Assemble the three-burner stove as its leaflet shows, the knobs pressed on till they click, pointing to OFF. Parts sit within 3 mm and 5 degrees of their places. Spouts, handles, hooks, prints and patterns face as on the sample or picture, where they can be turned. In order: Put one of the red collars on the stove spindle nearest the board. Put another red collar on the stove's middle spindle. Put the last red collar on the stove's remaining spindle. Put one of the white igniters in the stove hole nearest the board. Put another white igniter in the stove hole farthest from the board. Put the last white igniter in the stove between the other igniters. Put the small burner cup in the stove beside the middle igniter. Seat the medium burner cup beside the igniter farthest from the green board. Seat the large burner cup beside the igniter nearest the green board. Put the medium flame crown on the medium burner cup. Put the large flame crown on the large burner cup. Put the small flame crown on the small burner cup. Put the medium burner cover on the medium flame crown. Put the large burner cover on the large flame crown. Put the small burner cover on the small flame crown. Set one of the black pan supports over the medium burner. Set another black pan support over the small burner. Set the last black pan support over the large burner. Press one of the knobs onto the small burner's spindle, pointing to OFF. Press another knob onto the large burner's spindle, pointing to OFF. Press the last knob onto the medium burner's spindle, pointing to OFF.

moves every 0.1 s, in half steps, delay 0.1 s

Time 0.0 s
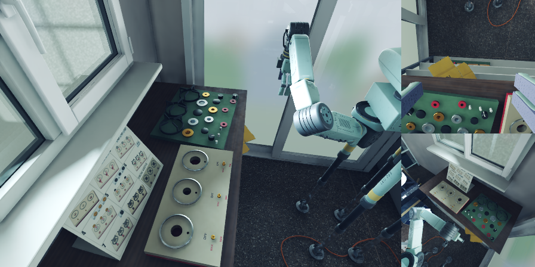C545 R590642468500600500486500401120e590622387

hold
B504500500
B513498500
B526497500
B538495500
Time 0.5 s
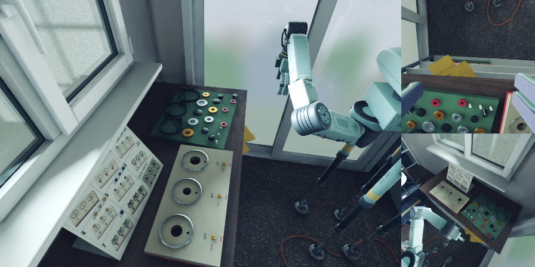C545 R585642470500600500486500401120e585622389

B548494500
B556493500
B562493500
B564492500
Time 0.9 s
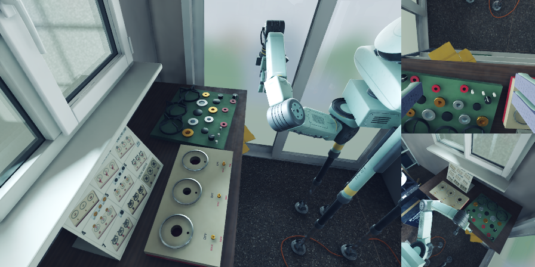C545 R562642476500600500486500401120e562622395

B561492500
B556493500
B550494500
B542495500
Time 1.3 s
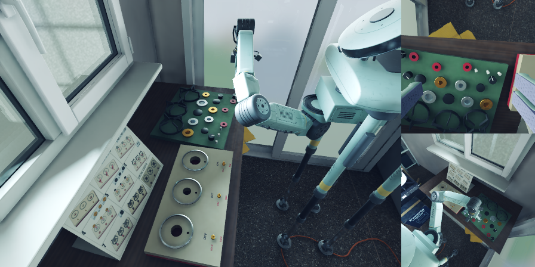C545 R537642482500600500486500401120e538622401

B530496500
B517498500
hold
hold
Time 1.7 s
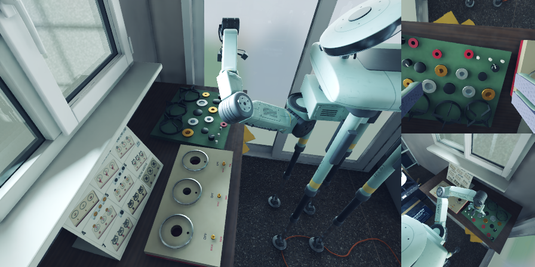C545 R528642484500600500486500401120e529622404

hold
hold
hold
hold
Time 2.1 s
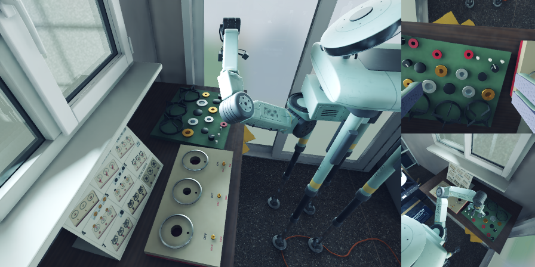C545 R529642484500600500486500401120e529622403

R502514508500500500460
R502532518500500500460
R503556530500500500460
R506572542500500500460
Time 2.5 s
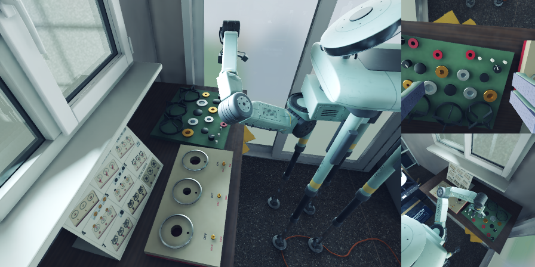C545 R530649488500600500487500401109e527624405

R505582546500500500460
R505588548500500500460
R508590550502500500462
R508592552
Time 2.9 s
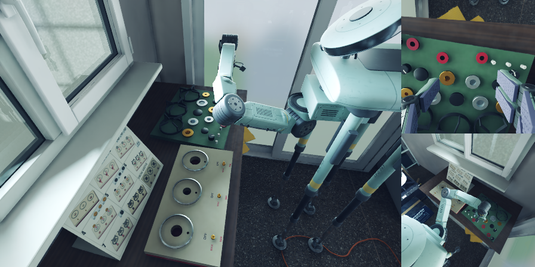C545 R531668498500600500486500401073e522631412

R506590552
R506588550
R505588548
R507586546
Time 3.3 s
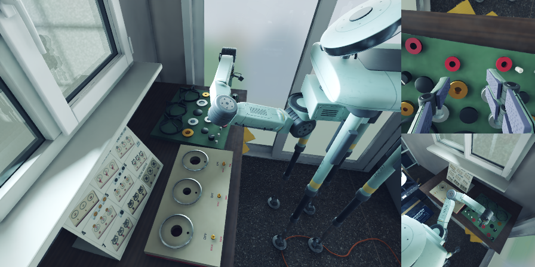C545 R532688509500600500486500401054e518638421

R505574538
R503562530
R501546520
R501528512
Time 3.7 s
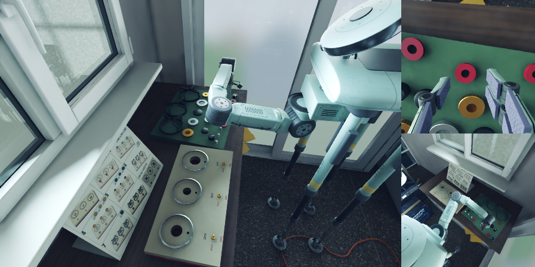C545 R533702516500600500487500401054e515644428

R501514506
hold
hold
hold
R500514498
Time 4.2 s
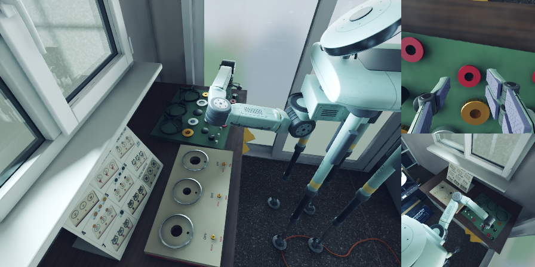C545 R534704517500600500487500401054e515645428

R501528498
R501528498
R501522498
R500512500
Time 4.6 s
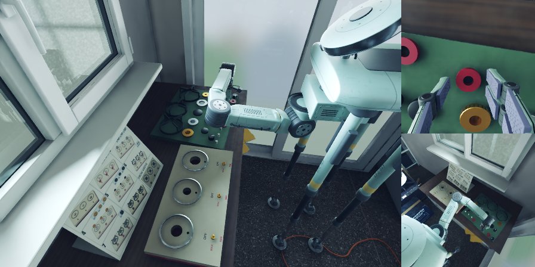C545 R534709517500600500487500401054e515648428

hold
R500500500
R500500500498500500460
R500500500498500500460
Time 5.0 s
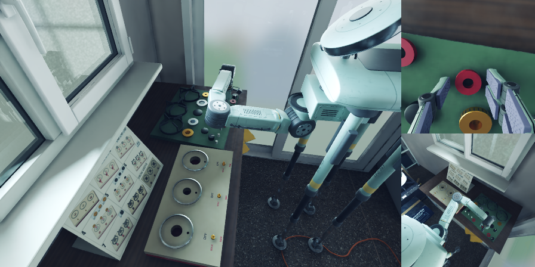C545 R534710517500600500487500401053e515648428

R500500500500500500460
R500500500500500500460
R500500500500500500461
hold
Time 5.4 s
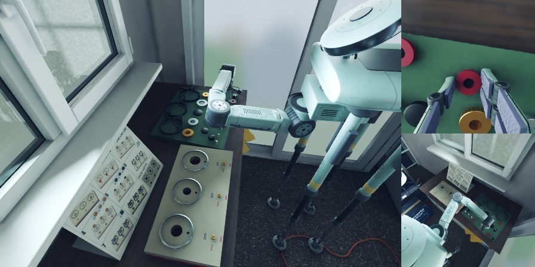C545 R534710517500600500487500401037e515648428

hold
hold
hold
hold
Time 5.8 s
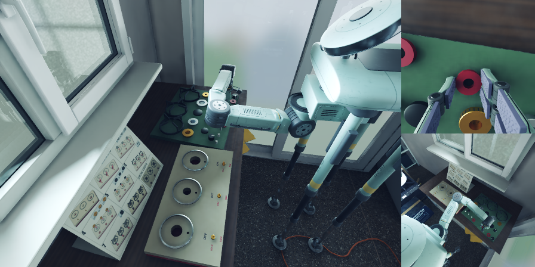C545 R534710517500600500487500401036e515648428

R500484498
R500466492
R495456464
R492456432
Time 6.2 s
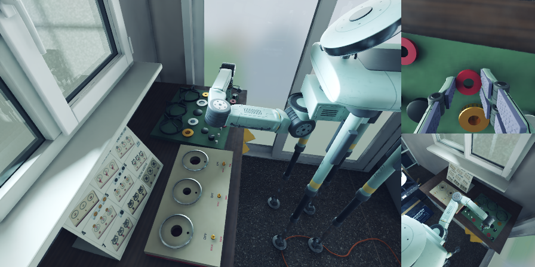C545 R534706516500600500487500401036e515646427

R488464408
R488472398
R484478391
R484482389
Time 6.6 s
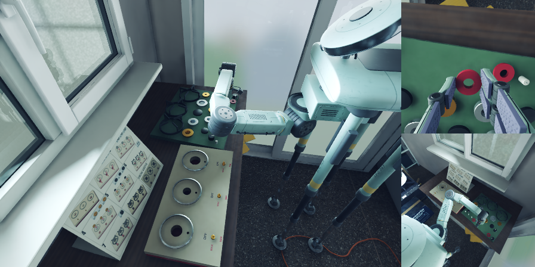C545 R531698495500600500486500401036e521644402

R483484387
R484484389
R482486391
R484486391e574506406
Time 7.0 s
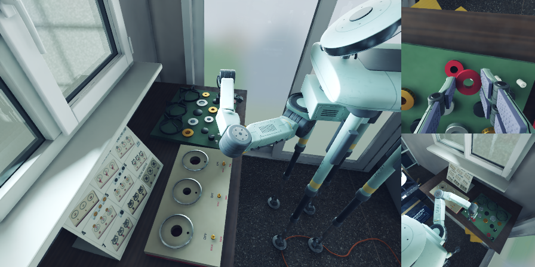C545 R527694470500600500487500401036e534647378

R486486388e591484408
R486486390e593488418
R488484390e600486427
R489484387e606482436
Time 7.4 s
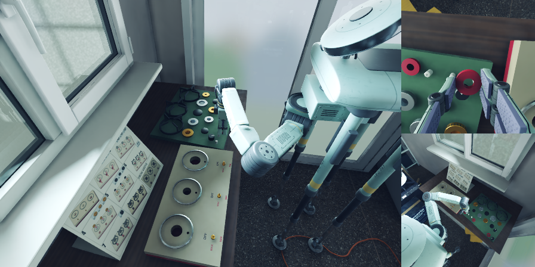C545 R524691446500600500486500401036e554645359

R494486388e610478445
R498488389e609482455
R500492399e592502464
R502498407e576512474
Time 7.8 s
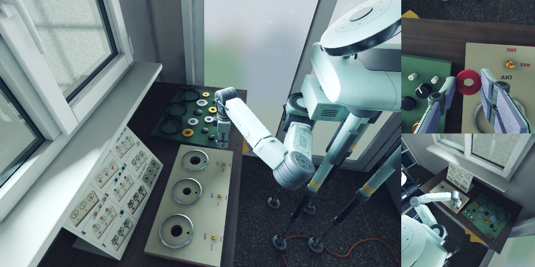C545 R522688422500600500487500401036e577643349

R503508427e564502483
R503518446e555488491
R502522473e532492494
R500522492e511504495
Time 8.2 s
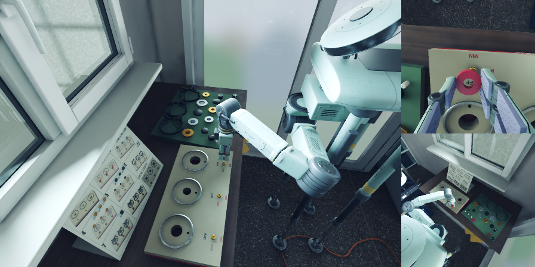C545 R523690408500600500487500401036e588643346

R500514500e501504498
R500506502
hold
hold
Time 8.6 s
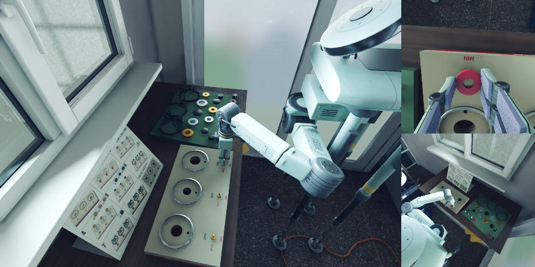C545 R523693408500600500487500401036e588643346

R500512500
R502526500
R502536500
R500536502
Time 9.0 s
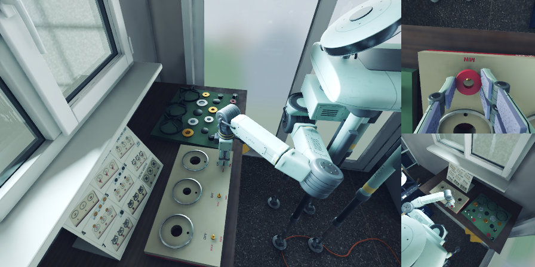C545 R523697407500600500487500401036e588645345

R498526500
R500514500
hold
hold
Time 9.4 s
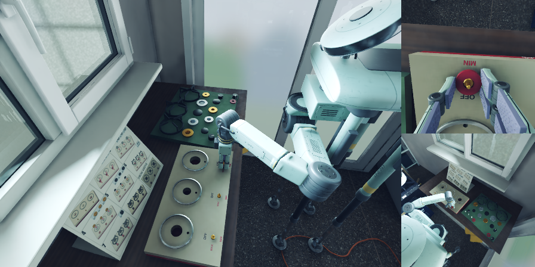C545 R523701408500600500487500401036e588647345

hold
R500502500500500500511
hold
hold
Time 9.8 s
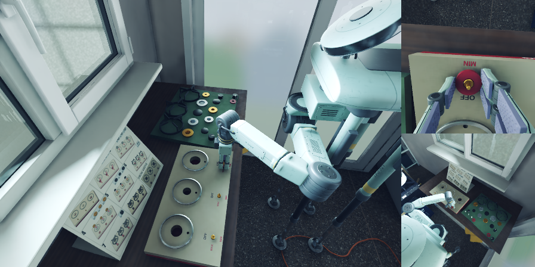C545 R523702408500600500487500401043e588647345

hold
hold
hold
R500482500
R499464504
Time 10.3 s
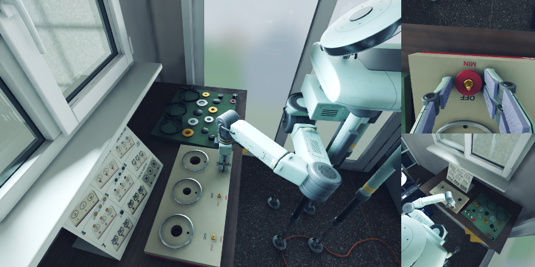C545 R523700408500600500487500401047e588647345

R496456519
R496458542500500500506
R495470573500496500500
R494484596500492500500e425458532
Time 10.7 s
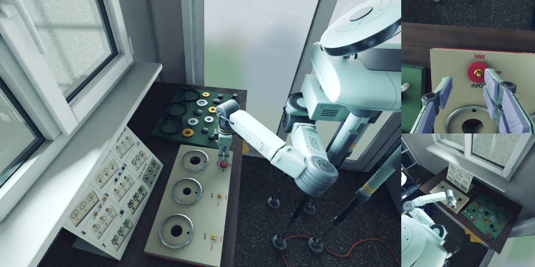C545 R523692417500600499488499401052e580640348

R497494606502486500500e420456542
R504500610502482500500e417458549
R508504609502482500500e411482550
R512506608502482500500e406500553
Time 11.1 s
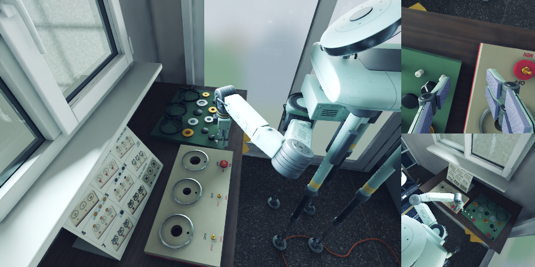C545 R523691441500600500500500400053e562632359

R515508605500480500500e401512561
R520508608500480502500e404510570
R521506606502480501500e418498577
R526506607502480500500e417508584
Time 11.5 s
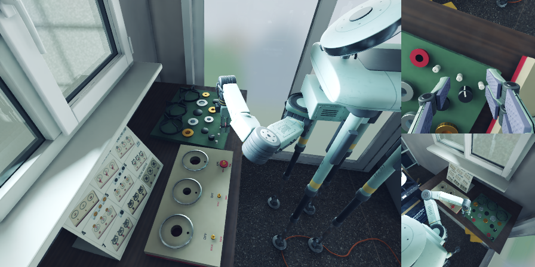C545 R527693464500600499514499401053e542633375

R528506607502480500500e425504590
R527506605502480500500e437494597
R529506604502480500500e438508603
R531506604502482500500e448510607
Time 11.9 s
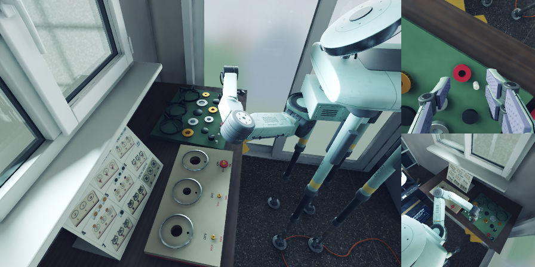C545 R534694487500600499529499404053e526633397

R531506604502482500500e463494610
R531506606500480502500e465504613
R529506602500480502500e469520612
R529508604502482500500e481514611
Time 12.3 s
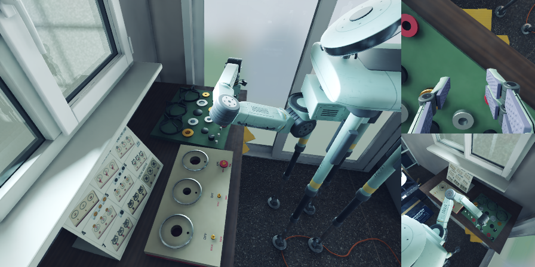C545 R541695510500600499543499410053e519635423

R527510603502482500500
R524512599502484501500
R519514586502490501500
R515516570
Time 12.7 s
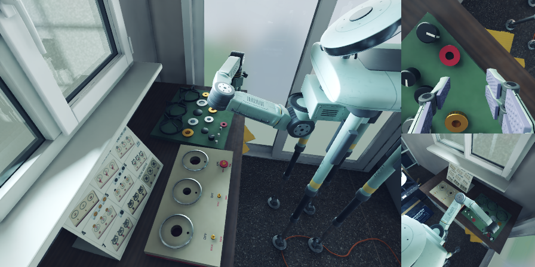C545 R547698531500600499553499415053e519635445

R509518545502498500500
R502518524
R498512511
R501504504
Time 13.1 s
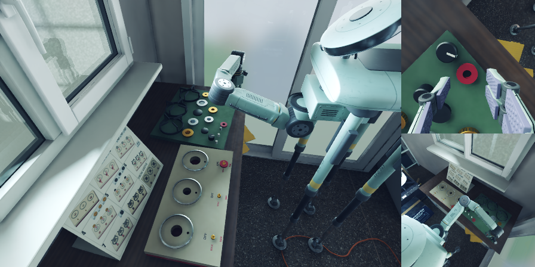C545 R548702538500600500554500416053e520637452

hold
hold
R500510498
R500522498
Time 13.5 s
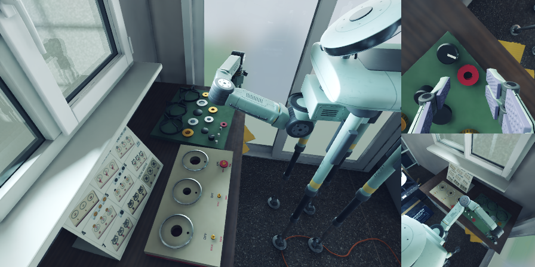C545 R548702538500600500553500415053e519637452

R500530500
R500532502
R500526500
R500516498
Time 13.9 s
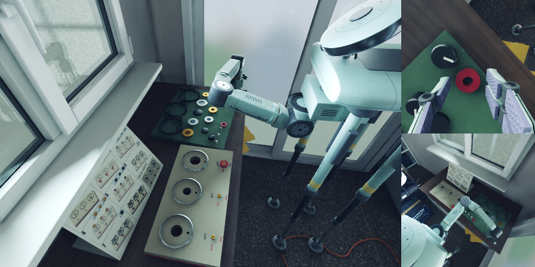C545 R548709538500600500553500415053e519640453

R500508500
hold
hold
R500500500500500500460
R500500500500500500460
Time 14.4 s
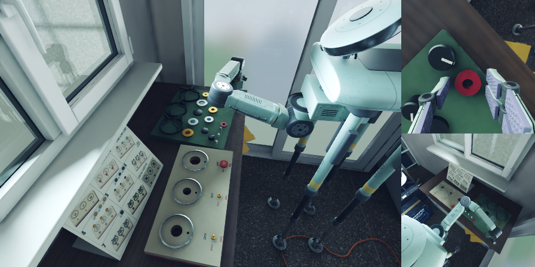C545 R548710538500600500553500415053e519641453

R500500500500500500460
R500500500500500500460
R500500500500500500460
R500500500500500500490
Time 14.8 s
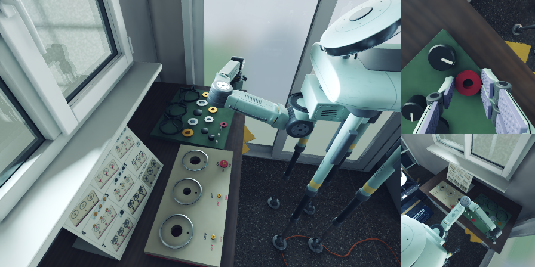C545 R548710538500600500553500415037e519641453

R500500500500500500490
R500500500500500500490
hold
hold
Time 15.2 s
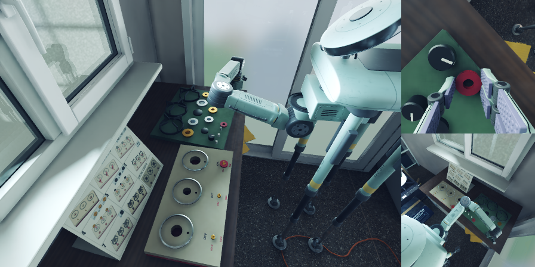C545 R548710538500600500553500415037e519641453

hold
hold
R500484500
R499466496
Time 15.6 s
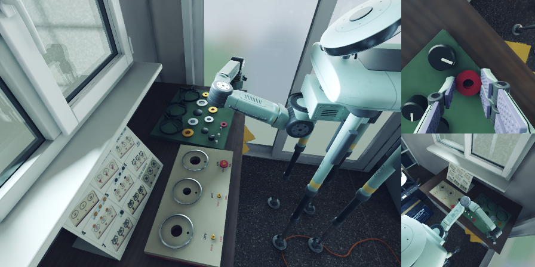C545 R548709538500600500553500415036e519640453

R495454481
R493454461
R486460431500498500500
R480470406500494500500
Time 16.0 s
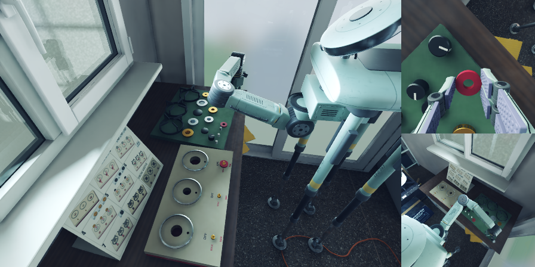C545 R546699529500600501554501416036e518635443

R477482396500492500500
R474488393498488499500
R474490393498486499500
R472492393498486499500
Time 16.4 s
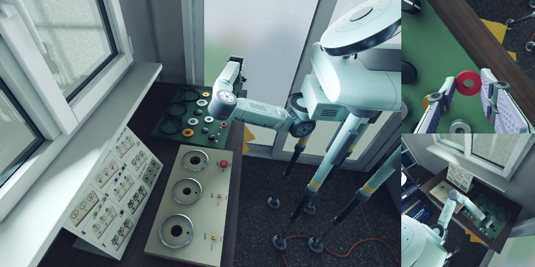C545 R541696506500600501561501421036e520634418

R472492393498486499500
R470494394498484500500
R470494394498484500500
R470492394498486499500
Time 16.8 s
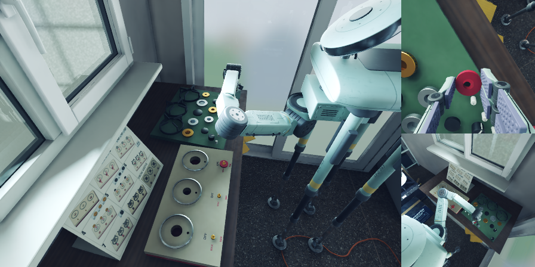C545 R534694483499600501569501428036e528635393

R471492396500486498500
R470494394500484500500
R470494394498484500500
R472494393498484500500
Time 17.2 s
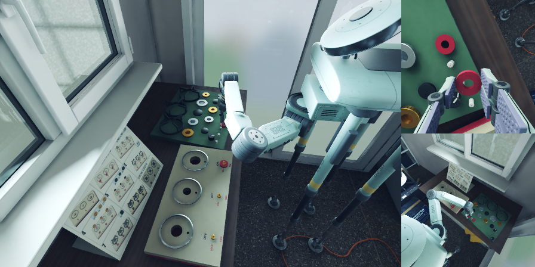C545 R528692460500600501577501436036e542640371

R474492393498484500500
R474492393498486499500
R474492393498486499500
R476494393500484500500e589502452
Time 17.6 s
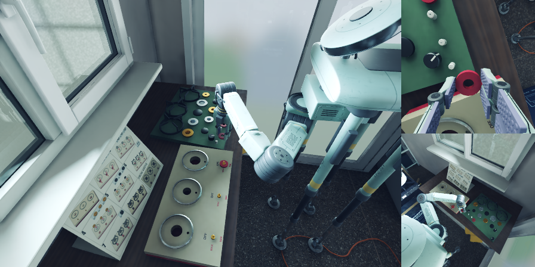C545 R522691437500600500584500445036e560645356

R478494392500484500500e594484461
R480492392498486500500e585492467
R482492391498486500500e576502474
R484492391498484500500e578482483
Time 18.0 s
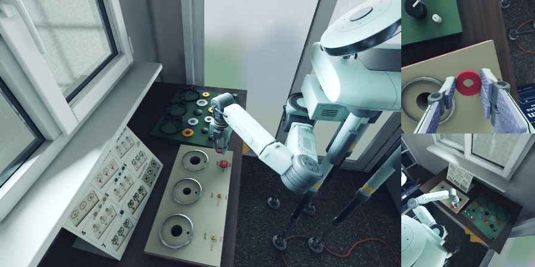C545 R518689413500600501589500455036e579644348

R486492390498484500500e573478489
R488492390498484500500e561496489
R492496391500486500500e553510489
R496498396500490500500
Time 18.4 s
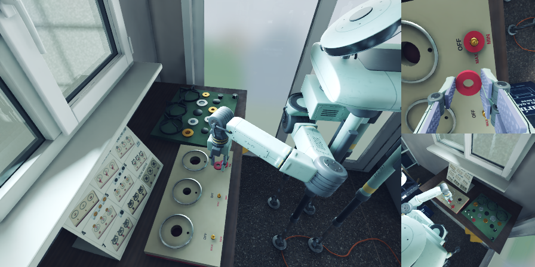C545 R515688389500600501594500465036e593643345

R499500402498492500500e543492498
R502504413498494500500e540478503
R502512432e527490502
R501522452e518508498
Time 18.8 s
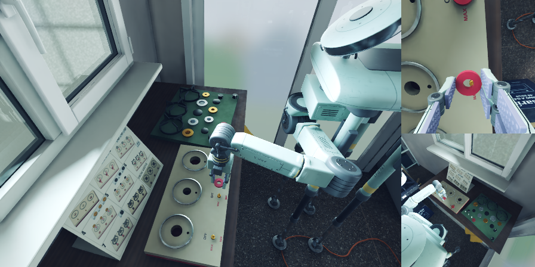C545 R515689370500600501595500470036e601641345

R500526475
R501522494
R500514500
hold
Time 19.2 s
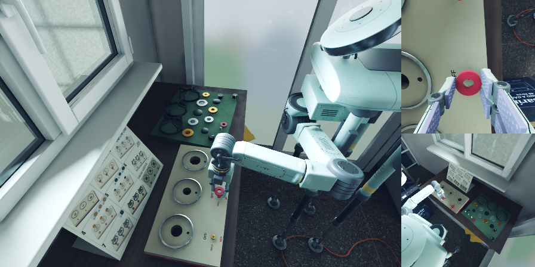C545 R515693367500600500595500470036e602643345

hold
hold
R500514502
R502528500
R502534500
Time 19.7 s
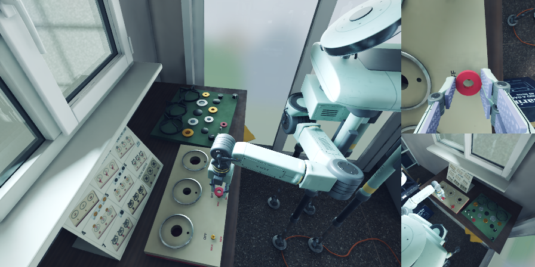C545 R515695367500600500595500470036e602645344

R500532500
R500524500
R500512500
R500504500
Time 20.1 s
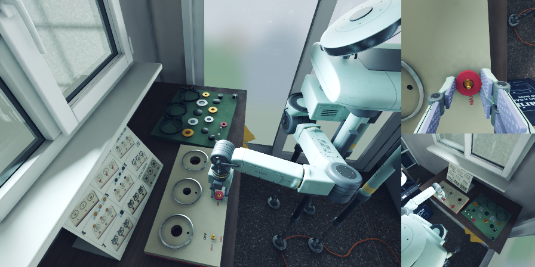C545 R515701367500600500595500470036e603647344

R500502500
hold
hold
R500502500500500500510
hold
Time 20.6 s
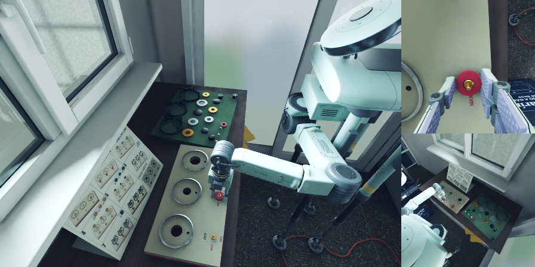C545 R515701367500600500595500470038e603647344

hold
hold
hold
hold
R500482500
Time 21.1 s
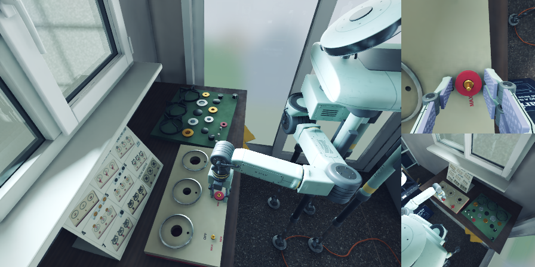C545 R515702367500600500595500470047e603647344

R500464502
R501450514
R502446534500500500506
R505458565
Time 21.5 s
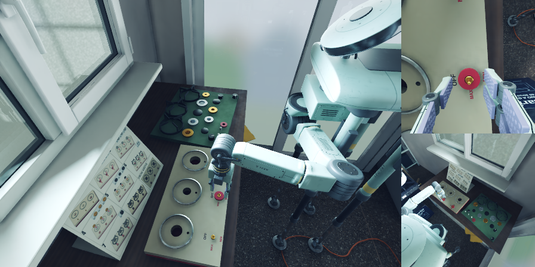C545 R516692371500600500595500470048e602642345

R507476591
R507490605
R507498607
R507504607
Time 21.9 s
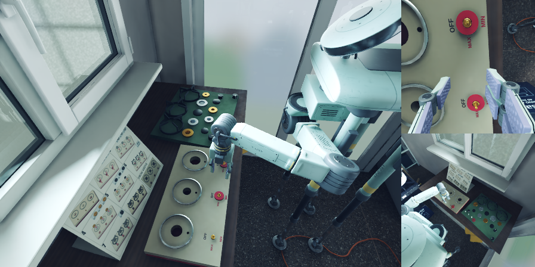C545 R518688392500600499595500470053e595637347

R505510608
R503512608
R504510610e434472524
R506510610e422492525
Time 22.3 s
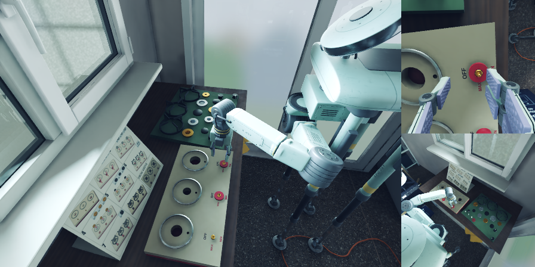C545 R519691415500600499595500470053e582632351

R507510605e413514523
R507512607e409506534
R507510605e414492543
R509510607e405510550
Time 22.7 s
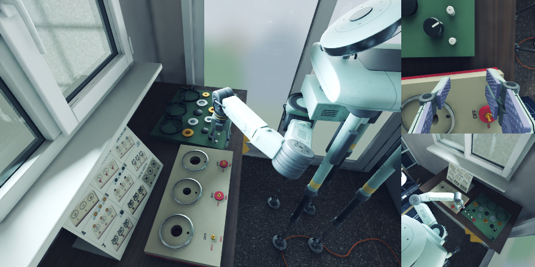C545 R521693439500600499595500470053e562632359

R511510606e405512558
R513512606e415494568
R515512605e415506574
R518514601e415524576
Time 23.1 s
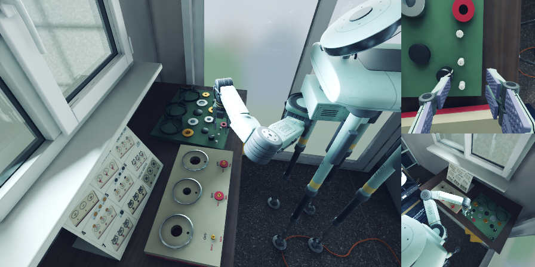C545 R524695462500600499595500470053e542633374

R519516596e427514581
R520518584
R518518568
R513520546
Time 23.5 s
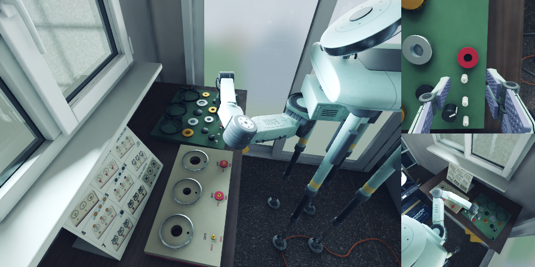C545 R528699481500600499595500470053e529634390

R506518525
R502512510
R500504502
hold
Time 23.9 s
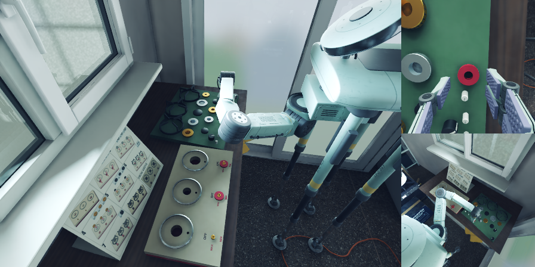C545 R529702484500600500595500470053e527635394

hold
R500510500
R500522500
R500530498
R500532498
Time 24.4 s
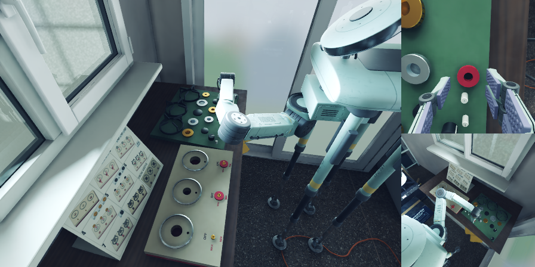C545 R529705484500600500595500470053e527637394

R500524500
R500516500
R500508500
hold
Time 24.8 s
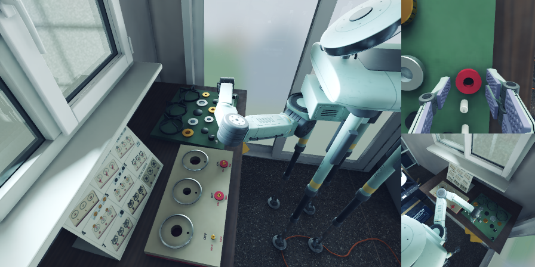C545 R529710484500600500595500470053e526638394

hold
R500500500500500500460
R500500500500500500460
R500500500500500500460
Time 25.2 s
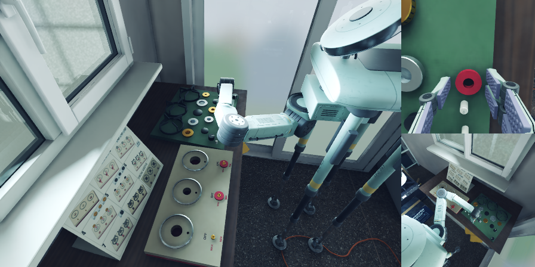C545 R529710484500600500595500470047e526639394

R500500500500500500460
R500500500500500500461
hold
hold
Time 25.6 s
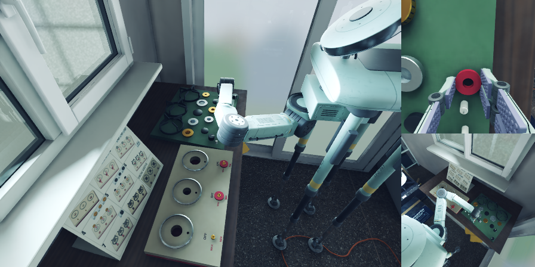C545 R529710484500600500595500470036e526639394

hold
hold
hold
R500484500
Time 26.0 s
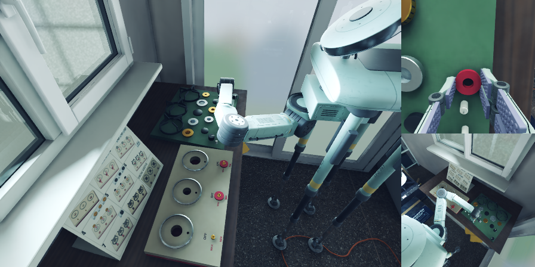C545 R529710484500600500595500470035e526639394

R500466498
R499452486
R497444470
R494448440
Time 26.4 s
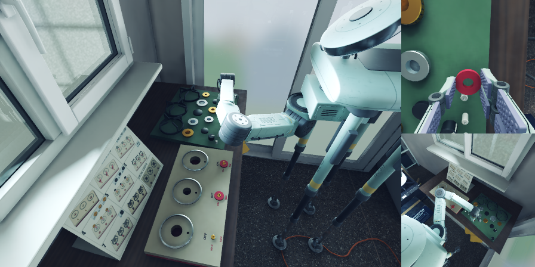C545 R529700480500600500595501470035e530635390

R489458412
R487474396500498498500
R486482390
R486490392498498500500
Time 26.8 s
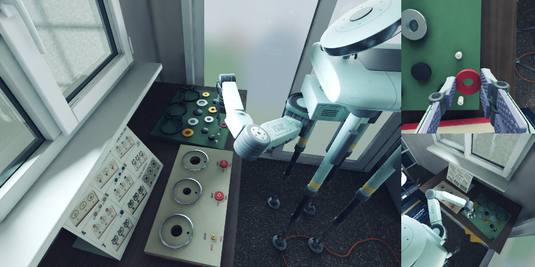C545 R526693459500600501596500470035e544637370

R485494393498496500500
R486494390
R486494392
R486496390498498500500
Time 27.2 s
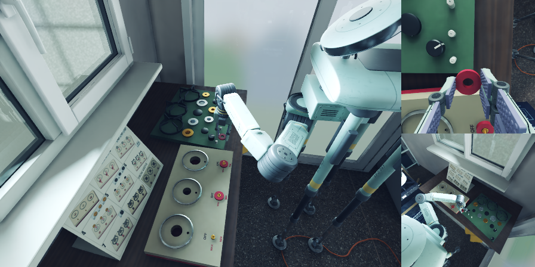C545 R523692436500600501596501472035e563643355

R486496390498496500500
R485494393e588490471
R485494393498498499500e583482478
R485494393498498500500e568506482
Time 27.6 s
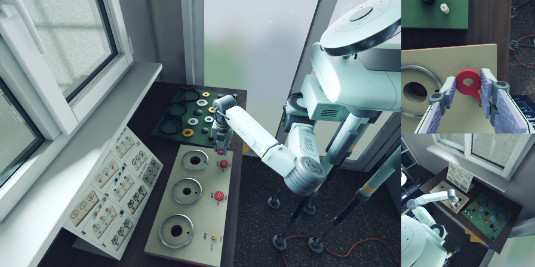C545 R519690412500600500597500474035e581644347

R486496390500498500500e567496488
R486496392498498500500e563478495
R486494390498496500500e550488496
R485494393
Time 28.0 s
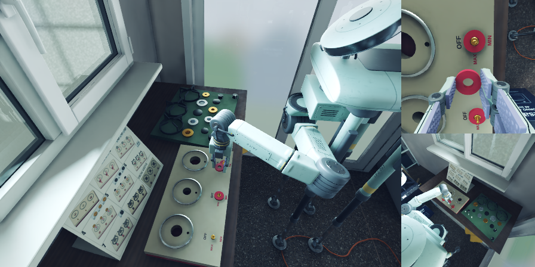C545 R516689388500600501597500476035e595643345

R485494393498498500500
R485494393498498500500e523492501
R486494392498498500500e520474506
R485494393498498500500e511484504
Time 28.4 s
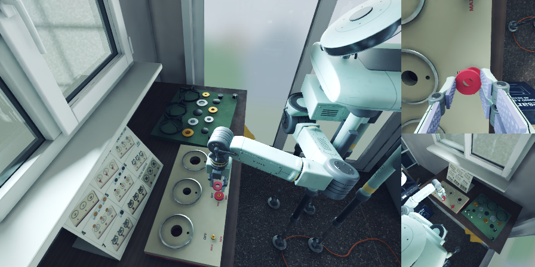C545 R513688364500600501597500477035e600642345

R485496393498496500500e498500500
R485498395e492504500
R485498397
R485502405
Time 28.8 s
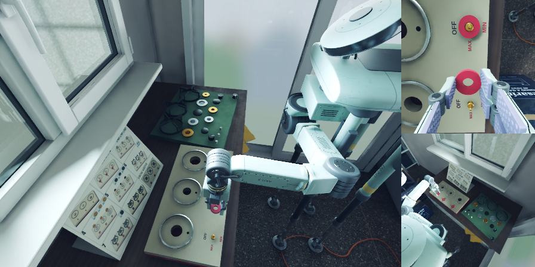C545 R510687341500600501598500479035e598642345

R486510415498498500500
R489522439
R493530463
R494532483
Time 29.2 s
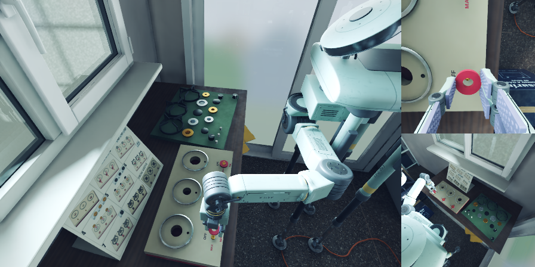C545 R508691326500600501598500480035e595645345

R495526495
R499514502
hold
hold
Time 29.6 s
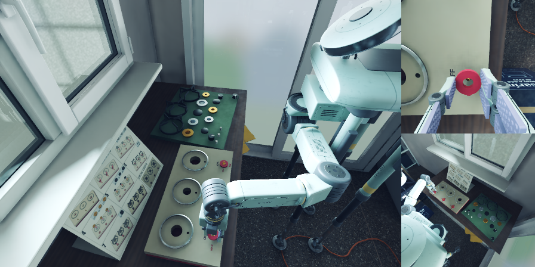C545 R508695326500600500598500480035e595646344

hold
R500514500
R500526498
R500530498
R500524500
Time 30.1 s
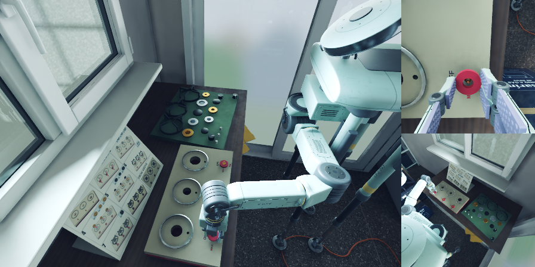C545 R507698325500600500598500480035e595649344

R500516500
R500510500
R500506500
hold
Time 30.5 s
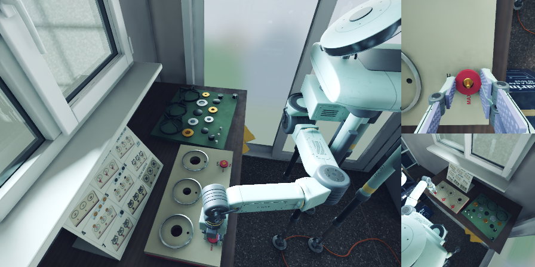C545 R507701325500600500598500480035e595650344

hold
R500502500500500500512
hold
hold
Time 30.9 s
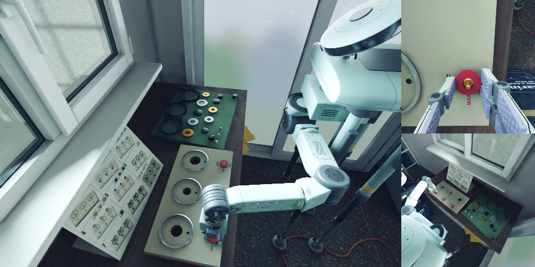C545 R507702325500600500598500480043e595650344

hold
hold
hold
R500480500
R501462504500500500479
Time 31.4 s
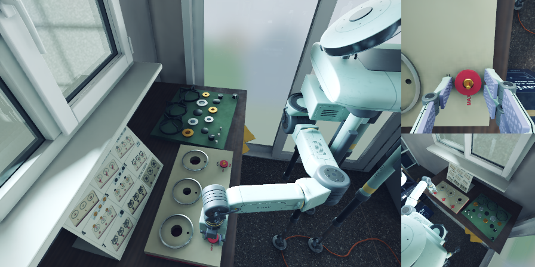C545 R508701325500600500598500480047e595649344

R502454526
R504456552
R509468580
R512482600
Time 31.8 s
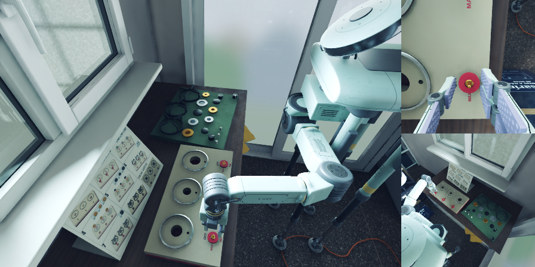C545 R508692333500600500598500480029e598644345

R512490612
R511496613
R511500613
R511500613
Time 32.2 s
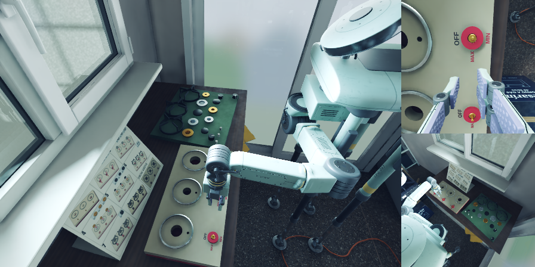C545 R511690358500600499598500480026e600642345

R512500612
R511500613
R511502613
R511502615
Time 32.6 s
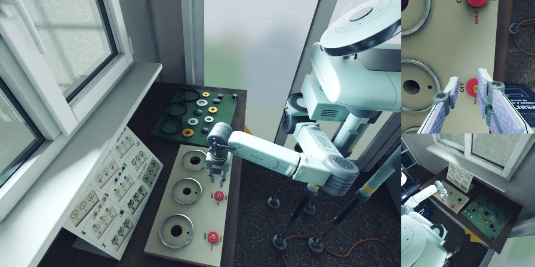C545 R514690382500600499598500480026e595638346

R511500615
R511500615
R511500613
R511500613e438470525
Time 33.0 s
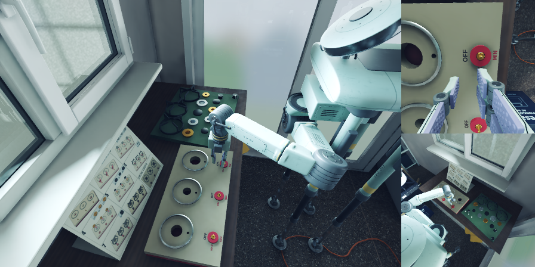C545 R517690407500600499598500480026e584634350

R511502613e422490527
R511502613e412508527
R511502613e408504536
R511500615e400512547
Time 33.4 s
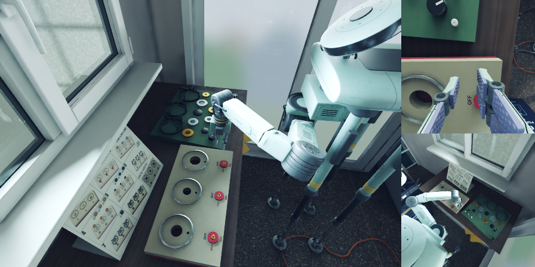C545 R520690431500600499598500480026e566632357

R511502613e402506556
R510506611e409498565
R511512613e403512575
R511520604e413518576
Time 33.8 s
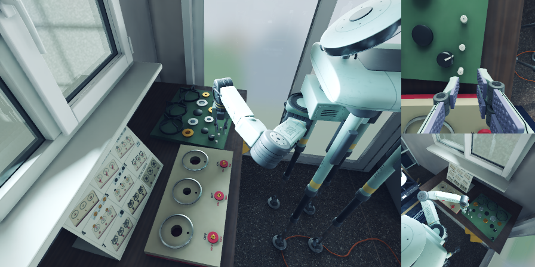C545 R522691456500600499598500480026e544633372

R509534590e430512570
R508540566
R503538538
R499530515
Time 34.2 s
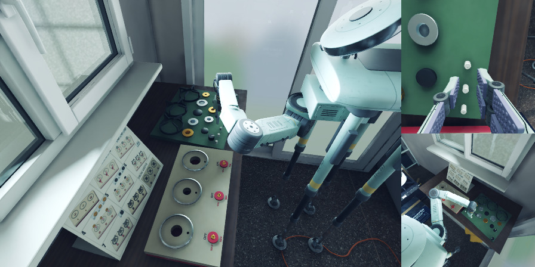C545 R524699473500600499598500480026e533635384

R499518504
hold
hold
hold
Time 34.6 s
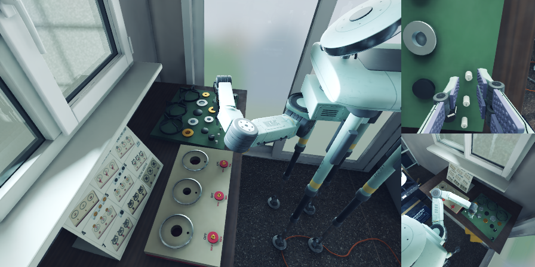C545 R524702475500600500598500480026e532636385

R500516500
R502532500
R502536500
R502528500
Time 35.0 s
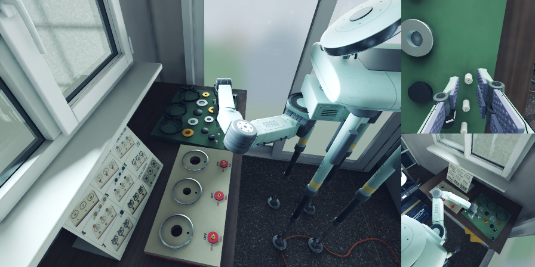C545 R525707474500600500598500480026e531638385

R500514500
hold
hold
R500500500500500500474
hold
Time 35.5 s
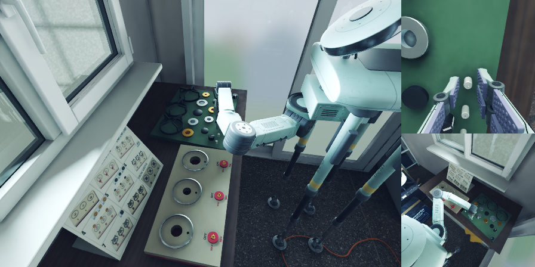C545 R525709474500600500598500480026e531639385

hold
hold
hold
hold
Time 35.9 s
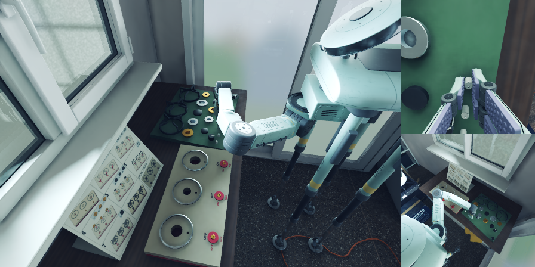C545 R525709474500600500598500480010e531639385

hold
hold
hold
hold
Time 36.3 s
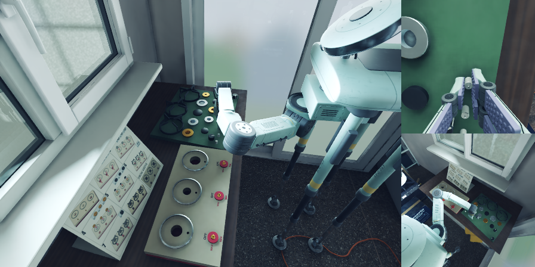C545 R525709474500600500598500480010e531639385

R498484500
R497466497
R493454479
R485450456
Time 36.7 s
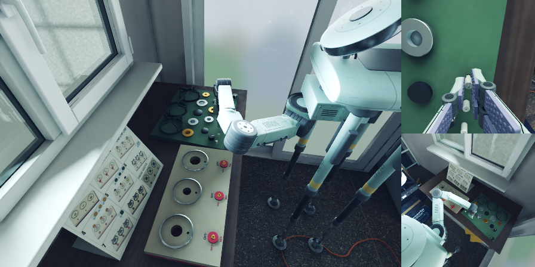C545 R524703473500600500598500480010e533637383

R475454430
R468462409
R463470398
R463476398
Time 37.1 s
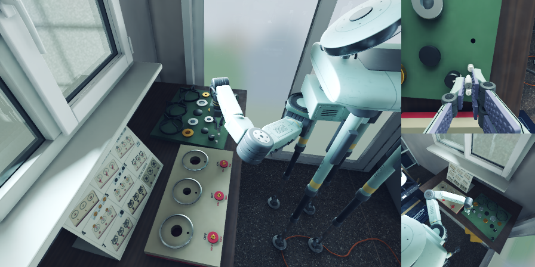C545 R517694455500600501598500480010e546637369

R463480396
R463482396
R463484396
R464488400
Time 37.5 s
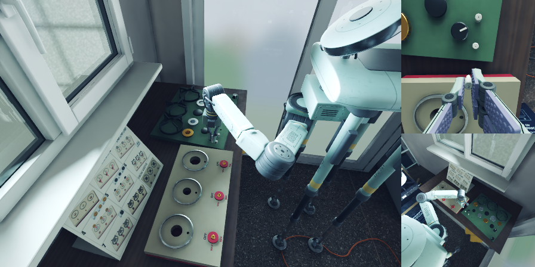C545 R509690432500600501598500479010e559641358

R467492403
R469498415
R477512440
R485526462
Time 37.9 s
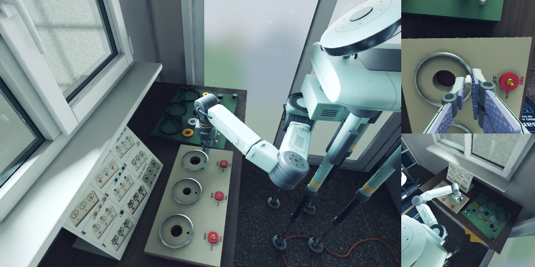C545 R502690414500600501598500480010e567644352

R493530481
R497524495
R500514502
R500504502
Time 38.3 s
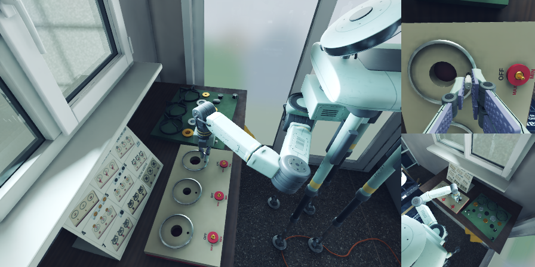C545 R501695412500600500598500480010e567647352

hold
hold
R500504500
R500510500
R500520500
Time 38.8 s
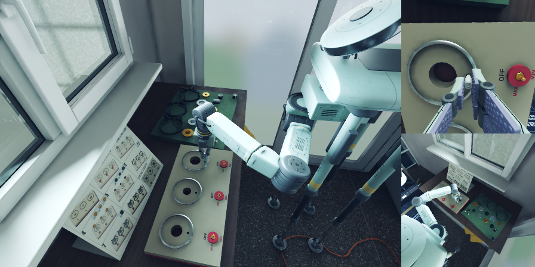C545 R501695412500600500598500480010e567647351

R500528500
R500524500
R500512500
R500504500
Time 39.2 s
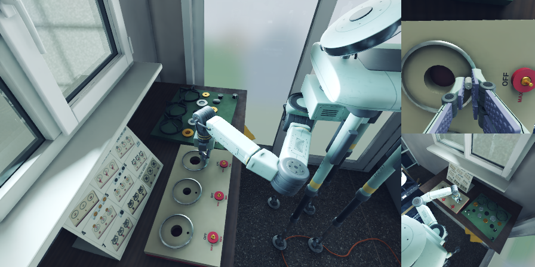C545 R501700412500600500598500480010e568650351

hold
hold
R500500500500500500511
hold
hold
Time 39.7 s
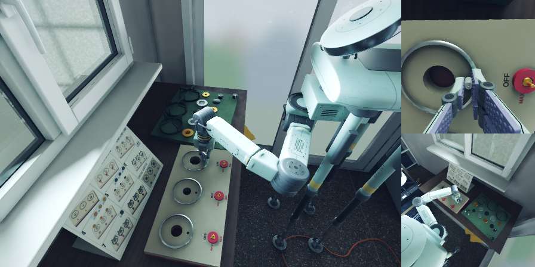C545 R501700412500600500598500480012e568650351

hold
hold
hold
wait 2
R500486500
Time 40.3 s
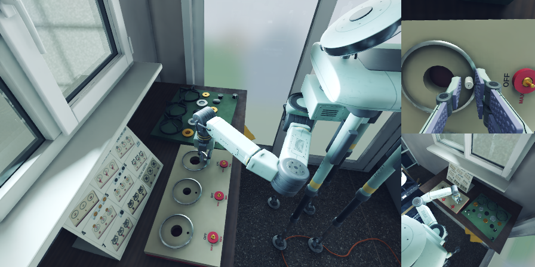C545 R501700412500600500598500480021e568650351

R500470502
R507460519500502500500
R516462539500504500506
R524476564500514500500
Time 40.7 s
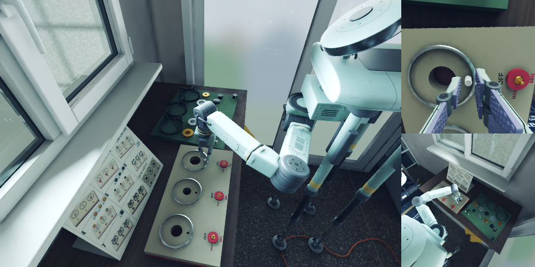C545 R503693416500600500598500478021e566645352

R532488583500524500500
R535498593500528500500
R535504593500528500500
R535508593500530500500
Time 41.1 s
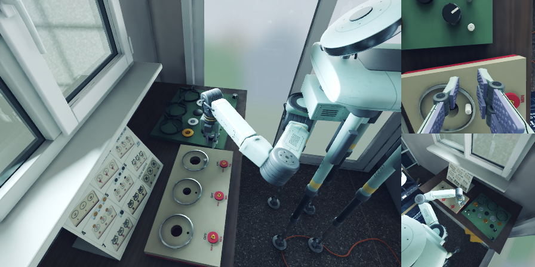C545 R511692435499600499591500459027e556643358

R534512591502530500500
R534516591502530500500
R531520585502528500500
R525526568502522500500
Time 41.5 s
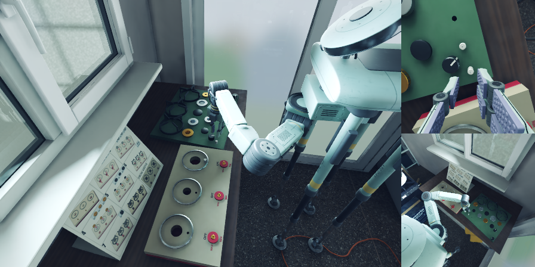C545 R518695454499600500580500440027e544642368

R518530551501514498500
R511528528500506500500
R505524513
R503514503
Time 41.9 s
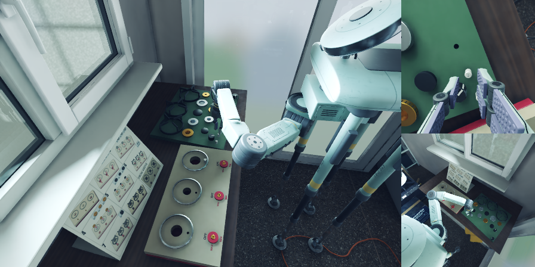C545 R521701462499600500576500435027e538644373

R500504500
hold
hold
R500516500
R500532498
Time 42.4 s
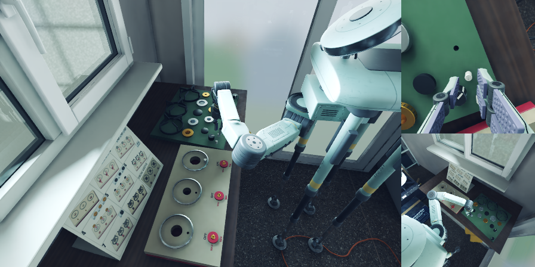C545 R521702462499600500576500435027e538645373

R500534498
R500526500
R500516500
hold
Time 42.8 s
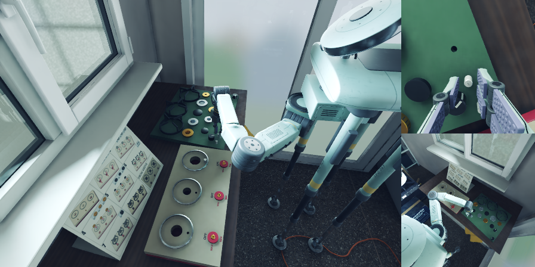C545 R521709462500600500576500435027e538648373

hold
R500498500500500500473
hold
R500500500
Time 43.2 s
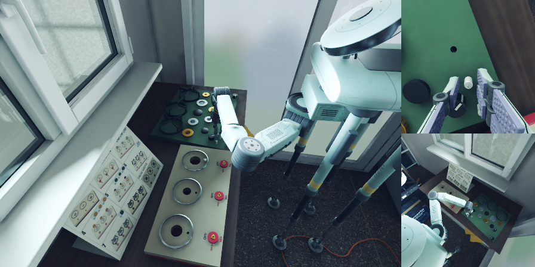C545 R521709462499600500576500435023e538648373

hold
hold
hold
hold
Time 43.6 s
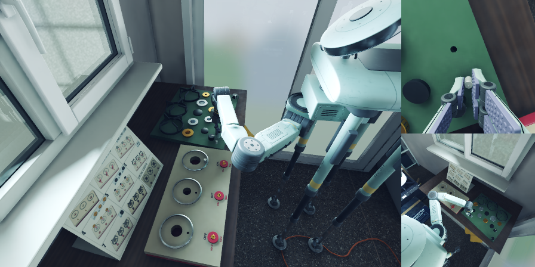C545 R521709462499600500576500435010e538648373

hold
hold
hold
R500484500
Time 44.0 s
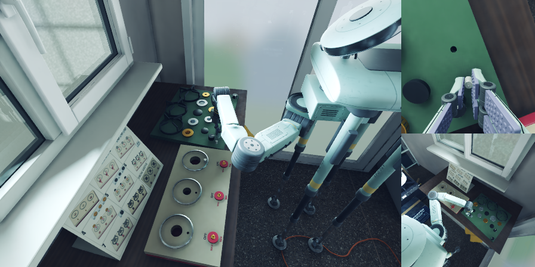C545 R521709462499600500576500435010e538648373

R500466498
R496450484
R492442465
R483448436
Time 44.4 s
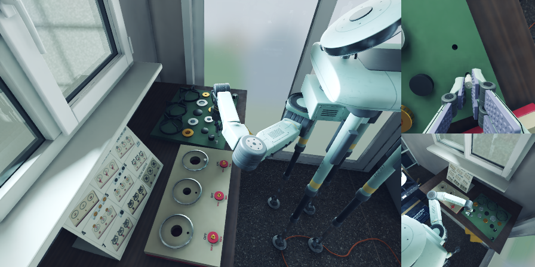C545 R520701459499600500576501435010e541644370

R475462411
R471474398
R473484395
R472490393e573502454
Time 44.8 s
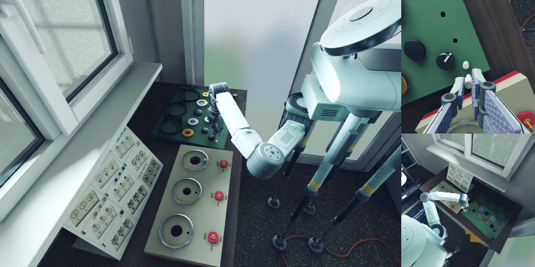C545 R515693440499600500576501435010e556646358

R472492392e576484463
R472492393e567492470
R472494393e556508474
R470496394e555490481
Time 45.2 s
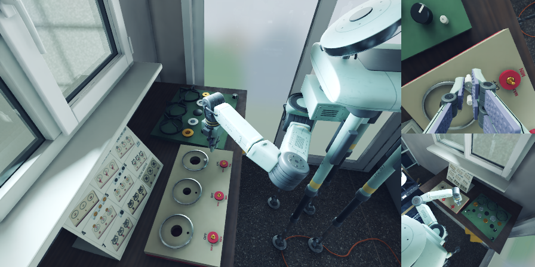C545 R509691417500600500576500435010e571645351

R470494394e551476488
R472492393e541486490
R473494395
R472496393
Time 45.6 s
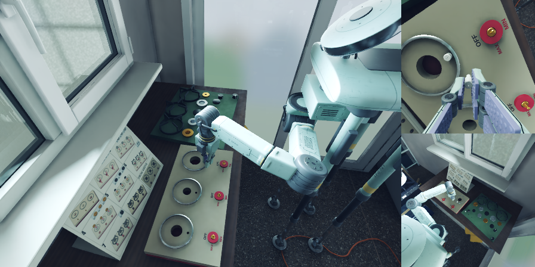C545 R502690394500600500576500435010e580643348

R471494396
R470492394
R471494396
R470494394
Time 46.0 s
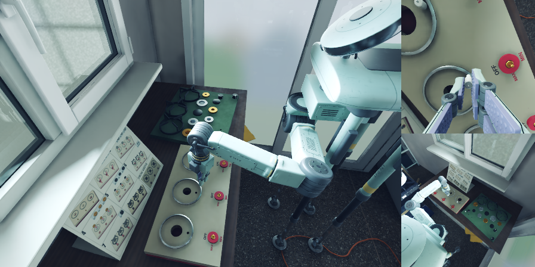C545 R496688370500600500576500435010e581645347

R471496396
R471498396
R471500398
R474502408
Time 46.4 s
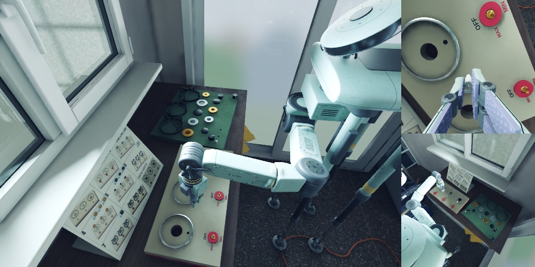C545 R490687347500600501576500435010e577645348

R476508417498500500500
R480520441
R487530464
R492530483
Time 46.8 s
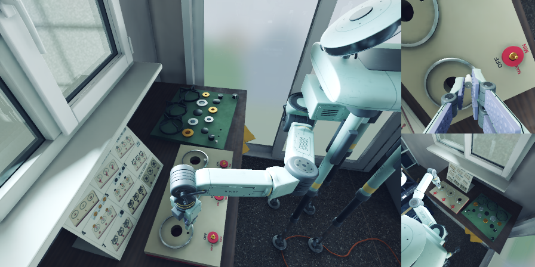C545 R485690331500600501576500435010e572647350

R495524497
R499516502
hold
hold
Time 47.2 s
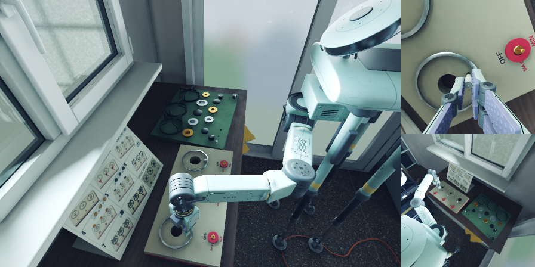C545 R485695330500600500576500435010e572649349

hold
R500504500
R500510500
R500520500
R500528500
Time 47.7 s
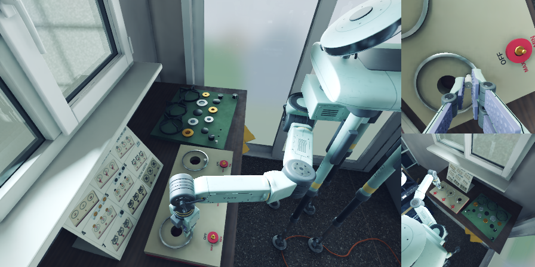C545 R485696330500600500576500435010e572650349

R500522500
R500512500
hold
R500502500
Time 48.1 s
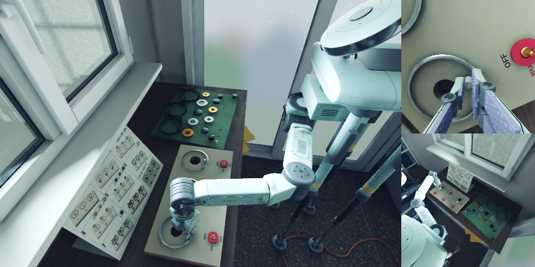C545 R485700330500600500576500435010e573652349

hold
hold
R500502500500500500511
hold
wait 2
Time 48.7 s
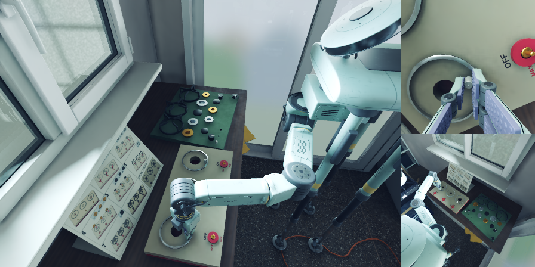C545 R485701330500600500576500435016e573652349

hold
hold
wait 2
R500482500
R501464504500500500506
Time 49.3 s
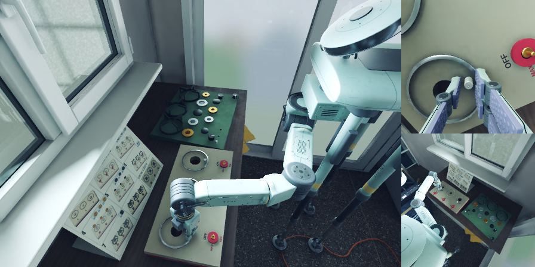C545 R485700330500600500576500435021e573651349

R507456529
R516460558500496500500
R522472583500488500500
R526484599500480500500
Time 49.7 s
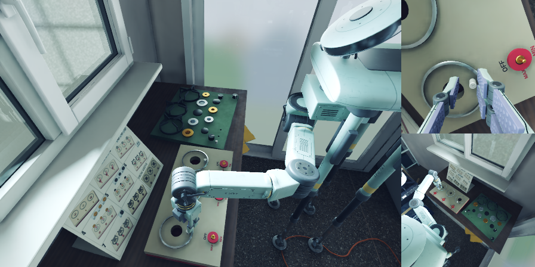C545 R487691339499600500578500437027e577647348

R528492607502474500500
R528496608502470500500
R528500608502468500500
R528502608501466498500
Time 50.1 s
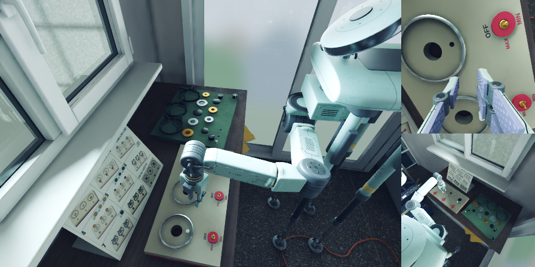C545 R493690362499600499589500453027e582645347

R530500608501466498500
R528500607502468500500
R529500610504466499500
R528502608504466499500
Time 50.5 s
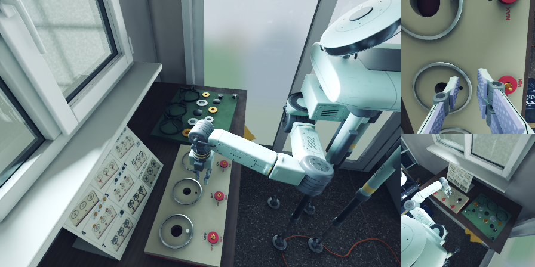C545 R500690385499600499597500477027e581641348

R528502608502468500500
R528500608502468500500
R526500609502466500500
R526502609502466500500
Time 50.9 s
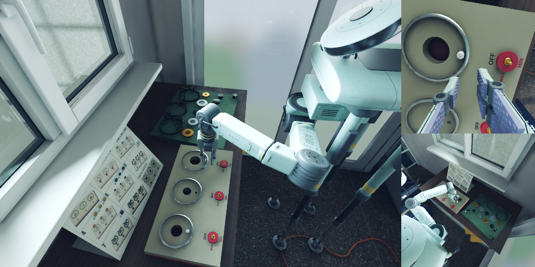C545 R506690408500600499600500501027e575635352

R529504610502466500500e449484527
R528506608502468500500e437500529
R525512605502470500500e436496534
R526522599502474500500e433504537
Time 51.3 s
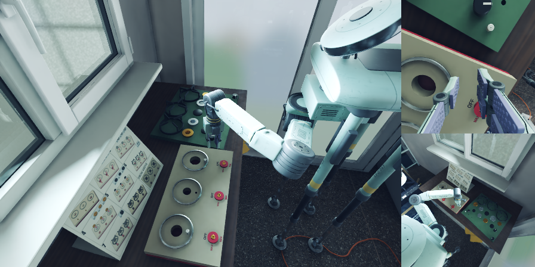C545 R513691432500600500597500526027e562632359

R522532583500480500500e433524530
R514540560502488500500e448526525
R509538537e469518516
R504530518
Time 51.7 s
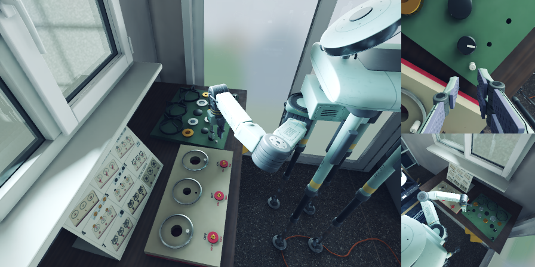C545 R517699448500600500592500538027e551636365

R501516506
hold
R500500498
hold
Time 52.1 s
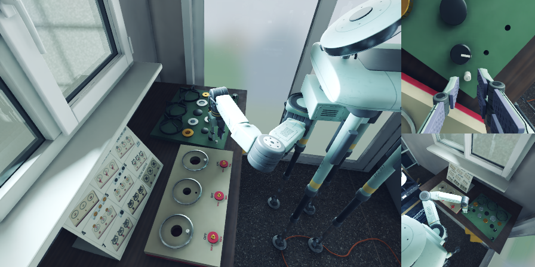C545 R517702449500600500592500538027e550637365

hold
hold
R500516500
R500532498
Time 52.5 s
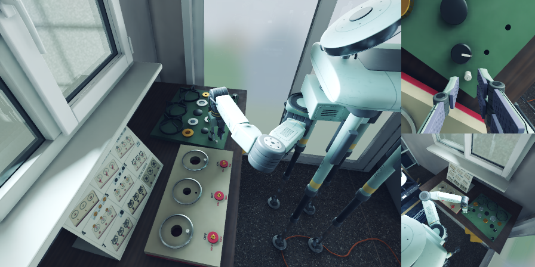C545 R517703449500600500592500538027e550638365

R500536498
R500526500
R502516500
hold
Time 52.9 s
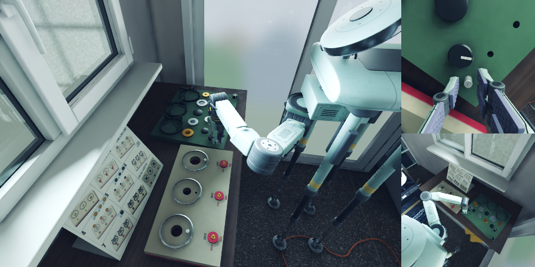C545 R517709449500600500592500538027e549640365

R500500500
R500500500500500500473
hold
R500500500
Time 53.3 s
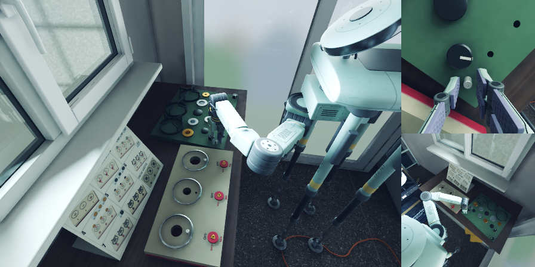C545 R517709449500600500592500538019e549640365

hold
hold
hold
hold
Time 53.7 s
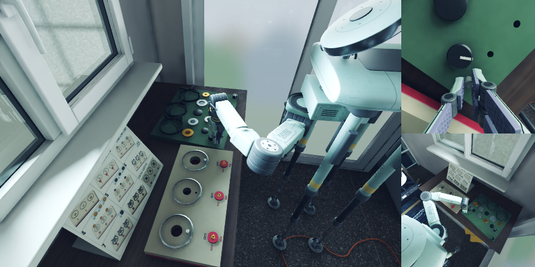C545 R517709449500600500592500538010e549640365

hold
hold
hold
R500484500
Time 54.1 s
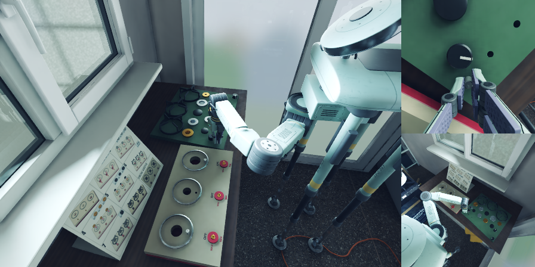C545 R517709449500600500592500538010e549640365

R500468498
R495452487
R491444471
R483446445
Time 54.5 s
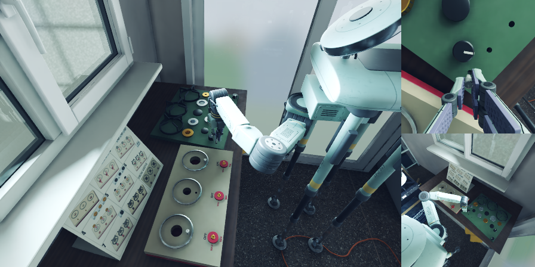C545 R516699446500600500592500538010e553637363

R475454422
R469464407
R470476402498500500500
R470482400
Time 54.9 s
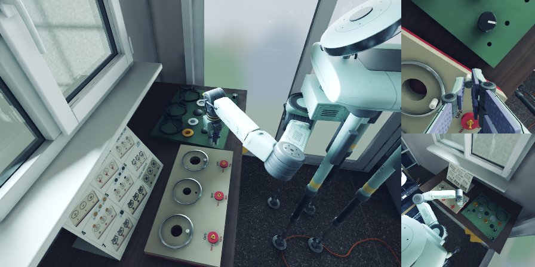C545 R510691427500600501592500538010e565637355

R468484399
R468484399
R468486399
R468488401
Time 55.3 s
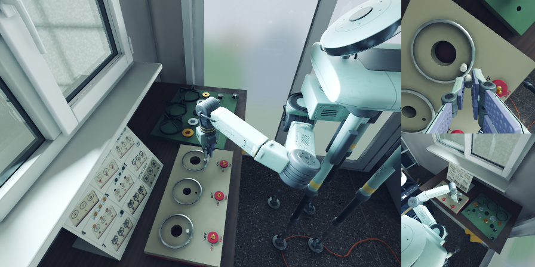C545 R504688407500600501592500538010e572640351

R468490401
R468492401
R468496403
R472506410
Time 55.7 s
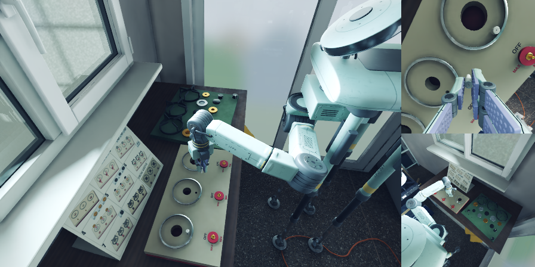C545 R496686383500600501592500538010e578642349

R476516424
R484528450
R490538474
R496536491
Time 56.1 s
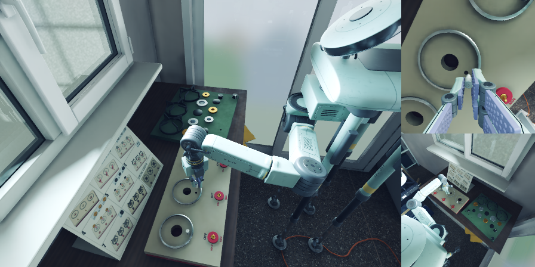C545 R492691371500600500592500538010e578646348

R500524498
R500514500
hold
hold
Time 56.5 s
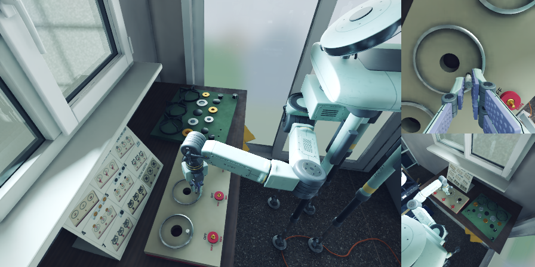C545 R492695371500600500592500538010e578647347

hold
R500504500
R500510500
R500520500
R500528500
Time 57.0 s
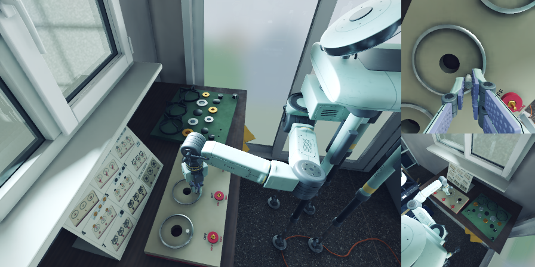C545 R492697371500600500592500538010e578648347

R500524500
R500514500
hold
hold
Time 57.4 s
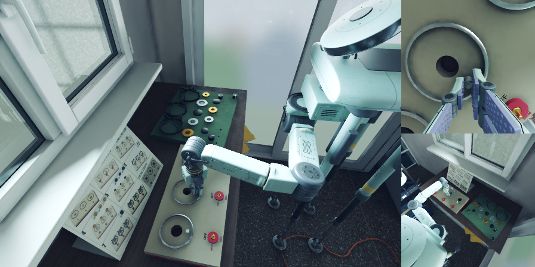C545 R492700371500600500592500538010e578650347

R500502500500500500511
hold
hold
hold
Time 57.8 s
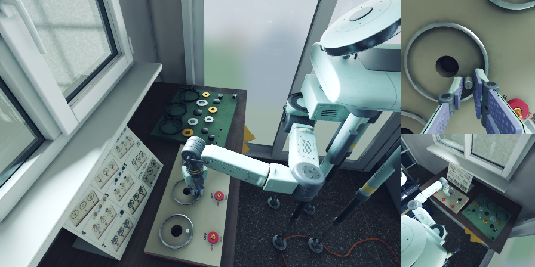C545 R492701371500600500592500538021e578650347

hold
hold
R500482500
R499464506500500500540
R503456530500502500540
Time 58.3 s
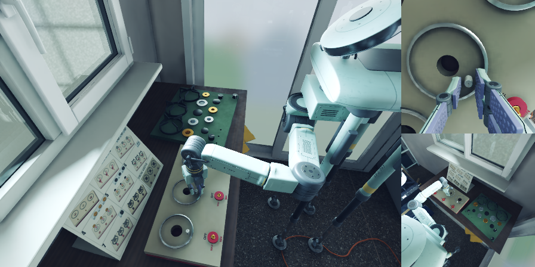C545 R492697371500600500592500538021e578648347

R508462560500504500540
R510474586500510500540
R514486602500518500540
R514494610500526500540
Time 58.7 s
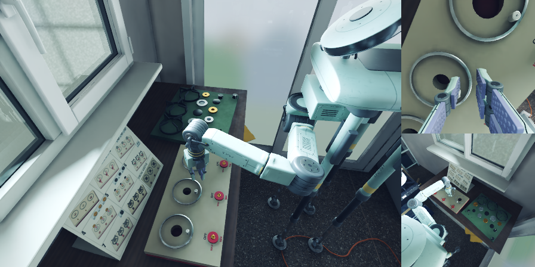C545 R494691389499600499595501531031e575644349

R514500612502532500536
R514502612502534500500
R514502610501532498500
R514504612500532498500
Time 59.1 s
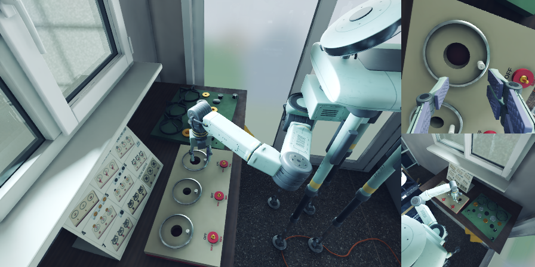C545 R498691413500600500600500507066e565643354

R514504608500532500500
R514504612502534500500
R514504610502532500500
R514504608502532500500
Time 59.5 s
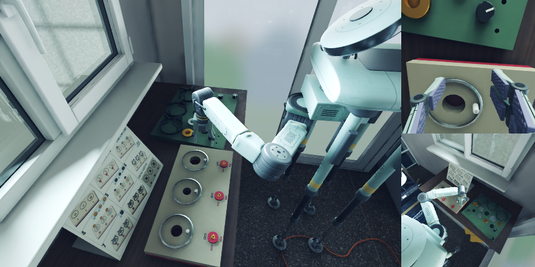C545 R501692437500600499598500482067e551642363

R514502610502532500500
R514502610500532500500
R514504608500532500500
R514506610502532500500
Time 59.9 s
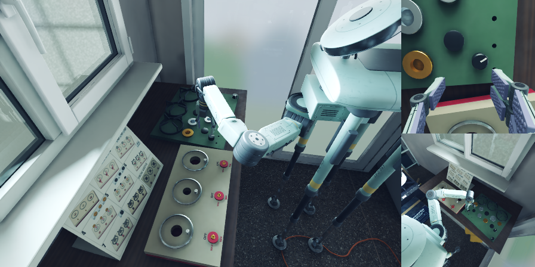C545 R504692462500600499591500458067e536640378

R514510608502532501500
R514516608502530501500
R513524604502526500500
R510534584500518500500
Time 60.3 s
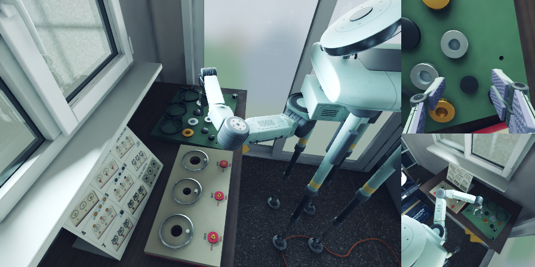C545 R508696485500600500579500439067e524641396

R507540562500512502500
R504538534
R501532514
R501516504502500500500
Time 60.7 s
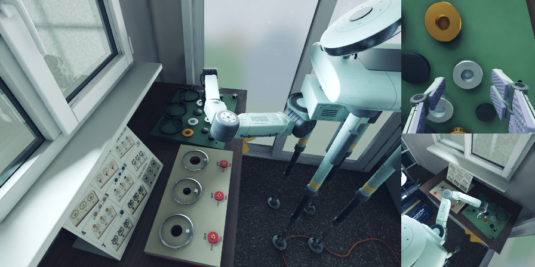C545 R509704494499600499576500435067e520644405

R500506500
hold
hold
R500512500
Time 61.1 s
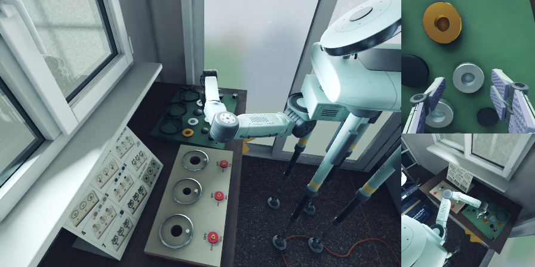C545 R509705494500600500576500435067e520645404

R500524500
R500526500e496522499
R500520500e497518497
hold
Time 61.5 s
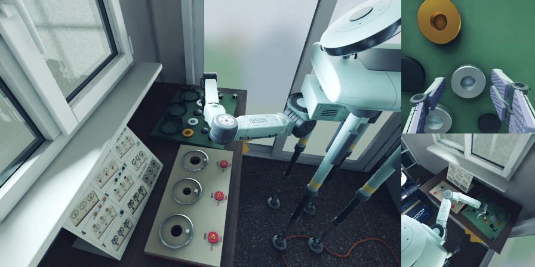C545 R509710494500600500576500435067e519648404

hold
R500500500500500500460
R500500500500500500460
R500500500500500500460
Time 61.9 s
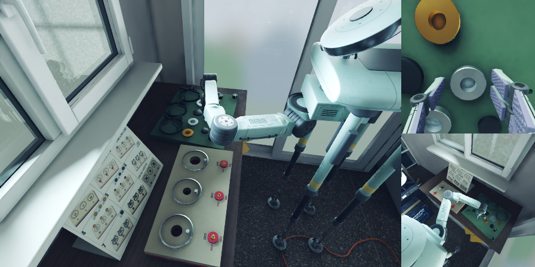C545 R509710494500600500576500435063e519648404

R500500500500500500460
R500500500500500500460
R500500500500500500490
R500500500500500500490
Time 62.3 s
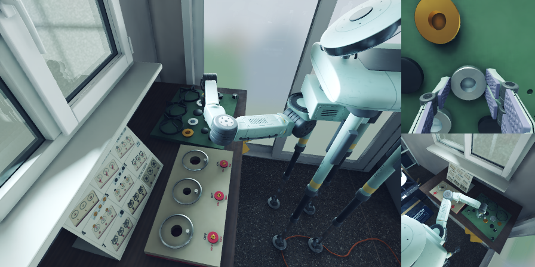C545 R509710494500600500576500435051e519648404

R500500500500500500490
hold
hold
R500484500
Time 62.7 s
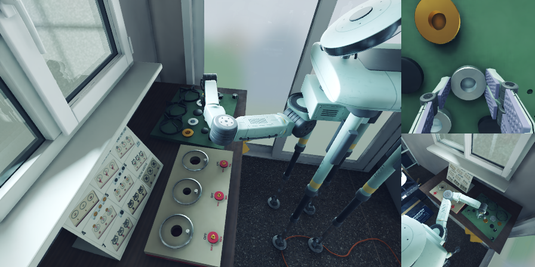C545 R509710494500600500576500435050e519648404

R499468496
R496456482
R491450463
R486458433500504500500
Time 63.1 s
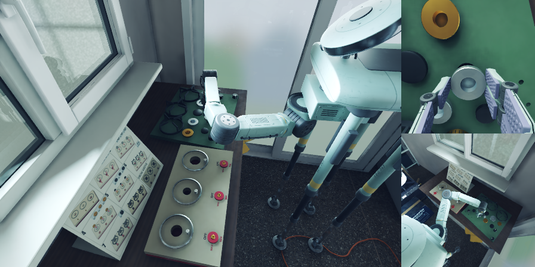C545 R508701490499600500576501435050e521644400

R482468408500508500500
R480478398500510498500
R477482395498512499500
R478486392498516500500
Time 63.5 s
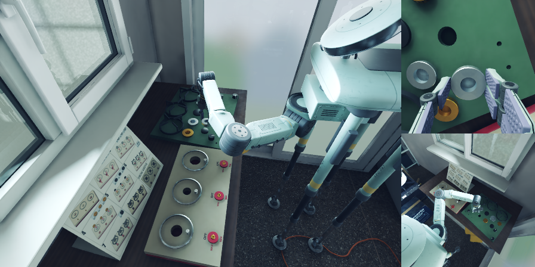C545 R503696468500600500571500430050e531644383

R479488396500516500500
R477490396498514499500
R477490396498514500500
R479490396498514500500e559496447
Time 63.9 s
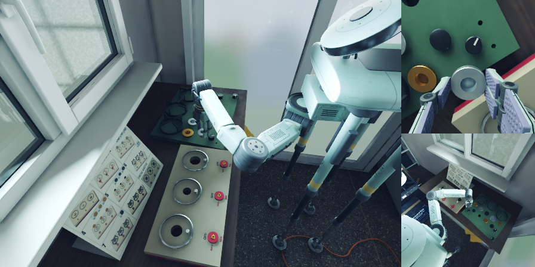C545 R498693446500600500562500422050e543647368

R479490394500514500500e565482452
R477488395500516500500e558488459
R477490396498516500500
R477490395498514500500e549490472
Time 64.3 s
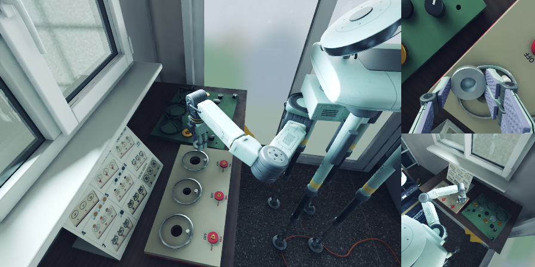C545 R493691422500600501553501415050e555646358

R478490392498514500500e550474478
R479488394498514500500e541484482
R477490396500514500500e531500484
R477492396500514500500e525508486
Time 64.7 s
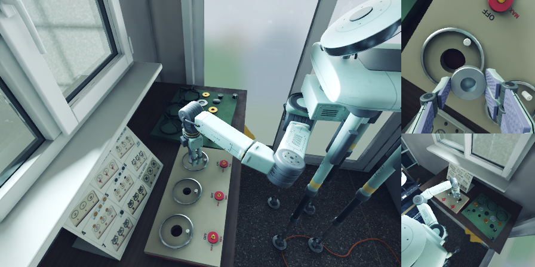C545 R488688399500600501543501410050e565643354

R479494396498514500500
R482498406498510500500
R483506420498506500500
R486518440
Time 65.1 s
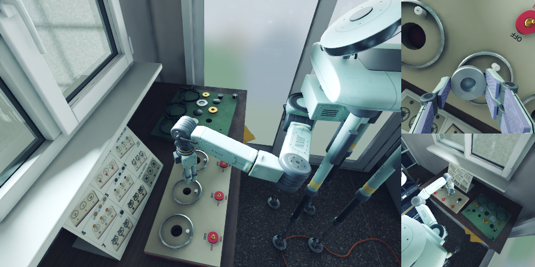C545 R483688378500600500536500407050e568645352

R492528465
R496528484
R499524496
R500514500
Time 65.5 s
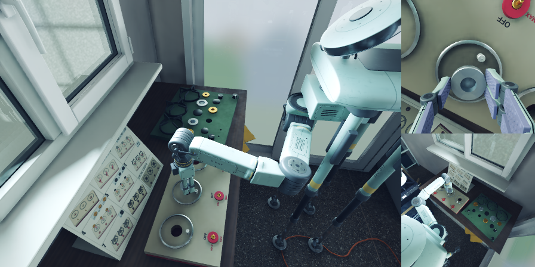C545 R482694373500600500536500407050e569648351

hold
hold
hold
R500506500
R500514500
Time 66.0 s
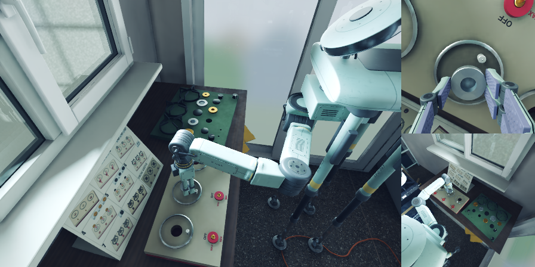C545 R482695373500600500536500407050e569649351

R500524500
R500532500
R500526500
R500512500
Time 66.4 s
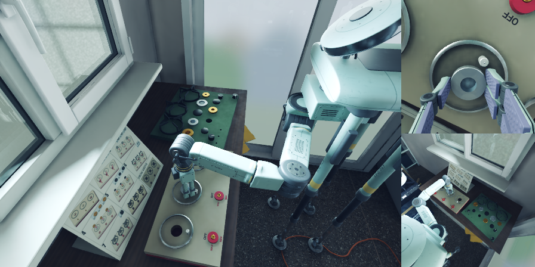C545 R482701373500600500536500407050e569652350

R500504500
hold
hold
R500500500500502500510
hold
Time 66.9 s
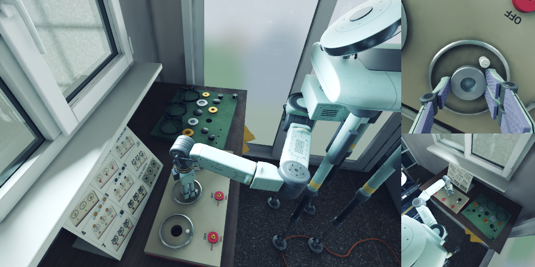C545 R482701373500600500535500406050e569652350

R500500500500500500500
hold
hold
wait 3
R502482500
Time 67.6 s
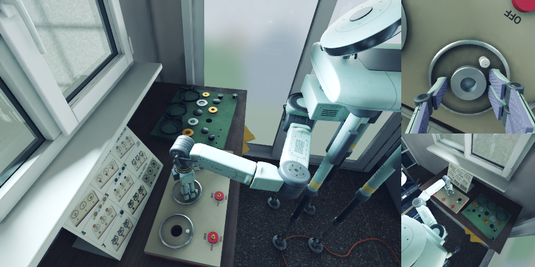C545 R482701373500600500535500406060e569652350

R501464504500500500514
R500454527
R501458555500498500500
R502468586500494500500
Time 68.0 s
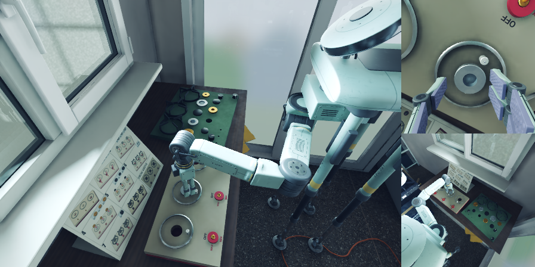C545 R482694377499600500536500407070e567647351

R502482604500490500500
R502492611500486500500
R501496615502484500500
R502498611502484500500
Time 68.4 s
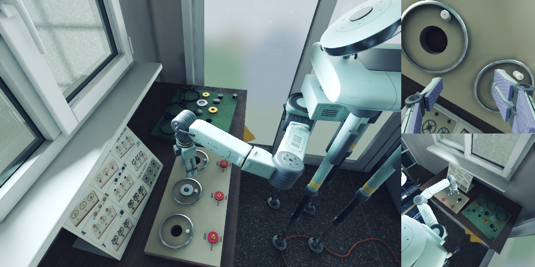C545 R483690400499600499544500410074e560644356

R503500615502484500500
R503502615500484500500
R502502613500484500500
R502500613502484500500
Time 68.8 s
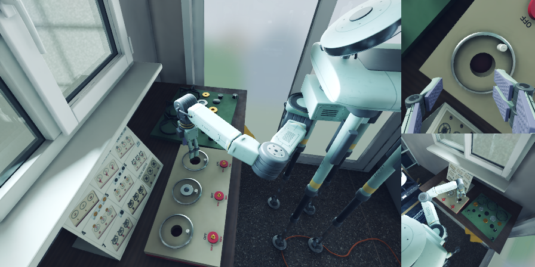C545 R484690424499600499554500416074e548641365

R502500611502484500500
R502500611502484500500
R502500613502484500500
R502500613500484500500
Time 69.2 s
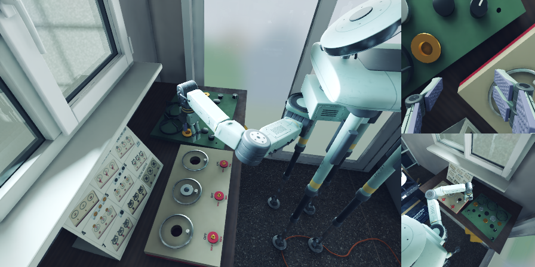C545 R485690449500600500564500423074e536638378

R500502613500482502500
R500504613500484502500
R501506607502486500500
R502508596502490500500
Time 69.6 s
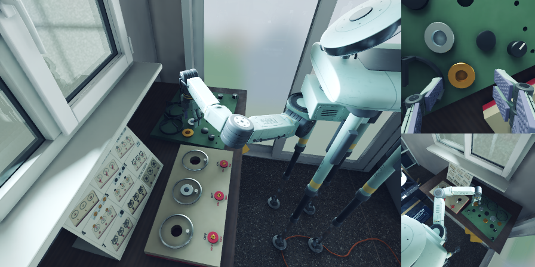C545 R485691474500600499573499432074e526636396

R502512578500494502500
R500516553
R499518531
R501512512
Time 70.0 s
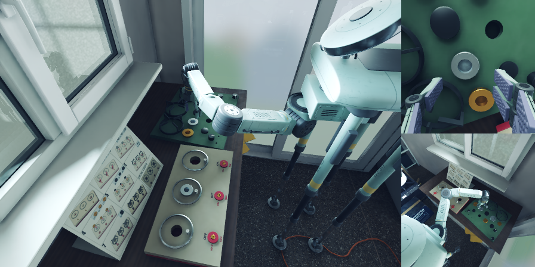C545 R486694489500600499576500435074e521637406

R500504502
hold
hold
R500512500
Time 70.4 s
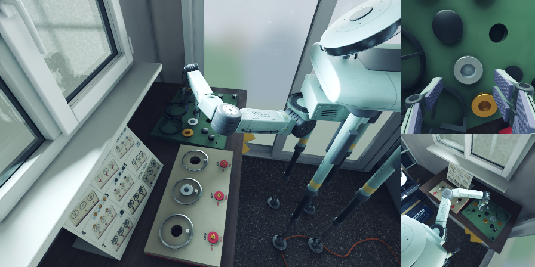C545 R486695489499600500576500435074e521637406

R500526500
R500538500
R500544498
R500546498
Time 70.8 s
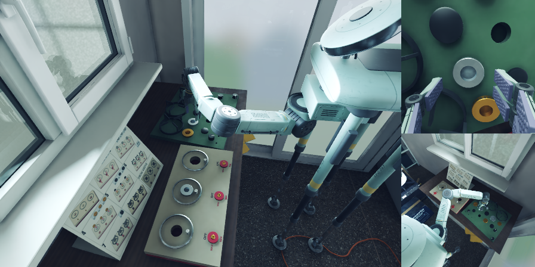C545 R486701489500600500576500435074e520641406

R498542500
R500532500
R500520500
R500510500
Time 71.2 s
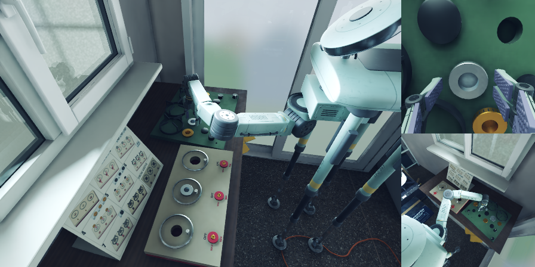C545 R486709489500600500576500435074e520644406

hold
hold
R502500500500500500460
R500500500500500500460
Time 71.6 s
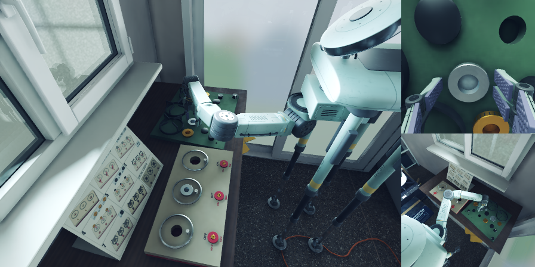C545 R486710489499600500576500435074e520644406

R500500500500500500460
R500500500500500500460
R500500500500500500460
R500500500500500500490
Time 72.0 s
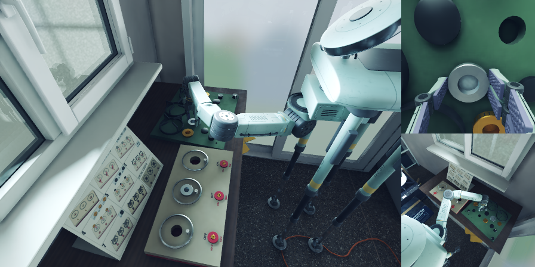C545 R486710489499600500576500435059e520644406

R500500500500500500490
R500500500500500500490
hold
hold
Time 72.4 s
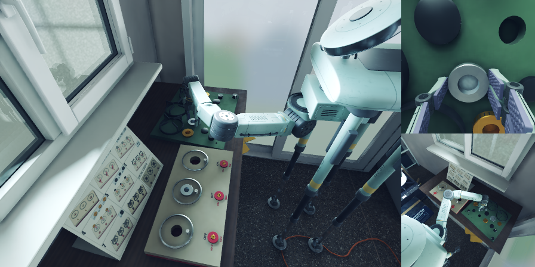C545 R486710489499600500576500435058e520644406

hold
hold
R500484500
R500468500
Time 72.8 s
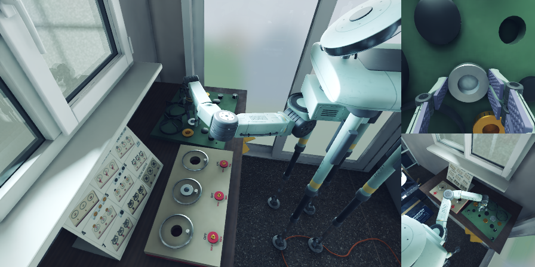C545 R486709489499600500576500435058e520644406

R500452500
R500444498
R498442484
R498446466
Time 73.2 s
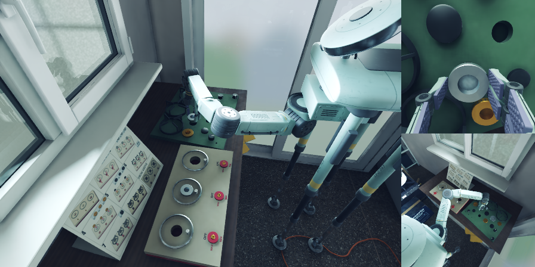C545 R485698488499600500576501435058e521638405

R497460435500494498500
R495472409500488498500
R493484395500482500500
R492490391500476500500
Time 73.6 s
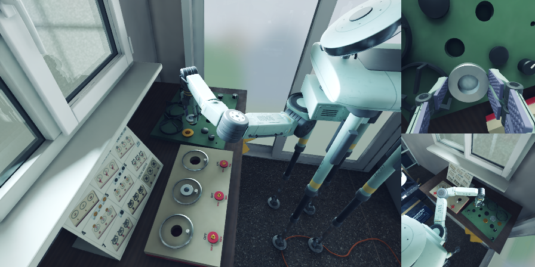C545 R484691470499600500581501441058e529635391

R493494395500470498500
R493494393500468498500
R493496393500468500500
R494496390500466500500
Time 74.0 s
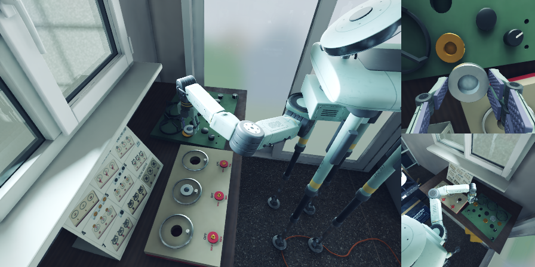C545 R482690447500600500592501462058e539635376

R495496392500466500500
R493496395498468500500
R493496393498468500500
R492496391500468498500
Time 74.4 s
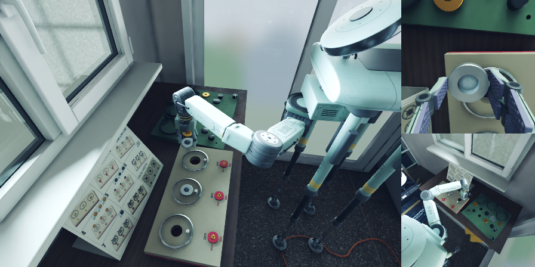C545 R481689423499600500599501486058e551635365

R492496391500468498500
R493496395498468500500
R493496395498468500500
R493496393500466500500e535494481
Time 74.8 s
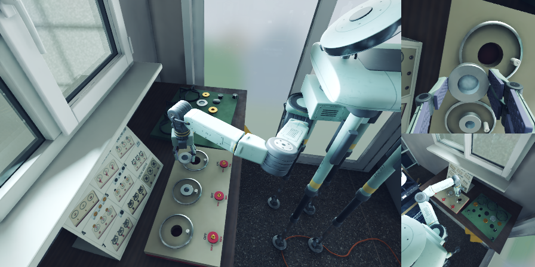C545 R479688400500600500599500510058e560635359

R492496391500466500500
R493496395498468500500
R495496392498468500500
R493496395498468500500
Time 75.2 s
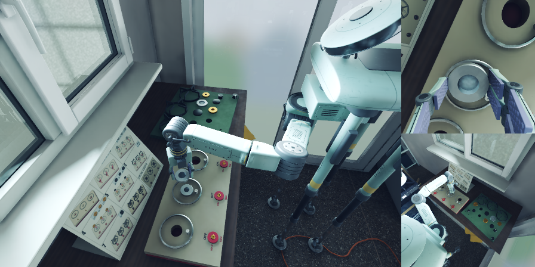C545 R477687376500600501594500535058e565635356

R492496391498468500500
R492498391498468500500
R493500395500472500500
R494502399500476500500
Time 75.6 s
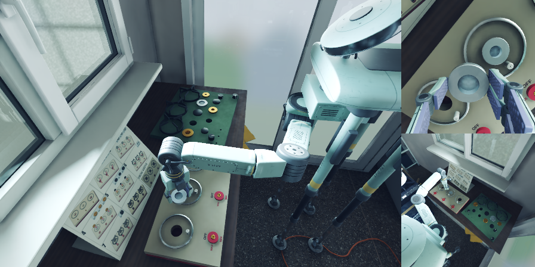C545 R476687352500600501583499556058e565637355

R494504405498482500500
R493510419496490501500
R494522442
R497530464498498500500
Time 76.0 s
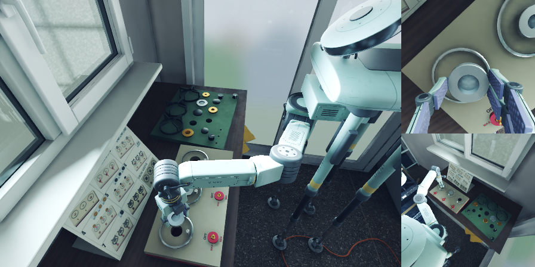C545 R475689334500600500577500564058e561640356

R498530484
R497524497
hold
hold
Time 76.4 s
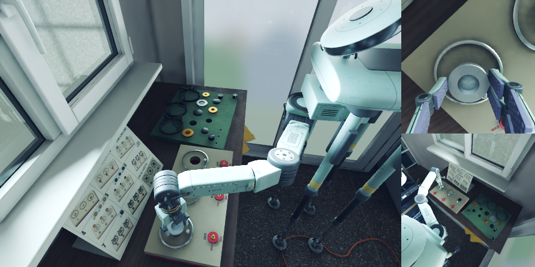C545 R474695332500600500577500564058e561643356

R500498502
hold
R500502500
R500506500
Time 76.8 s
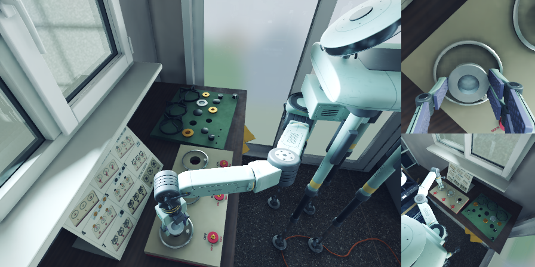C545 R474695332500600500577500564058e561643356

R502514500
R501524498
R500532498
R500526500
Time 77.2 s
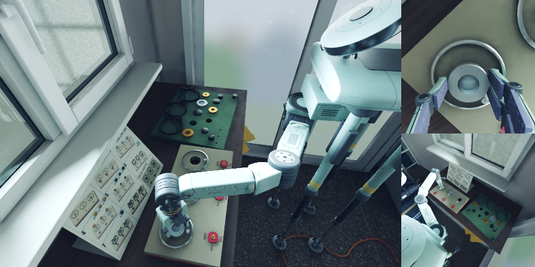C545 R474700332500600500577500564058e562645355

R500514500
R500504500
hold
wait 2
R500500500502500500510
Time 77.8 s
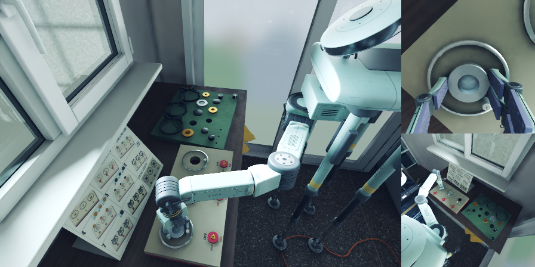C545 R474701332500600500577500564058e562646355

hold
hold
hold
hold
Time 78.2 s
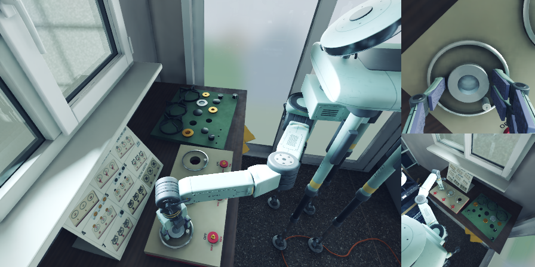C545 R474701332500600500577500564068e561646355

hold
R500482500
R501464504498500500514
R505454528
R507458556
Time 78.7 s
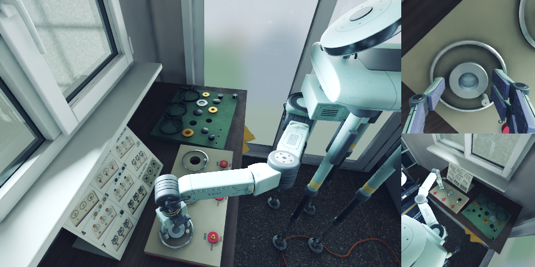C545 R475696333500600500577500564070e563642355

R508468584
R511482604502500500500
R512492610
R512496612
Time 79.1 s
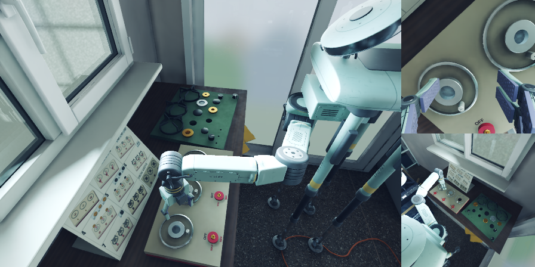C545 R477690352500600499577501564083e567637354

R512498612
R513500616
R513500614
R512500610
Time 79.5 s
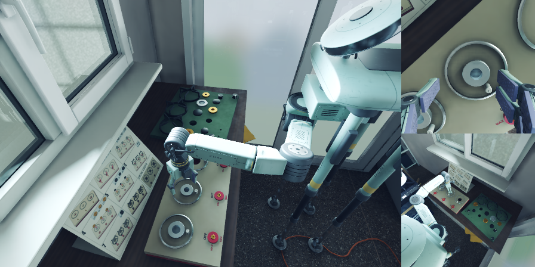C545 R480690377500600499577501564083e567634355

R511500615
R510500611
R512500612e465508517
R513500614e459516518
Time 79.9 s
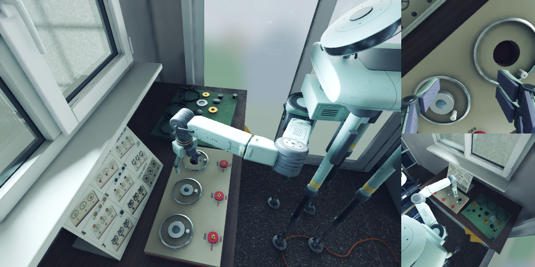C545 R483690401500600499577501564083e561633359

R511500613
R511500613
R512500612
R512500612e446506540
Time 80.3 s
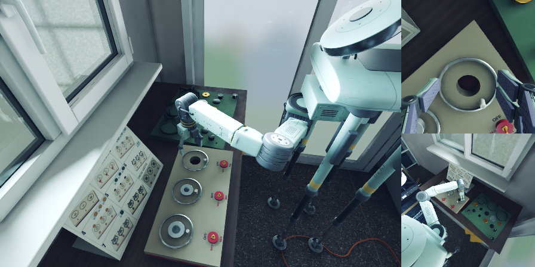C545 R486690426500600499577500564082e551632367

R512500612e438520544
R512502612e440512551
R512500610e446498558
R512498610
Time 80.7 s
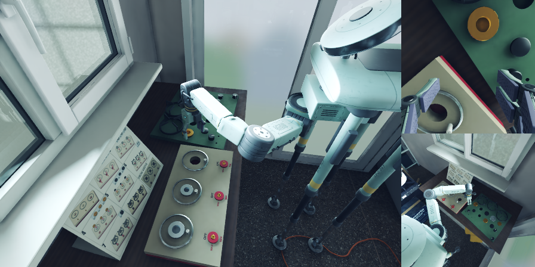C545 R489690451500600500577500564083e538633378

R512500610
R512502610
R512500610
R513500614
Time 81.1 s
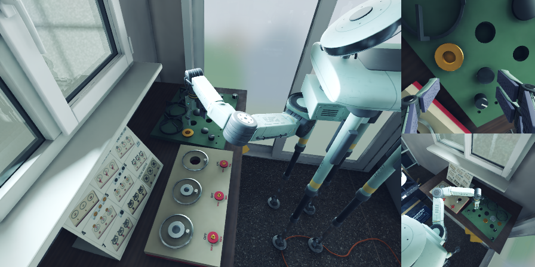C545 R492690475500600500577500564083e528632395

R512500612
R512500612
R512500610
R512500612
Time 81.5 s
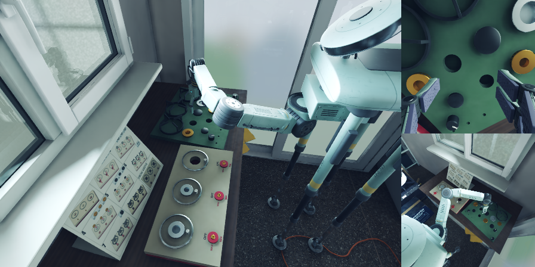C545 R495690500500600500577500564083e521631417

R512502610
R512506608
R510510594
R508514576
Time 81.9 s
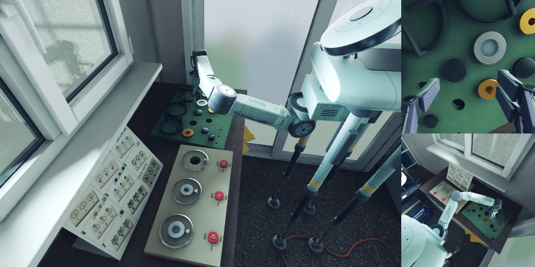C545 R498691524500600499577500564083e519633438

R504518552
R501518531
R501510512
hold
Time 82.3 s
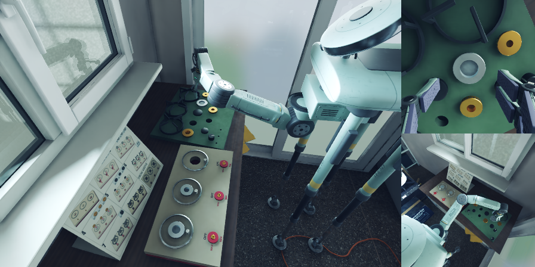C545 R499695534500600500577500564083e519635446

hold
hold
R500514500
R500528500
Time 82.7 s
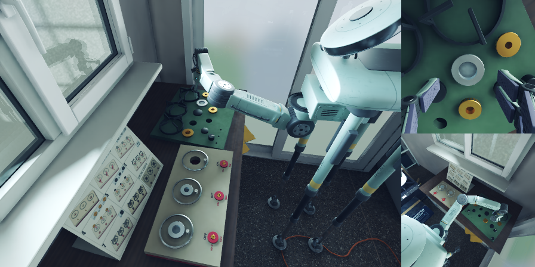C545 R499695534500600500577500564083e519636446

R500540498
R500544498
R500546500
R500544500
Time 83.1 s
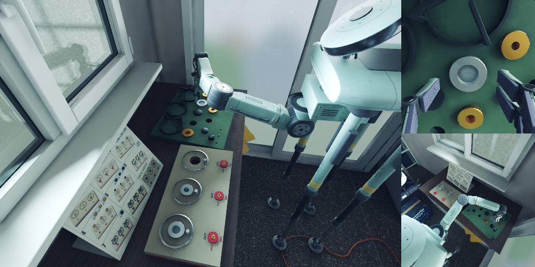C545 R499704534500600500577500564083e517640445

R500534500
R500522500
R500510500
hold
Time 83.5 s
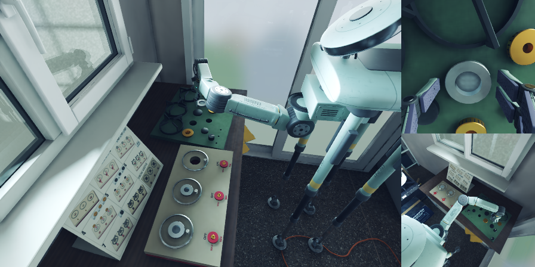C545 R499710534500600500577500564083e517642445

hold
R500500500500500500460
R500500500500500500460
R500500500500500500460
R500500500500500500460
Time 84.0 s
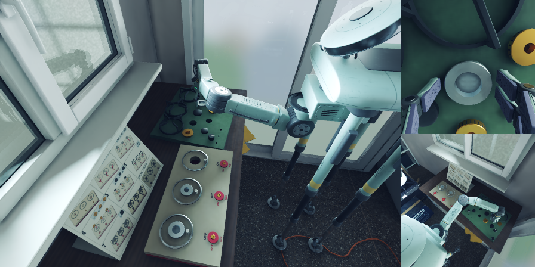C545 R499710534500600500577500564078e517642445

R500500500500500500460
R500500500500500500490
R500500500500500500490
R500500500500500500490
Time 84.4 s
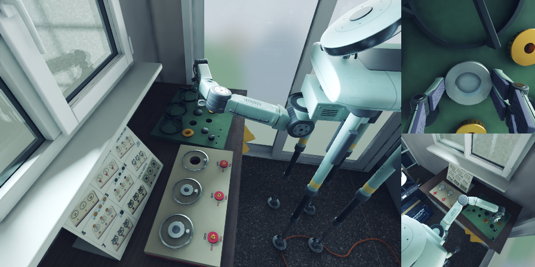C545 R499710534500600500577500564067e517642445

hold
hold
hold
hold
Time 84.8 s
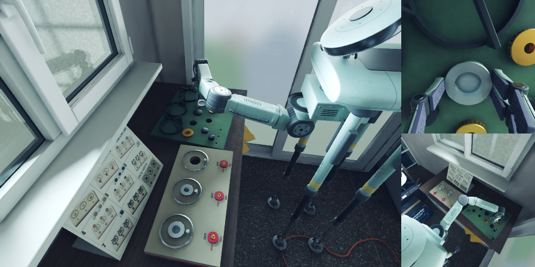C545 R499710534500600500577500564066e517642445

R500484500
R500468500
R500452500
R500442498
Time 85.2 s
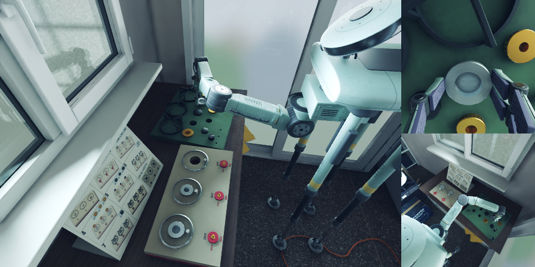C545 R499704534500600500577500564066e517640445

R499442486
R499448469
R498458439
R495470411
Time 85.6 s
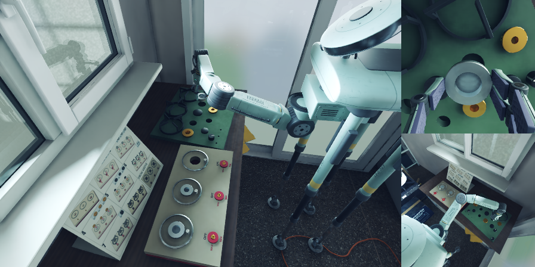C545 R498693526500600500577500564066e519633438

R492482397
R493488393e509498401
R495492394e507522402
R493494393e512526405
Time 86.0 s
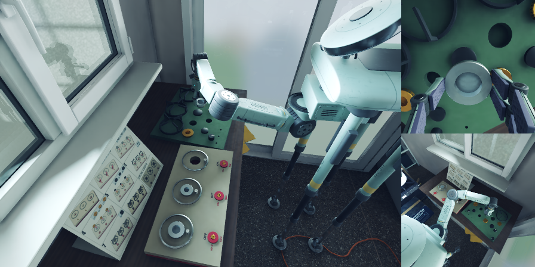C545 R497690504499600501577500564066e520633416

R492496391
R492496391
R493496393
R493496393
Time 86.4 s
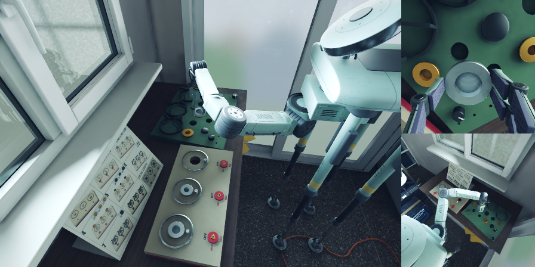C545 R495689480500600501577500564066e527635395

R493496393
R493496395
R493496395
R493496395
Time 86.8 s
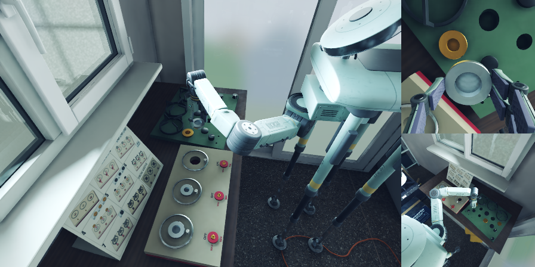C545 R493688457500600501577500564066e537637378

R493494393e559496438
R493496395e561494444
R494498397e556506450
R493500395
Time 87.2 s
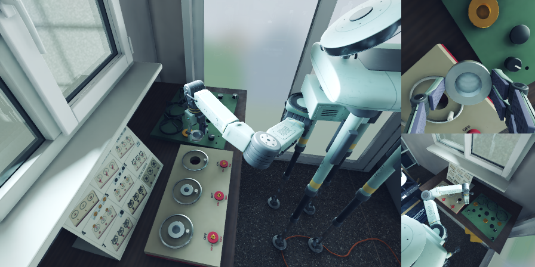C545 R491687433500600501577500564066e550637365

R494504405
R495510421
R497522443
R498530466
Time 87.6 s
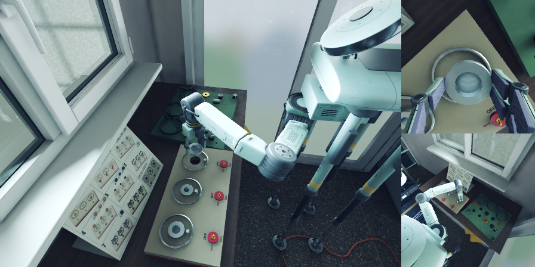C545 R490690416500600501577500564066e559641358

R498528484
R499522496
R500514500
hold
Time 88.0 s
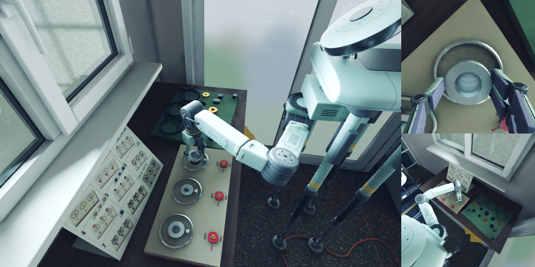C545 R490695414500600500577500564066e559643356

hold
hold
R500504500
R500512500
R500524500
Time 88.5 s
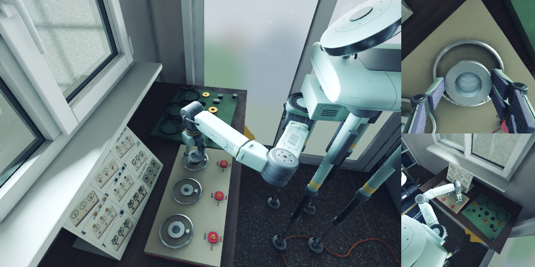C545 R490696414500600500577500564066e559644356

R500532500
R500526500
R500512500
R502504500
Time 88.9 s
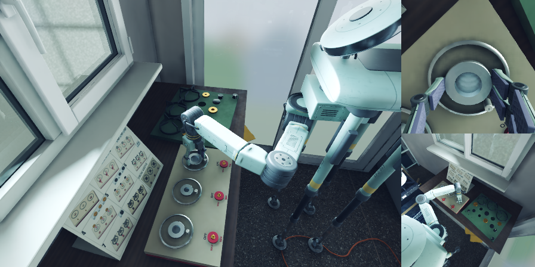C545 R490702414500600500577500564066e559647356

hold
hold
hold
R500500502500500500510
hold
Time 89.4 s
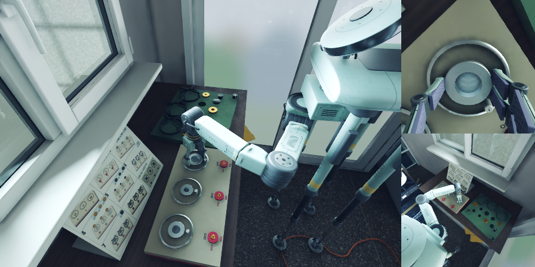C545 R490702414500600500577500564067e559647356

hold
hold
hold
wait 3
R500484500
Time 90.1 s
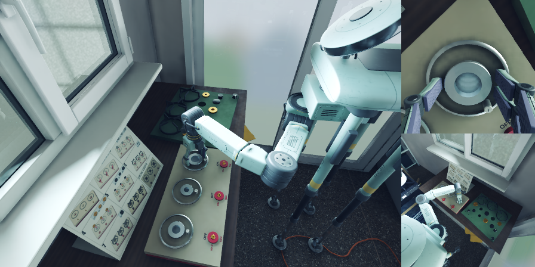C545 R490702414500600500577500564077e559647356

R500466502
R505458519
R510462543500500500492
R515474570
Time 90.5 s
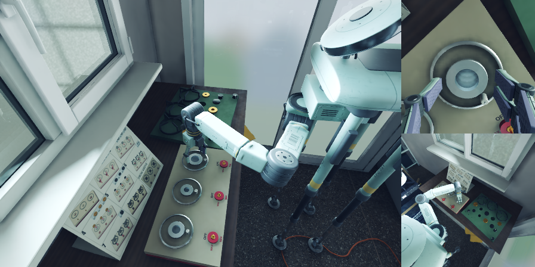C545 R491695417500600500577500564077e558642358

R520488592
R522500602
R525504603
R524508599
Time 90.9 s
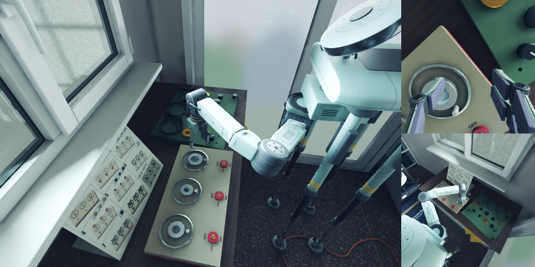C545 R496693437500600500577500564069e548638366

R524510599
R524510601
R524508601
R525508603
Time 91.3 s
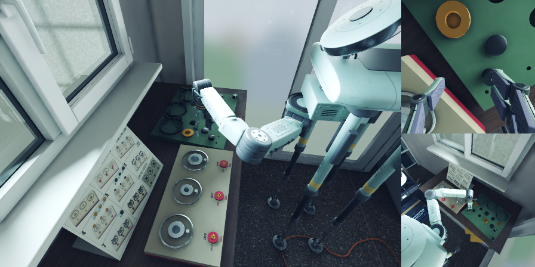C545 R501695459500600500577500564069e537636378

R524510601
R522510600
R522510600
R525510603e457504586
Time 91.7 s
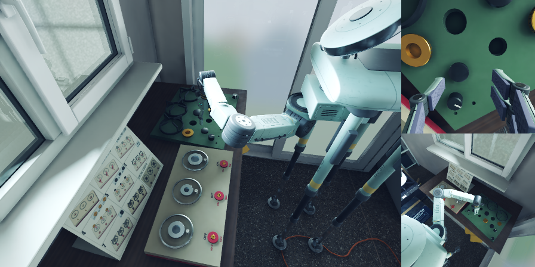C545 R507697481500600500577500564069e527634396

R524510599
R523514597
R523516595
R518518582
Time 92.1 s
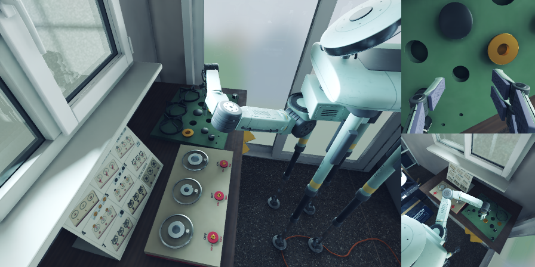C545 R512699503500600500577500564069e520635415

R514520567
R510520541
R508518525
R502510510
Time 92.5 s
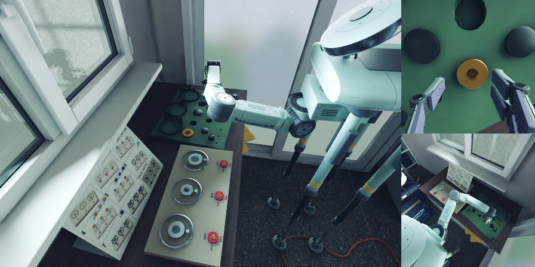C545 R515704515500600500577500564069e518637426

hold
hold
hold
hold
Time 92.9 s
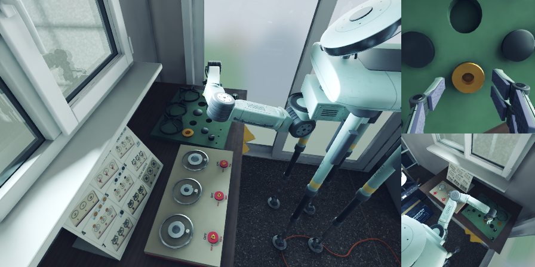C545 R515705516500600500577500564069e517637426

R500512500
R500524500
R500528500
R500522500
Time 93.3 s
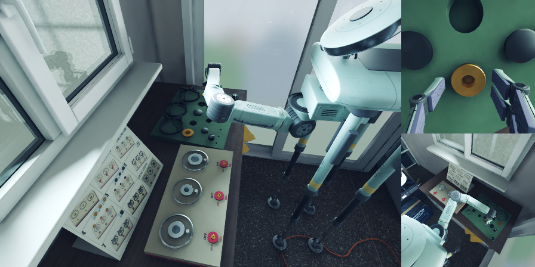C545 R515709516500600500577500564069e517639426

hold
R500502500
R500500500500500500460
R500500500500500500460
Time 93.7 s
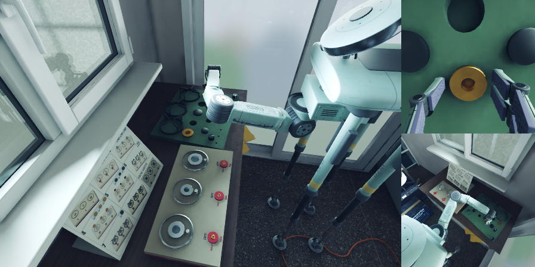C545 R515710516500600500577500564068e517640426

R500500500500500500460
R500500500500500500460
R500500500500500500460
R500500500500500500490
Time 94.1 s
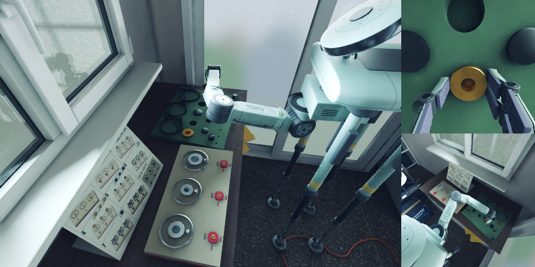C545 R515710516500600500577500564053e517640426

R500500500500500500490
R500500500500500500490
hold
hold
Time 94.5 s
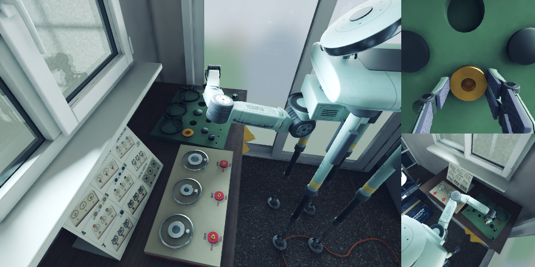C545 R515710516500600500577500564053e517640426

R500484500
R499466494
R493450473
R489444445
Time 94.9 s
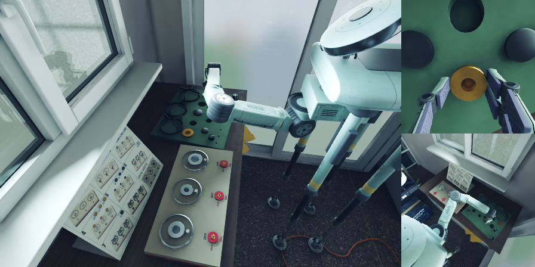C545 R515704513500600500577500564053e518637423

R483454420
R479468404
R477478395
R478486390498498500500
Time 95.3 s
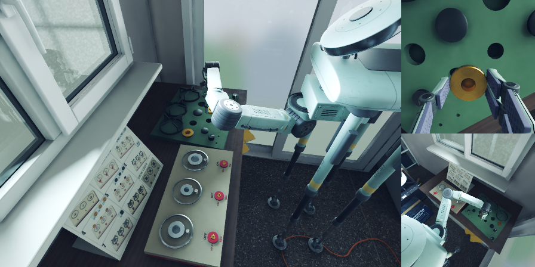C545 R510696494500600501577500564053e524633404

R479490394
R476492393500498498500e543512412
R476494391500496498500e547516415
R476494393
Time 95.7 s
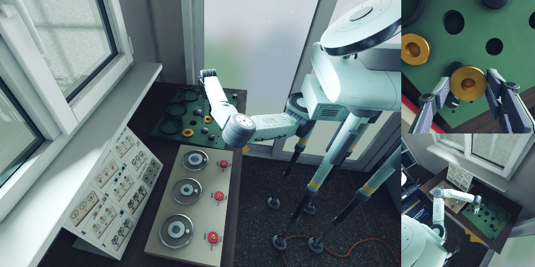C545 R505694470500600501576500566053e533635384

R477494395498498500500
R476492393
R479492394
R479494394500498500500
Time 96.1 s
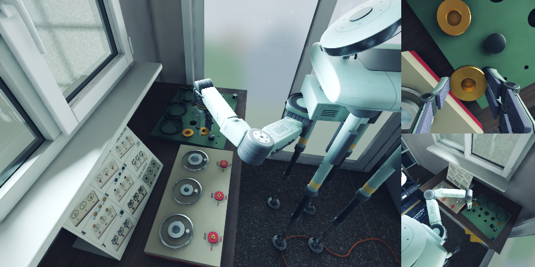C545 R500693446500600500575500566053e546638368

R477494395
R476492393498496500500
R476492393
R477494395
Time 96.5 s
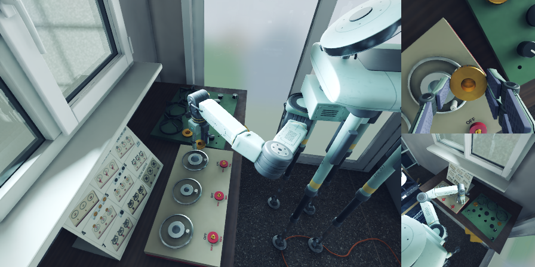C545 R494691423500600500574500568053e558640359

R477494395500498500500
R478492392
R479492394498498500500
R476492393
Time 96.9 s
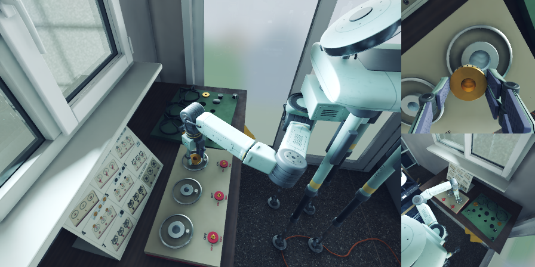C545 R489690399500600501573500569053e566642353

R477494395498498500500
R477494395
R477494395498498500500
R476492393500496500500
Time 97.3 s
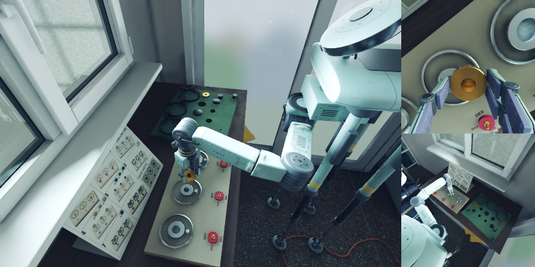C545 R484689376500600500572500570053e570643351

R476492393
R477494395498498500500
R477496396
R477498396
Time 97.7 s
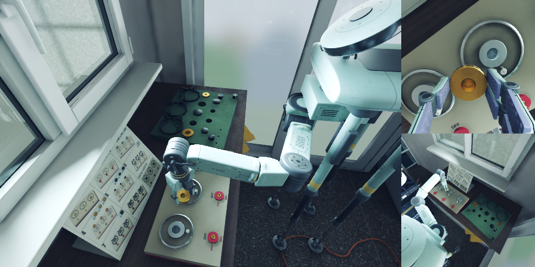C545 R479688353500600501571499571053e567644352

R479500402
R480506418
R484518440
R489528464
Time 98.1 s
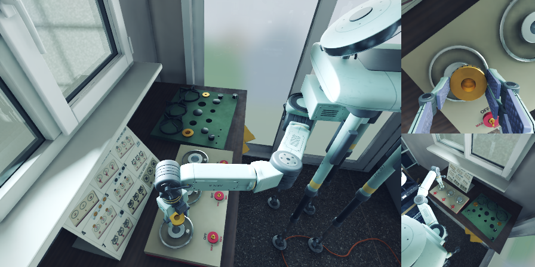C545 R475690334500600501571499571053e561646355

R494530485
R497524497
R498514500
hold
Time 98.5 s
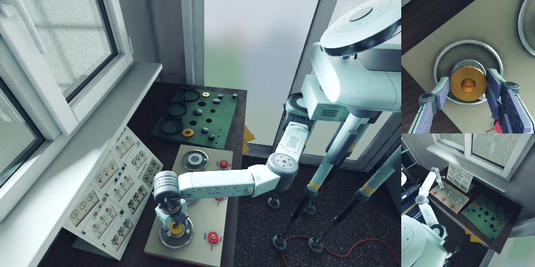C545 R474695332500600500571500571053e561648355

R499498502500498500500
hold
hold
R500502500
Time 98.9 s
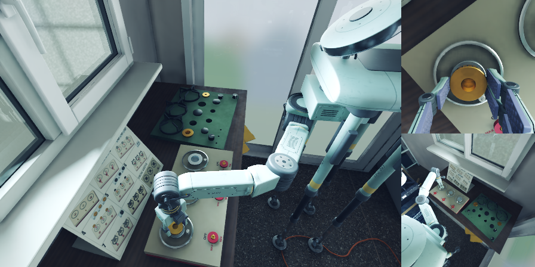C545 R474695332500600500570500571053e560648355

R500506500
R500512500
R500514500
R500512500
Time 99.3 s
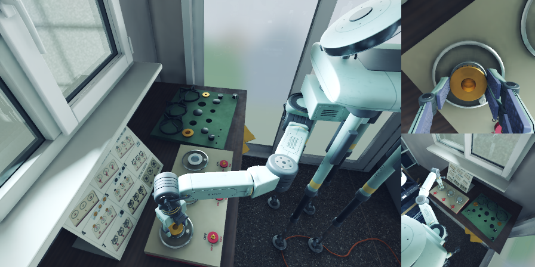C545 R474697332500600500570500571053e561649354

R500508500
R500504500
hold
hold
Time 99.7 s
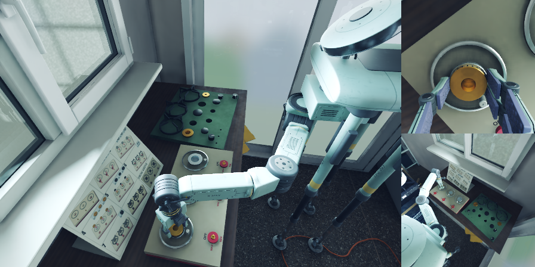C545 R474698332500600500570500571053e561650354

R500500500500500500510
hold
hold
hold
hold
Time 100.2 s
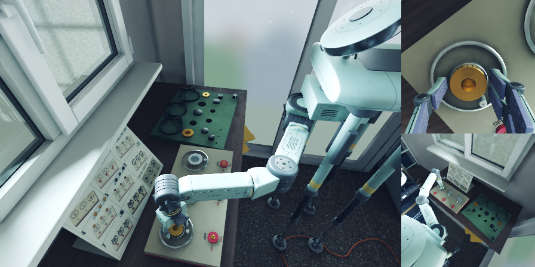C545 R474698332500600500570500571063e561650354

hold
R500484502
R500468510500500500514
R502462541
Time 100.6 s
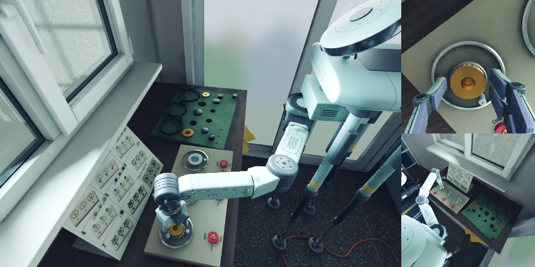C545 R474695333500600500570500571065e561648355

R503468571
R503478592
R503488600
R502494604
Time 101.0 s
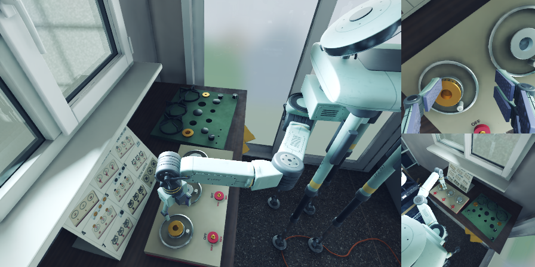C545 R475690352500600500570500571077e564645354

R502498604e498502500
R503500606
R501500609
R502500604
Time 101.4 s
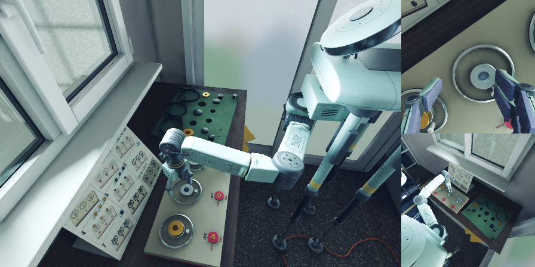C545 R476690372500600499570501571077e563645354

R503500606
R502500604
R502500604
R503502606
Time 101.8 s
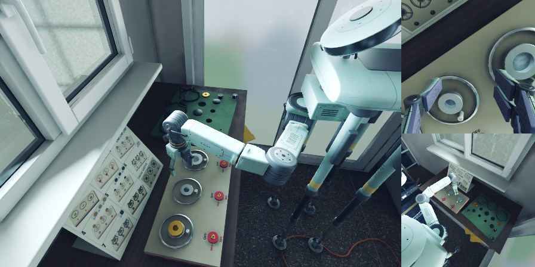C545 R477690398500600499570500571077e556643358

R503502606
R503500606
R502500604
R502500602
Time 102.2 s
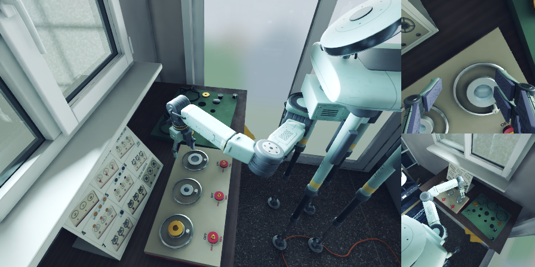C545 R477690421500600500570500572077e548641365

R503502606
R503502606
R502502604
R502504602
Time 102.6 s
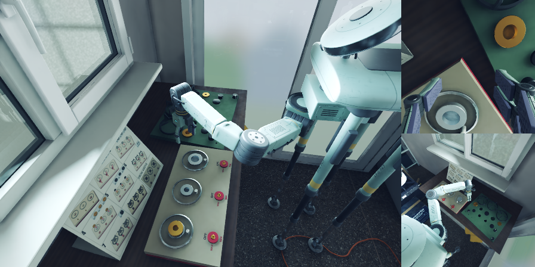C545 R478690444500600500570500572077e537639377

R501506600
R502510586
R502514567
R501516545
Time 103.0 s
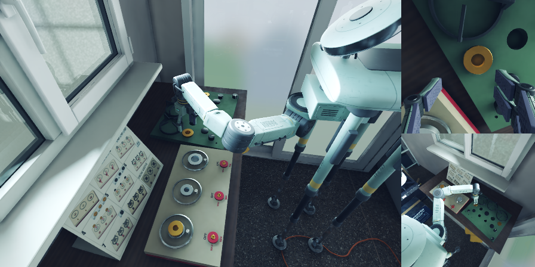C545 R479692463500600500570500571077e529639388

R500516527
R500510510
hold
R500500500
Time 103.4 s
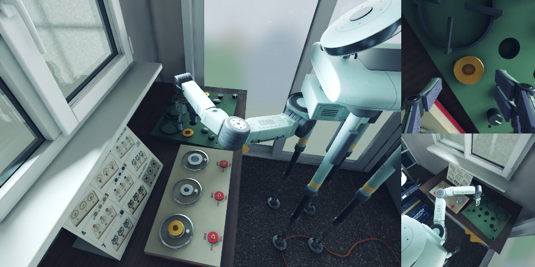C545 R479695467500600500570500571077e527640391

hold
R500502500e498506500
R500512502e498514499
R500526502
R500538500
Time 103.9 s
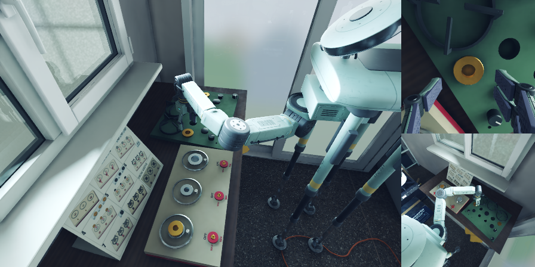C545 R479696467500600500570500571077e527641390

R500544500
R502544500
R500544500
R500534500
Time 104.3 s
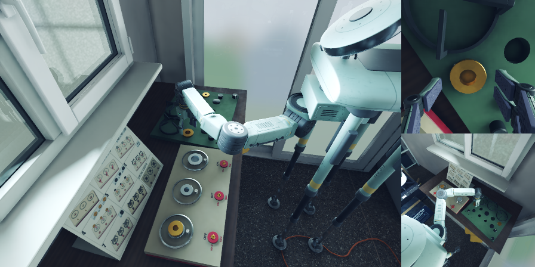C545 R479705467500600500570500571077e526646390

R500522500
R500510500
hold
hold
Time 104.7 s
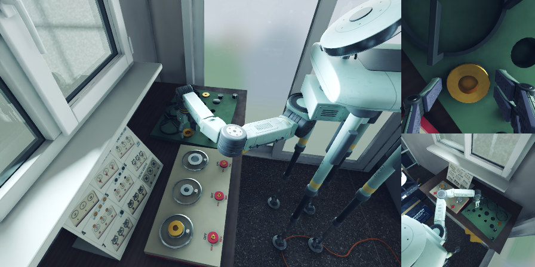C545 R479710467500600500570500571077e526648389

R500500500500500500460
R500500500500500500460
R500500500500500500460
R500500500500500500460
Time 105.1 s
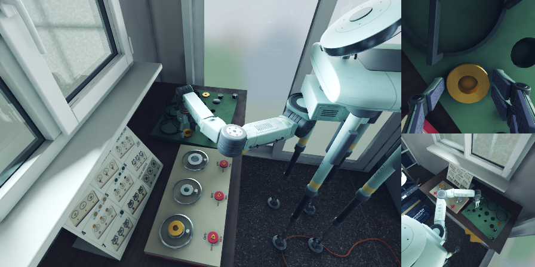C545 R479710467500600500570500571062e526648389

R500500500500500500460
R500500500500500500490
R500500500500500500490
R500500500500500500490
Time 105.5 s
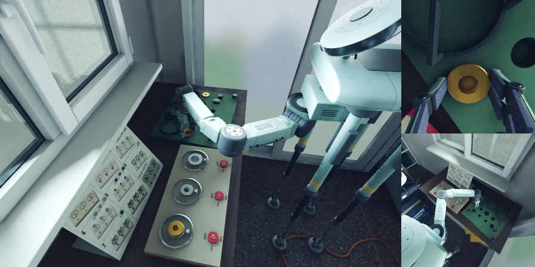C545 R479710467500600500570500571061e526648389

hold
hold
hold
hold
R500484500
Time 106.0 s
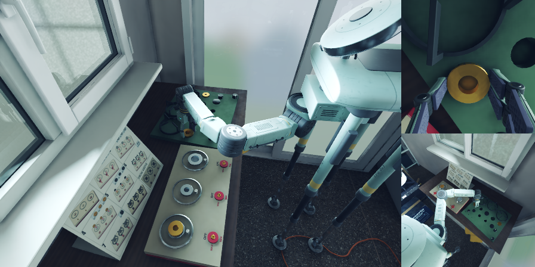C545 R479710467500600500570500571061e526648389

R500466500
R500446500
R501438496
R504438483
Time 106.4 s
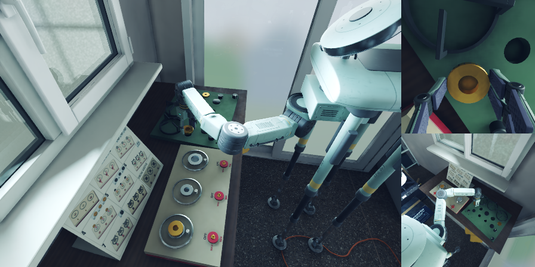C545 R479700467500600500570500571061e527643390

R508444463
R514454431
R520468405
R523478392
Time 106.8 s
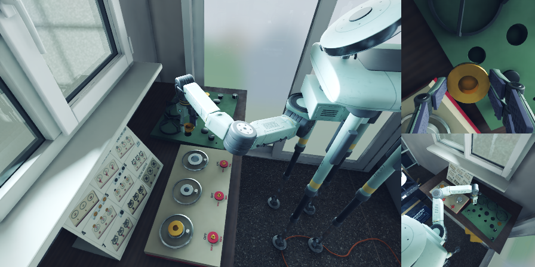C545 R482690453500600500570500571061e535639380

R523484392
R524488394
R523492392
R523498398
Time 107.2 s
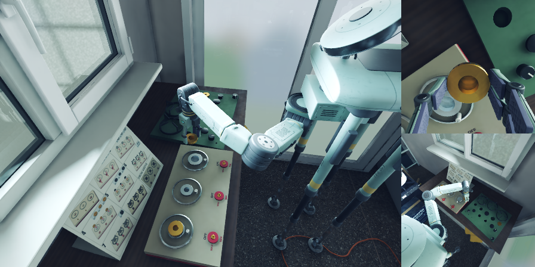C545 R487688429500600500570500571061e550639365

R518504413
R512516439
R509528461
R504530481
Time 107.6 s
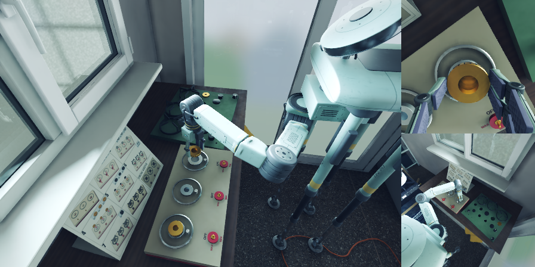C545 R490691414500600500570500571061e559642357

R501526496
R500514502
hold
hold
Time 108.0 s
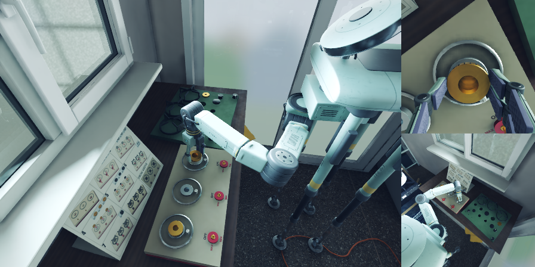C545 R490695414500600500570500571061e559644356

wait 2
R500502500
R500508498
R500512498
R500512500
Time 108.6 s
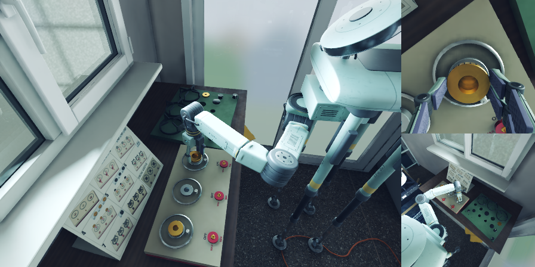C545 R490697413500600500570500571061e559645356

R500512502
R500508500
R500504500
hold
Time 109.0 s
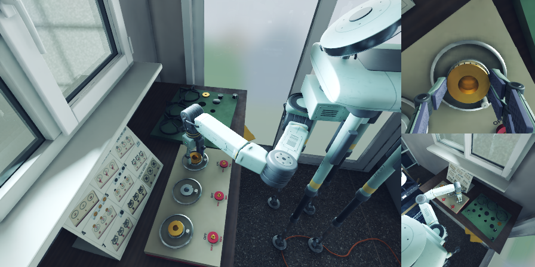C545 R490699414500600500570500571061e559646356

hold
R500500500500500500510
hold
hold
hold
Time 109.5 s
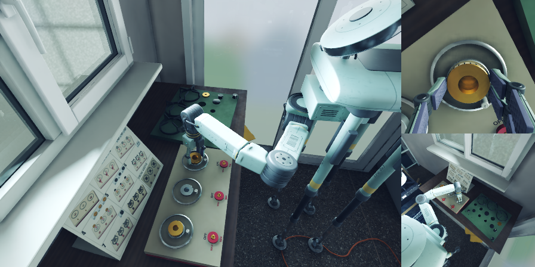C545 R490699414500600500570500571067e559646356

hold
hold
R501482504e498500500
R501466512500500500490
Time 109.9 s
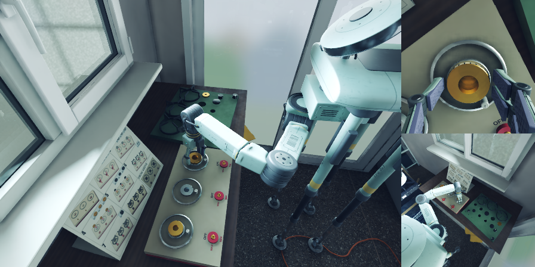C545 R490697414500600500570500571071e559646356

R504462542
R508468576
R509480599500498500500
R511488606500494500500
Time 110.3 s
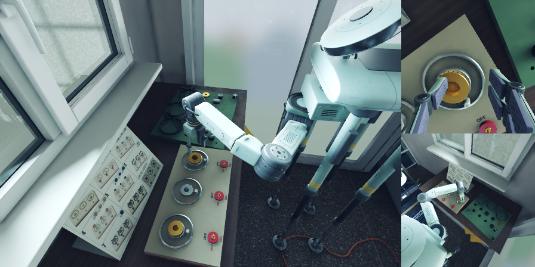C545 R492691428500600500569500572061e552641362

R511494613500492500500
R510498611500492500500
R510500609500492500500
R512500610502492501500
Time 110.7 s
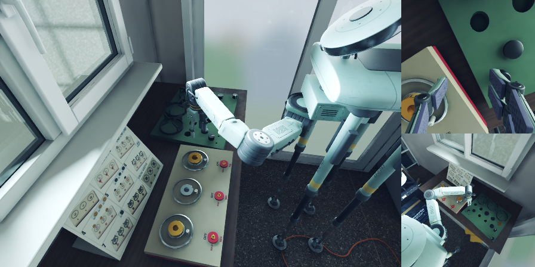C545 R494690452500600499565501576061e539636375

R512500612502492501500
R510500611502492500500
R510500609502492500500
R510500609500494500500
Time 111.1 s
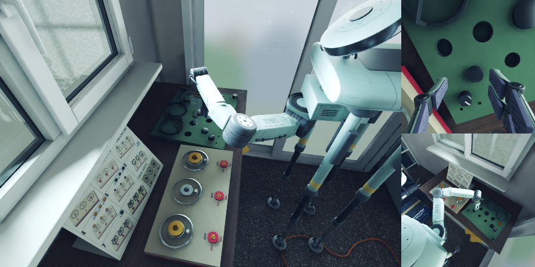C545 R497690477500600500560500580061e529633393

R510500611500494500500
R512500610500492502500
R512500610502492501500
R510500611502492500500
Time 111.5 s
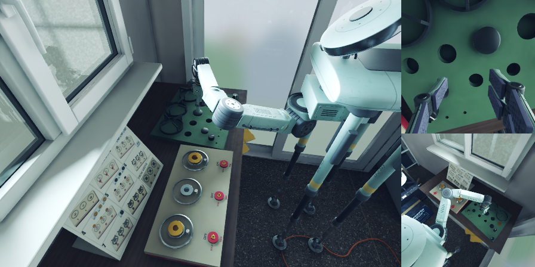C545 R500690501500600499555501583061e521632414

R510500609502492500500
R511500613500492502500
R511500613500492502500
R510502611502492501500
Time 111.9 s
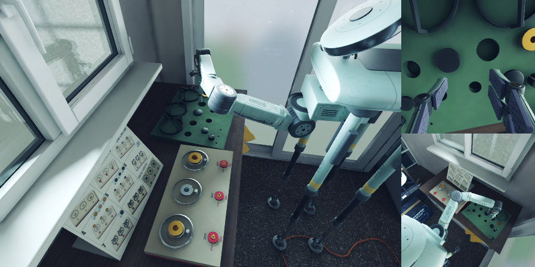C545 R502690525500600499550501586061e519632437

R510504609502494501500
R509506607502494501500
R507512591
R505514573500498502500
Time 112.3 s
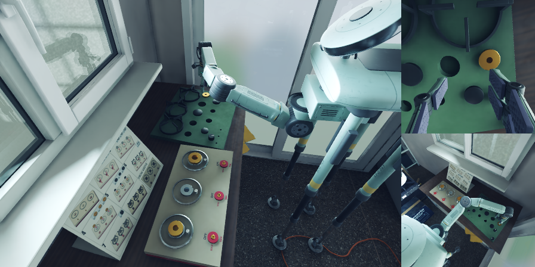C545 R505691548500600500546500589061e522635460

R503516549
R503518530
R498514511
hold
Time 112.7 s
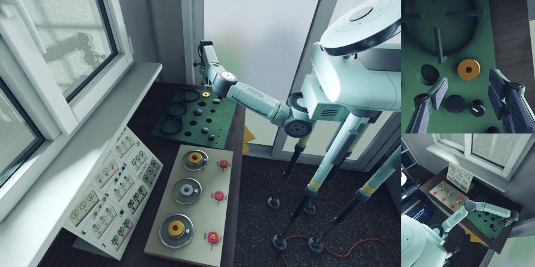C545 R505695556500600499546501589061e525638468

hold
R500498500
hold
hold
R500512500
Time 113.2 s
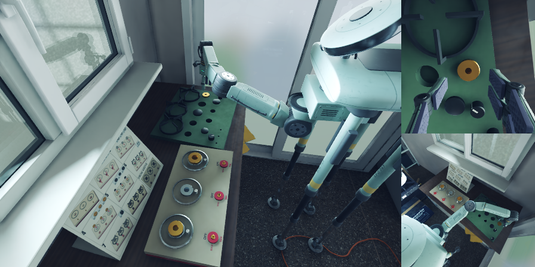C545 R505694556499600500546500589061e524638468

R500526500
R500538500
R500544502
R500546500
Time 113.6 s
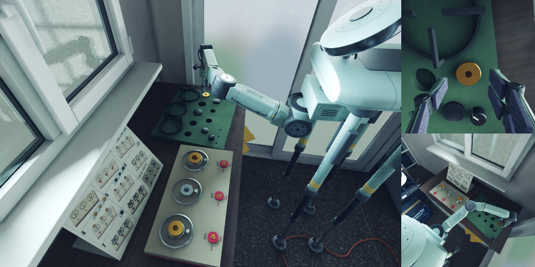C545 R505702556499600500546500589061e523641467

R500544500
R500534500
R500522500
hold
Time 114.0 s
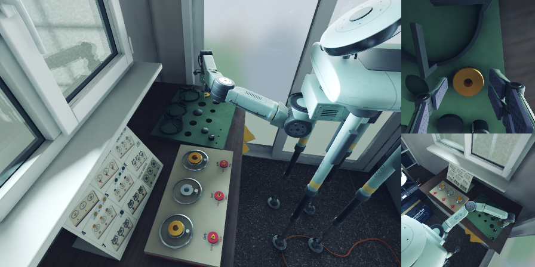C545 R505709556499600500546501589061e522644467

hold
R500500500500500500460
R500500500500500500460
R500500500500500500460
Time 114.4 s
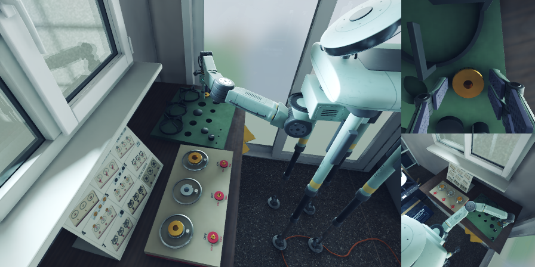C545 R505710556499600500546500589055e522645467

R500500500500500500460
R500500500500500500460
R500500500500500500490
R500500500500500500490
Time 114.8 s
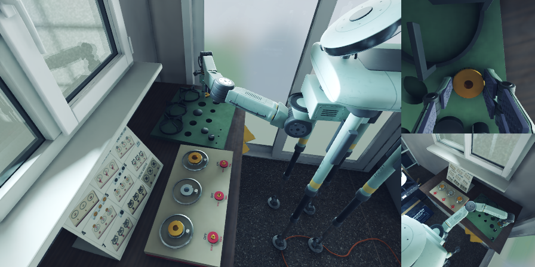C545 R505710556499600500546500589045e522645467

R500500500500500500490
hold
hold
R500484500
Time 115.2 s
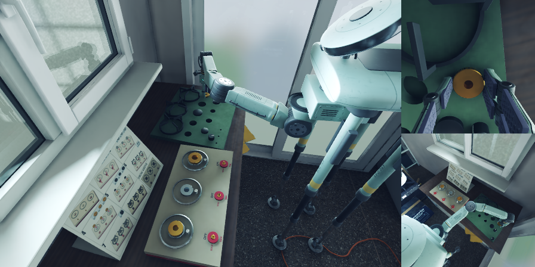C545 R505710556499600500546501589045e522645467

R500468500
R500450500
R500440498
R498440484
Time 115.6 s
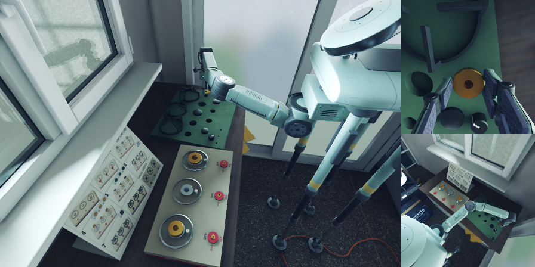C545 R505700556499600500546500589045e523641467

R495446462
R492460432
R490474408500500498500
R487484394
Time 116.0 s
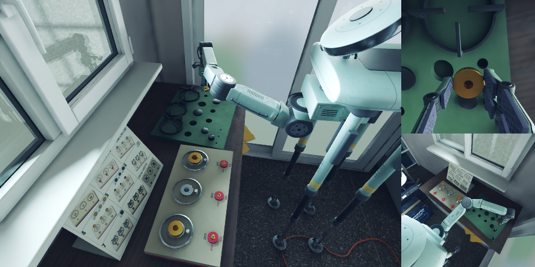C545 R504691542499600500546500589045e521634453

R486490390e486492392
R488494390
R488498390
R486496392
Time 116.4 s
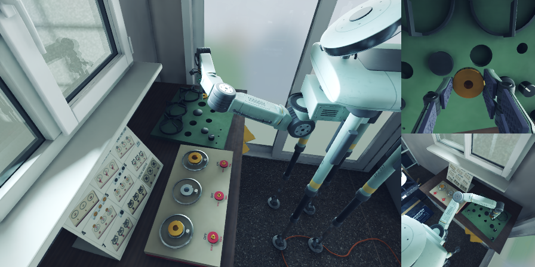C545 R500690518499600500546500589045e519632429

R486496392
R486496390
R488496392
R488498392
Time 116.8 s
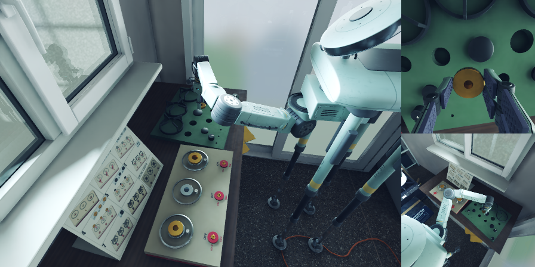C545 R497689495499600500546500589045e523631408

R486498392
R486496390
R486496390
R486496390
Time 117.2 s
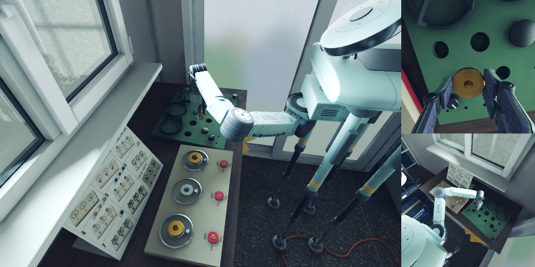C545 R494688471500600500546500589045e532632388

R488496392
R488496392
R486496392
R486496392
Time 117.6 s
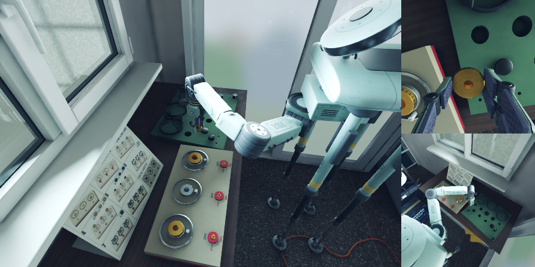C545 R491688447500600500546500589045e543634373

R486496390
R488496390e550520451
R489496394e546520458
R486496390e546516462
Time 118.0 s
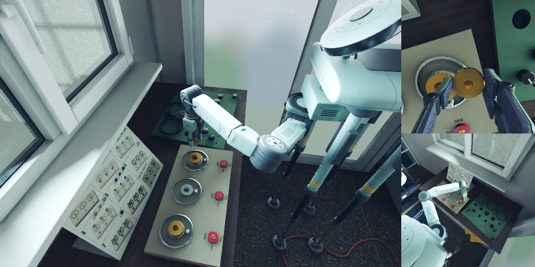C545 R488687423500600500546500589045e554638362

R486496392e544510469
R486498392e543506473
R488498392e538508477
R488498392
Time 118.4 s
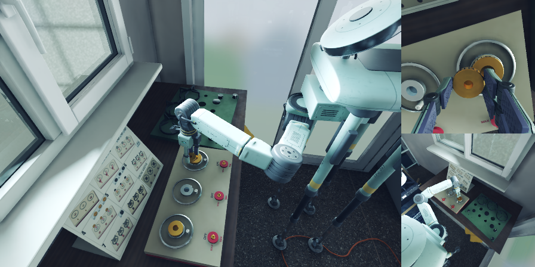C545 R486687402500600500546500589045e561639357

R487500394
R487506402
R490510416
R493522438
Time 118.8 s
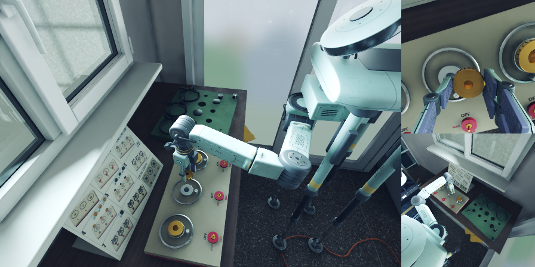C545 R483688378500600500546500589045e568642352

R495530464
R496530484
R499524496
R500512502
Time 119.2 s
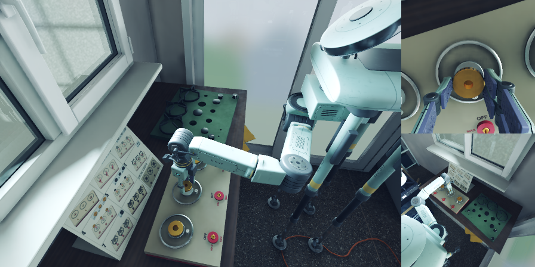C545 R482694373500600500546500589045e569646351

hold
hold
hold
R500504500
R500510500
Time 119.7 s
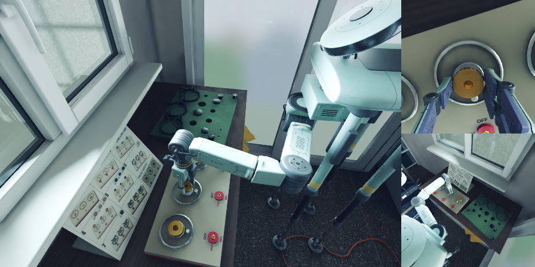C545 R482694373500600500546500589045e569646351

R502514500
R502514500
R500510500
R500508500
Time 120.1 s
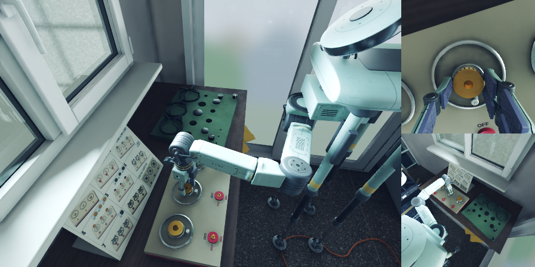C545 R482698373500600500546500589045e569648351

hold
hold
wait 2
R500502500500500500510
hold
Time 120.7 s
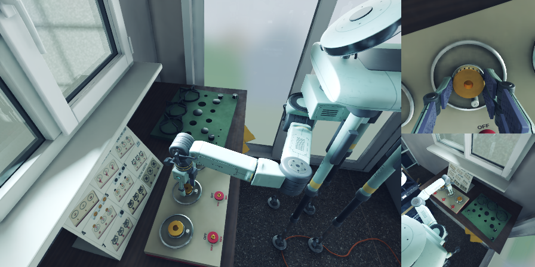C545 R482698373500600500546500589045e569648351

hold
hold
hold
hold
R500482502
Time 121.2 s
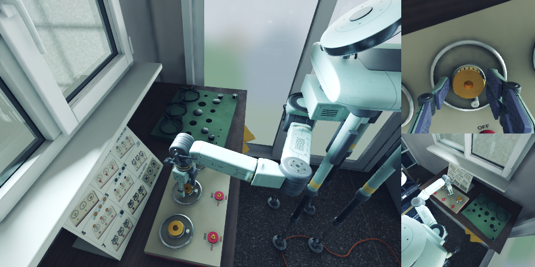C545 R482698373500600500546500589055e569648351

R502466508500500500508
R509462537500502500500
R515470570500504500500
R520480592500508500500
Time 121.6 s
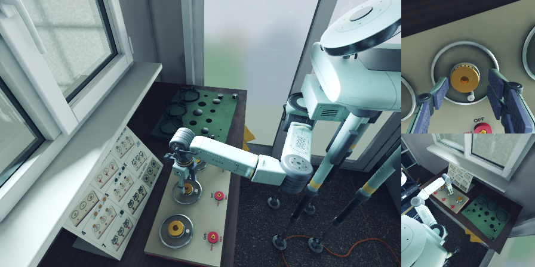C545 R484692378500600500547500588063e569644352

R522490600500514500500
R523496605502520500500
R525502605501524498500
R525504603501526498500
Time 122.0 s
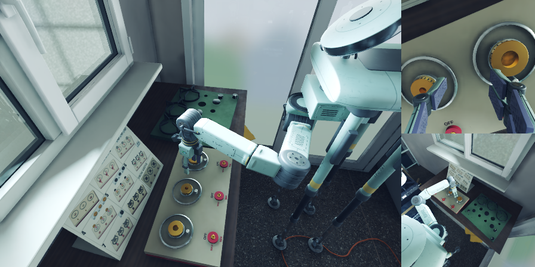C545 R489690401499600500557501582063e564642354

R523502604502528500500
R522502602500528500500
R522504602500528500500
R523504605502528500500
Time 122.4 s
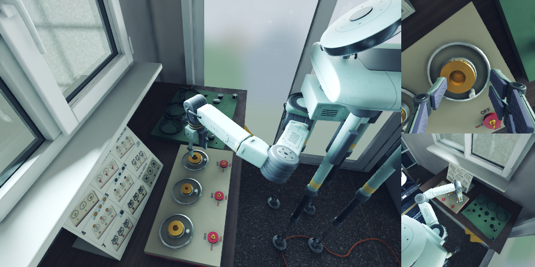C545 R494691423500600499573501568063e555640360

R525502603502526500500
R525502605502528500500
R523504605502528500500e440502551
R523504605500528500500e440502558
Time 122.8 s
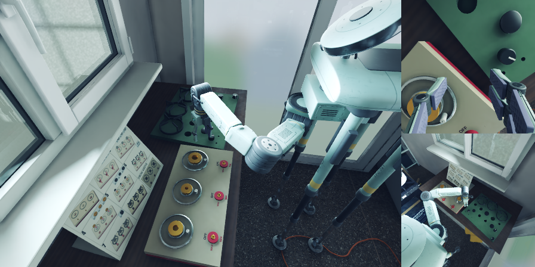C545 R500691446500600500586500552063e543639370

R523504605500528500500
R523504604502526500500
R523502605502526500500
R525502603500528500500
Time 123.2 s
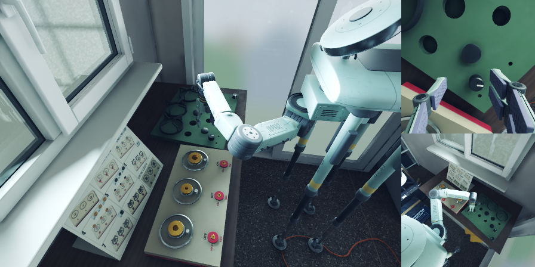C545 R504692466500600500594500535063e534639381

R525502603500528500500
R522504602502526500500
R523504605502528500500
R523504604502528500500
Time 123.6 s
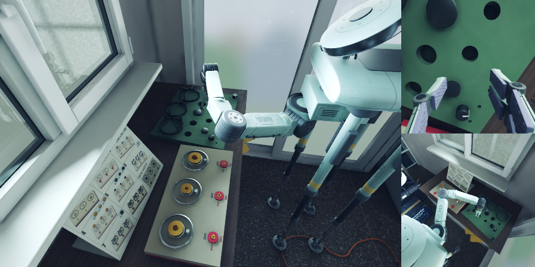C545 R510693492500600499599500512063e521638406

R522502602502528501500
R523504604502526501500
R525506603500526500500
R524512601500522500500
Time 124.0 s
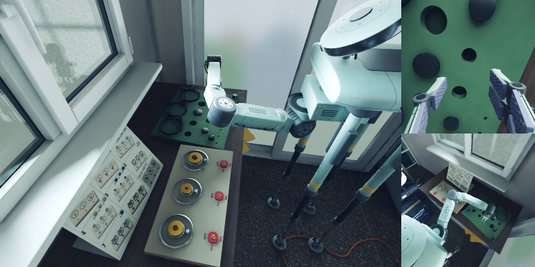C545 R516694515500600500600500492063e517639428

R521516598502518501500
R518522584502510501500
R513526565502506500500
R510526541
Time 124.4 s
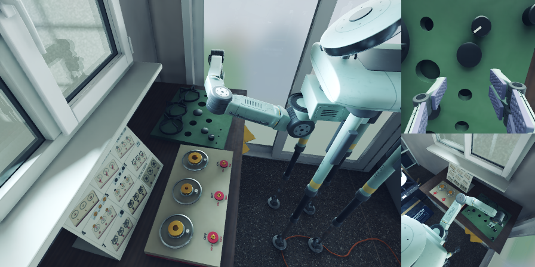C545 R521698534500600499598500480063e517641446

R505524519
R501514506
hold
hold
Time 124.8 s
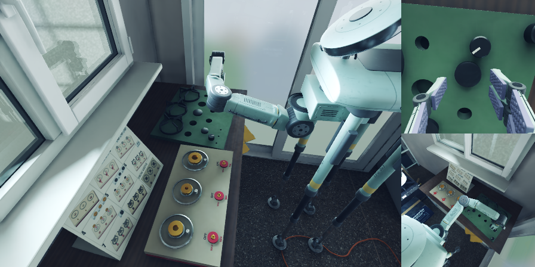C545 R522702538500600500598500479063e517643448

R498512500
R498522500
R500532498
R500532498
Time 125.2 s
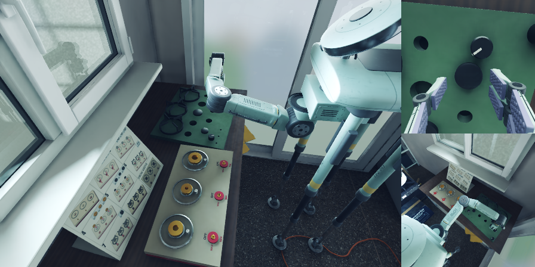C545 R521705538500600500598500479063e517645448

R500526500
R500518500
R500510500
hold
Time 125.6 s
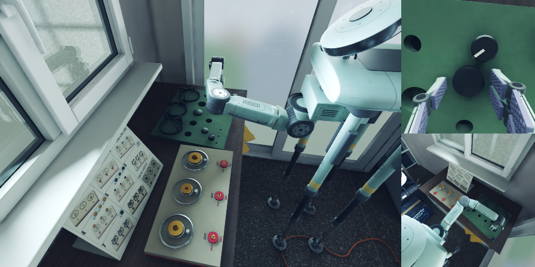C545 R521710538500600500598500479063e516647448

hold
R500498500500500500460
R500498500500500500460
R500500500500500500460
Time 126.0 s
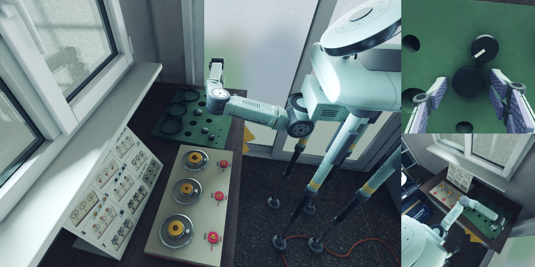C545 R521710538500600500598500479059e516647448

R500500500500500500460
R500500500500500500460
R500500500500500500490
R500500500500500500490
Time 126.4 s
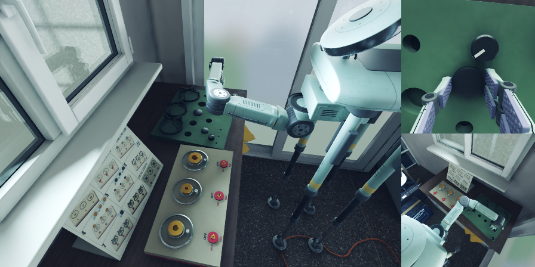C545 R521710538500600500598500480047e516647448

R500500500500500500490
hold
hold
R500484500
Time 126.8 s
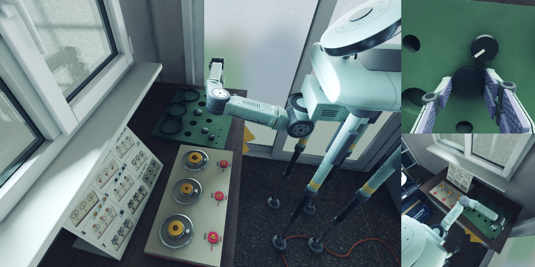C545 R521710538500600500598500480047e516647448

R500468498
R496454482
R491450463
R486458431
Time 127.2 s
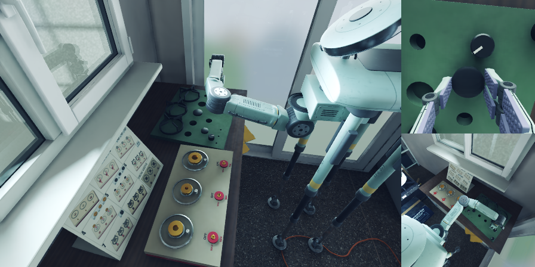C545 R521703536500600500598500479047e517643444

R480470406e497490410
R477480395e500498399
R476486391
R476490391498500500500
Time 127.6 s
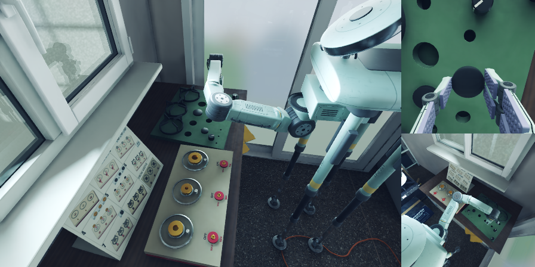C545 R516697516500600501598500480047e517641422

R476490391
R478492392
R478494390
R476492393
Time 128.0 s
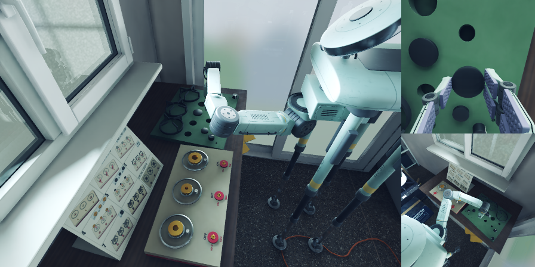C545 R511695492499600501598501479047e523641399

R476492391
R476492393
R476492393
R476492391
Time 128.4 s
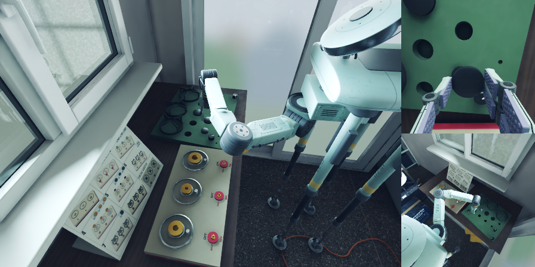C545 R505693468499600501598501479047e533643380

R476492393
R476492393
R476492393e561500444
R476492393e565484452
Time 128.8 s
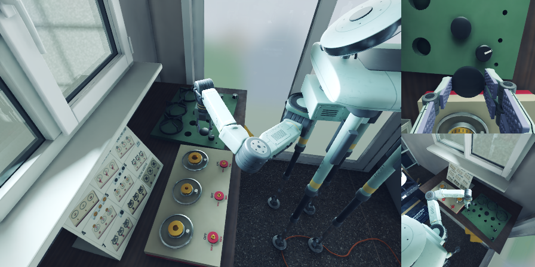C545 R500691445500600501598500479047e546645365

R476492391e563486456
R476492393
R476492391
R476492393e548490476
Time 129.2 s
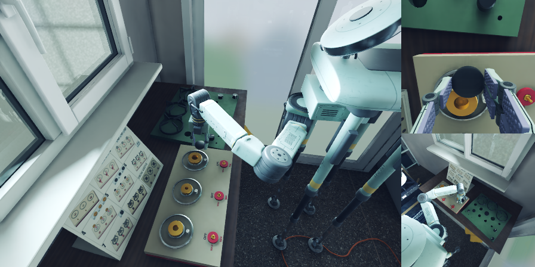C545 R495690421500600501598500479047e559645356

R476492391e547474483
R477490395e538486485
R476490393e530498487
R476494391
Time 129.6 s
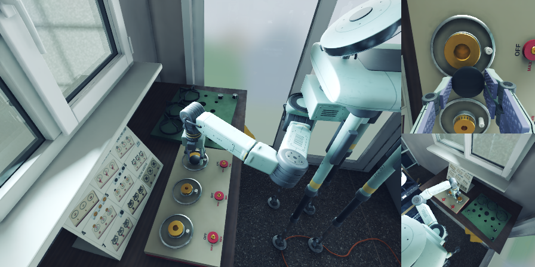C545 R489688397500600500598500479047e568642353

R477492395
R476492393
R476492393
R476492391
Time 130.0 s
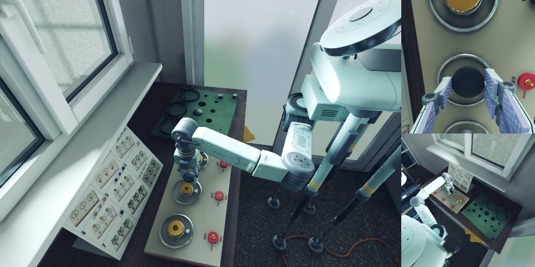C545 R485686377500600501598500479047e570643352

R477492395
R476494393
R475496397
R475500405
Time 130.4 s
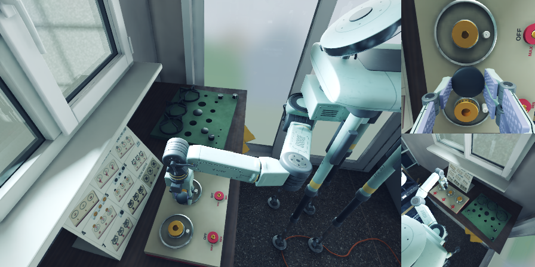C545 R479685349500600501598500479047e566644353

R480506416
R485520438
R489530464
R492530483
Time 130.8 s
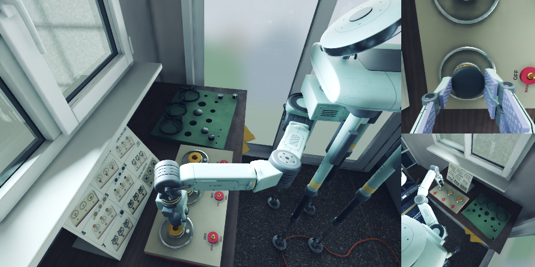C545 R475688333500600501598500480047e560646355

R495524497
R498514500
R500504500
hold
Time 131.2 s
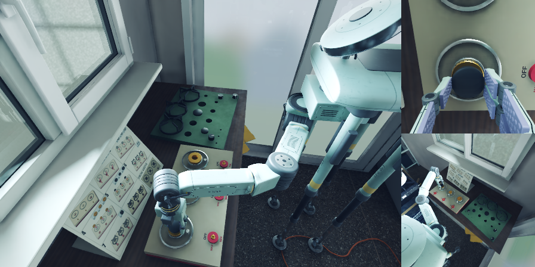C545 R474692332500600500598500480047e560647355

hold
R500502502
R500508502
R500512500
R498512500
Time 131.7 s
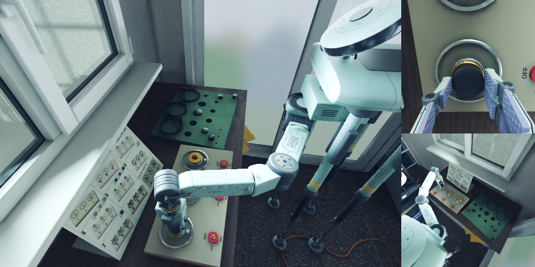C545 R474693332500600500598500479047e561648355

R500510500
R500508500
R500506500
hold
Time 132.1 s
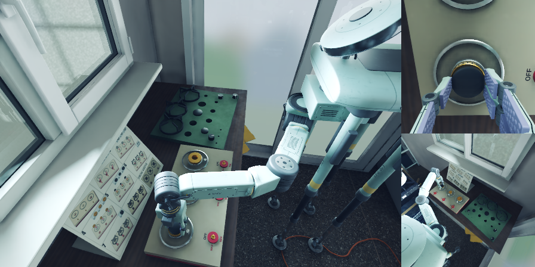C545 R474696332500600500598500480047e561649354

hold
hold
R500500500500500500510
hold
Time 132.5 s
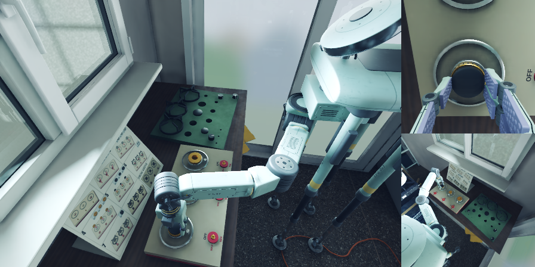C545 R474696332500600500598500479048e561649355

hold
hold
hold
hold
R501482504
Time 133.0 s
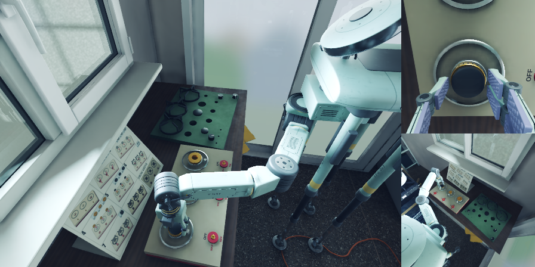C545 R474696332500600500598500479057e561649355

R503466514500500500513
R504464544
R506472577500502500500
R509484599500506500500
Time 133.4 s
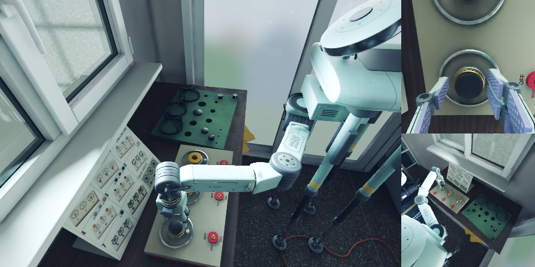C545 R475690339499600500598500479057e562646354

R511492606500508500500
R510498609502510500500
R508500611502514500500
R508504611501514498500
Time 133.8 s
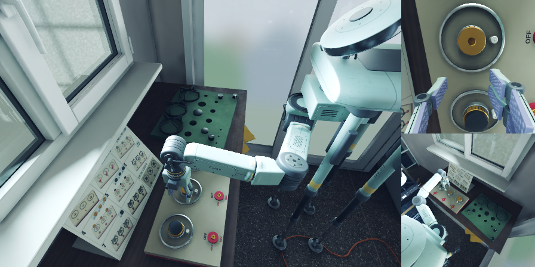C545 R478688365499600499596501471069e566644353

R511504613501514498500
R511504613502516500500
R510502611502516500500
R508504609502514500500
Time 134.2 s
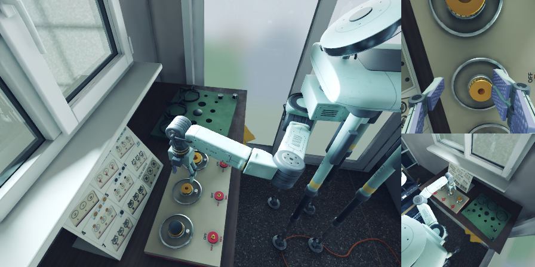C545 R480689386500600499593500462070e564644354

R509504613502514500500
R510504611502514500500
R509504607502514500500
R510504611502516500500
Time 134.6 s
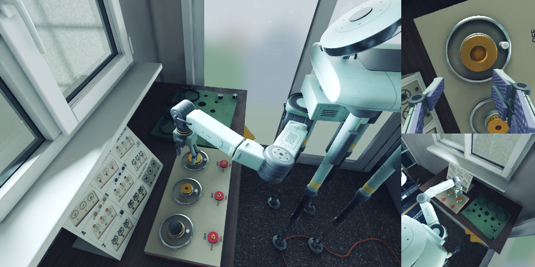C545 R482690414500600500587500451070e554643360

R510504609500516500500
R510504609500514500500
R510504609502514500500
R509502607502514500500
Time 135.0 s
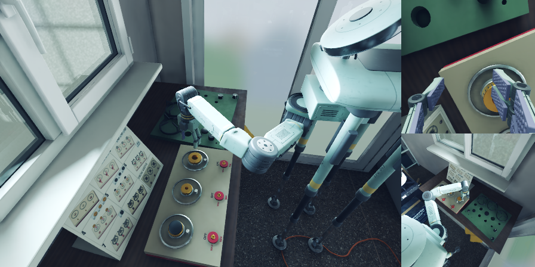C545 R485691437500600500581500442070e543641369

R510502611500516500500
R510504609500514500500
R510504611502514500500
R510504609502514500500
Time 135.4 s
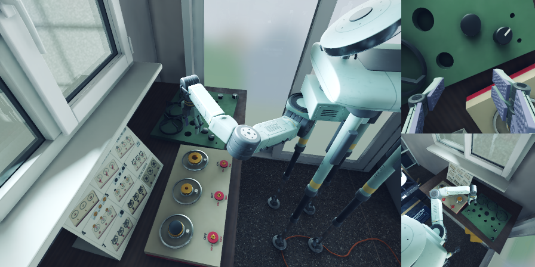C545 R487691462500600500574500433070e531640384

R508504611500514502500
R510504609500514502500
R510504609502514500500
R510506611502514500500
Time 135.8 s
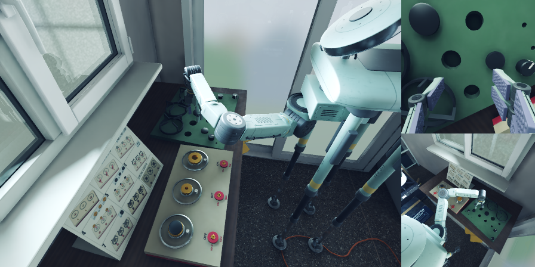C545 R490692486500600500566500425070e522640402

R509510607500510502500
R509514599500506502500
R509520588502504500500
R503536557
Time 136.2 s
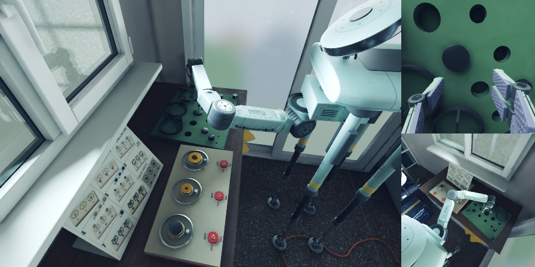C545 R492695507500600499562499422070e517641421

R501548529
R500544508500500502500
R500532502
R500518500
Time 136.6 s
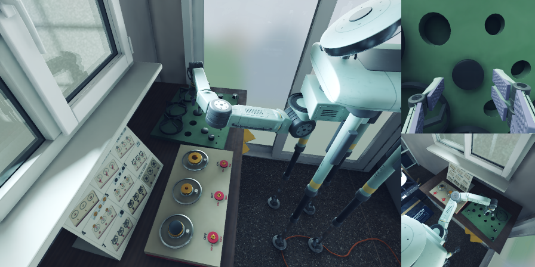C545 R492704511500600500562500421070e516645424

hold
hold
hold
hold
R500512498
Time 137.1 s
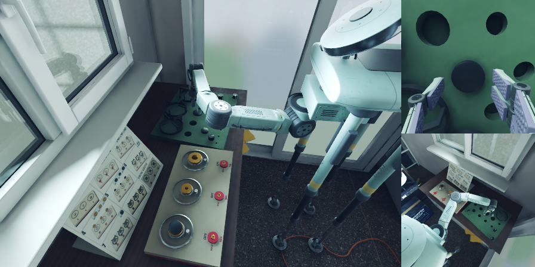C545 R492705511500600500562500421070e516646424

R500524498
R500526500
R500520500
R502510500
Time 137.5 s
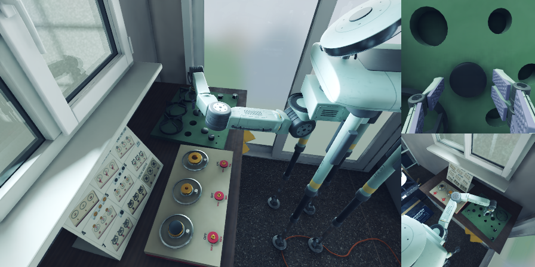C545 R492710511500600500562500421070e515648424

hold
hold
R500500500500500500460
R500500500500500500460
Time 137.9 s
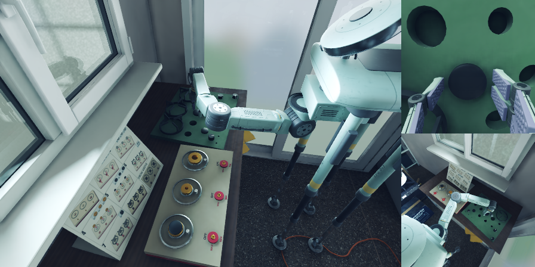C545 R492710511500600500562500421069e515648424

R500500500500500500460
R500500500500500500460
R500500500500500500460
R500500500500500500490
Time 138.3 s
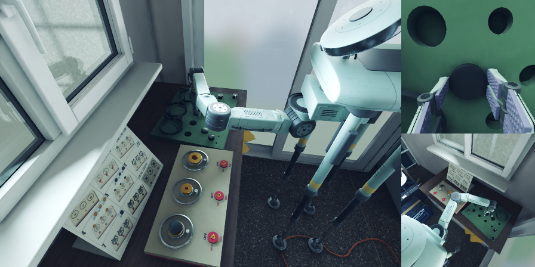C545 R492710511500600500562500421055e515648424

R500500500500500500490
R500500500500500500490
hold
hold
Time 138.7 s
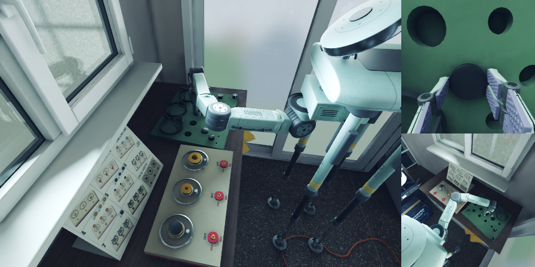C545 R492710511500600500562500421055e515648424

hold
hold
R500486500
R499470494
R499458469
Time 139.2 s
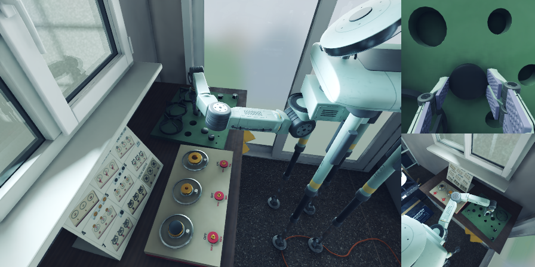C545 R492708511500600500562500421055e515648424

R500456440
R499458418
R498466406
R499474402
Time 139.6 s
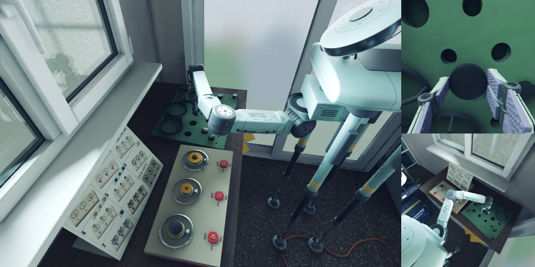C545 R492699494499600500562501421055e519642408

R499476400
R498478398
R498480396
R500482397
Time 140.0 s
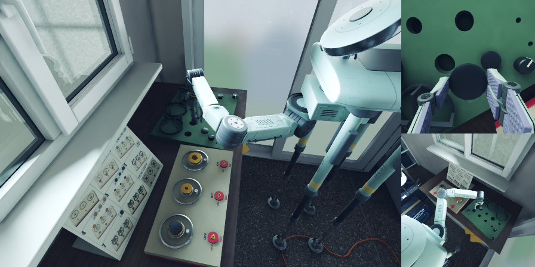C545 R491694475499600500562501421055e525641394

R500482395
R500482397
R498480398
R498480398
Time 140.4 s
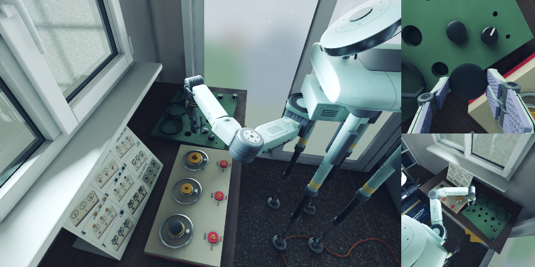C545 R491690449499600500562501421055e539641374

R498482396
R499486400
R499486400
R499492410e555486464
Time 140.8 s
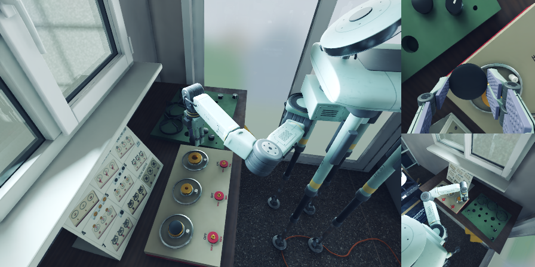C545 R490686427499600500562501421055e551642362

R499498420e551480471
R499512443e534494479
R498526466
R498528484
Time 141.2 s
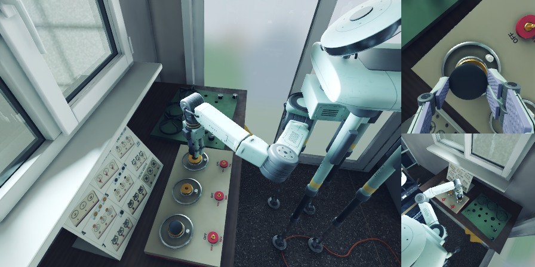C545 R490689414500600500562500421055e559641357

R501522496
R502512500
R500504502
hold
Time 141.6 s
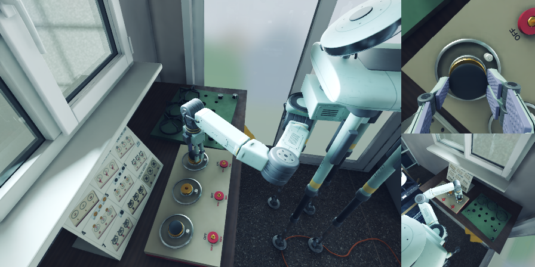C545 R490692414500600500562500421055e559643357

hold
R500504500
R500508500
R499512502
R500512500
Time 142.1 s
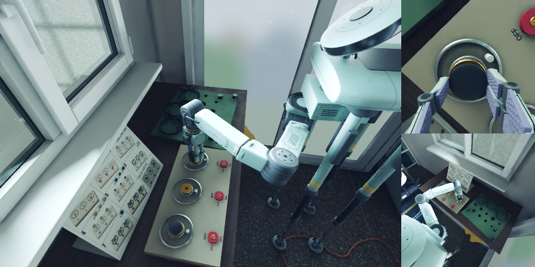C545 R490694414500600500562500421055e559644357

R500512500
R500508500
R500504500
hold
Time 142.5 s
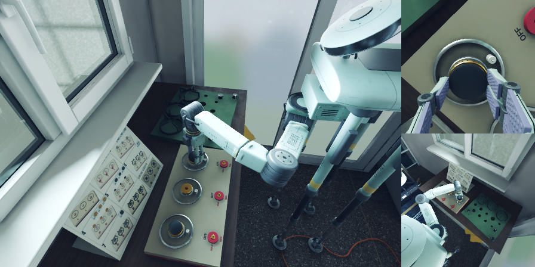C545 R490696414500600500562500421055e559644356

hold
R500500500500500500510
hold
hold
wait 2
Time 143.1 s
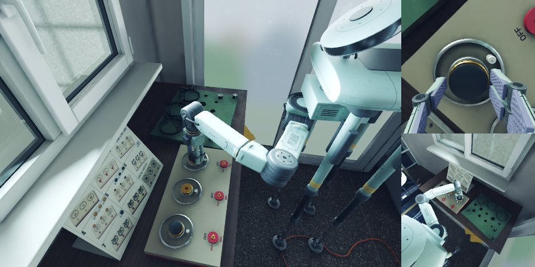C545 R490696414500600500562500421065e559644356

hold
R500484502
R501468506500500500490
R507460531500502500500
R513466561
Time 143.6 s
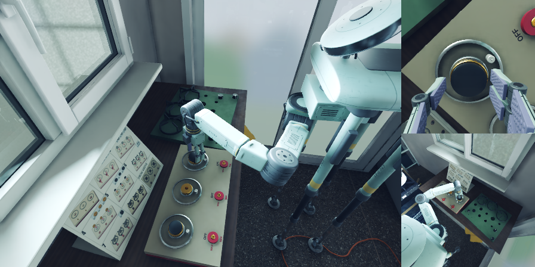C545 R490691415500600500562500421063e558641358

R516482583500504500500
R518500594500504500500
R520512600500506500500
R519518598500506500500
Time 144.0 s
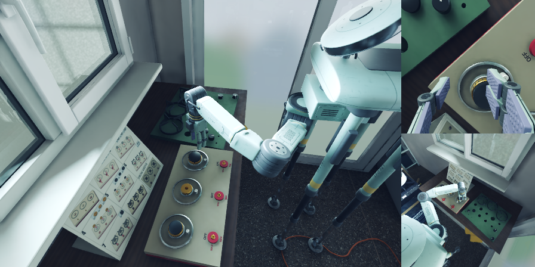C545 R494688434499600500559500420055e549638365

R518522594502506500500
R519524596502506500500
R518526592500506500500
R517528587500504500500
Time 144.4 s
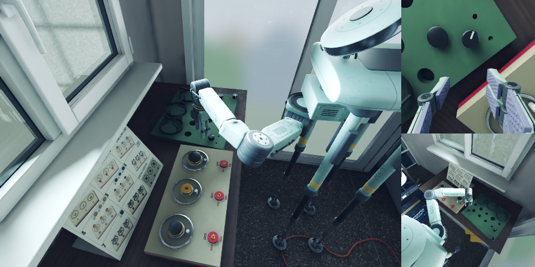C545 R499693455500600499556500417055e538638376

R516528574502504500500
R514526558
R507524537
R503520520
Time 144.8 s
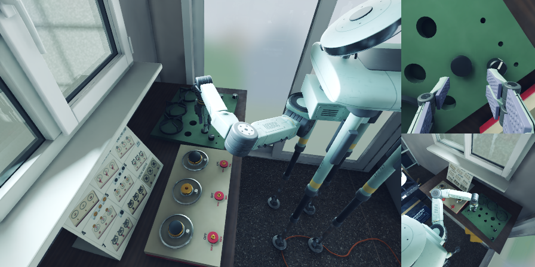C545 R502699470500600500554500416055e531640385

R502510508
hold
R500500500
hold
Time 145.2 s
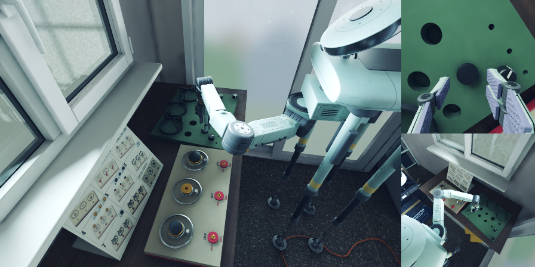C545 R502702471500600500554500416055e530640385

R500502500
R500510500
R500520500
R500530500
R500534500
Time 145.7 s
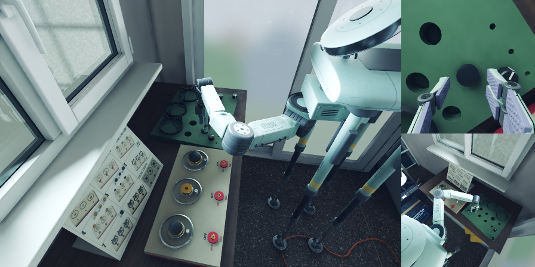C545 R502705471500600500554500416055e530642385

R500528500
R500518500
hold
hold
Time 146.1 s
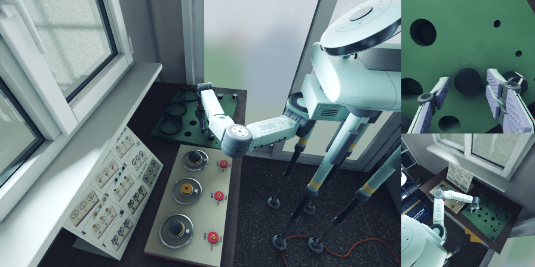C545 R502710471500600500554500416055e529644385

R500500500500500500460
R500500500500500500460
R500500500500500500460
R500500500500500500460
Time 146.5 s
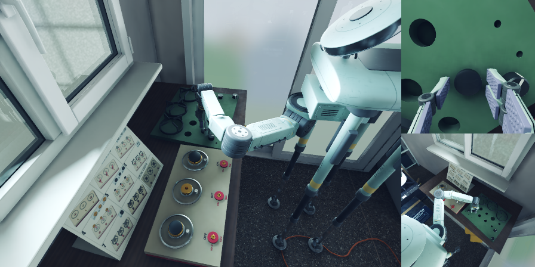C545 R502710472500600500554500416048e529644385

R500500498500500500460
R500500498500500500490
R500500500500500500490
R500500500500500500490
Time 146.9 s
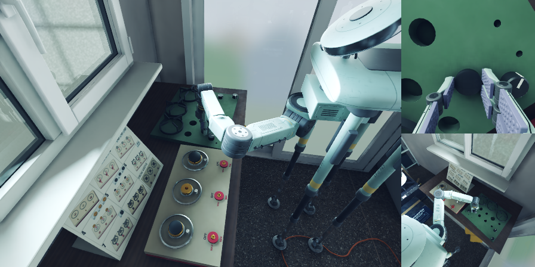C545 R502710471500600500554500416040e529644385

hold
R500500500
hold
hold
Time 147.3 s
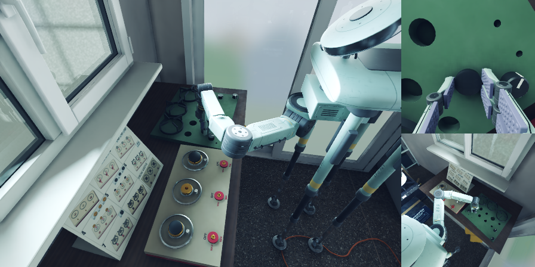C545 R502710471500600500554500416039e529644385

R500484500
R499466496
R495444479
R492432457
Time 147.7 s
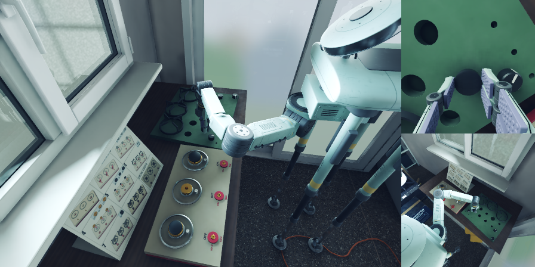C545 R502703470500600500554500416039e531641384

R488436431
R483452412
R480464398
R481472394
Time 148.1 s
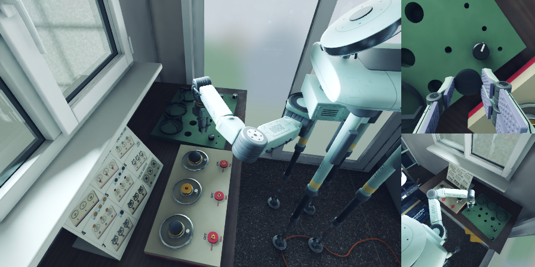C545 R498691451500600501554501416039e542638372

R481480394
R479484394
R479486394
R479486394
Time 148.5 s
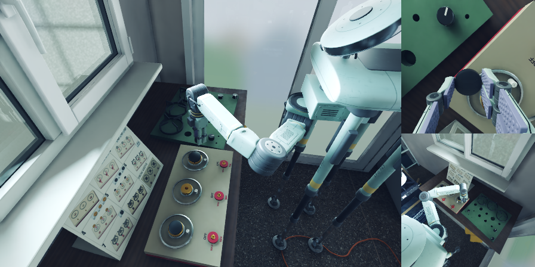C545 R493687428500600501554501416039e553640361

R480486392
R480486392
R480486392
R478486392
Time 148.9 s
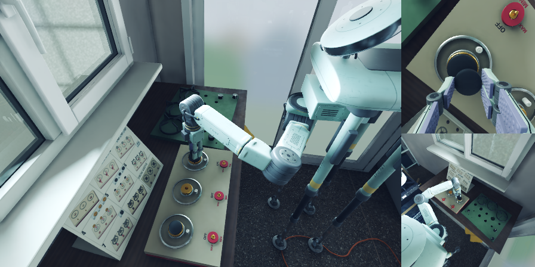C545 R489684404500600501554501416039e562642355

R478490392
R479494396e527480493
R481502404e526470498
R483510413e516488496
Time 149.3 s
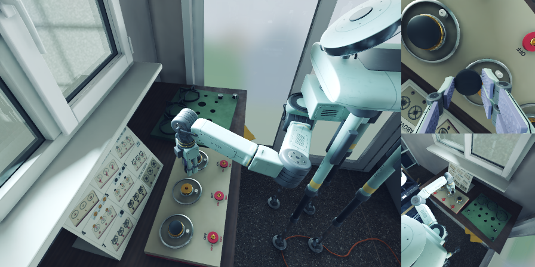C545 R484683382500600501554500416039e568639353

R488526441
R492540467
R497538486
R500526498
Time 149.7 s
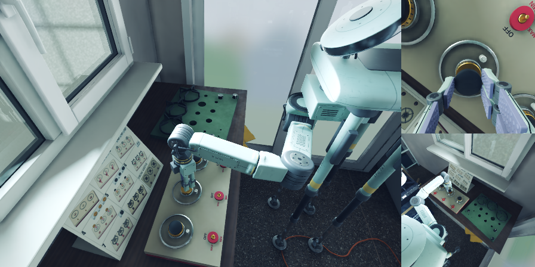C545 R482690373500600500554500416039e569643352

R500512502
hold
R500500500
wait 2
R500506500
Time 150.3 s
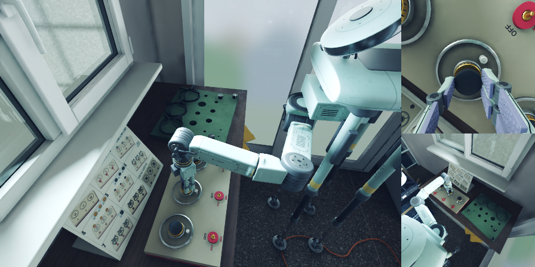C545 R482692373500600500554500416039e569644351

R500510500
R500512500
R500512500
R500512500
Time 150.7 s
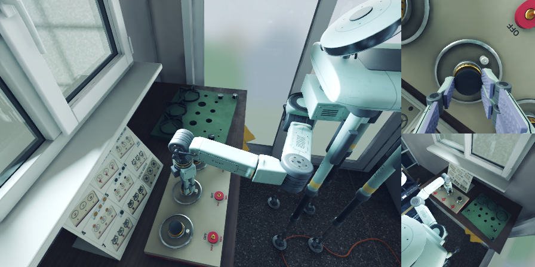C545 R482694373500600500554500416039e569645351

R500510500
hold
hold
R500502500500500500510
hold
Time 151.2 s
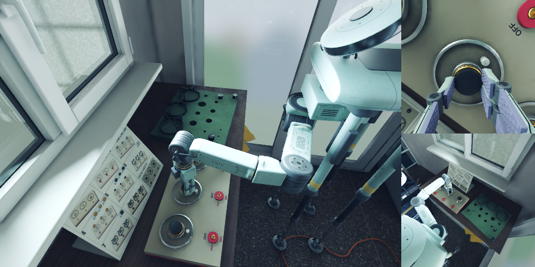C545 R482695373500600500554500416039e569645351

hold
hold
hold
hold
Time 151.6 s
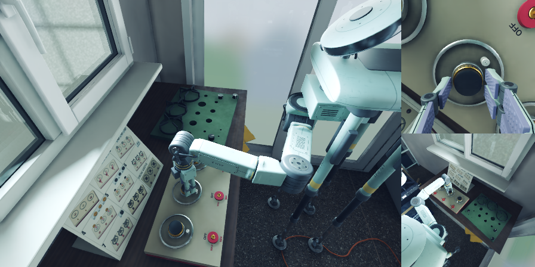C545 R482696373500600500554500416049e569645351

R499482502
R498466511500500500512
R491464541
R484470572
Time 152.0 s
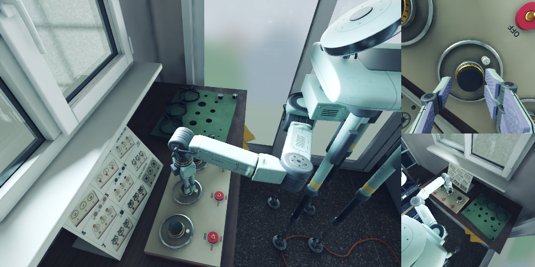C545 R482690377500600500554500416049e568643352

R479482593
R477490602500498500500
R476498605
R475502603500498500500
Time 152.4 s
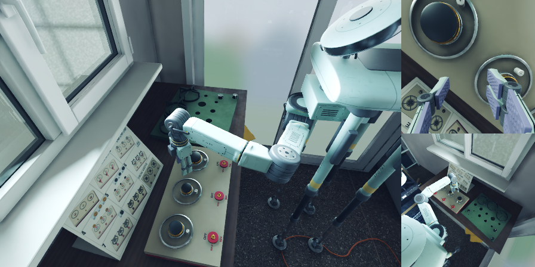C545 R477688398500600500554500416061e557640359

R476502605
R477502602500498500500
R477502602
R476504605502498501500
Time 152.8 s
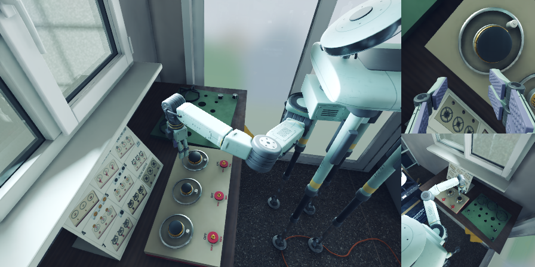C545 R472688421500600499556499417061e544638369

R478504604502498501500
R478504604500498500500
R477504602500498500500
R476504605
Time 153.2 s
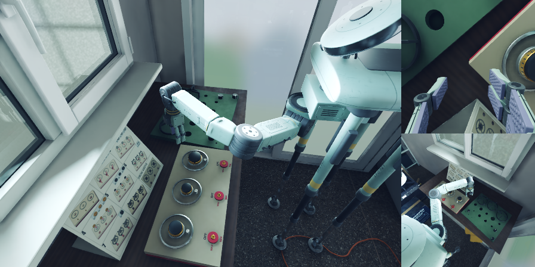C545 R467689444500600500557499418061e533638383

R475508603500498502500
R478510598500496502500
R481512585
R485514567
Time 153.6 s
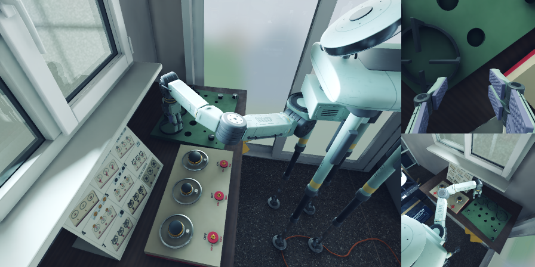C545 R462691465500600499559499419061e523639399

R490518546
R494518526
R496510511
hold
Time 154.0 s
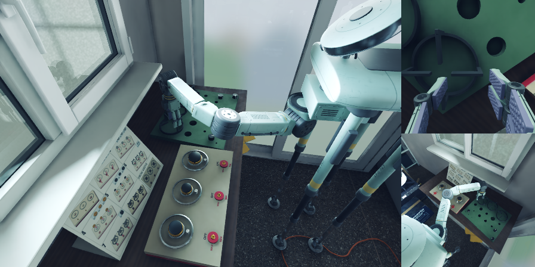C545 R461694472500600500558500419061e521641405

hold
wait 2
R500518498
R500534498
R500536500
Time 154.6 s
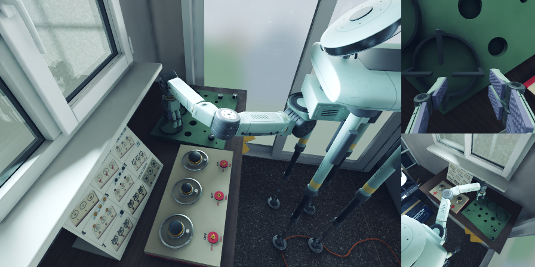C545 R461697472500600500558500419061e520643404

R500524500
R500514500
hold
hold
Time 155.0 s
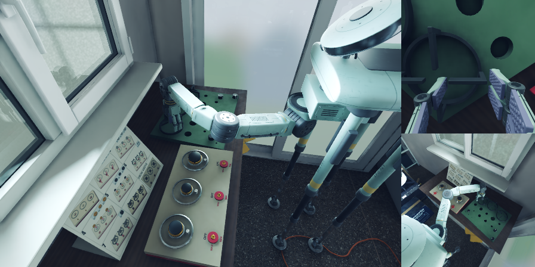C545 R461702472500600500559500419061e520644404

R500500500500500500460
R500500500500500500460
R500500500500500500460
R500500500500500500460
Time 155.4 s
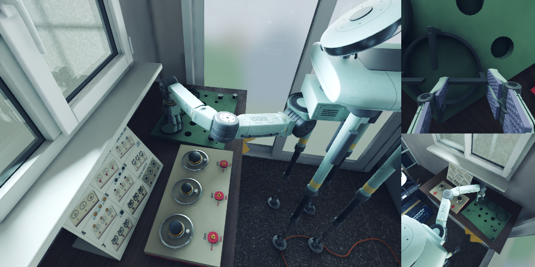C545 R461702472499600500559500419053e520644404

R500500500500500500490
R500500500500500500490
R500500500500500500490
hold
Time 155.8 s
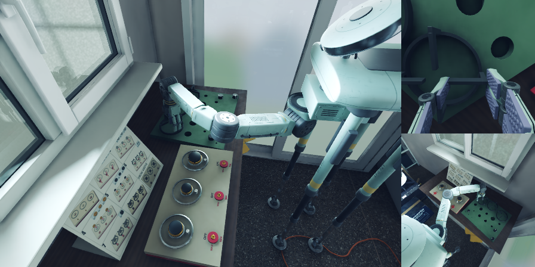C545 R461702472499600500559500419053e520644404

hold
hold
R502486500
R503466497
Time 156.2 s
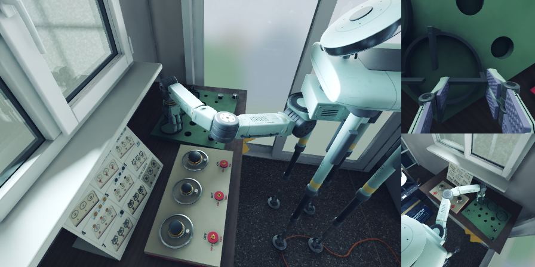C545 R461701472500600500559500419053e520644404

R506440490500498500500
R513422478502494500500
R529418458502486500500
R541430441500478502500
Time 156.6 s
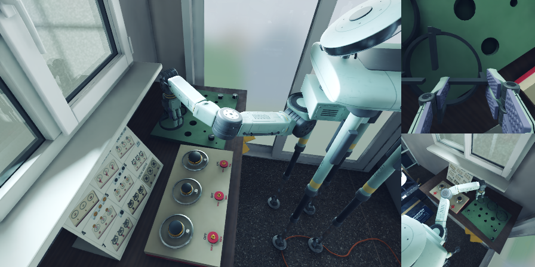C545 R464686467500600500563500422053e524637400

R548448425500470500500
R552466416501466498500
R550480410502464500500e563476421
R549490406500462500500
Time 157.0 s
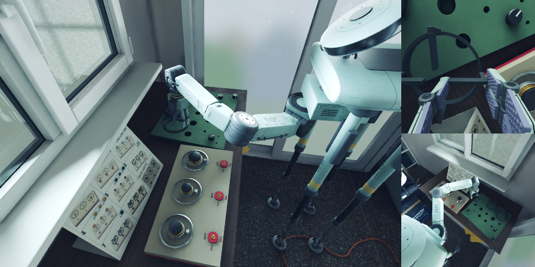C545 R475678449499600500580500439053e536630383

R547494402500462500500
R542498401502464500500
R538498400501464498500
R533498399500464498500
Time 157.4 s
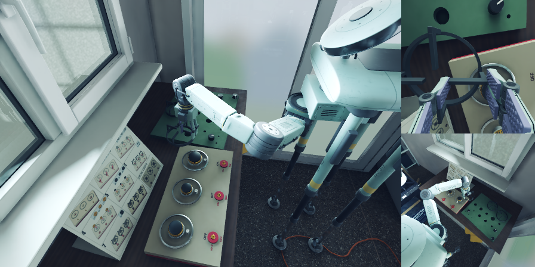C545 R484678428500600500593500464053e551629368

R529498396500462500500
R525498399500464500500
R521496398500464500500
R517496397500464500500
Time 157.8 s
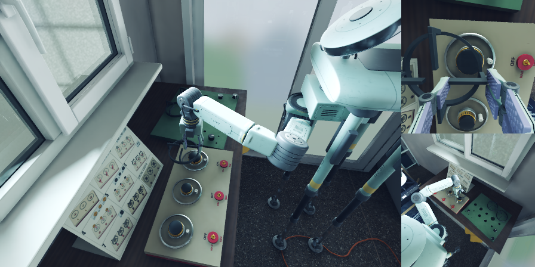C545 R490678405500600500600500491053e566629358

R511496392500464500500
R507498391500464502500
R503498392499464502500e542496486
R501498393498462500500
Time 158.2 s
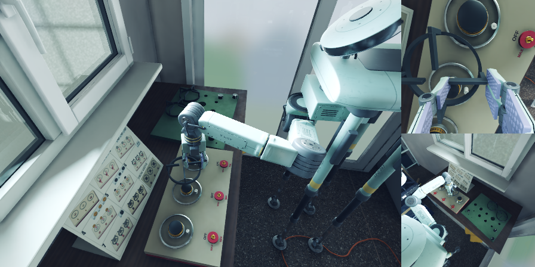C545 R491677381500600501598500519053e576629354

R496496396498464500500
R490498398498466500500
R487500394499466502500
R484502401499470502500
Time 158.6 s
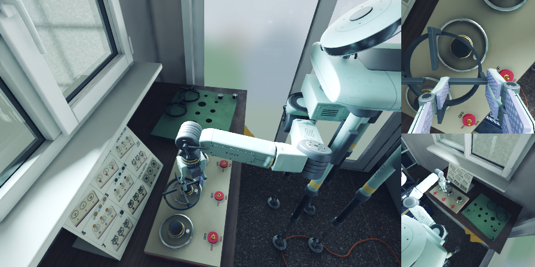C545 R489677359500600501589499545053e578630353

R484504407498476500500
R483506420498486500500
R483510436499494502500
R486516452
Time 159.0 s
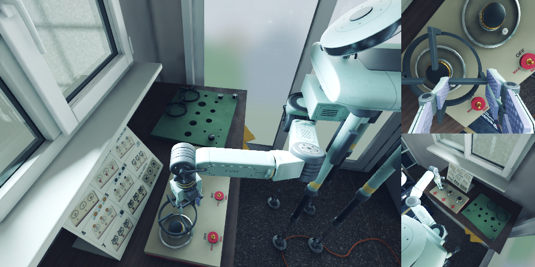C545 R486679340501600501583499556053e574633353

R490520476499500502500
R494518491
R498508500498500500500
hold
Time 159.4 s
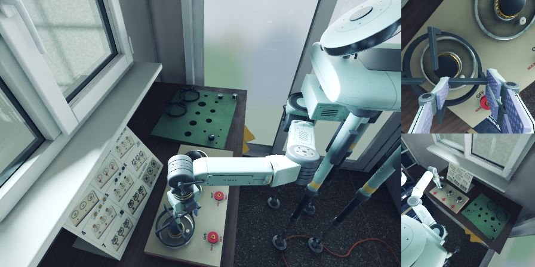C545 R485683337500600500583500556053e572636353

R500498502
hold
R500500500
R500510500
R500522500499500502500
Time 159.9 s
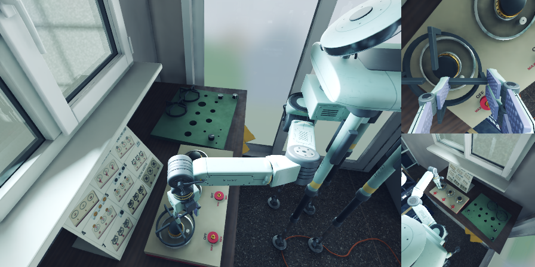C545 R485684337500600500583500556053e573636352

R500526500
R500524500
R500522502
R500522500
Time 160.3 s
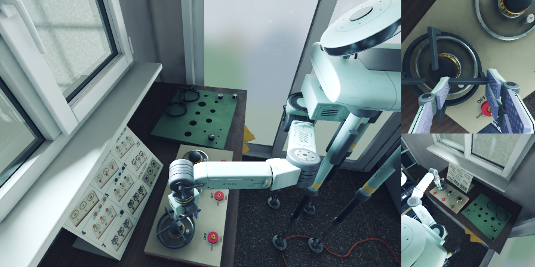C545 R485690337500600500583500556053e574639351

R500516500
R500508500
R500502500
hold
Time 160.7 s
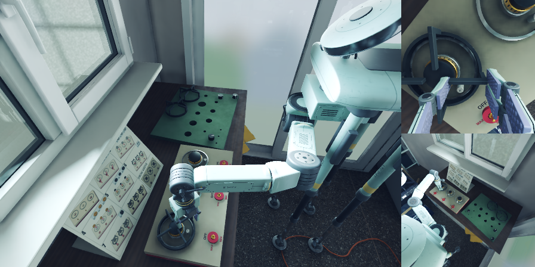C545 R485693337500600500583500556053e574640351

hold
R500500500500500500510
R500500500500500500508
hold
hold
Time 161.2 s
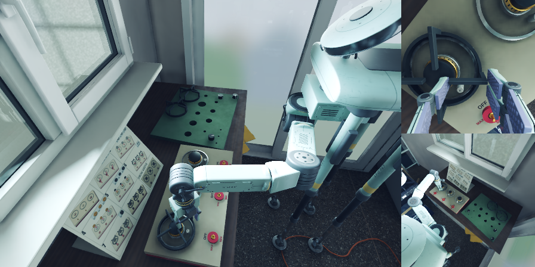C545 R485693337500600500583500556061e574640351

hold
hold
R500482500
R499466506
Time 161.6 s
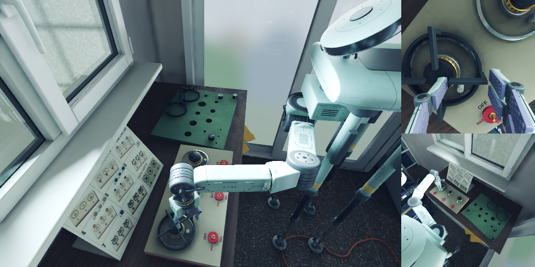C545 R485692337500600500583500556061e574639351

R496458534500502500500
R493464563
R490474589500506500500
R490488603502510500500
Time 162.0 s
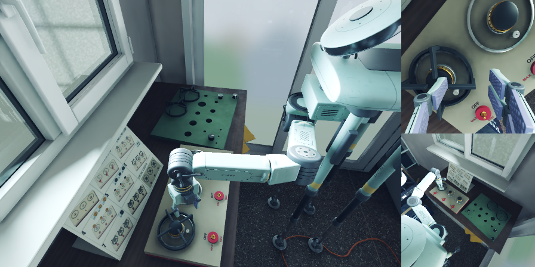C545 R483684349500600499584501554061e573635353

R489498610502516500500
R490502611500520500500
R489504610500522500500
R489504610502522500500
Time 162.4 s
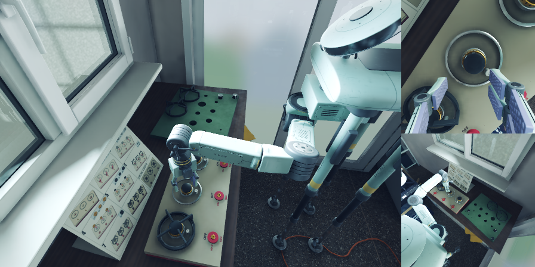C545 R481684374500600499591501542061e569633355

R489504610502522500500
R489504608502524500500
R488504612502524500500e455494527
R489504608500522500500e454492532
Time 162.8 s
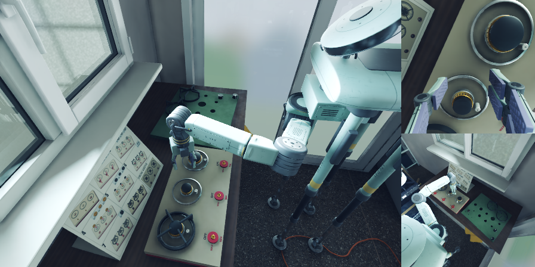C545 R479685398500600500597500525061e561632360

R490504611500524500500e451494534
R489504608502524500500
R489506610502524500500
R487506610500522500500
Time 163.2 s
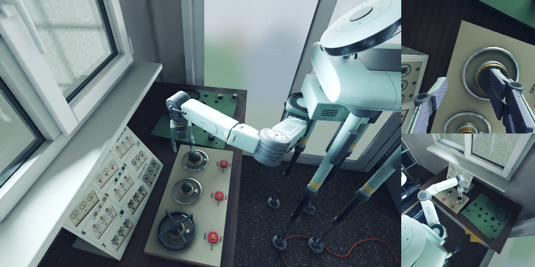C545 R477686422500600500600500507061e549631368

R489504610500522502500
R489504610500524502500
R489504610500524500500
R489504610502522500500
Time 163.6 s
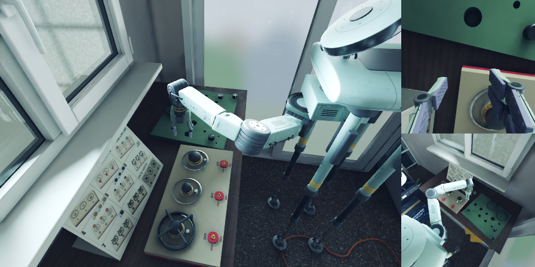C545 R475687446500600499599500490061e537631381

R489504610502522500500
R489504610500524500500
R489506610500524502500
R488506612502524501500
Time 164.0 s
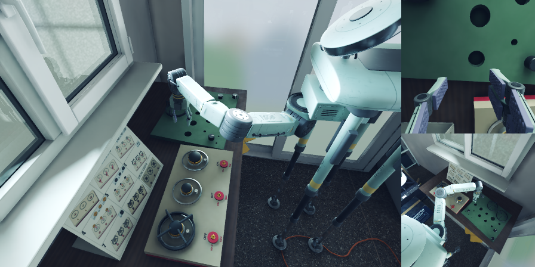C545 R473688471500600499596500472061e526633398

R489504608500522502500
R490506611500522502500
R489508608500518500500
R488510606502514500500
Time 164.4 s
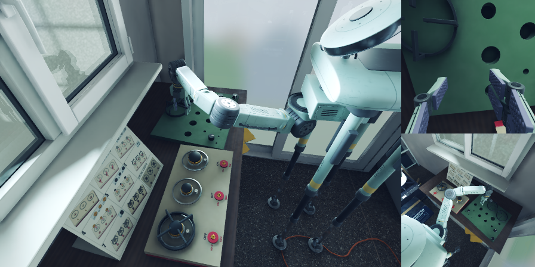C545 R470689494501600499591499458061e519636419

R489514593500510502500
R493516574500506502500
R495518548
R496518528
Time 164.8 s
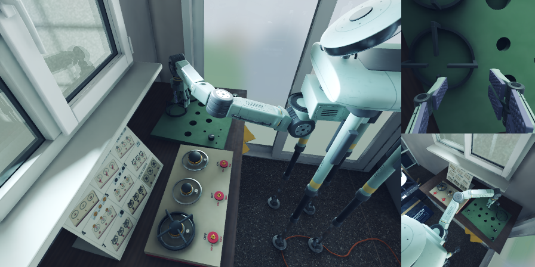C545 R469693511501600499588499453061e517639435

R496512511
R499504504
hold
hold
R500516498
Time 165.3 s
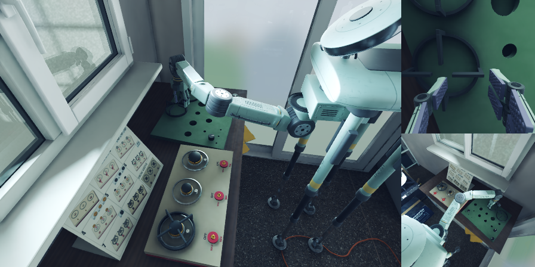C545 R469695513500600500588500453061e516640437

R500532500
R500534500
R500526500
R500516500
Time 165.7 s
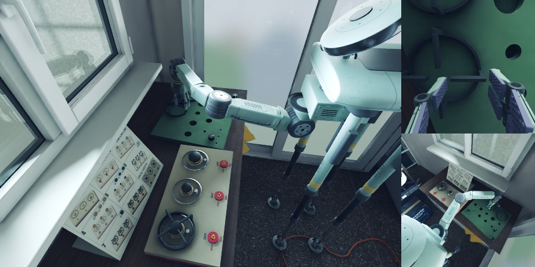C545 R469700513500600500588500453061e516643436

R500506500
hold
R500498500500500500460
R500498500500500500460
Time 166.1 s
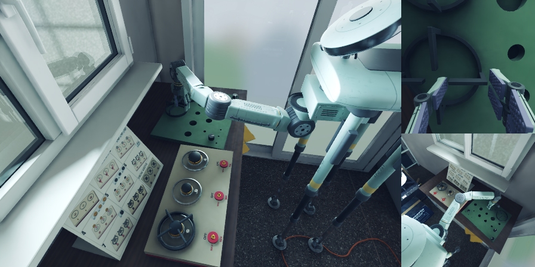C545 R469702513500600500588500453061e516643436

R500500500500500500460
R500500500500500500460
R500500500500500500490
R500500500500500500490
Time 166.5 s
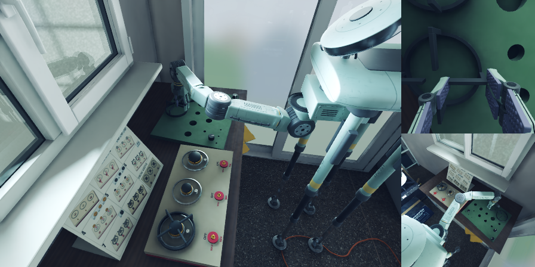C545 R469702513500600500588500453053e516643436

R500500500500500500490
hold
hold
hold
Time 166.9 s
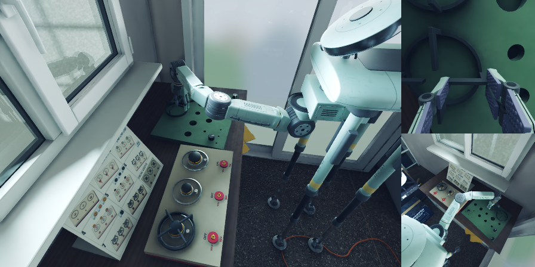C545 R469702513500600500588500453053e516643436

R500486498
R501468494
R504446474
R508434449500502502500
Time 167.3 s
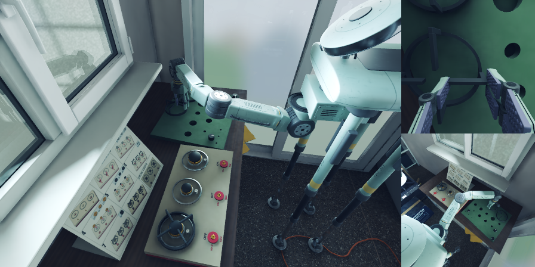C545 R469695510500600499588499453053e516640434

R510440423502506501500
R514454404500508500500
R518468395500508500500
R518478395500510500500
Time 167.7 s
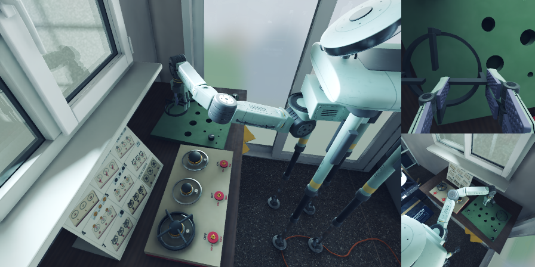C545 R472686491499600500586500449053e520634415

R519484392500512500500
R520488394500512500500
R520490394500510498500
R519490392500510498500
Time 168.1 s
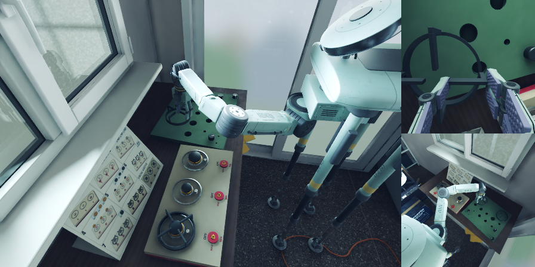C545 R476683468500600500581500441053e528633395

R521488390500512500500e552496418
R519488392500512500500e556496423
R519488391500512500500e558500426
R519490392500510500500
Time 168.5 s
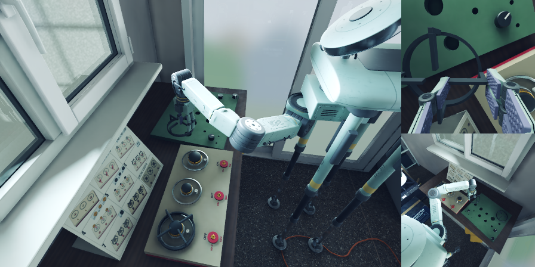C545 R480681444500600500575500434053e540633377

R518490395500510500500
R517488391500512500500
R517488391500512500500
R515490391500510500500
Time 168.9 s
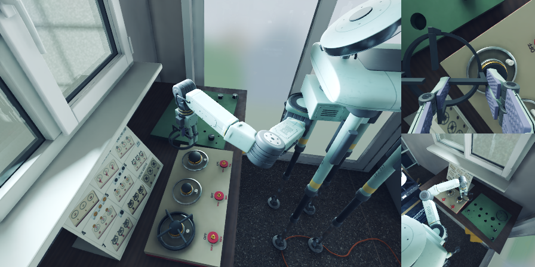C545 R484679420500600500569500428053e553635364

R514490394500510500500
R513488392500510500500
R513488392500512500500
R511490390500512500500
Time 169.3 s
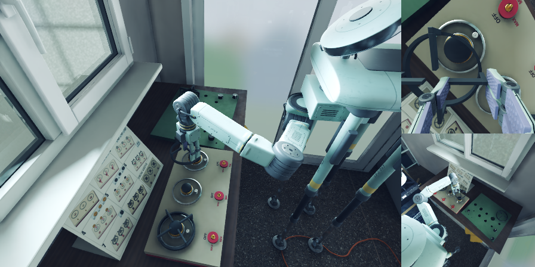C545 R486677400500600500564500423053e561637357

R507494393498510500500e547488483
R505496394499508502500e546478487
R505498402500506502500e536490489
R504508415500504500500
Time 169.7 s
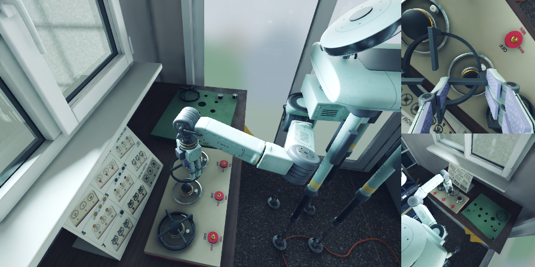C545 R488676374500600500557500418053e573636352

R499518436
R499524455
R500524475
R500522492
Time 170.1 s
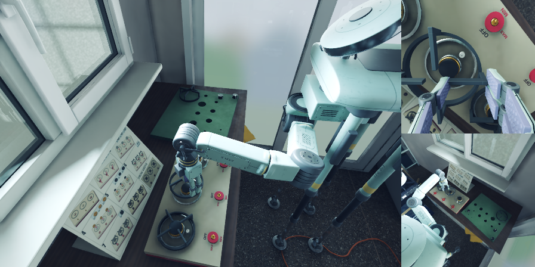C545 R488681363500600500557500418053e575639351

R498512500
hold
R500498500502502501500
hold
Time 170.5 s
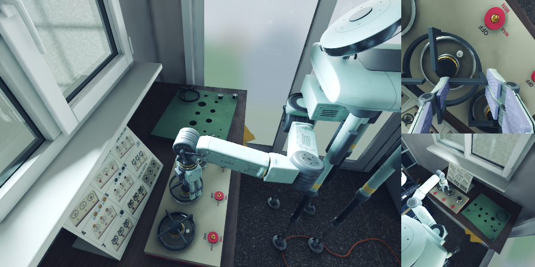C545 R487683363500600500556500417053e575640350

hold
R500510502
R500524502
R502528500
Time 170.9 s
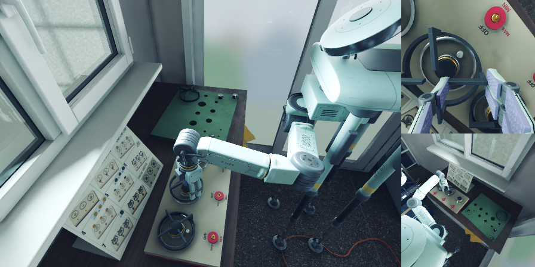C545 R488686363500600500556500417053e576642350

R500522500
R500520502
R500522502
R500516500
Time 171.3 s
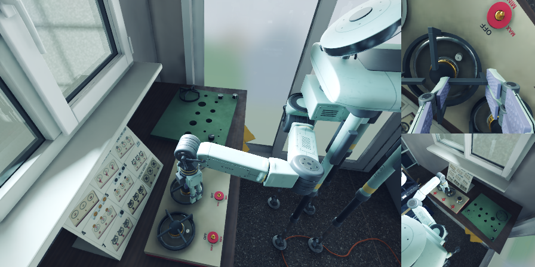C545 R488692363500600500556500417053e576644349

R500508500
hold
hold
R500500500500500500510
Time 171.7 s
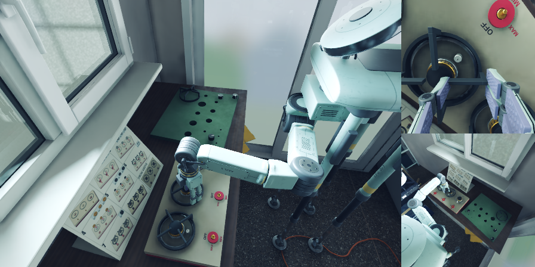C545 R488693363500600500556500417053e576645349

R500500500500500500508
hold
hold
hold
hold
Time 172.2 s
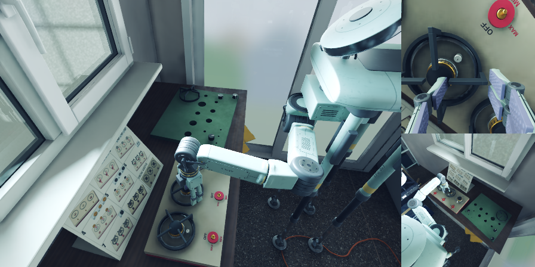C545 R488693363500600500556500417061e576645349

R500482500
R499466506
R500460533
R501464564
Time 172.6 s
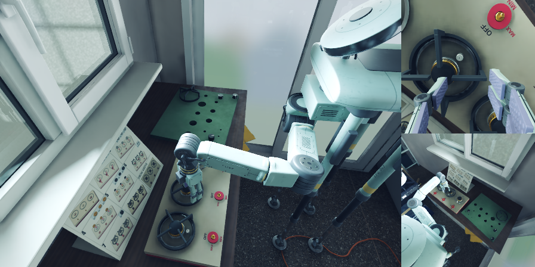C545 R488687366500600500556500417061e575642350

R499476589500498500500
R498488603500494500500
R500496611500492500500
R500500611500492500500
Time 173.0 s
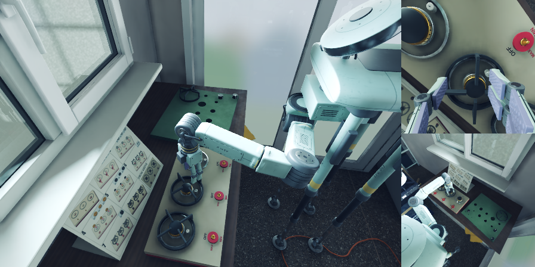C545 R488684384499600500558500419061e572639352

R499502609502490500500
R498504612502490500500
R499504609502490500500
R499504609502488500500
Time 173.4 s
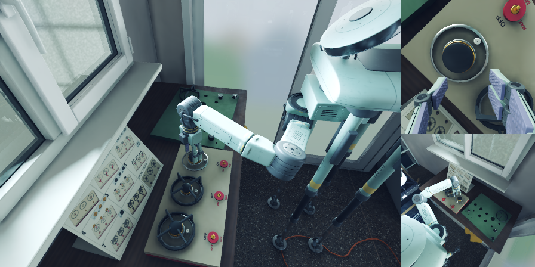C545 R488684412500600500565500424061e560636359

R499504607502488500500e448480541
R499506609500490500500
R499504609500490500500
R499504609502490500500
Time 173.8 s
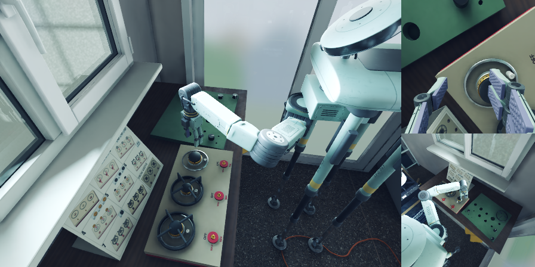C545 R488685436500600499571499430061e548631369

R499504607502490501500e441504555
R499504607500488502500e436520559
R497504610500488500500
R500506611502490500500
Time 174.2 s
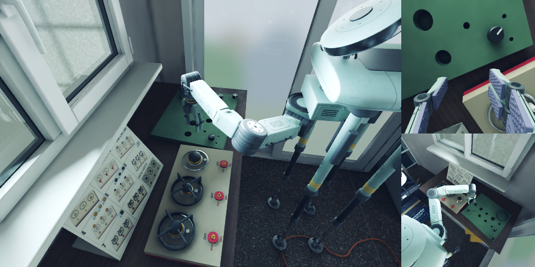C545 R488686460500600499577499436061e534633383

R499504607502490501500
R499502609502490501500
R499504609500490500500
R500504611500490500500
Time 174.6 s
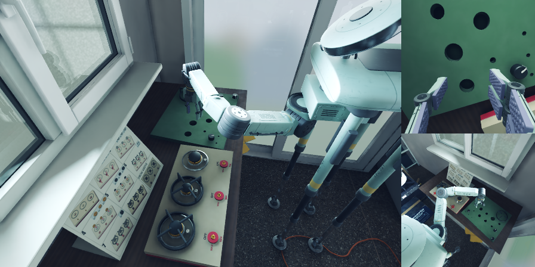C545 R488687484500600500582500443061e525632402

R500504611500488502500
R498504612502488501500
R497504610502490501500
R499504609500490502500
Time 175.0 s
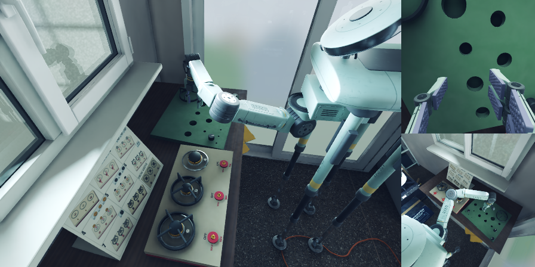C545 R488688508500600500586500450061e519633423

R500506611500490502500
R497506610500490502500
R497508608502492501500
R498512603502494501500
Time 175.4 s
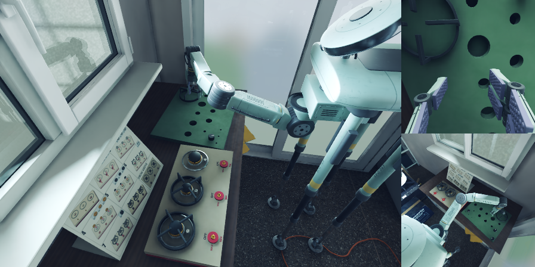C545 R488689529500600499590500456061e519634442

R499514591500496502500
R499516574500498502500
R497518548
R496518528
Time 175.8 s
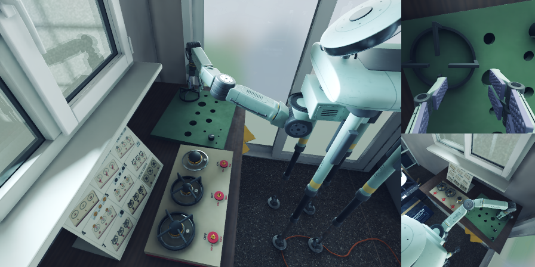C545 R488693549500600499591500458061e523640466

R496512511
R499504502
hold
hold
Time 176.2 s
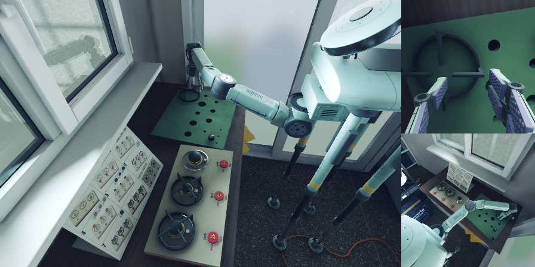C545 R488694550499600500591500458061e523641467

R500516500500498500500
R500532500
R500536498
R500528498
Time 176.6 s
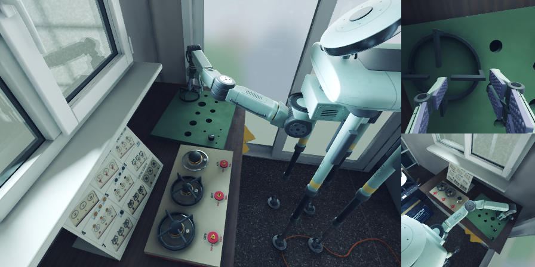C545 R488700550499600500591500459061e522643466

R500516500
hold
R500500500
R500498500500500500460
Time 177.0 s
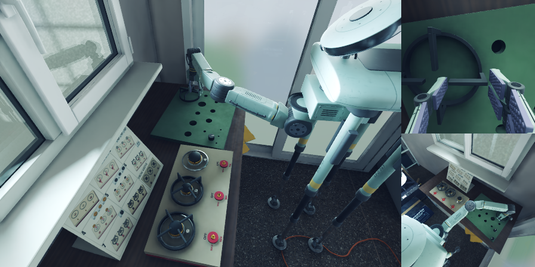C545 R488702550499600500591500459061e522644466

R500500500500500500460
R500500500500500500460
R500500500500500500460
R500500500500500500490
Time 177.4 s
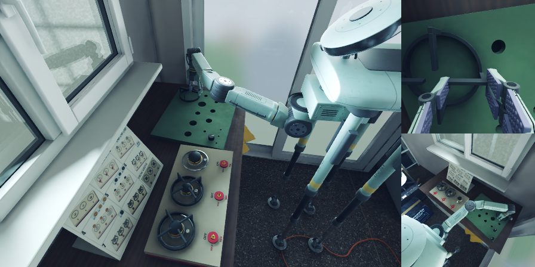C545 R488702550499600500591500459053e522644466

R500500500500500500490
R500500500500500500490
hold
hold
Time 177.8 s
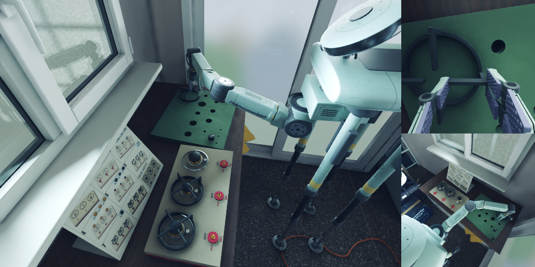C545 R488702550500600500591500459053e522644466

hold
R501486494
R500472484
R501460454500502500500
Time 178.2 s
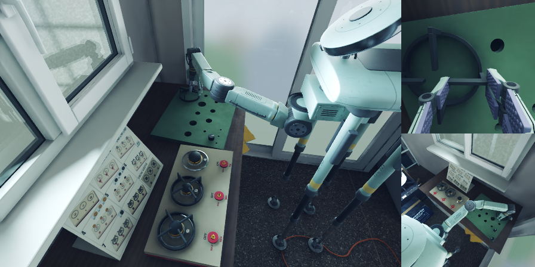C545 R488699548500600500591500459053e522643465

R505456427
R504462404502506501500
R505470394502510500500
R506476389500512498500
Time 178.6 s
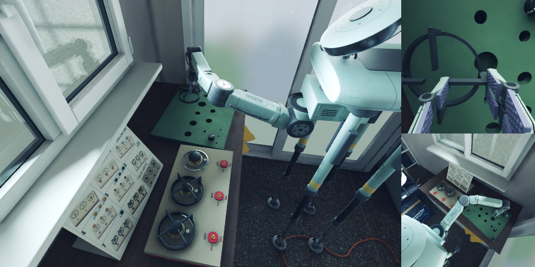C545 R489692529500600501589501454053e518636443

R506478389498512500500
R508480387498514500500
R508480387500514500500e518480393
R506482389500514500500e524484395
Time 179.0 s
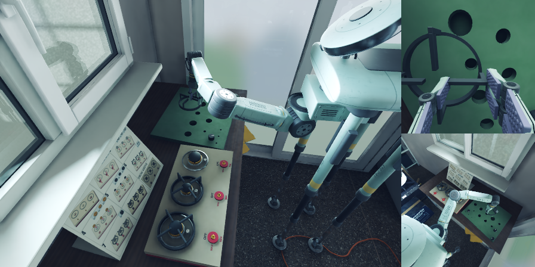C545 R490688505500600500584500446053e520632420

R506482389500514500500e529490398
R508480387500514500500e534494401
R506480389500514500500e539494406
R506482388500514500500
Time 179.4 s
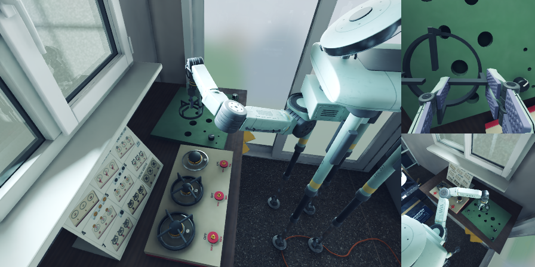C545 R492685481500600500578500437053e527631398

R506482388500514500500
R506482388500514500500
R506482389500512500500
R506482389500512500500
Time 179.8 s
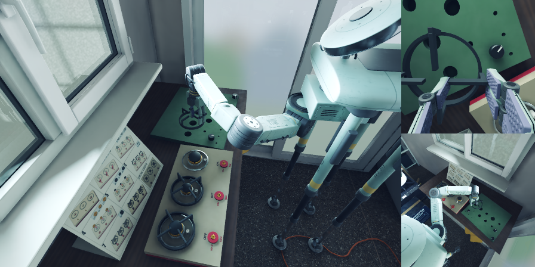C545 R493681457500600500571501429053e538632379

R506482389500514500500
R506482389500514500500
R506482388500514500500
R506486389498514500500
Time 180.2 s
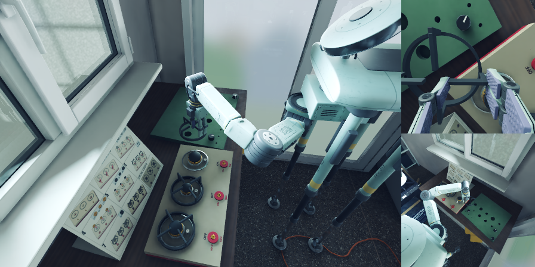C545 R494678433500600500563500422053e551635365

R505488394498512500500
R505494400500508500500e557510462
R505502410500506502500e563486471
R504512431e552488477
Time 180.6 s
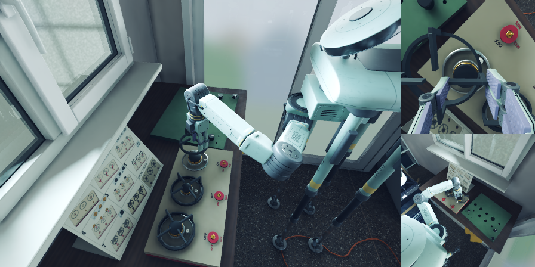C545 R495677413500600500557500418053e561638358

R502520450e533506482
R502526473e516514488
R500522492502500500500e507510494
R500510500
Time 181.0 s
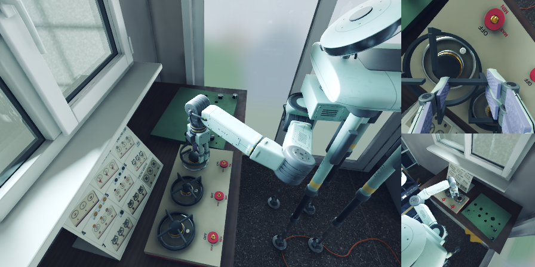C545 R495683404500600500557500418053e569638353

hold
hold
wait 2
R500512500
R502524500
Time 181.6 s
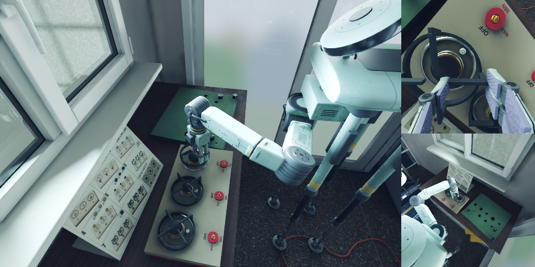C545 R495683404500600500557500418053e569639353

R502528500
R500524500
R500522500
R500520500
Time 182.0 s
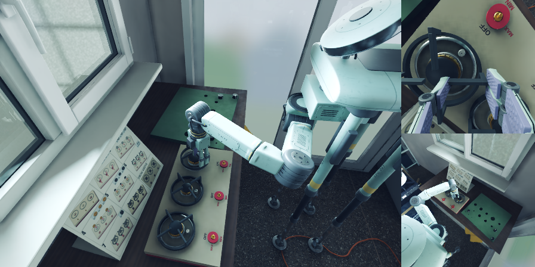C545 R495690404500600500557500418053e569642352

R500516500
R500508500
R500502502
hold
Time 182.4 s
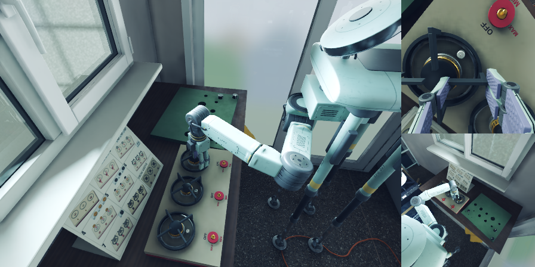C545 R495693404500600500557500418053e569643352

R500498500
hold
R500500500500500500510
R500500500500500500508
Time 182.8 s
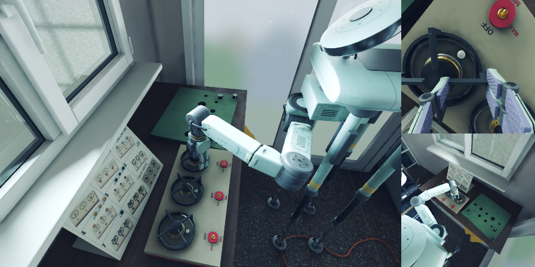C545 R495693404500600500556500417054e569643352

hold
hold
hold
hold
R500482500
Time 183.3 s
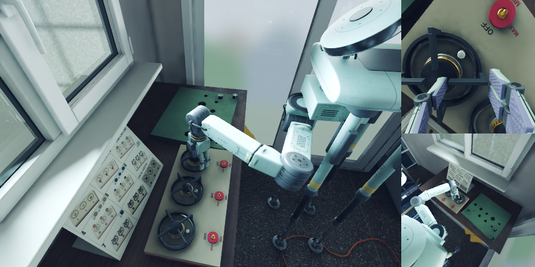C545 R495693404500600500556500417061e569643352

R501464506500500500486
R509456529500498500500
R515460556500494500500
R522470581500486500500
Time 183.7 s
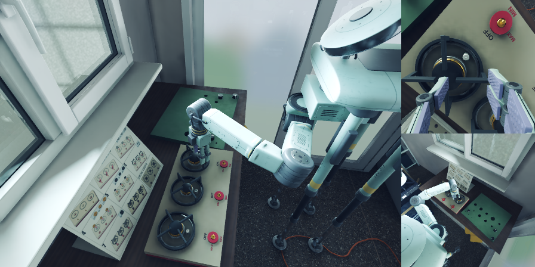C545 R497685410499600500558501419050e567638354

R527482596500476498500
R531492604500472498500
R530498606500472500500
R530506606502472500500e450484539
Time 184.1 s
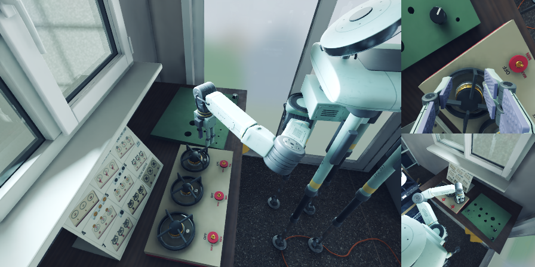C545 R503682429500600499571500430047e561633359

R529516604502472500500e441502539
R525536595502472500500e444506540
R524554583502472500500e443524536
R515562556500478500500e451544520
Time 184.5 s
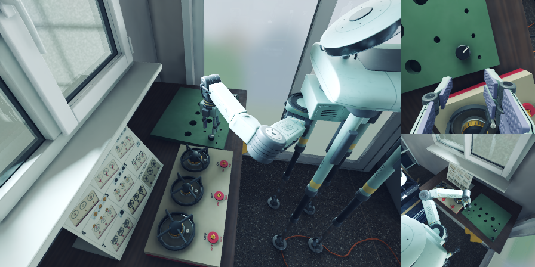C545 R509688451500600499584500446047e549630369

R507564531502486500500e468542512
R504554516502492500500e484526504
R501536506e494516499
R500516500500500502500
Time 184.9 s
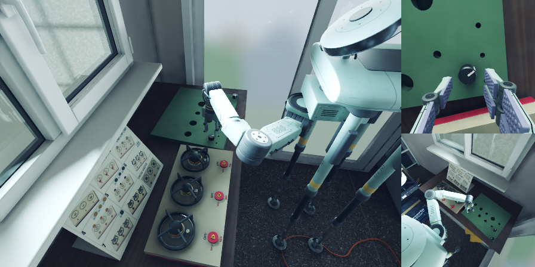C545 R511701458500600500589500455047e541639372

hold
hold
R500500500
R500504500
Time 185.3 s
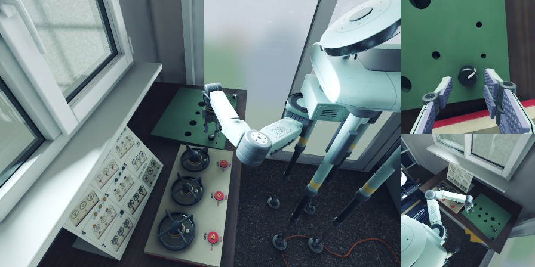C545 R511701457500600500589500455047e541639372

R500518500
R498530500
R498534500
R500528500
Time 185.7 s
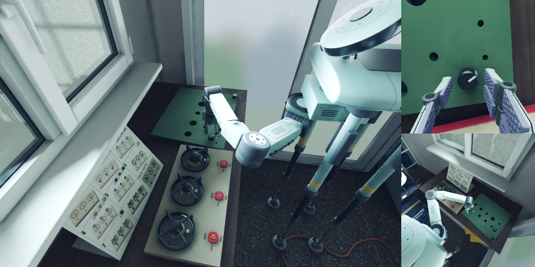C545 R511707457500600500589500455047e540641372

R500514498
R500504500
R500500500
R500500500500500500460
R500500500500500500460
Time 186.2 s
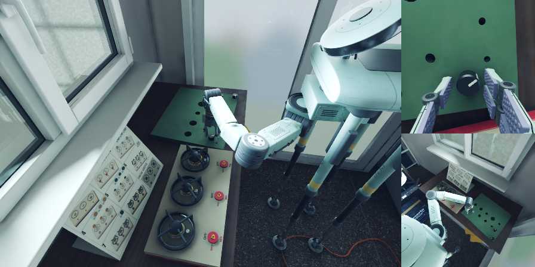C545 R511709457500600500589500455047e540642372

R500500500500500500460
R500500500500500500460
R500500500500500500464
hold
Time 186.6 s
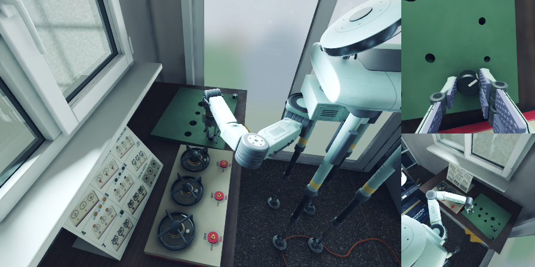C545 R511709457500600500589500455032e540642372

hold
hold
hold
hold
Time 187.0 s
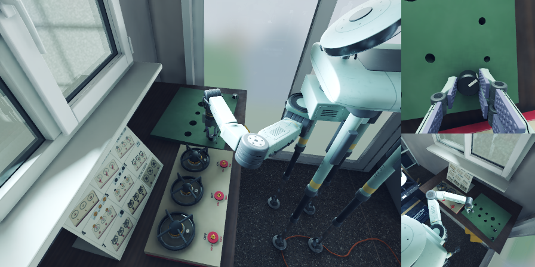C545 R511709457500600500589500455031e540642372

R500484500
R501464496500498500500
R501444487500490500500
R501434479500482500500
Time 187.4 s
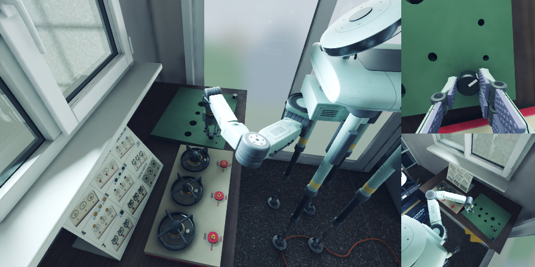C545 R511704457499600500590500456031e542639371

R502438473500472500500
R502452467500466498500
R502464465500462498500
R502472465500462500500
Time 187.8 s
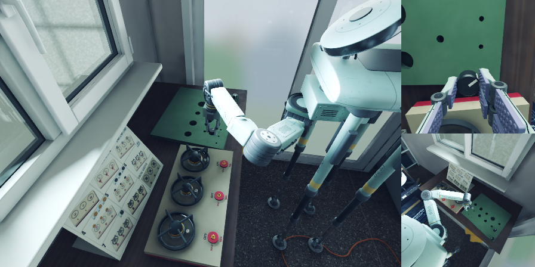C545 R511691450500600500597500477031e550632367

R502476465500462500500
R503480462500462500500e526504479
R503484460500462500500e521520476
R502486458500460500500e527512477
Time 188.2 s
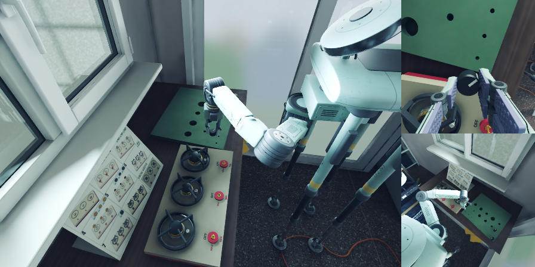C545 R512686442499600500600501506031e556633362

R502488458500462500500
R502490458500462498500
R502492456500462498500
R502492456498462500500
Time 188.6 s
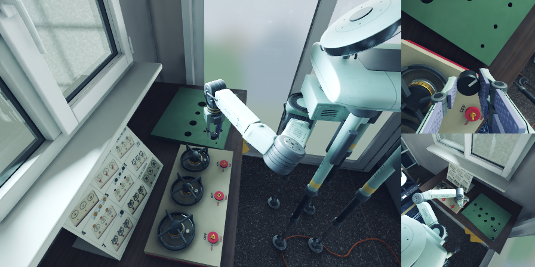C545 R512684433500600501594500535031e564631358

R502494456498462500500
R502494458500462500500
R502496458500462500500
R504496456500462500500
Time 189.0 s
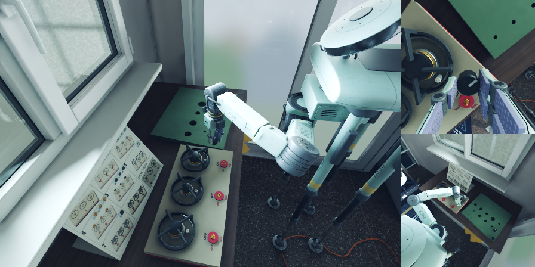C545 R513682423500600500579500561031e573629355

R504496456500462500500e527516483
R502496458500462500500e521526483
R502498456498460500500e526512488
R502498458498462499500e531494493
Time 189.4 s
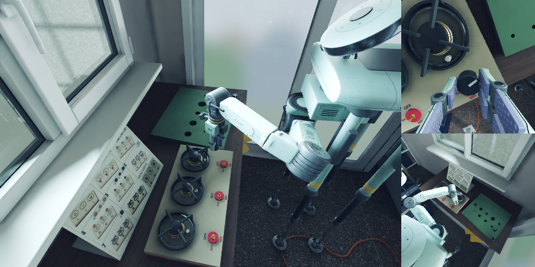C545 R513682414500600501559500581031e579632352

R504496456500462498500
R504496456500462500500
R502496456500462500500
R502496456500462500500
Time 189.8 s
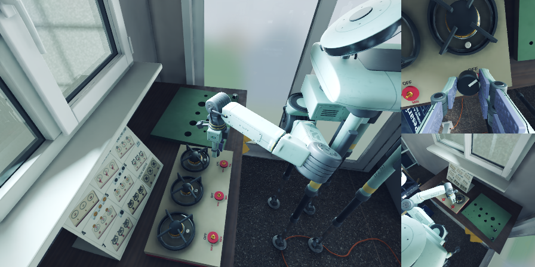C545 R514681405500600500536500593031e585631351

R502496456498462500500
R504496456498460500500
R504498456500462500500
R502498458500462500500
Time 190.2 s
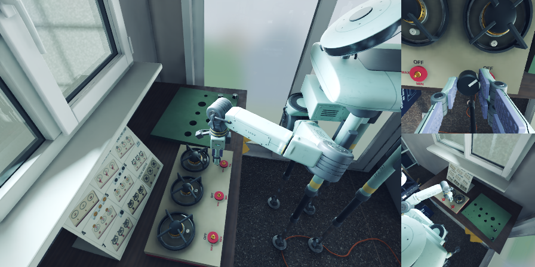C545 R514680395500600500503500600031e593628350

R502498456500460500500e518518490
R504500456500462500500e515528486
R504502456500462500500e519514493
R502502456498462500500
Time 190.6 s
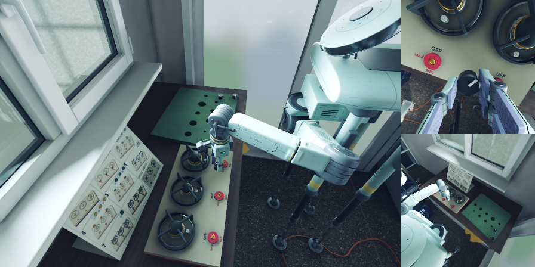C545 R515680385500600501474499597031e597631348

R502504456498462500500
R503508452500462500500
R505518443500464500500
R504530441500468500500
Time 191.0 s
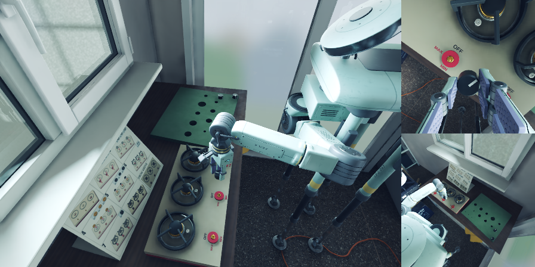C545 R515682375500600500447500585031e602631348

R502542458500480500500
R501548477498492500500
R500540492
R501528498
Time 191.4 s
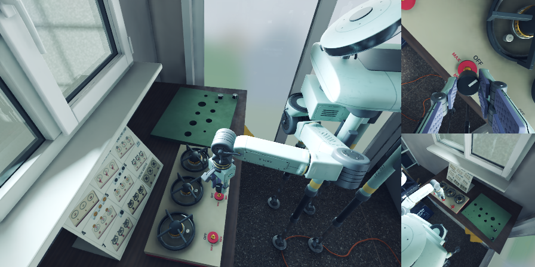C545 R516691367500600500437500578031e604635347

R500514500
hold
hold
hold
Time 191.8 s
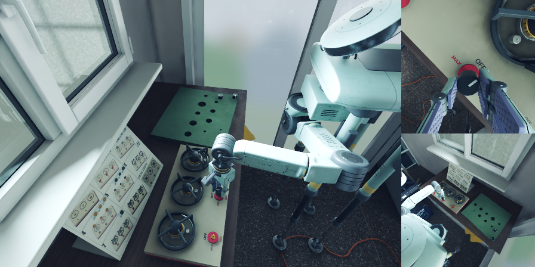C545 R516693367500600499437500578031e604635347

R500504500502498500500
R500508500502496500500
R498514500
R498518500
R500516500
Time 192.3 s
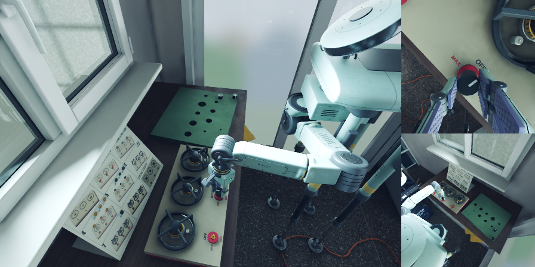C545 R516696367500600500436500577031e604637346

R500510500
R500506500
hold
R500500500
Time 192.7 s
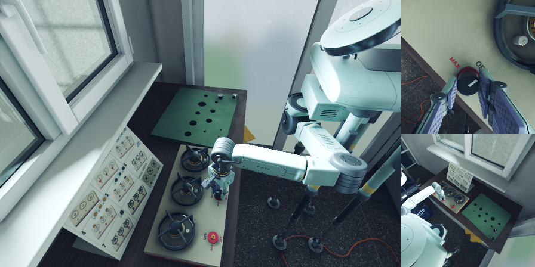C545 R516698367500600500436500577031e604637346

hold
R500502500
R500508500
R500518500
R500526500
R500534500500500500500
R500536500
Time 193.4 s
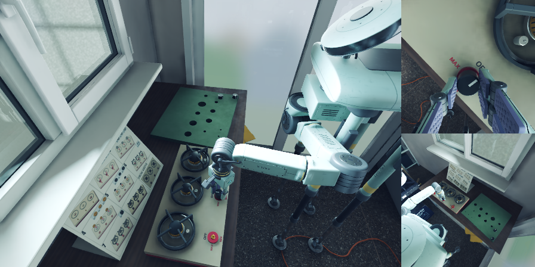C545 R516698367500600500436500577031e603638346

R500540500
R500542500
R500540500
R500528500
R500518500
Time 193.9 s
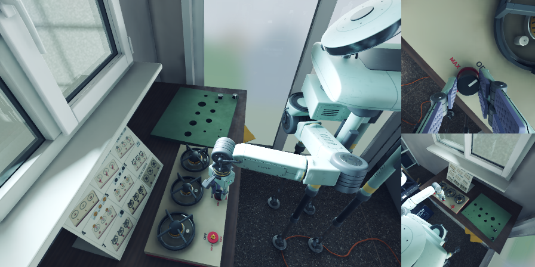C545 R516698367499600499436500577031e604637346

R500514500
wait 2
R500506500
R500498500
R500496500
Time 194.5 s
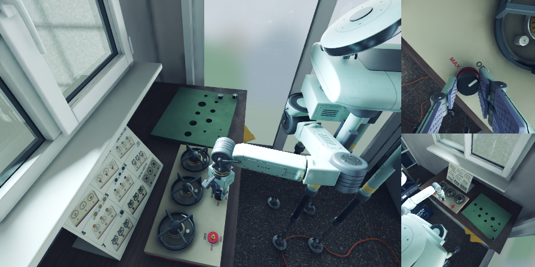C545 R516698367500600499436500577031e604637346

hold
hold
R500496500502500500510
hold
hold
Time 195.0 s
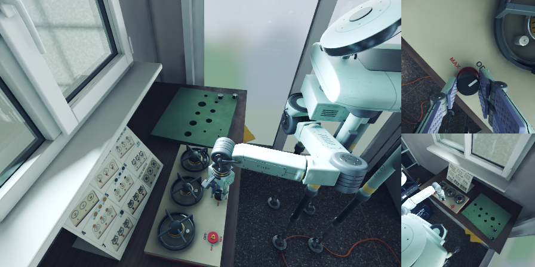C545 R516697367500600500436500577036e604637346

hold
hold
hold
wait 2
R500484500
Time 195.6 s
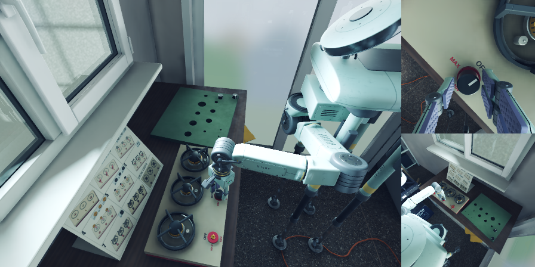C545 R516697367500600500436500577041e604637346

R500462502500500500506
R501442512
R501432529
R504438559500502500500
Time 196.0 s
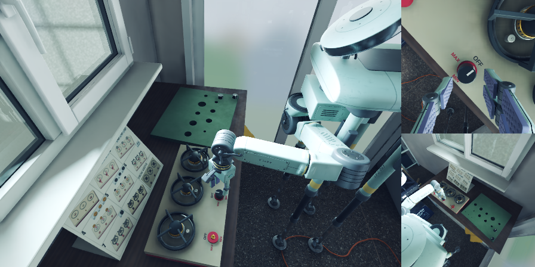C545 R516686370500600500436500577047e604631348

R506454585e481476509
R508474601500504500500e465504500
R509492605e458512498
R507502607502504500500e456496504
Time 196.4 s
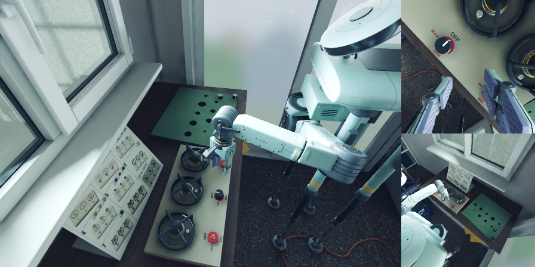C545 R518679390499600499438500578047e598630349

R508508609502506500500e451488510
R509512607502506500500e434510508
R510514609501506498500e426512509
R510512609502506500500e424500518
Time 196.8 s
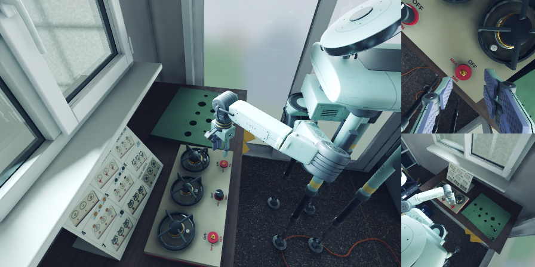C545 R520681414500600500441500581047e584629351

R512512610500506500500e412510521
R511512606500506500500e412508527
R509514605502506500500e408510536
R514512608502506500500e404512544
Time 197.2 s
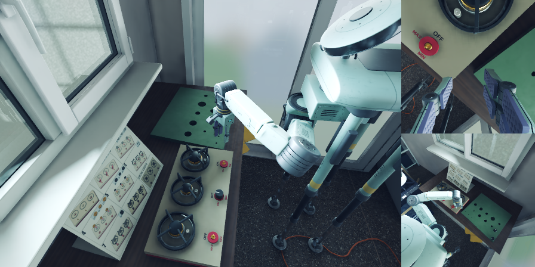C545 R522684437500600499445501583047e565630358

R514512608502506500500e408500555
R515512607502506500500e409504565
R515512607502506500500e408512571
R516512603502506501500e420502579
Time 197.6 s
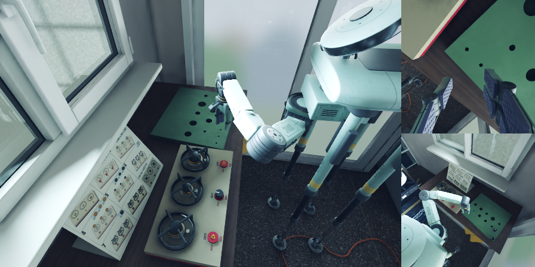C545 R526687461500600499449501586047e544631373

R517512605500506502500e420508587
R519512604500504500500e422518595
R521514606502506500500e434510600
R523512605502506500500e450494600
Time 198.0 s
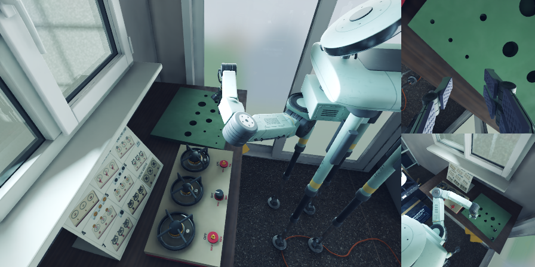C545 R531690484500600499452501588047e528633394

R525510603502506500500e463488602
R525510605502506501500e460512608
R524512601502504501500e462532608
R529514602502506500500e473524609
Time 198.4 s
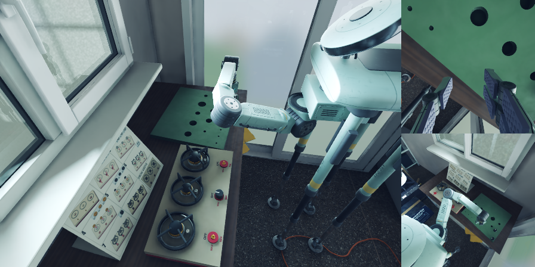C545 R536692507500600499456501590047e519635418

R531512604502506500500e487506610
R532512601500506502500e497500606
R532512601
R534516601502504500500
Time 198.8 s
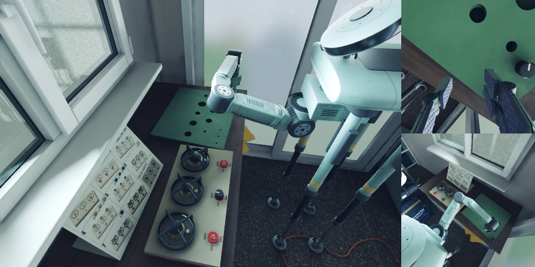C545 R544695530500600499459501591047e518636444

R535518593502504500500
R531518579
R526520566
R517520543
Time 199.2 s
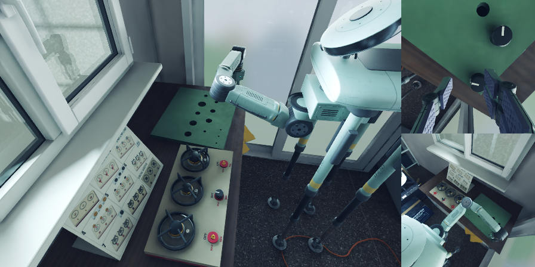C545 R551699547500600499461501592047e522638462

R510520524
R504512509
hold
hold
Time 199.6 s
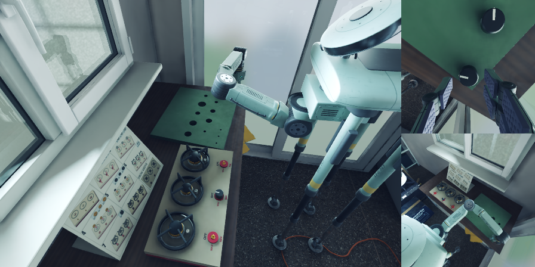C545 R553702550500600499461501592047e523639465

R498516500
R499532502
R500536502
R500528500
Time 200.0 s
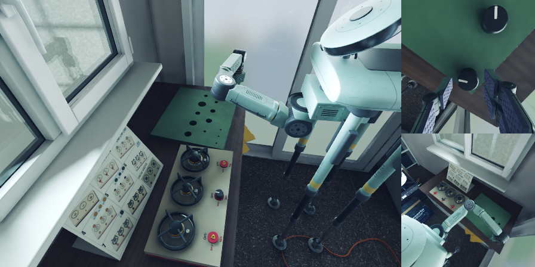C545 R552707551500600500461500592047e523641466

R500514498
hold
R500500500
R500500500500500500460
R500500500500500500460
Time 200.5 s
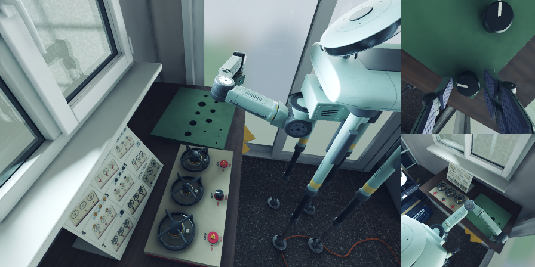C545 R552709550500600500461500592047e522642465

R500500500500500500460
R500500500500500500460
R500500500500500500465
hold
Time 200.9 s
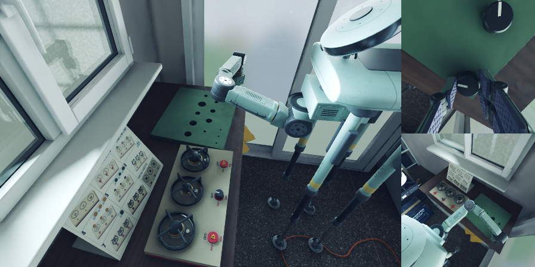C545 R552709550500600500461500592032e522642465

hold
hold
hold
hold
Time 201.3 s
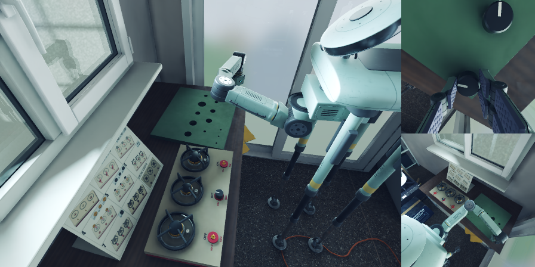C545 R552709550500600500461500592031e522642465

R499486496
R496472484
R492466457500504500500e487490454
R483466430500510500500
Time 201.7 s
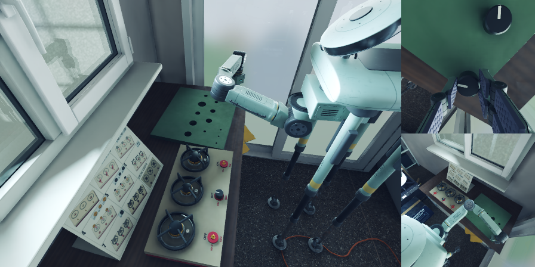C545 R552705548500600500461500592031e521640461

R479472412500520500500
R477476405500528500500
R477484411498534500500
R476488417498538499500
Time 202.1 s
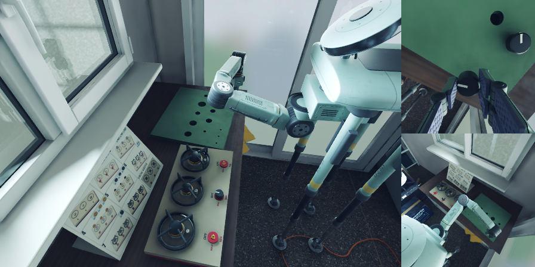C545 R547699529499600501477499597031e517638440

R477490419498538499500
R476490417498538500500
R476490417498538500500e502518415
R477490421498538499500
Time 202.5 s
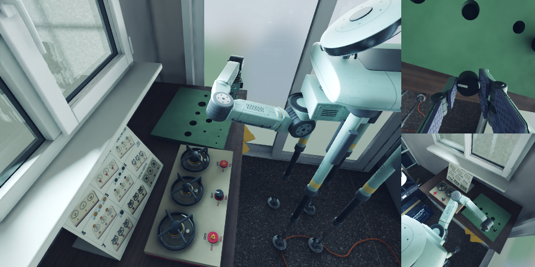C545 R542697511499600501506499600031e517641421

R475492422498538499500
R474492418500538500500
R477490421500536500500
R477490419498538500500
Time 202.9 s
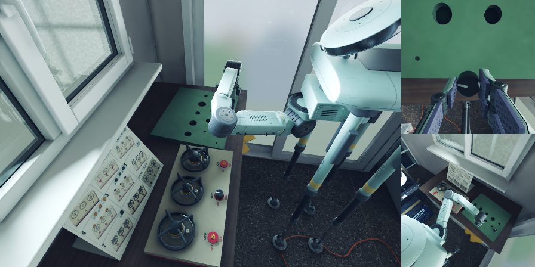C545 R536695493500600501534499594031e521645402

R477492419498538500500e538498419
R477490419498538500500e544494417
R478490419498538500500e547500421
R479490421500538500500e556492423
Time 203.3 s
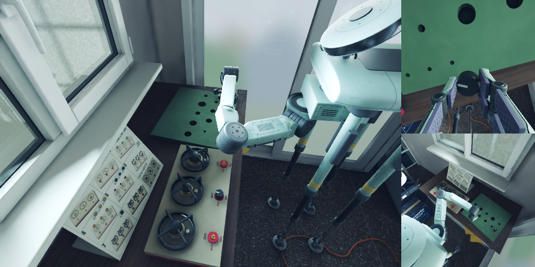C545 R531692476500600501560500580031e530646384

R480490418500538500500e562488425
R482490416498538500500e567486428
R482490418498538500500e569490434
R484490417498538500500e572488440
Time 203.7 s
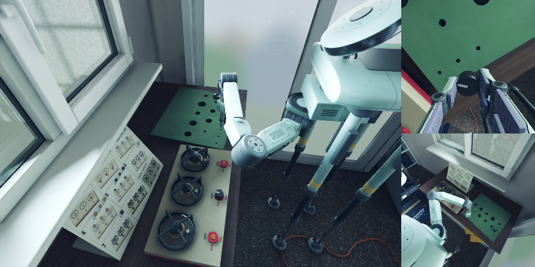C545 R527690458499600501580500560031e544644368

R488490416498538499500e573492443
R488490416500538498500e576492449
R490492416500540500500e579496452
R493492417498538500500e577490461
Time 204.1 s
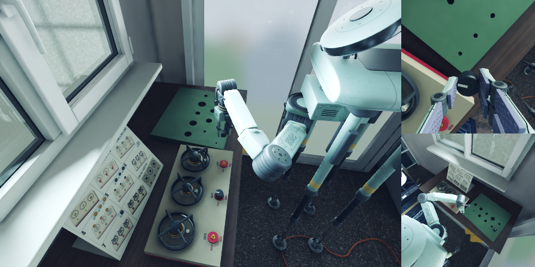C545 R524688439500600501594499535031e561643356

R495492411498536500500e586484465
R496492406500534500500e589492466
R500496407500528500500e584502472
R503504419498518500500e574494482
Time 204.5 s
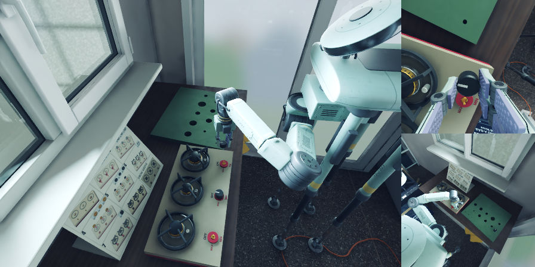C545 R523687420500600501600500509031e580642348

R504516437498510500500e559496488
R503526460
R502530481
R501524496
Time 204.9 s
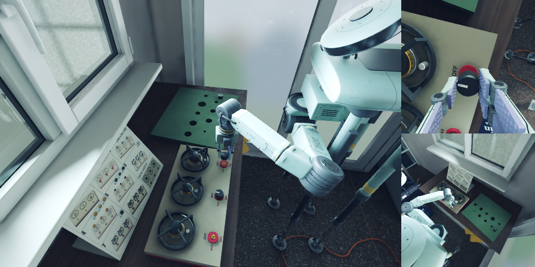C545 R523691408500600501600500503031e589643346

R500514500
hold
hold
hold
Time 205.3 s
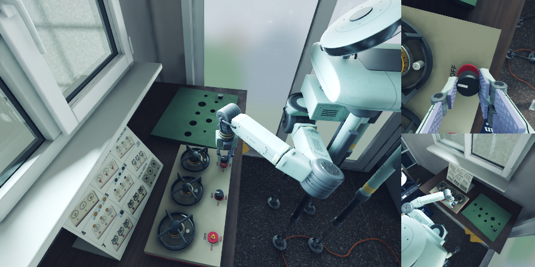C545 R523693407500600500600500503031e589644346

R500504500
R498508500500498500500
R498514500
R500518500
R502516500
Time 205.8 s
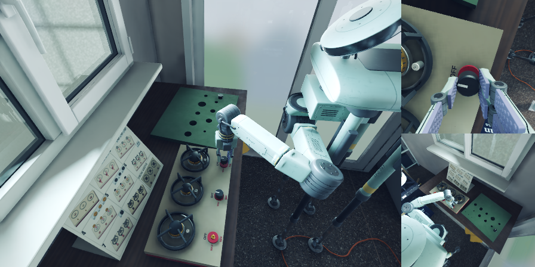C545 R523695407500600500600500504031e588645346

R500516500
hold
hold
hold
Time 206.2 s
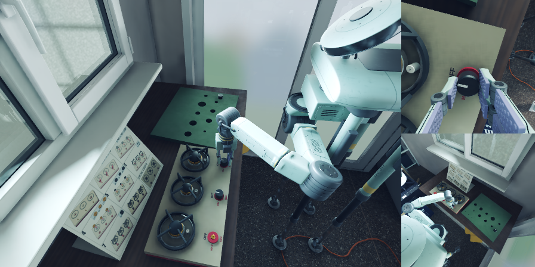C545 R523698407500600500600500504031e588646345

R500510500
R500518500
R500526500
R500534500
R500538500
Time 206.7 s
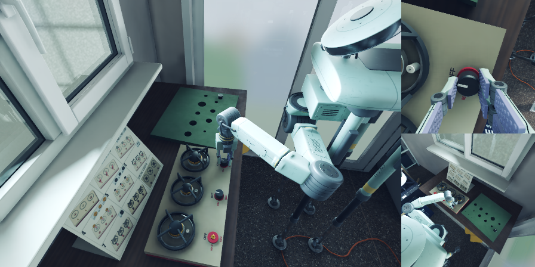C545 R523698407500600500600500504031e588646345

R500542500
hold
R498540500
R496504499
hold
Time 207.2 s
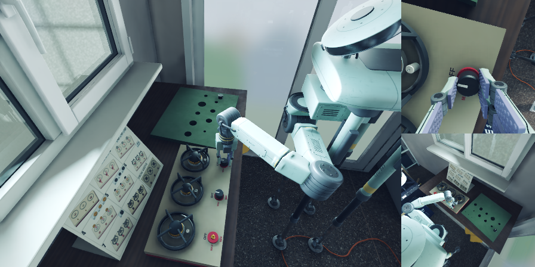C545 R523698407500600500600500504031e588646345

hold
hold
hold
R498502500
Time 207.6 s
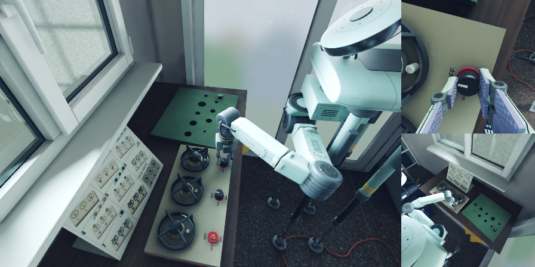C545 R523698407500600500600500504031e588646345

R500502500
R500500500500500500510
hold
hold
hold
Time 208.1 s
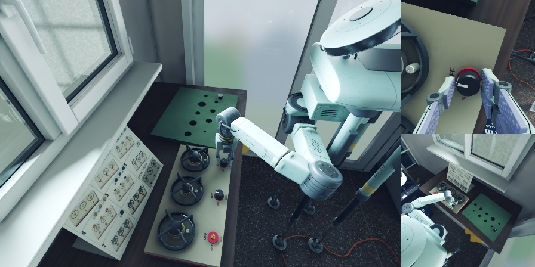C545 R523698407500600500600500504041e588646345

hold
hold
R500482500
R499464506500500500506
R496460534
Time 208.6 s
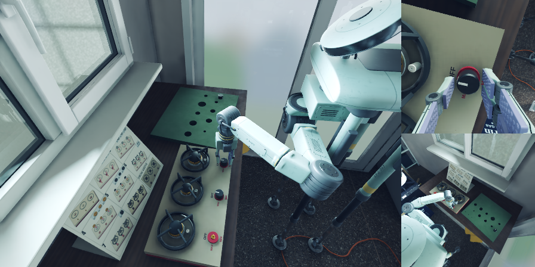C545 R523694408499600500600501504041e588644346

R493466565
R491480593500498500500
R493492607500496500500
R494500612500496500500
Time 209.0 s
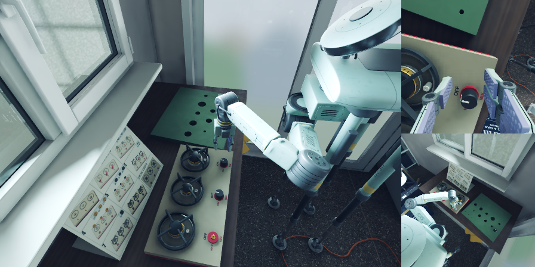C545 R522689426499600500600501505047e573636352

R497504616502496500500
R498508613502494500500e401488559
R500508611502494500500e398506565
R502510613502496500500e405498576
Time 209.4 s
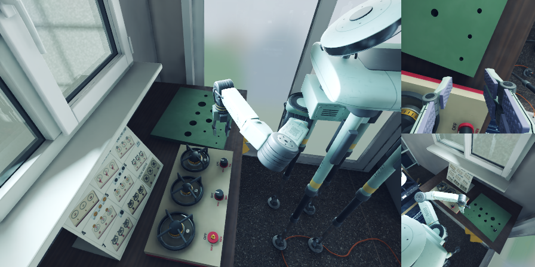C545 R522690451500600499600500509047e551632366

R503508615502494501500e407508584
R506506612500494502500e410516589
R507508614500496500500
R507510614502496500500
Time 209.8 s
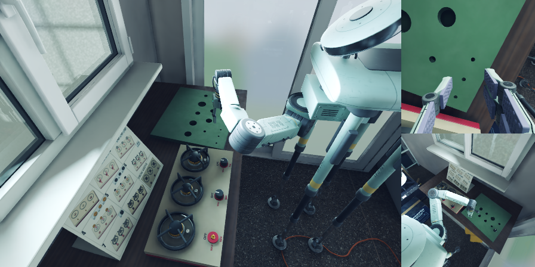C545 R523692476500600499599500513047e532633386

R509508613502494500500e447494603
R509508613502494501500e444522608
R509508613502494501500e452526608
R508510611502494500500e468508608
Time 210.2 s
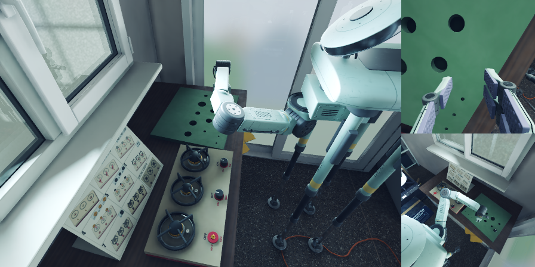C545 R525694501500600499598500517047e521635411

R508508611e480500612
R506508612500496502500e485506610
R506510612500494502500e494506611
R506512610502494501500
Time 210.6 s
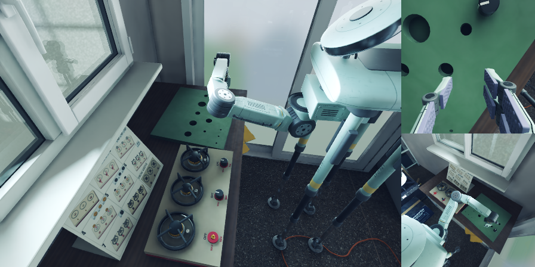C545 R527696525500600499598500521047e518636436

R505512608502496501500
R504516594
R502520578502498500500
R499520554
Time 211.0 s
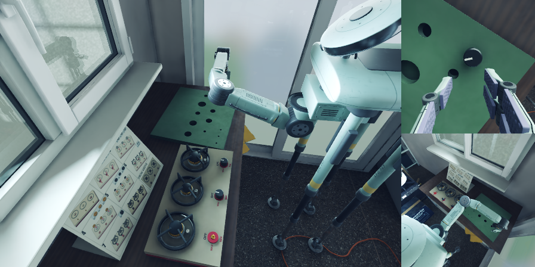C545 R529699546501600499597500524047e520638457

R496518528502500501500
R496512511
hold
hold
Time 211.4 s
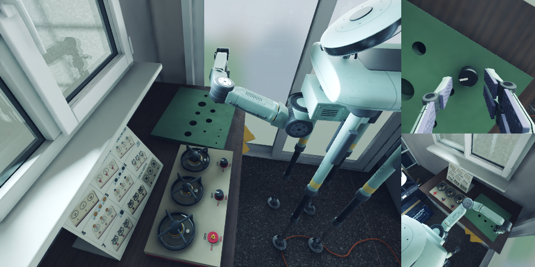C545 R529702550500600500597500524047e521640460

hold
R500516500
R500532500
R500536500
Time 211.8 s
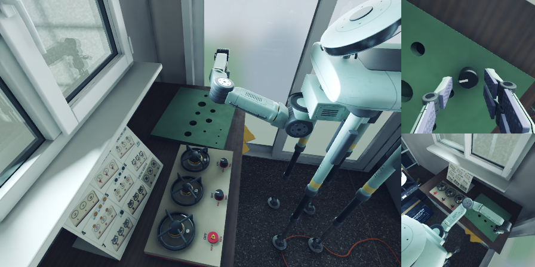C545 R529705550500600500597500524047e520642460

R500528500
R500514500
R500504500
hold
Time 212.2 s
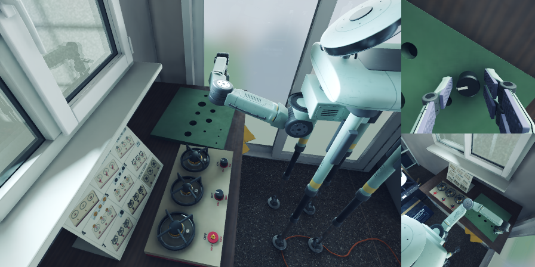C545 R529709550500600500597500524047e520643460

R500500500500500500460
R500500500500500500460
R500500500500500500460
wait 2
R500500500500500500460
R500500500500500500460
hold
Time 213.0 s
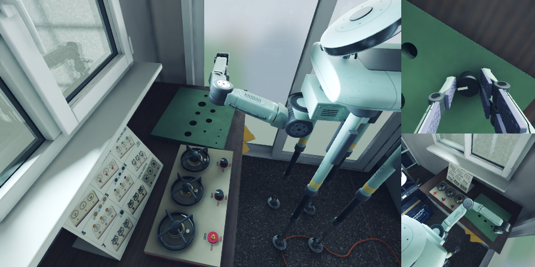C545 R529709550500600500597500524032e520643460

hold
hold
hold
hold
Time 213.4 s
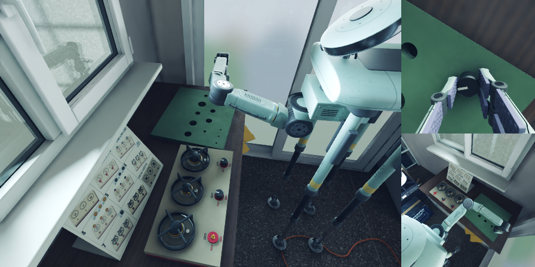C545 R529709550500600500597500524031e520643460

hold
hold
R498486492
R498470482
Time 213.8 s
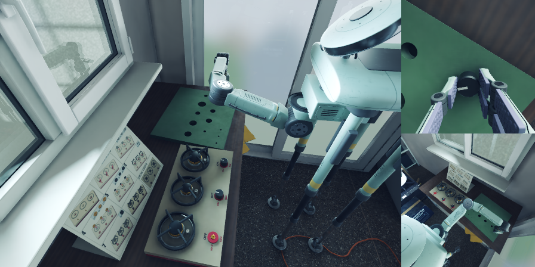C545 R529709550500600500597500524031e520643459

R497464453
R494464425500502500500
R491468403
R491472393500504498500
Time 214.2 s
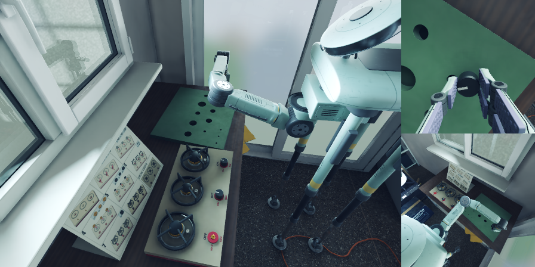C545 R528701538499600501597501523031e518637444

R490478389498506499500
R489482387498508499500
R492484389498510499500
R489484387498510499500
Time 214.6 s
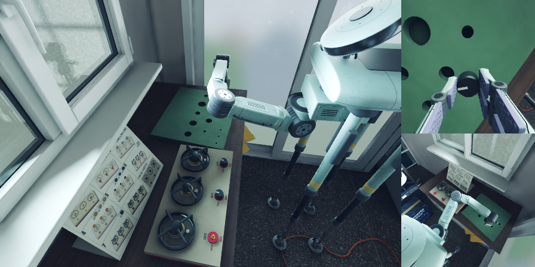C545 R525697514500600501598500518031e519635420

R489484387498510499500e523510390
R491484385500510498500e533512387
R491484385500512500500e542510391
R490484389498510500500
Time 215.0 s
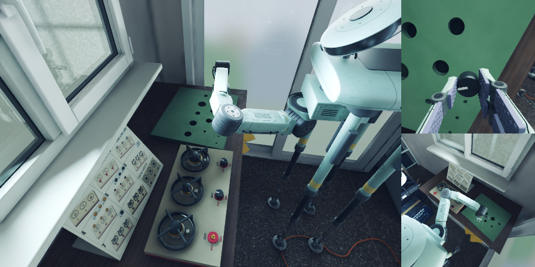C545 R523693489500600501599500511031e526637395

R490484389498510499500
R489484387498510499500
R490484389498510499500
R490484389500510500500
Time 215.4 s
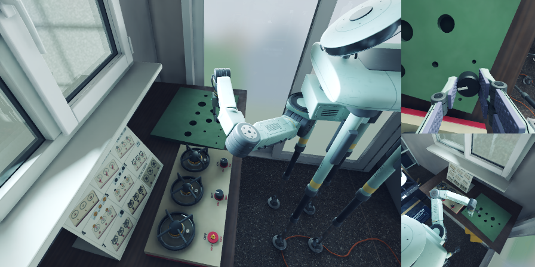C545 R521689465500600500600500503031e539640374

R489484385500510500500e584510420
R489486387498510499500e590492431
R489484387498512499500e599478439
R489484387498512500500e599482448
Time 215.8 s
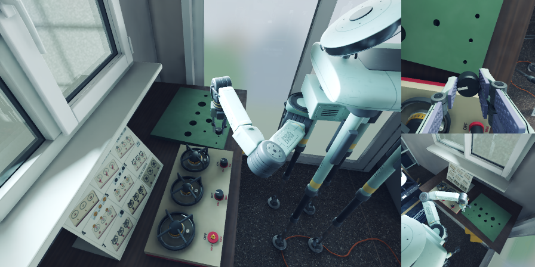C545 R518686440500600500600500495031e559640358

R490484389498510500500e588496456
R490484389500510500500e589490466
R490484389500510500500e582492474
R490482389498510500500e576488482
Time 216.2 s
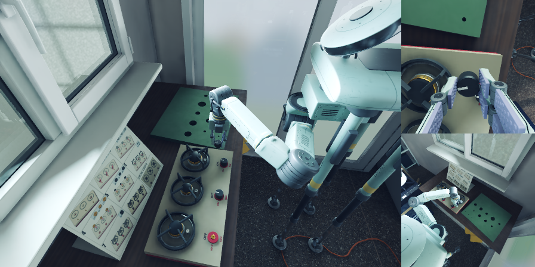C545 R516682416500600501599500487031e578639349

R490484389498510500500e569486488
R490484391498508500500e557498488
R490484389498510500500e545504491
R490484389498510500500e543484500
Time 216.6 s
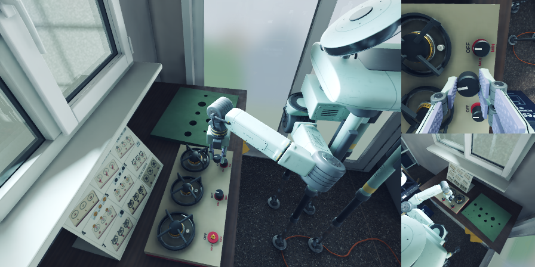C545 R514679392500600501598501480031e591638347

R490484389498510499500e535482502
R489484387498510500500e522496499
R488486390500510500500e511510495
R488486390498510500500e506502499
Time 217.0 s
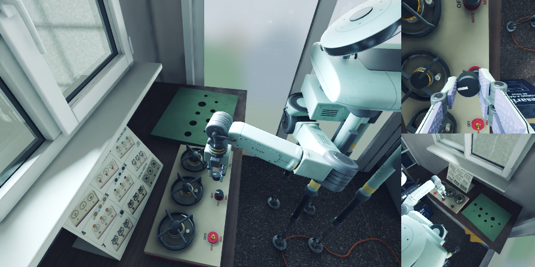C545 R511675367500600501596500472031e597637346

R490490391498510500500e506480507
R490496389498508500500e499482506
R488510392498508500500e487506499
R488528398498506500500e480520494
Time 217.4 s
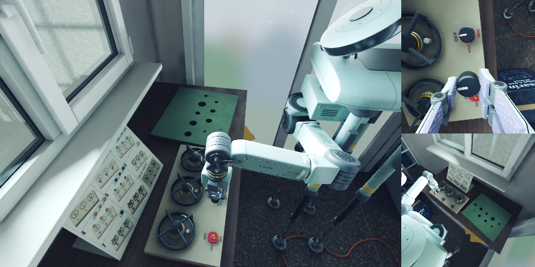C545 R509673343500600501594500466031e596635347

R491550418498504500500e488528493
R493564444
R494568468
R495560489
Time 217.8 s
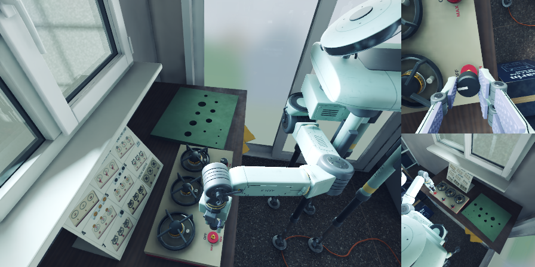C545 R508685327500600501593500463031e594642345

R498544499
R499530502
R499514502
hold
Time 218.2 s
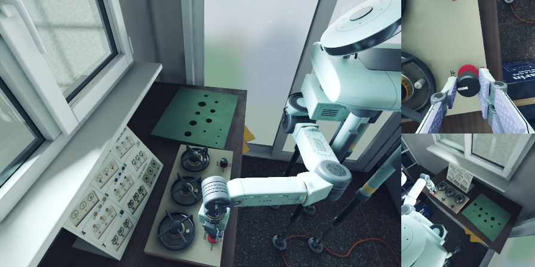C545 R508693326500600500593500463031e595646344

R500500500
hold
R500502500
R500504500500502500500
R500508500
R500514500
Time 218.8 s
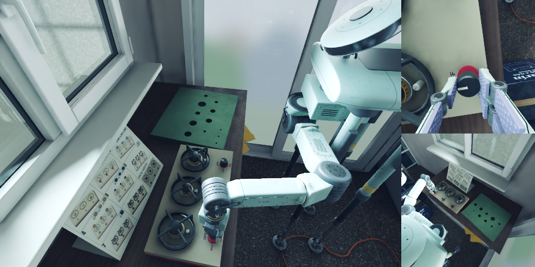C545 R508694326500600500593500463031e595646344

R500520500
R500516500
R500510500
hold
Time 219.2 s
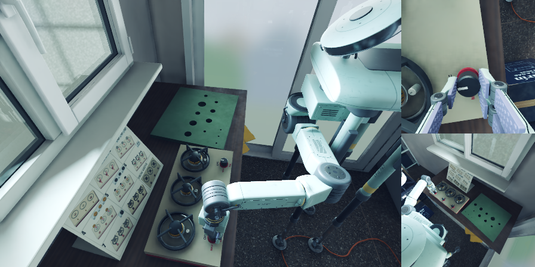C545 R507698326500600500593500462031e595648344

hold
R500510500
R500520500
R500528500
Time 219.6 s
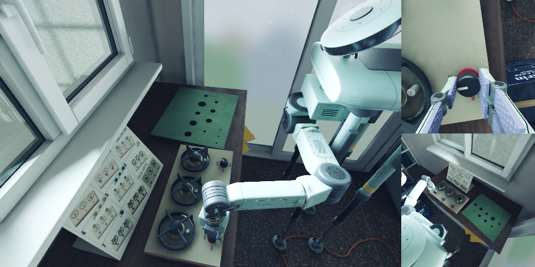C545 R508698326500600500593500462031e595648344

R500534500
R500538500
R500542500
hold
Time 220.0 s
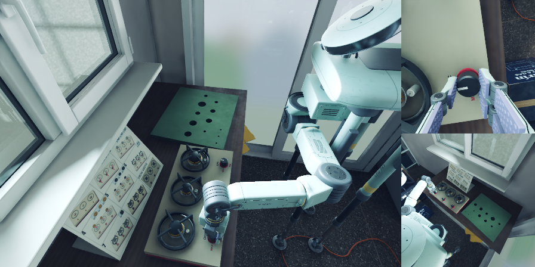C545 R508698326499600499593500462031e596648344

hold
R500530500
R500518500
R500508500
R500500500
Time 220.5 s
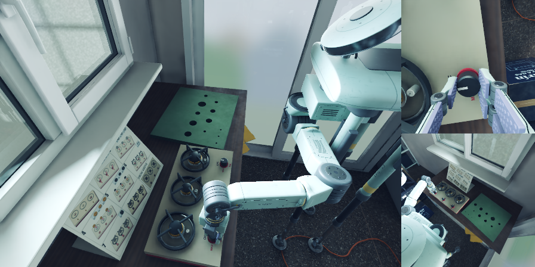C545 R508698326499600499593500462031e596648344

R500498500
hold
hold
R500498500502500500510
hold
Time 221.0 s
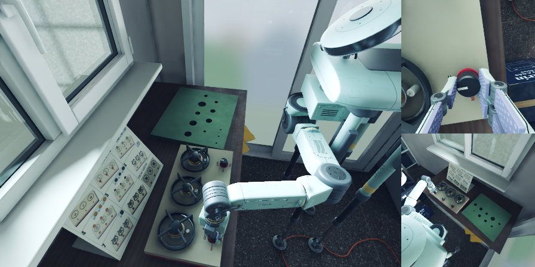C545 R508698326500600500593500462031e596648344

R500498500
hold
hold
hold
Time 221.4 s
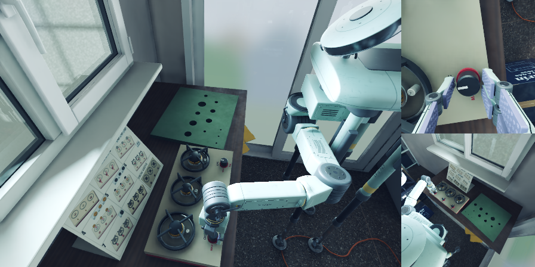C545 R508698326500600501593500462041e596648344

R500484500
R500464500498500500540
R500442502498500500540
R505428505500500500540
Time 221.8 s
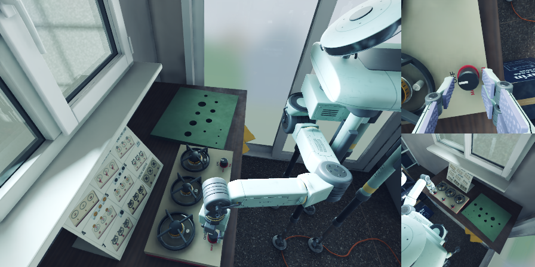C545 R508691326500600500593500462046e595644345

R514416515502500500540
R525412527502500500540
R534418537500500500540
R537434543500500498540
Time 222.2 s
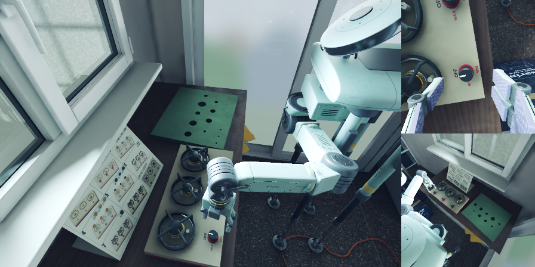C545 R513672331499600500593501462080e599635347

R531458536500500498540
R523474525
R511488512
R503498503502500500500
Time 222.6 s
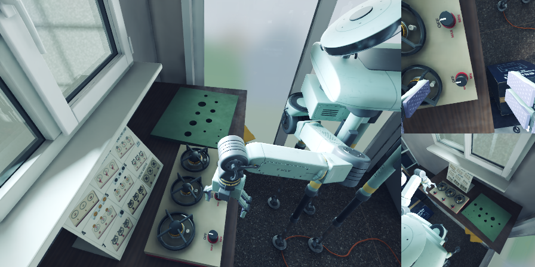C545 R518665337500600499593500462115e603631348

hold
hold
hold
hold
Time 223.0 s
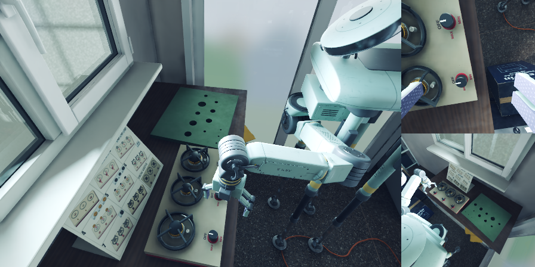C545 R518665337500600500593500462120e603632348

R500500500
hold
hold
hold
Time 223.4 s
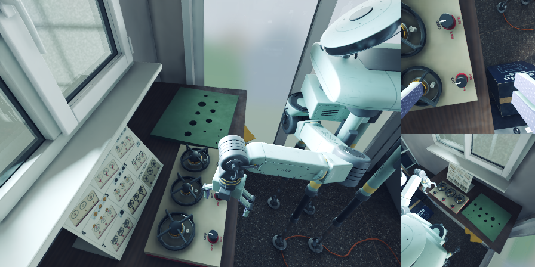C545 R518665337500600500593500462120e603632348

hold
hold
hold
hold
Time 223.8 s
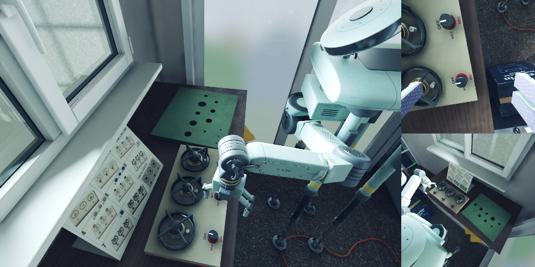C545 R518665337500600500593500462120e603632348

done
